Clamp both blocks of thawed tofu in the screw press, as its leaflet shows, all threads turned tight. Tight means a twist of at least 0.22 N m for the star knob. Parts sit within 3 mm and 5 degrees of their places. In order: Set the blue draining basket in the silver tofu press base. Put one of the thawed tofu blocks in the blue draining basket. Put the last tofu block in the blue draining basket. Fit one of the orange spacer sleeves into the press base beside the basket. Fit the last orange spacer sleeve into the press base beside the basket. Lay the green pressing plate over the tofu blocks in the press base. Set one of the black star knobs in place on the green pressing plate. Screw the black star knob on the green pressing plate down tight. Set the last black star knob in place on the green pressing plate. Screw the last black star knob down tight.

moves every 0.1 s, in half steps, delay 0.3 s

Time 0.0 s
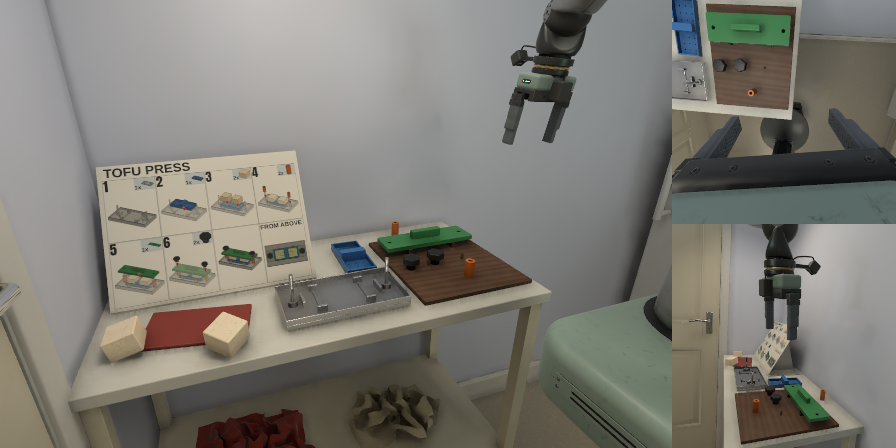C523 R596541451489599507590507543110e599449363

hold
R499500502
R493500502
R484502507503502500500
R473504514504504498500
R461506520504506498500e454512507
R452508525506506499500e443516508
R442510528508506499500e437520506
R432514530510508500500e429526505
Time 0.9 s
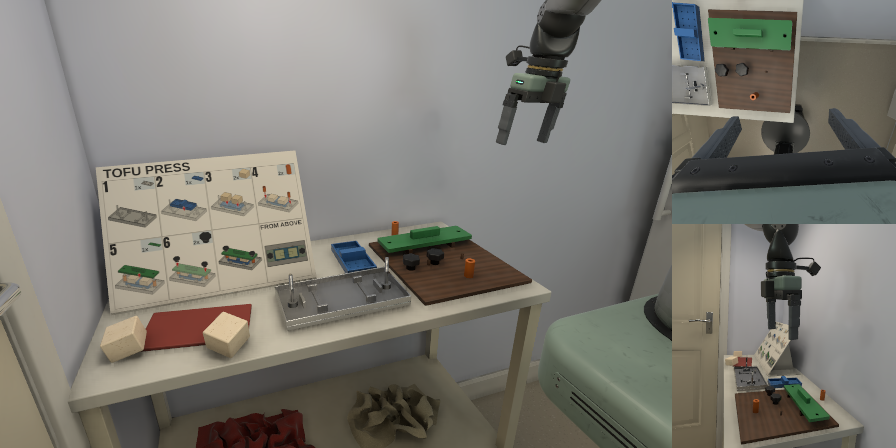C523 R591542454489599509591506542110e593451364

R423520533511508499500e422534504
R414526534513506500500e418540503
R407530533513506500500e415546501
R403536532513508500500e413554500
R399544530514508501500e411562496
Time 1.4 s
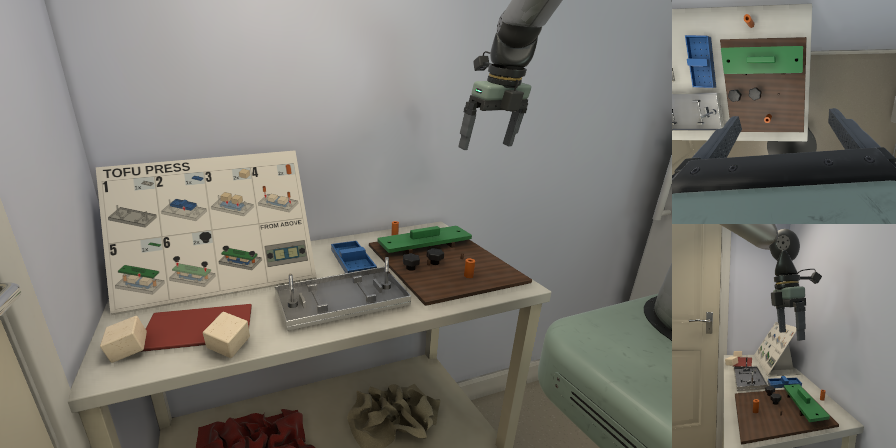C523 R573546462491598518593502536110e573459366

R396552524516506503500e412570491
R397558520515504504500e419576489
R399564517513504503500e425580488
R403568512513504503500e430582485
R408572506512502504500e435584482
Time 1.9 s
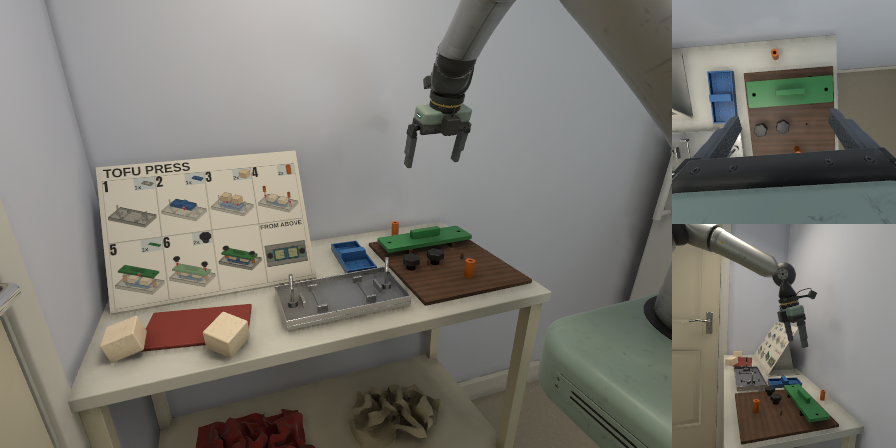C523 R545558470492595531596498529110e548478365

R416574502512500504500e444584481
R424574498512500504500e454582481
R433570495509502505500e461578482
R443566495507502503500e468572482
R452562492506500505500e476562486
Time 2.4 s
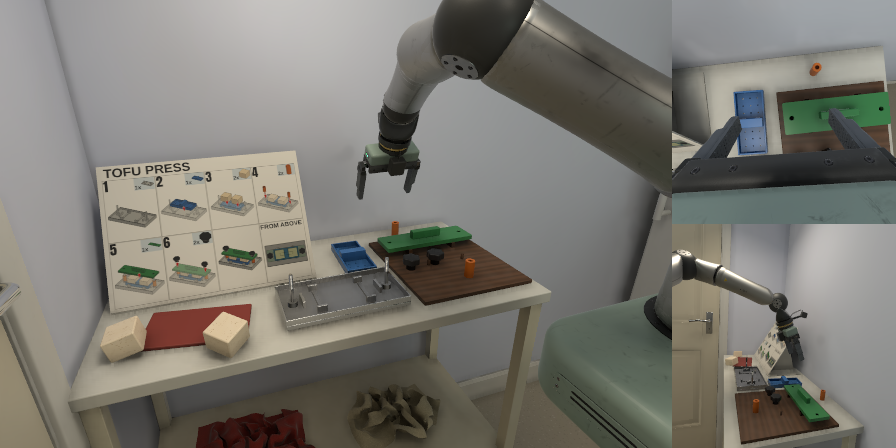C523 R520578473491590542596498527110e532501361

R461554492505500504500e482554488
R471544495505500504500e486546489
R478536495e491534492
R485524496502500501500e494524495
R493512497e497512495
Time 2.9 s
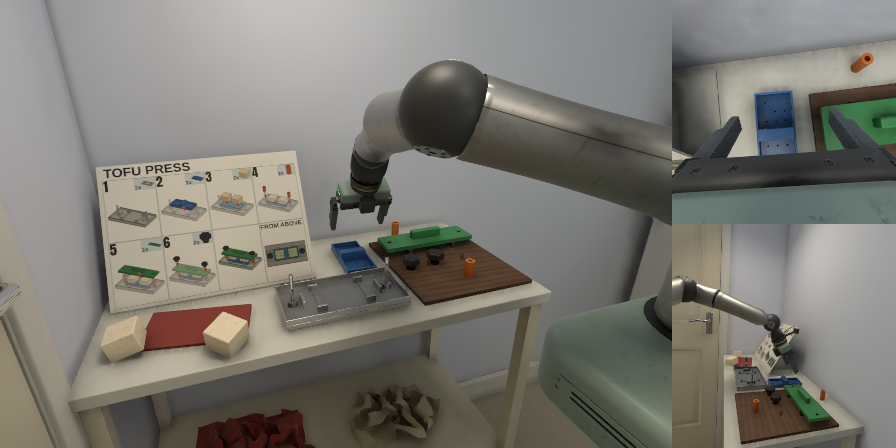C523 R506595471488587547597499526110e525518357

hold
R500500500
hold
hold
R500516500500500500480
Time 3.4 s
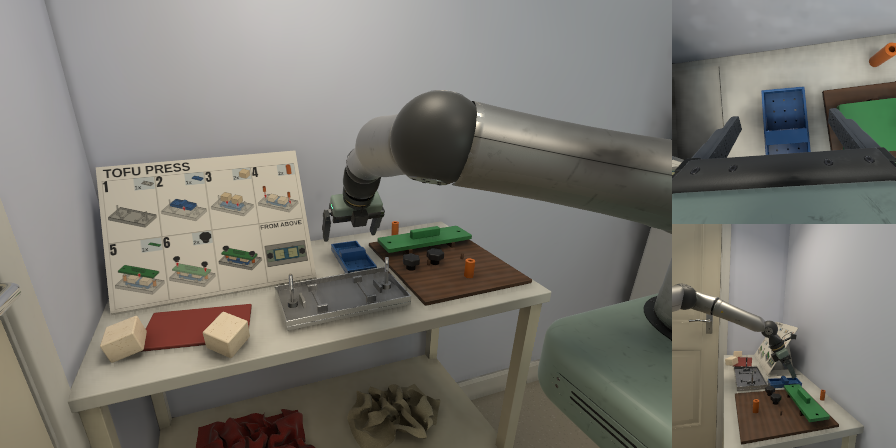C523 R503599470487587548597500526110e524521356

R500532500
R500540500
R501540498
R500536500e497520500
R500524500e497518500
R500514500
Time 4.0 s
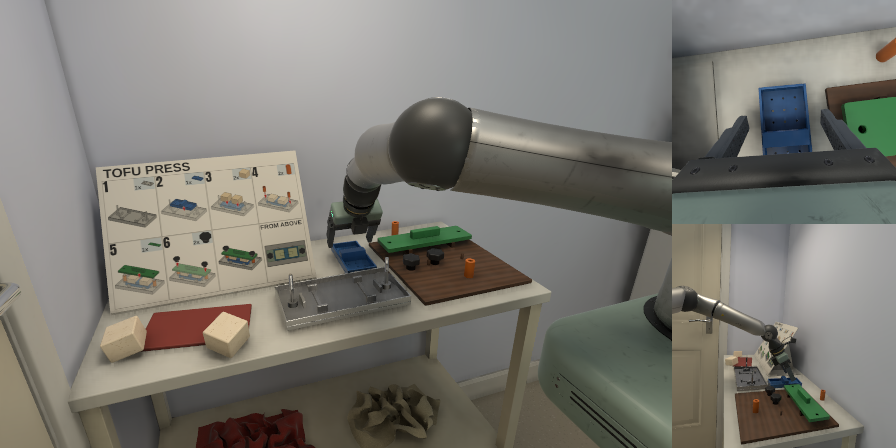C523 R503606470487587548597500526090e523525358

hold
hold
R500500500500500500460
R500500500500500500460
R500500500500500500460
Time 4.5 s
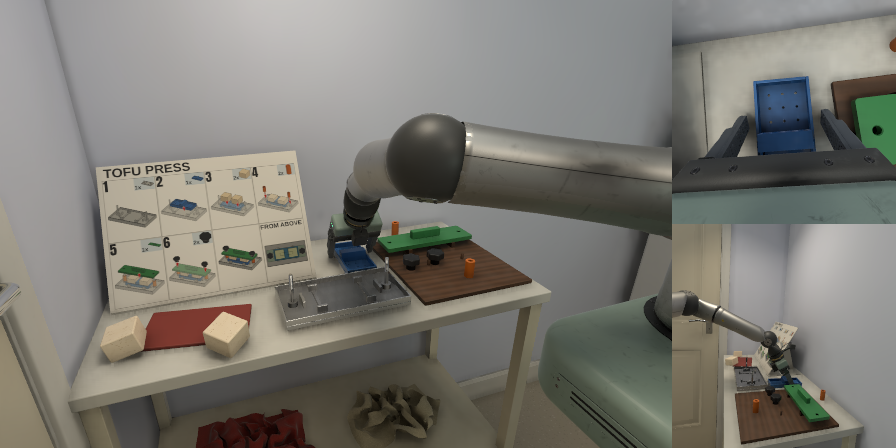C523 R503611470487587548597500526090e523527358

R500500500500500500460
R500500500500500500490
R500500500500500500490
R500500500500500500490
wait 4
R498476499500492500500
R497452497500482500500
R497440495500474500500e511448499
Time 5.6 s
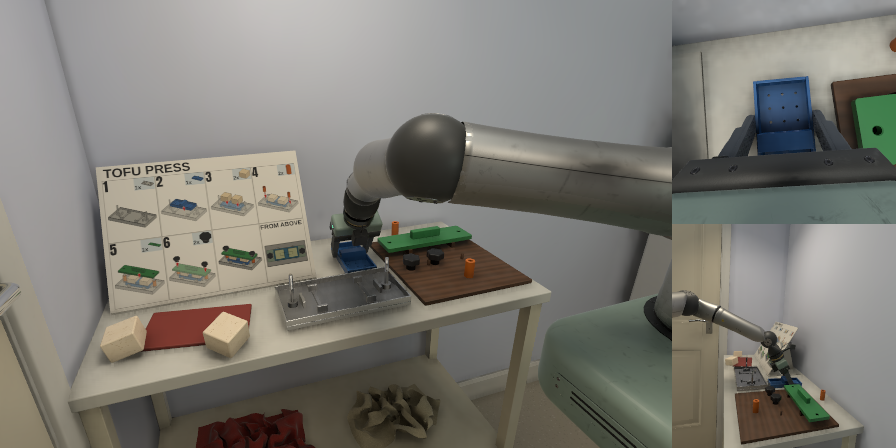C523 R503611470487587548597500526069e523528358

R495438491500466500500e514444498
R493436484500464500500e517440498
R493436479500464500500e518442497
R491442470500462500500e519446492
R489448463500462500500e520448488
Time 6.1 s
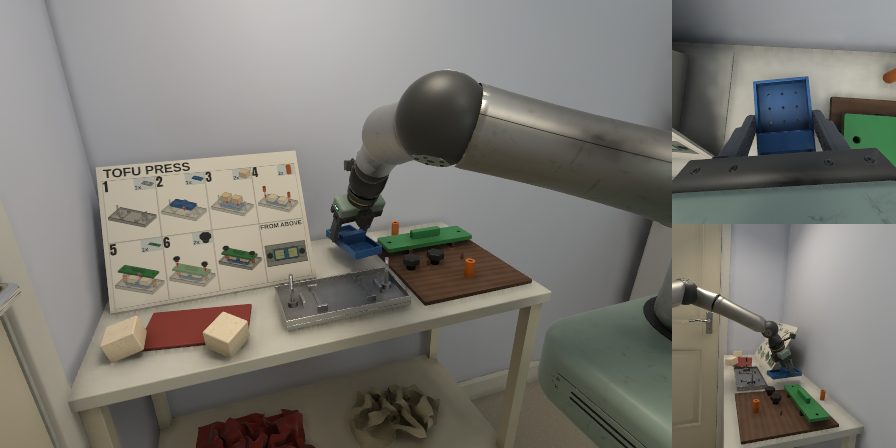C523 R502595468475587544587500550069e526513358

R488454454500464500500e521450483
R488462447499464502500e521456481
R486472440497462500500
R484480436498462499500
R486490435500464500500
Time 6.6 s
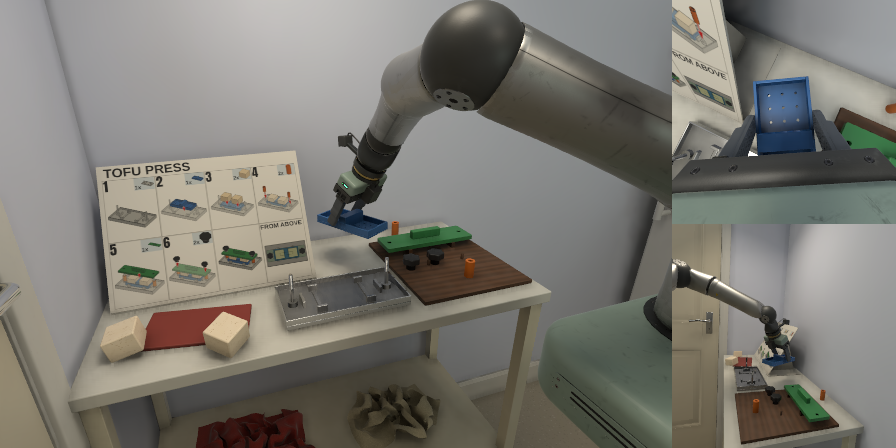C523 R499582457461586532564500577069e532499354

R487498433500464500500e512478476
R487504433500462500500e508486478
R485510432498462499500
R487518436498464499500
R489528440500464500500
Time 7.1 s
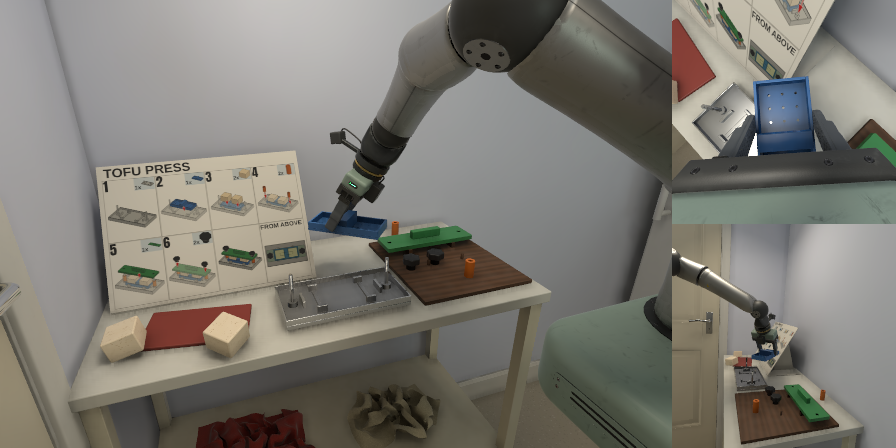C523 R495579438453586517532500595069e536492347

R491540447500462500500e493512502
R493548458500462500500e485522509
R495556468500464500500e481530521
R497558475499464502500e480534528
R500554484498468499500e482536529
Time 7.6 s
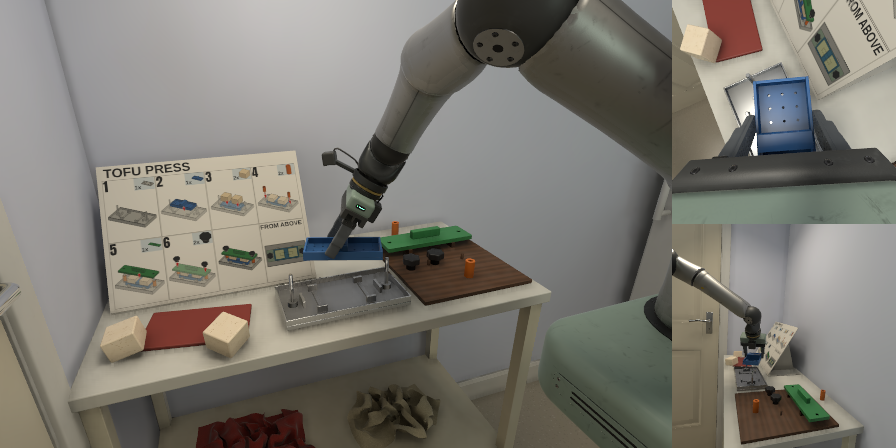C523 R492588423450587499497499600069e535493346

R501544493498474499500e484532526
R501524496500484500500
R501508498
R500500500
hold
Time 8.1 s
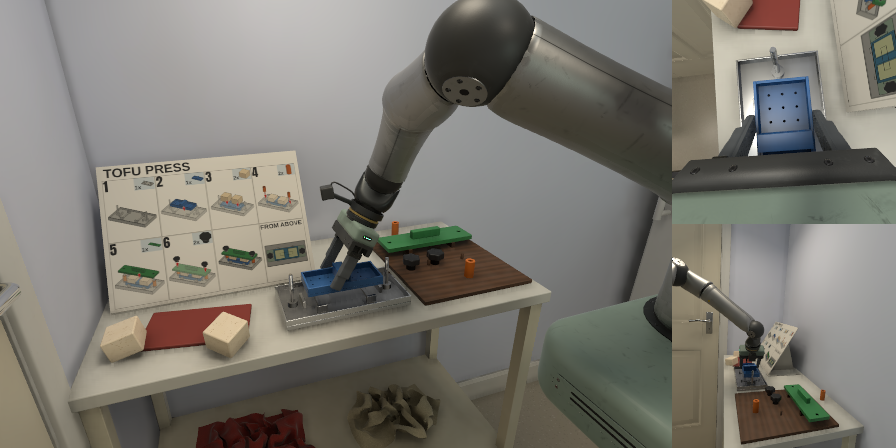C523 R492601419452587485471500596069e531501353

R500500500
R498510499500502503500
R497522497
R497524500
R500522500
hold
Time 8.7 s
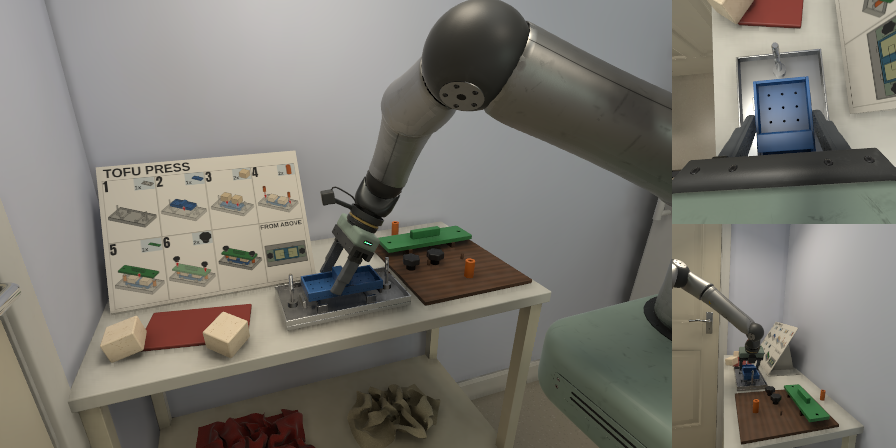C523 R491604419451586486471500596069e530502353

R499504502
hold
hold
R499500502500502500513
hold
hold
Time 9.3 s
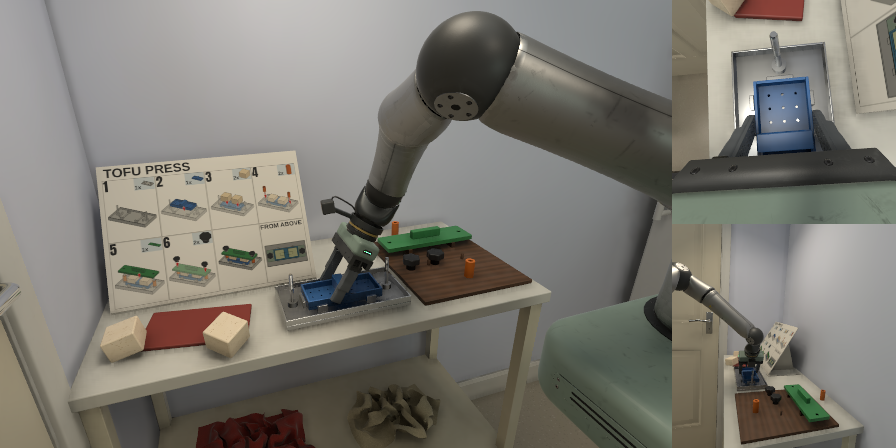C523 R491607419451586485471500596069e530504354

hold
hold
hold
R500478500
R498452499502500501500e511474483
R491432492501508506500e519460469
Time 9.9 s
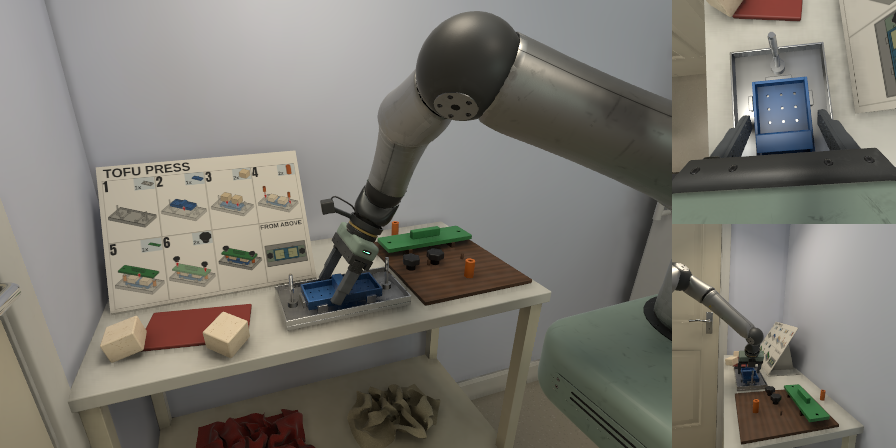C523 R491607419451586486472500596082e530504354

R480430487501516508500e528446468
R486454492501512506500e534438499
Re540438537
Re542444554
R500498500e543450555
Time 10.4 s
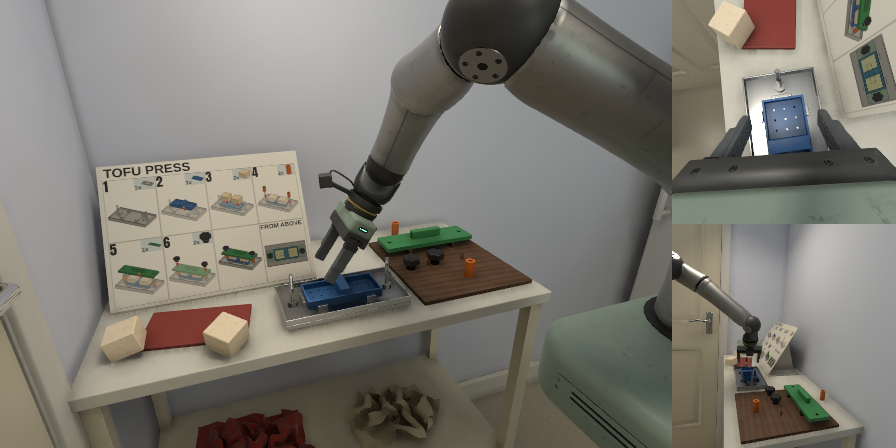C523 R488592417447584490479498598082e534495349

Re543454555
Re542462557
Re540468555
Re542474554
Re540478552
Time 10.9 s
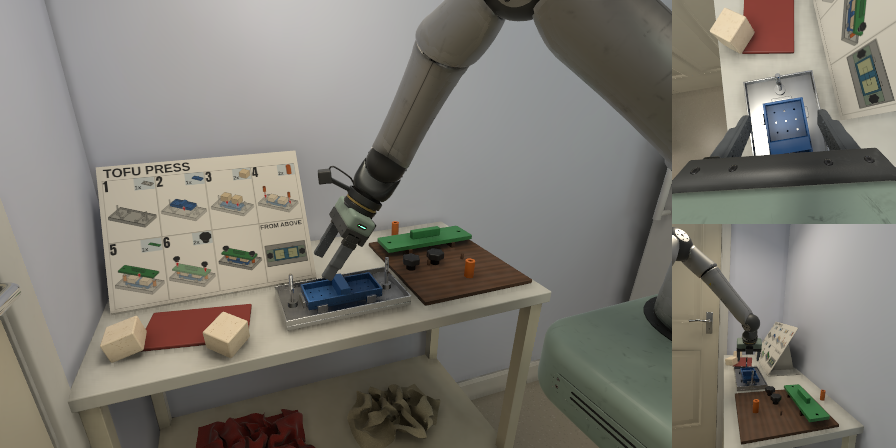C523 R488592417446584491480498598082e548478365

Re538482551
Re538486551
Re537490550
Re535492549
Re535496546
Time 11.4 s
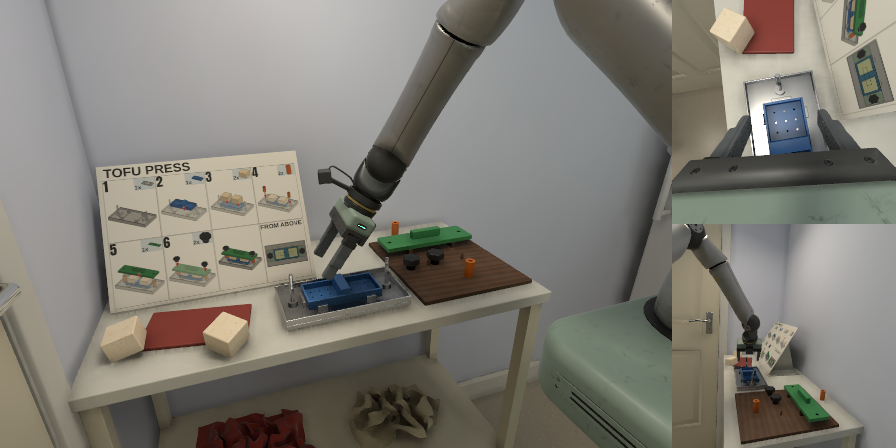C523 R488592417447584491479498598082e558473379

Re533500545
Re532502543
Re530502542
Re530504539
R489494491500506503492e525504530
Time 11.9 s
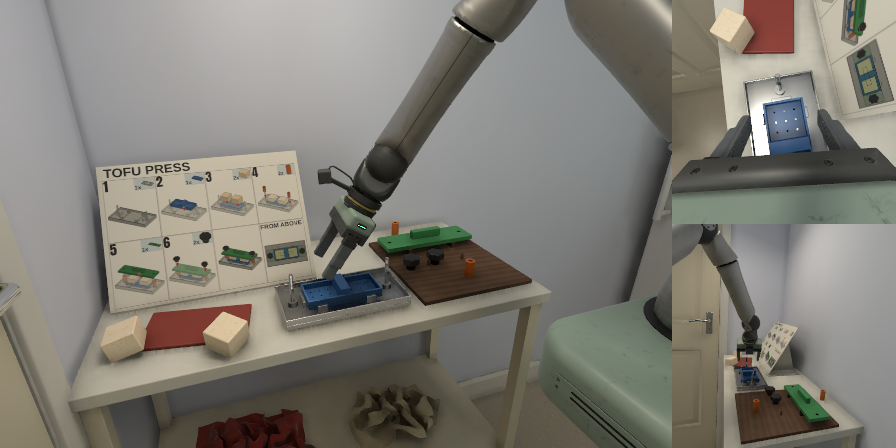C523 R488592417447584491480498598082e568472392

R458478472501518511500
R433470452503526515500
R426476446505530517500e514530550
R424486444505530517500
R422486447506532518500
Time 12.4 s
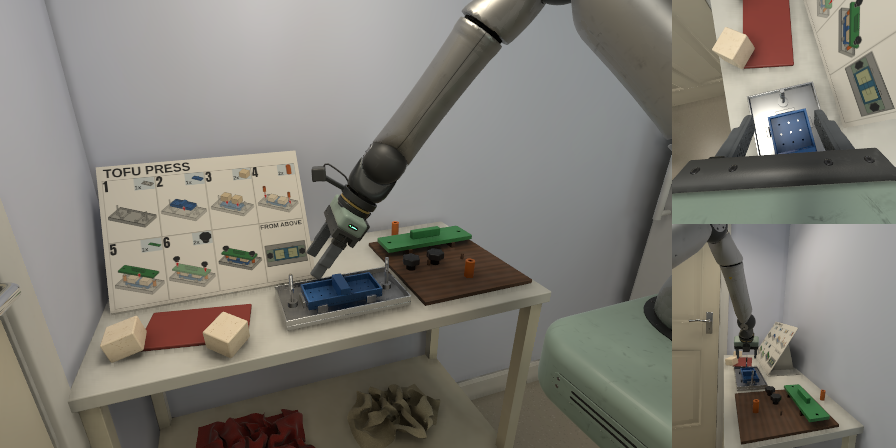C523 R480588411440580498491496600074e574473399

R420494443509532517500
R420502443509530517500
R423512446509530517500
R432522451510528516500
R446532459510524513500
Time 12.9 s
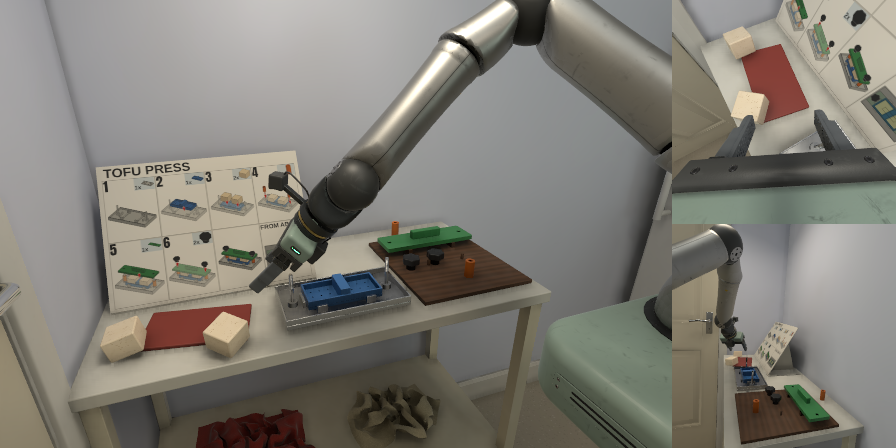C523 R459586396432570522522490597074e564488408

R468538477508520509500
R485534490506514505500
R494518498
R498506499502500501500
R502500501
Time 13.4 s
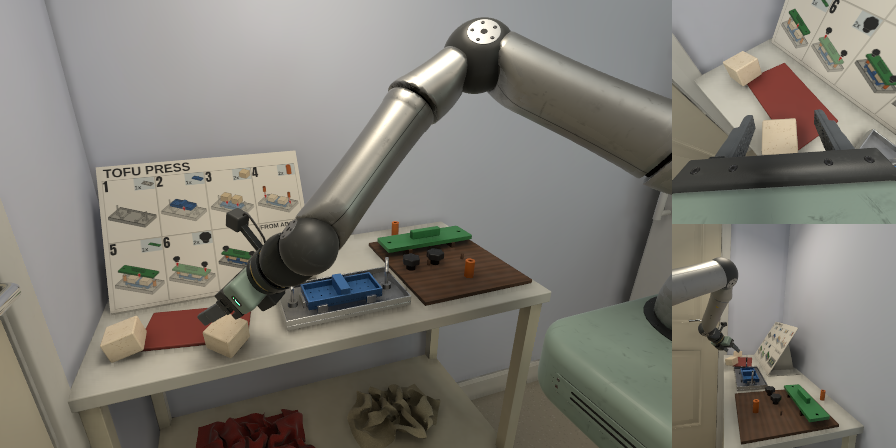C523 R446594387432560542543486589074e547502401

hold
R500506500
R500522500
R500534500
R500540500500502500500
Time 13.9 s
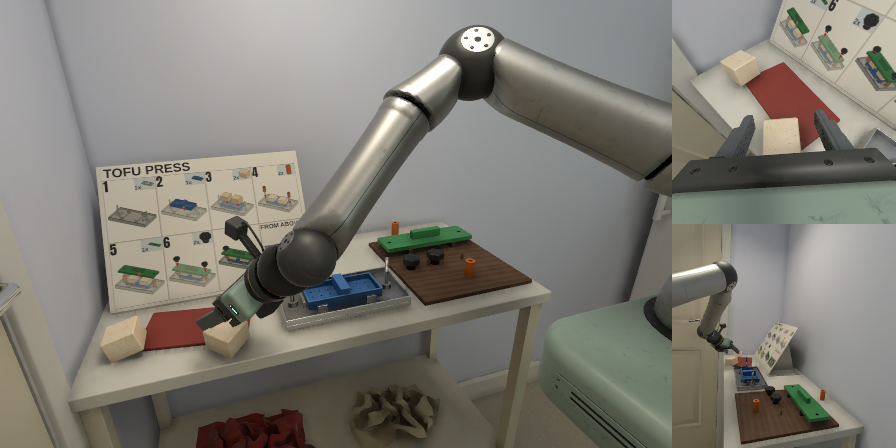C523 R446595387432559542543486589074e546503400

R498538499500502500497
R498532499
R501522498500500500497
hold
R500502500500500500497
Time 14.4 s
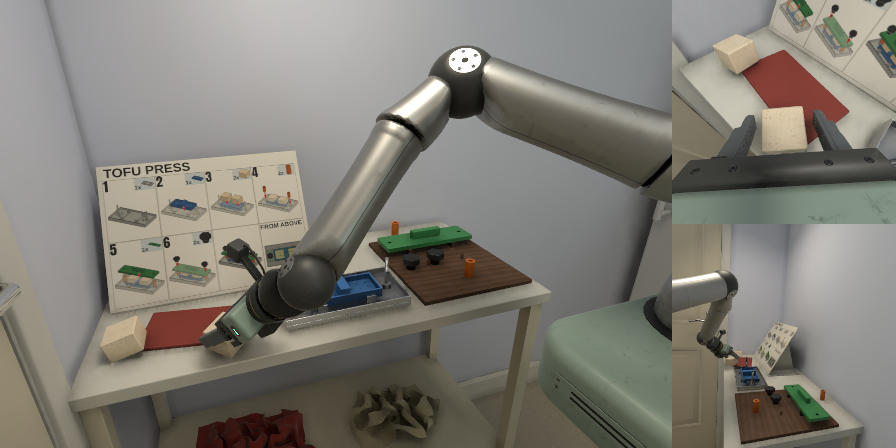C523 R446604387432560543544486589071e543510401

hold
R502500501500500500497
hold
R500500500500500500497
hold
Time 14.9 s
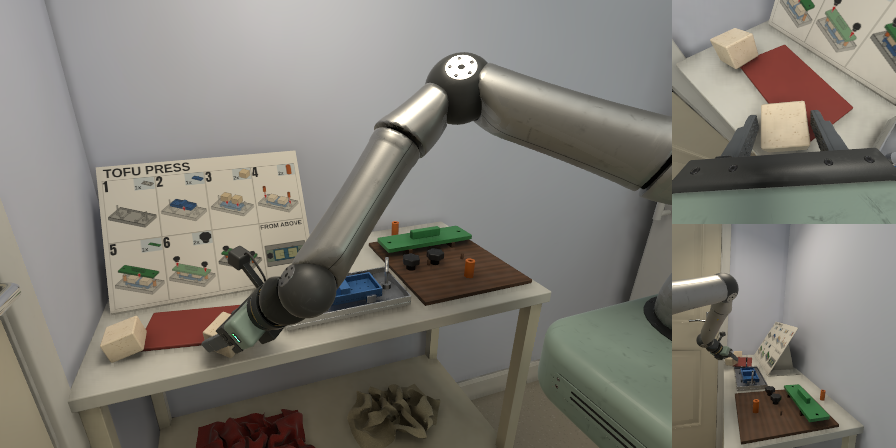C523 R446606387432559543544486589062e542511401

R500500500500498500497
R500500500
R500500500500500500497
hold
R500500500500500500497
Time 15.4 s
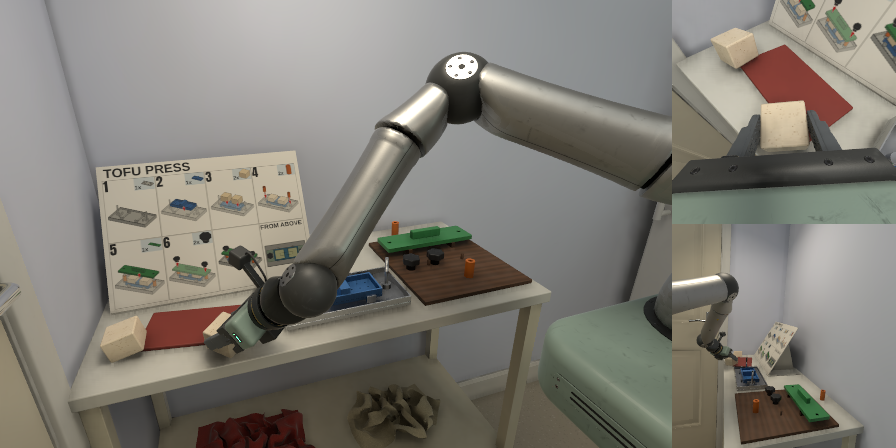C523 R446606387432559542543486589056e543511401

hold
hold
R500500500500500500497
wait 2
R500478500500496500497
R502452501498492499500
R509428505496484499500
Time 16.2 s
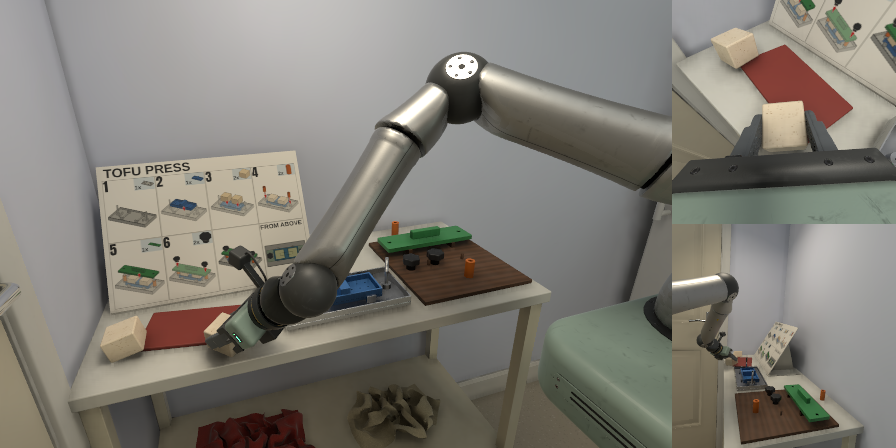C523 R446606387432559542543486589050e543511401

R517416511494476498497
R533418526494472498500
R548430539493472497500
R564448551493470497500
R572466558494470495500
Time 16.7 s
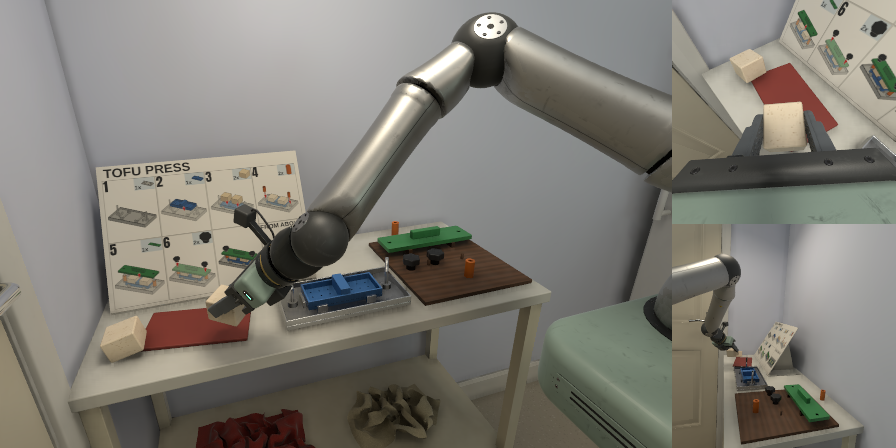C523 R450587390427562528527489596047e556495406

R576484561494470495500
R576496561494470495500
R578510563494470495500
R576524558494470495500
R565544550494472495500
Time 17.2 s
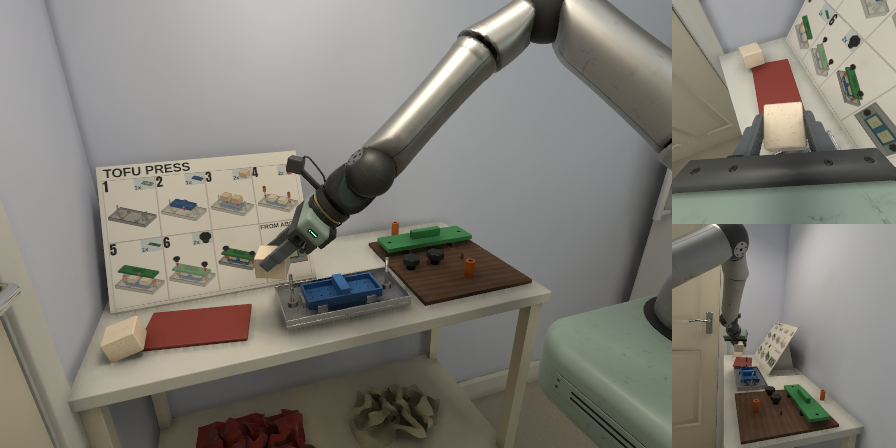C523 R470579405425566503499494600047e583483417

R550558540497474495500
R529558521497478495500
R514546508497484497500
R504526501
R502508501500498500497
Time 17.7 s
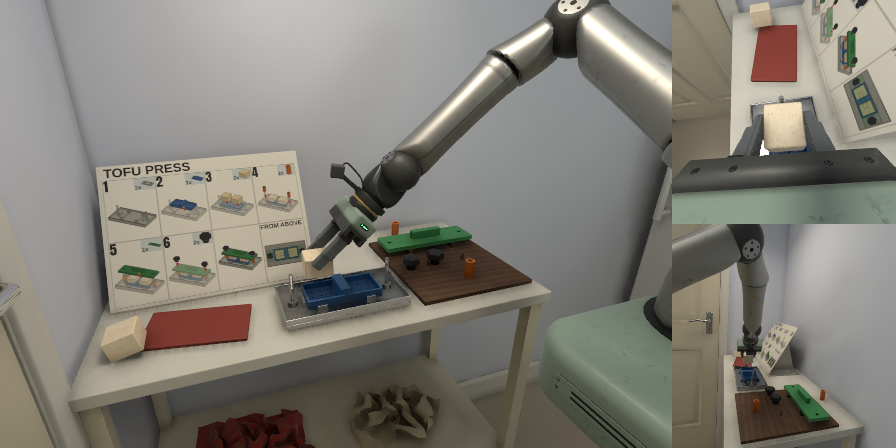C523 R485589417430569483475499597047e595489426

hold
hold
hold
hold
R498514499499502502500
R496530499497502503500
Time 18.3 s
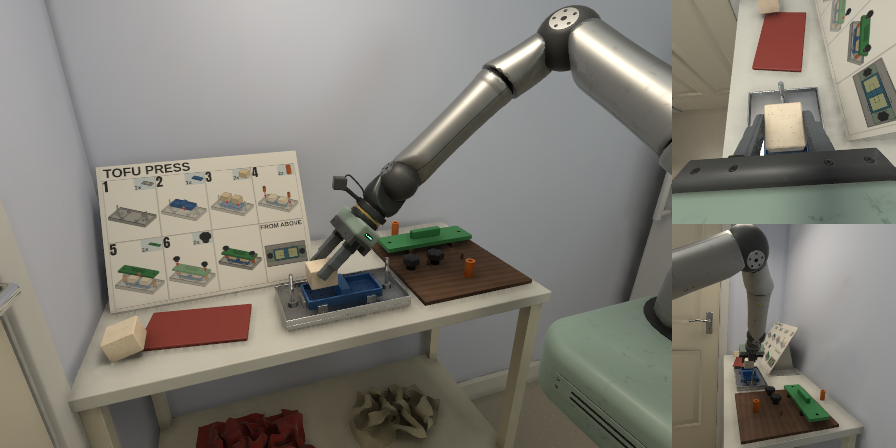C523 R486594417431569479470500595046e595494429

R497534500497500503500
R500528500
R501516498
hold
hold
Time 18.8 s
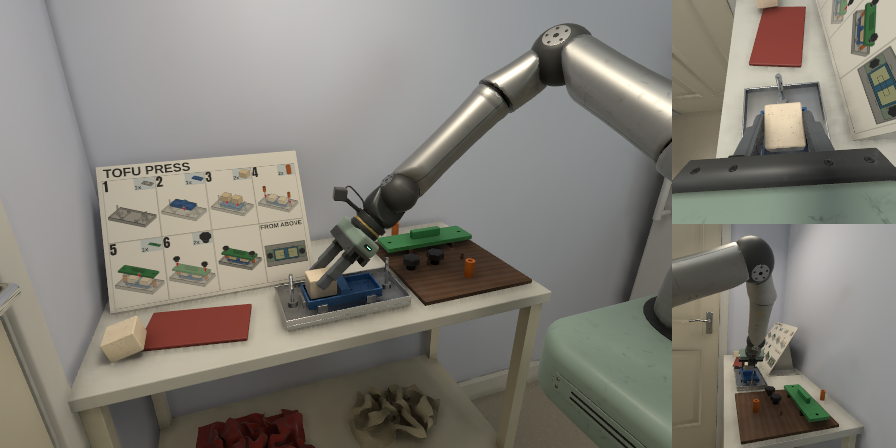C523 R485600417430568478471501596046e595500433

R498500499500500500518
hold
R500500500
hold
hold
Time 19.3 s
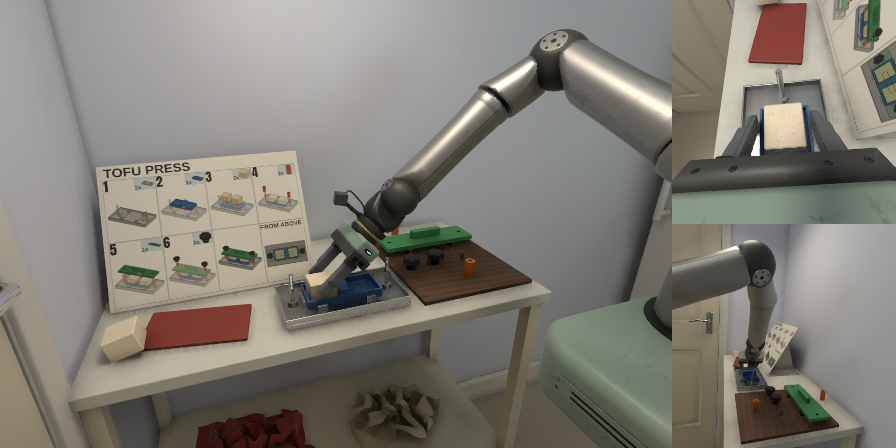C523 R485601417430568478471501596064e595503434

hold
R500478500
R496456499
R472456487
R443468478500500500510
R421482470501498498500
R412492466
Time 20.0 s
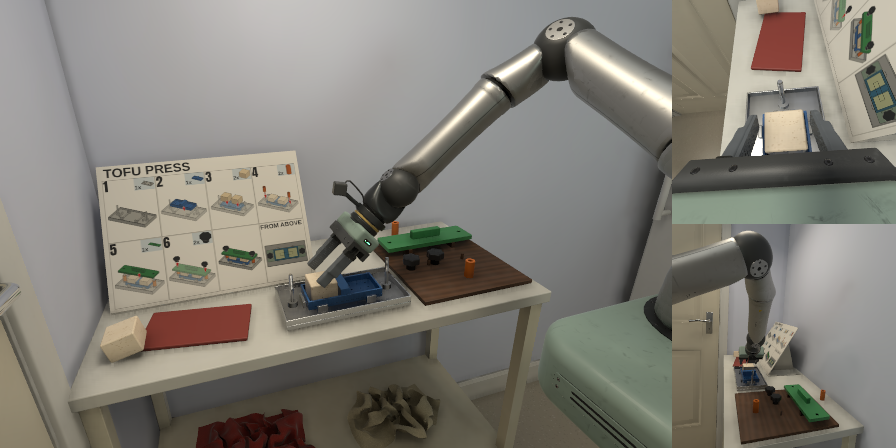C523 R483594416430568478471501596064e593497430

R406498463501500498500
R408498465501500498500
R406498463
R406500463501500498500
R408500465
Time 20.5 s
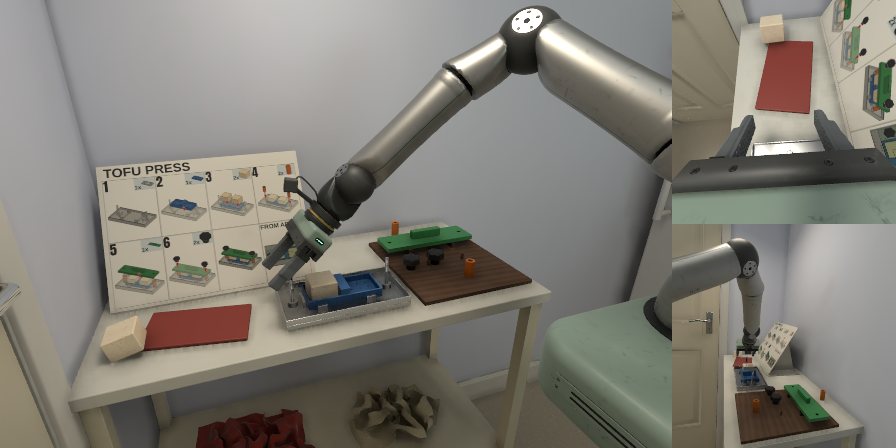C523 R461592408431569478470500595074e575495421

R408500465501500498500
R408502465e428532437
R406502463e430542437
R407504466501500498500e431552432
R408504465
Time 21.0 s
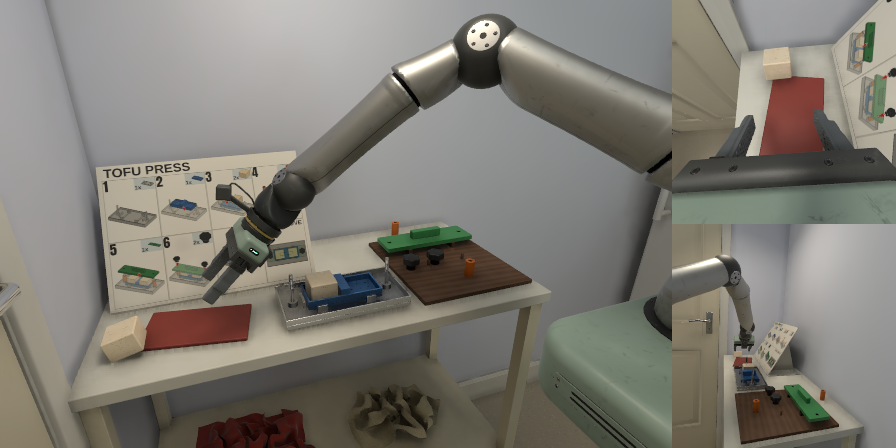C523 R433592397432570477469501595074e548501401

R414506467503500500500
R421508470
R439512477
R457514486500500500500
R478508495
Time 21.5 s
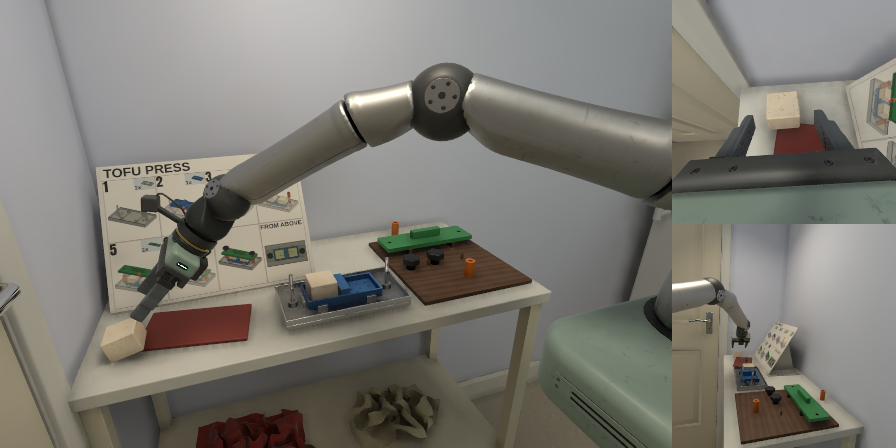C523 R408593387433571478468500595074e530520383

hold
hold
hold
R500516500
R501532498
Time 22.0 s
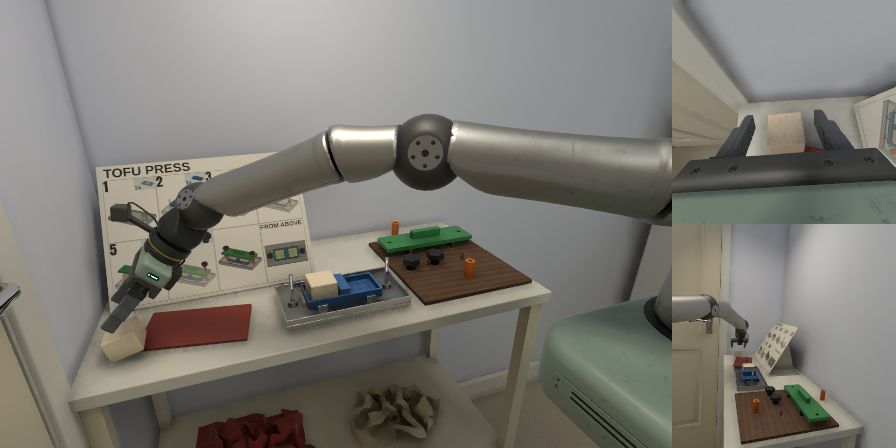C523 R403595385433571478468500595074e527530378

R500542497501498498500
R500540500501498498497
R500534500
R500524500499500502497
R500512500
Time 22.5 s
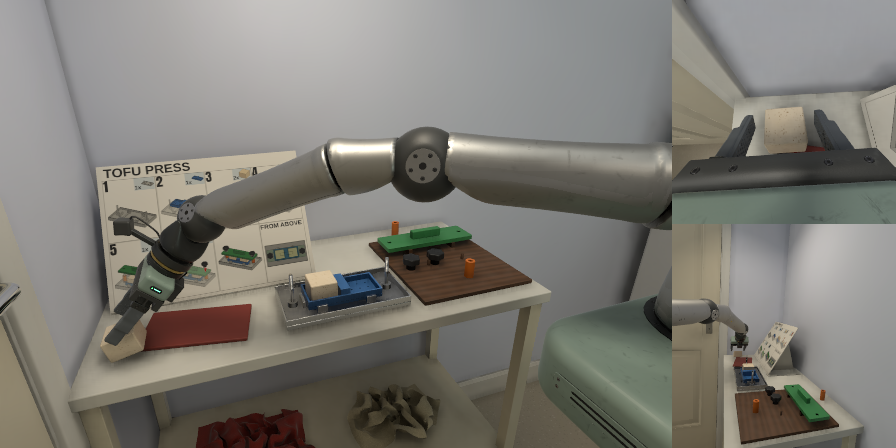C523 R403603385434572477467500594070e526536378

R502506501500500500497
R500500500
R500500500500500500497
hold
R500498500500500500497
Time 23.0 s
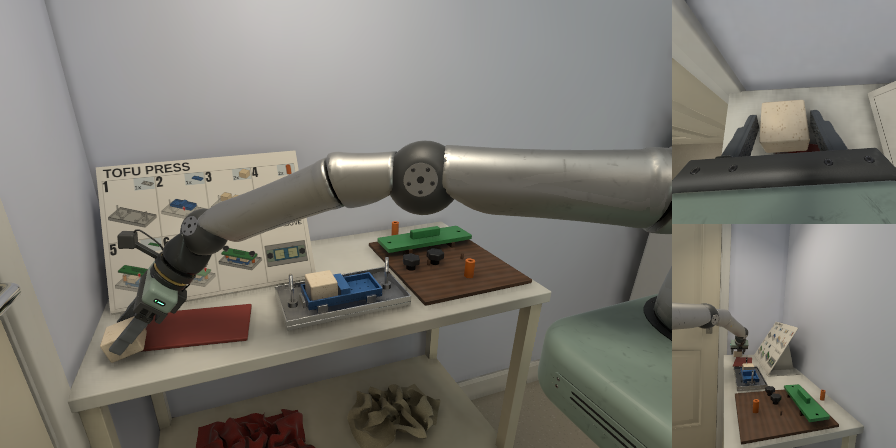C523 R403606385434571477467500594064e526539378

hold
R500500500500500500497
hold
R500502500500500500497
hold
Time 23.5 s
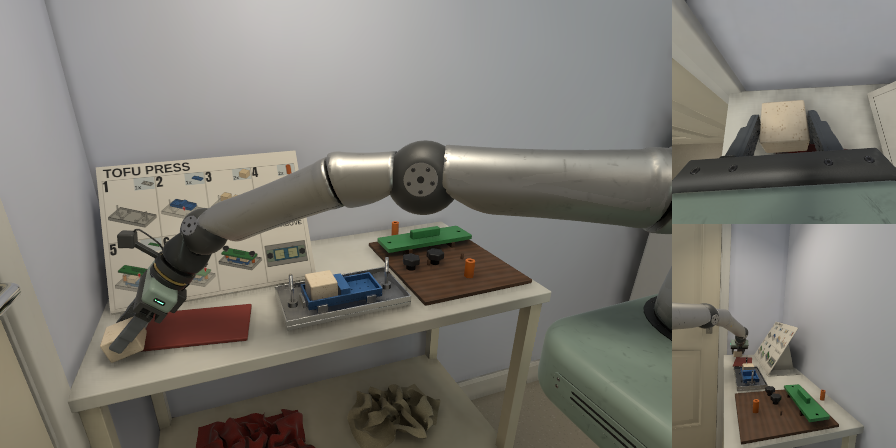C523 R403606385434571477467500594055e526538378

R500500500500500500497
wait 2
R500500500500500500497
hold
R500496500
R502476501500500500497
R506450502
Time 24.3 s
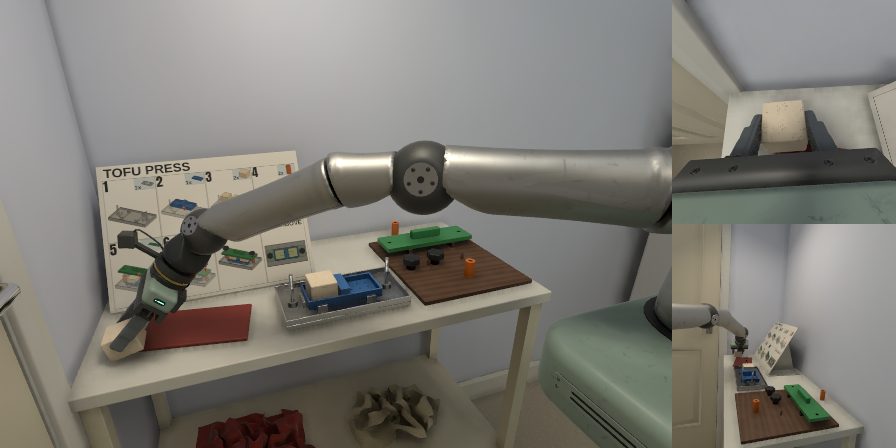C523 R403606385434571477467500594050e526538378

R522428510500502503500
R545422518499502504500
R568430527498500506497
R585446532
R592460535497500503500
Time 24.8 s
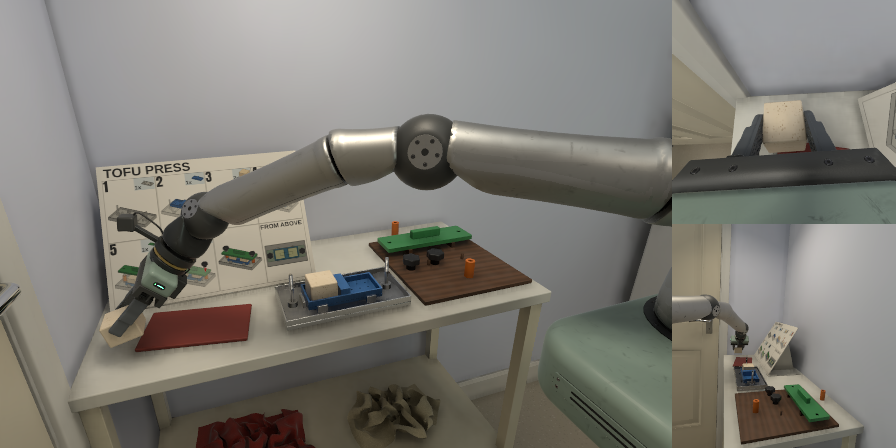C523 R406595386432570478468499595048e531519383

R596468536496500505500
R599478536497500503500
R599484536499500504500
R599490536499500504500
R601492540496500505500e598488579
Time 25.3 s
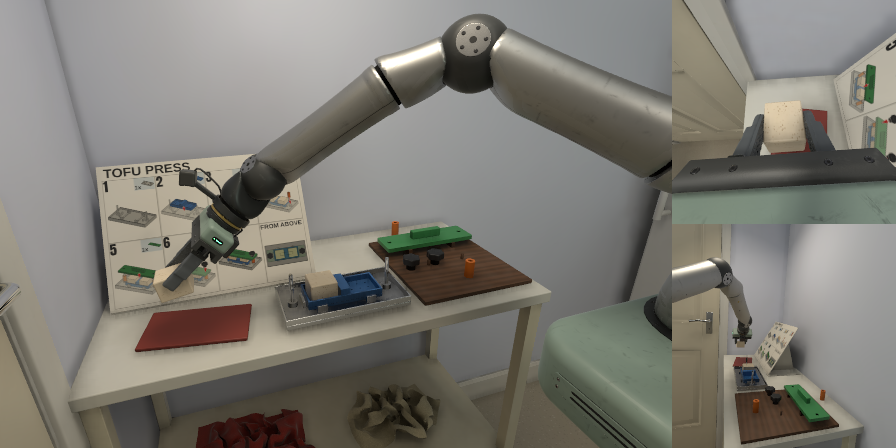C523 R430582395429567477469500595046e552495401

R600494539496500505500e601496576
R600498542496500505500e603502567
R598500540e603508560
R600504539497500503500e606512554
R600506539498500506500e606516547
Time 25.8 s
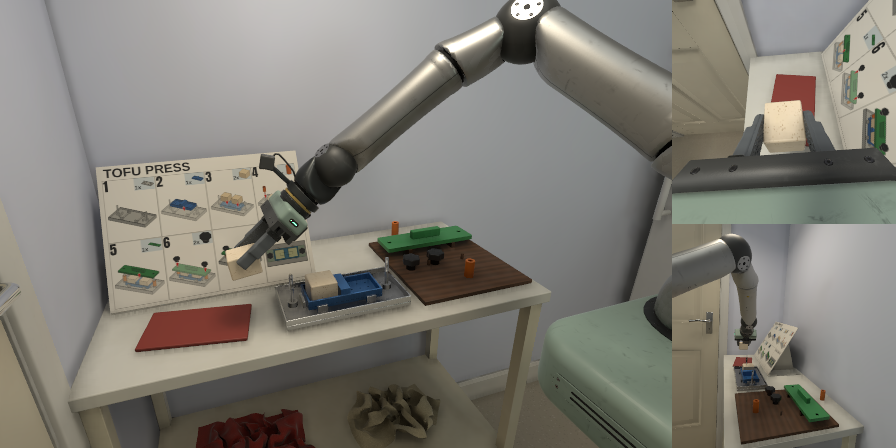C523 R458579405426563477470499595046e579491421

R600510539498500506500
R598516540496500505500
R595524538496500505500
R586536533498500506500
R573544528
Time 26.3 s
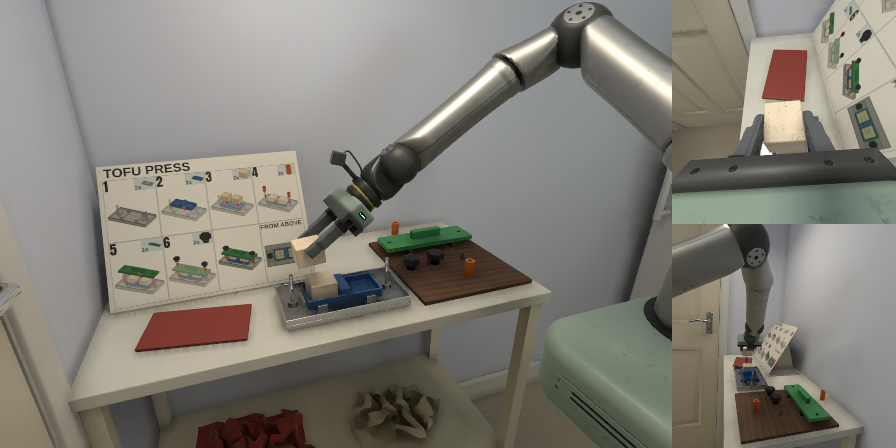C523 R483581415424560477470499595046e603494431

R547546518497500503500
R524542509
R509528505
hold
hold
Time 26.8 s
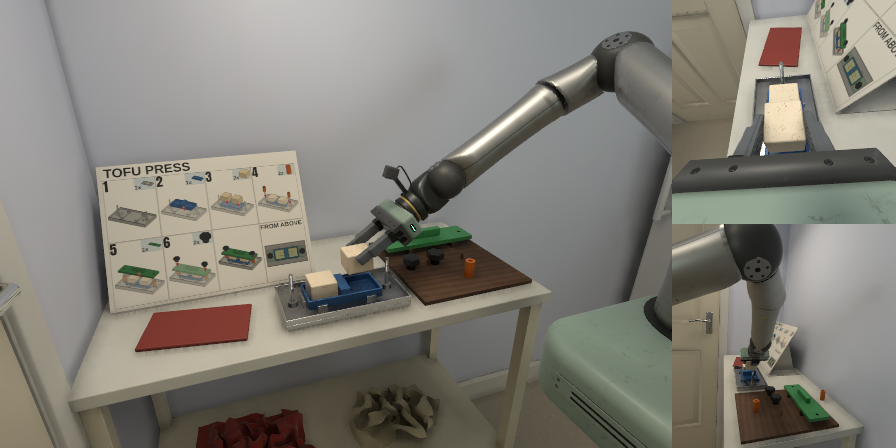C523 R505592423421556475470500595046e626508438

hold
R500516500
R500532500
R499536502
R500530500
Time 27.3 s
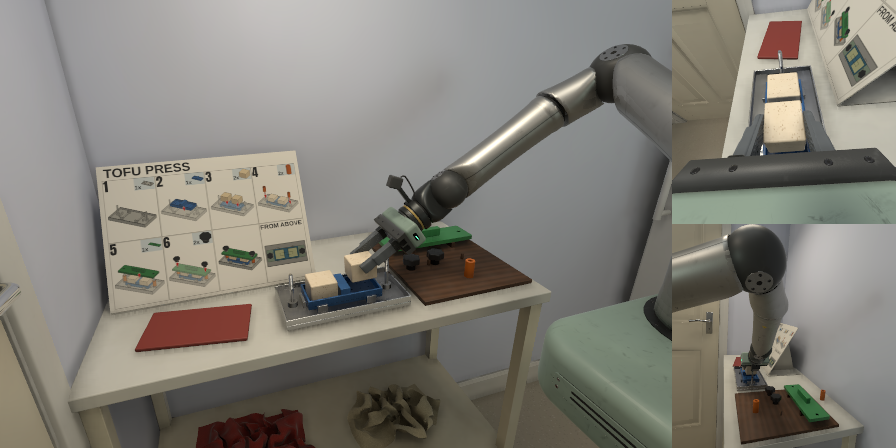C523 R506594423421556475470500595046e626509439

R501518498
hold
hold
R500502500500500500517
hold
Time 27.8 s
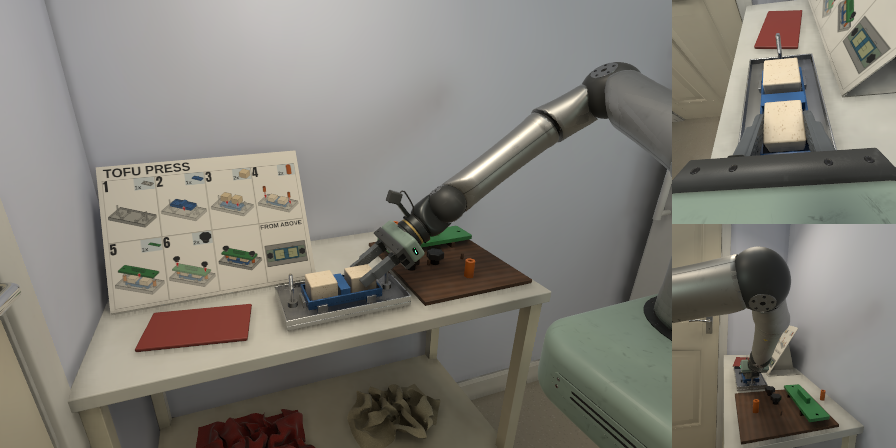C523 R506602423421556475470500595046e626516441

hold
hold
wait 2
R500474500
R504452501501502498500
R527452508502512494500
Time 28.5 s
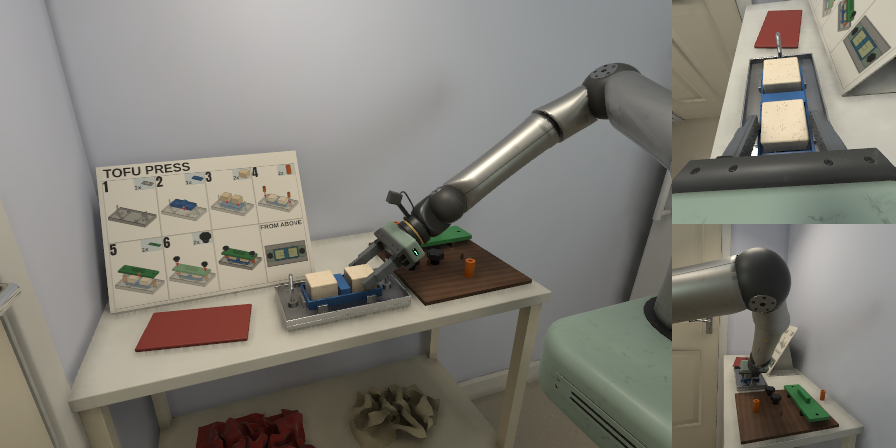C523 R506602423421556475470500595063e626517441

R550462517503524490497
R571474521503530487500
R582488522501532486497
R585496525500534484500
R585500525500534484497
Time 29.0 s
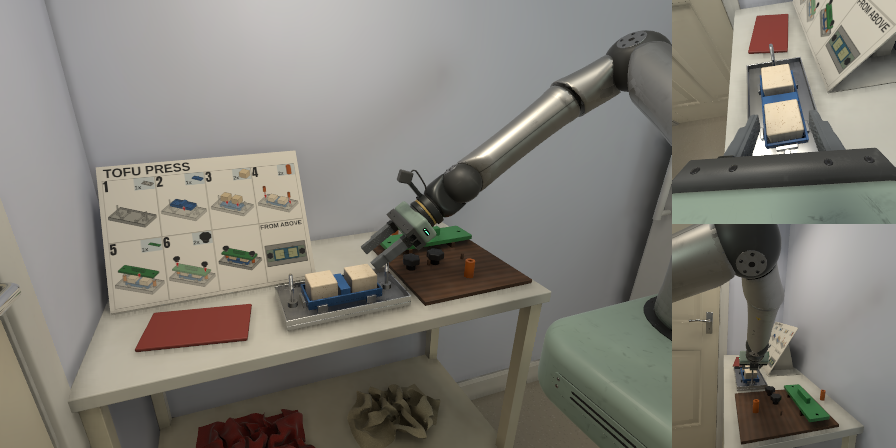C523 R516591426422562489485500599060e634501434

R585502525500534484500
R587504523498534483497
R585504522497534485500
R585504522497532485497
R588504522494532485500
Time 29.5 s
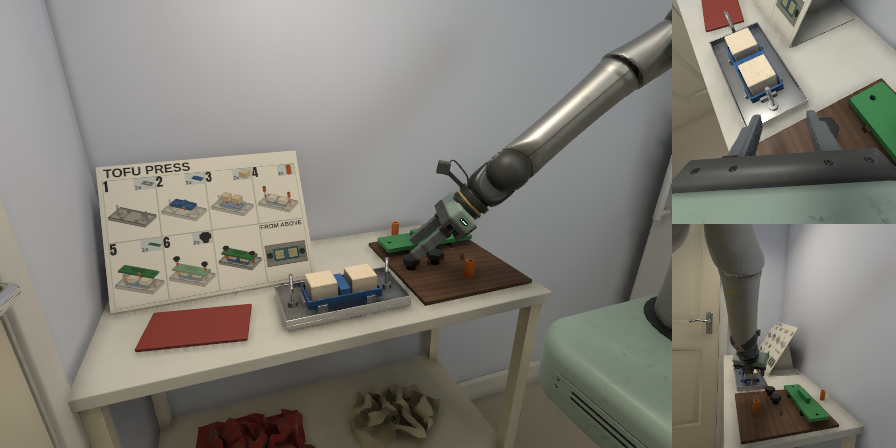C523 R540591433433573513518500598052e647488422

R583506521494532485497e505452453
R569510517494528488500e499466466
R550514512496520492497e498482480
R526510506498510496500e496492492
R509502502500504497497e497496497
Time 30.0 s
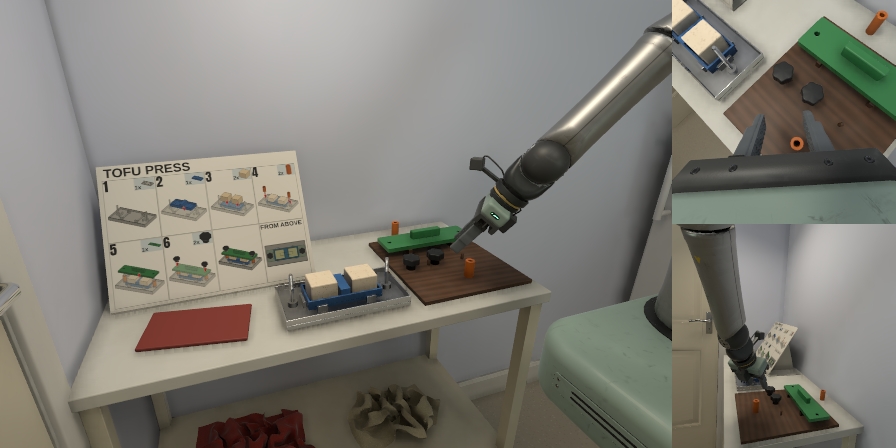C523 R562592438449582527547500588046e651477410

hold
hold
R500516500
R501530498
R501536498
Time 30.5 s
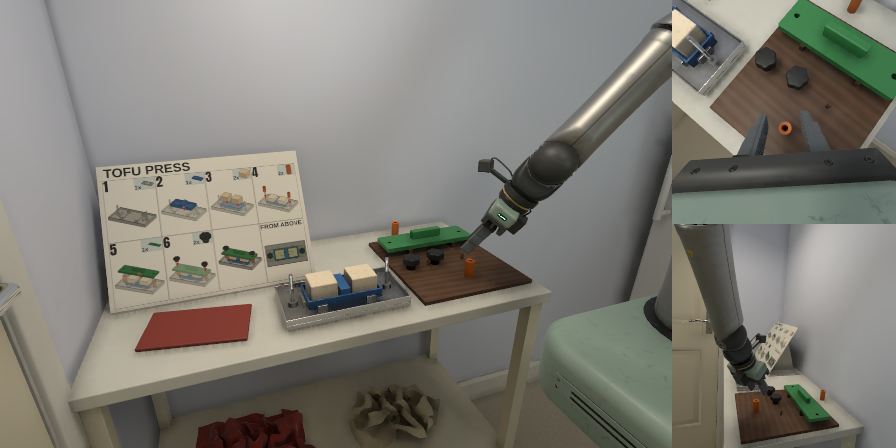C523 R566594439452583529551500586040e651476409

R500536497
R500532500
R500524500
R500512500
hold
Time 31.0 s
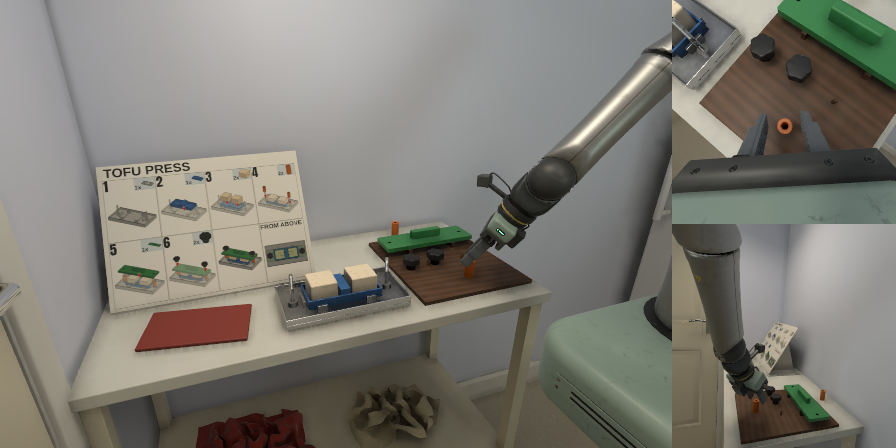C523 R566603439452583529551500586040e655487418

R500500500
R500500500500500500460
hold
hold
hold
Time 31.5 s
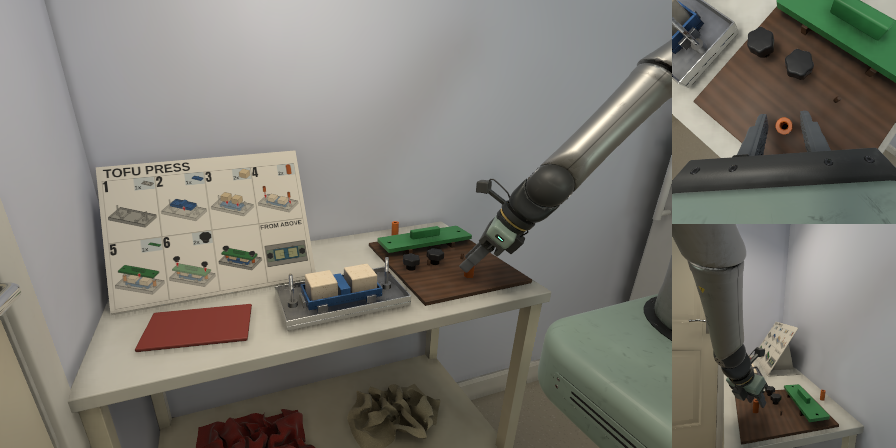C523 R566604439452583529551500586026e655489419

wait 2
R498478499
R494454498
R475442493
R452438490500498500500
R430446482
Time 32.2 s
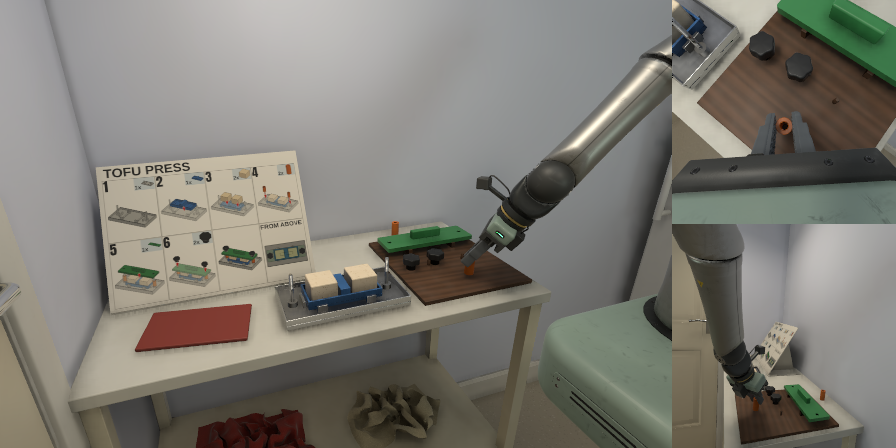C523 R565599438452583529551500586019e653483415

R415458478
R406470476500498500500
R405478475
R405484475
R405486475
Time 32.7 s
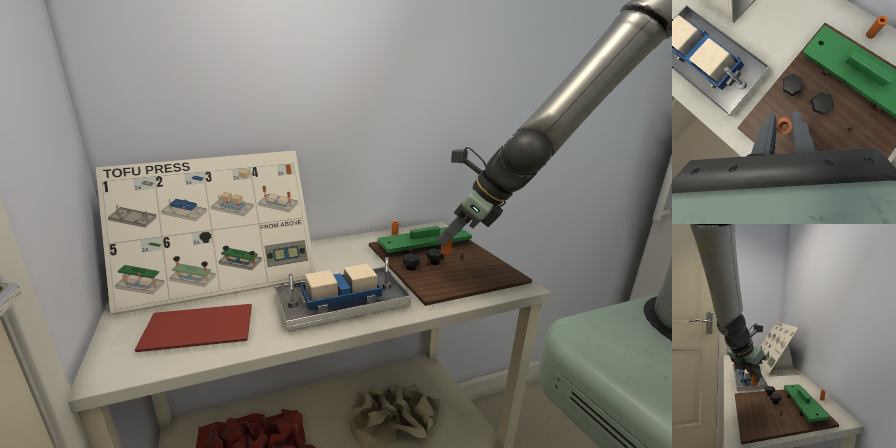C523 R546586433452583528550500587019e632468409

R403488474500498500500
R403492474
R405494475
R405494475500498500500e432522512
R403496474
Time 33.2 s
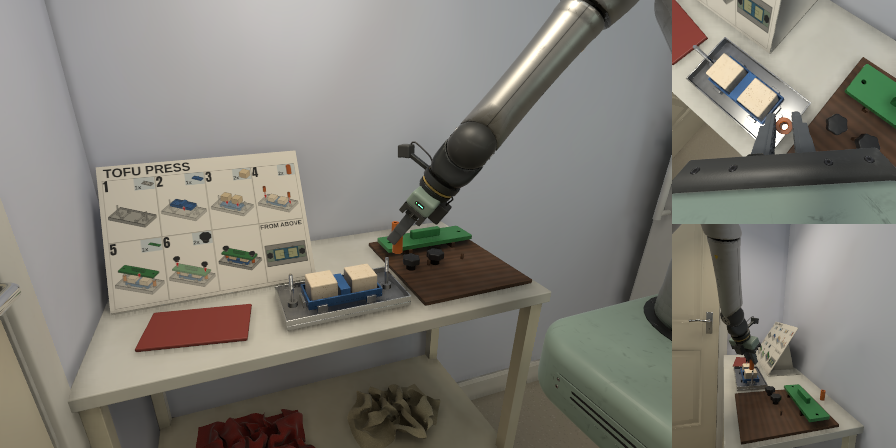C523 R522583427452583527549500587019e614467409

R402498475
R402500475502498501500
R405500475
R409502476
R418504478
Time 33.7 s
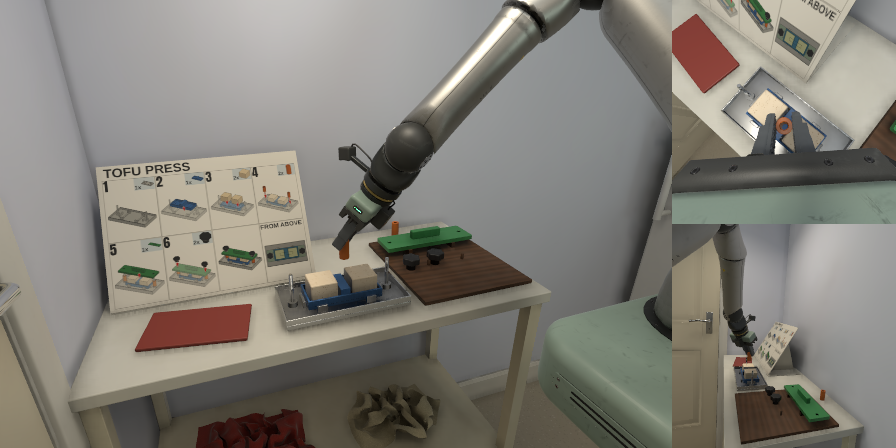C523 R492582420451583527548500588019e589475412

R437506483499498502500
R456508488e469528506
R478506495e485518506
Re494506501
R500498500
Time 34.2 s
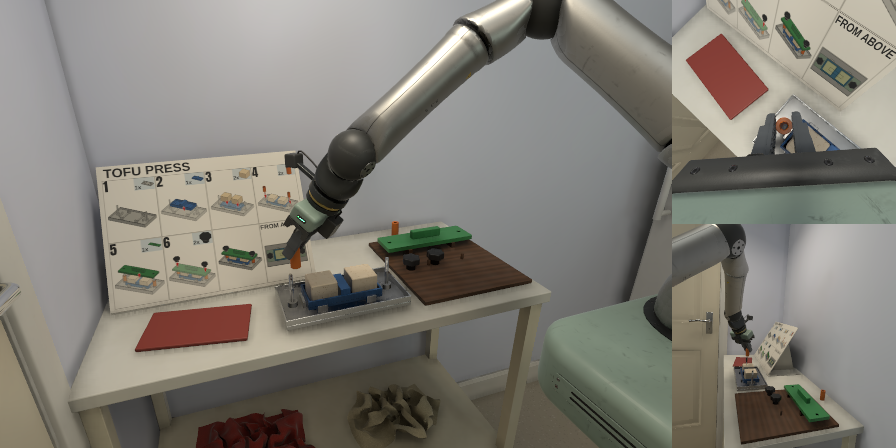C523 R472584414451583526547500588019e575484413

hold
R500502500
R500508500
R500516500
R500518500
R500518500
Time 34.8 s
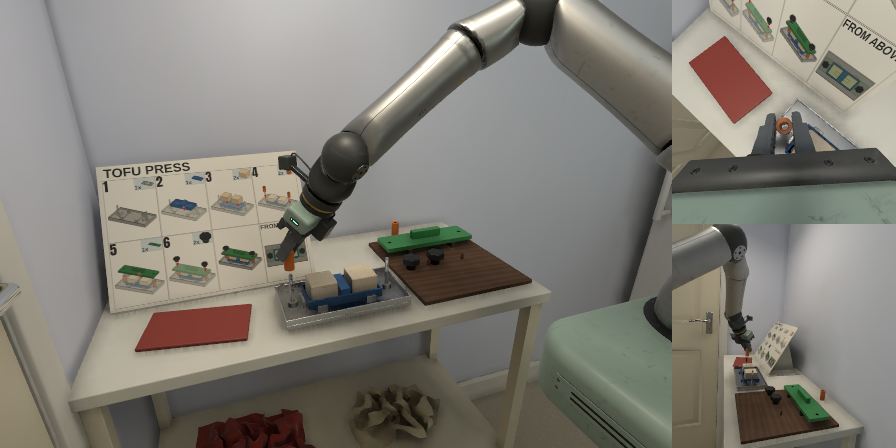C523 R471584414450583526547500588019e574485413

R500526500
R499544502
R499548502
R499548502
R499542502
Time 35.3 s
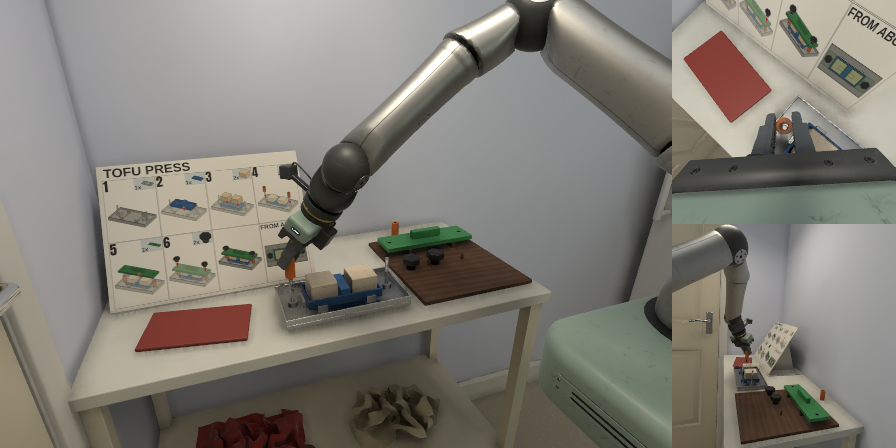C523 R471589414451583526547500588019e572487414

R499530502
R499516502
R499506502
hold
hold
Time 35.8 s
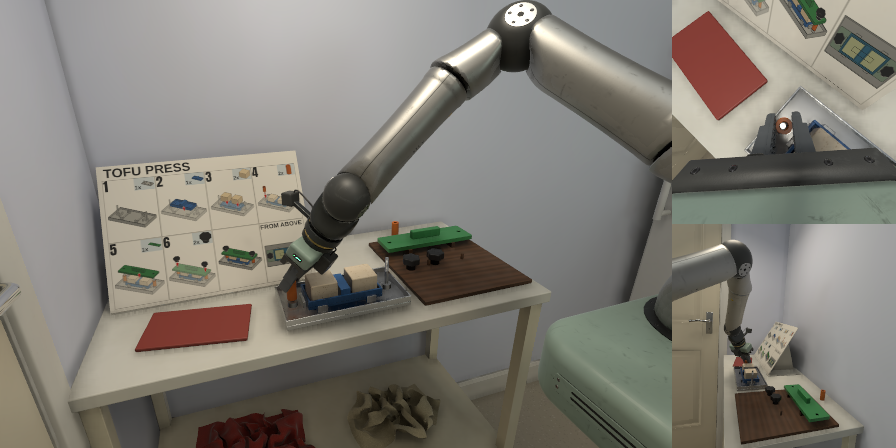C523 R471601414451583526547501588019e568495416

R499502502500500500510
R499502502500500500508
hold
hold
R500498500
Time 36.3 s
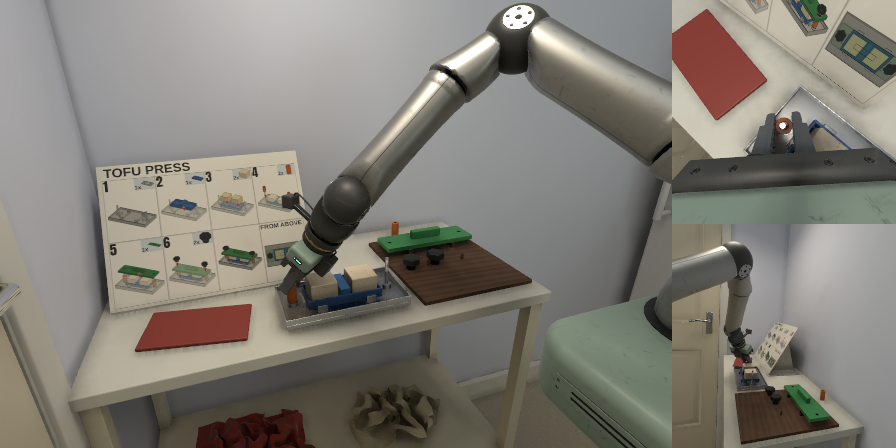C523 R471601414450583526547500588029e568495416

hold
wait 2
R500478500
R503454503
R510438513502504501500e527460491
R520438529502510501513e538460494
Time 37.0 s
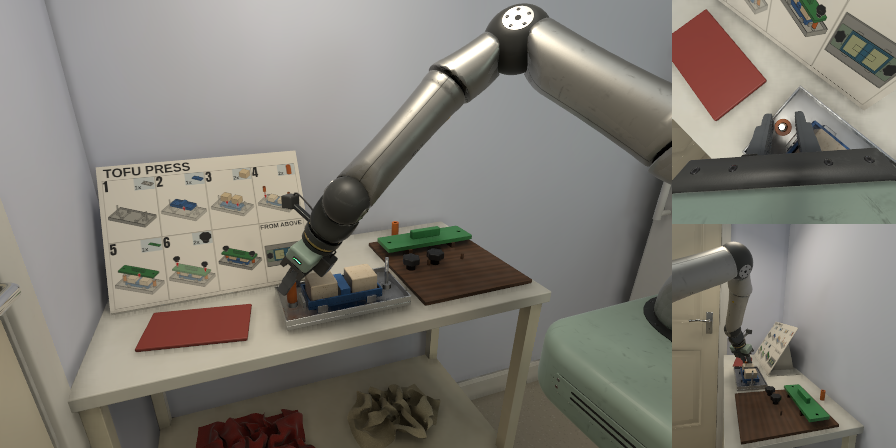C523 R471600414450583526547500588027e568494416

R539456554502516501500
R554478577502520504500
R558490587503522505500
R561494587503524505500
R561496587505524504500
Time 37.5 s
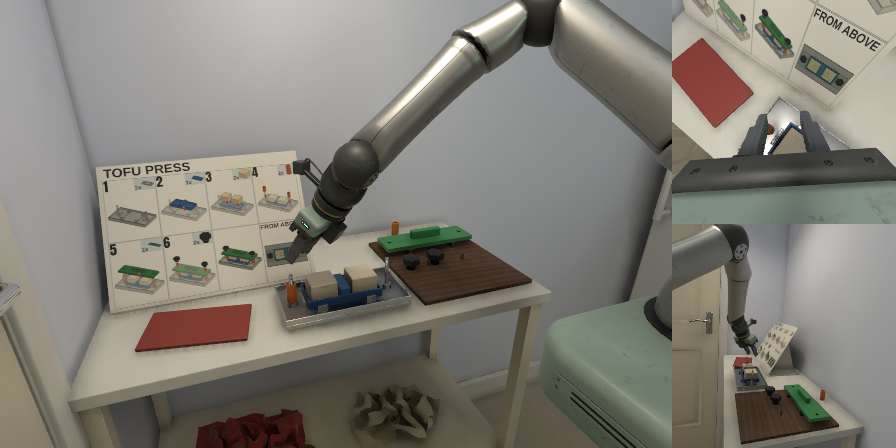C523 R479587426452581533556500583040e579484415

R562498586505522504500
R562500586505522504500
R561500587503524503500e539504518
R561500587503524503500
R562502586505522504500
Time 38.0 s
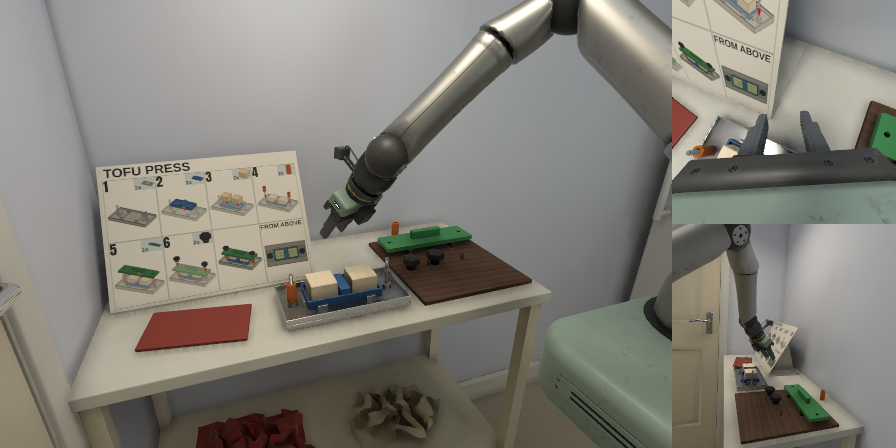C523 R495586447456578544571500570040e588481417

R562502586505522504500
R562504586505524504500
R562506586506524502500
R562508586506524502500
R561512584506522502500
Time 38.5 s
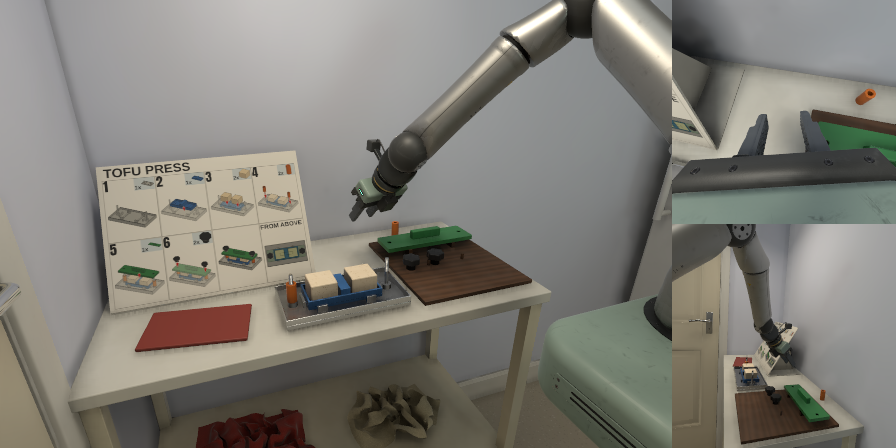C523 R514586473466575557586501551040e599483422

R560514582506522502500
R557520576506522502500
R551528567504520501500
R537532547504516501500
R522530527504510501500
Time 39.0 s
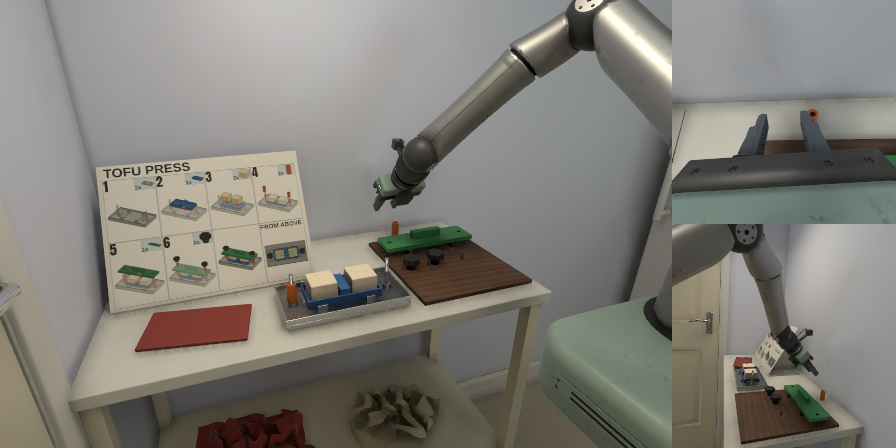C523 R531590496478571567595500531040e605488428

R510518513503506500500
R502506504
hold
hold
R500514500
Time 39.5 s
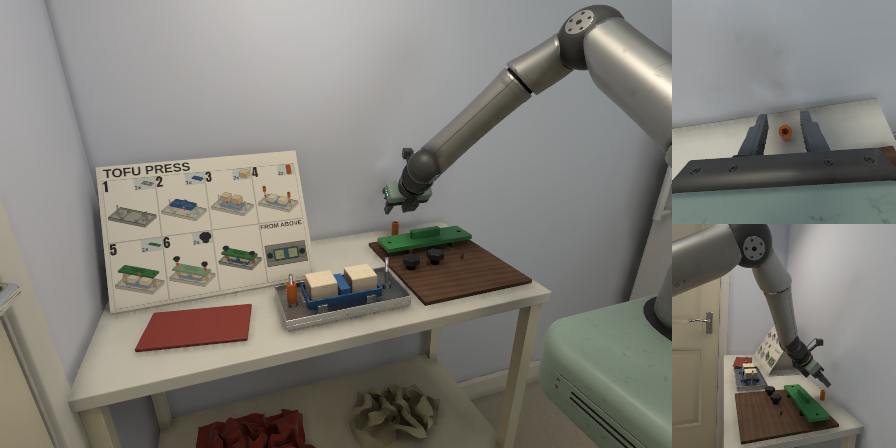C523 R536596504484569570598500522040e605494431

R500528500
R500538500
R500538497
R498530499
R498522499
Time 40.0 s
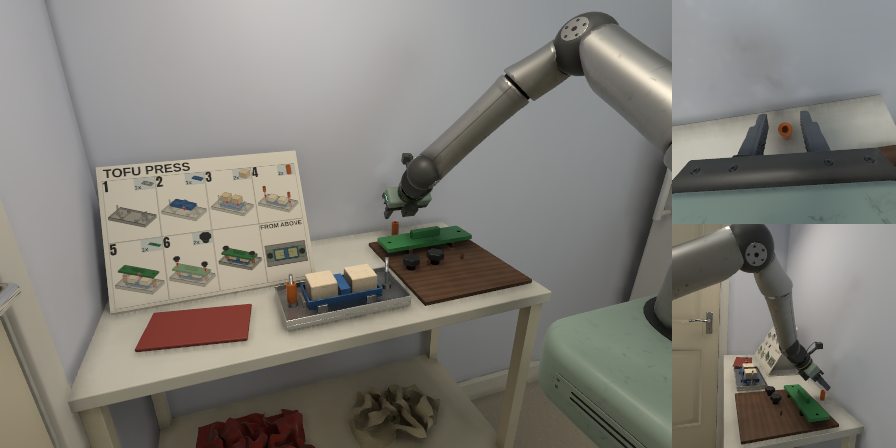C523 R536601504484569570598500522040e604498433

R500512500
hold
hold
R500500500500500500460
hold
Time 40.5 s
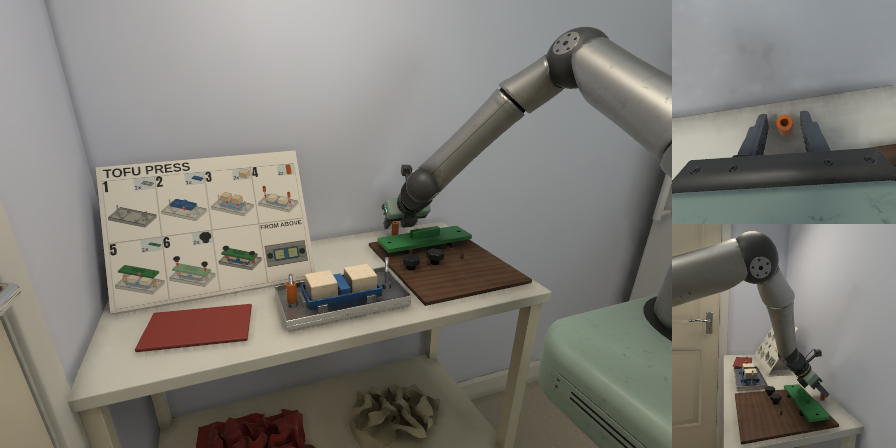C523 R536606503484569570598500522040e604502435

hold
hold
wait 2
R500476500
R499452494500498500500
R495434478498494499500e516448474
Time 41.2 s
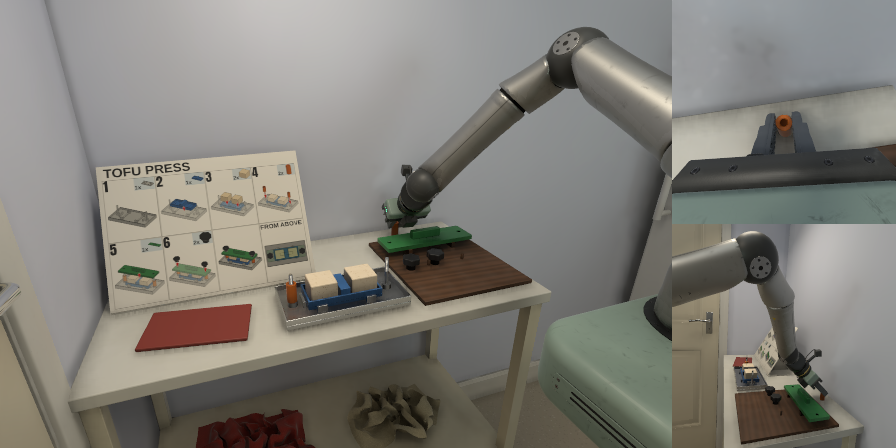C523 R536606503484569570598500522019e604502435

R490430458498490499500e518440468
R486436438500488500500e513436462
R483448419500488500500
R481462408500488500500
R479474404500488500500
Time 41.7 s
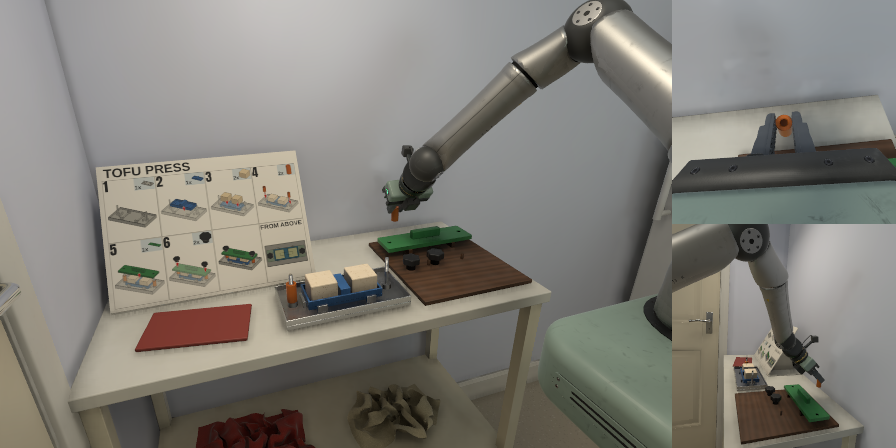C523 R534590495479569569596500529019e607488428

R476482402500488500500
R478486400498488499500
R480490400498488499500
R479494398500488500500
R478498400500488500500
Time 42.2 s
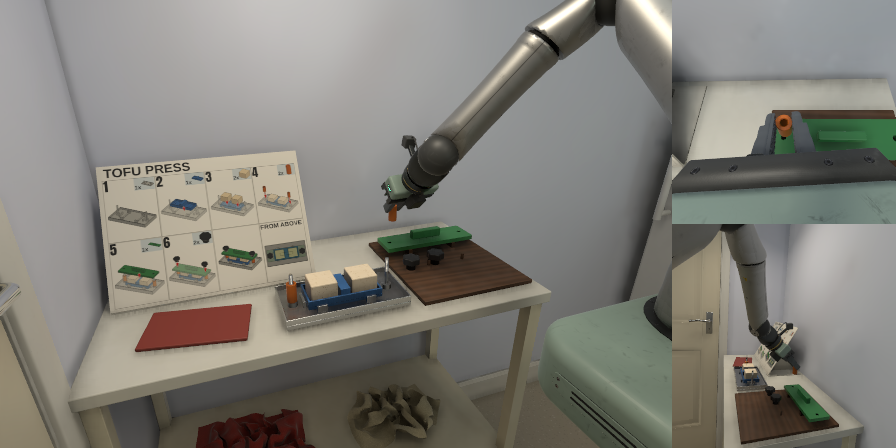C523 R529583471472569567592500539019e607478420

R478500400500490500500
R478502406500490500500e478496490
R482504414498490499500
R487510433497492500500
R489512453499494502500
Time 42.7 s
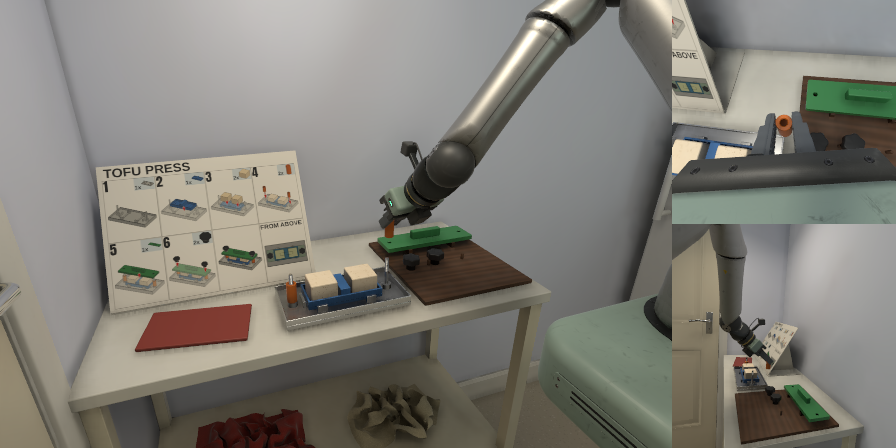C523 R522582440465569563587500549019e601472413

R495508478500496500500
hold
hold
hold
hold
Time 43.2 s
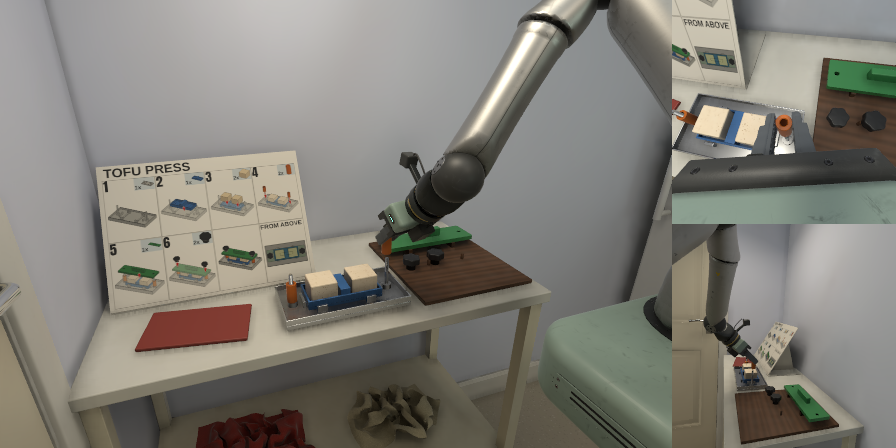C523 R520584429461570561584500554019e597473412

R500510500
R500518500
R500518500
R500516500
R500528500
R499546502
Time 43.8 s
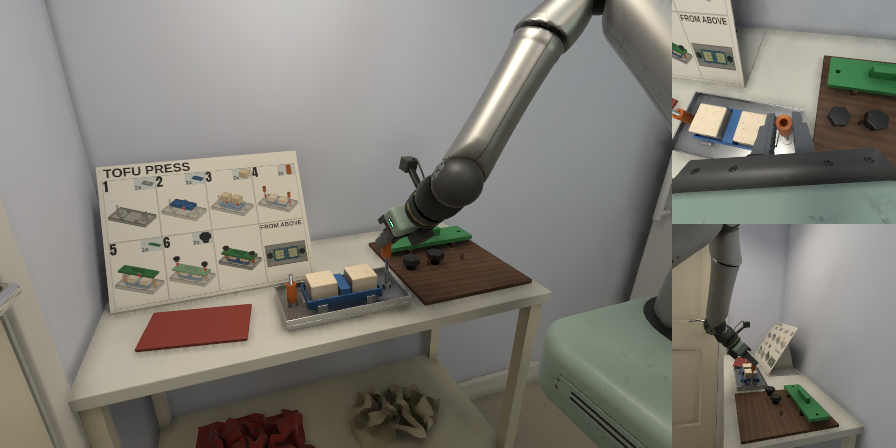C523 R520586430461570561584500554019e596475414

R499552502
R499548502
R499542502
R499530502
R499518502
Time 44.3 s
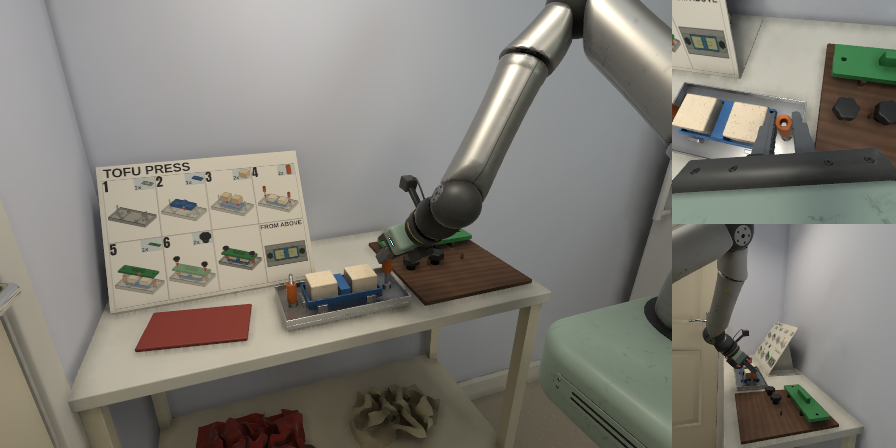C523 R520596429462570561584500554019e592482420

hold
hold
R499502502500500500510
R499502502500500500508
hold
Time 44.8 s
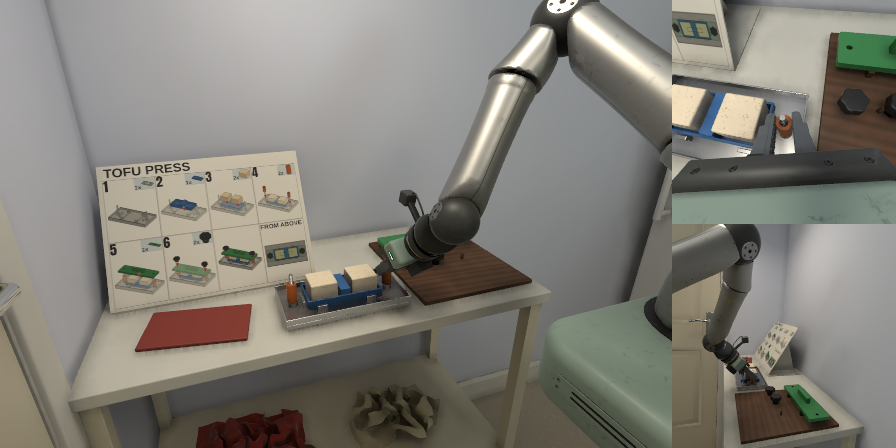C523 R520601429461569561584500554019e589489424

hold
hold
hold
R500478500
R502454501
R507438511500502500500
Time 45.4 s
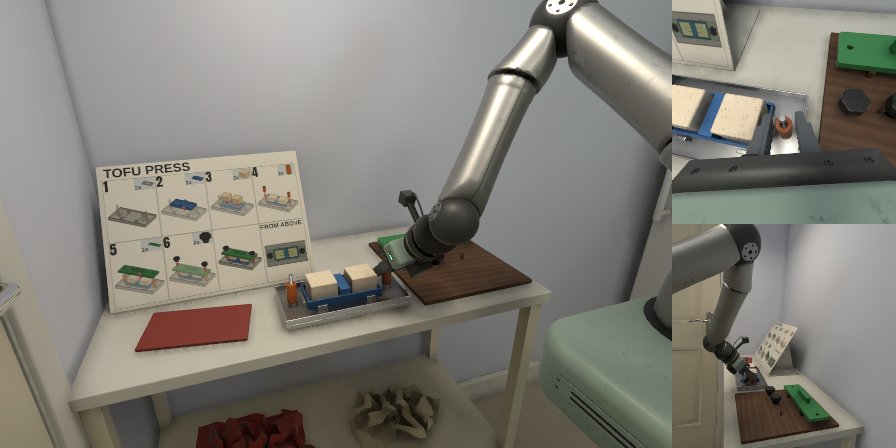C523 R520601429461569561584500554027e589489424

R517436527498504499540
R533454552498508499540
R545478575498512499540
R551492587498512499533
R552496585498512499500
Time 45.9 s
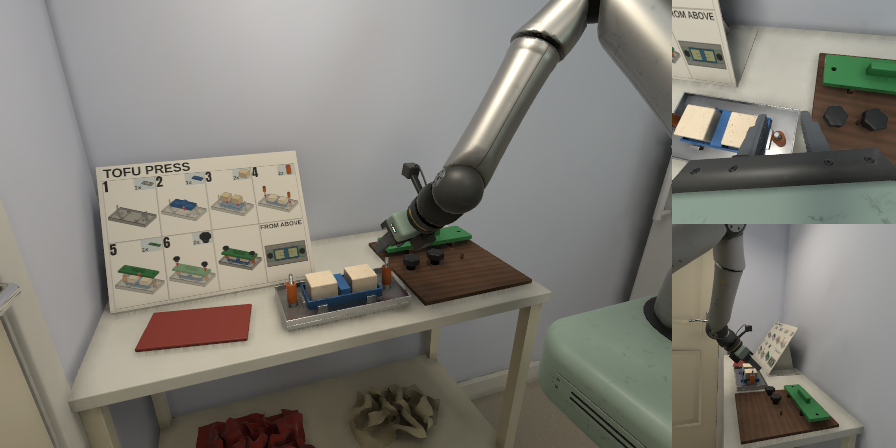C523 R524587435464570562586500551067e599475415

R554500587498512499500
R552502585499512502500
R552504585499512502500e540510514
R552506585498512499500e533514516
R549514580498512499500
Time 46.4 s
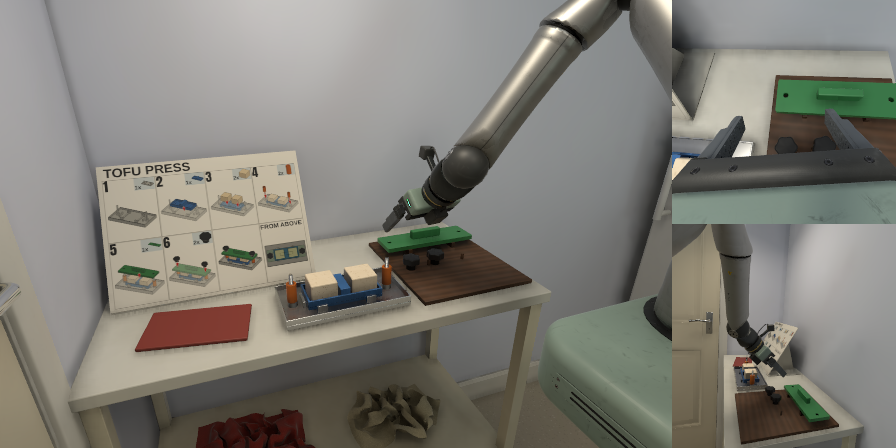C523 R537586457471571564591500541100e609473415

R543518571500510500500
R531524551500508500500
R520524529500506500500
R508516512
hold
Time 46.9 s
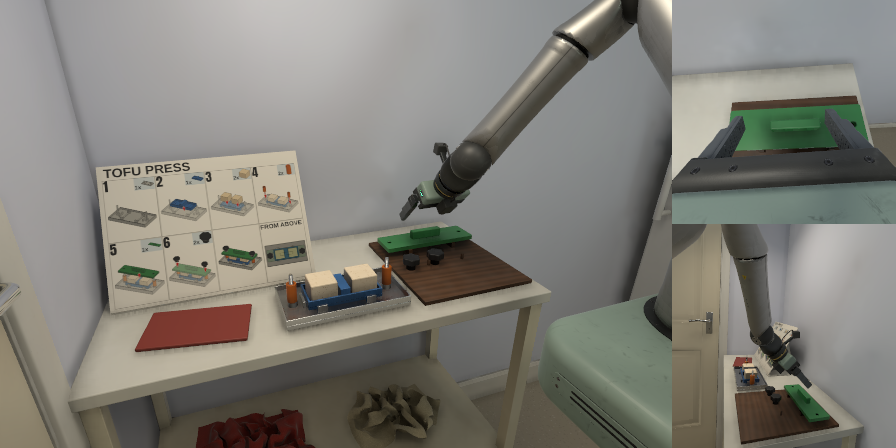C523 R551590479478572566595500531100e618479421

hold
hold
hold
R500516500
R500530500
R500538500
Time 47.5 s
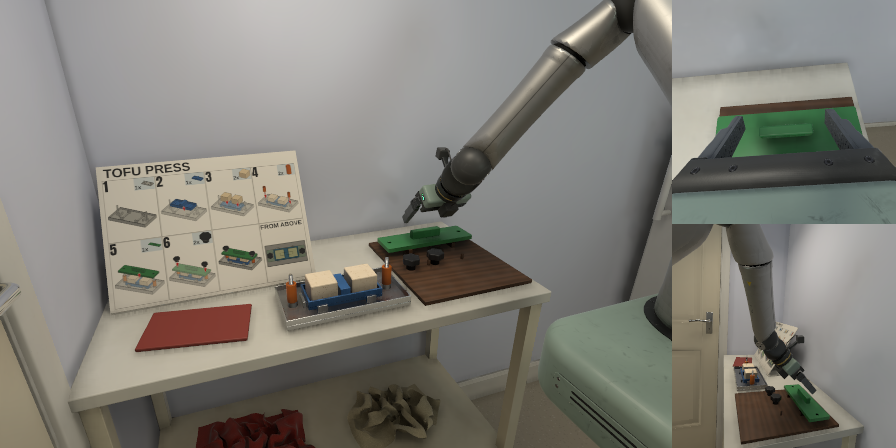C523 R552592481479572566595500530100e619480423

R500536500
R500530500
R500524500
hold
R500504500
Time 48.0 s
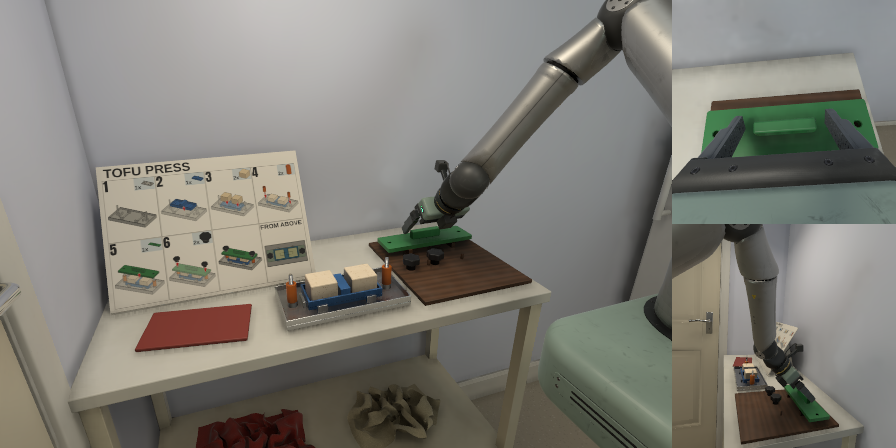C523 R552601481479572566595500530100e619488428

hold
R500500500500500500460
R500500500500500500460
R500500500500500500460
R500500500500500500490
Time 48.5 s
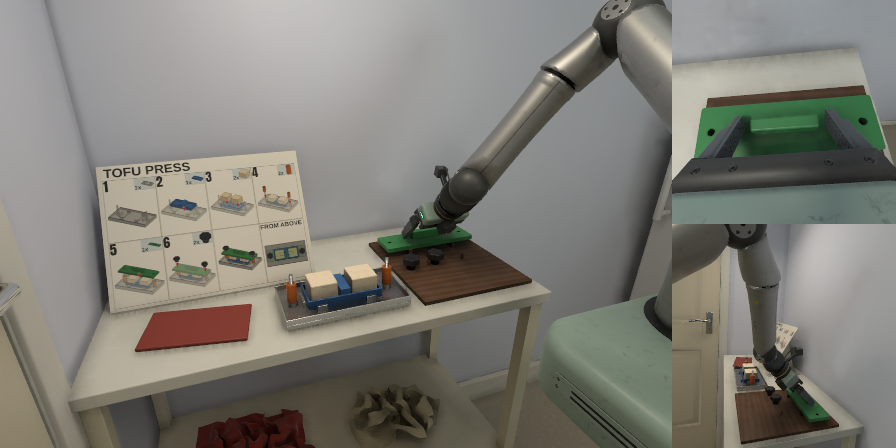C523 R552603481479572566595500530084e618489429

R500500500500500500490
R500500500500500500490
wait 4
R498478499
R493454492
R476440473
R458440453
R442450438
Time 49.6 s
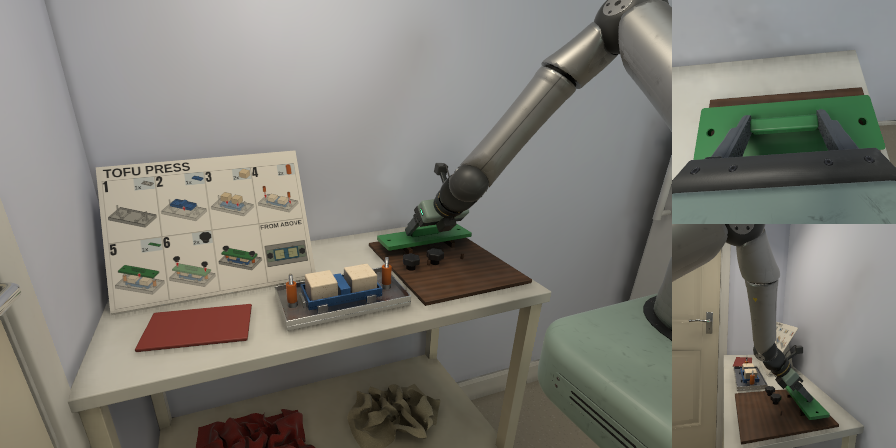C523 R551598480479572566595500530079e618485427

R435464430
R431476427
R431482427
R429488425
R429490425
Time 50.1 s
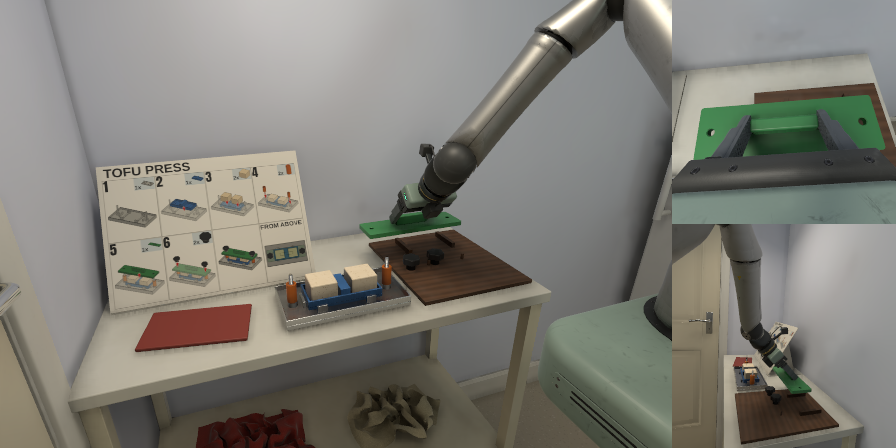C523 R536586463479572566595500530079e607476418

R429492422
R429496422
R430498424e439520492
R429498425
R432500428
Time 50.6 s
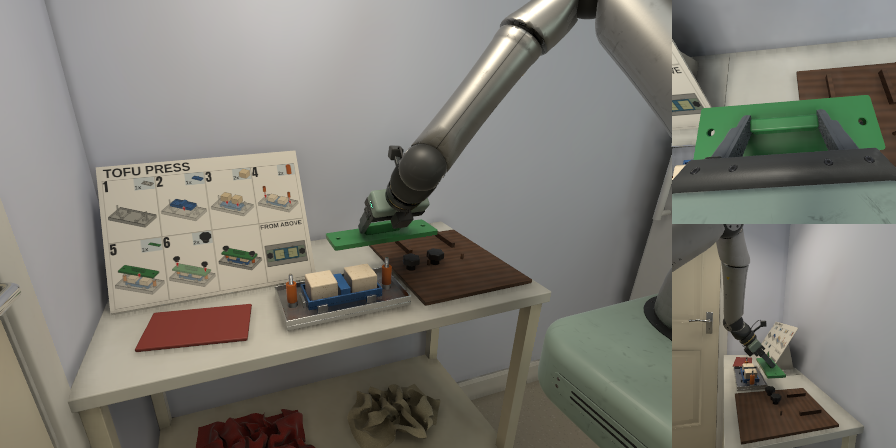C523 R516584442479572567596500530079e590476414

R439504433
R453508450
R468510467
R484506482
hold
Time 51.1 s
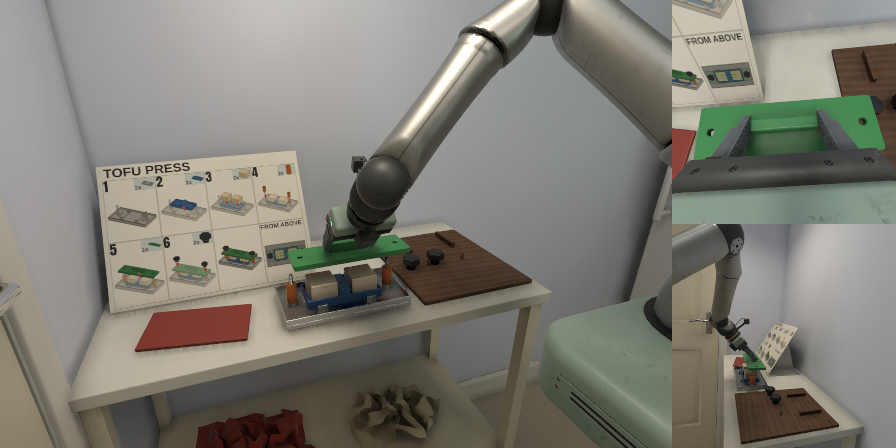C523 R500585425479572567596500530079e576481411

R500498500
hold
R500500500
R500508500
R500516500
R500518500
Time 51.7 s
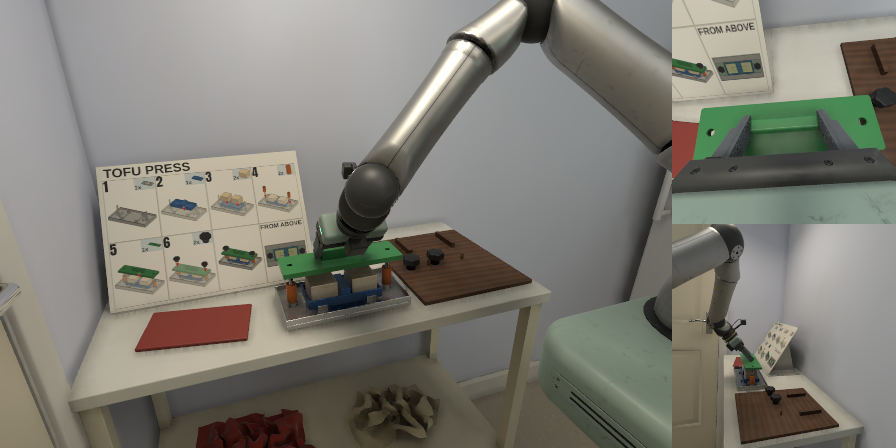C523 R497586422479572566595500530079e571484410

R501518498
R500522500
R500524500
R500516500
hold
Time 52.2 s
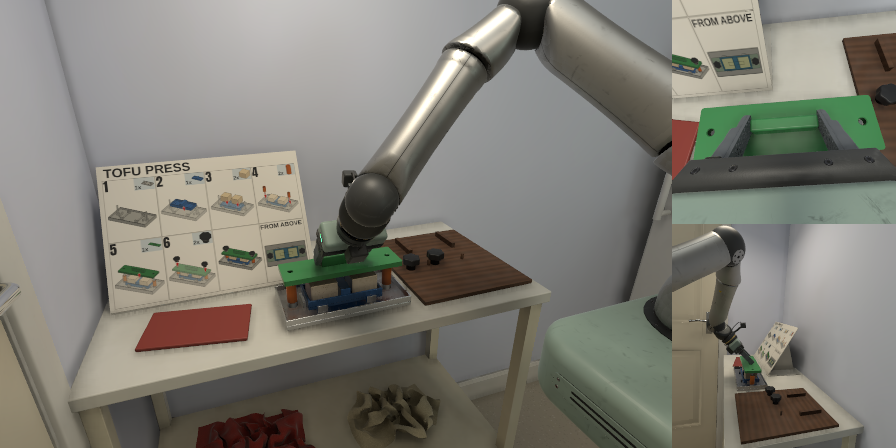C523 R497591422479572566595500530079e569487411

hold
R500500500500500500514
hold
hold
hold
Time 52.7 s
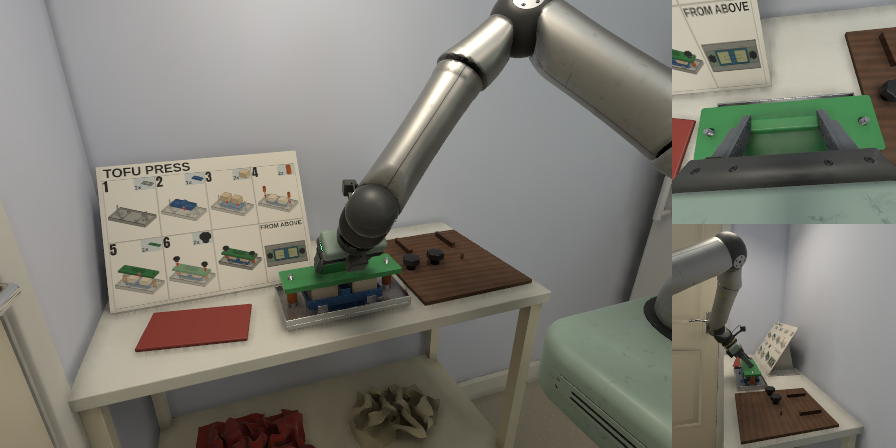C523 R497594422479572566595500530079e568489411

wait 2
R500478500
R503458503498500499500e527472496
R521454512488494496500e556462507
R538464526478488492460
R555478537473486492460
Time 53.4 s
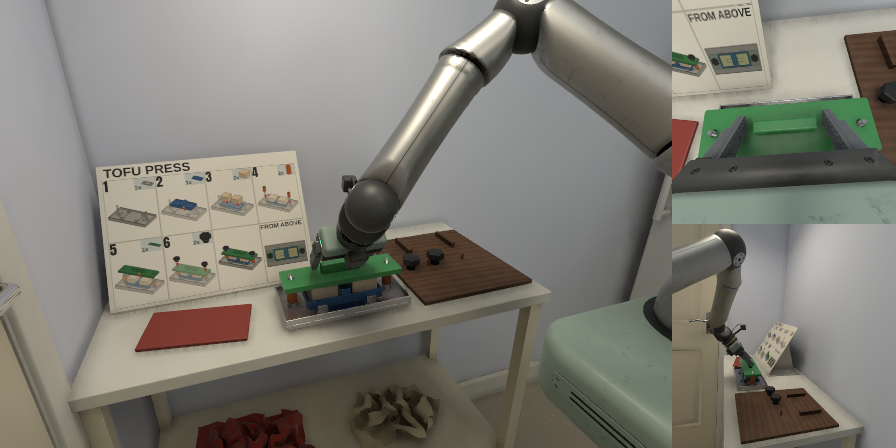C523 R497589422479572566595500530093e570486411

R560494540472486487469
R563502543470484486500
R565504544472484487500e587500529
R567508544473484486500e582514535
R567512544471484485500e577526538
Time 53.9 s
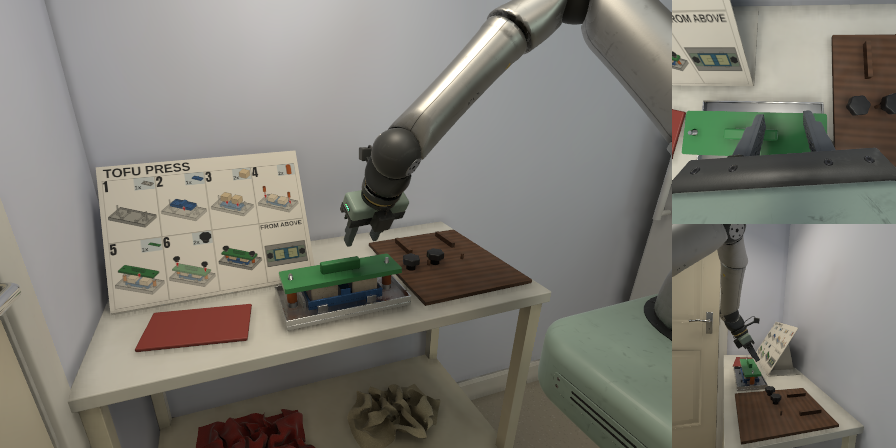C523 R511584432480588544591500542046e594477415

R566516543471486485500e569536542
R564522541473484483500e557546543
R558534536474484482500e543554542
R552546531477486481500e526560541
R535546520481488485500
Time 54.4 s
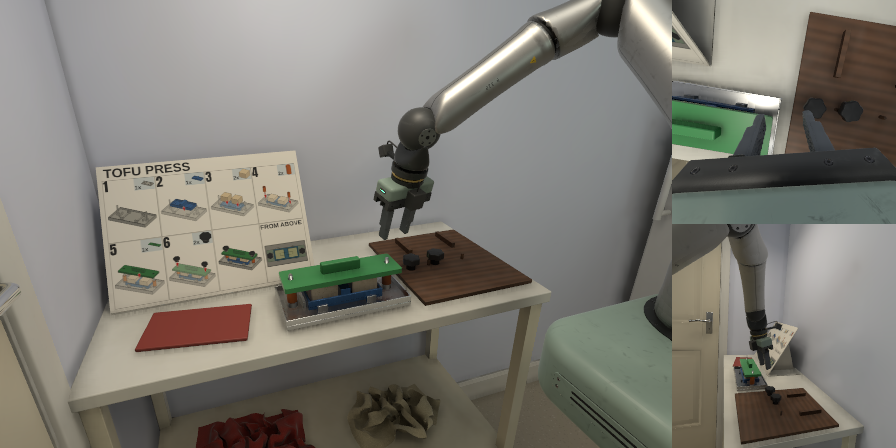C523 R530588443489598516584500555046e614484426

R519540508486490489500
R507524501
hold
R500500500500500500500
hold
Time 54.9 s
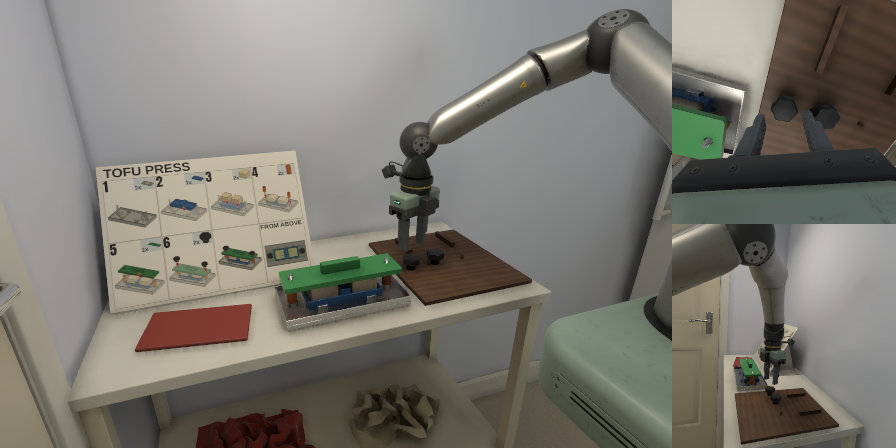C523 R538598448499600500578500563046e617496433

R500504500
R500520500
R500538500
R499540502
R498534499
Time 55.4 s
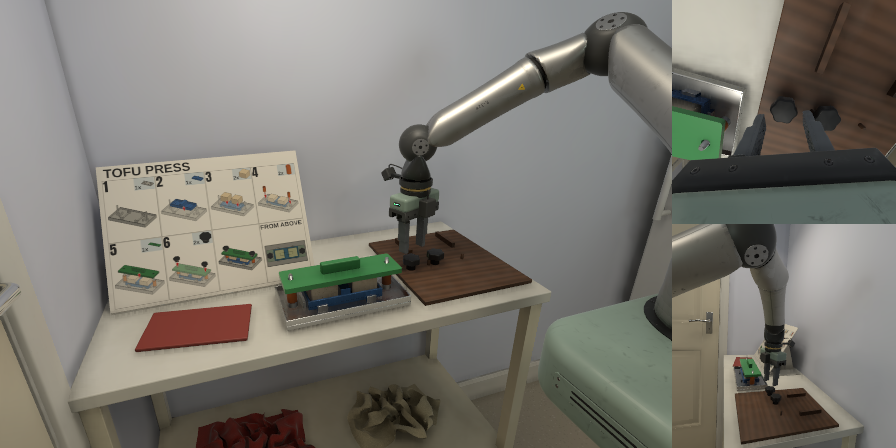C523 R538600448500600500578500563046e616498434

R500520500
R500506500
hold
R500500500500500500460
R500500500500500500460
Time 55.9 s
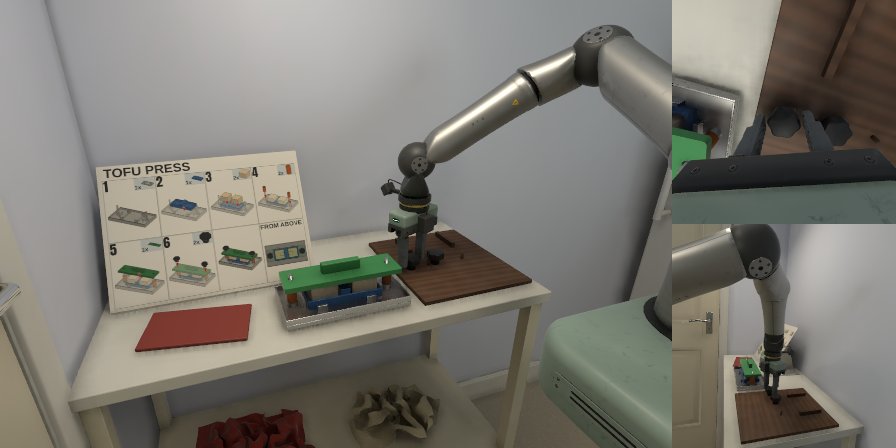C523 R538607448500600500578500563046e614501436

R500500500500500500463
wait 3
R500476500500496500500
R498452496500488500500
R492430488500478500500
R482422478498472499500
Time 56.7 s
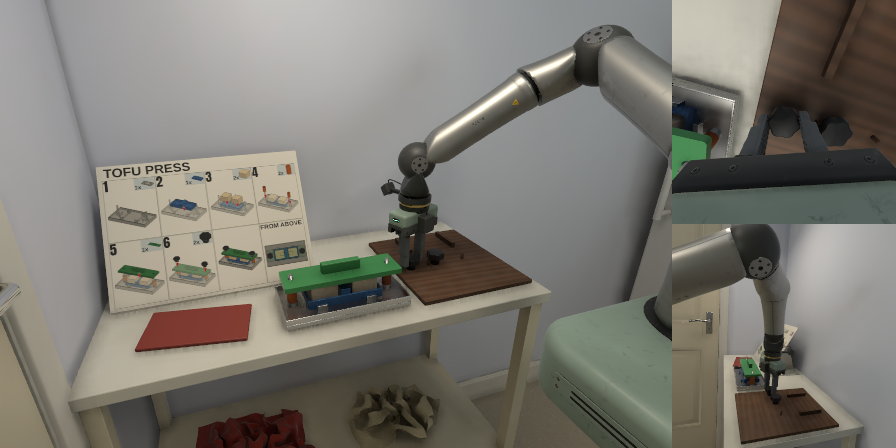C523 R538607448500600500578500563036e615500436

R467428461500466497500e491476485
R454446445500464500500e476486491
R446468436500466500500e464492494
R448486437500470500500e456502498
R459504449500476500500
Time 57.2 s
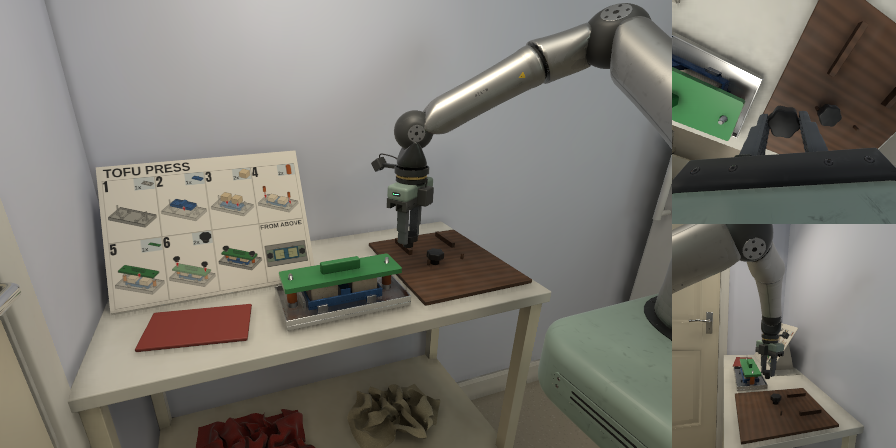C523 R532588441500600500559500581036e614493431

R472512465500482500500
R485510483500490500500
hold
R500500500499500502500
hold
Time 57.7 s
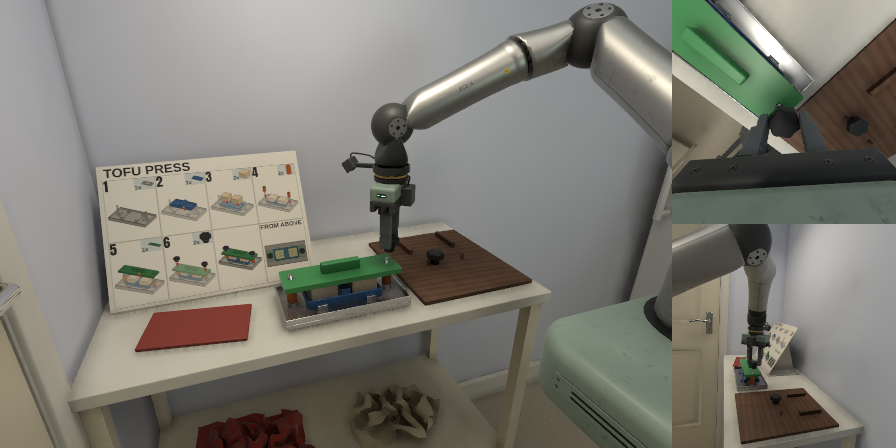C523 R521587428500600500539500592036e605494431

hold
R502510501
R502518501
R500520500
R501514498
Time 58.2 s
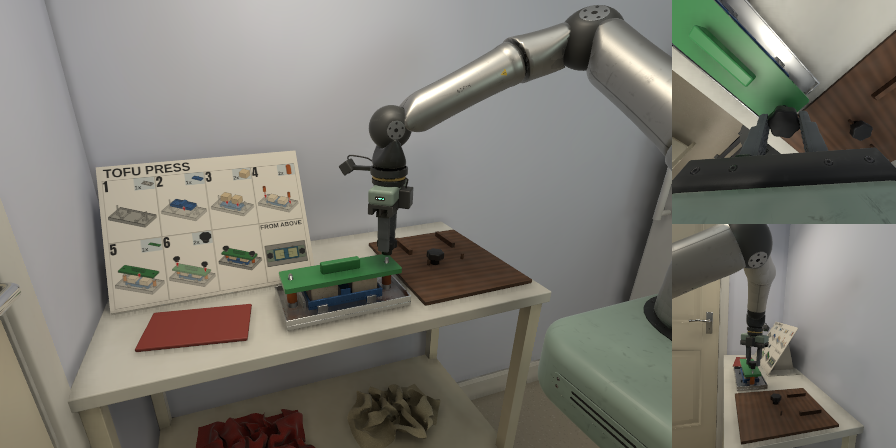C523 R521587428500600500539500592036e605494432

R500508500
hold
hold
R500502500500546500500
R502502501500592500500
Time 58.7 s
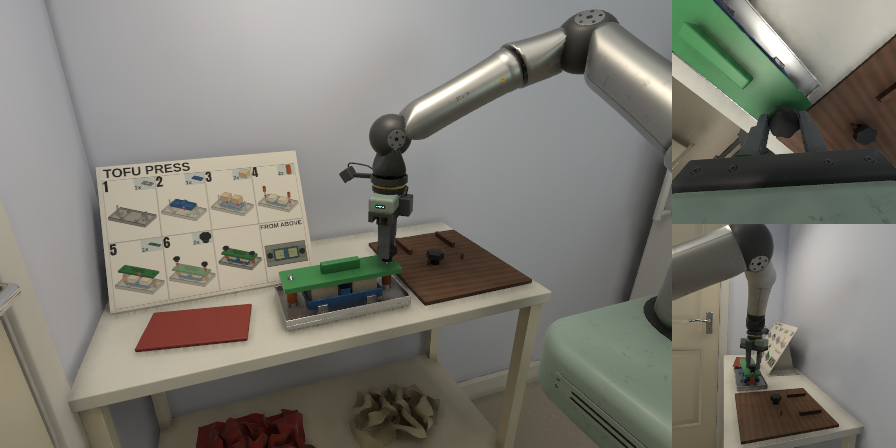C523 R521591428500600500539500592036e604496432

R502504501500608500500e485470478
R502504501500608500500
R500504500500608500500
R500502500500608500500
R500502500500608500500e482472475
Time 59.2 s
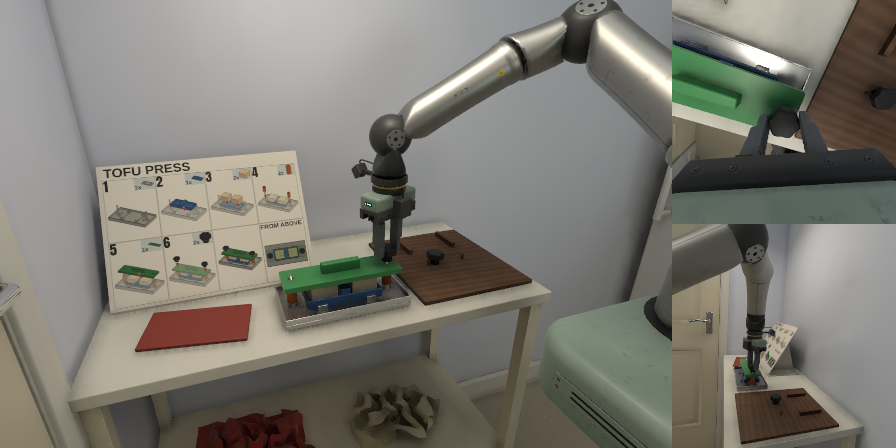C523 R521591428500600500587500550036e601489427

R500504500500608500500
R500504500500608500500
R500504500500608500500
R500504500500608500500
R500504500500600500510
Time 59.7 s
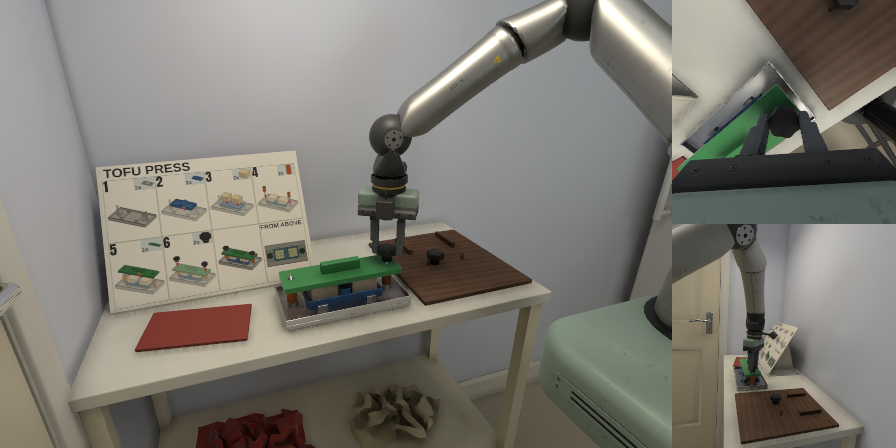C523 R521591428500600500587500451036e595481419

R500504500500562500500
R500502500500522500500
hold
R500498500500492500500
R500498500500452500500
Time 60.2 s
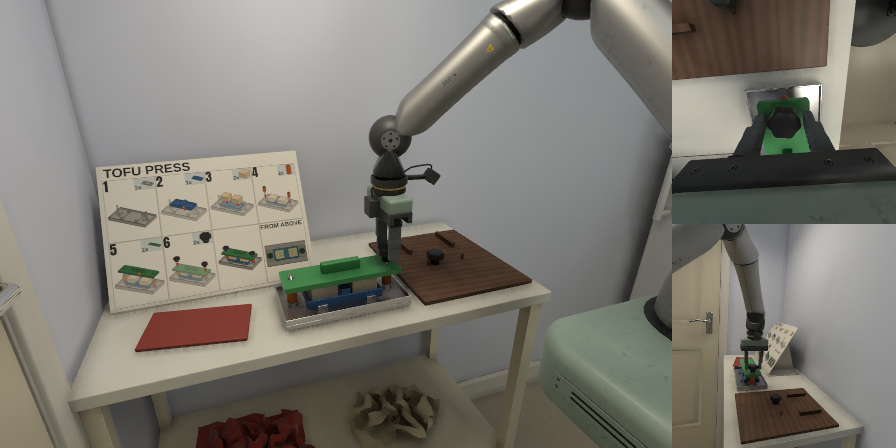C523 R521591428500600500526500403046e590476413

R500498500500412500500e525522530
R500498500500396500500
R499500502500394500500
R500500500500392500500
R500500500500392500500
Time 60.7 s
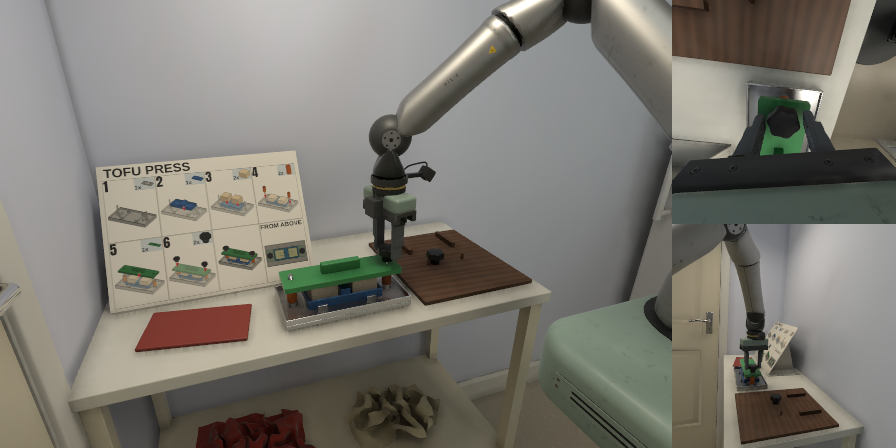C523 R521591428500600500565500424046e594480418

R500500500500392500500
R500500500500392500500e522536533
R500500500500392500500
R500502500500392500500
R500502500500394500500
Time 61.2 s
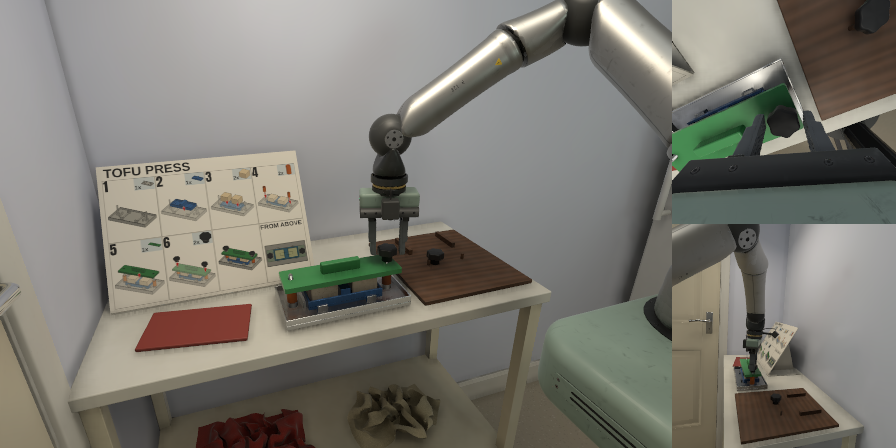C523 R521591428500600500598500517046e600488426

R500500500500394500500
R500500500500392500500e514538524
R500500500500392500500
R500500500500392500500
R500500500500392500500e509536517
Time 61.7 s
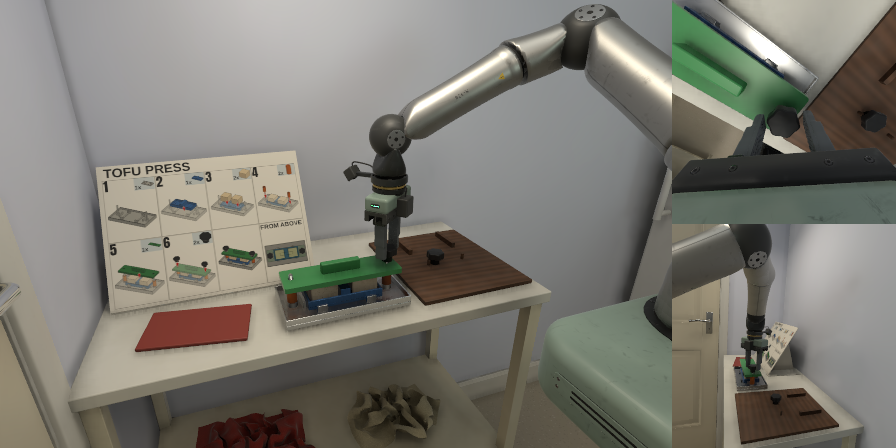C523 R521591428500600500536500593046e605497433

R500502500500392500500
R500502500500392500500
R500500500500392500500e507532513
R500500500500392500500
R500500500500392500500
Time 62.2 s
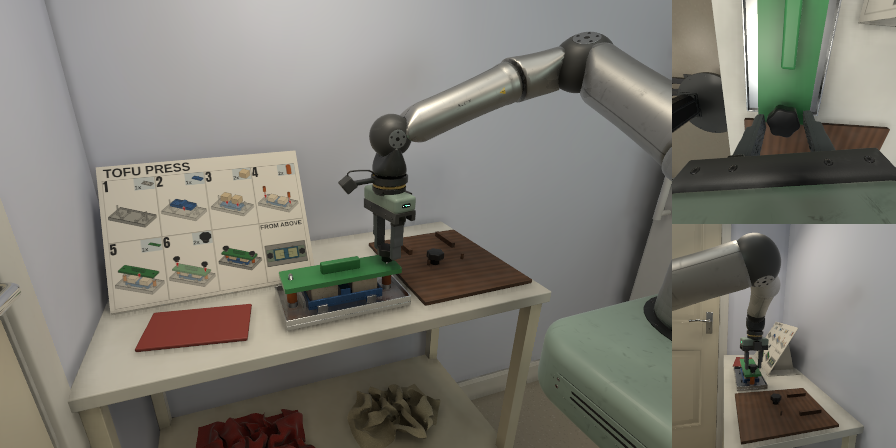C523 R521591428500600500446500584046e607505437

R500500500501392498500e502526510
R500500500501394498500
R500500500500392500500e505528509
R498500499500392500500
R500502500500392500500e502524507
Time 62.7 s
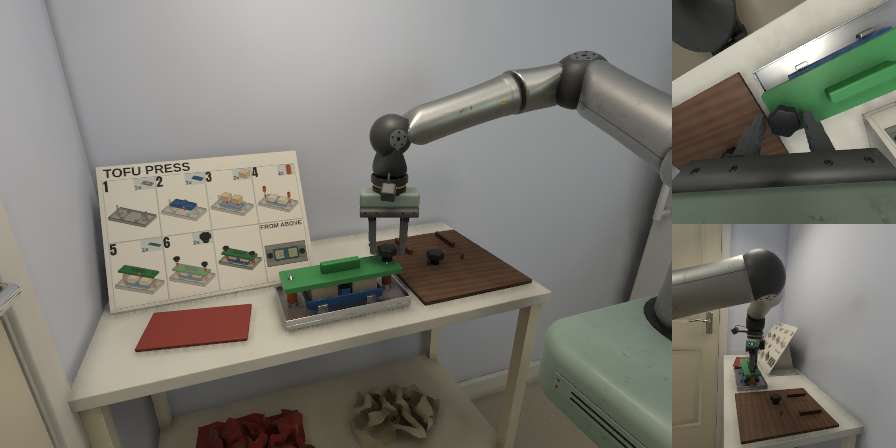C523 R521591428500600500401500487046e609513440

R500500500500392500500
R500500500500400500500e501522506
R500500500501438498500
R500500500501478498500
hold
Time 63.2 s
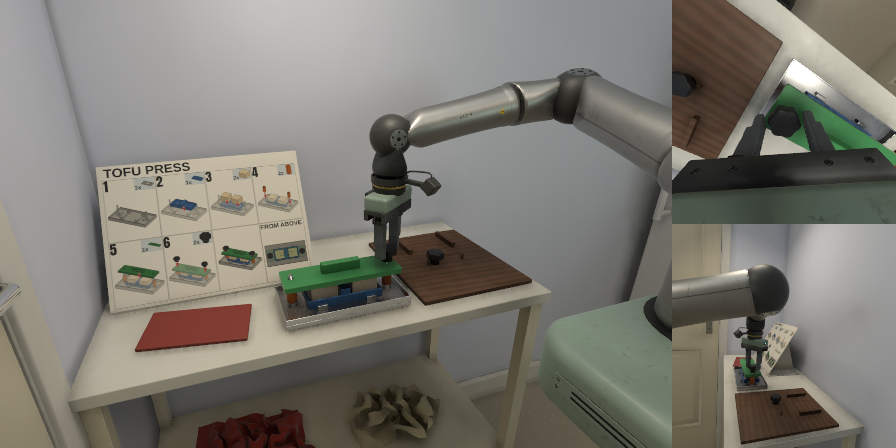C523 R521591428499600500452500413046e610519442

R500500500500502500460
R500500500500502500460
R500500500500500500460
R500500500500500500490
R500500500500508500490
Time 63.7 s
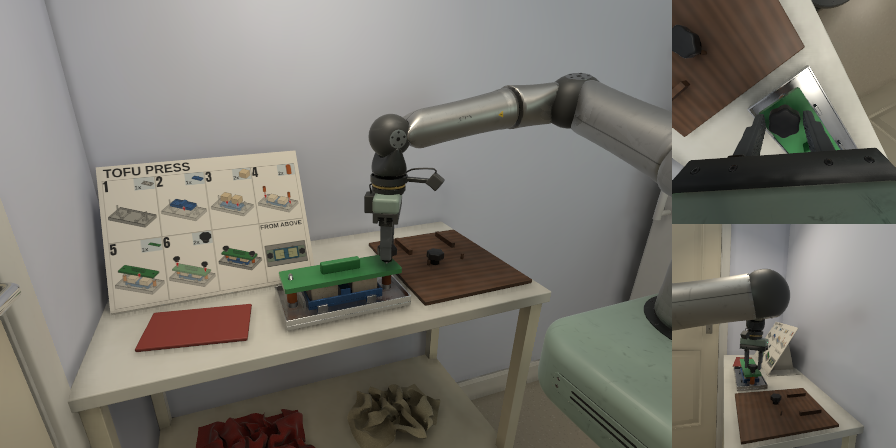C523 R521591427500600500477500403038e610520442

R500502500500546500490
R500502500500586500500e500488497
R500502500500604500500
R500502500500608500500
R500502500500608500500e499480494
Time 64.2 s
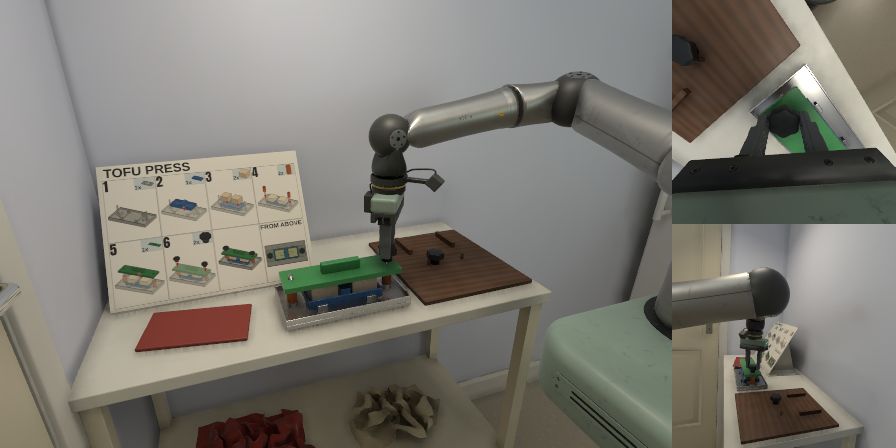C523 R521591427500600500463500407037e609519442

R500502500500608500500
R500502500500608500500
R500502500500608500500e499476492
R500502500500608500500
R500502500500608500500e495476491
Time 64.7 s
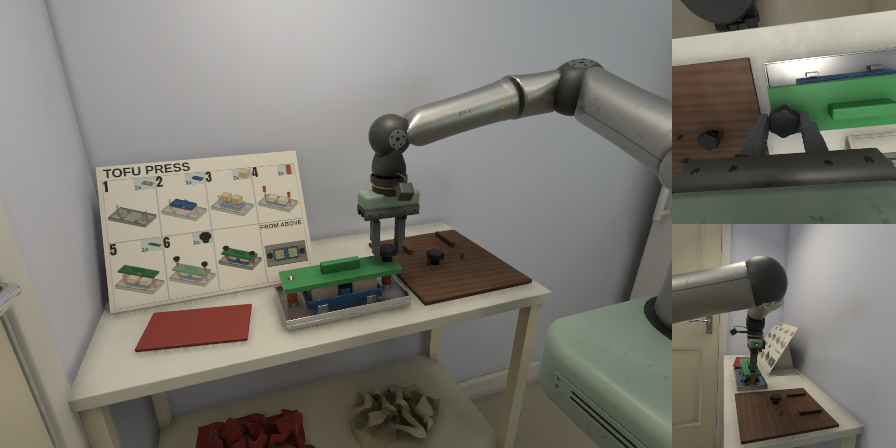C523 R521591427500600500401500483037e609513440

R500502500500608500500
R500502500500608500500
R500502500500608500500e493472487
R500502500500608500500
R500502500500608500500
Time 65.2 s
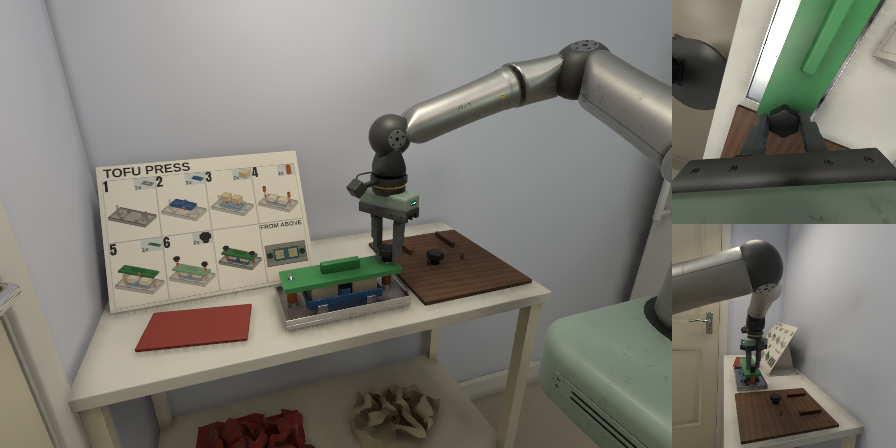C523 R521591427500600500443500582037e607504437

R500502500500608500500e488470483
R500502500500608500500
R500502500500608500500
R500502500500610500500e485468478
R500502500500608500500
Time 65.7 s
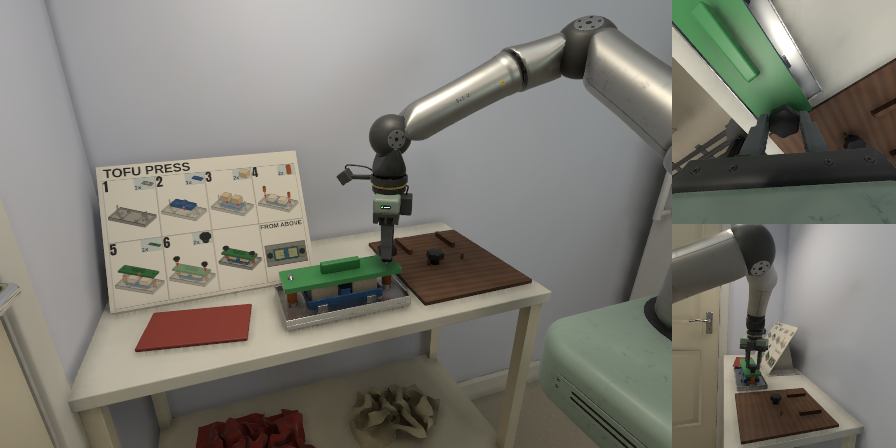C523 R521591427500600500541500591037e604495432

R500502500500608500500
R500502500500608500500
R500502500500608500500e482472475
R500502500500608500500
R500502500500608500500
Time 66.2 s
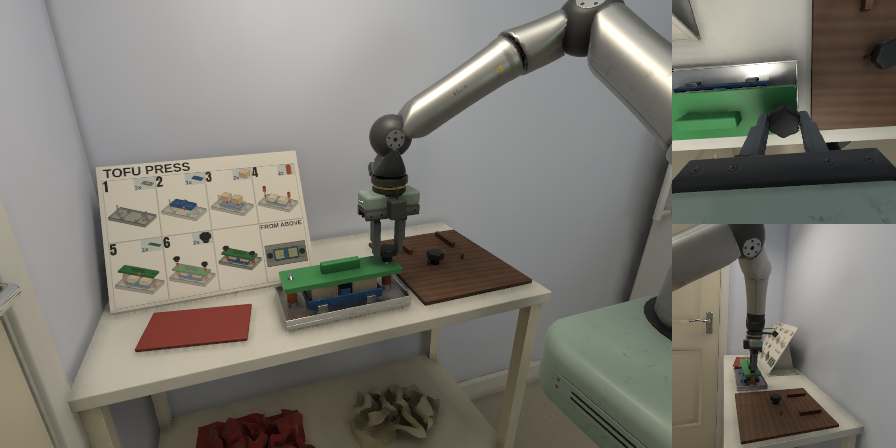C523 R521591427500600500598500521037e600488426

R500502500500608500500
R500502500500608500500
R500502500500600500500
R500502500500562500500
hold
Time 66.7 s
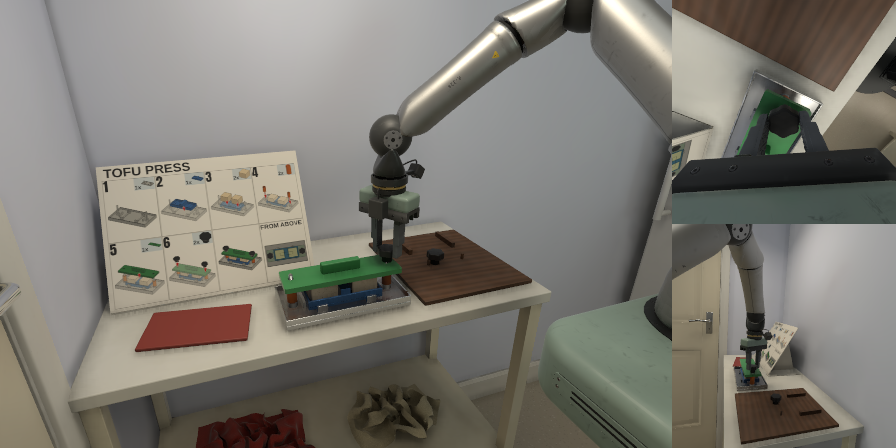C523 R521591427500600500560500420037e593478416

hold
hold
R500502500500500500510
R500502500500500500509
hold
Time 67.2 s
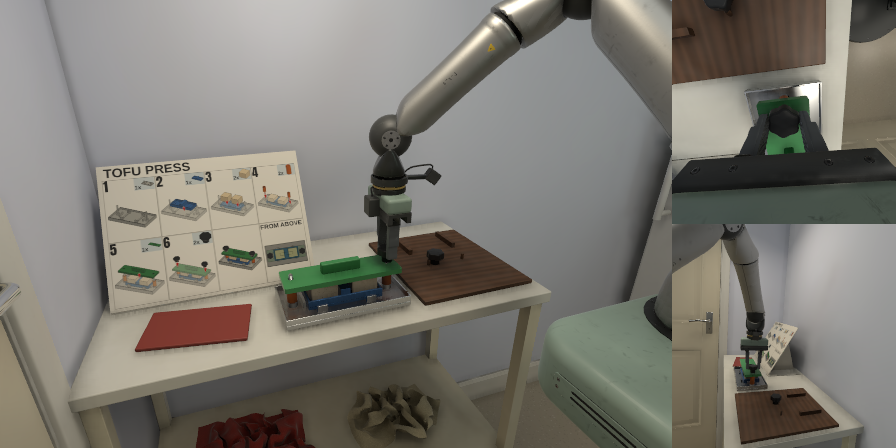C523 R521591427500600500526500403037e591476414

hold
R500500500500474500500e512510514
R500500500500430500500
R502500501500402500500
R500500500500394500500
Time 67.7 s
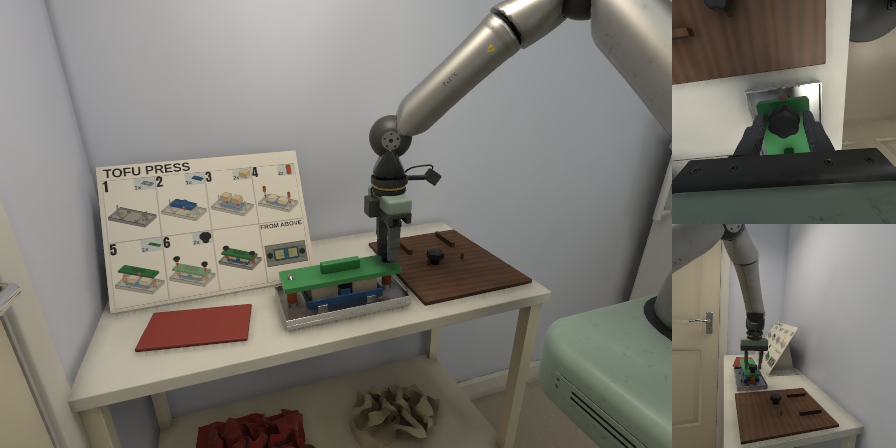C523 R521591427500600500533500406046e592477415

R500500500500392500500
R499500502500392500500
R500500500500392500500e522534533
R500500500500392500500
R500500500500392500500
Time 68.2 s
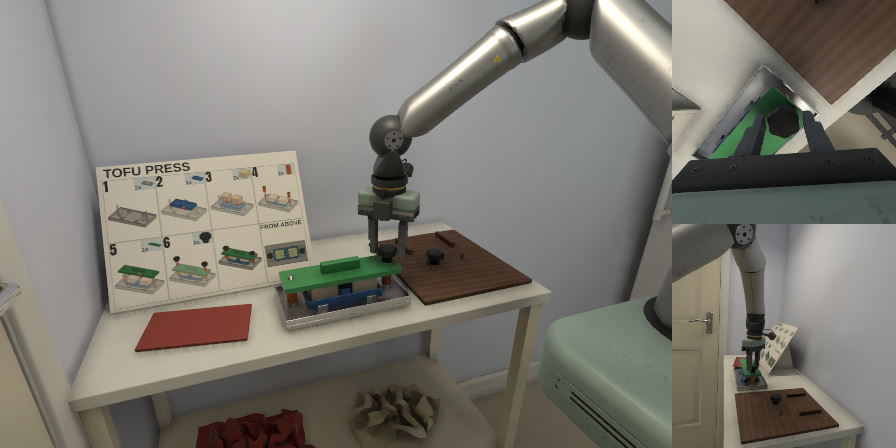C523 R521591428500600500597500476046e598484423

R500500500500392500500
R500500500500392500500e517538527
R500500500500392500500
R500502500500392500500
R500500500500392500500
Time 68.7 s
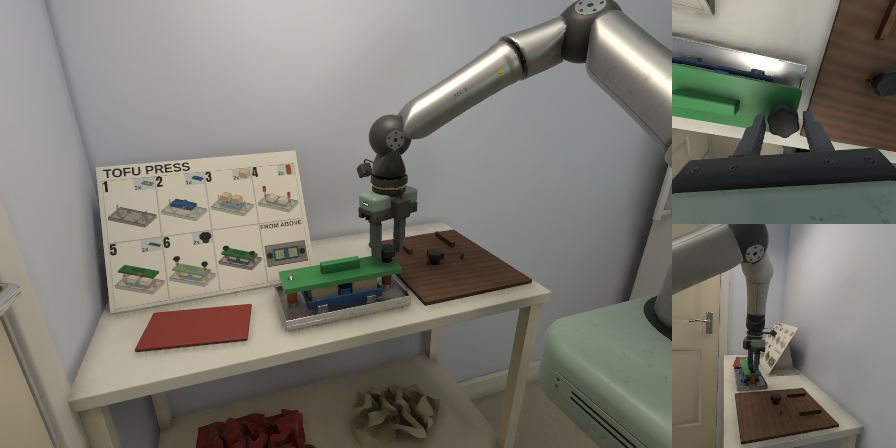C523 R521591428500600500577500564046e602491429

R500500500500392500500e512536520
R500500500500392500500
R500502500500394500500
R498500499500392500500e509532515
R500500500500392500500
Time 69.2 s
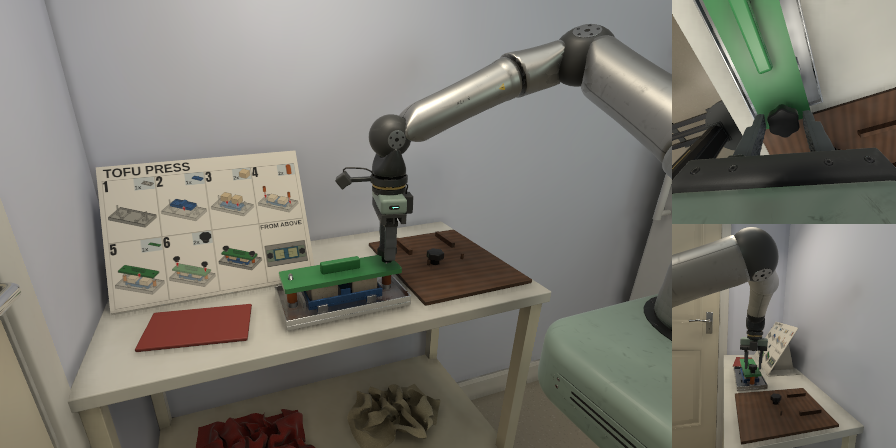C523 R521591428500600500474500597046e606503436

R500500500500392500500
R500500500500392500500e506530512
R500502500500392500500
R500502500500392500500
R500500500501392498500e501528508
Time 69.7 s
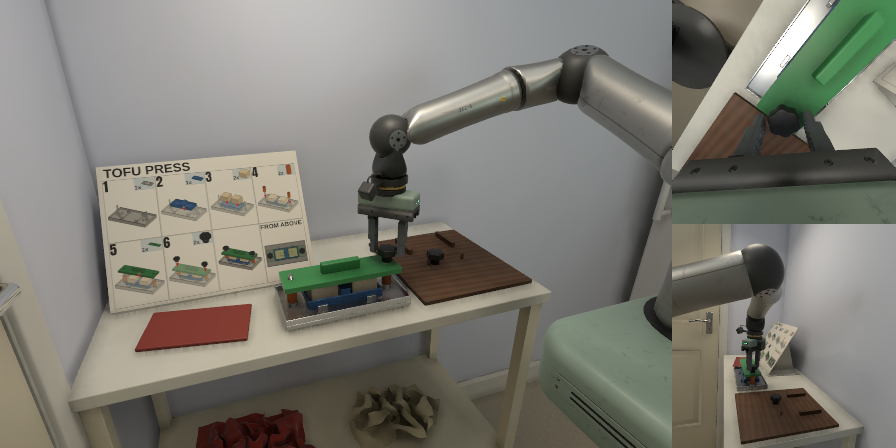C523 R521591428500600500404500527046e608511440

R500500500500392500500
R500500500500392500500
R500500500501392498500e501522506
R500500500501394498500
R500502500500418500500
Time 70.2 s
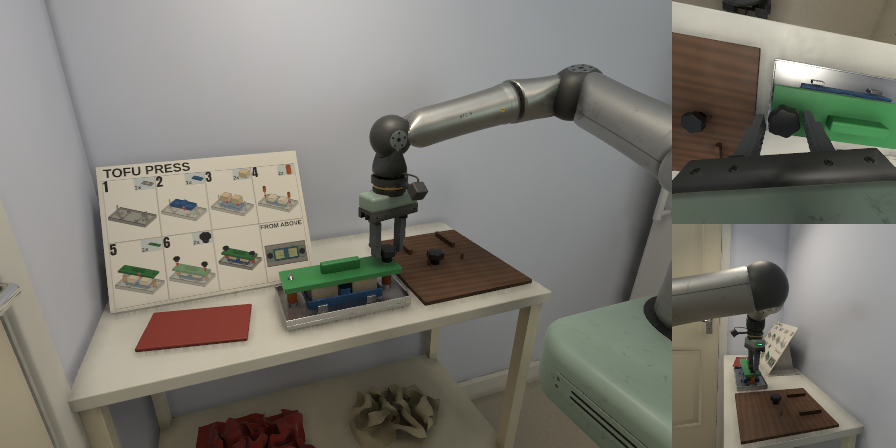C523 R521591428499600500421499439046e610517442

R500500500500460500500
hold
hold
R500500500500502500460
R500500500500500500460
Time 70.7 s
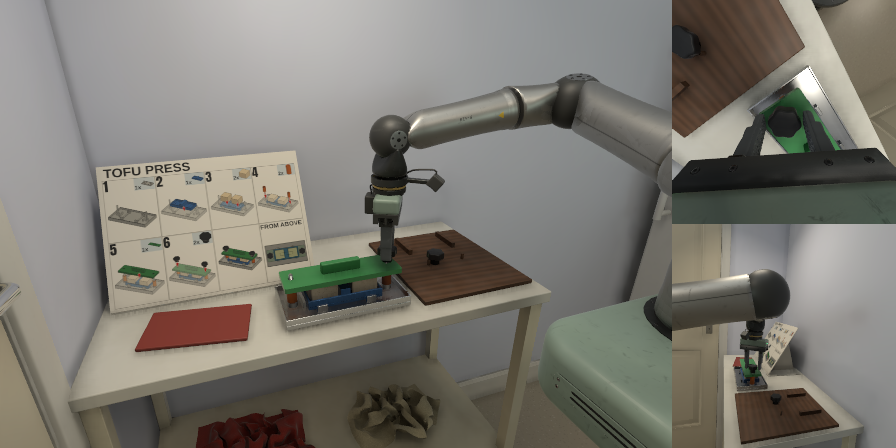C523 R521591428500600500478500402046e610521442

R500500500500500500460
R500500500500500500490
R500500500500526500490e502504501
R500500500500570500490
R500500500500598500500
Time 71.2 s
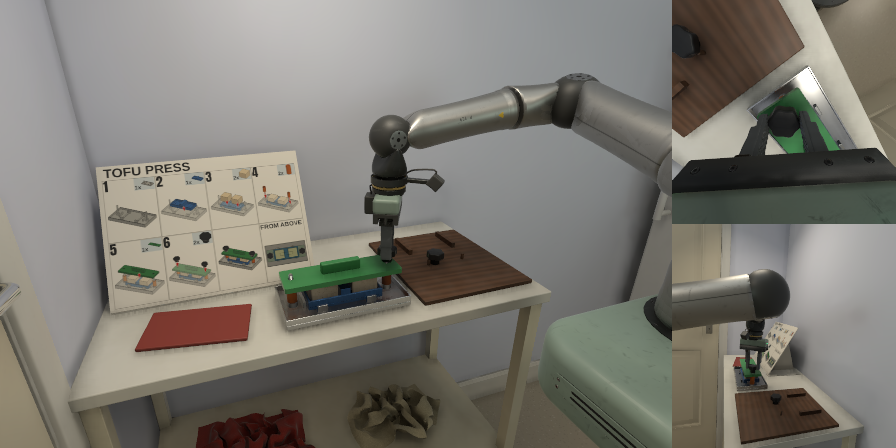C523 R521591428500600500478500403037e610521442

R500500500500606500500e497480495
R500500500500608500500
R500500500500608500500
R500500500500608500500e498478493
R500500500500608500500
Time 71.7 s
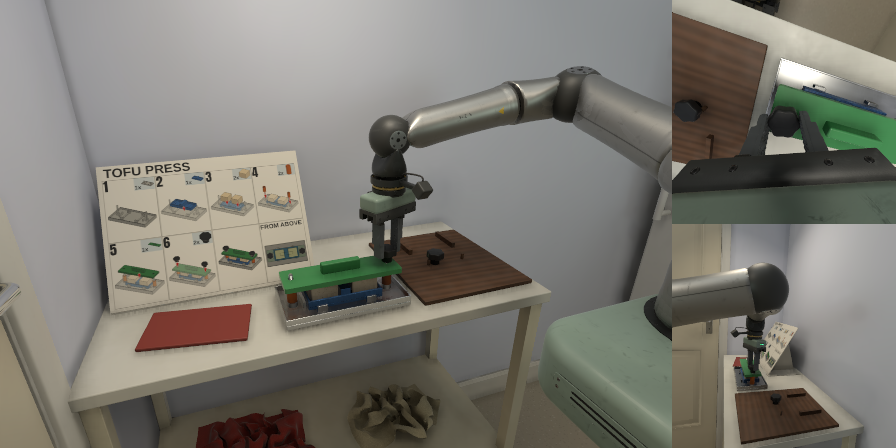C523 R521591427500600500411500454037e609516441

R500500500500608500500
R500500500500608500500e496476492
R500500500500608500500
R500500500500608500500
R500500500500608500500e494472488
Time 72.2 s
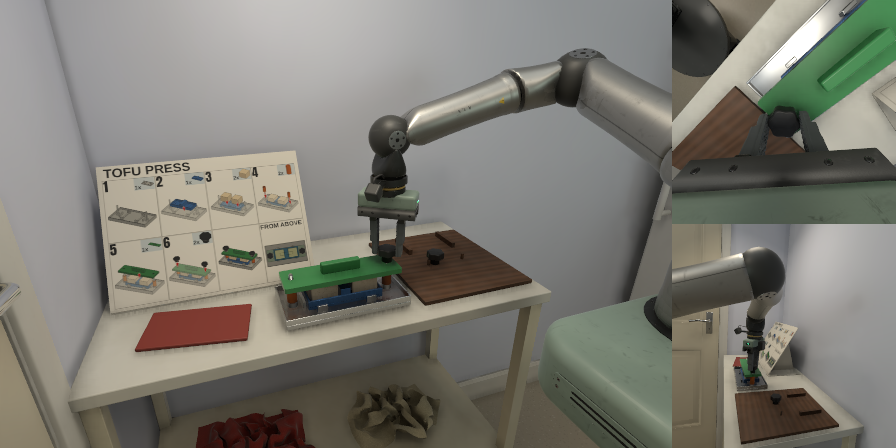C523 R521591427500600500410500543037e608510439

R500500500500608500500
R500500500500608500500
R500500500500608500500e491468483
R500500500500608500500
R500500500500608500500
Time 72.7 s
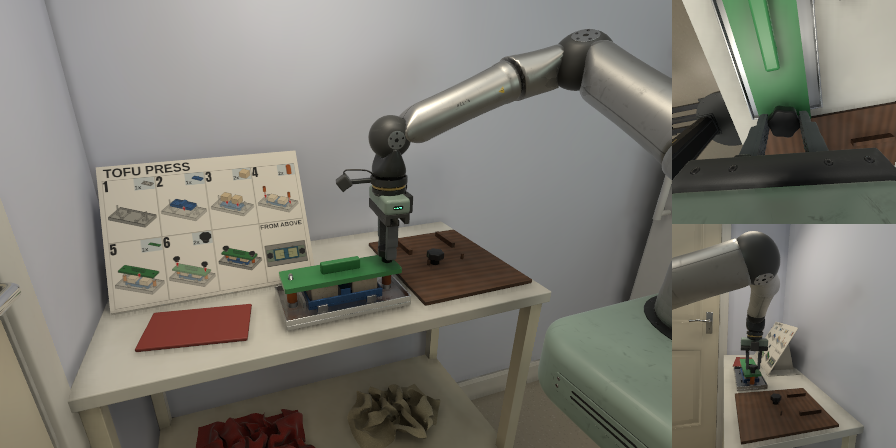C523 R521591428500600500502500600037e605501435

R500500500500608500500e488470480
R500500500500608500500
R500500500500608500500
R500500500500608500500
R500500500500608500500e483470476
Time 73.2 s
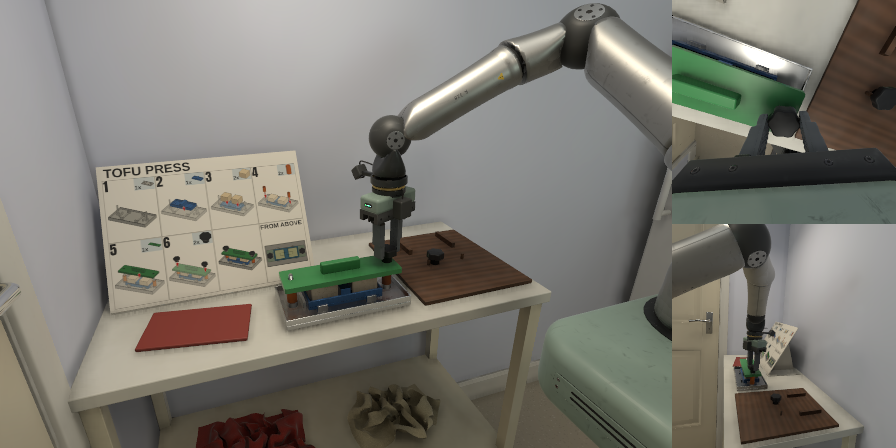C523 R521591428500600500581500558037e603494431

R500500500500606500500
R500500500500608500500
R500500500500608500500
R500500500500608500500
R500502500500608500500e478478473
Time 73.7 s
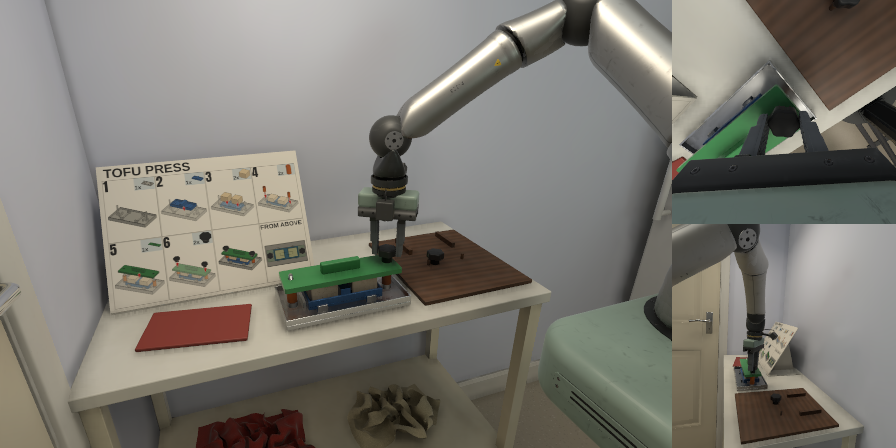C523 R521591428500600500587500451037e597483422

R500500500500582500500
R500500500500538500500
R500500500500510500500
hold
hold
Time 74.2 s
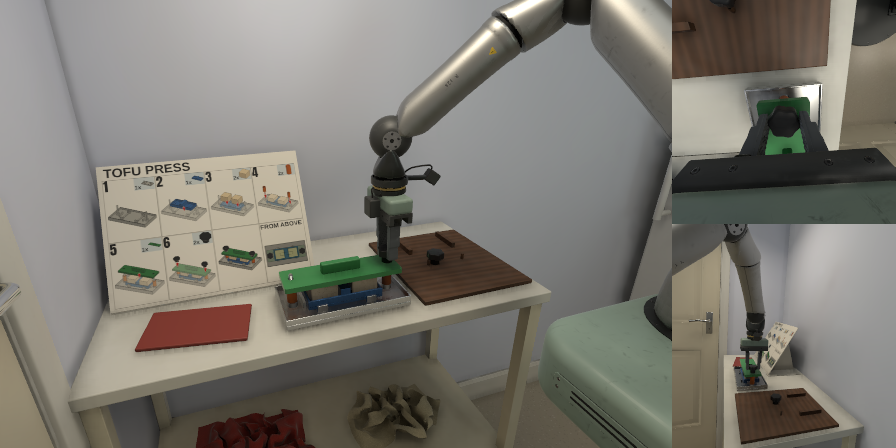C523 R521591428500600500526500404037e592477415

R500500500500500500510
R500500500500500500509
hold
hold
R500500500500474500500
R500500500500430500500
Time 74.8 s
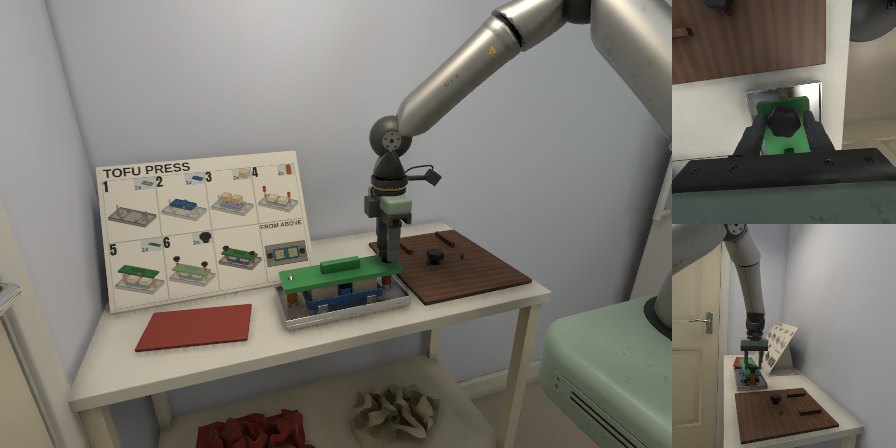C523 R521591428500600500525500403046e592477415

R502500501500402500500
R500500500500394500500
R500500500500392500500e522532533
R500502500500392500500
R500502500500392500500
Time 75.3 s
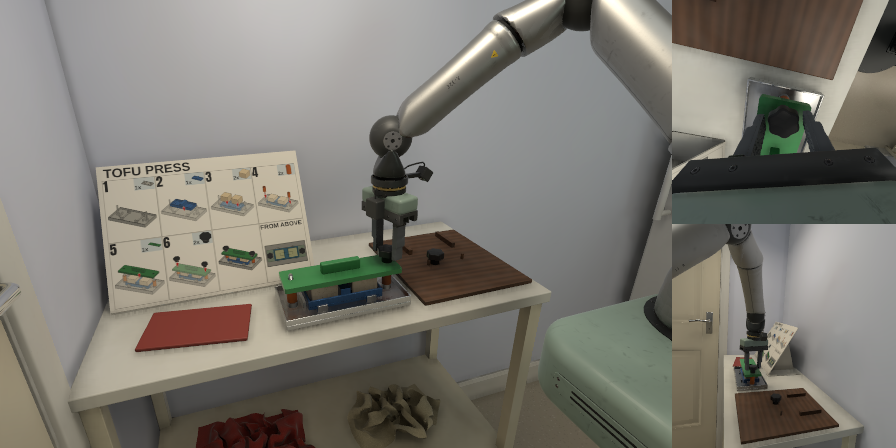C523 R521591428500600500572500431046e596482421

R500500500500392500500e520534529
R500500500500392500500
R500500500500392500500
R500500500502392501500
R500500500500394500500e517536524
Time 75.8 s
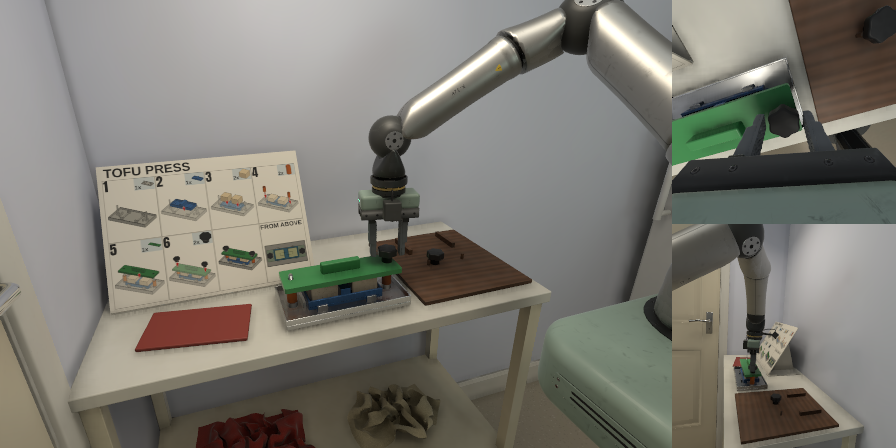C523 R521591428500600500596500527046e601491429

R500502500500394500500
R499502502500392500500
R500500500500392500500
R500500500500392500500e511536519
R500500500500392500500
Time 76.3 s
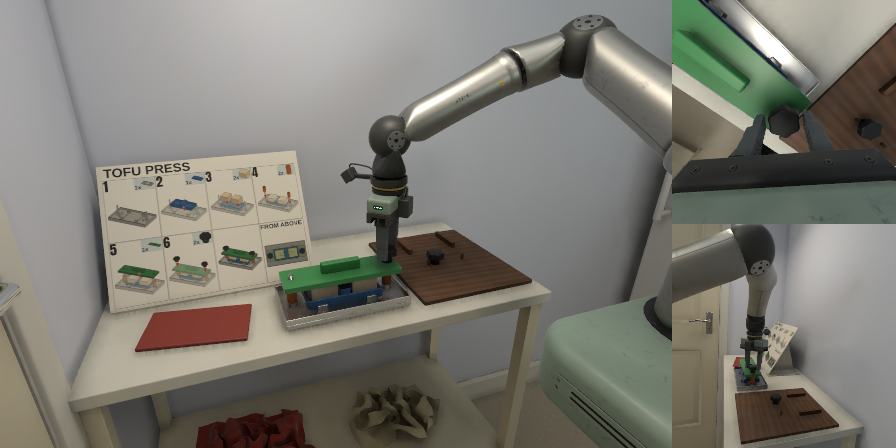C523 R521592428500600500526500597046e605500435

R500500500500392500500
R500500500500392500500e507532513
R500500500500392500500
R500502500500392500500
R500502500500392500500e501528508
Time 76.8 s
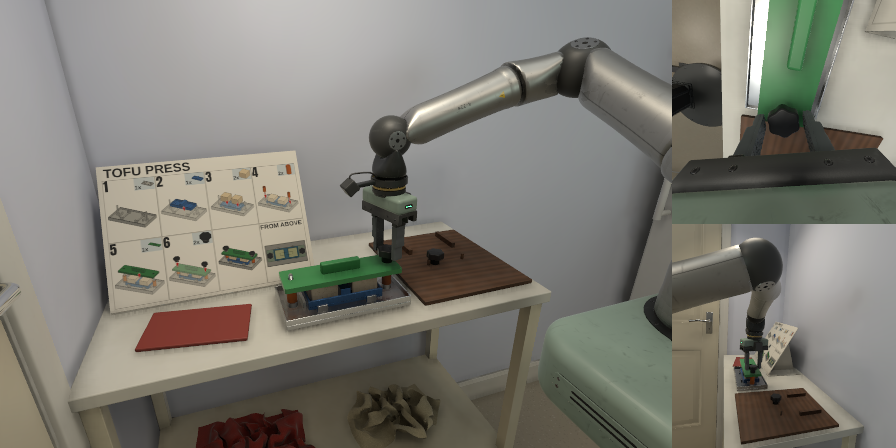C523 R521591428500600500430500571046e608509439

R500500500500394500500
R500500500500392500500e504526508
R498498499501392498500
R500500500501392498500e499526507
R500500500500392500500
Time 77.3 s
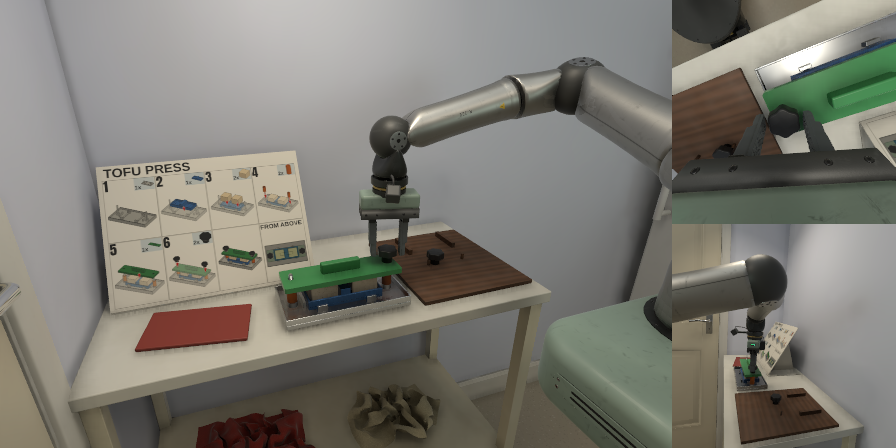C523 R521591428499600500403499477046e609516441

R500502500500392500500
R500500500500416500500e502518504
R500500500500460500500
hold
hold
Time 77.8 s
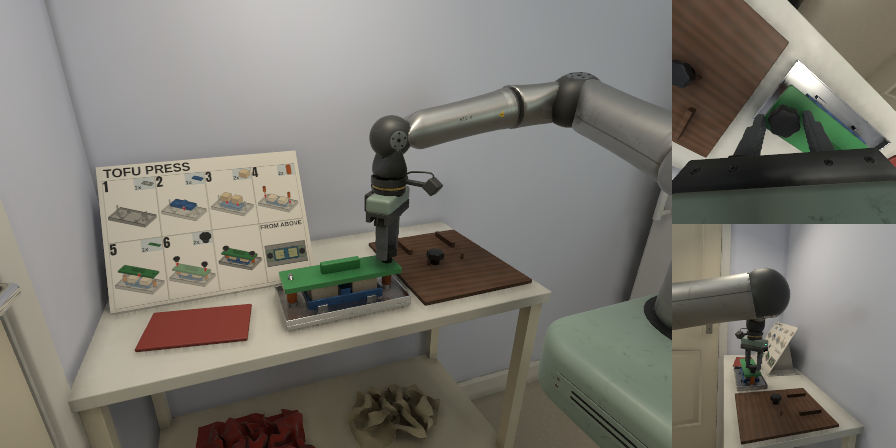C523 R521591428500600500461500408046e610520442

R501500498500500500460
R501500498500500500460
R500500500500500500460
R500500500500500500490
R500500500500526500490
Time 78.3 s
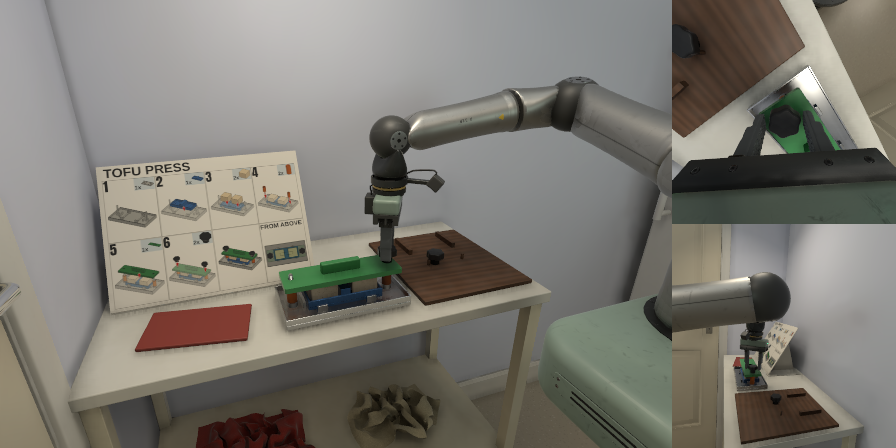C523 R521591427500600500478500403037e610522443

R500500500500570500490
R500500500500598500500e498484496
R499500502498606499500
R499500502498608499500
R499500502500608500500e495478493
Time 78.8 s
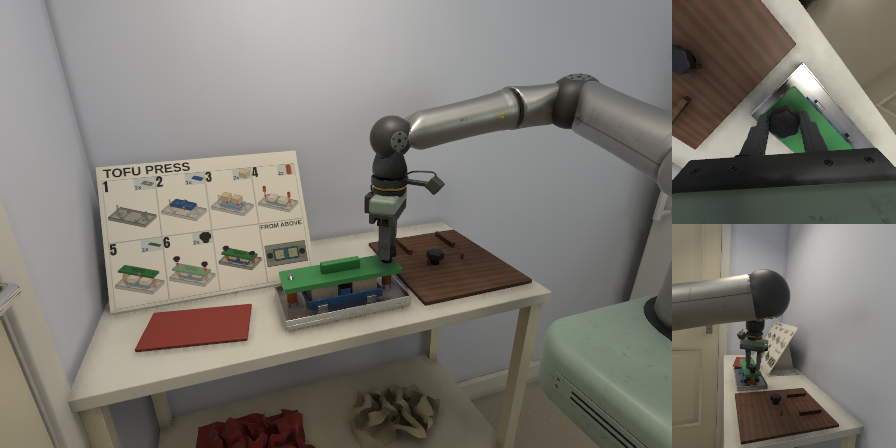C523 R521591427500600500446500416037e610519442

R500500500500608500500
R500500500500608500500e498478493
R502500501500608500500
R502500501500608500500
R502500501500608500500e495474491
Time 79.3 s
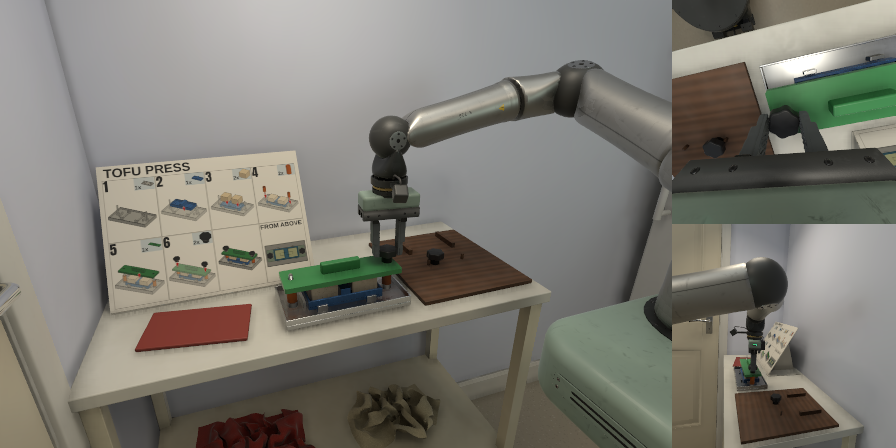C523 R521592427500600500400500503037e609513440

R502500501500610500500
R502500501500610500500
R502500501500608500500e493472487
R502500501500608500500
R502500501500608500500
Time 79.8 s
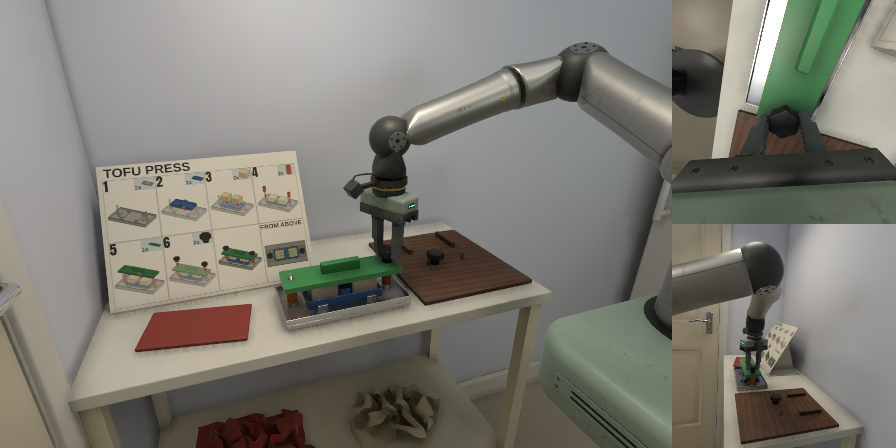C523 R521592427500600500452500588037e607505437

R502500501500608500500e490470484
R502500501500608500500
R500500500500608500500
R500500500500608500500
R500500500500608500500e486470479
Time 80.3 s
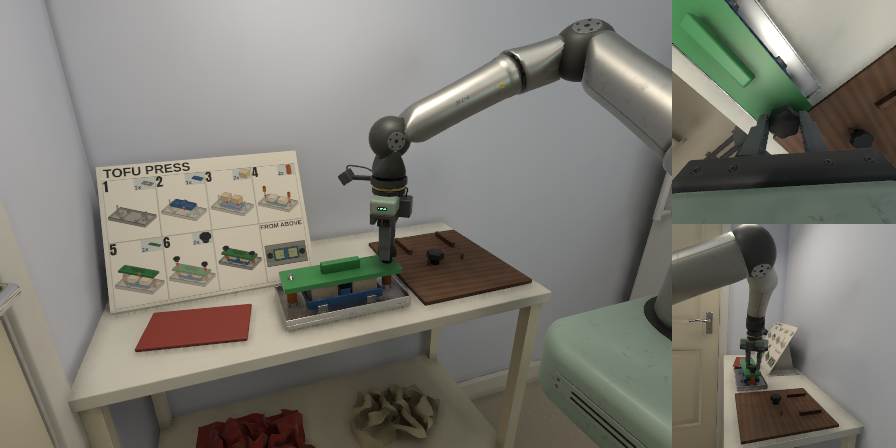C523 R521592428500600500551500586037e604497433

R500500500500608500500
R500500500500608500500
R500500500500608500500
R500500500500608500500e483472473
R500502500500608500500
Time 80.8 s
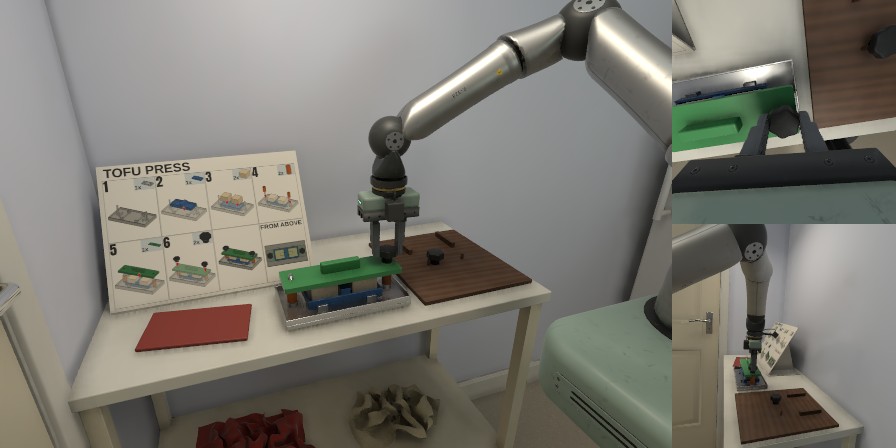C523 R521592428500600500600500500037e599487426

R500502500500608500500
R500502500500608500500
R500500500500584500500
R500500500500538500500
R500500500500508500500
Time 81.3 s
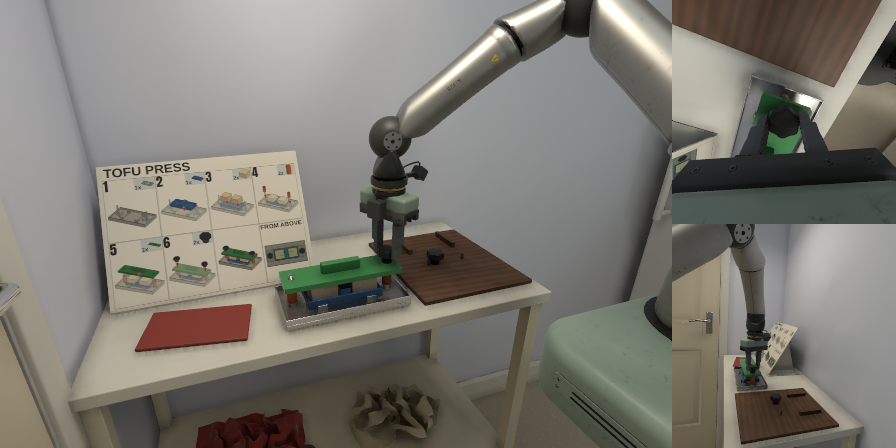C523 R521592428500600500551500414037e593479418

hold
hold
R500500500500500500510
hold
hold
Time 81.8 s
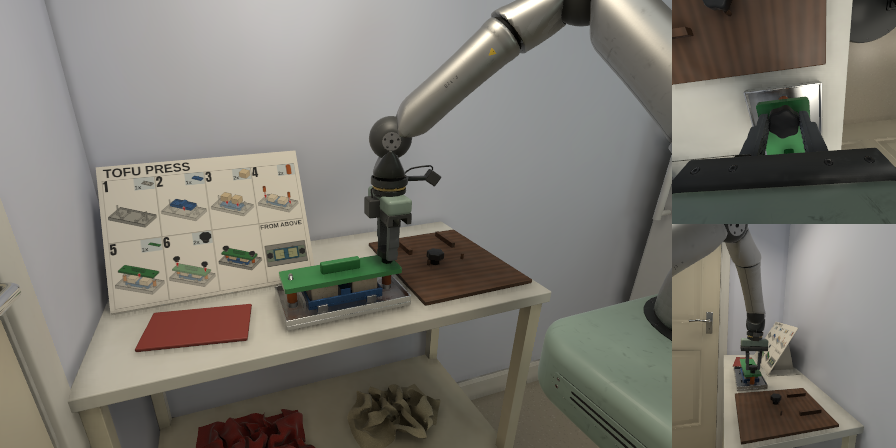C523 R521592428500600500526500403037e592478416

hold
R500500500500476500500
R500500500500432500500e517520524
R500500500500402500500
R499500502500392500500
R500500500500392500500
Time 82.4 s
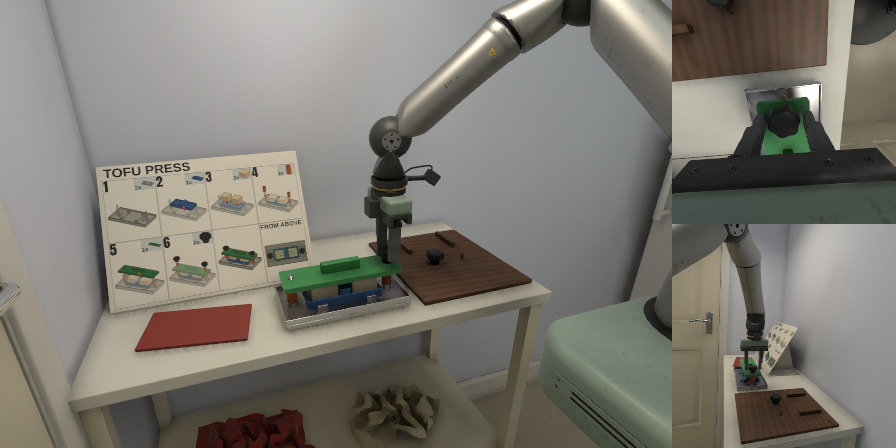C523 R521592427500600500540500408047e594480418

R500502500500392500500e523532532
R500500500500392500500
R500500500500392500500
R500500500500392500500
R500502500500392500500e519536528
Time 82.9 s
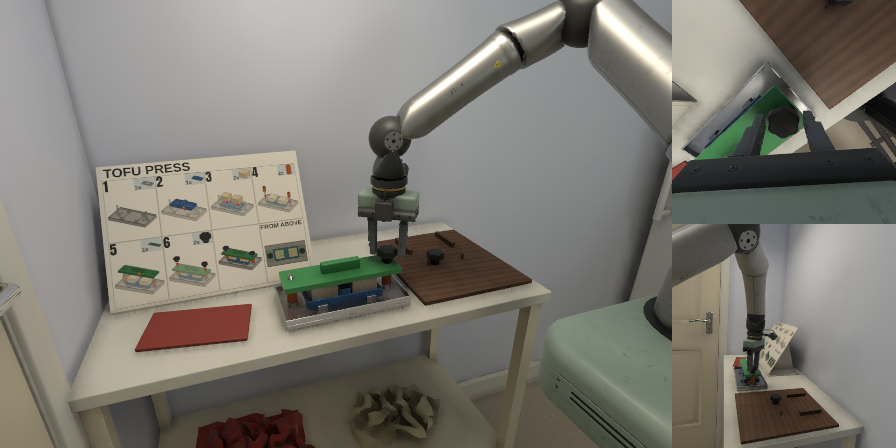C523 R521592427500600500599500486047e600488427

R500502500499394502500
R500500500499392502500
R500500500500392500500
R500500500500392500500e511536519
R500500500500392500500
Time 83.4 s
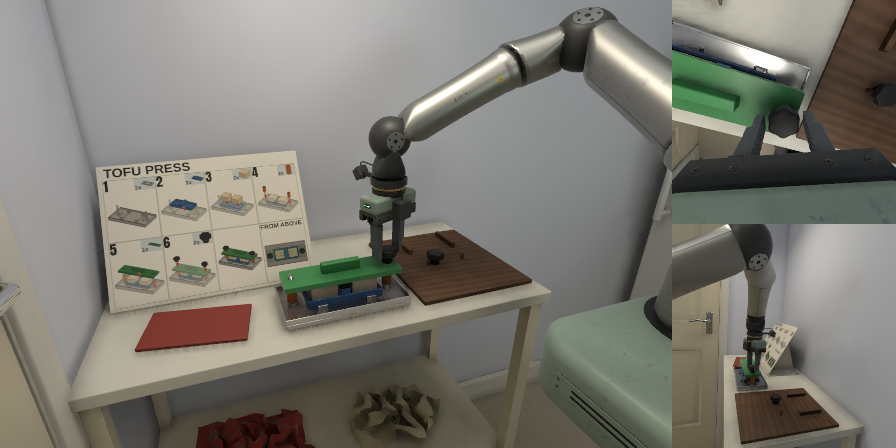C523 R521592428500600500563500578047e604497433

R500500500500394500500
R498500499500392500500e509532515
R500502500500392500500
R500502500500392500500
R500500500500392500500e508530512
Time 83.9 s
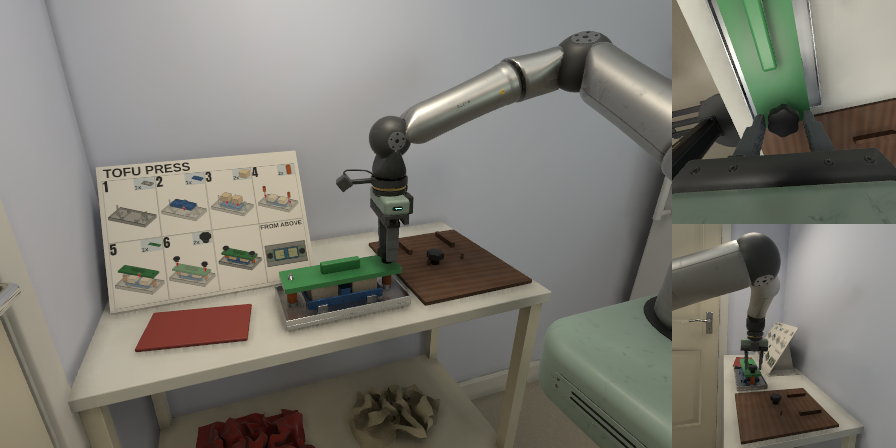C523 R521592428500600500475500597047e606504437

R500500500500394500500
R500500500500392500500
R500500500500392500500e502530510
R500502500500392500500
R500500500500392500500
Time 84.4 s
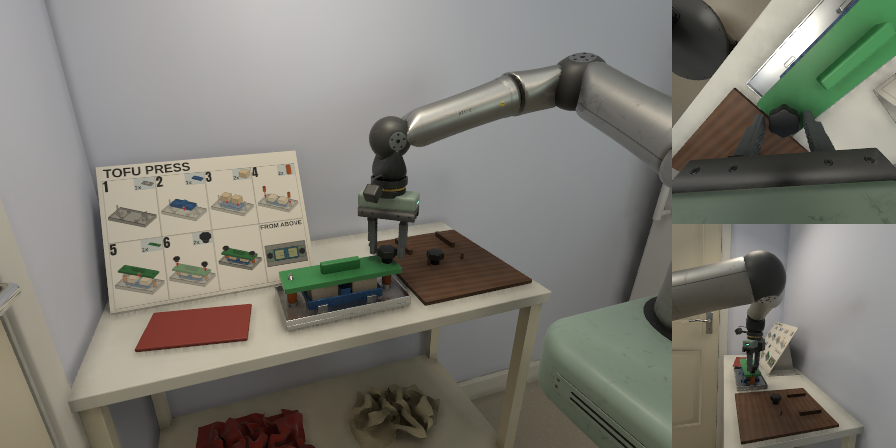C523 R521592428500600500404500528047e609512440

R500500500500392500500e501522506
R500500500500392500500
R500500500500392500500e503522505
R500500500501416498500
R500500500500460500500
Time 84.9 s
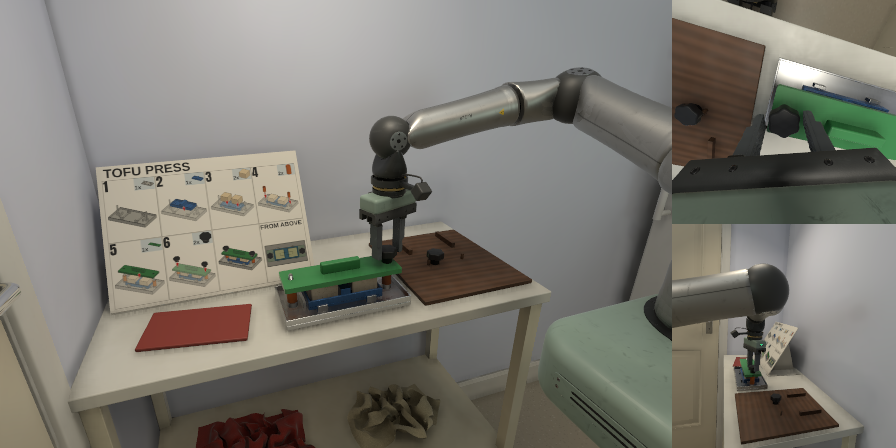C523 R521592428500600500427500431047e610519442

hold
hold
R500502500501502498460
R500500500501500498460
R500500500500500500460
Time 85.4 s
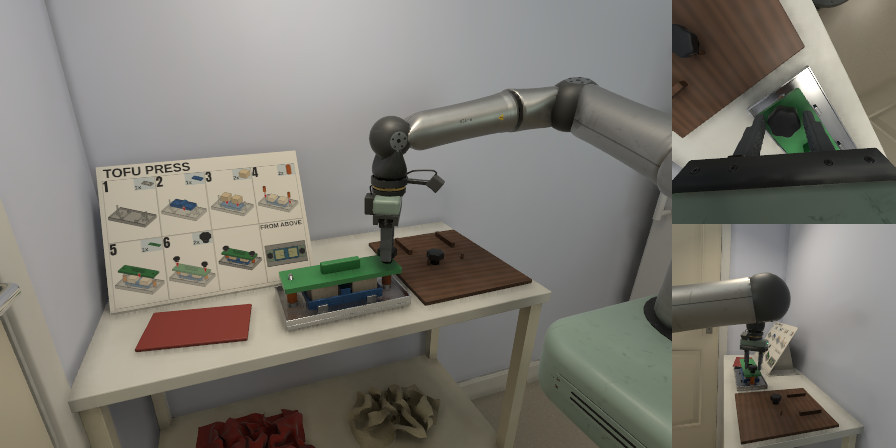C523 R521592428500600500478500403047e610522443

hold
R500500500500526500500
R500500500500568500500e501492498
R500500500500598500500
R500500500500606500500e498482496
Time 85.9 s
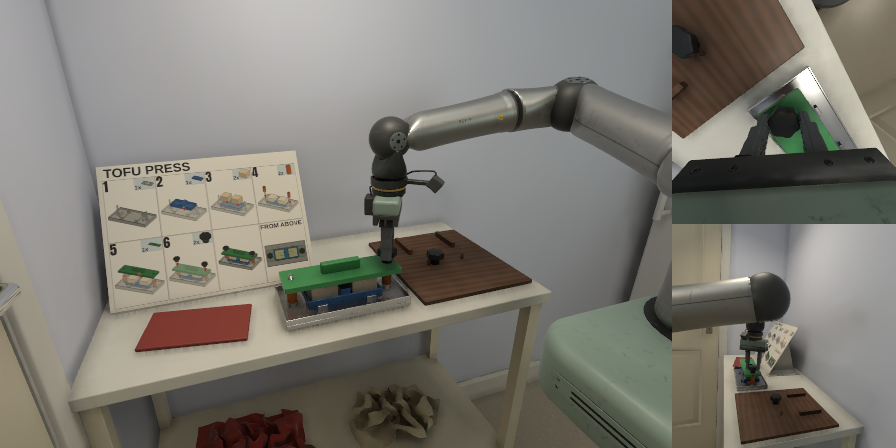C523 R521592427500600500475500403036e610521443

R500500500500608500500
R500500500500608500500
R500500500500608500500e498478493
R500500500500608500500
R500500500500608500500e498478493
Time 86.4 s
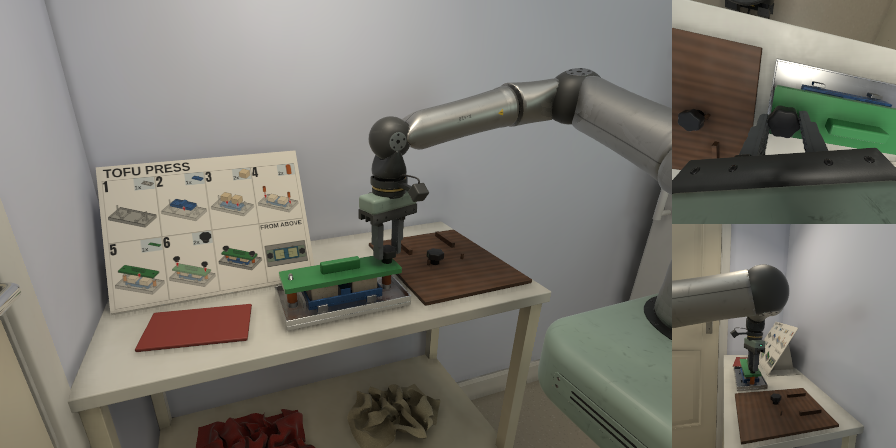C523 R521592427500600500407500463036e609516441

R502500501500608500500
R502500501500608500500
R502500501500608500500e496472489
R502500501500608500500
R502500501500610500500e494474488
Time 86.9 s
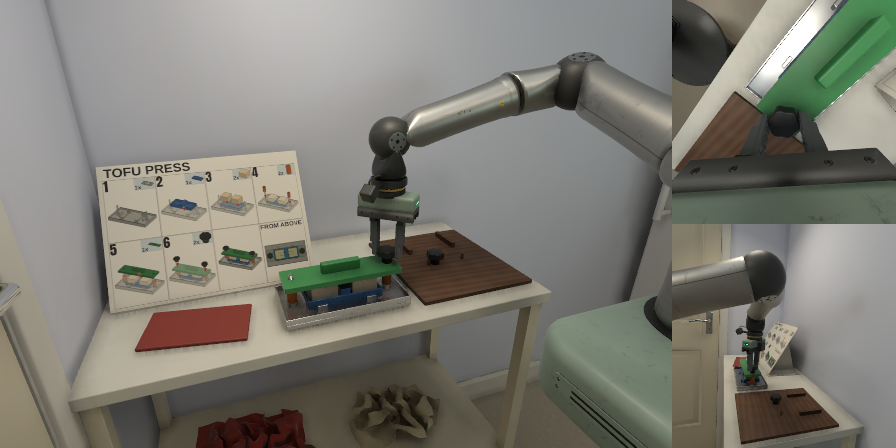C523 R521592427500600500421500561036e608509439

R502500501500608500500
R502500501500608500500
R500500500500608500500e490470484
R500500500500608500500
R500500500500608500500
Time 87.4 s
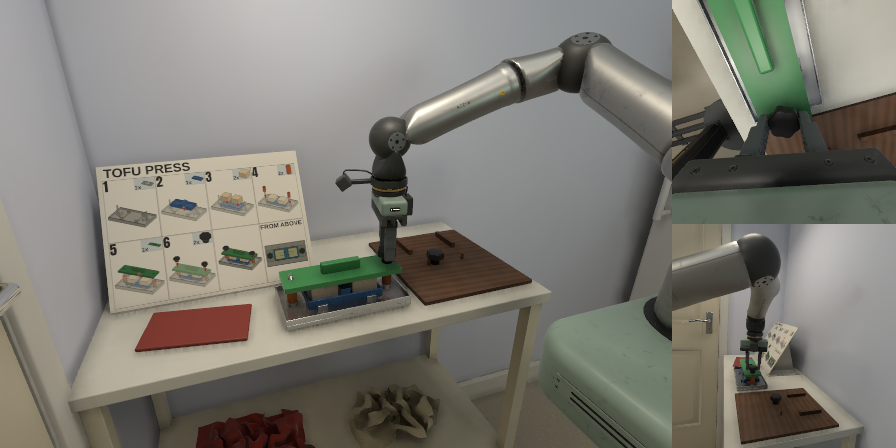C523 R521592428500600500512500599036e605501435

R500500500500608500500e487470482
R500500500500608500500
R500500500500608500500
R500500500500608500500
R500500500500608500500
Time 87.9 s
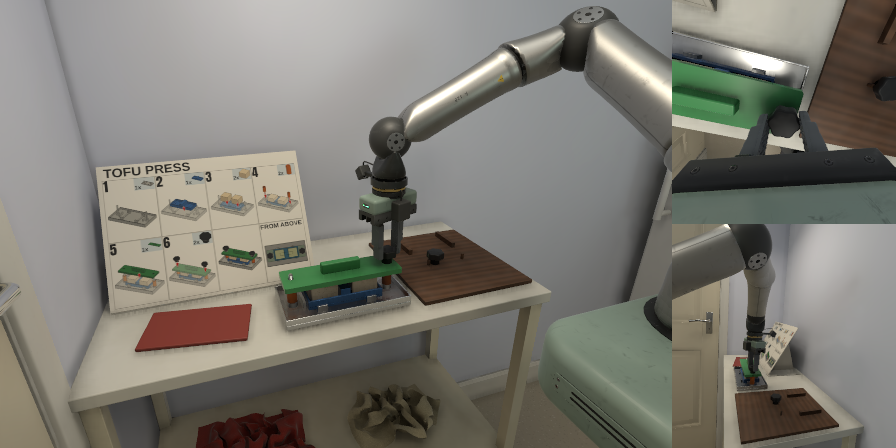C523 R521592428500600500592500540036e602492430

R500500500500608500500e482472475
R500500500500608500500
R500500500500608500500
R500500500500608500500
R500500500500584500500
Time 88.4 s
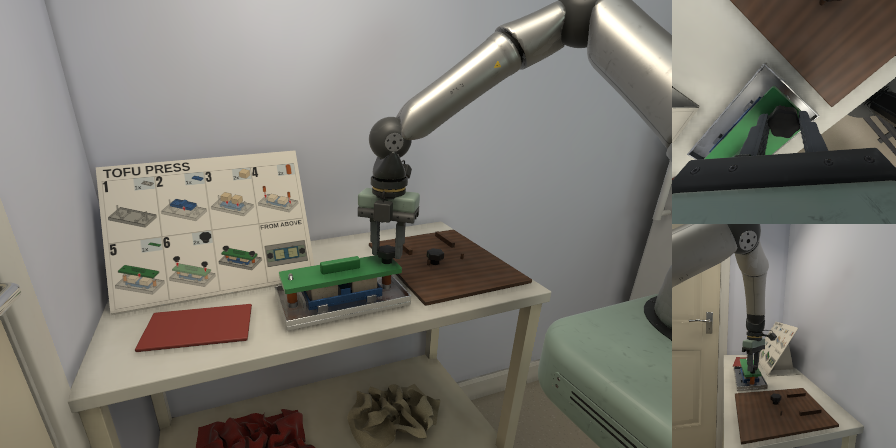C523 R521592428500600500581500442036e596483422

R500500500500540500500
hold
hold
R500500500500502500516
hold
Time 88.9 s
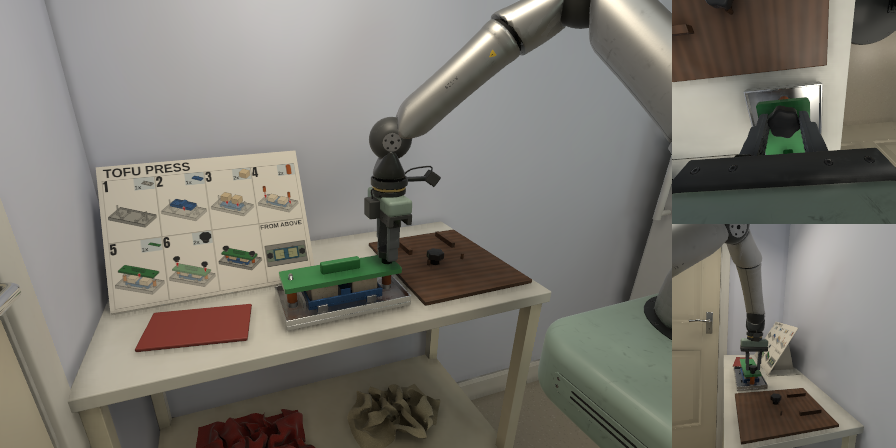C523 R521592428500600500527500404036e593479417

hold
R500500500500502500500
hold
hold
R502476501500498500500
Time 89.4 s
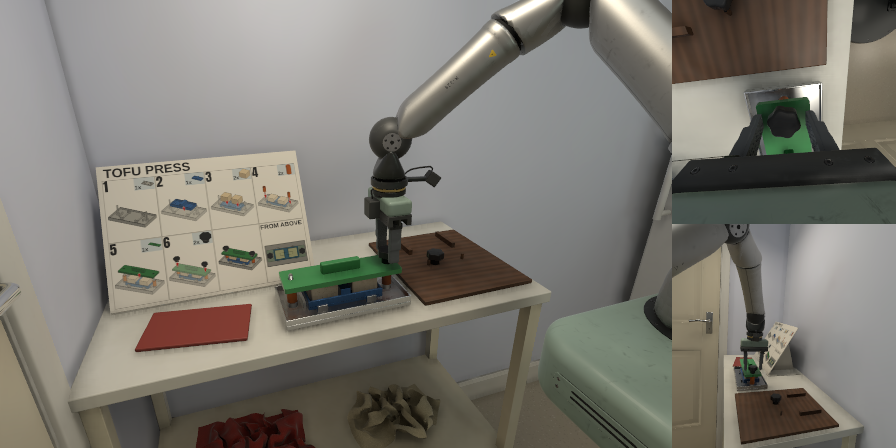C523 R521592428500600500526500403052e593479417

R506456505500494500503e523484493
R525462520500482500500e540490501
R547482540500470500500
R558494549500464500500
R558500549500464500500
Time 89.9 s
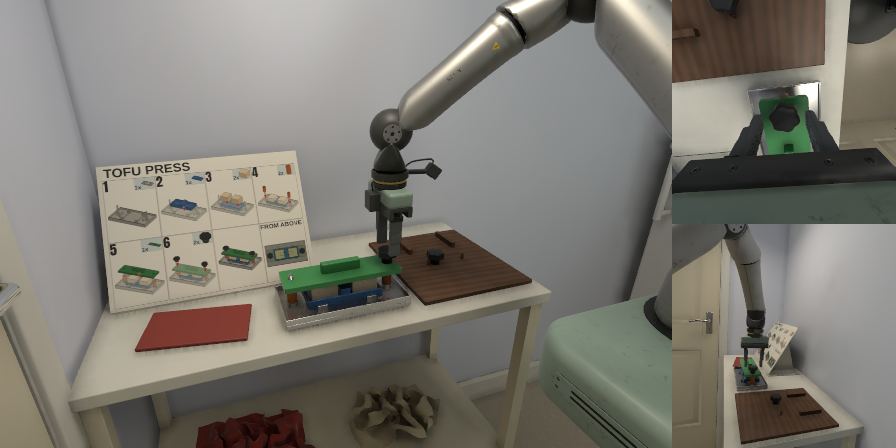C523 R522586428500600500530500404056e598476416

R557504548500464500500
R558508549500462500500
R557514548500462500500
R555520547500464500500
R552532541501464498500e543530527
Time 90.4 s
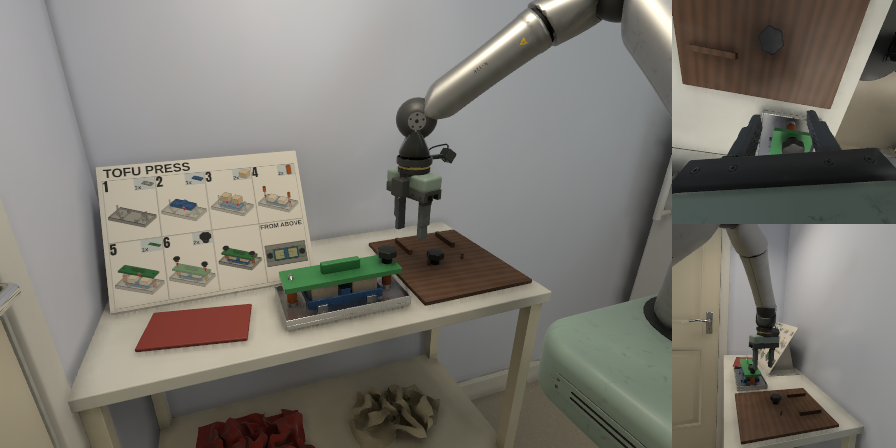C523 R538585442500600500560500420055e613478420

R545542536500464500500e536538529
R528546525500468500500e521534525
R514542511500476500500
R505526504500488500500
hold
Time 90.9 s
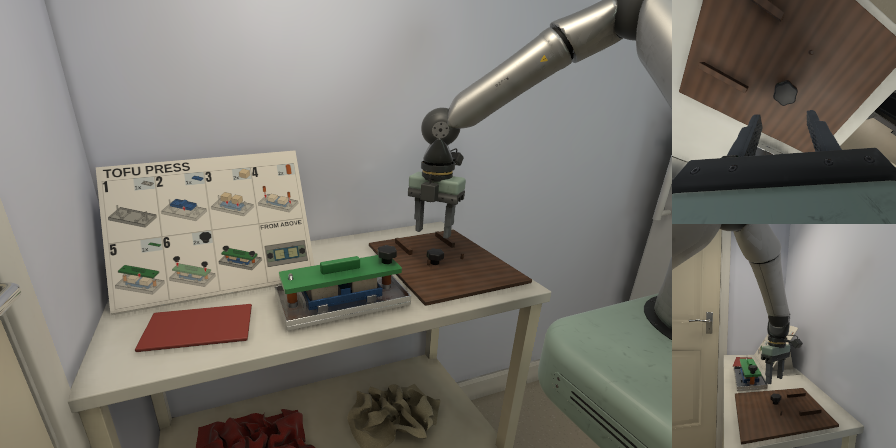C523 R552594453500600500584500445055e623486427

hold
hold
R500520500
R500540500
R500544500
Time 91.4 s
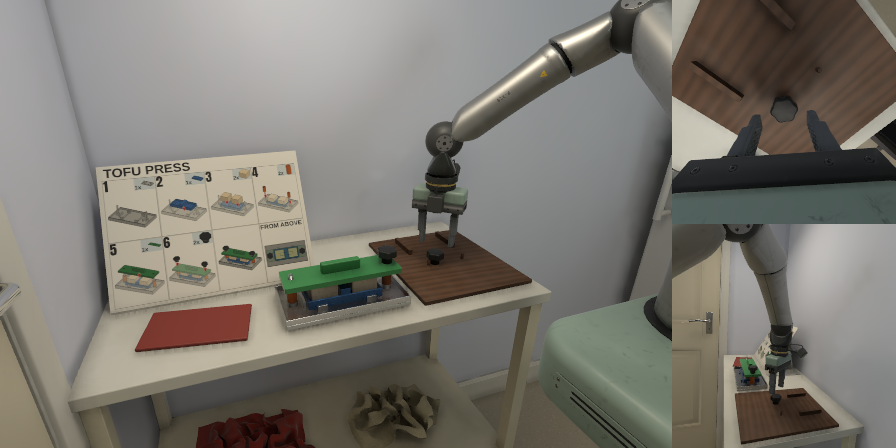C523 R553598454500600500588500452055e623488428

R500534500
R500518500
R500506500
hold
R500500500500500500460
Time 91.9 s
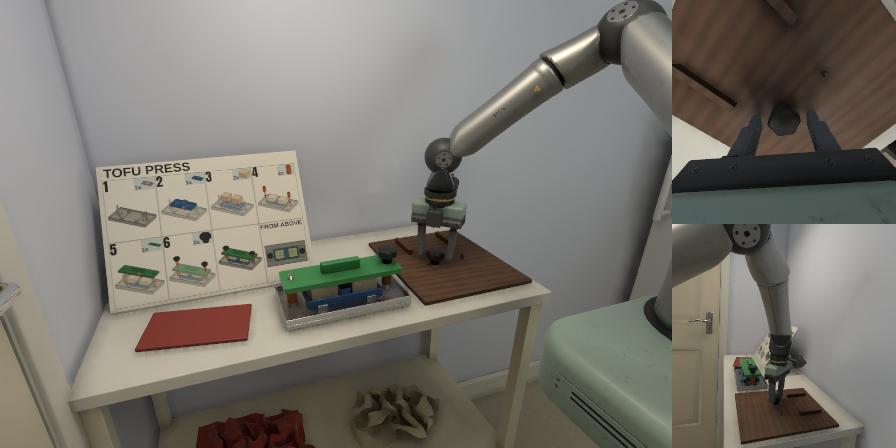C523 R553607454500600500588500452055e621493431

R500500500500500500460
R500500500500500500460
R500500500500500500490
R500500500500500500490
R500500500500500500490
hold
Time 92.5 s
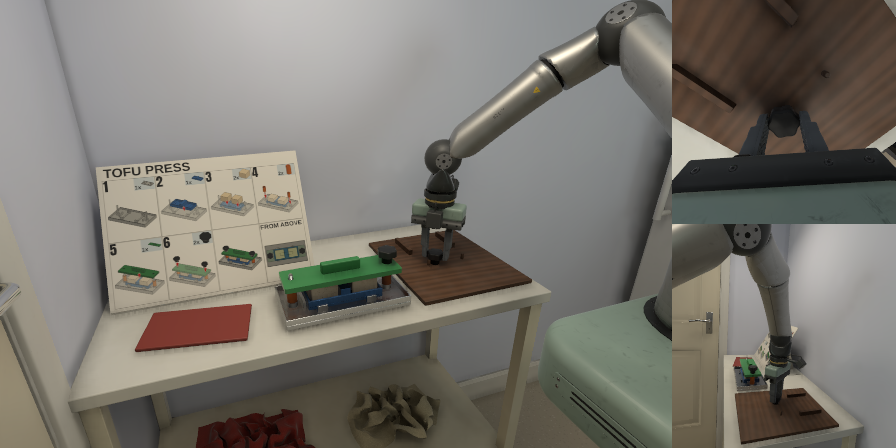C523 R553607454500600500588500452037e621493431

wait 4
R498474499500492500500
R494450498500484500500
R483436492500476500500
R468432485500468500500e501480486
R453438475500464500500e489488491
R443450469500462500500e475494496
R435462466500462500500e463500501
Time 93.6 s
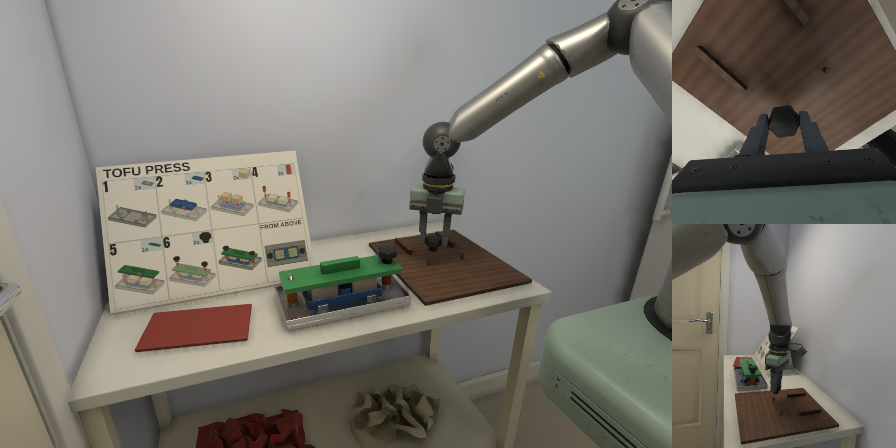C523 R549594452500600500595500469037e622488428

R432470463500464500500e458504505
R429476464500464500500e452510505
R428482462500462500500e449514506
R426486461500462500500e447516506
R426488461500464500500e442518505
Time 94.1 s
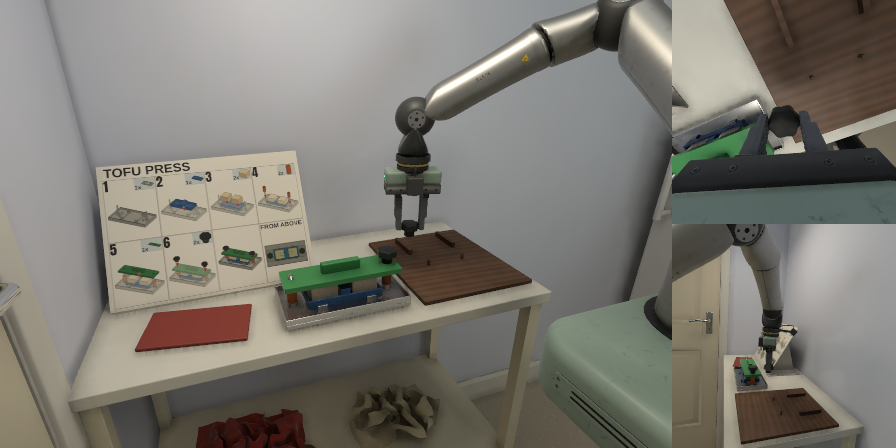C523 R531584443500600500600500504037e612488428

R426492461500464500500e442520502
R426496461502462501500e439524500
R426496461502462501500
R424496460500464500500
R423498462499464502500
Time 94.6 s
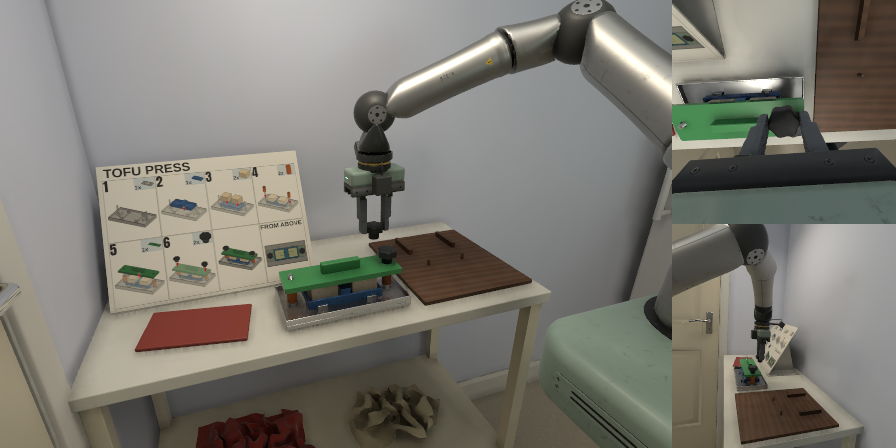C523 R511581432500600500592500540037e596493429

R426502461499462502500
R426504461500462500500
R426508461502464501500
R428512462502464501500
R431516465500464500500
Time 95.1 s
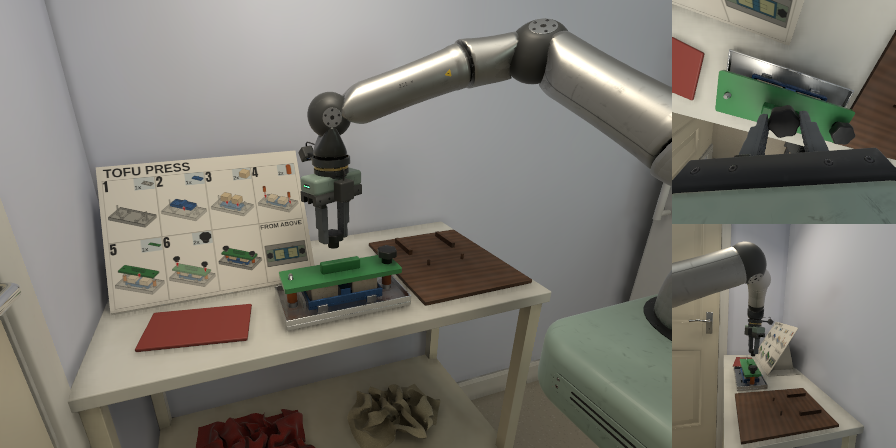C523 R490581421500600500572500570037e578501426

R446524472500470500500
R467528481502478501500
R486518492500488503500
hold
R502500501500500500500
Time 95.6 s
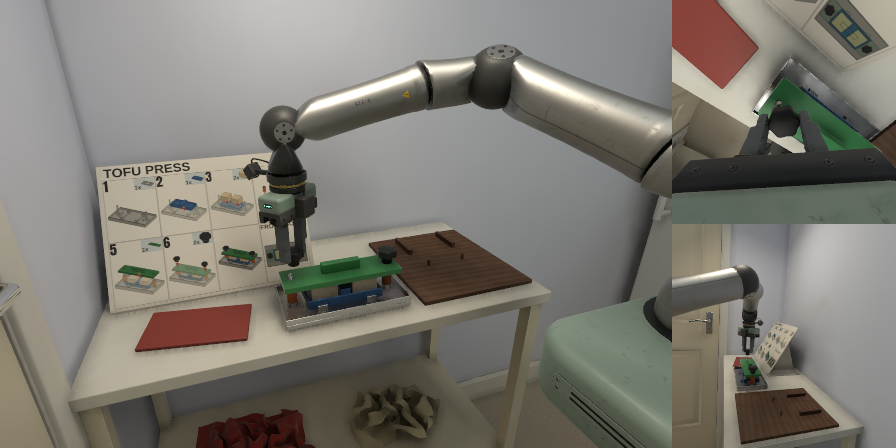C523 R474586413500600500548500588037e562510421

hold
hold
R499508502
R499518502
R500520500
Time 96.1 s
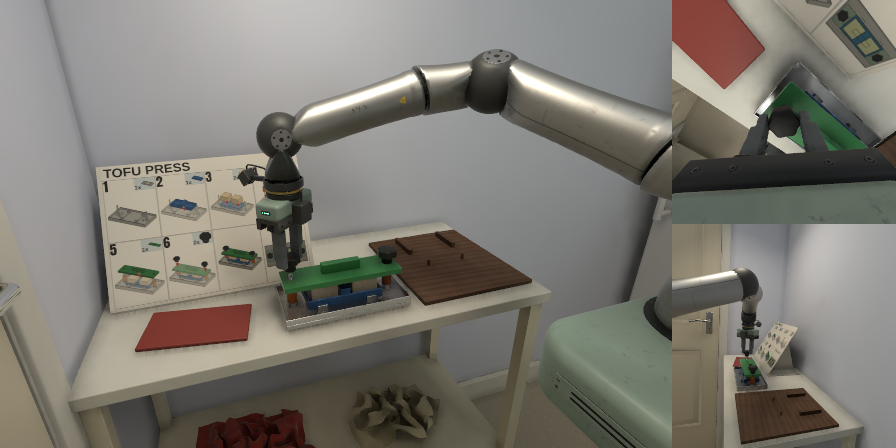C523 R474587413500600500547500589037e562510421

R501514498
R500508500e501512506
Re503508505
hold
hold
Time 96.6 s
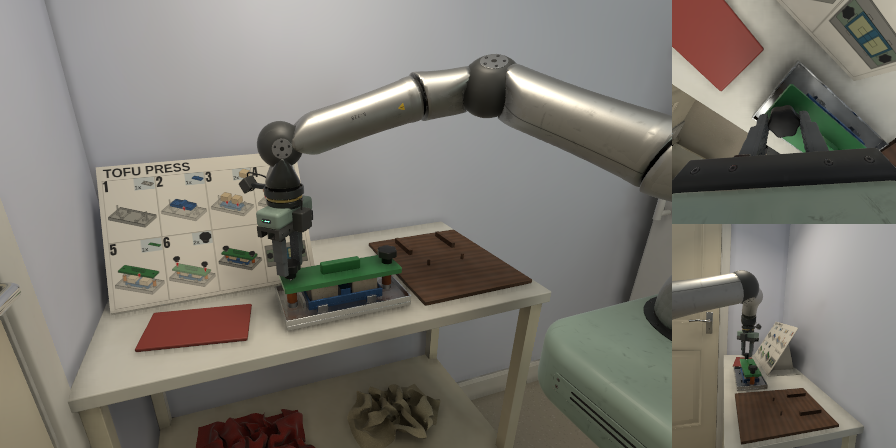C523 R473591413500600500547500588037e561513422

R502502501500546500500
R502504501500592500500
R502504501500608500500
R502504501500608500500
R502504501500608500500
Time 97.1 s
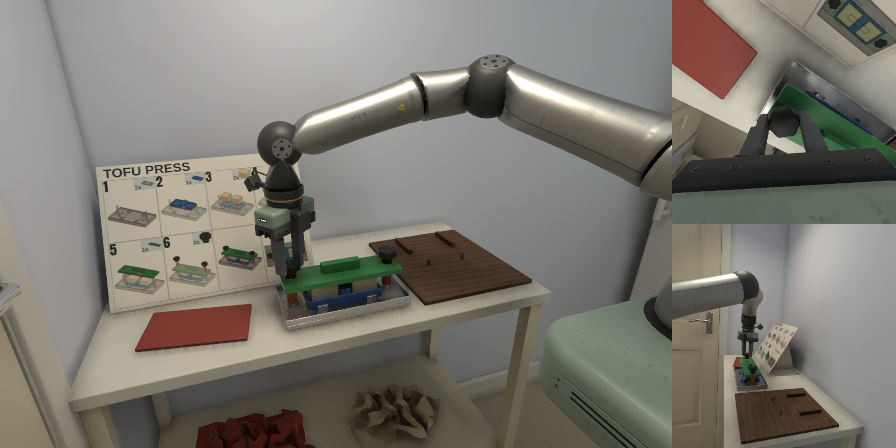C523 R473591413500600500566500575037e561512421

R502504501500610500500
R502504501500610500500e496482486
R502504501500610500500
R502504501500610500500
R502504501500602500510
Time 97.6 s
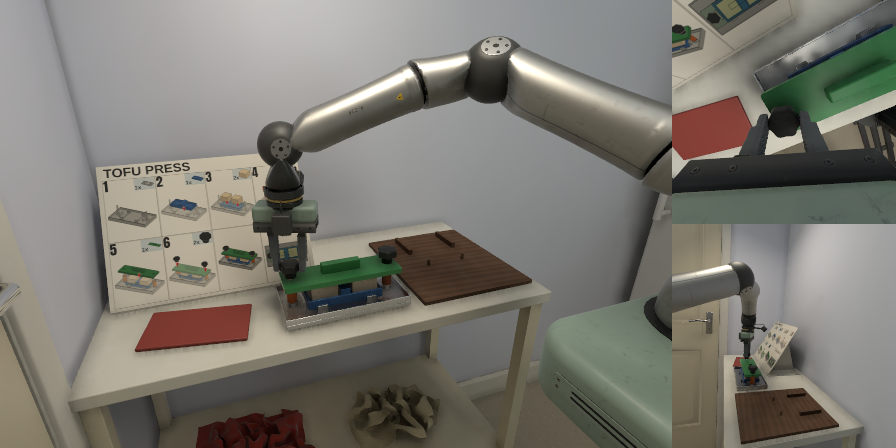C523 R473591413500600500596500472037e560505416

R502504501500564500509
hold
hold
R500498500500492500500
R499498502500454500500
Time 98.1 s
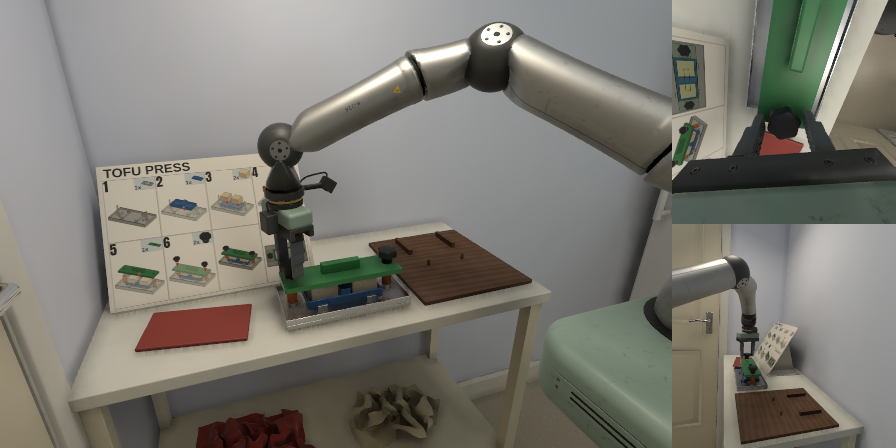C523 R474592413500600500555500417046e558501413

R499498502500414500500
R500498500500396500500
R500498497500392500500e508526522
R500500500500392500500
R499502502500392500500
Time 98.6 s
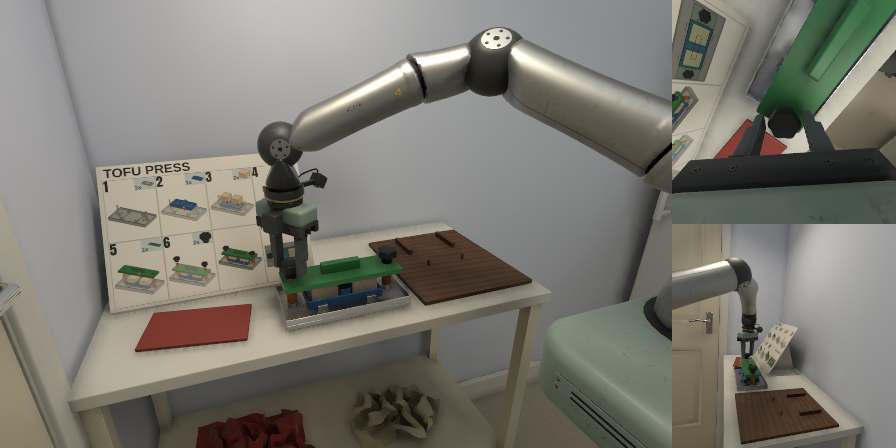C523 R473591413500600500591500458046e559504415

R500500500500392500500
R500500500500392500500
R500500500500392500500
R501502498500392500500
R500500500500392500500
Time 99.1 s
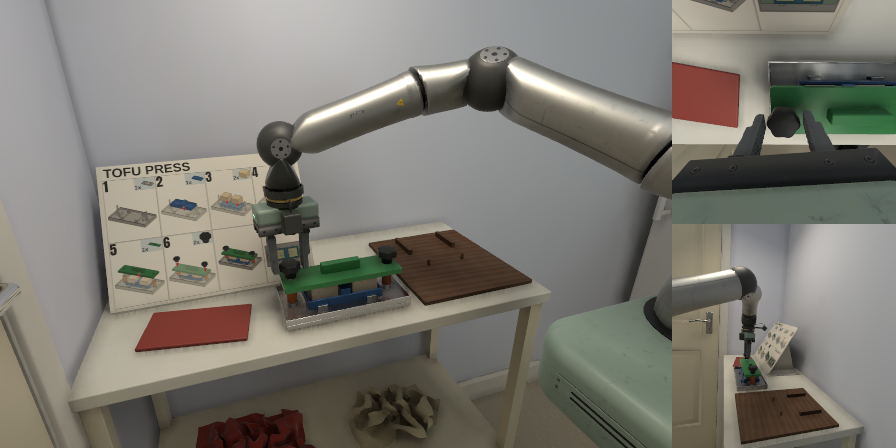C523 R473591413500600500582500557046e561510420

R500500500500392500500
R500500500500392500500e506522512
R500500500500392500500
R500502500500392500500
R500500500500392500500
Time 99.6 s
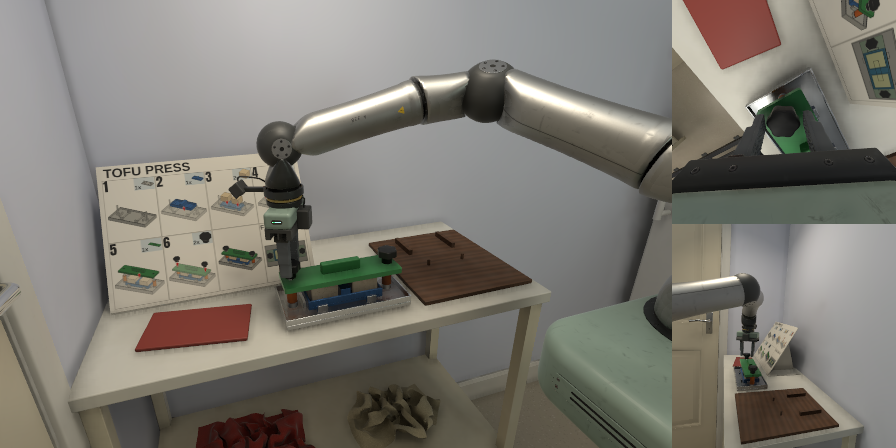C523 R474591413500600500493500600046e562515423

R500500500500392500500
R500500500500392500500e501522508
R500500500500392500500
R500500500498392499500
R500500500500392500500
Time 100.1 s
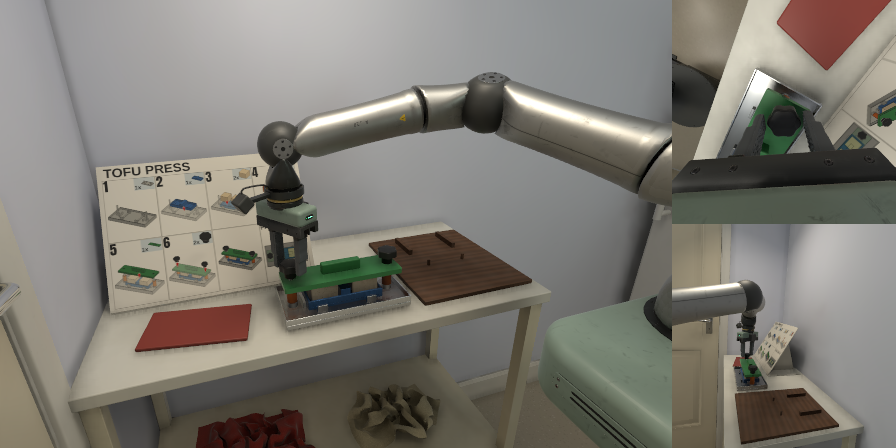C523 R473591413500600500411500545046e563520425

R500502500500392500500
R500500500500392500500e499518504
R498500499500400500500
R500500500500438500500
hold
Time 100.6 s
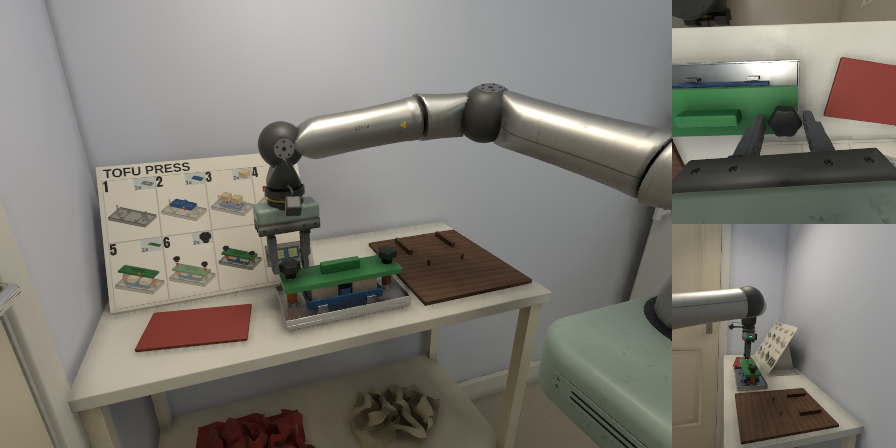C523 R473591413500600500416500446046e563524426

hold
R500500500500500500460
R500500500500500500460
R502500501501500498462
hold
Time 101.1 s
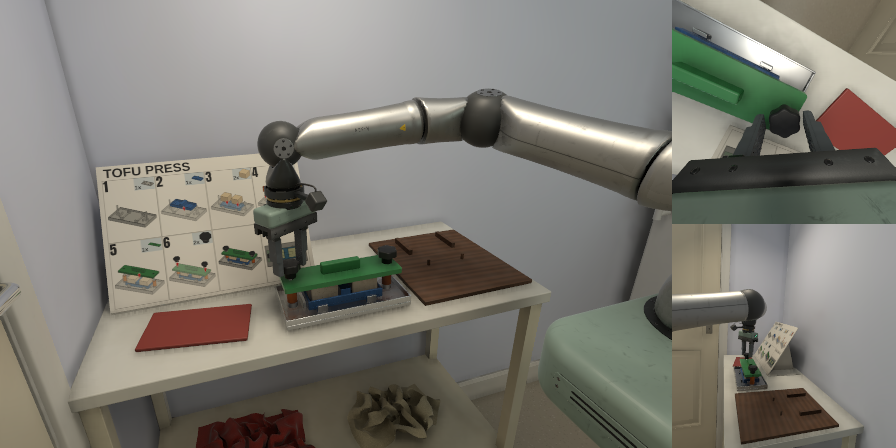C523 R473591413500600500433499425038e563525427

R502500501500508500500
R502500501500546500500
R502502501500588500500
R502502501500606500500e501492498
R502502501500610500500
R502502501500608500500
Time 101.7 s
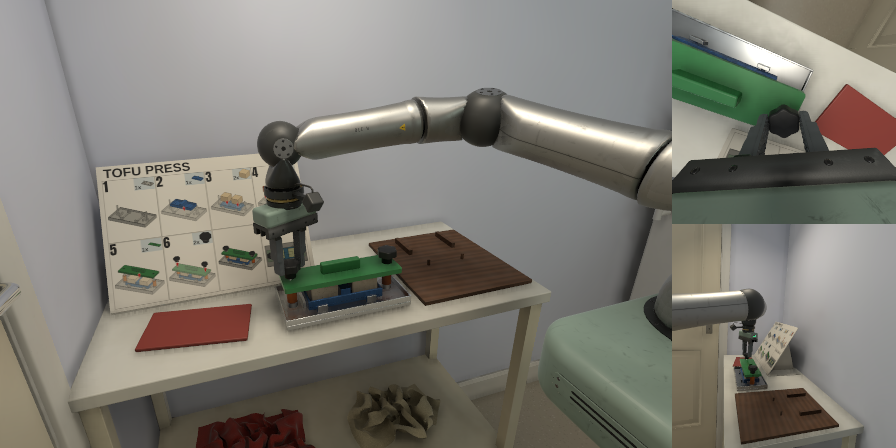C523 R473591413500600500423500436037e563525426

R502502501500610500500
R502502501500610500500
R502502501500610500500e500490497
R502502501500610500500
R502502501500610500500
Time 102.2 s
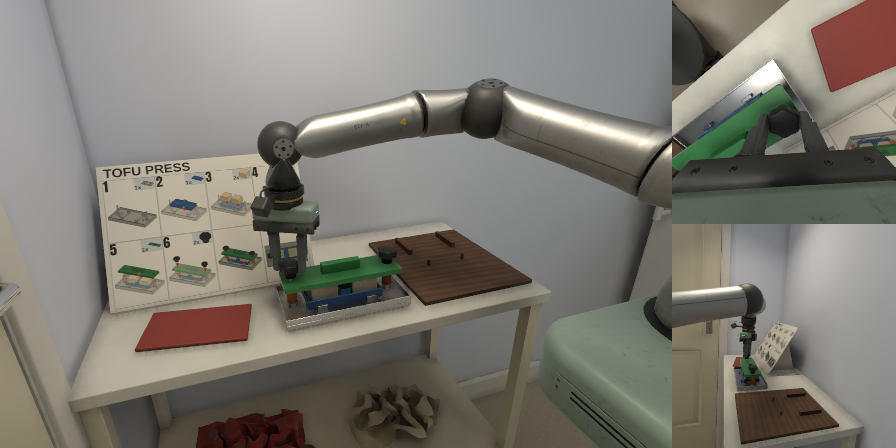C523 R473591413500600500409500541037e562520425

R502502501500610500500
R502502501500608500500
R502502501500608500500
R502502501500608500500e498486493
R502502501500610500500
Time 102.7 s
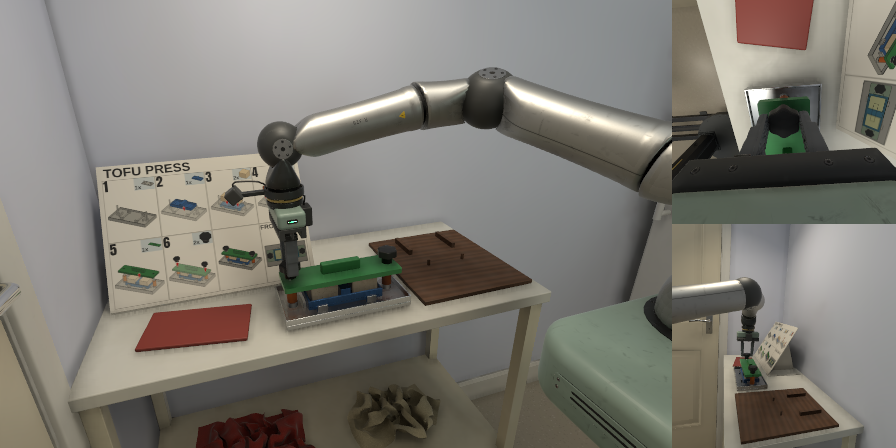C523 R473591413500600500489500599037e562515423

R502502501500610500500
R502502501500608500500
R502502501500608500500
R502502501500610500500
R502502501500610500500
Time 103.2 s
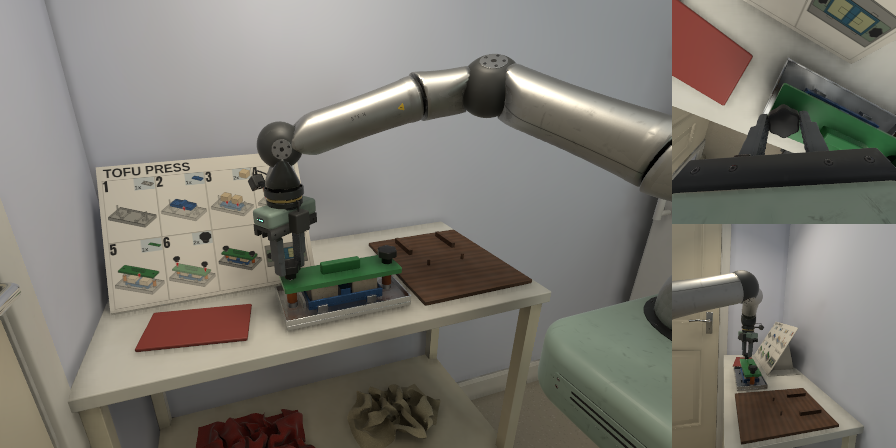C523 R473591413500600500574500568037e561511421

R502502501500608500500e496484489
R502502501500608500500
R502502501500608500500
R502502501500602500500
R502502501500562500500
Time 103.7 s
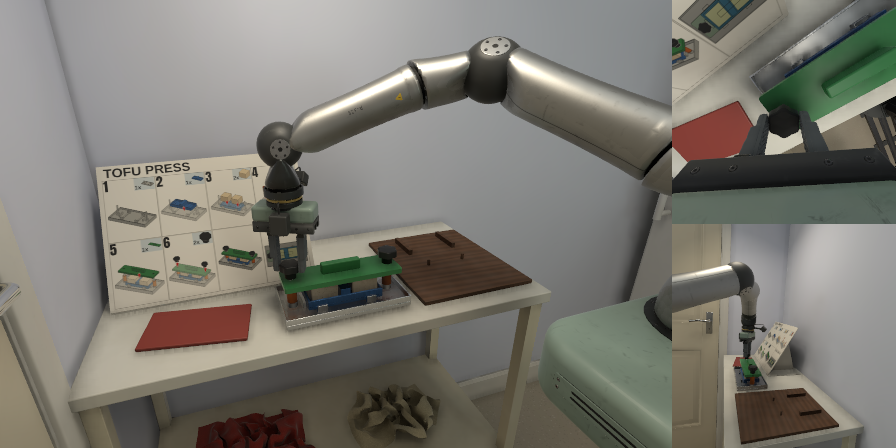C523 R473591413500600500592500462037e559504416

R502502501500522500500
hold
hold
R502502501500500500510
R502502501500500500509
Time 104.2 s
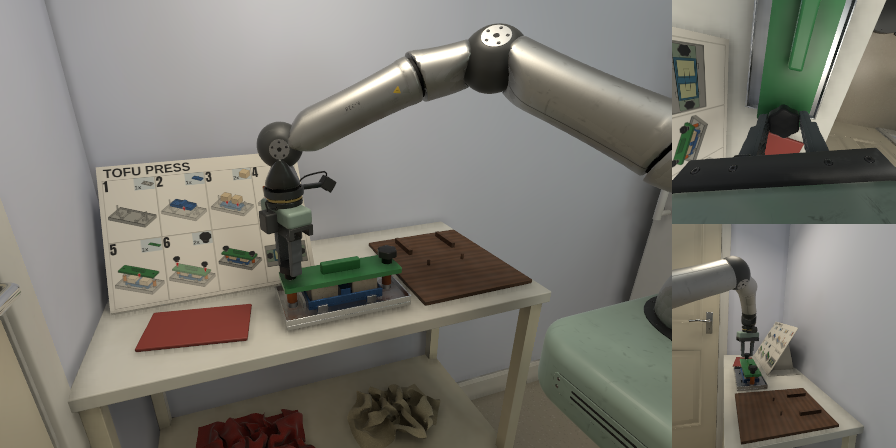C523 R473591413500600500555500417037e558501413

hold
hold
R500498500500492500500
R500498500500454500500
R500500500500412500500
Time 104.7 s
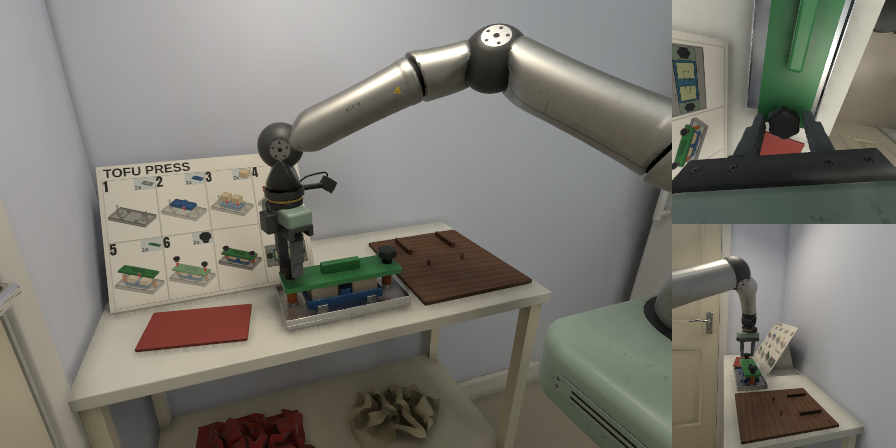C523 R474591413500600500555500417046e559502413

R500502500500396500500
R498500499500392500500
R500500500500392500500
R500500500500392500500e508526519
R500500500499392502500
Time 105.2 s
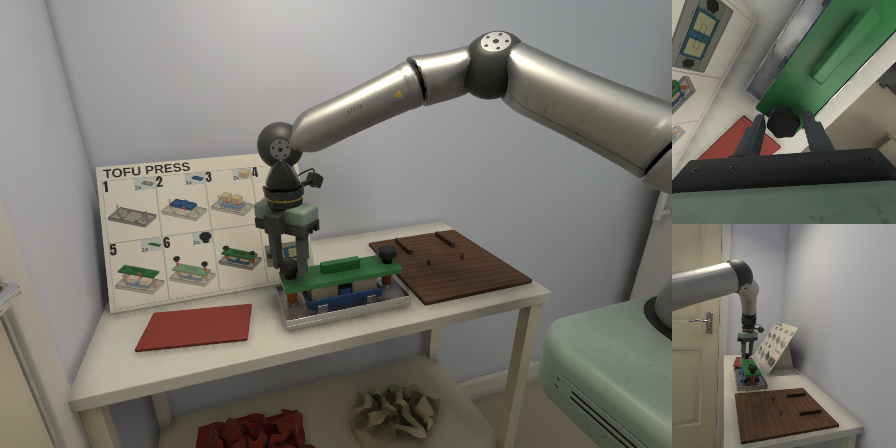C523 R474591413500600500595500468046e560505417

R499500502500394500500
R498500499502392501500
R498500499500392500500
R502502501500392500500
R502502501500392500500
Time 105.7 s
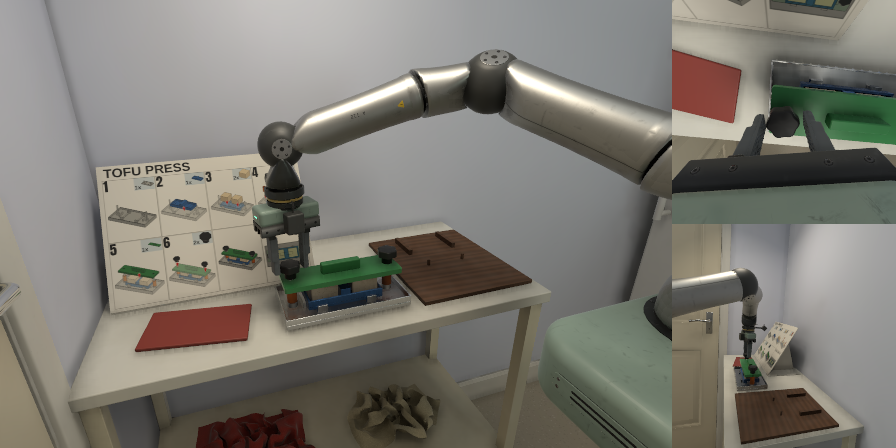C523 R474591413500600500583500556046e561511420

R500500500500392500500e506524512
R498500499500392500500
R500500500500392500500
R500500500500392500500
R500500500500392500500
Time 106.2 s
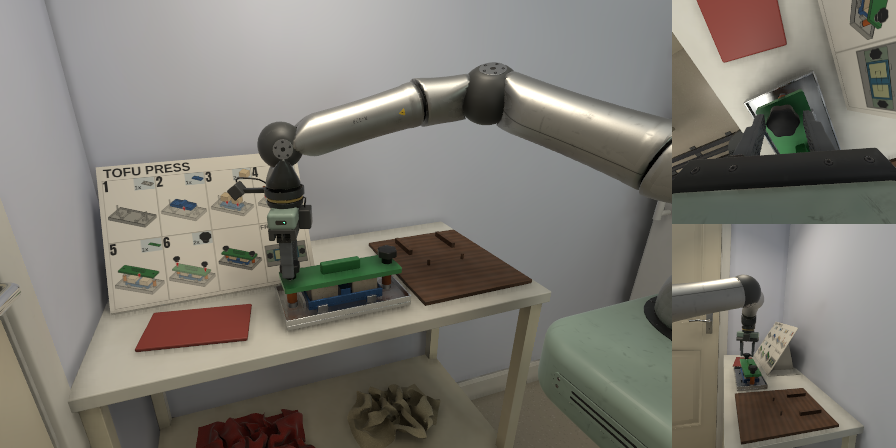C523 R473591413500600500483500599046e562517424

R500500500500392500500
R502500501500394500500e504520508
R500500500500392500500
R500500500500392500500
R498500499501392498500
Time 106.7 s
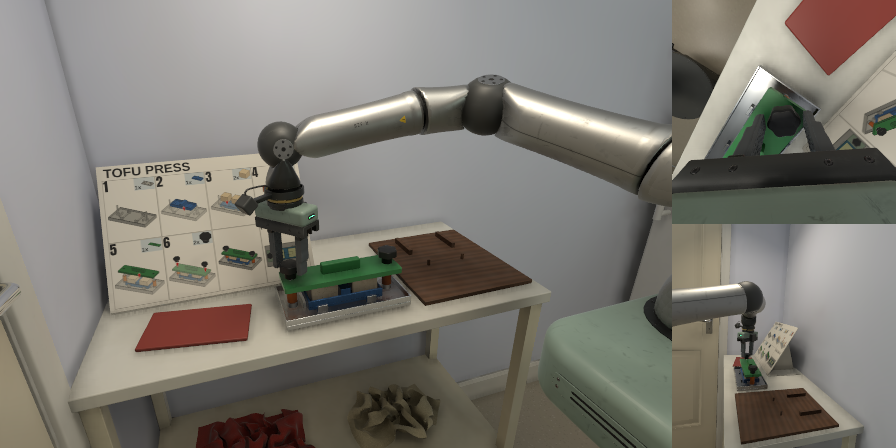C523 R474591413500600500407500536046e563521426

R500500500501392498500e497520503
R498500499500400500500
R502502501500438500500
R500500500
hold
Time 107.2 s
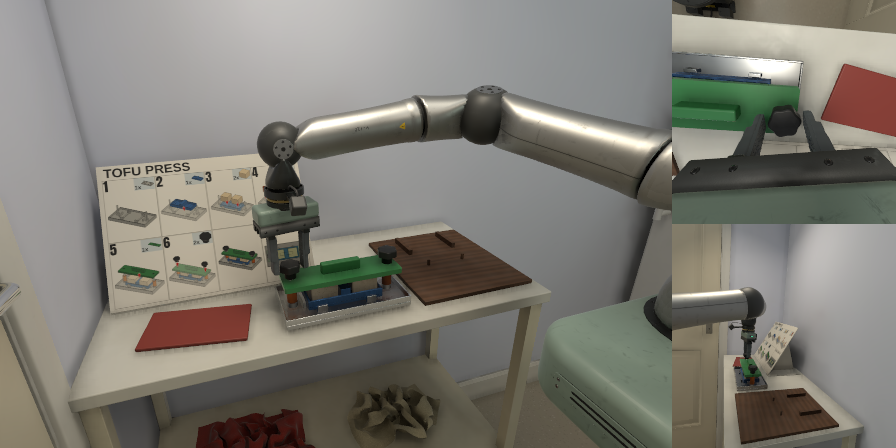C523 R473591413500600500421500439046e563526427

R500500500500500500460
R500500500500500500460
R502500501500500500463
hold
R502500501500508500500
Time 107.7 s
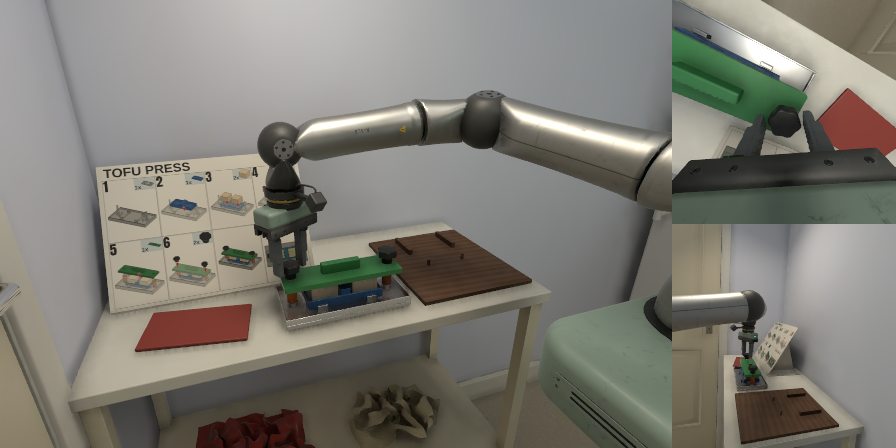C523 R473591413500600500433500425037e563526427

R502500501500546500500
R502500501500588500500
R502500501500606500500
R502500501500608500500
R502500501500610500500e501492498
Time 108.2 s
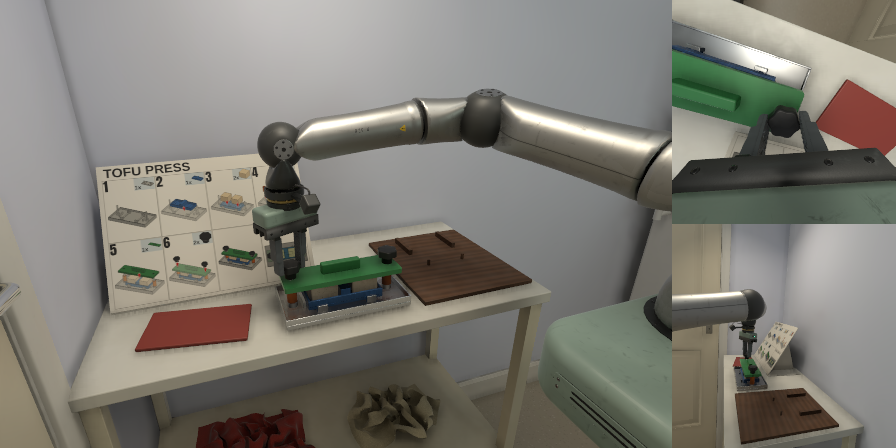C523 R473591413500600500418500443037e563525427

R502500501500610500500
R502500501500610500500
R502500501500610500500
R502500501500610500500
R502500501500610500500
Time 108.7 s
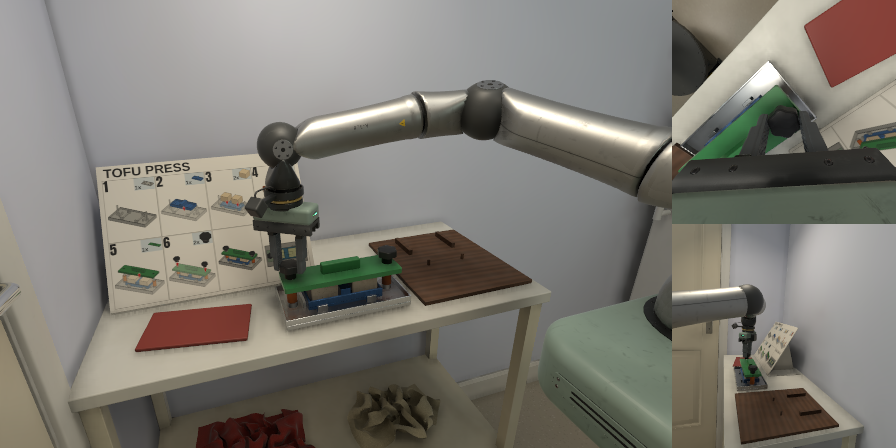C523 R473591413500600500414500551037e562521425

R502500501500610500500e499486494
R502500501500608500500
R502500501500608500500
R502500501500610500500
R502500501500610500500
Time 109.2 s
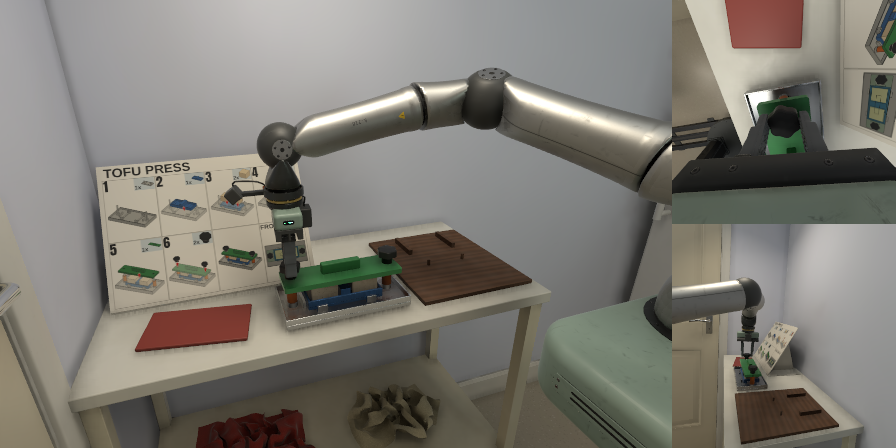C523 R473591413500600500499500600037e562516423

R502500501500610500500e498484493
R502500501500610500500
R502500501500608500500
R502500501500608500500
R502500501500610500500
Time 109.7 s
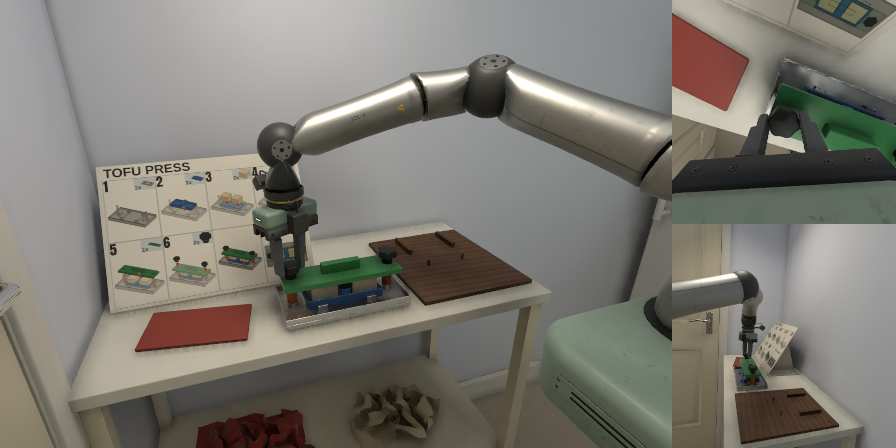C523 R473591413500600500586500551037e561511421

R502500501500610500500
R502500501500608500500
R502500501500608500500e494482485
R502500501500602500500
R502500501500564500500
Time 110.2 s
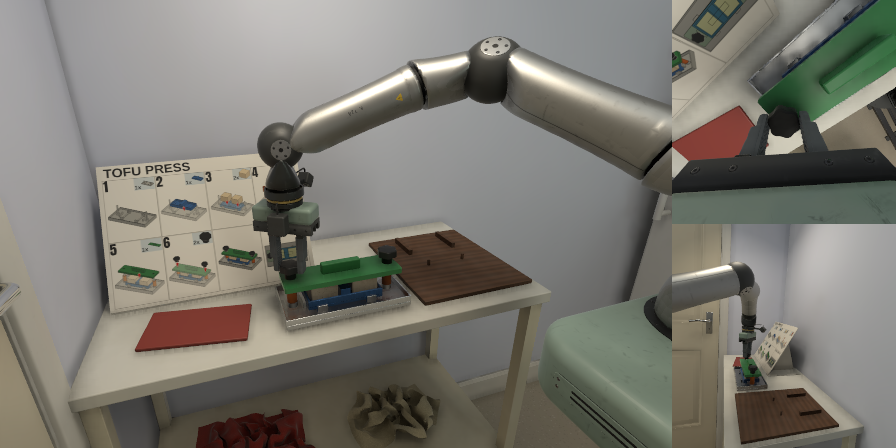C523 R473591413500600500592500462037e560506417

hold
hold
hold
R502500501500500500510
hold
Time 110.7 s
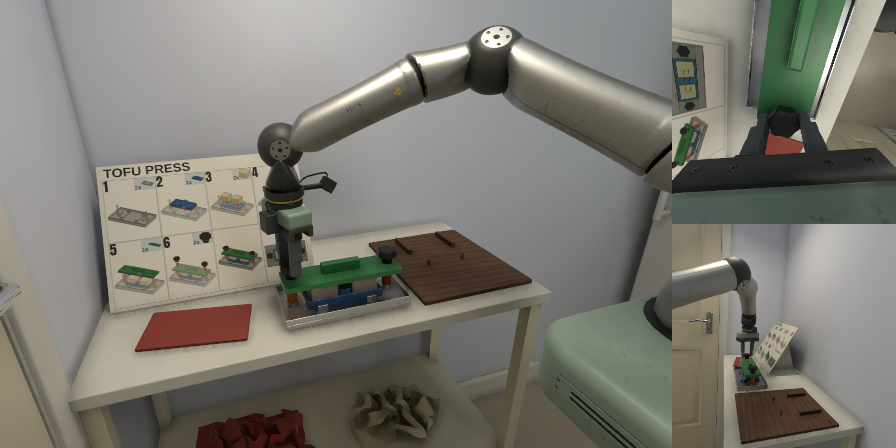C523 R473591413500600500555500417037e559502414

R500500500
hold
R498500499500474500500
R500500500500430500500
R500500500500402500500
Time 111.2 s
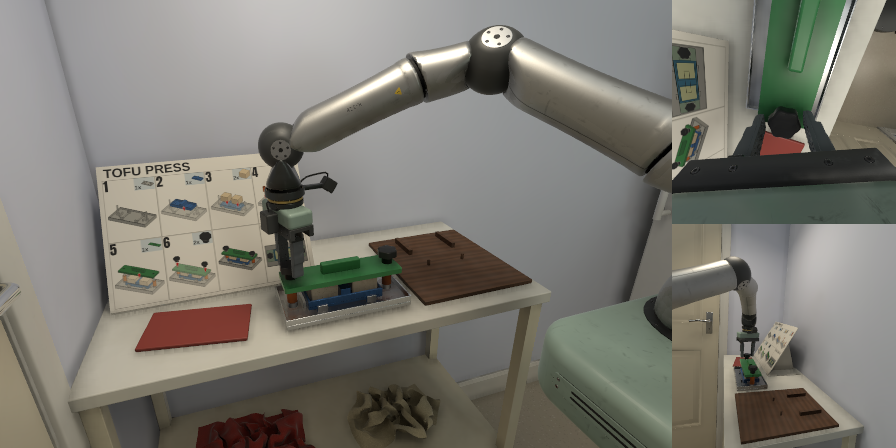C523 R474591413500600500555500417047e559502414

R500500500500394500500
R500500500500392500500
R500500500500392500500
R500500500502392501500e506524518
R500502500500392500500
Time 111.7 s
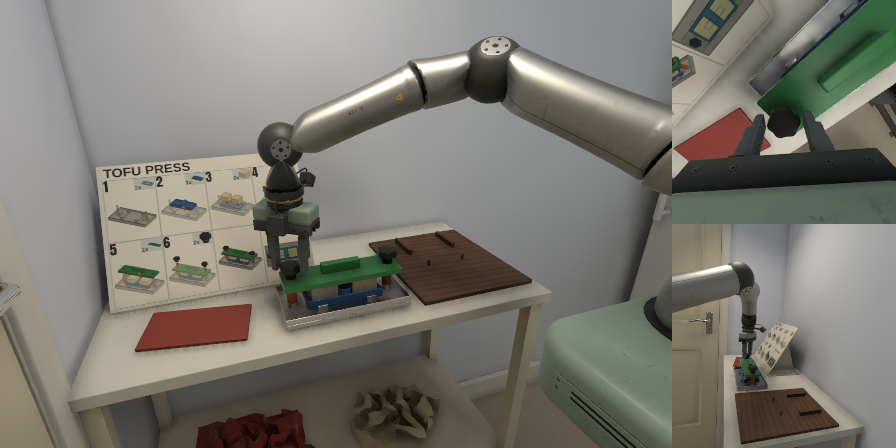C523 R474591413500600500599500488047e560507418

R500500500500392500500
R500500500500392500500
R500500500500392500500
R499500502500392500500
R500500500500392500500
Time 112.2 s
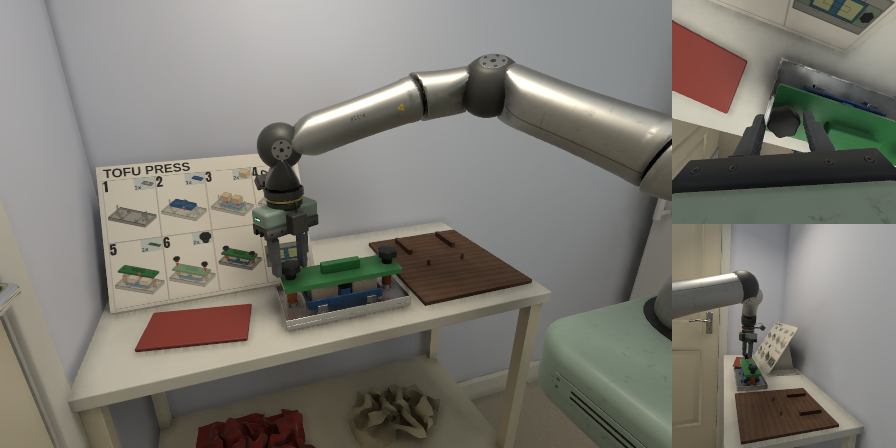C523 R474591413500600500561500579047e561513422

R500502500500392500500e504524511
R500500500500392500500
R500500500500392500500
R500500500500392500500
R500500500500392500500
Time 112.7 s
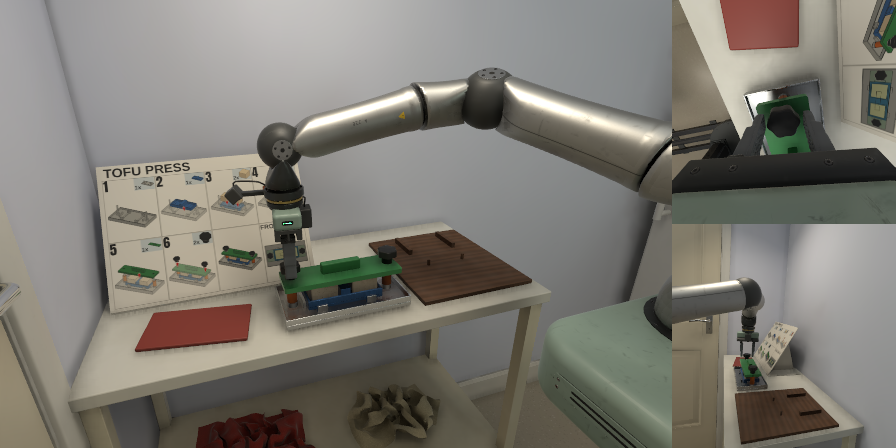C523 R473591413500600500463500593047e562518424

R500500500500392500500e499522507
R500500500500392500500
R500502500500392500500
R500500500500392500500
R500500500500416500500
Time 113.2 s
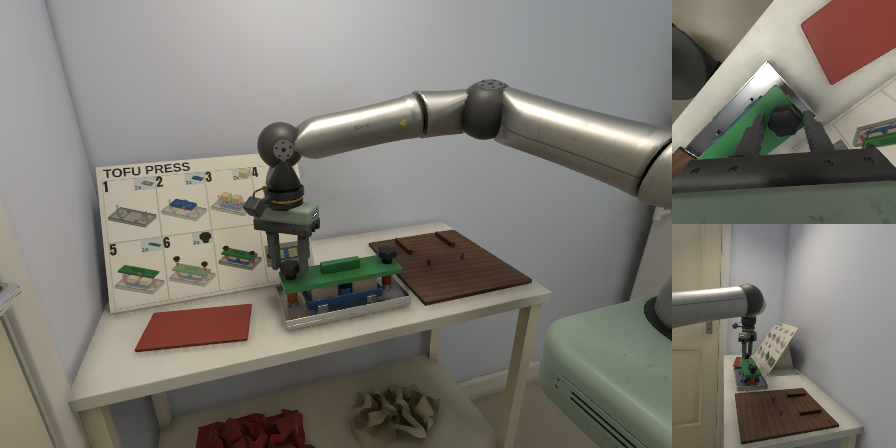C523 R473591413500600500401500516047e563523426

R500500500500460500500
hold
hold
R500500500500502500460
R500500500500500500460
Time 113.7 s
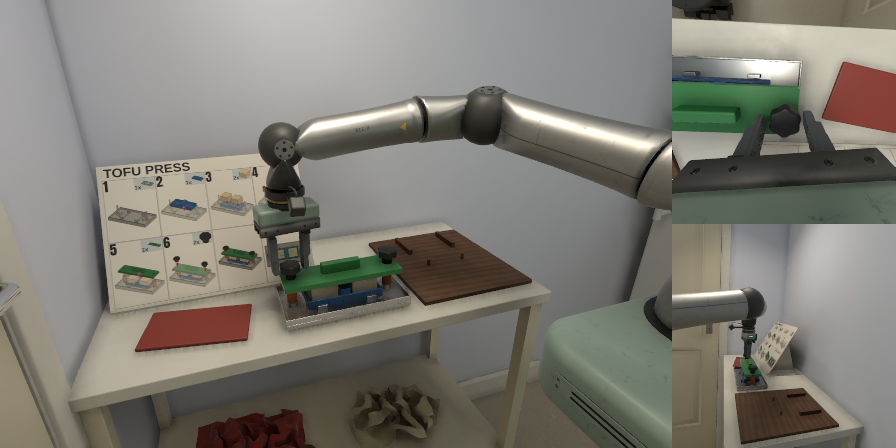C523 R474591413500600500409500458047e563524426

R500500500500500500460
R502500501500500500490
R502500501501526498490
R502500501501570498490e497498497
R500502500500598500500
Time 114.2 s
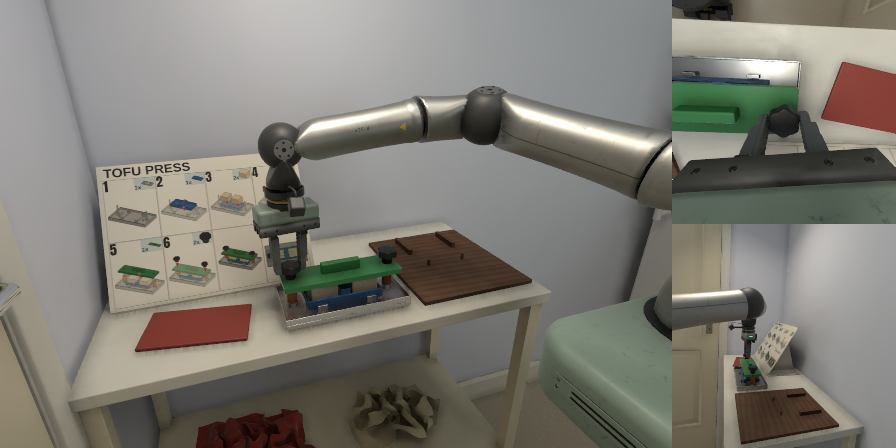C523 R473591413499600500409499458037e563524426

R500502500498606499500
R500502500498608499500
R500502500500608500500
R500502500500608500500
R500502500500608500500e498490496
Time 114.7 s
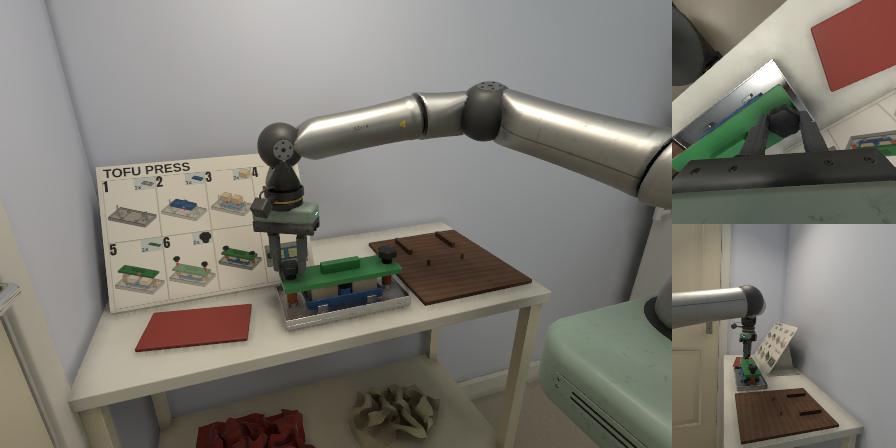C523 R473591413500600500409500542037e562521425

R500502500500608500500
R500502500500608500500
R500502500500608500500
R499502502500608500500
R499502502500608500500
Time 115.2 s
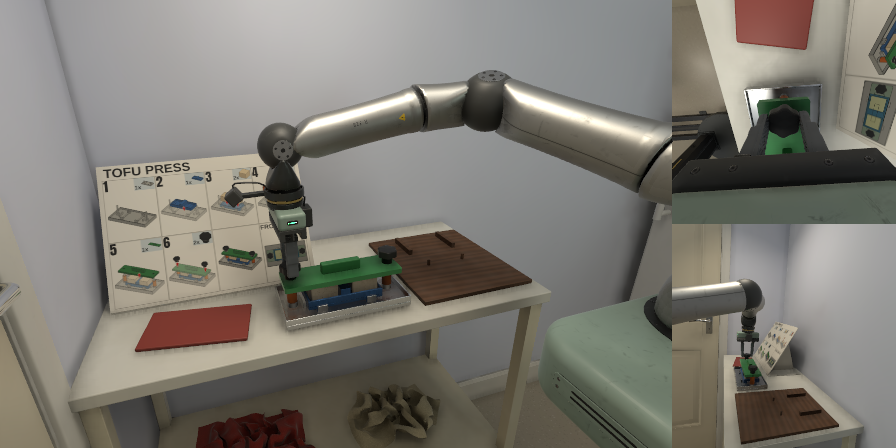C523 R474591413500600500490500599037e562517424

R499502502499608502500e499486494
R499502502500608500500
R500502503500608500500
R500502503500608500500
R500502503500608500500
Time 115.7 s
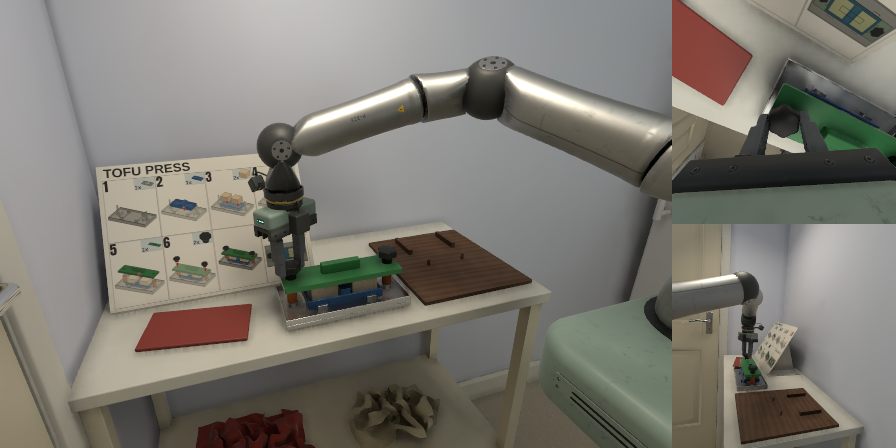C523 R473591413500600500580500560037e561512421

R500502503500608500500e499482489
R500502503502608501500
R500502503502608501500
R500502503500608500500
R500502503500584500500
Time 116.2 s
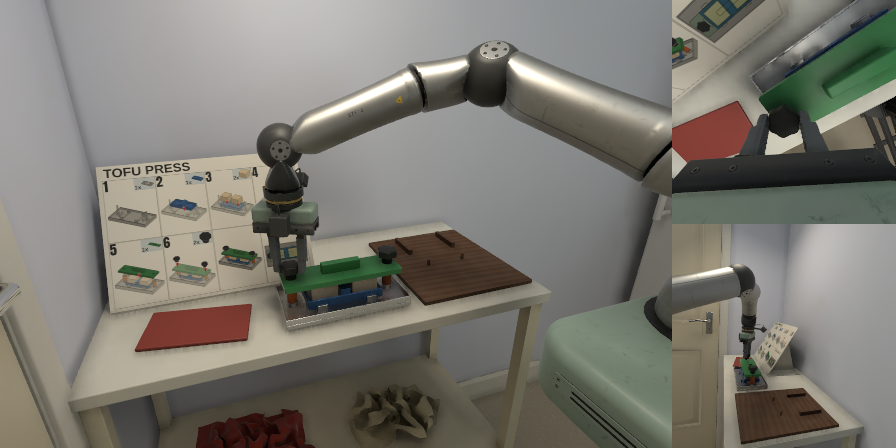C523 R473592413500600500596500472037e560507418

R502502501500540500500
hold
hold
R502500501500500500510
R502500501500500500509
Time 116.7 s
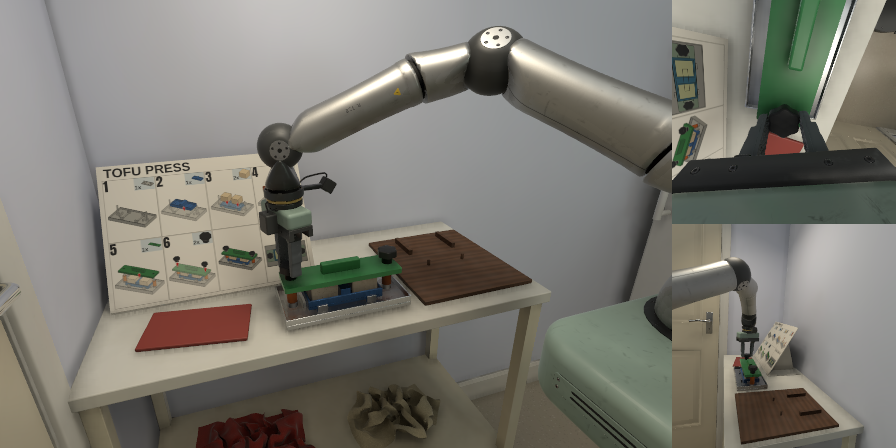C523 R473592413500600499555500417037e559502414

hold
R500500500
R500500500500492500500
R500500500500454500500
R500500500500412500500e506522518
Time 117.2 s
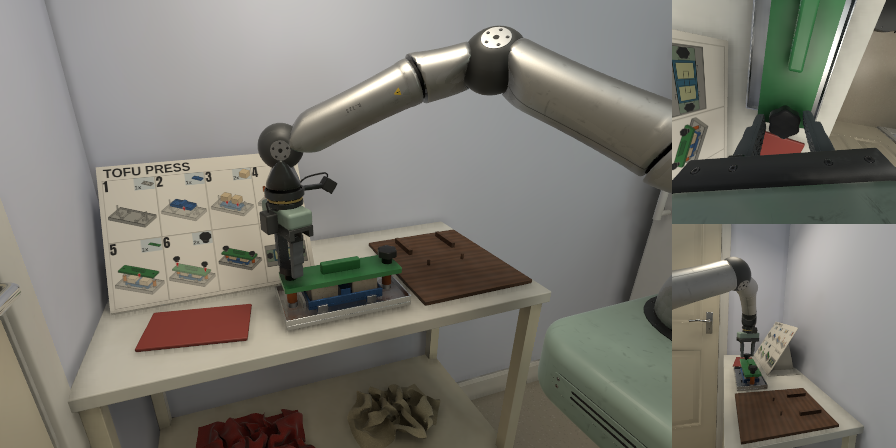C523 R473592413500600500555500417046e559502414

R500500500502394501500
R500500500502392501500
R498500499500392500500
R499500502500392500500
R502502501500392500500
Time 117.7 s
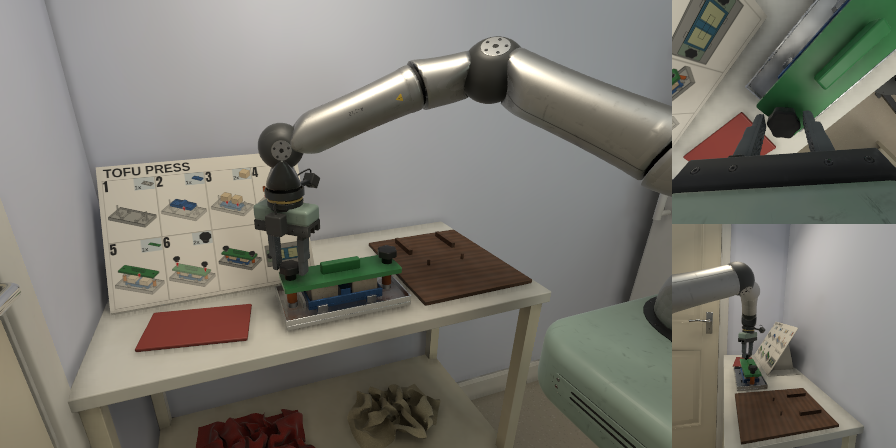C523 R474592413500600500595500468046e560506417

R501500498500392500500e507524516
R498500499500392500500
R499500502500392500500
R500500500500394500500
R500500500500392500500
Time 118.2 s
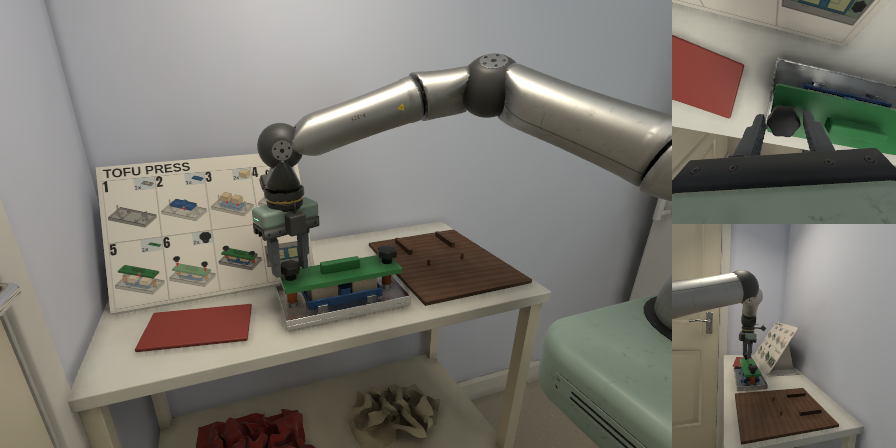C523 R473591413500600500576500565046e561512421

R500502500500392500500
R500500500500392500500e502522510
R500500500500392500500
R500500500500392500500
R500500500500392500500
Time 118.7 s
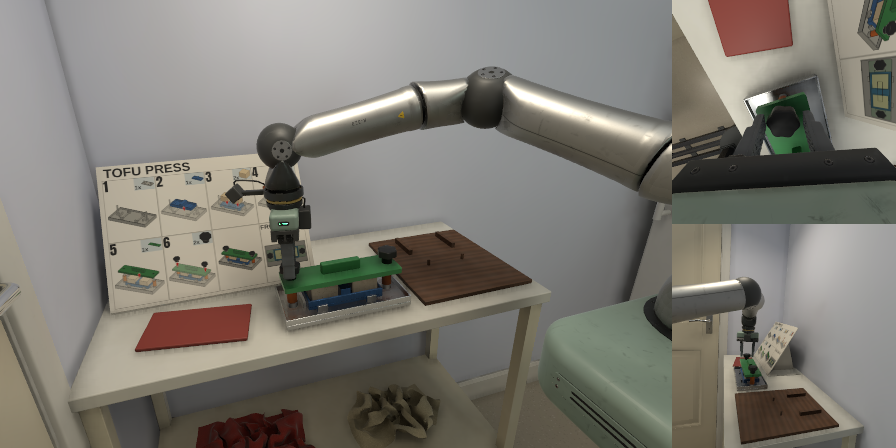C523 R473591413500600500473500596046e562518424

R502502501500392500500
R500500500500392500500e502520507
R500500500500392500500
R500502500500392500500
R500500500500400500500
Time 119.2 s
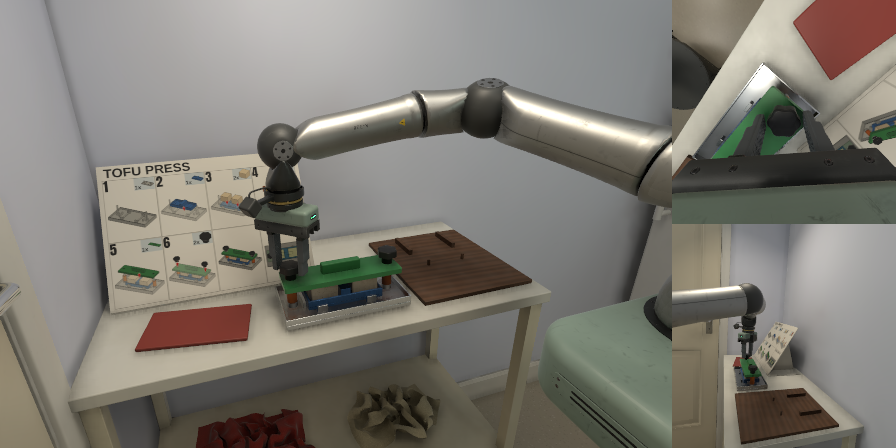C523 R474592413500600500407500536046e562521425

R500500500500438500500
R500500500
hold
R498500499500500500460
R500500500500500500460
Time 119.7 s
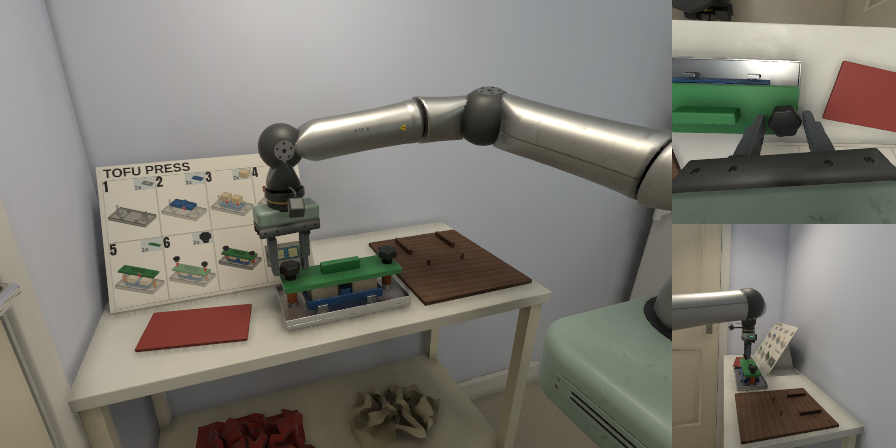C523 R474592413500600500409500458046e563525426

R500500500500500500461
hold
R502500501500508500500
R502500501498546499500e500500500
R502500501498588499500
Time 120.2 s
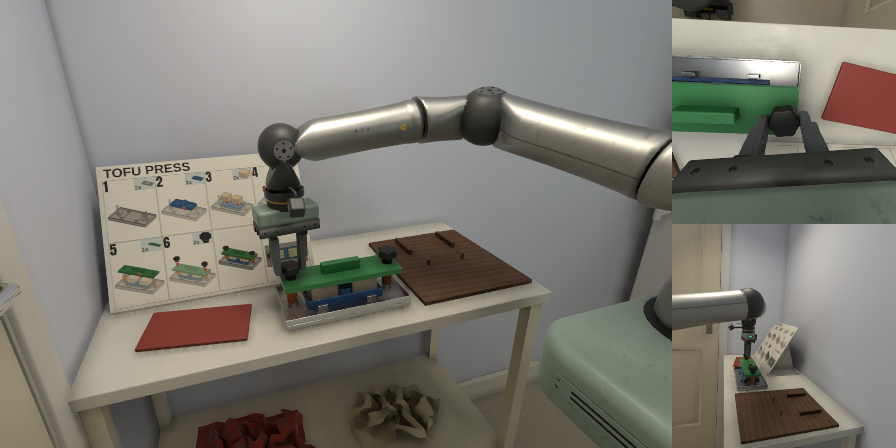C523 R473592413500600500409500458037e563525426

R500500500500606500500
R500500500500608500500e498490496
R500500500500608500500
R500500500500608500500
R500500500500608500500
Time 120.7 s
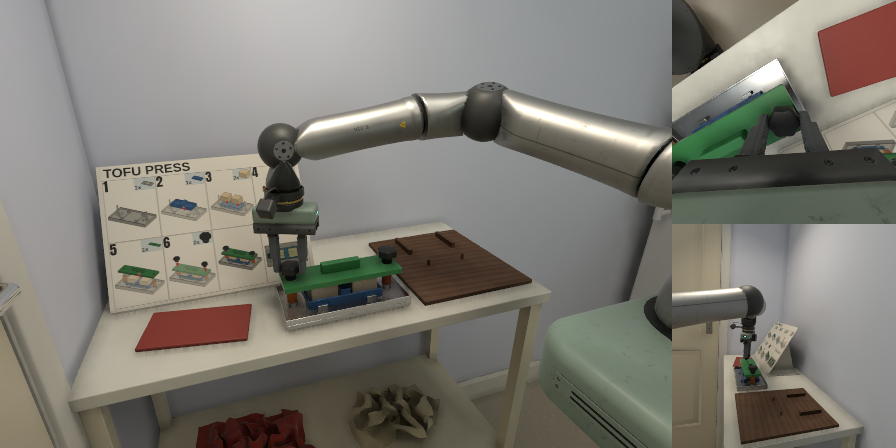C523 R473592413500600500405500532037e563522426

R500500500500608500500
R500500500500608500500e498488496
R500500500500608500500
R500500500500608500500
R499500502500608500500
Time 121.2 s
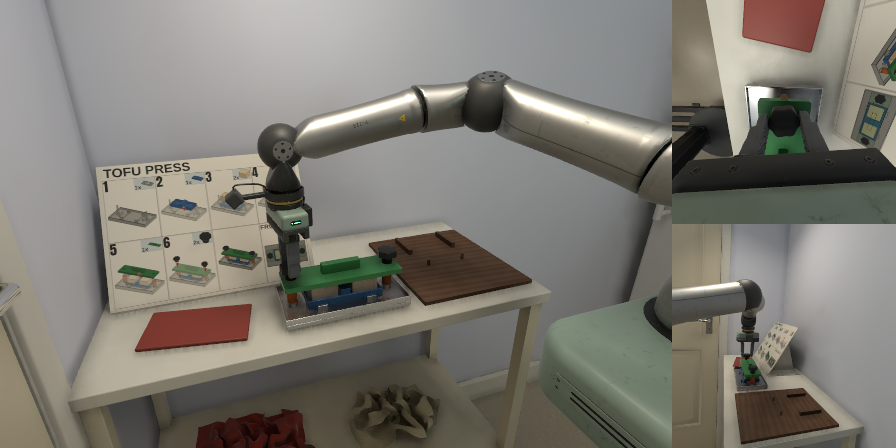C523 R474592413500600500479500598037e562518424

R499500502500610500500
R499502502500608500500
R499502502500608500500
R500502503500608500500e499484492
R500502503500608500500
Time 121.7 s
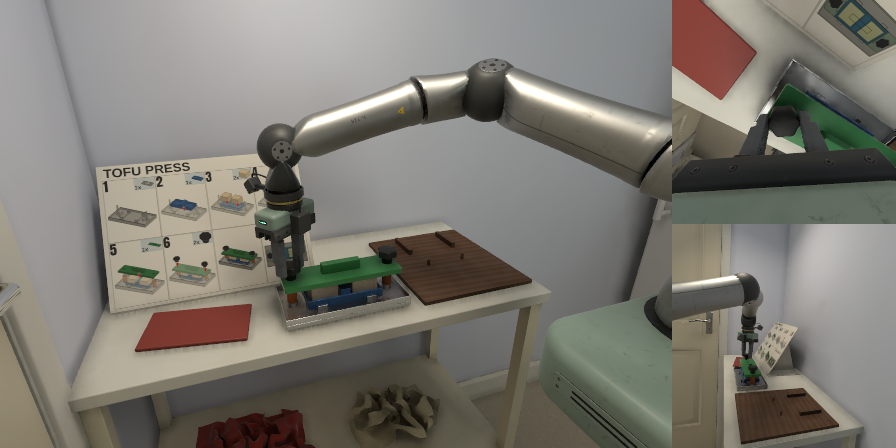C523 R473592413500600500573500568037e561512421

R500500503500608500500
R500500503500608500500
R500502503500608500500
R502502501500608500500e496482486
R502502501500602500500
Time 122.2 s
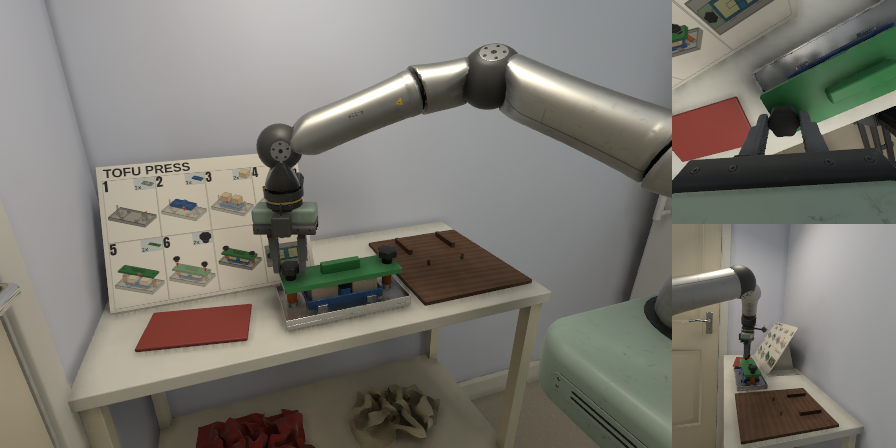C523 R473592413500600500596500472037e560507418

R502500501500564500500
hold
hold
hold
R502500501500500500510
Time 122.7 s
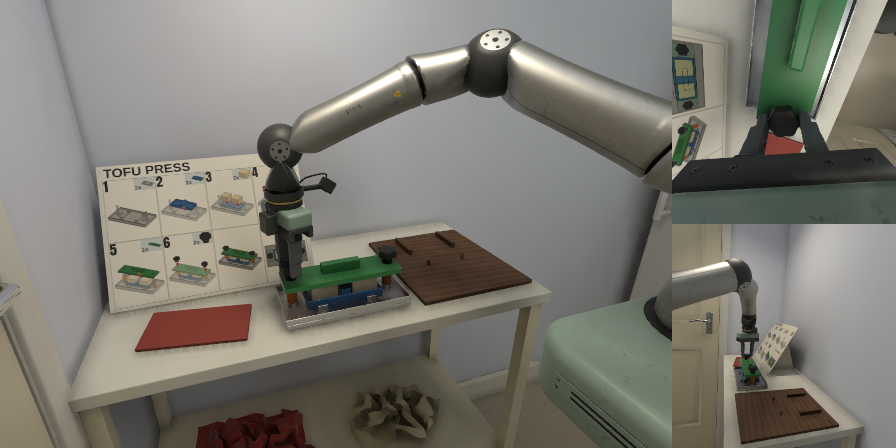C523 R473592413500600500555500417037e559503415

R502500501500500500509
hold
hold
R500500500500474500500
R500500500500430500500
R500500500500402500500
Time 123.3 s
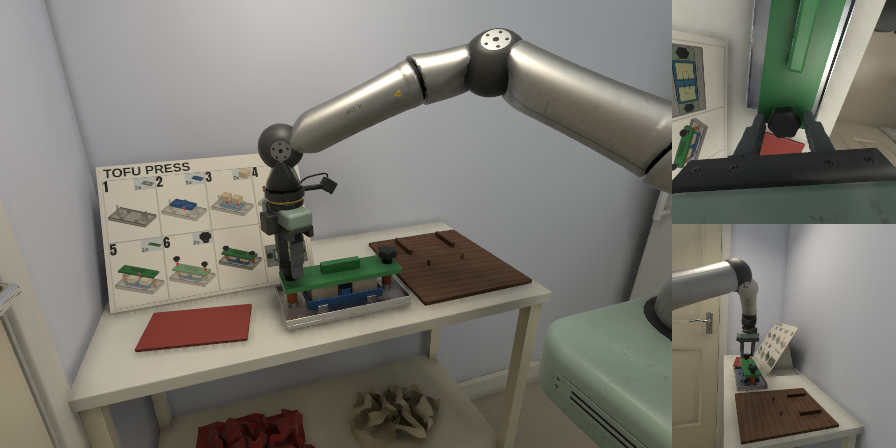C523 R474592413500600500555500416046e559503415

R500500500502394501500
R500502500502392501500e508524519
R500500500500392500500
R499500502500392500500
R500500500500392500500
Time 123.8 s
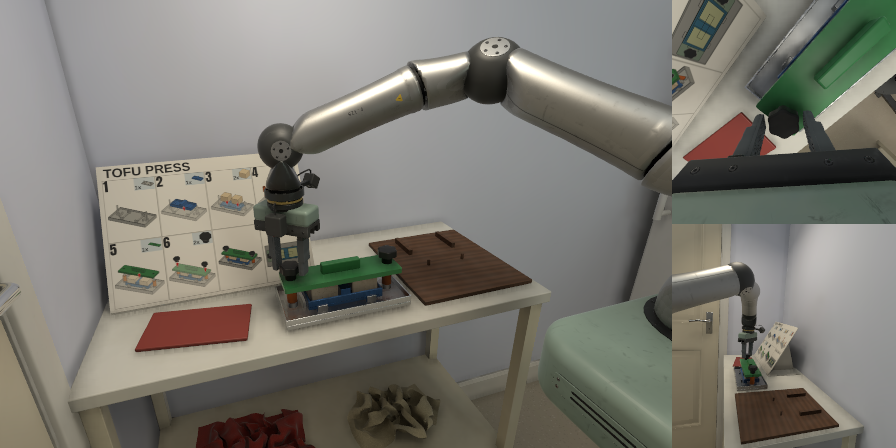C523 R473592413500600500597500477046e560508419

R500502500500392500500
R500500500500392500500
R500500500500392500500e501524511
R500500500500392500500
R500502500500392500500
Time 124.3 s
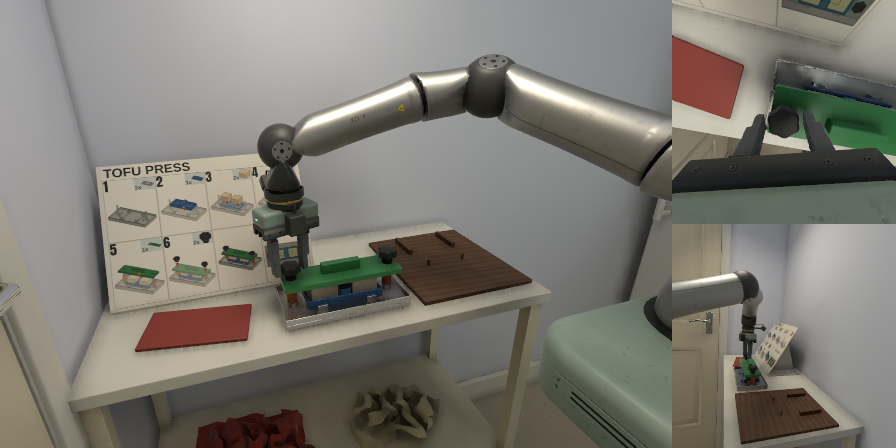C523 R473592413500600500569500572046e561513422

R500500500500392500500
R500500500500392500500
R500500500500394500500e504520508
R501500498500394500500
R500500500500392500500
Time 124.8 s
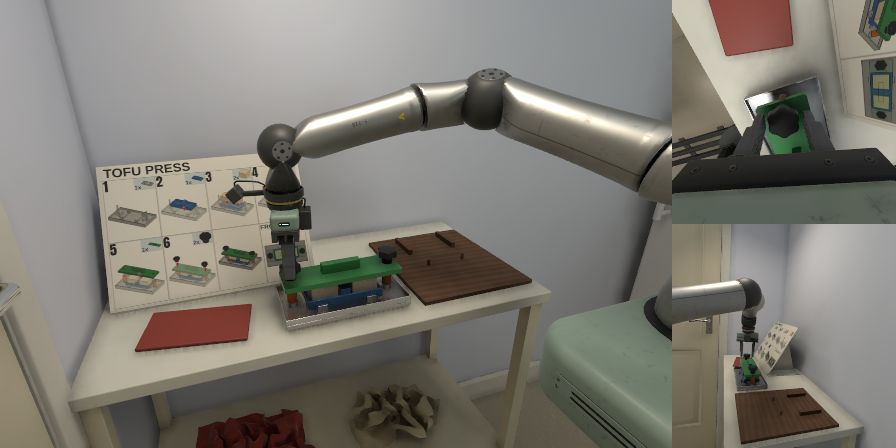C523 R473592413500600500483500598046e562518424

R500500500500392500500
R500500500500392500500
R500500500500392500500e501518506
R500500500500392500500
R500502500500416500500
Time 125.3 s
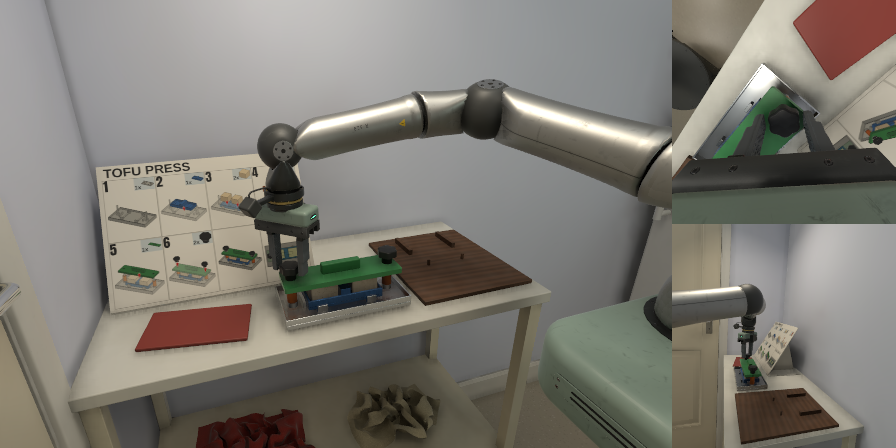C523 R474592413500600500403500526046e563523426

R500500500500462500500
R500500500
R500500500500500500500
R500500500500500500460
R500500500500500500460
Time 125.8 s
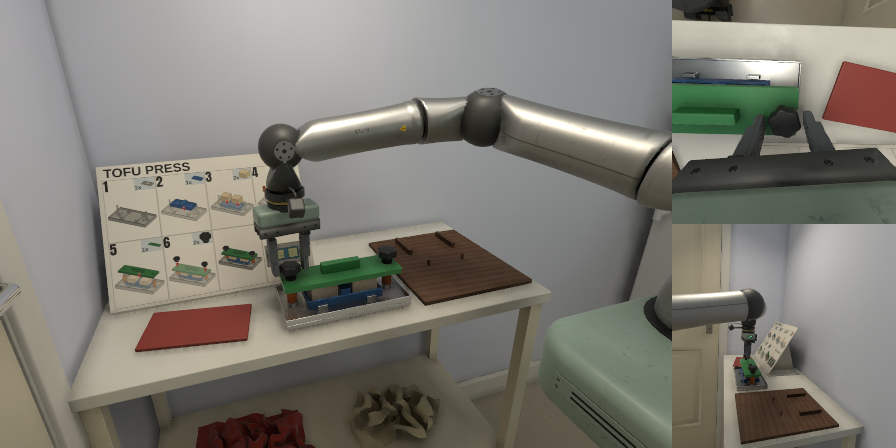C523 R474592413500600500409500459046e563525427

R502500501500500500462
hold
R502500501500526500500
R502500501500570500500
R502500501500598500500e497494497
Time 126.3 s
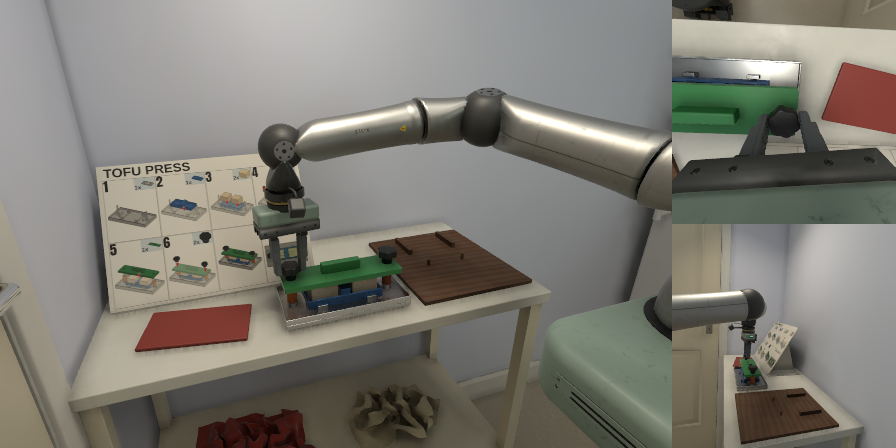C523 R473592413500600500409500458037e563525427

R502500501500608500500
R502500501498610499500
R502500501498608499500
R502500501500608500500
R502500501500608500500e498486496
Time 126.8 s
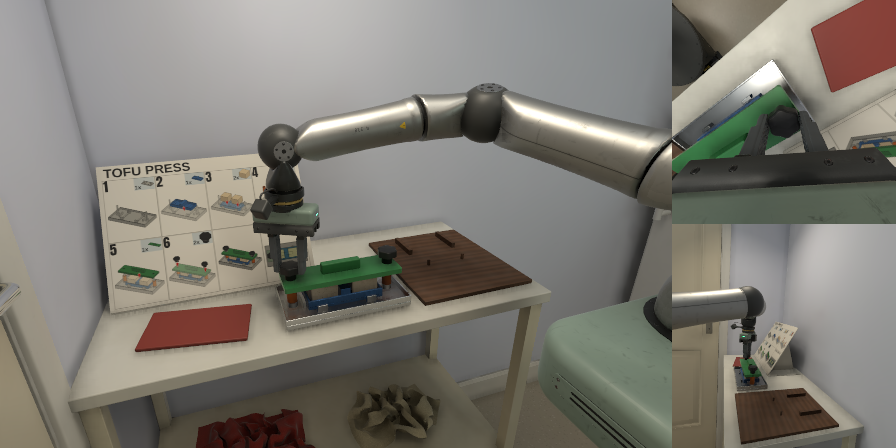C523 R473592413500600500405500532037e563523426

R502500501500610500500
R502500501500610500500
R502500501498608499500
R502500501498608499500e498486493
R502500501500610500500
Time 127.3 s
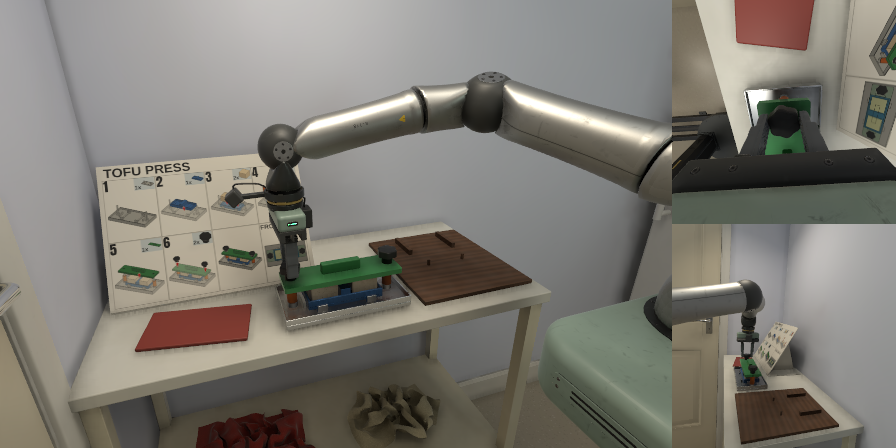C523 R473592413500600500490500599037e562517424

R502500501500608500500
R502500501500608500500
R502502501500610500500e496486492
R502502501500610500500
R502500501500608500500
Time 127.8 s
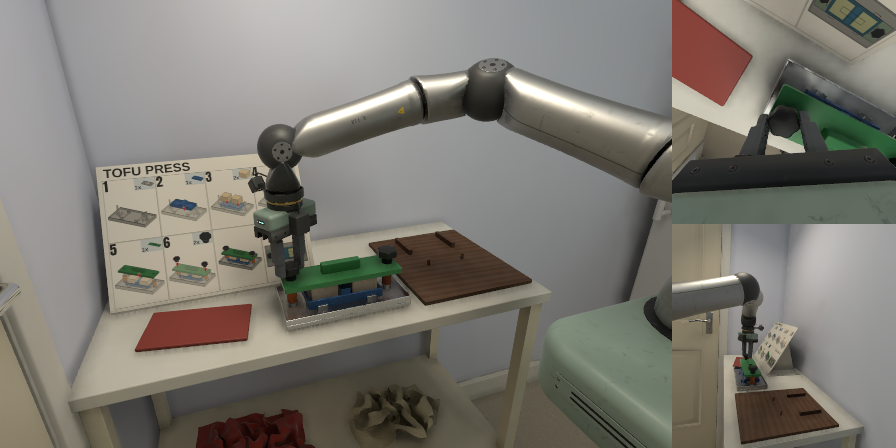C523 R473592413500600500573500568037e561513422

R500500500500608500500
R500500500500608500500
R502500501500608500500
R502502501500608500500
R502500501500584500500
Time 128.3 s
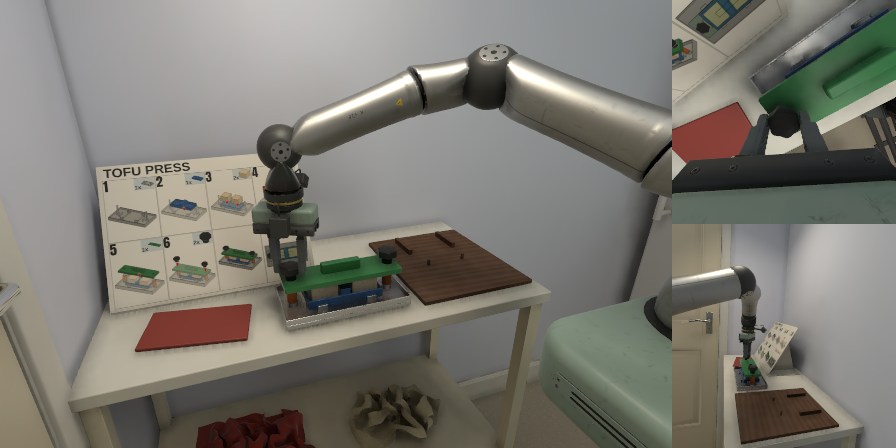C523 R473592413500600500596500471037e560508418

R500500500500540500500
R500500500
hold
hold
R500500500500502500516
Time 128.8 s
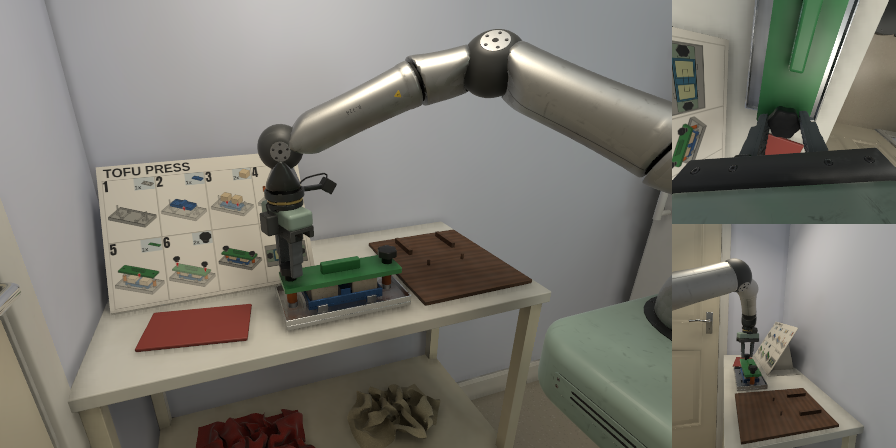C523 R474592413500600500556500417037e559503415

hold
hold
hold
R498490499
R498468499e507490501
R499454502505496504500
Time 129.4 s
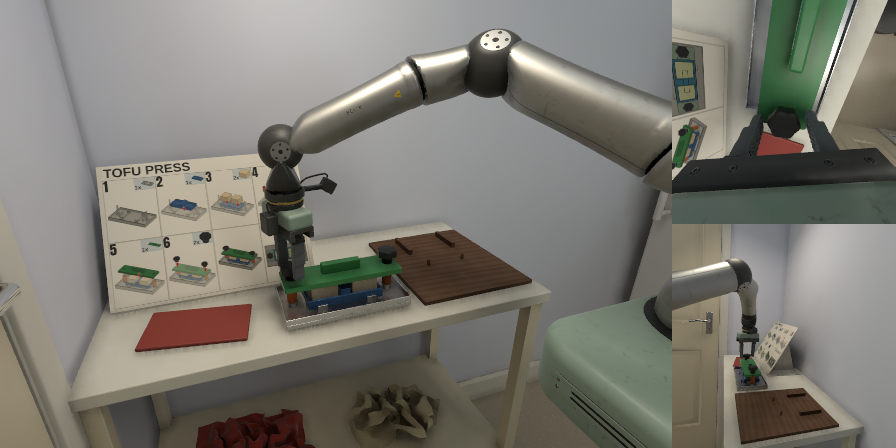C523 R474592413500600500556500417052e559503415

R499454504512486510500
R499454502519478515540
R502454501519476518540
R504454501516478518540
R508456499516478518528
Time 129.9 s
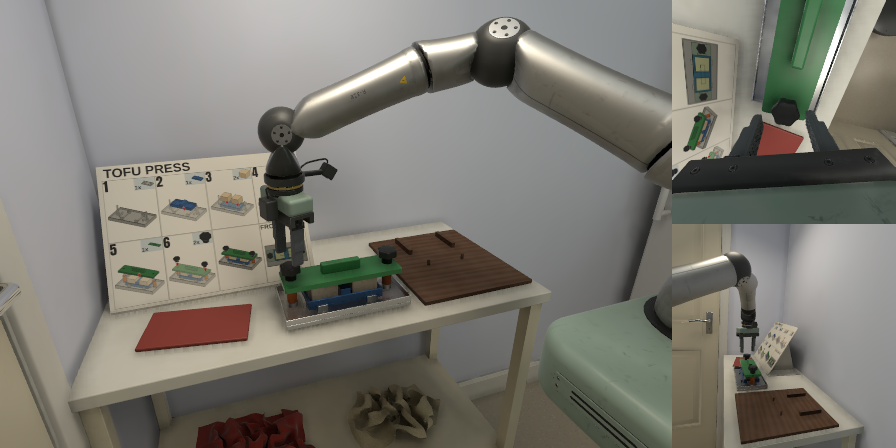C523 R473582413495600506561508421052e563495413

R512458494516476518500
R520464491515476520500
R527472488514478521500
R531480484512478520500
R531494484512478520500e551464487
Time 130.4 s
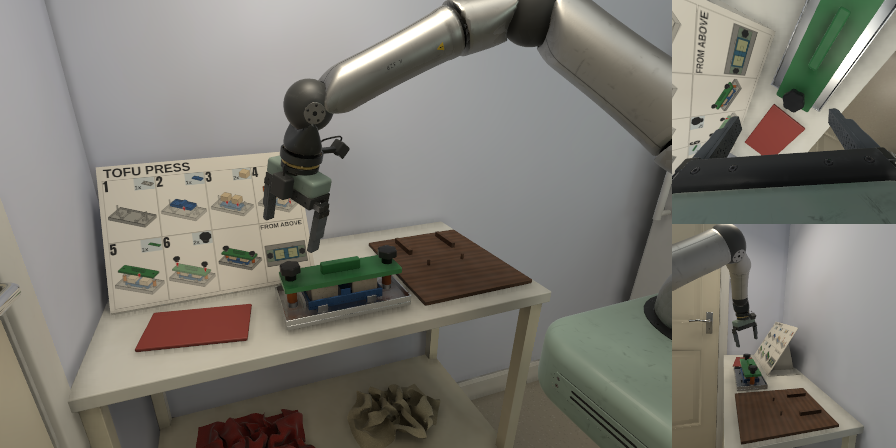C523 R475570412475595519574532440109e576481410

R526508487511478519500e542472490
R517510491506484515500
R507506495
hold
hold
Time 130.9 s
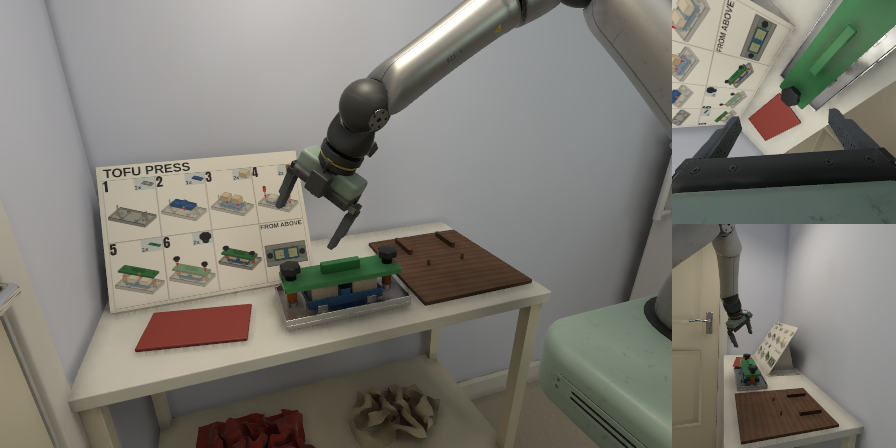C523 R483568409455586522576550459109e587472407

hold
hold
hold
hold
hold
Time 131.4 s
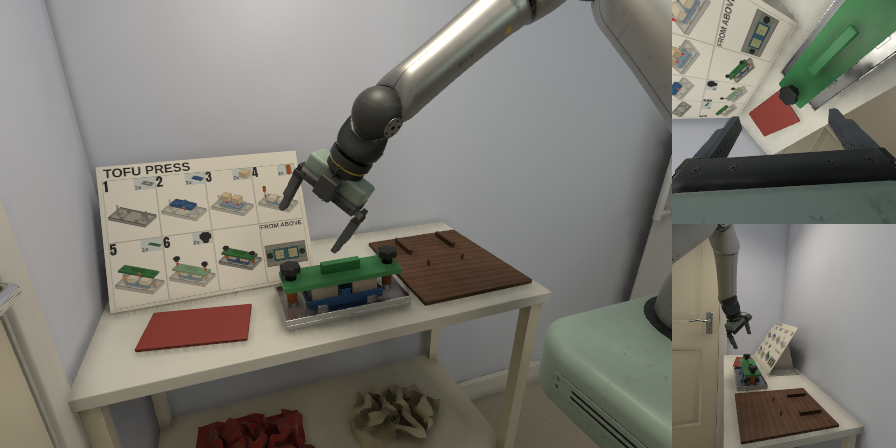C523 R483568408451585521575553461109e588471406

hold
hold
hold
hold
hold
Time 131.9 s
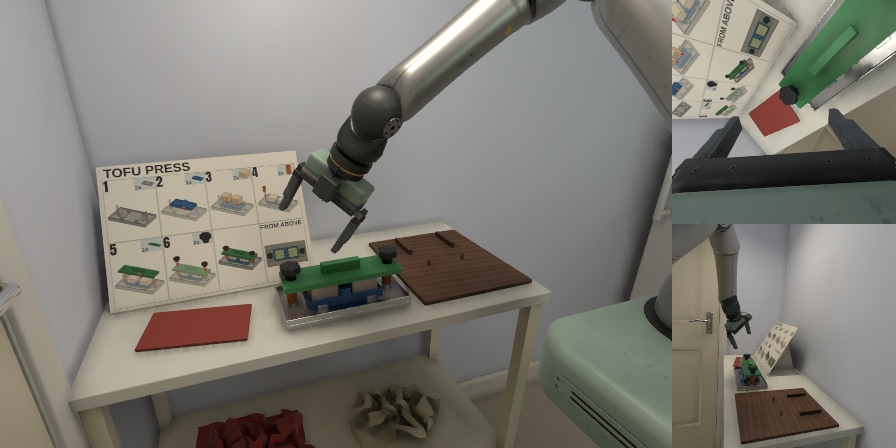C523 R483569408451585521575553461109e588471406

done
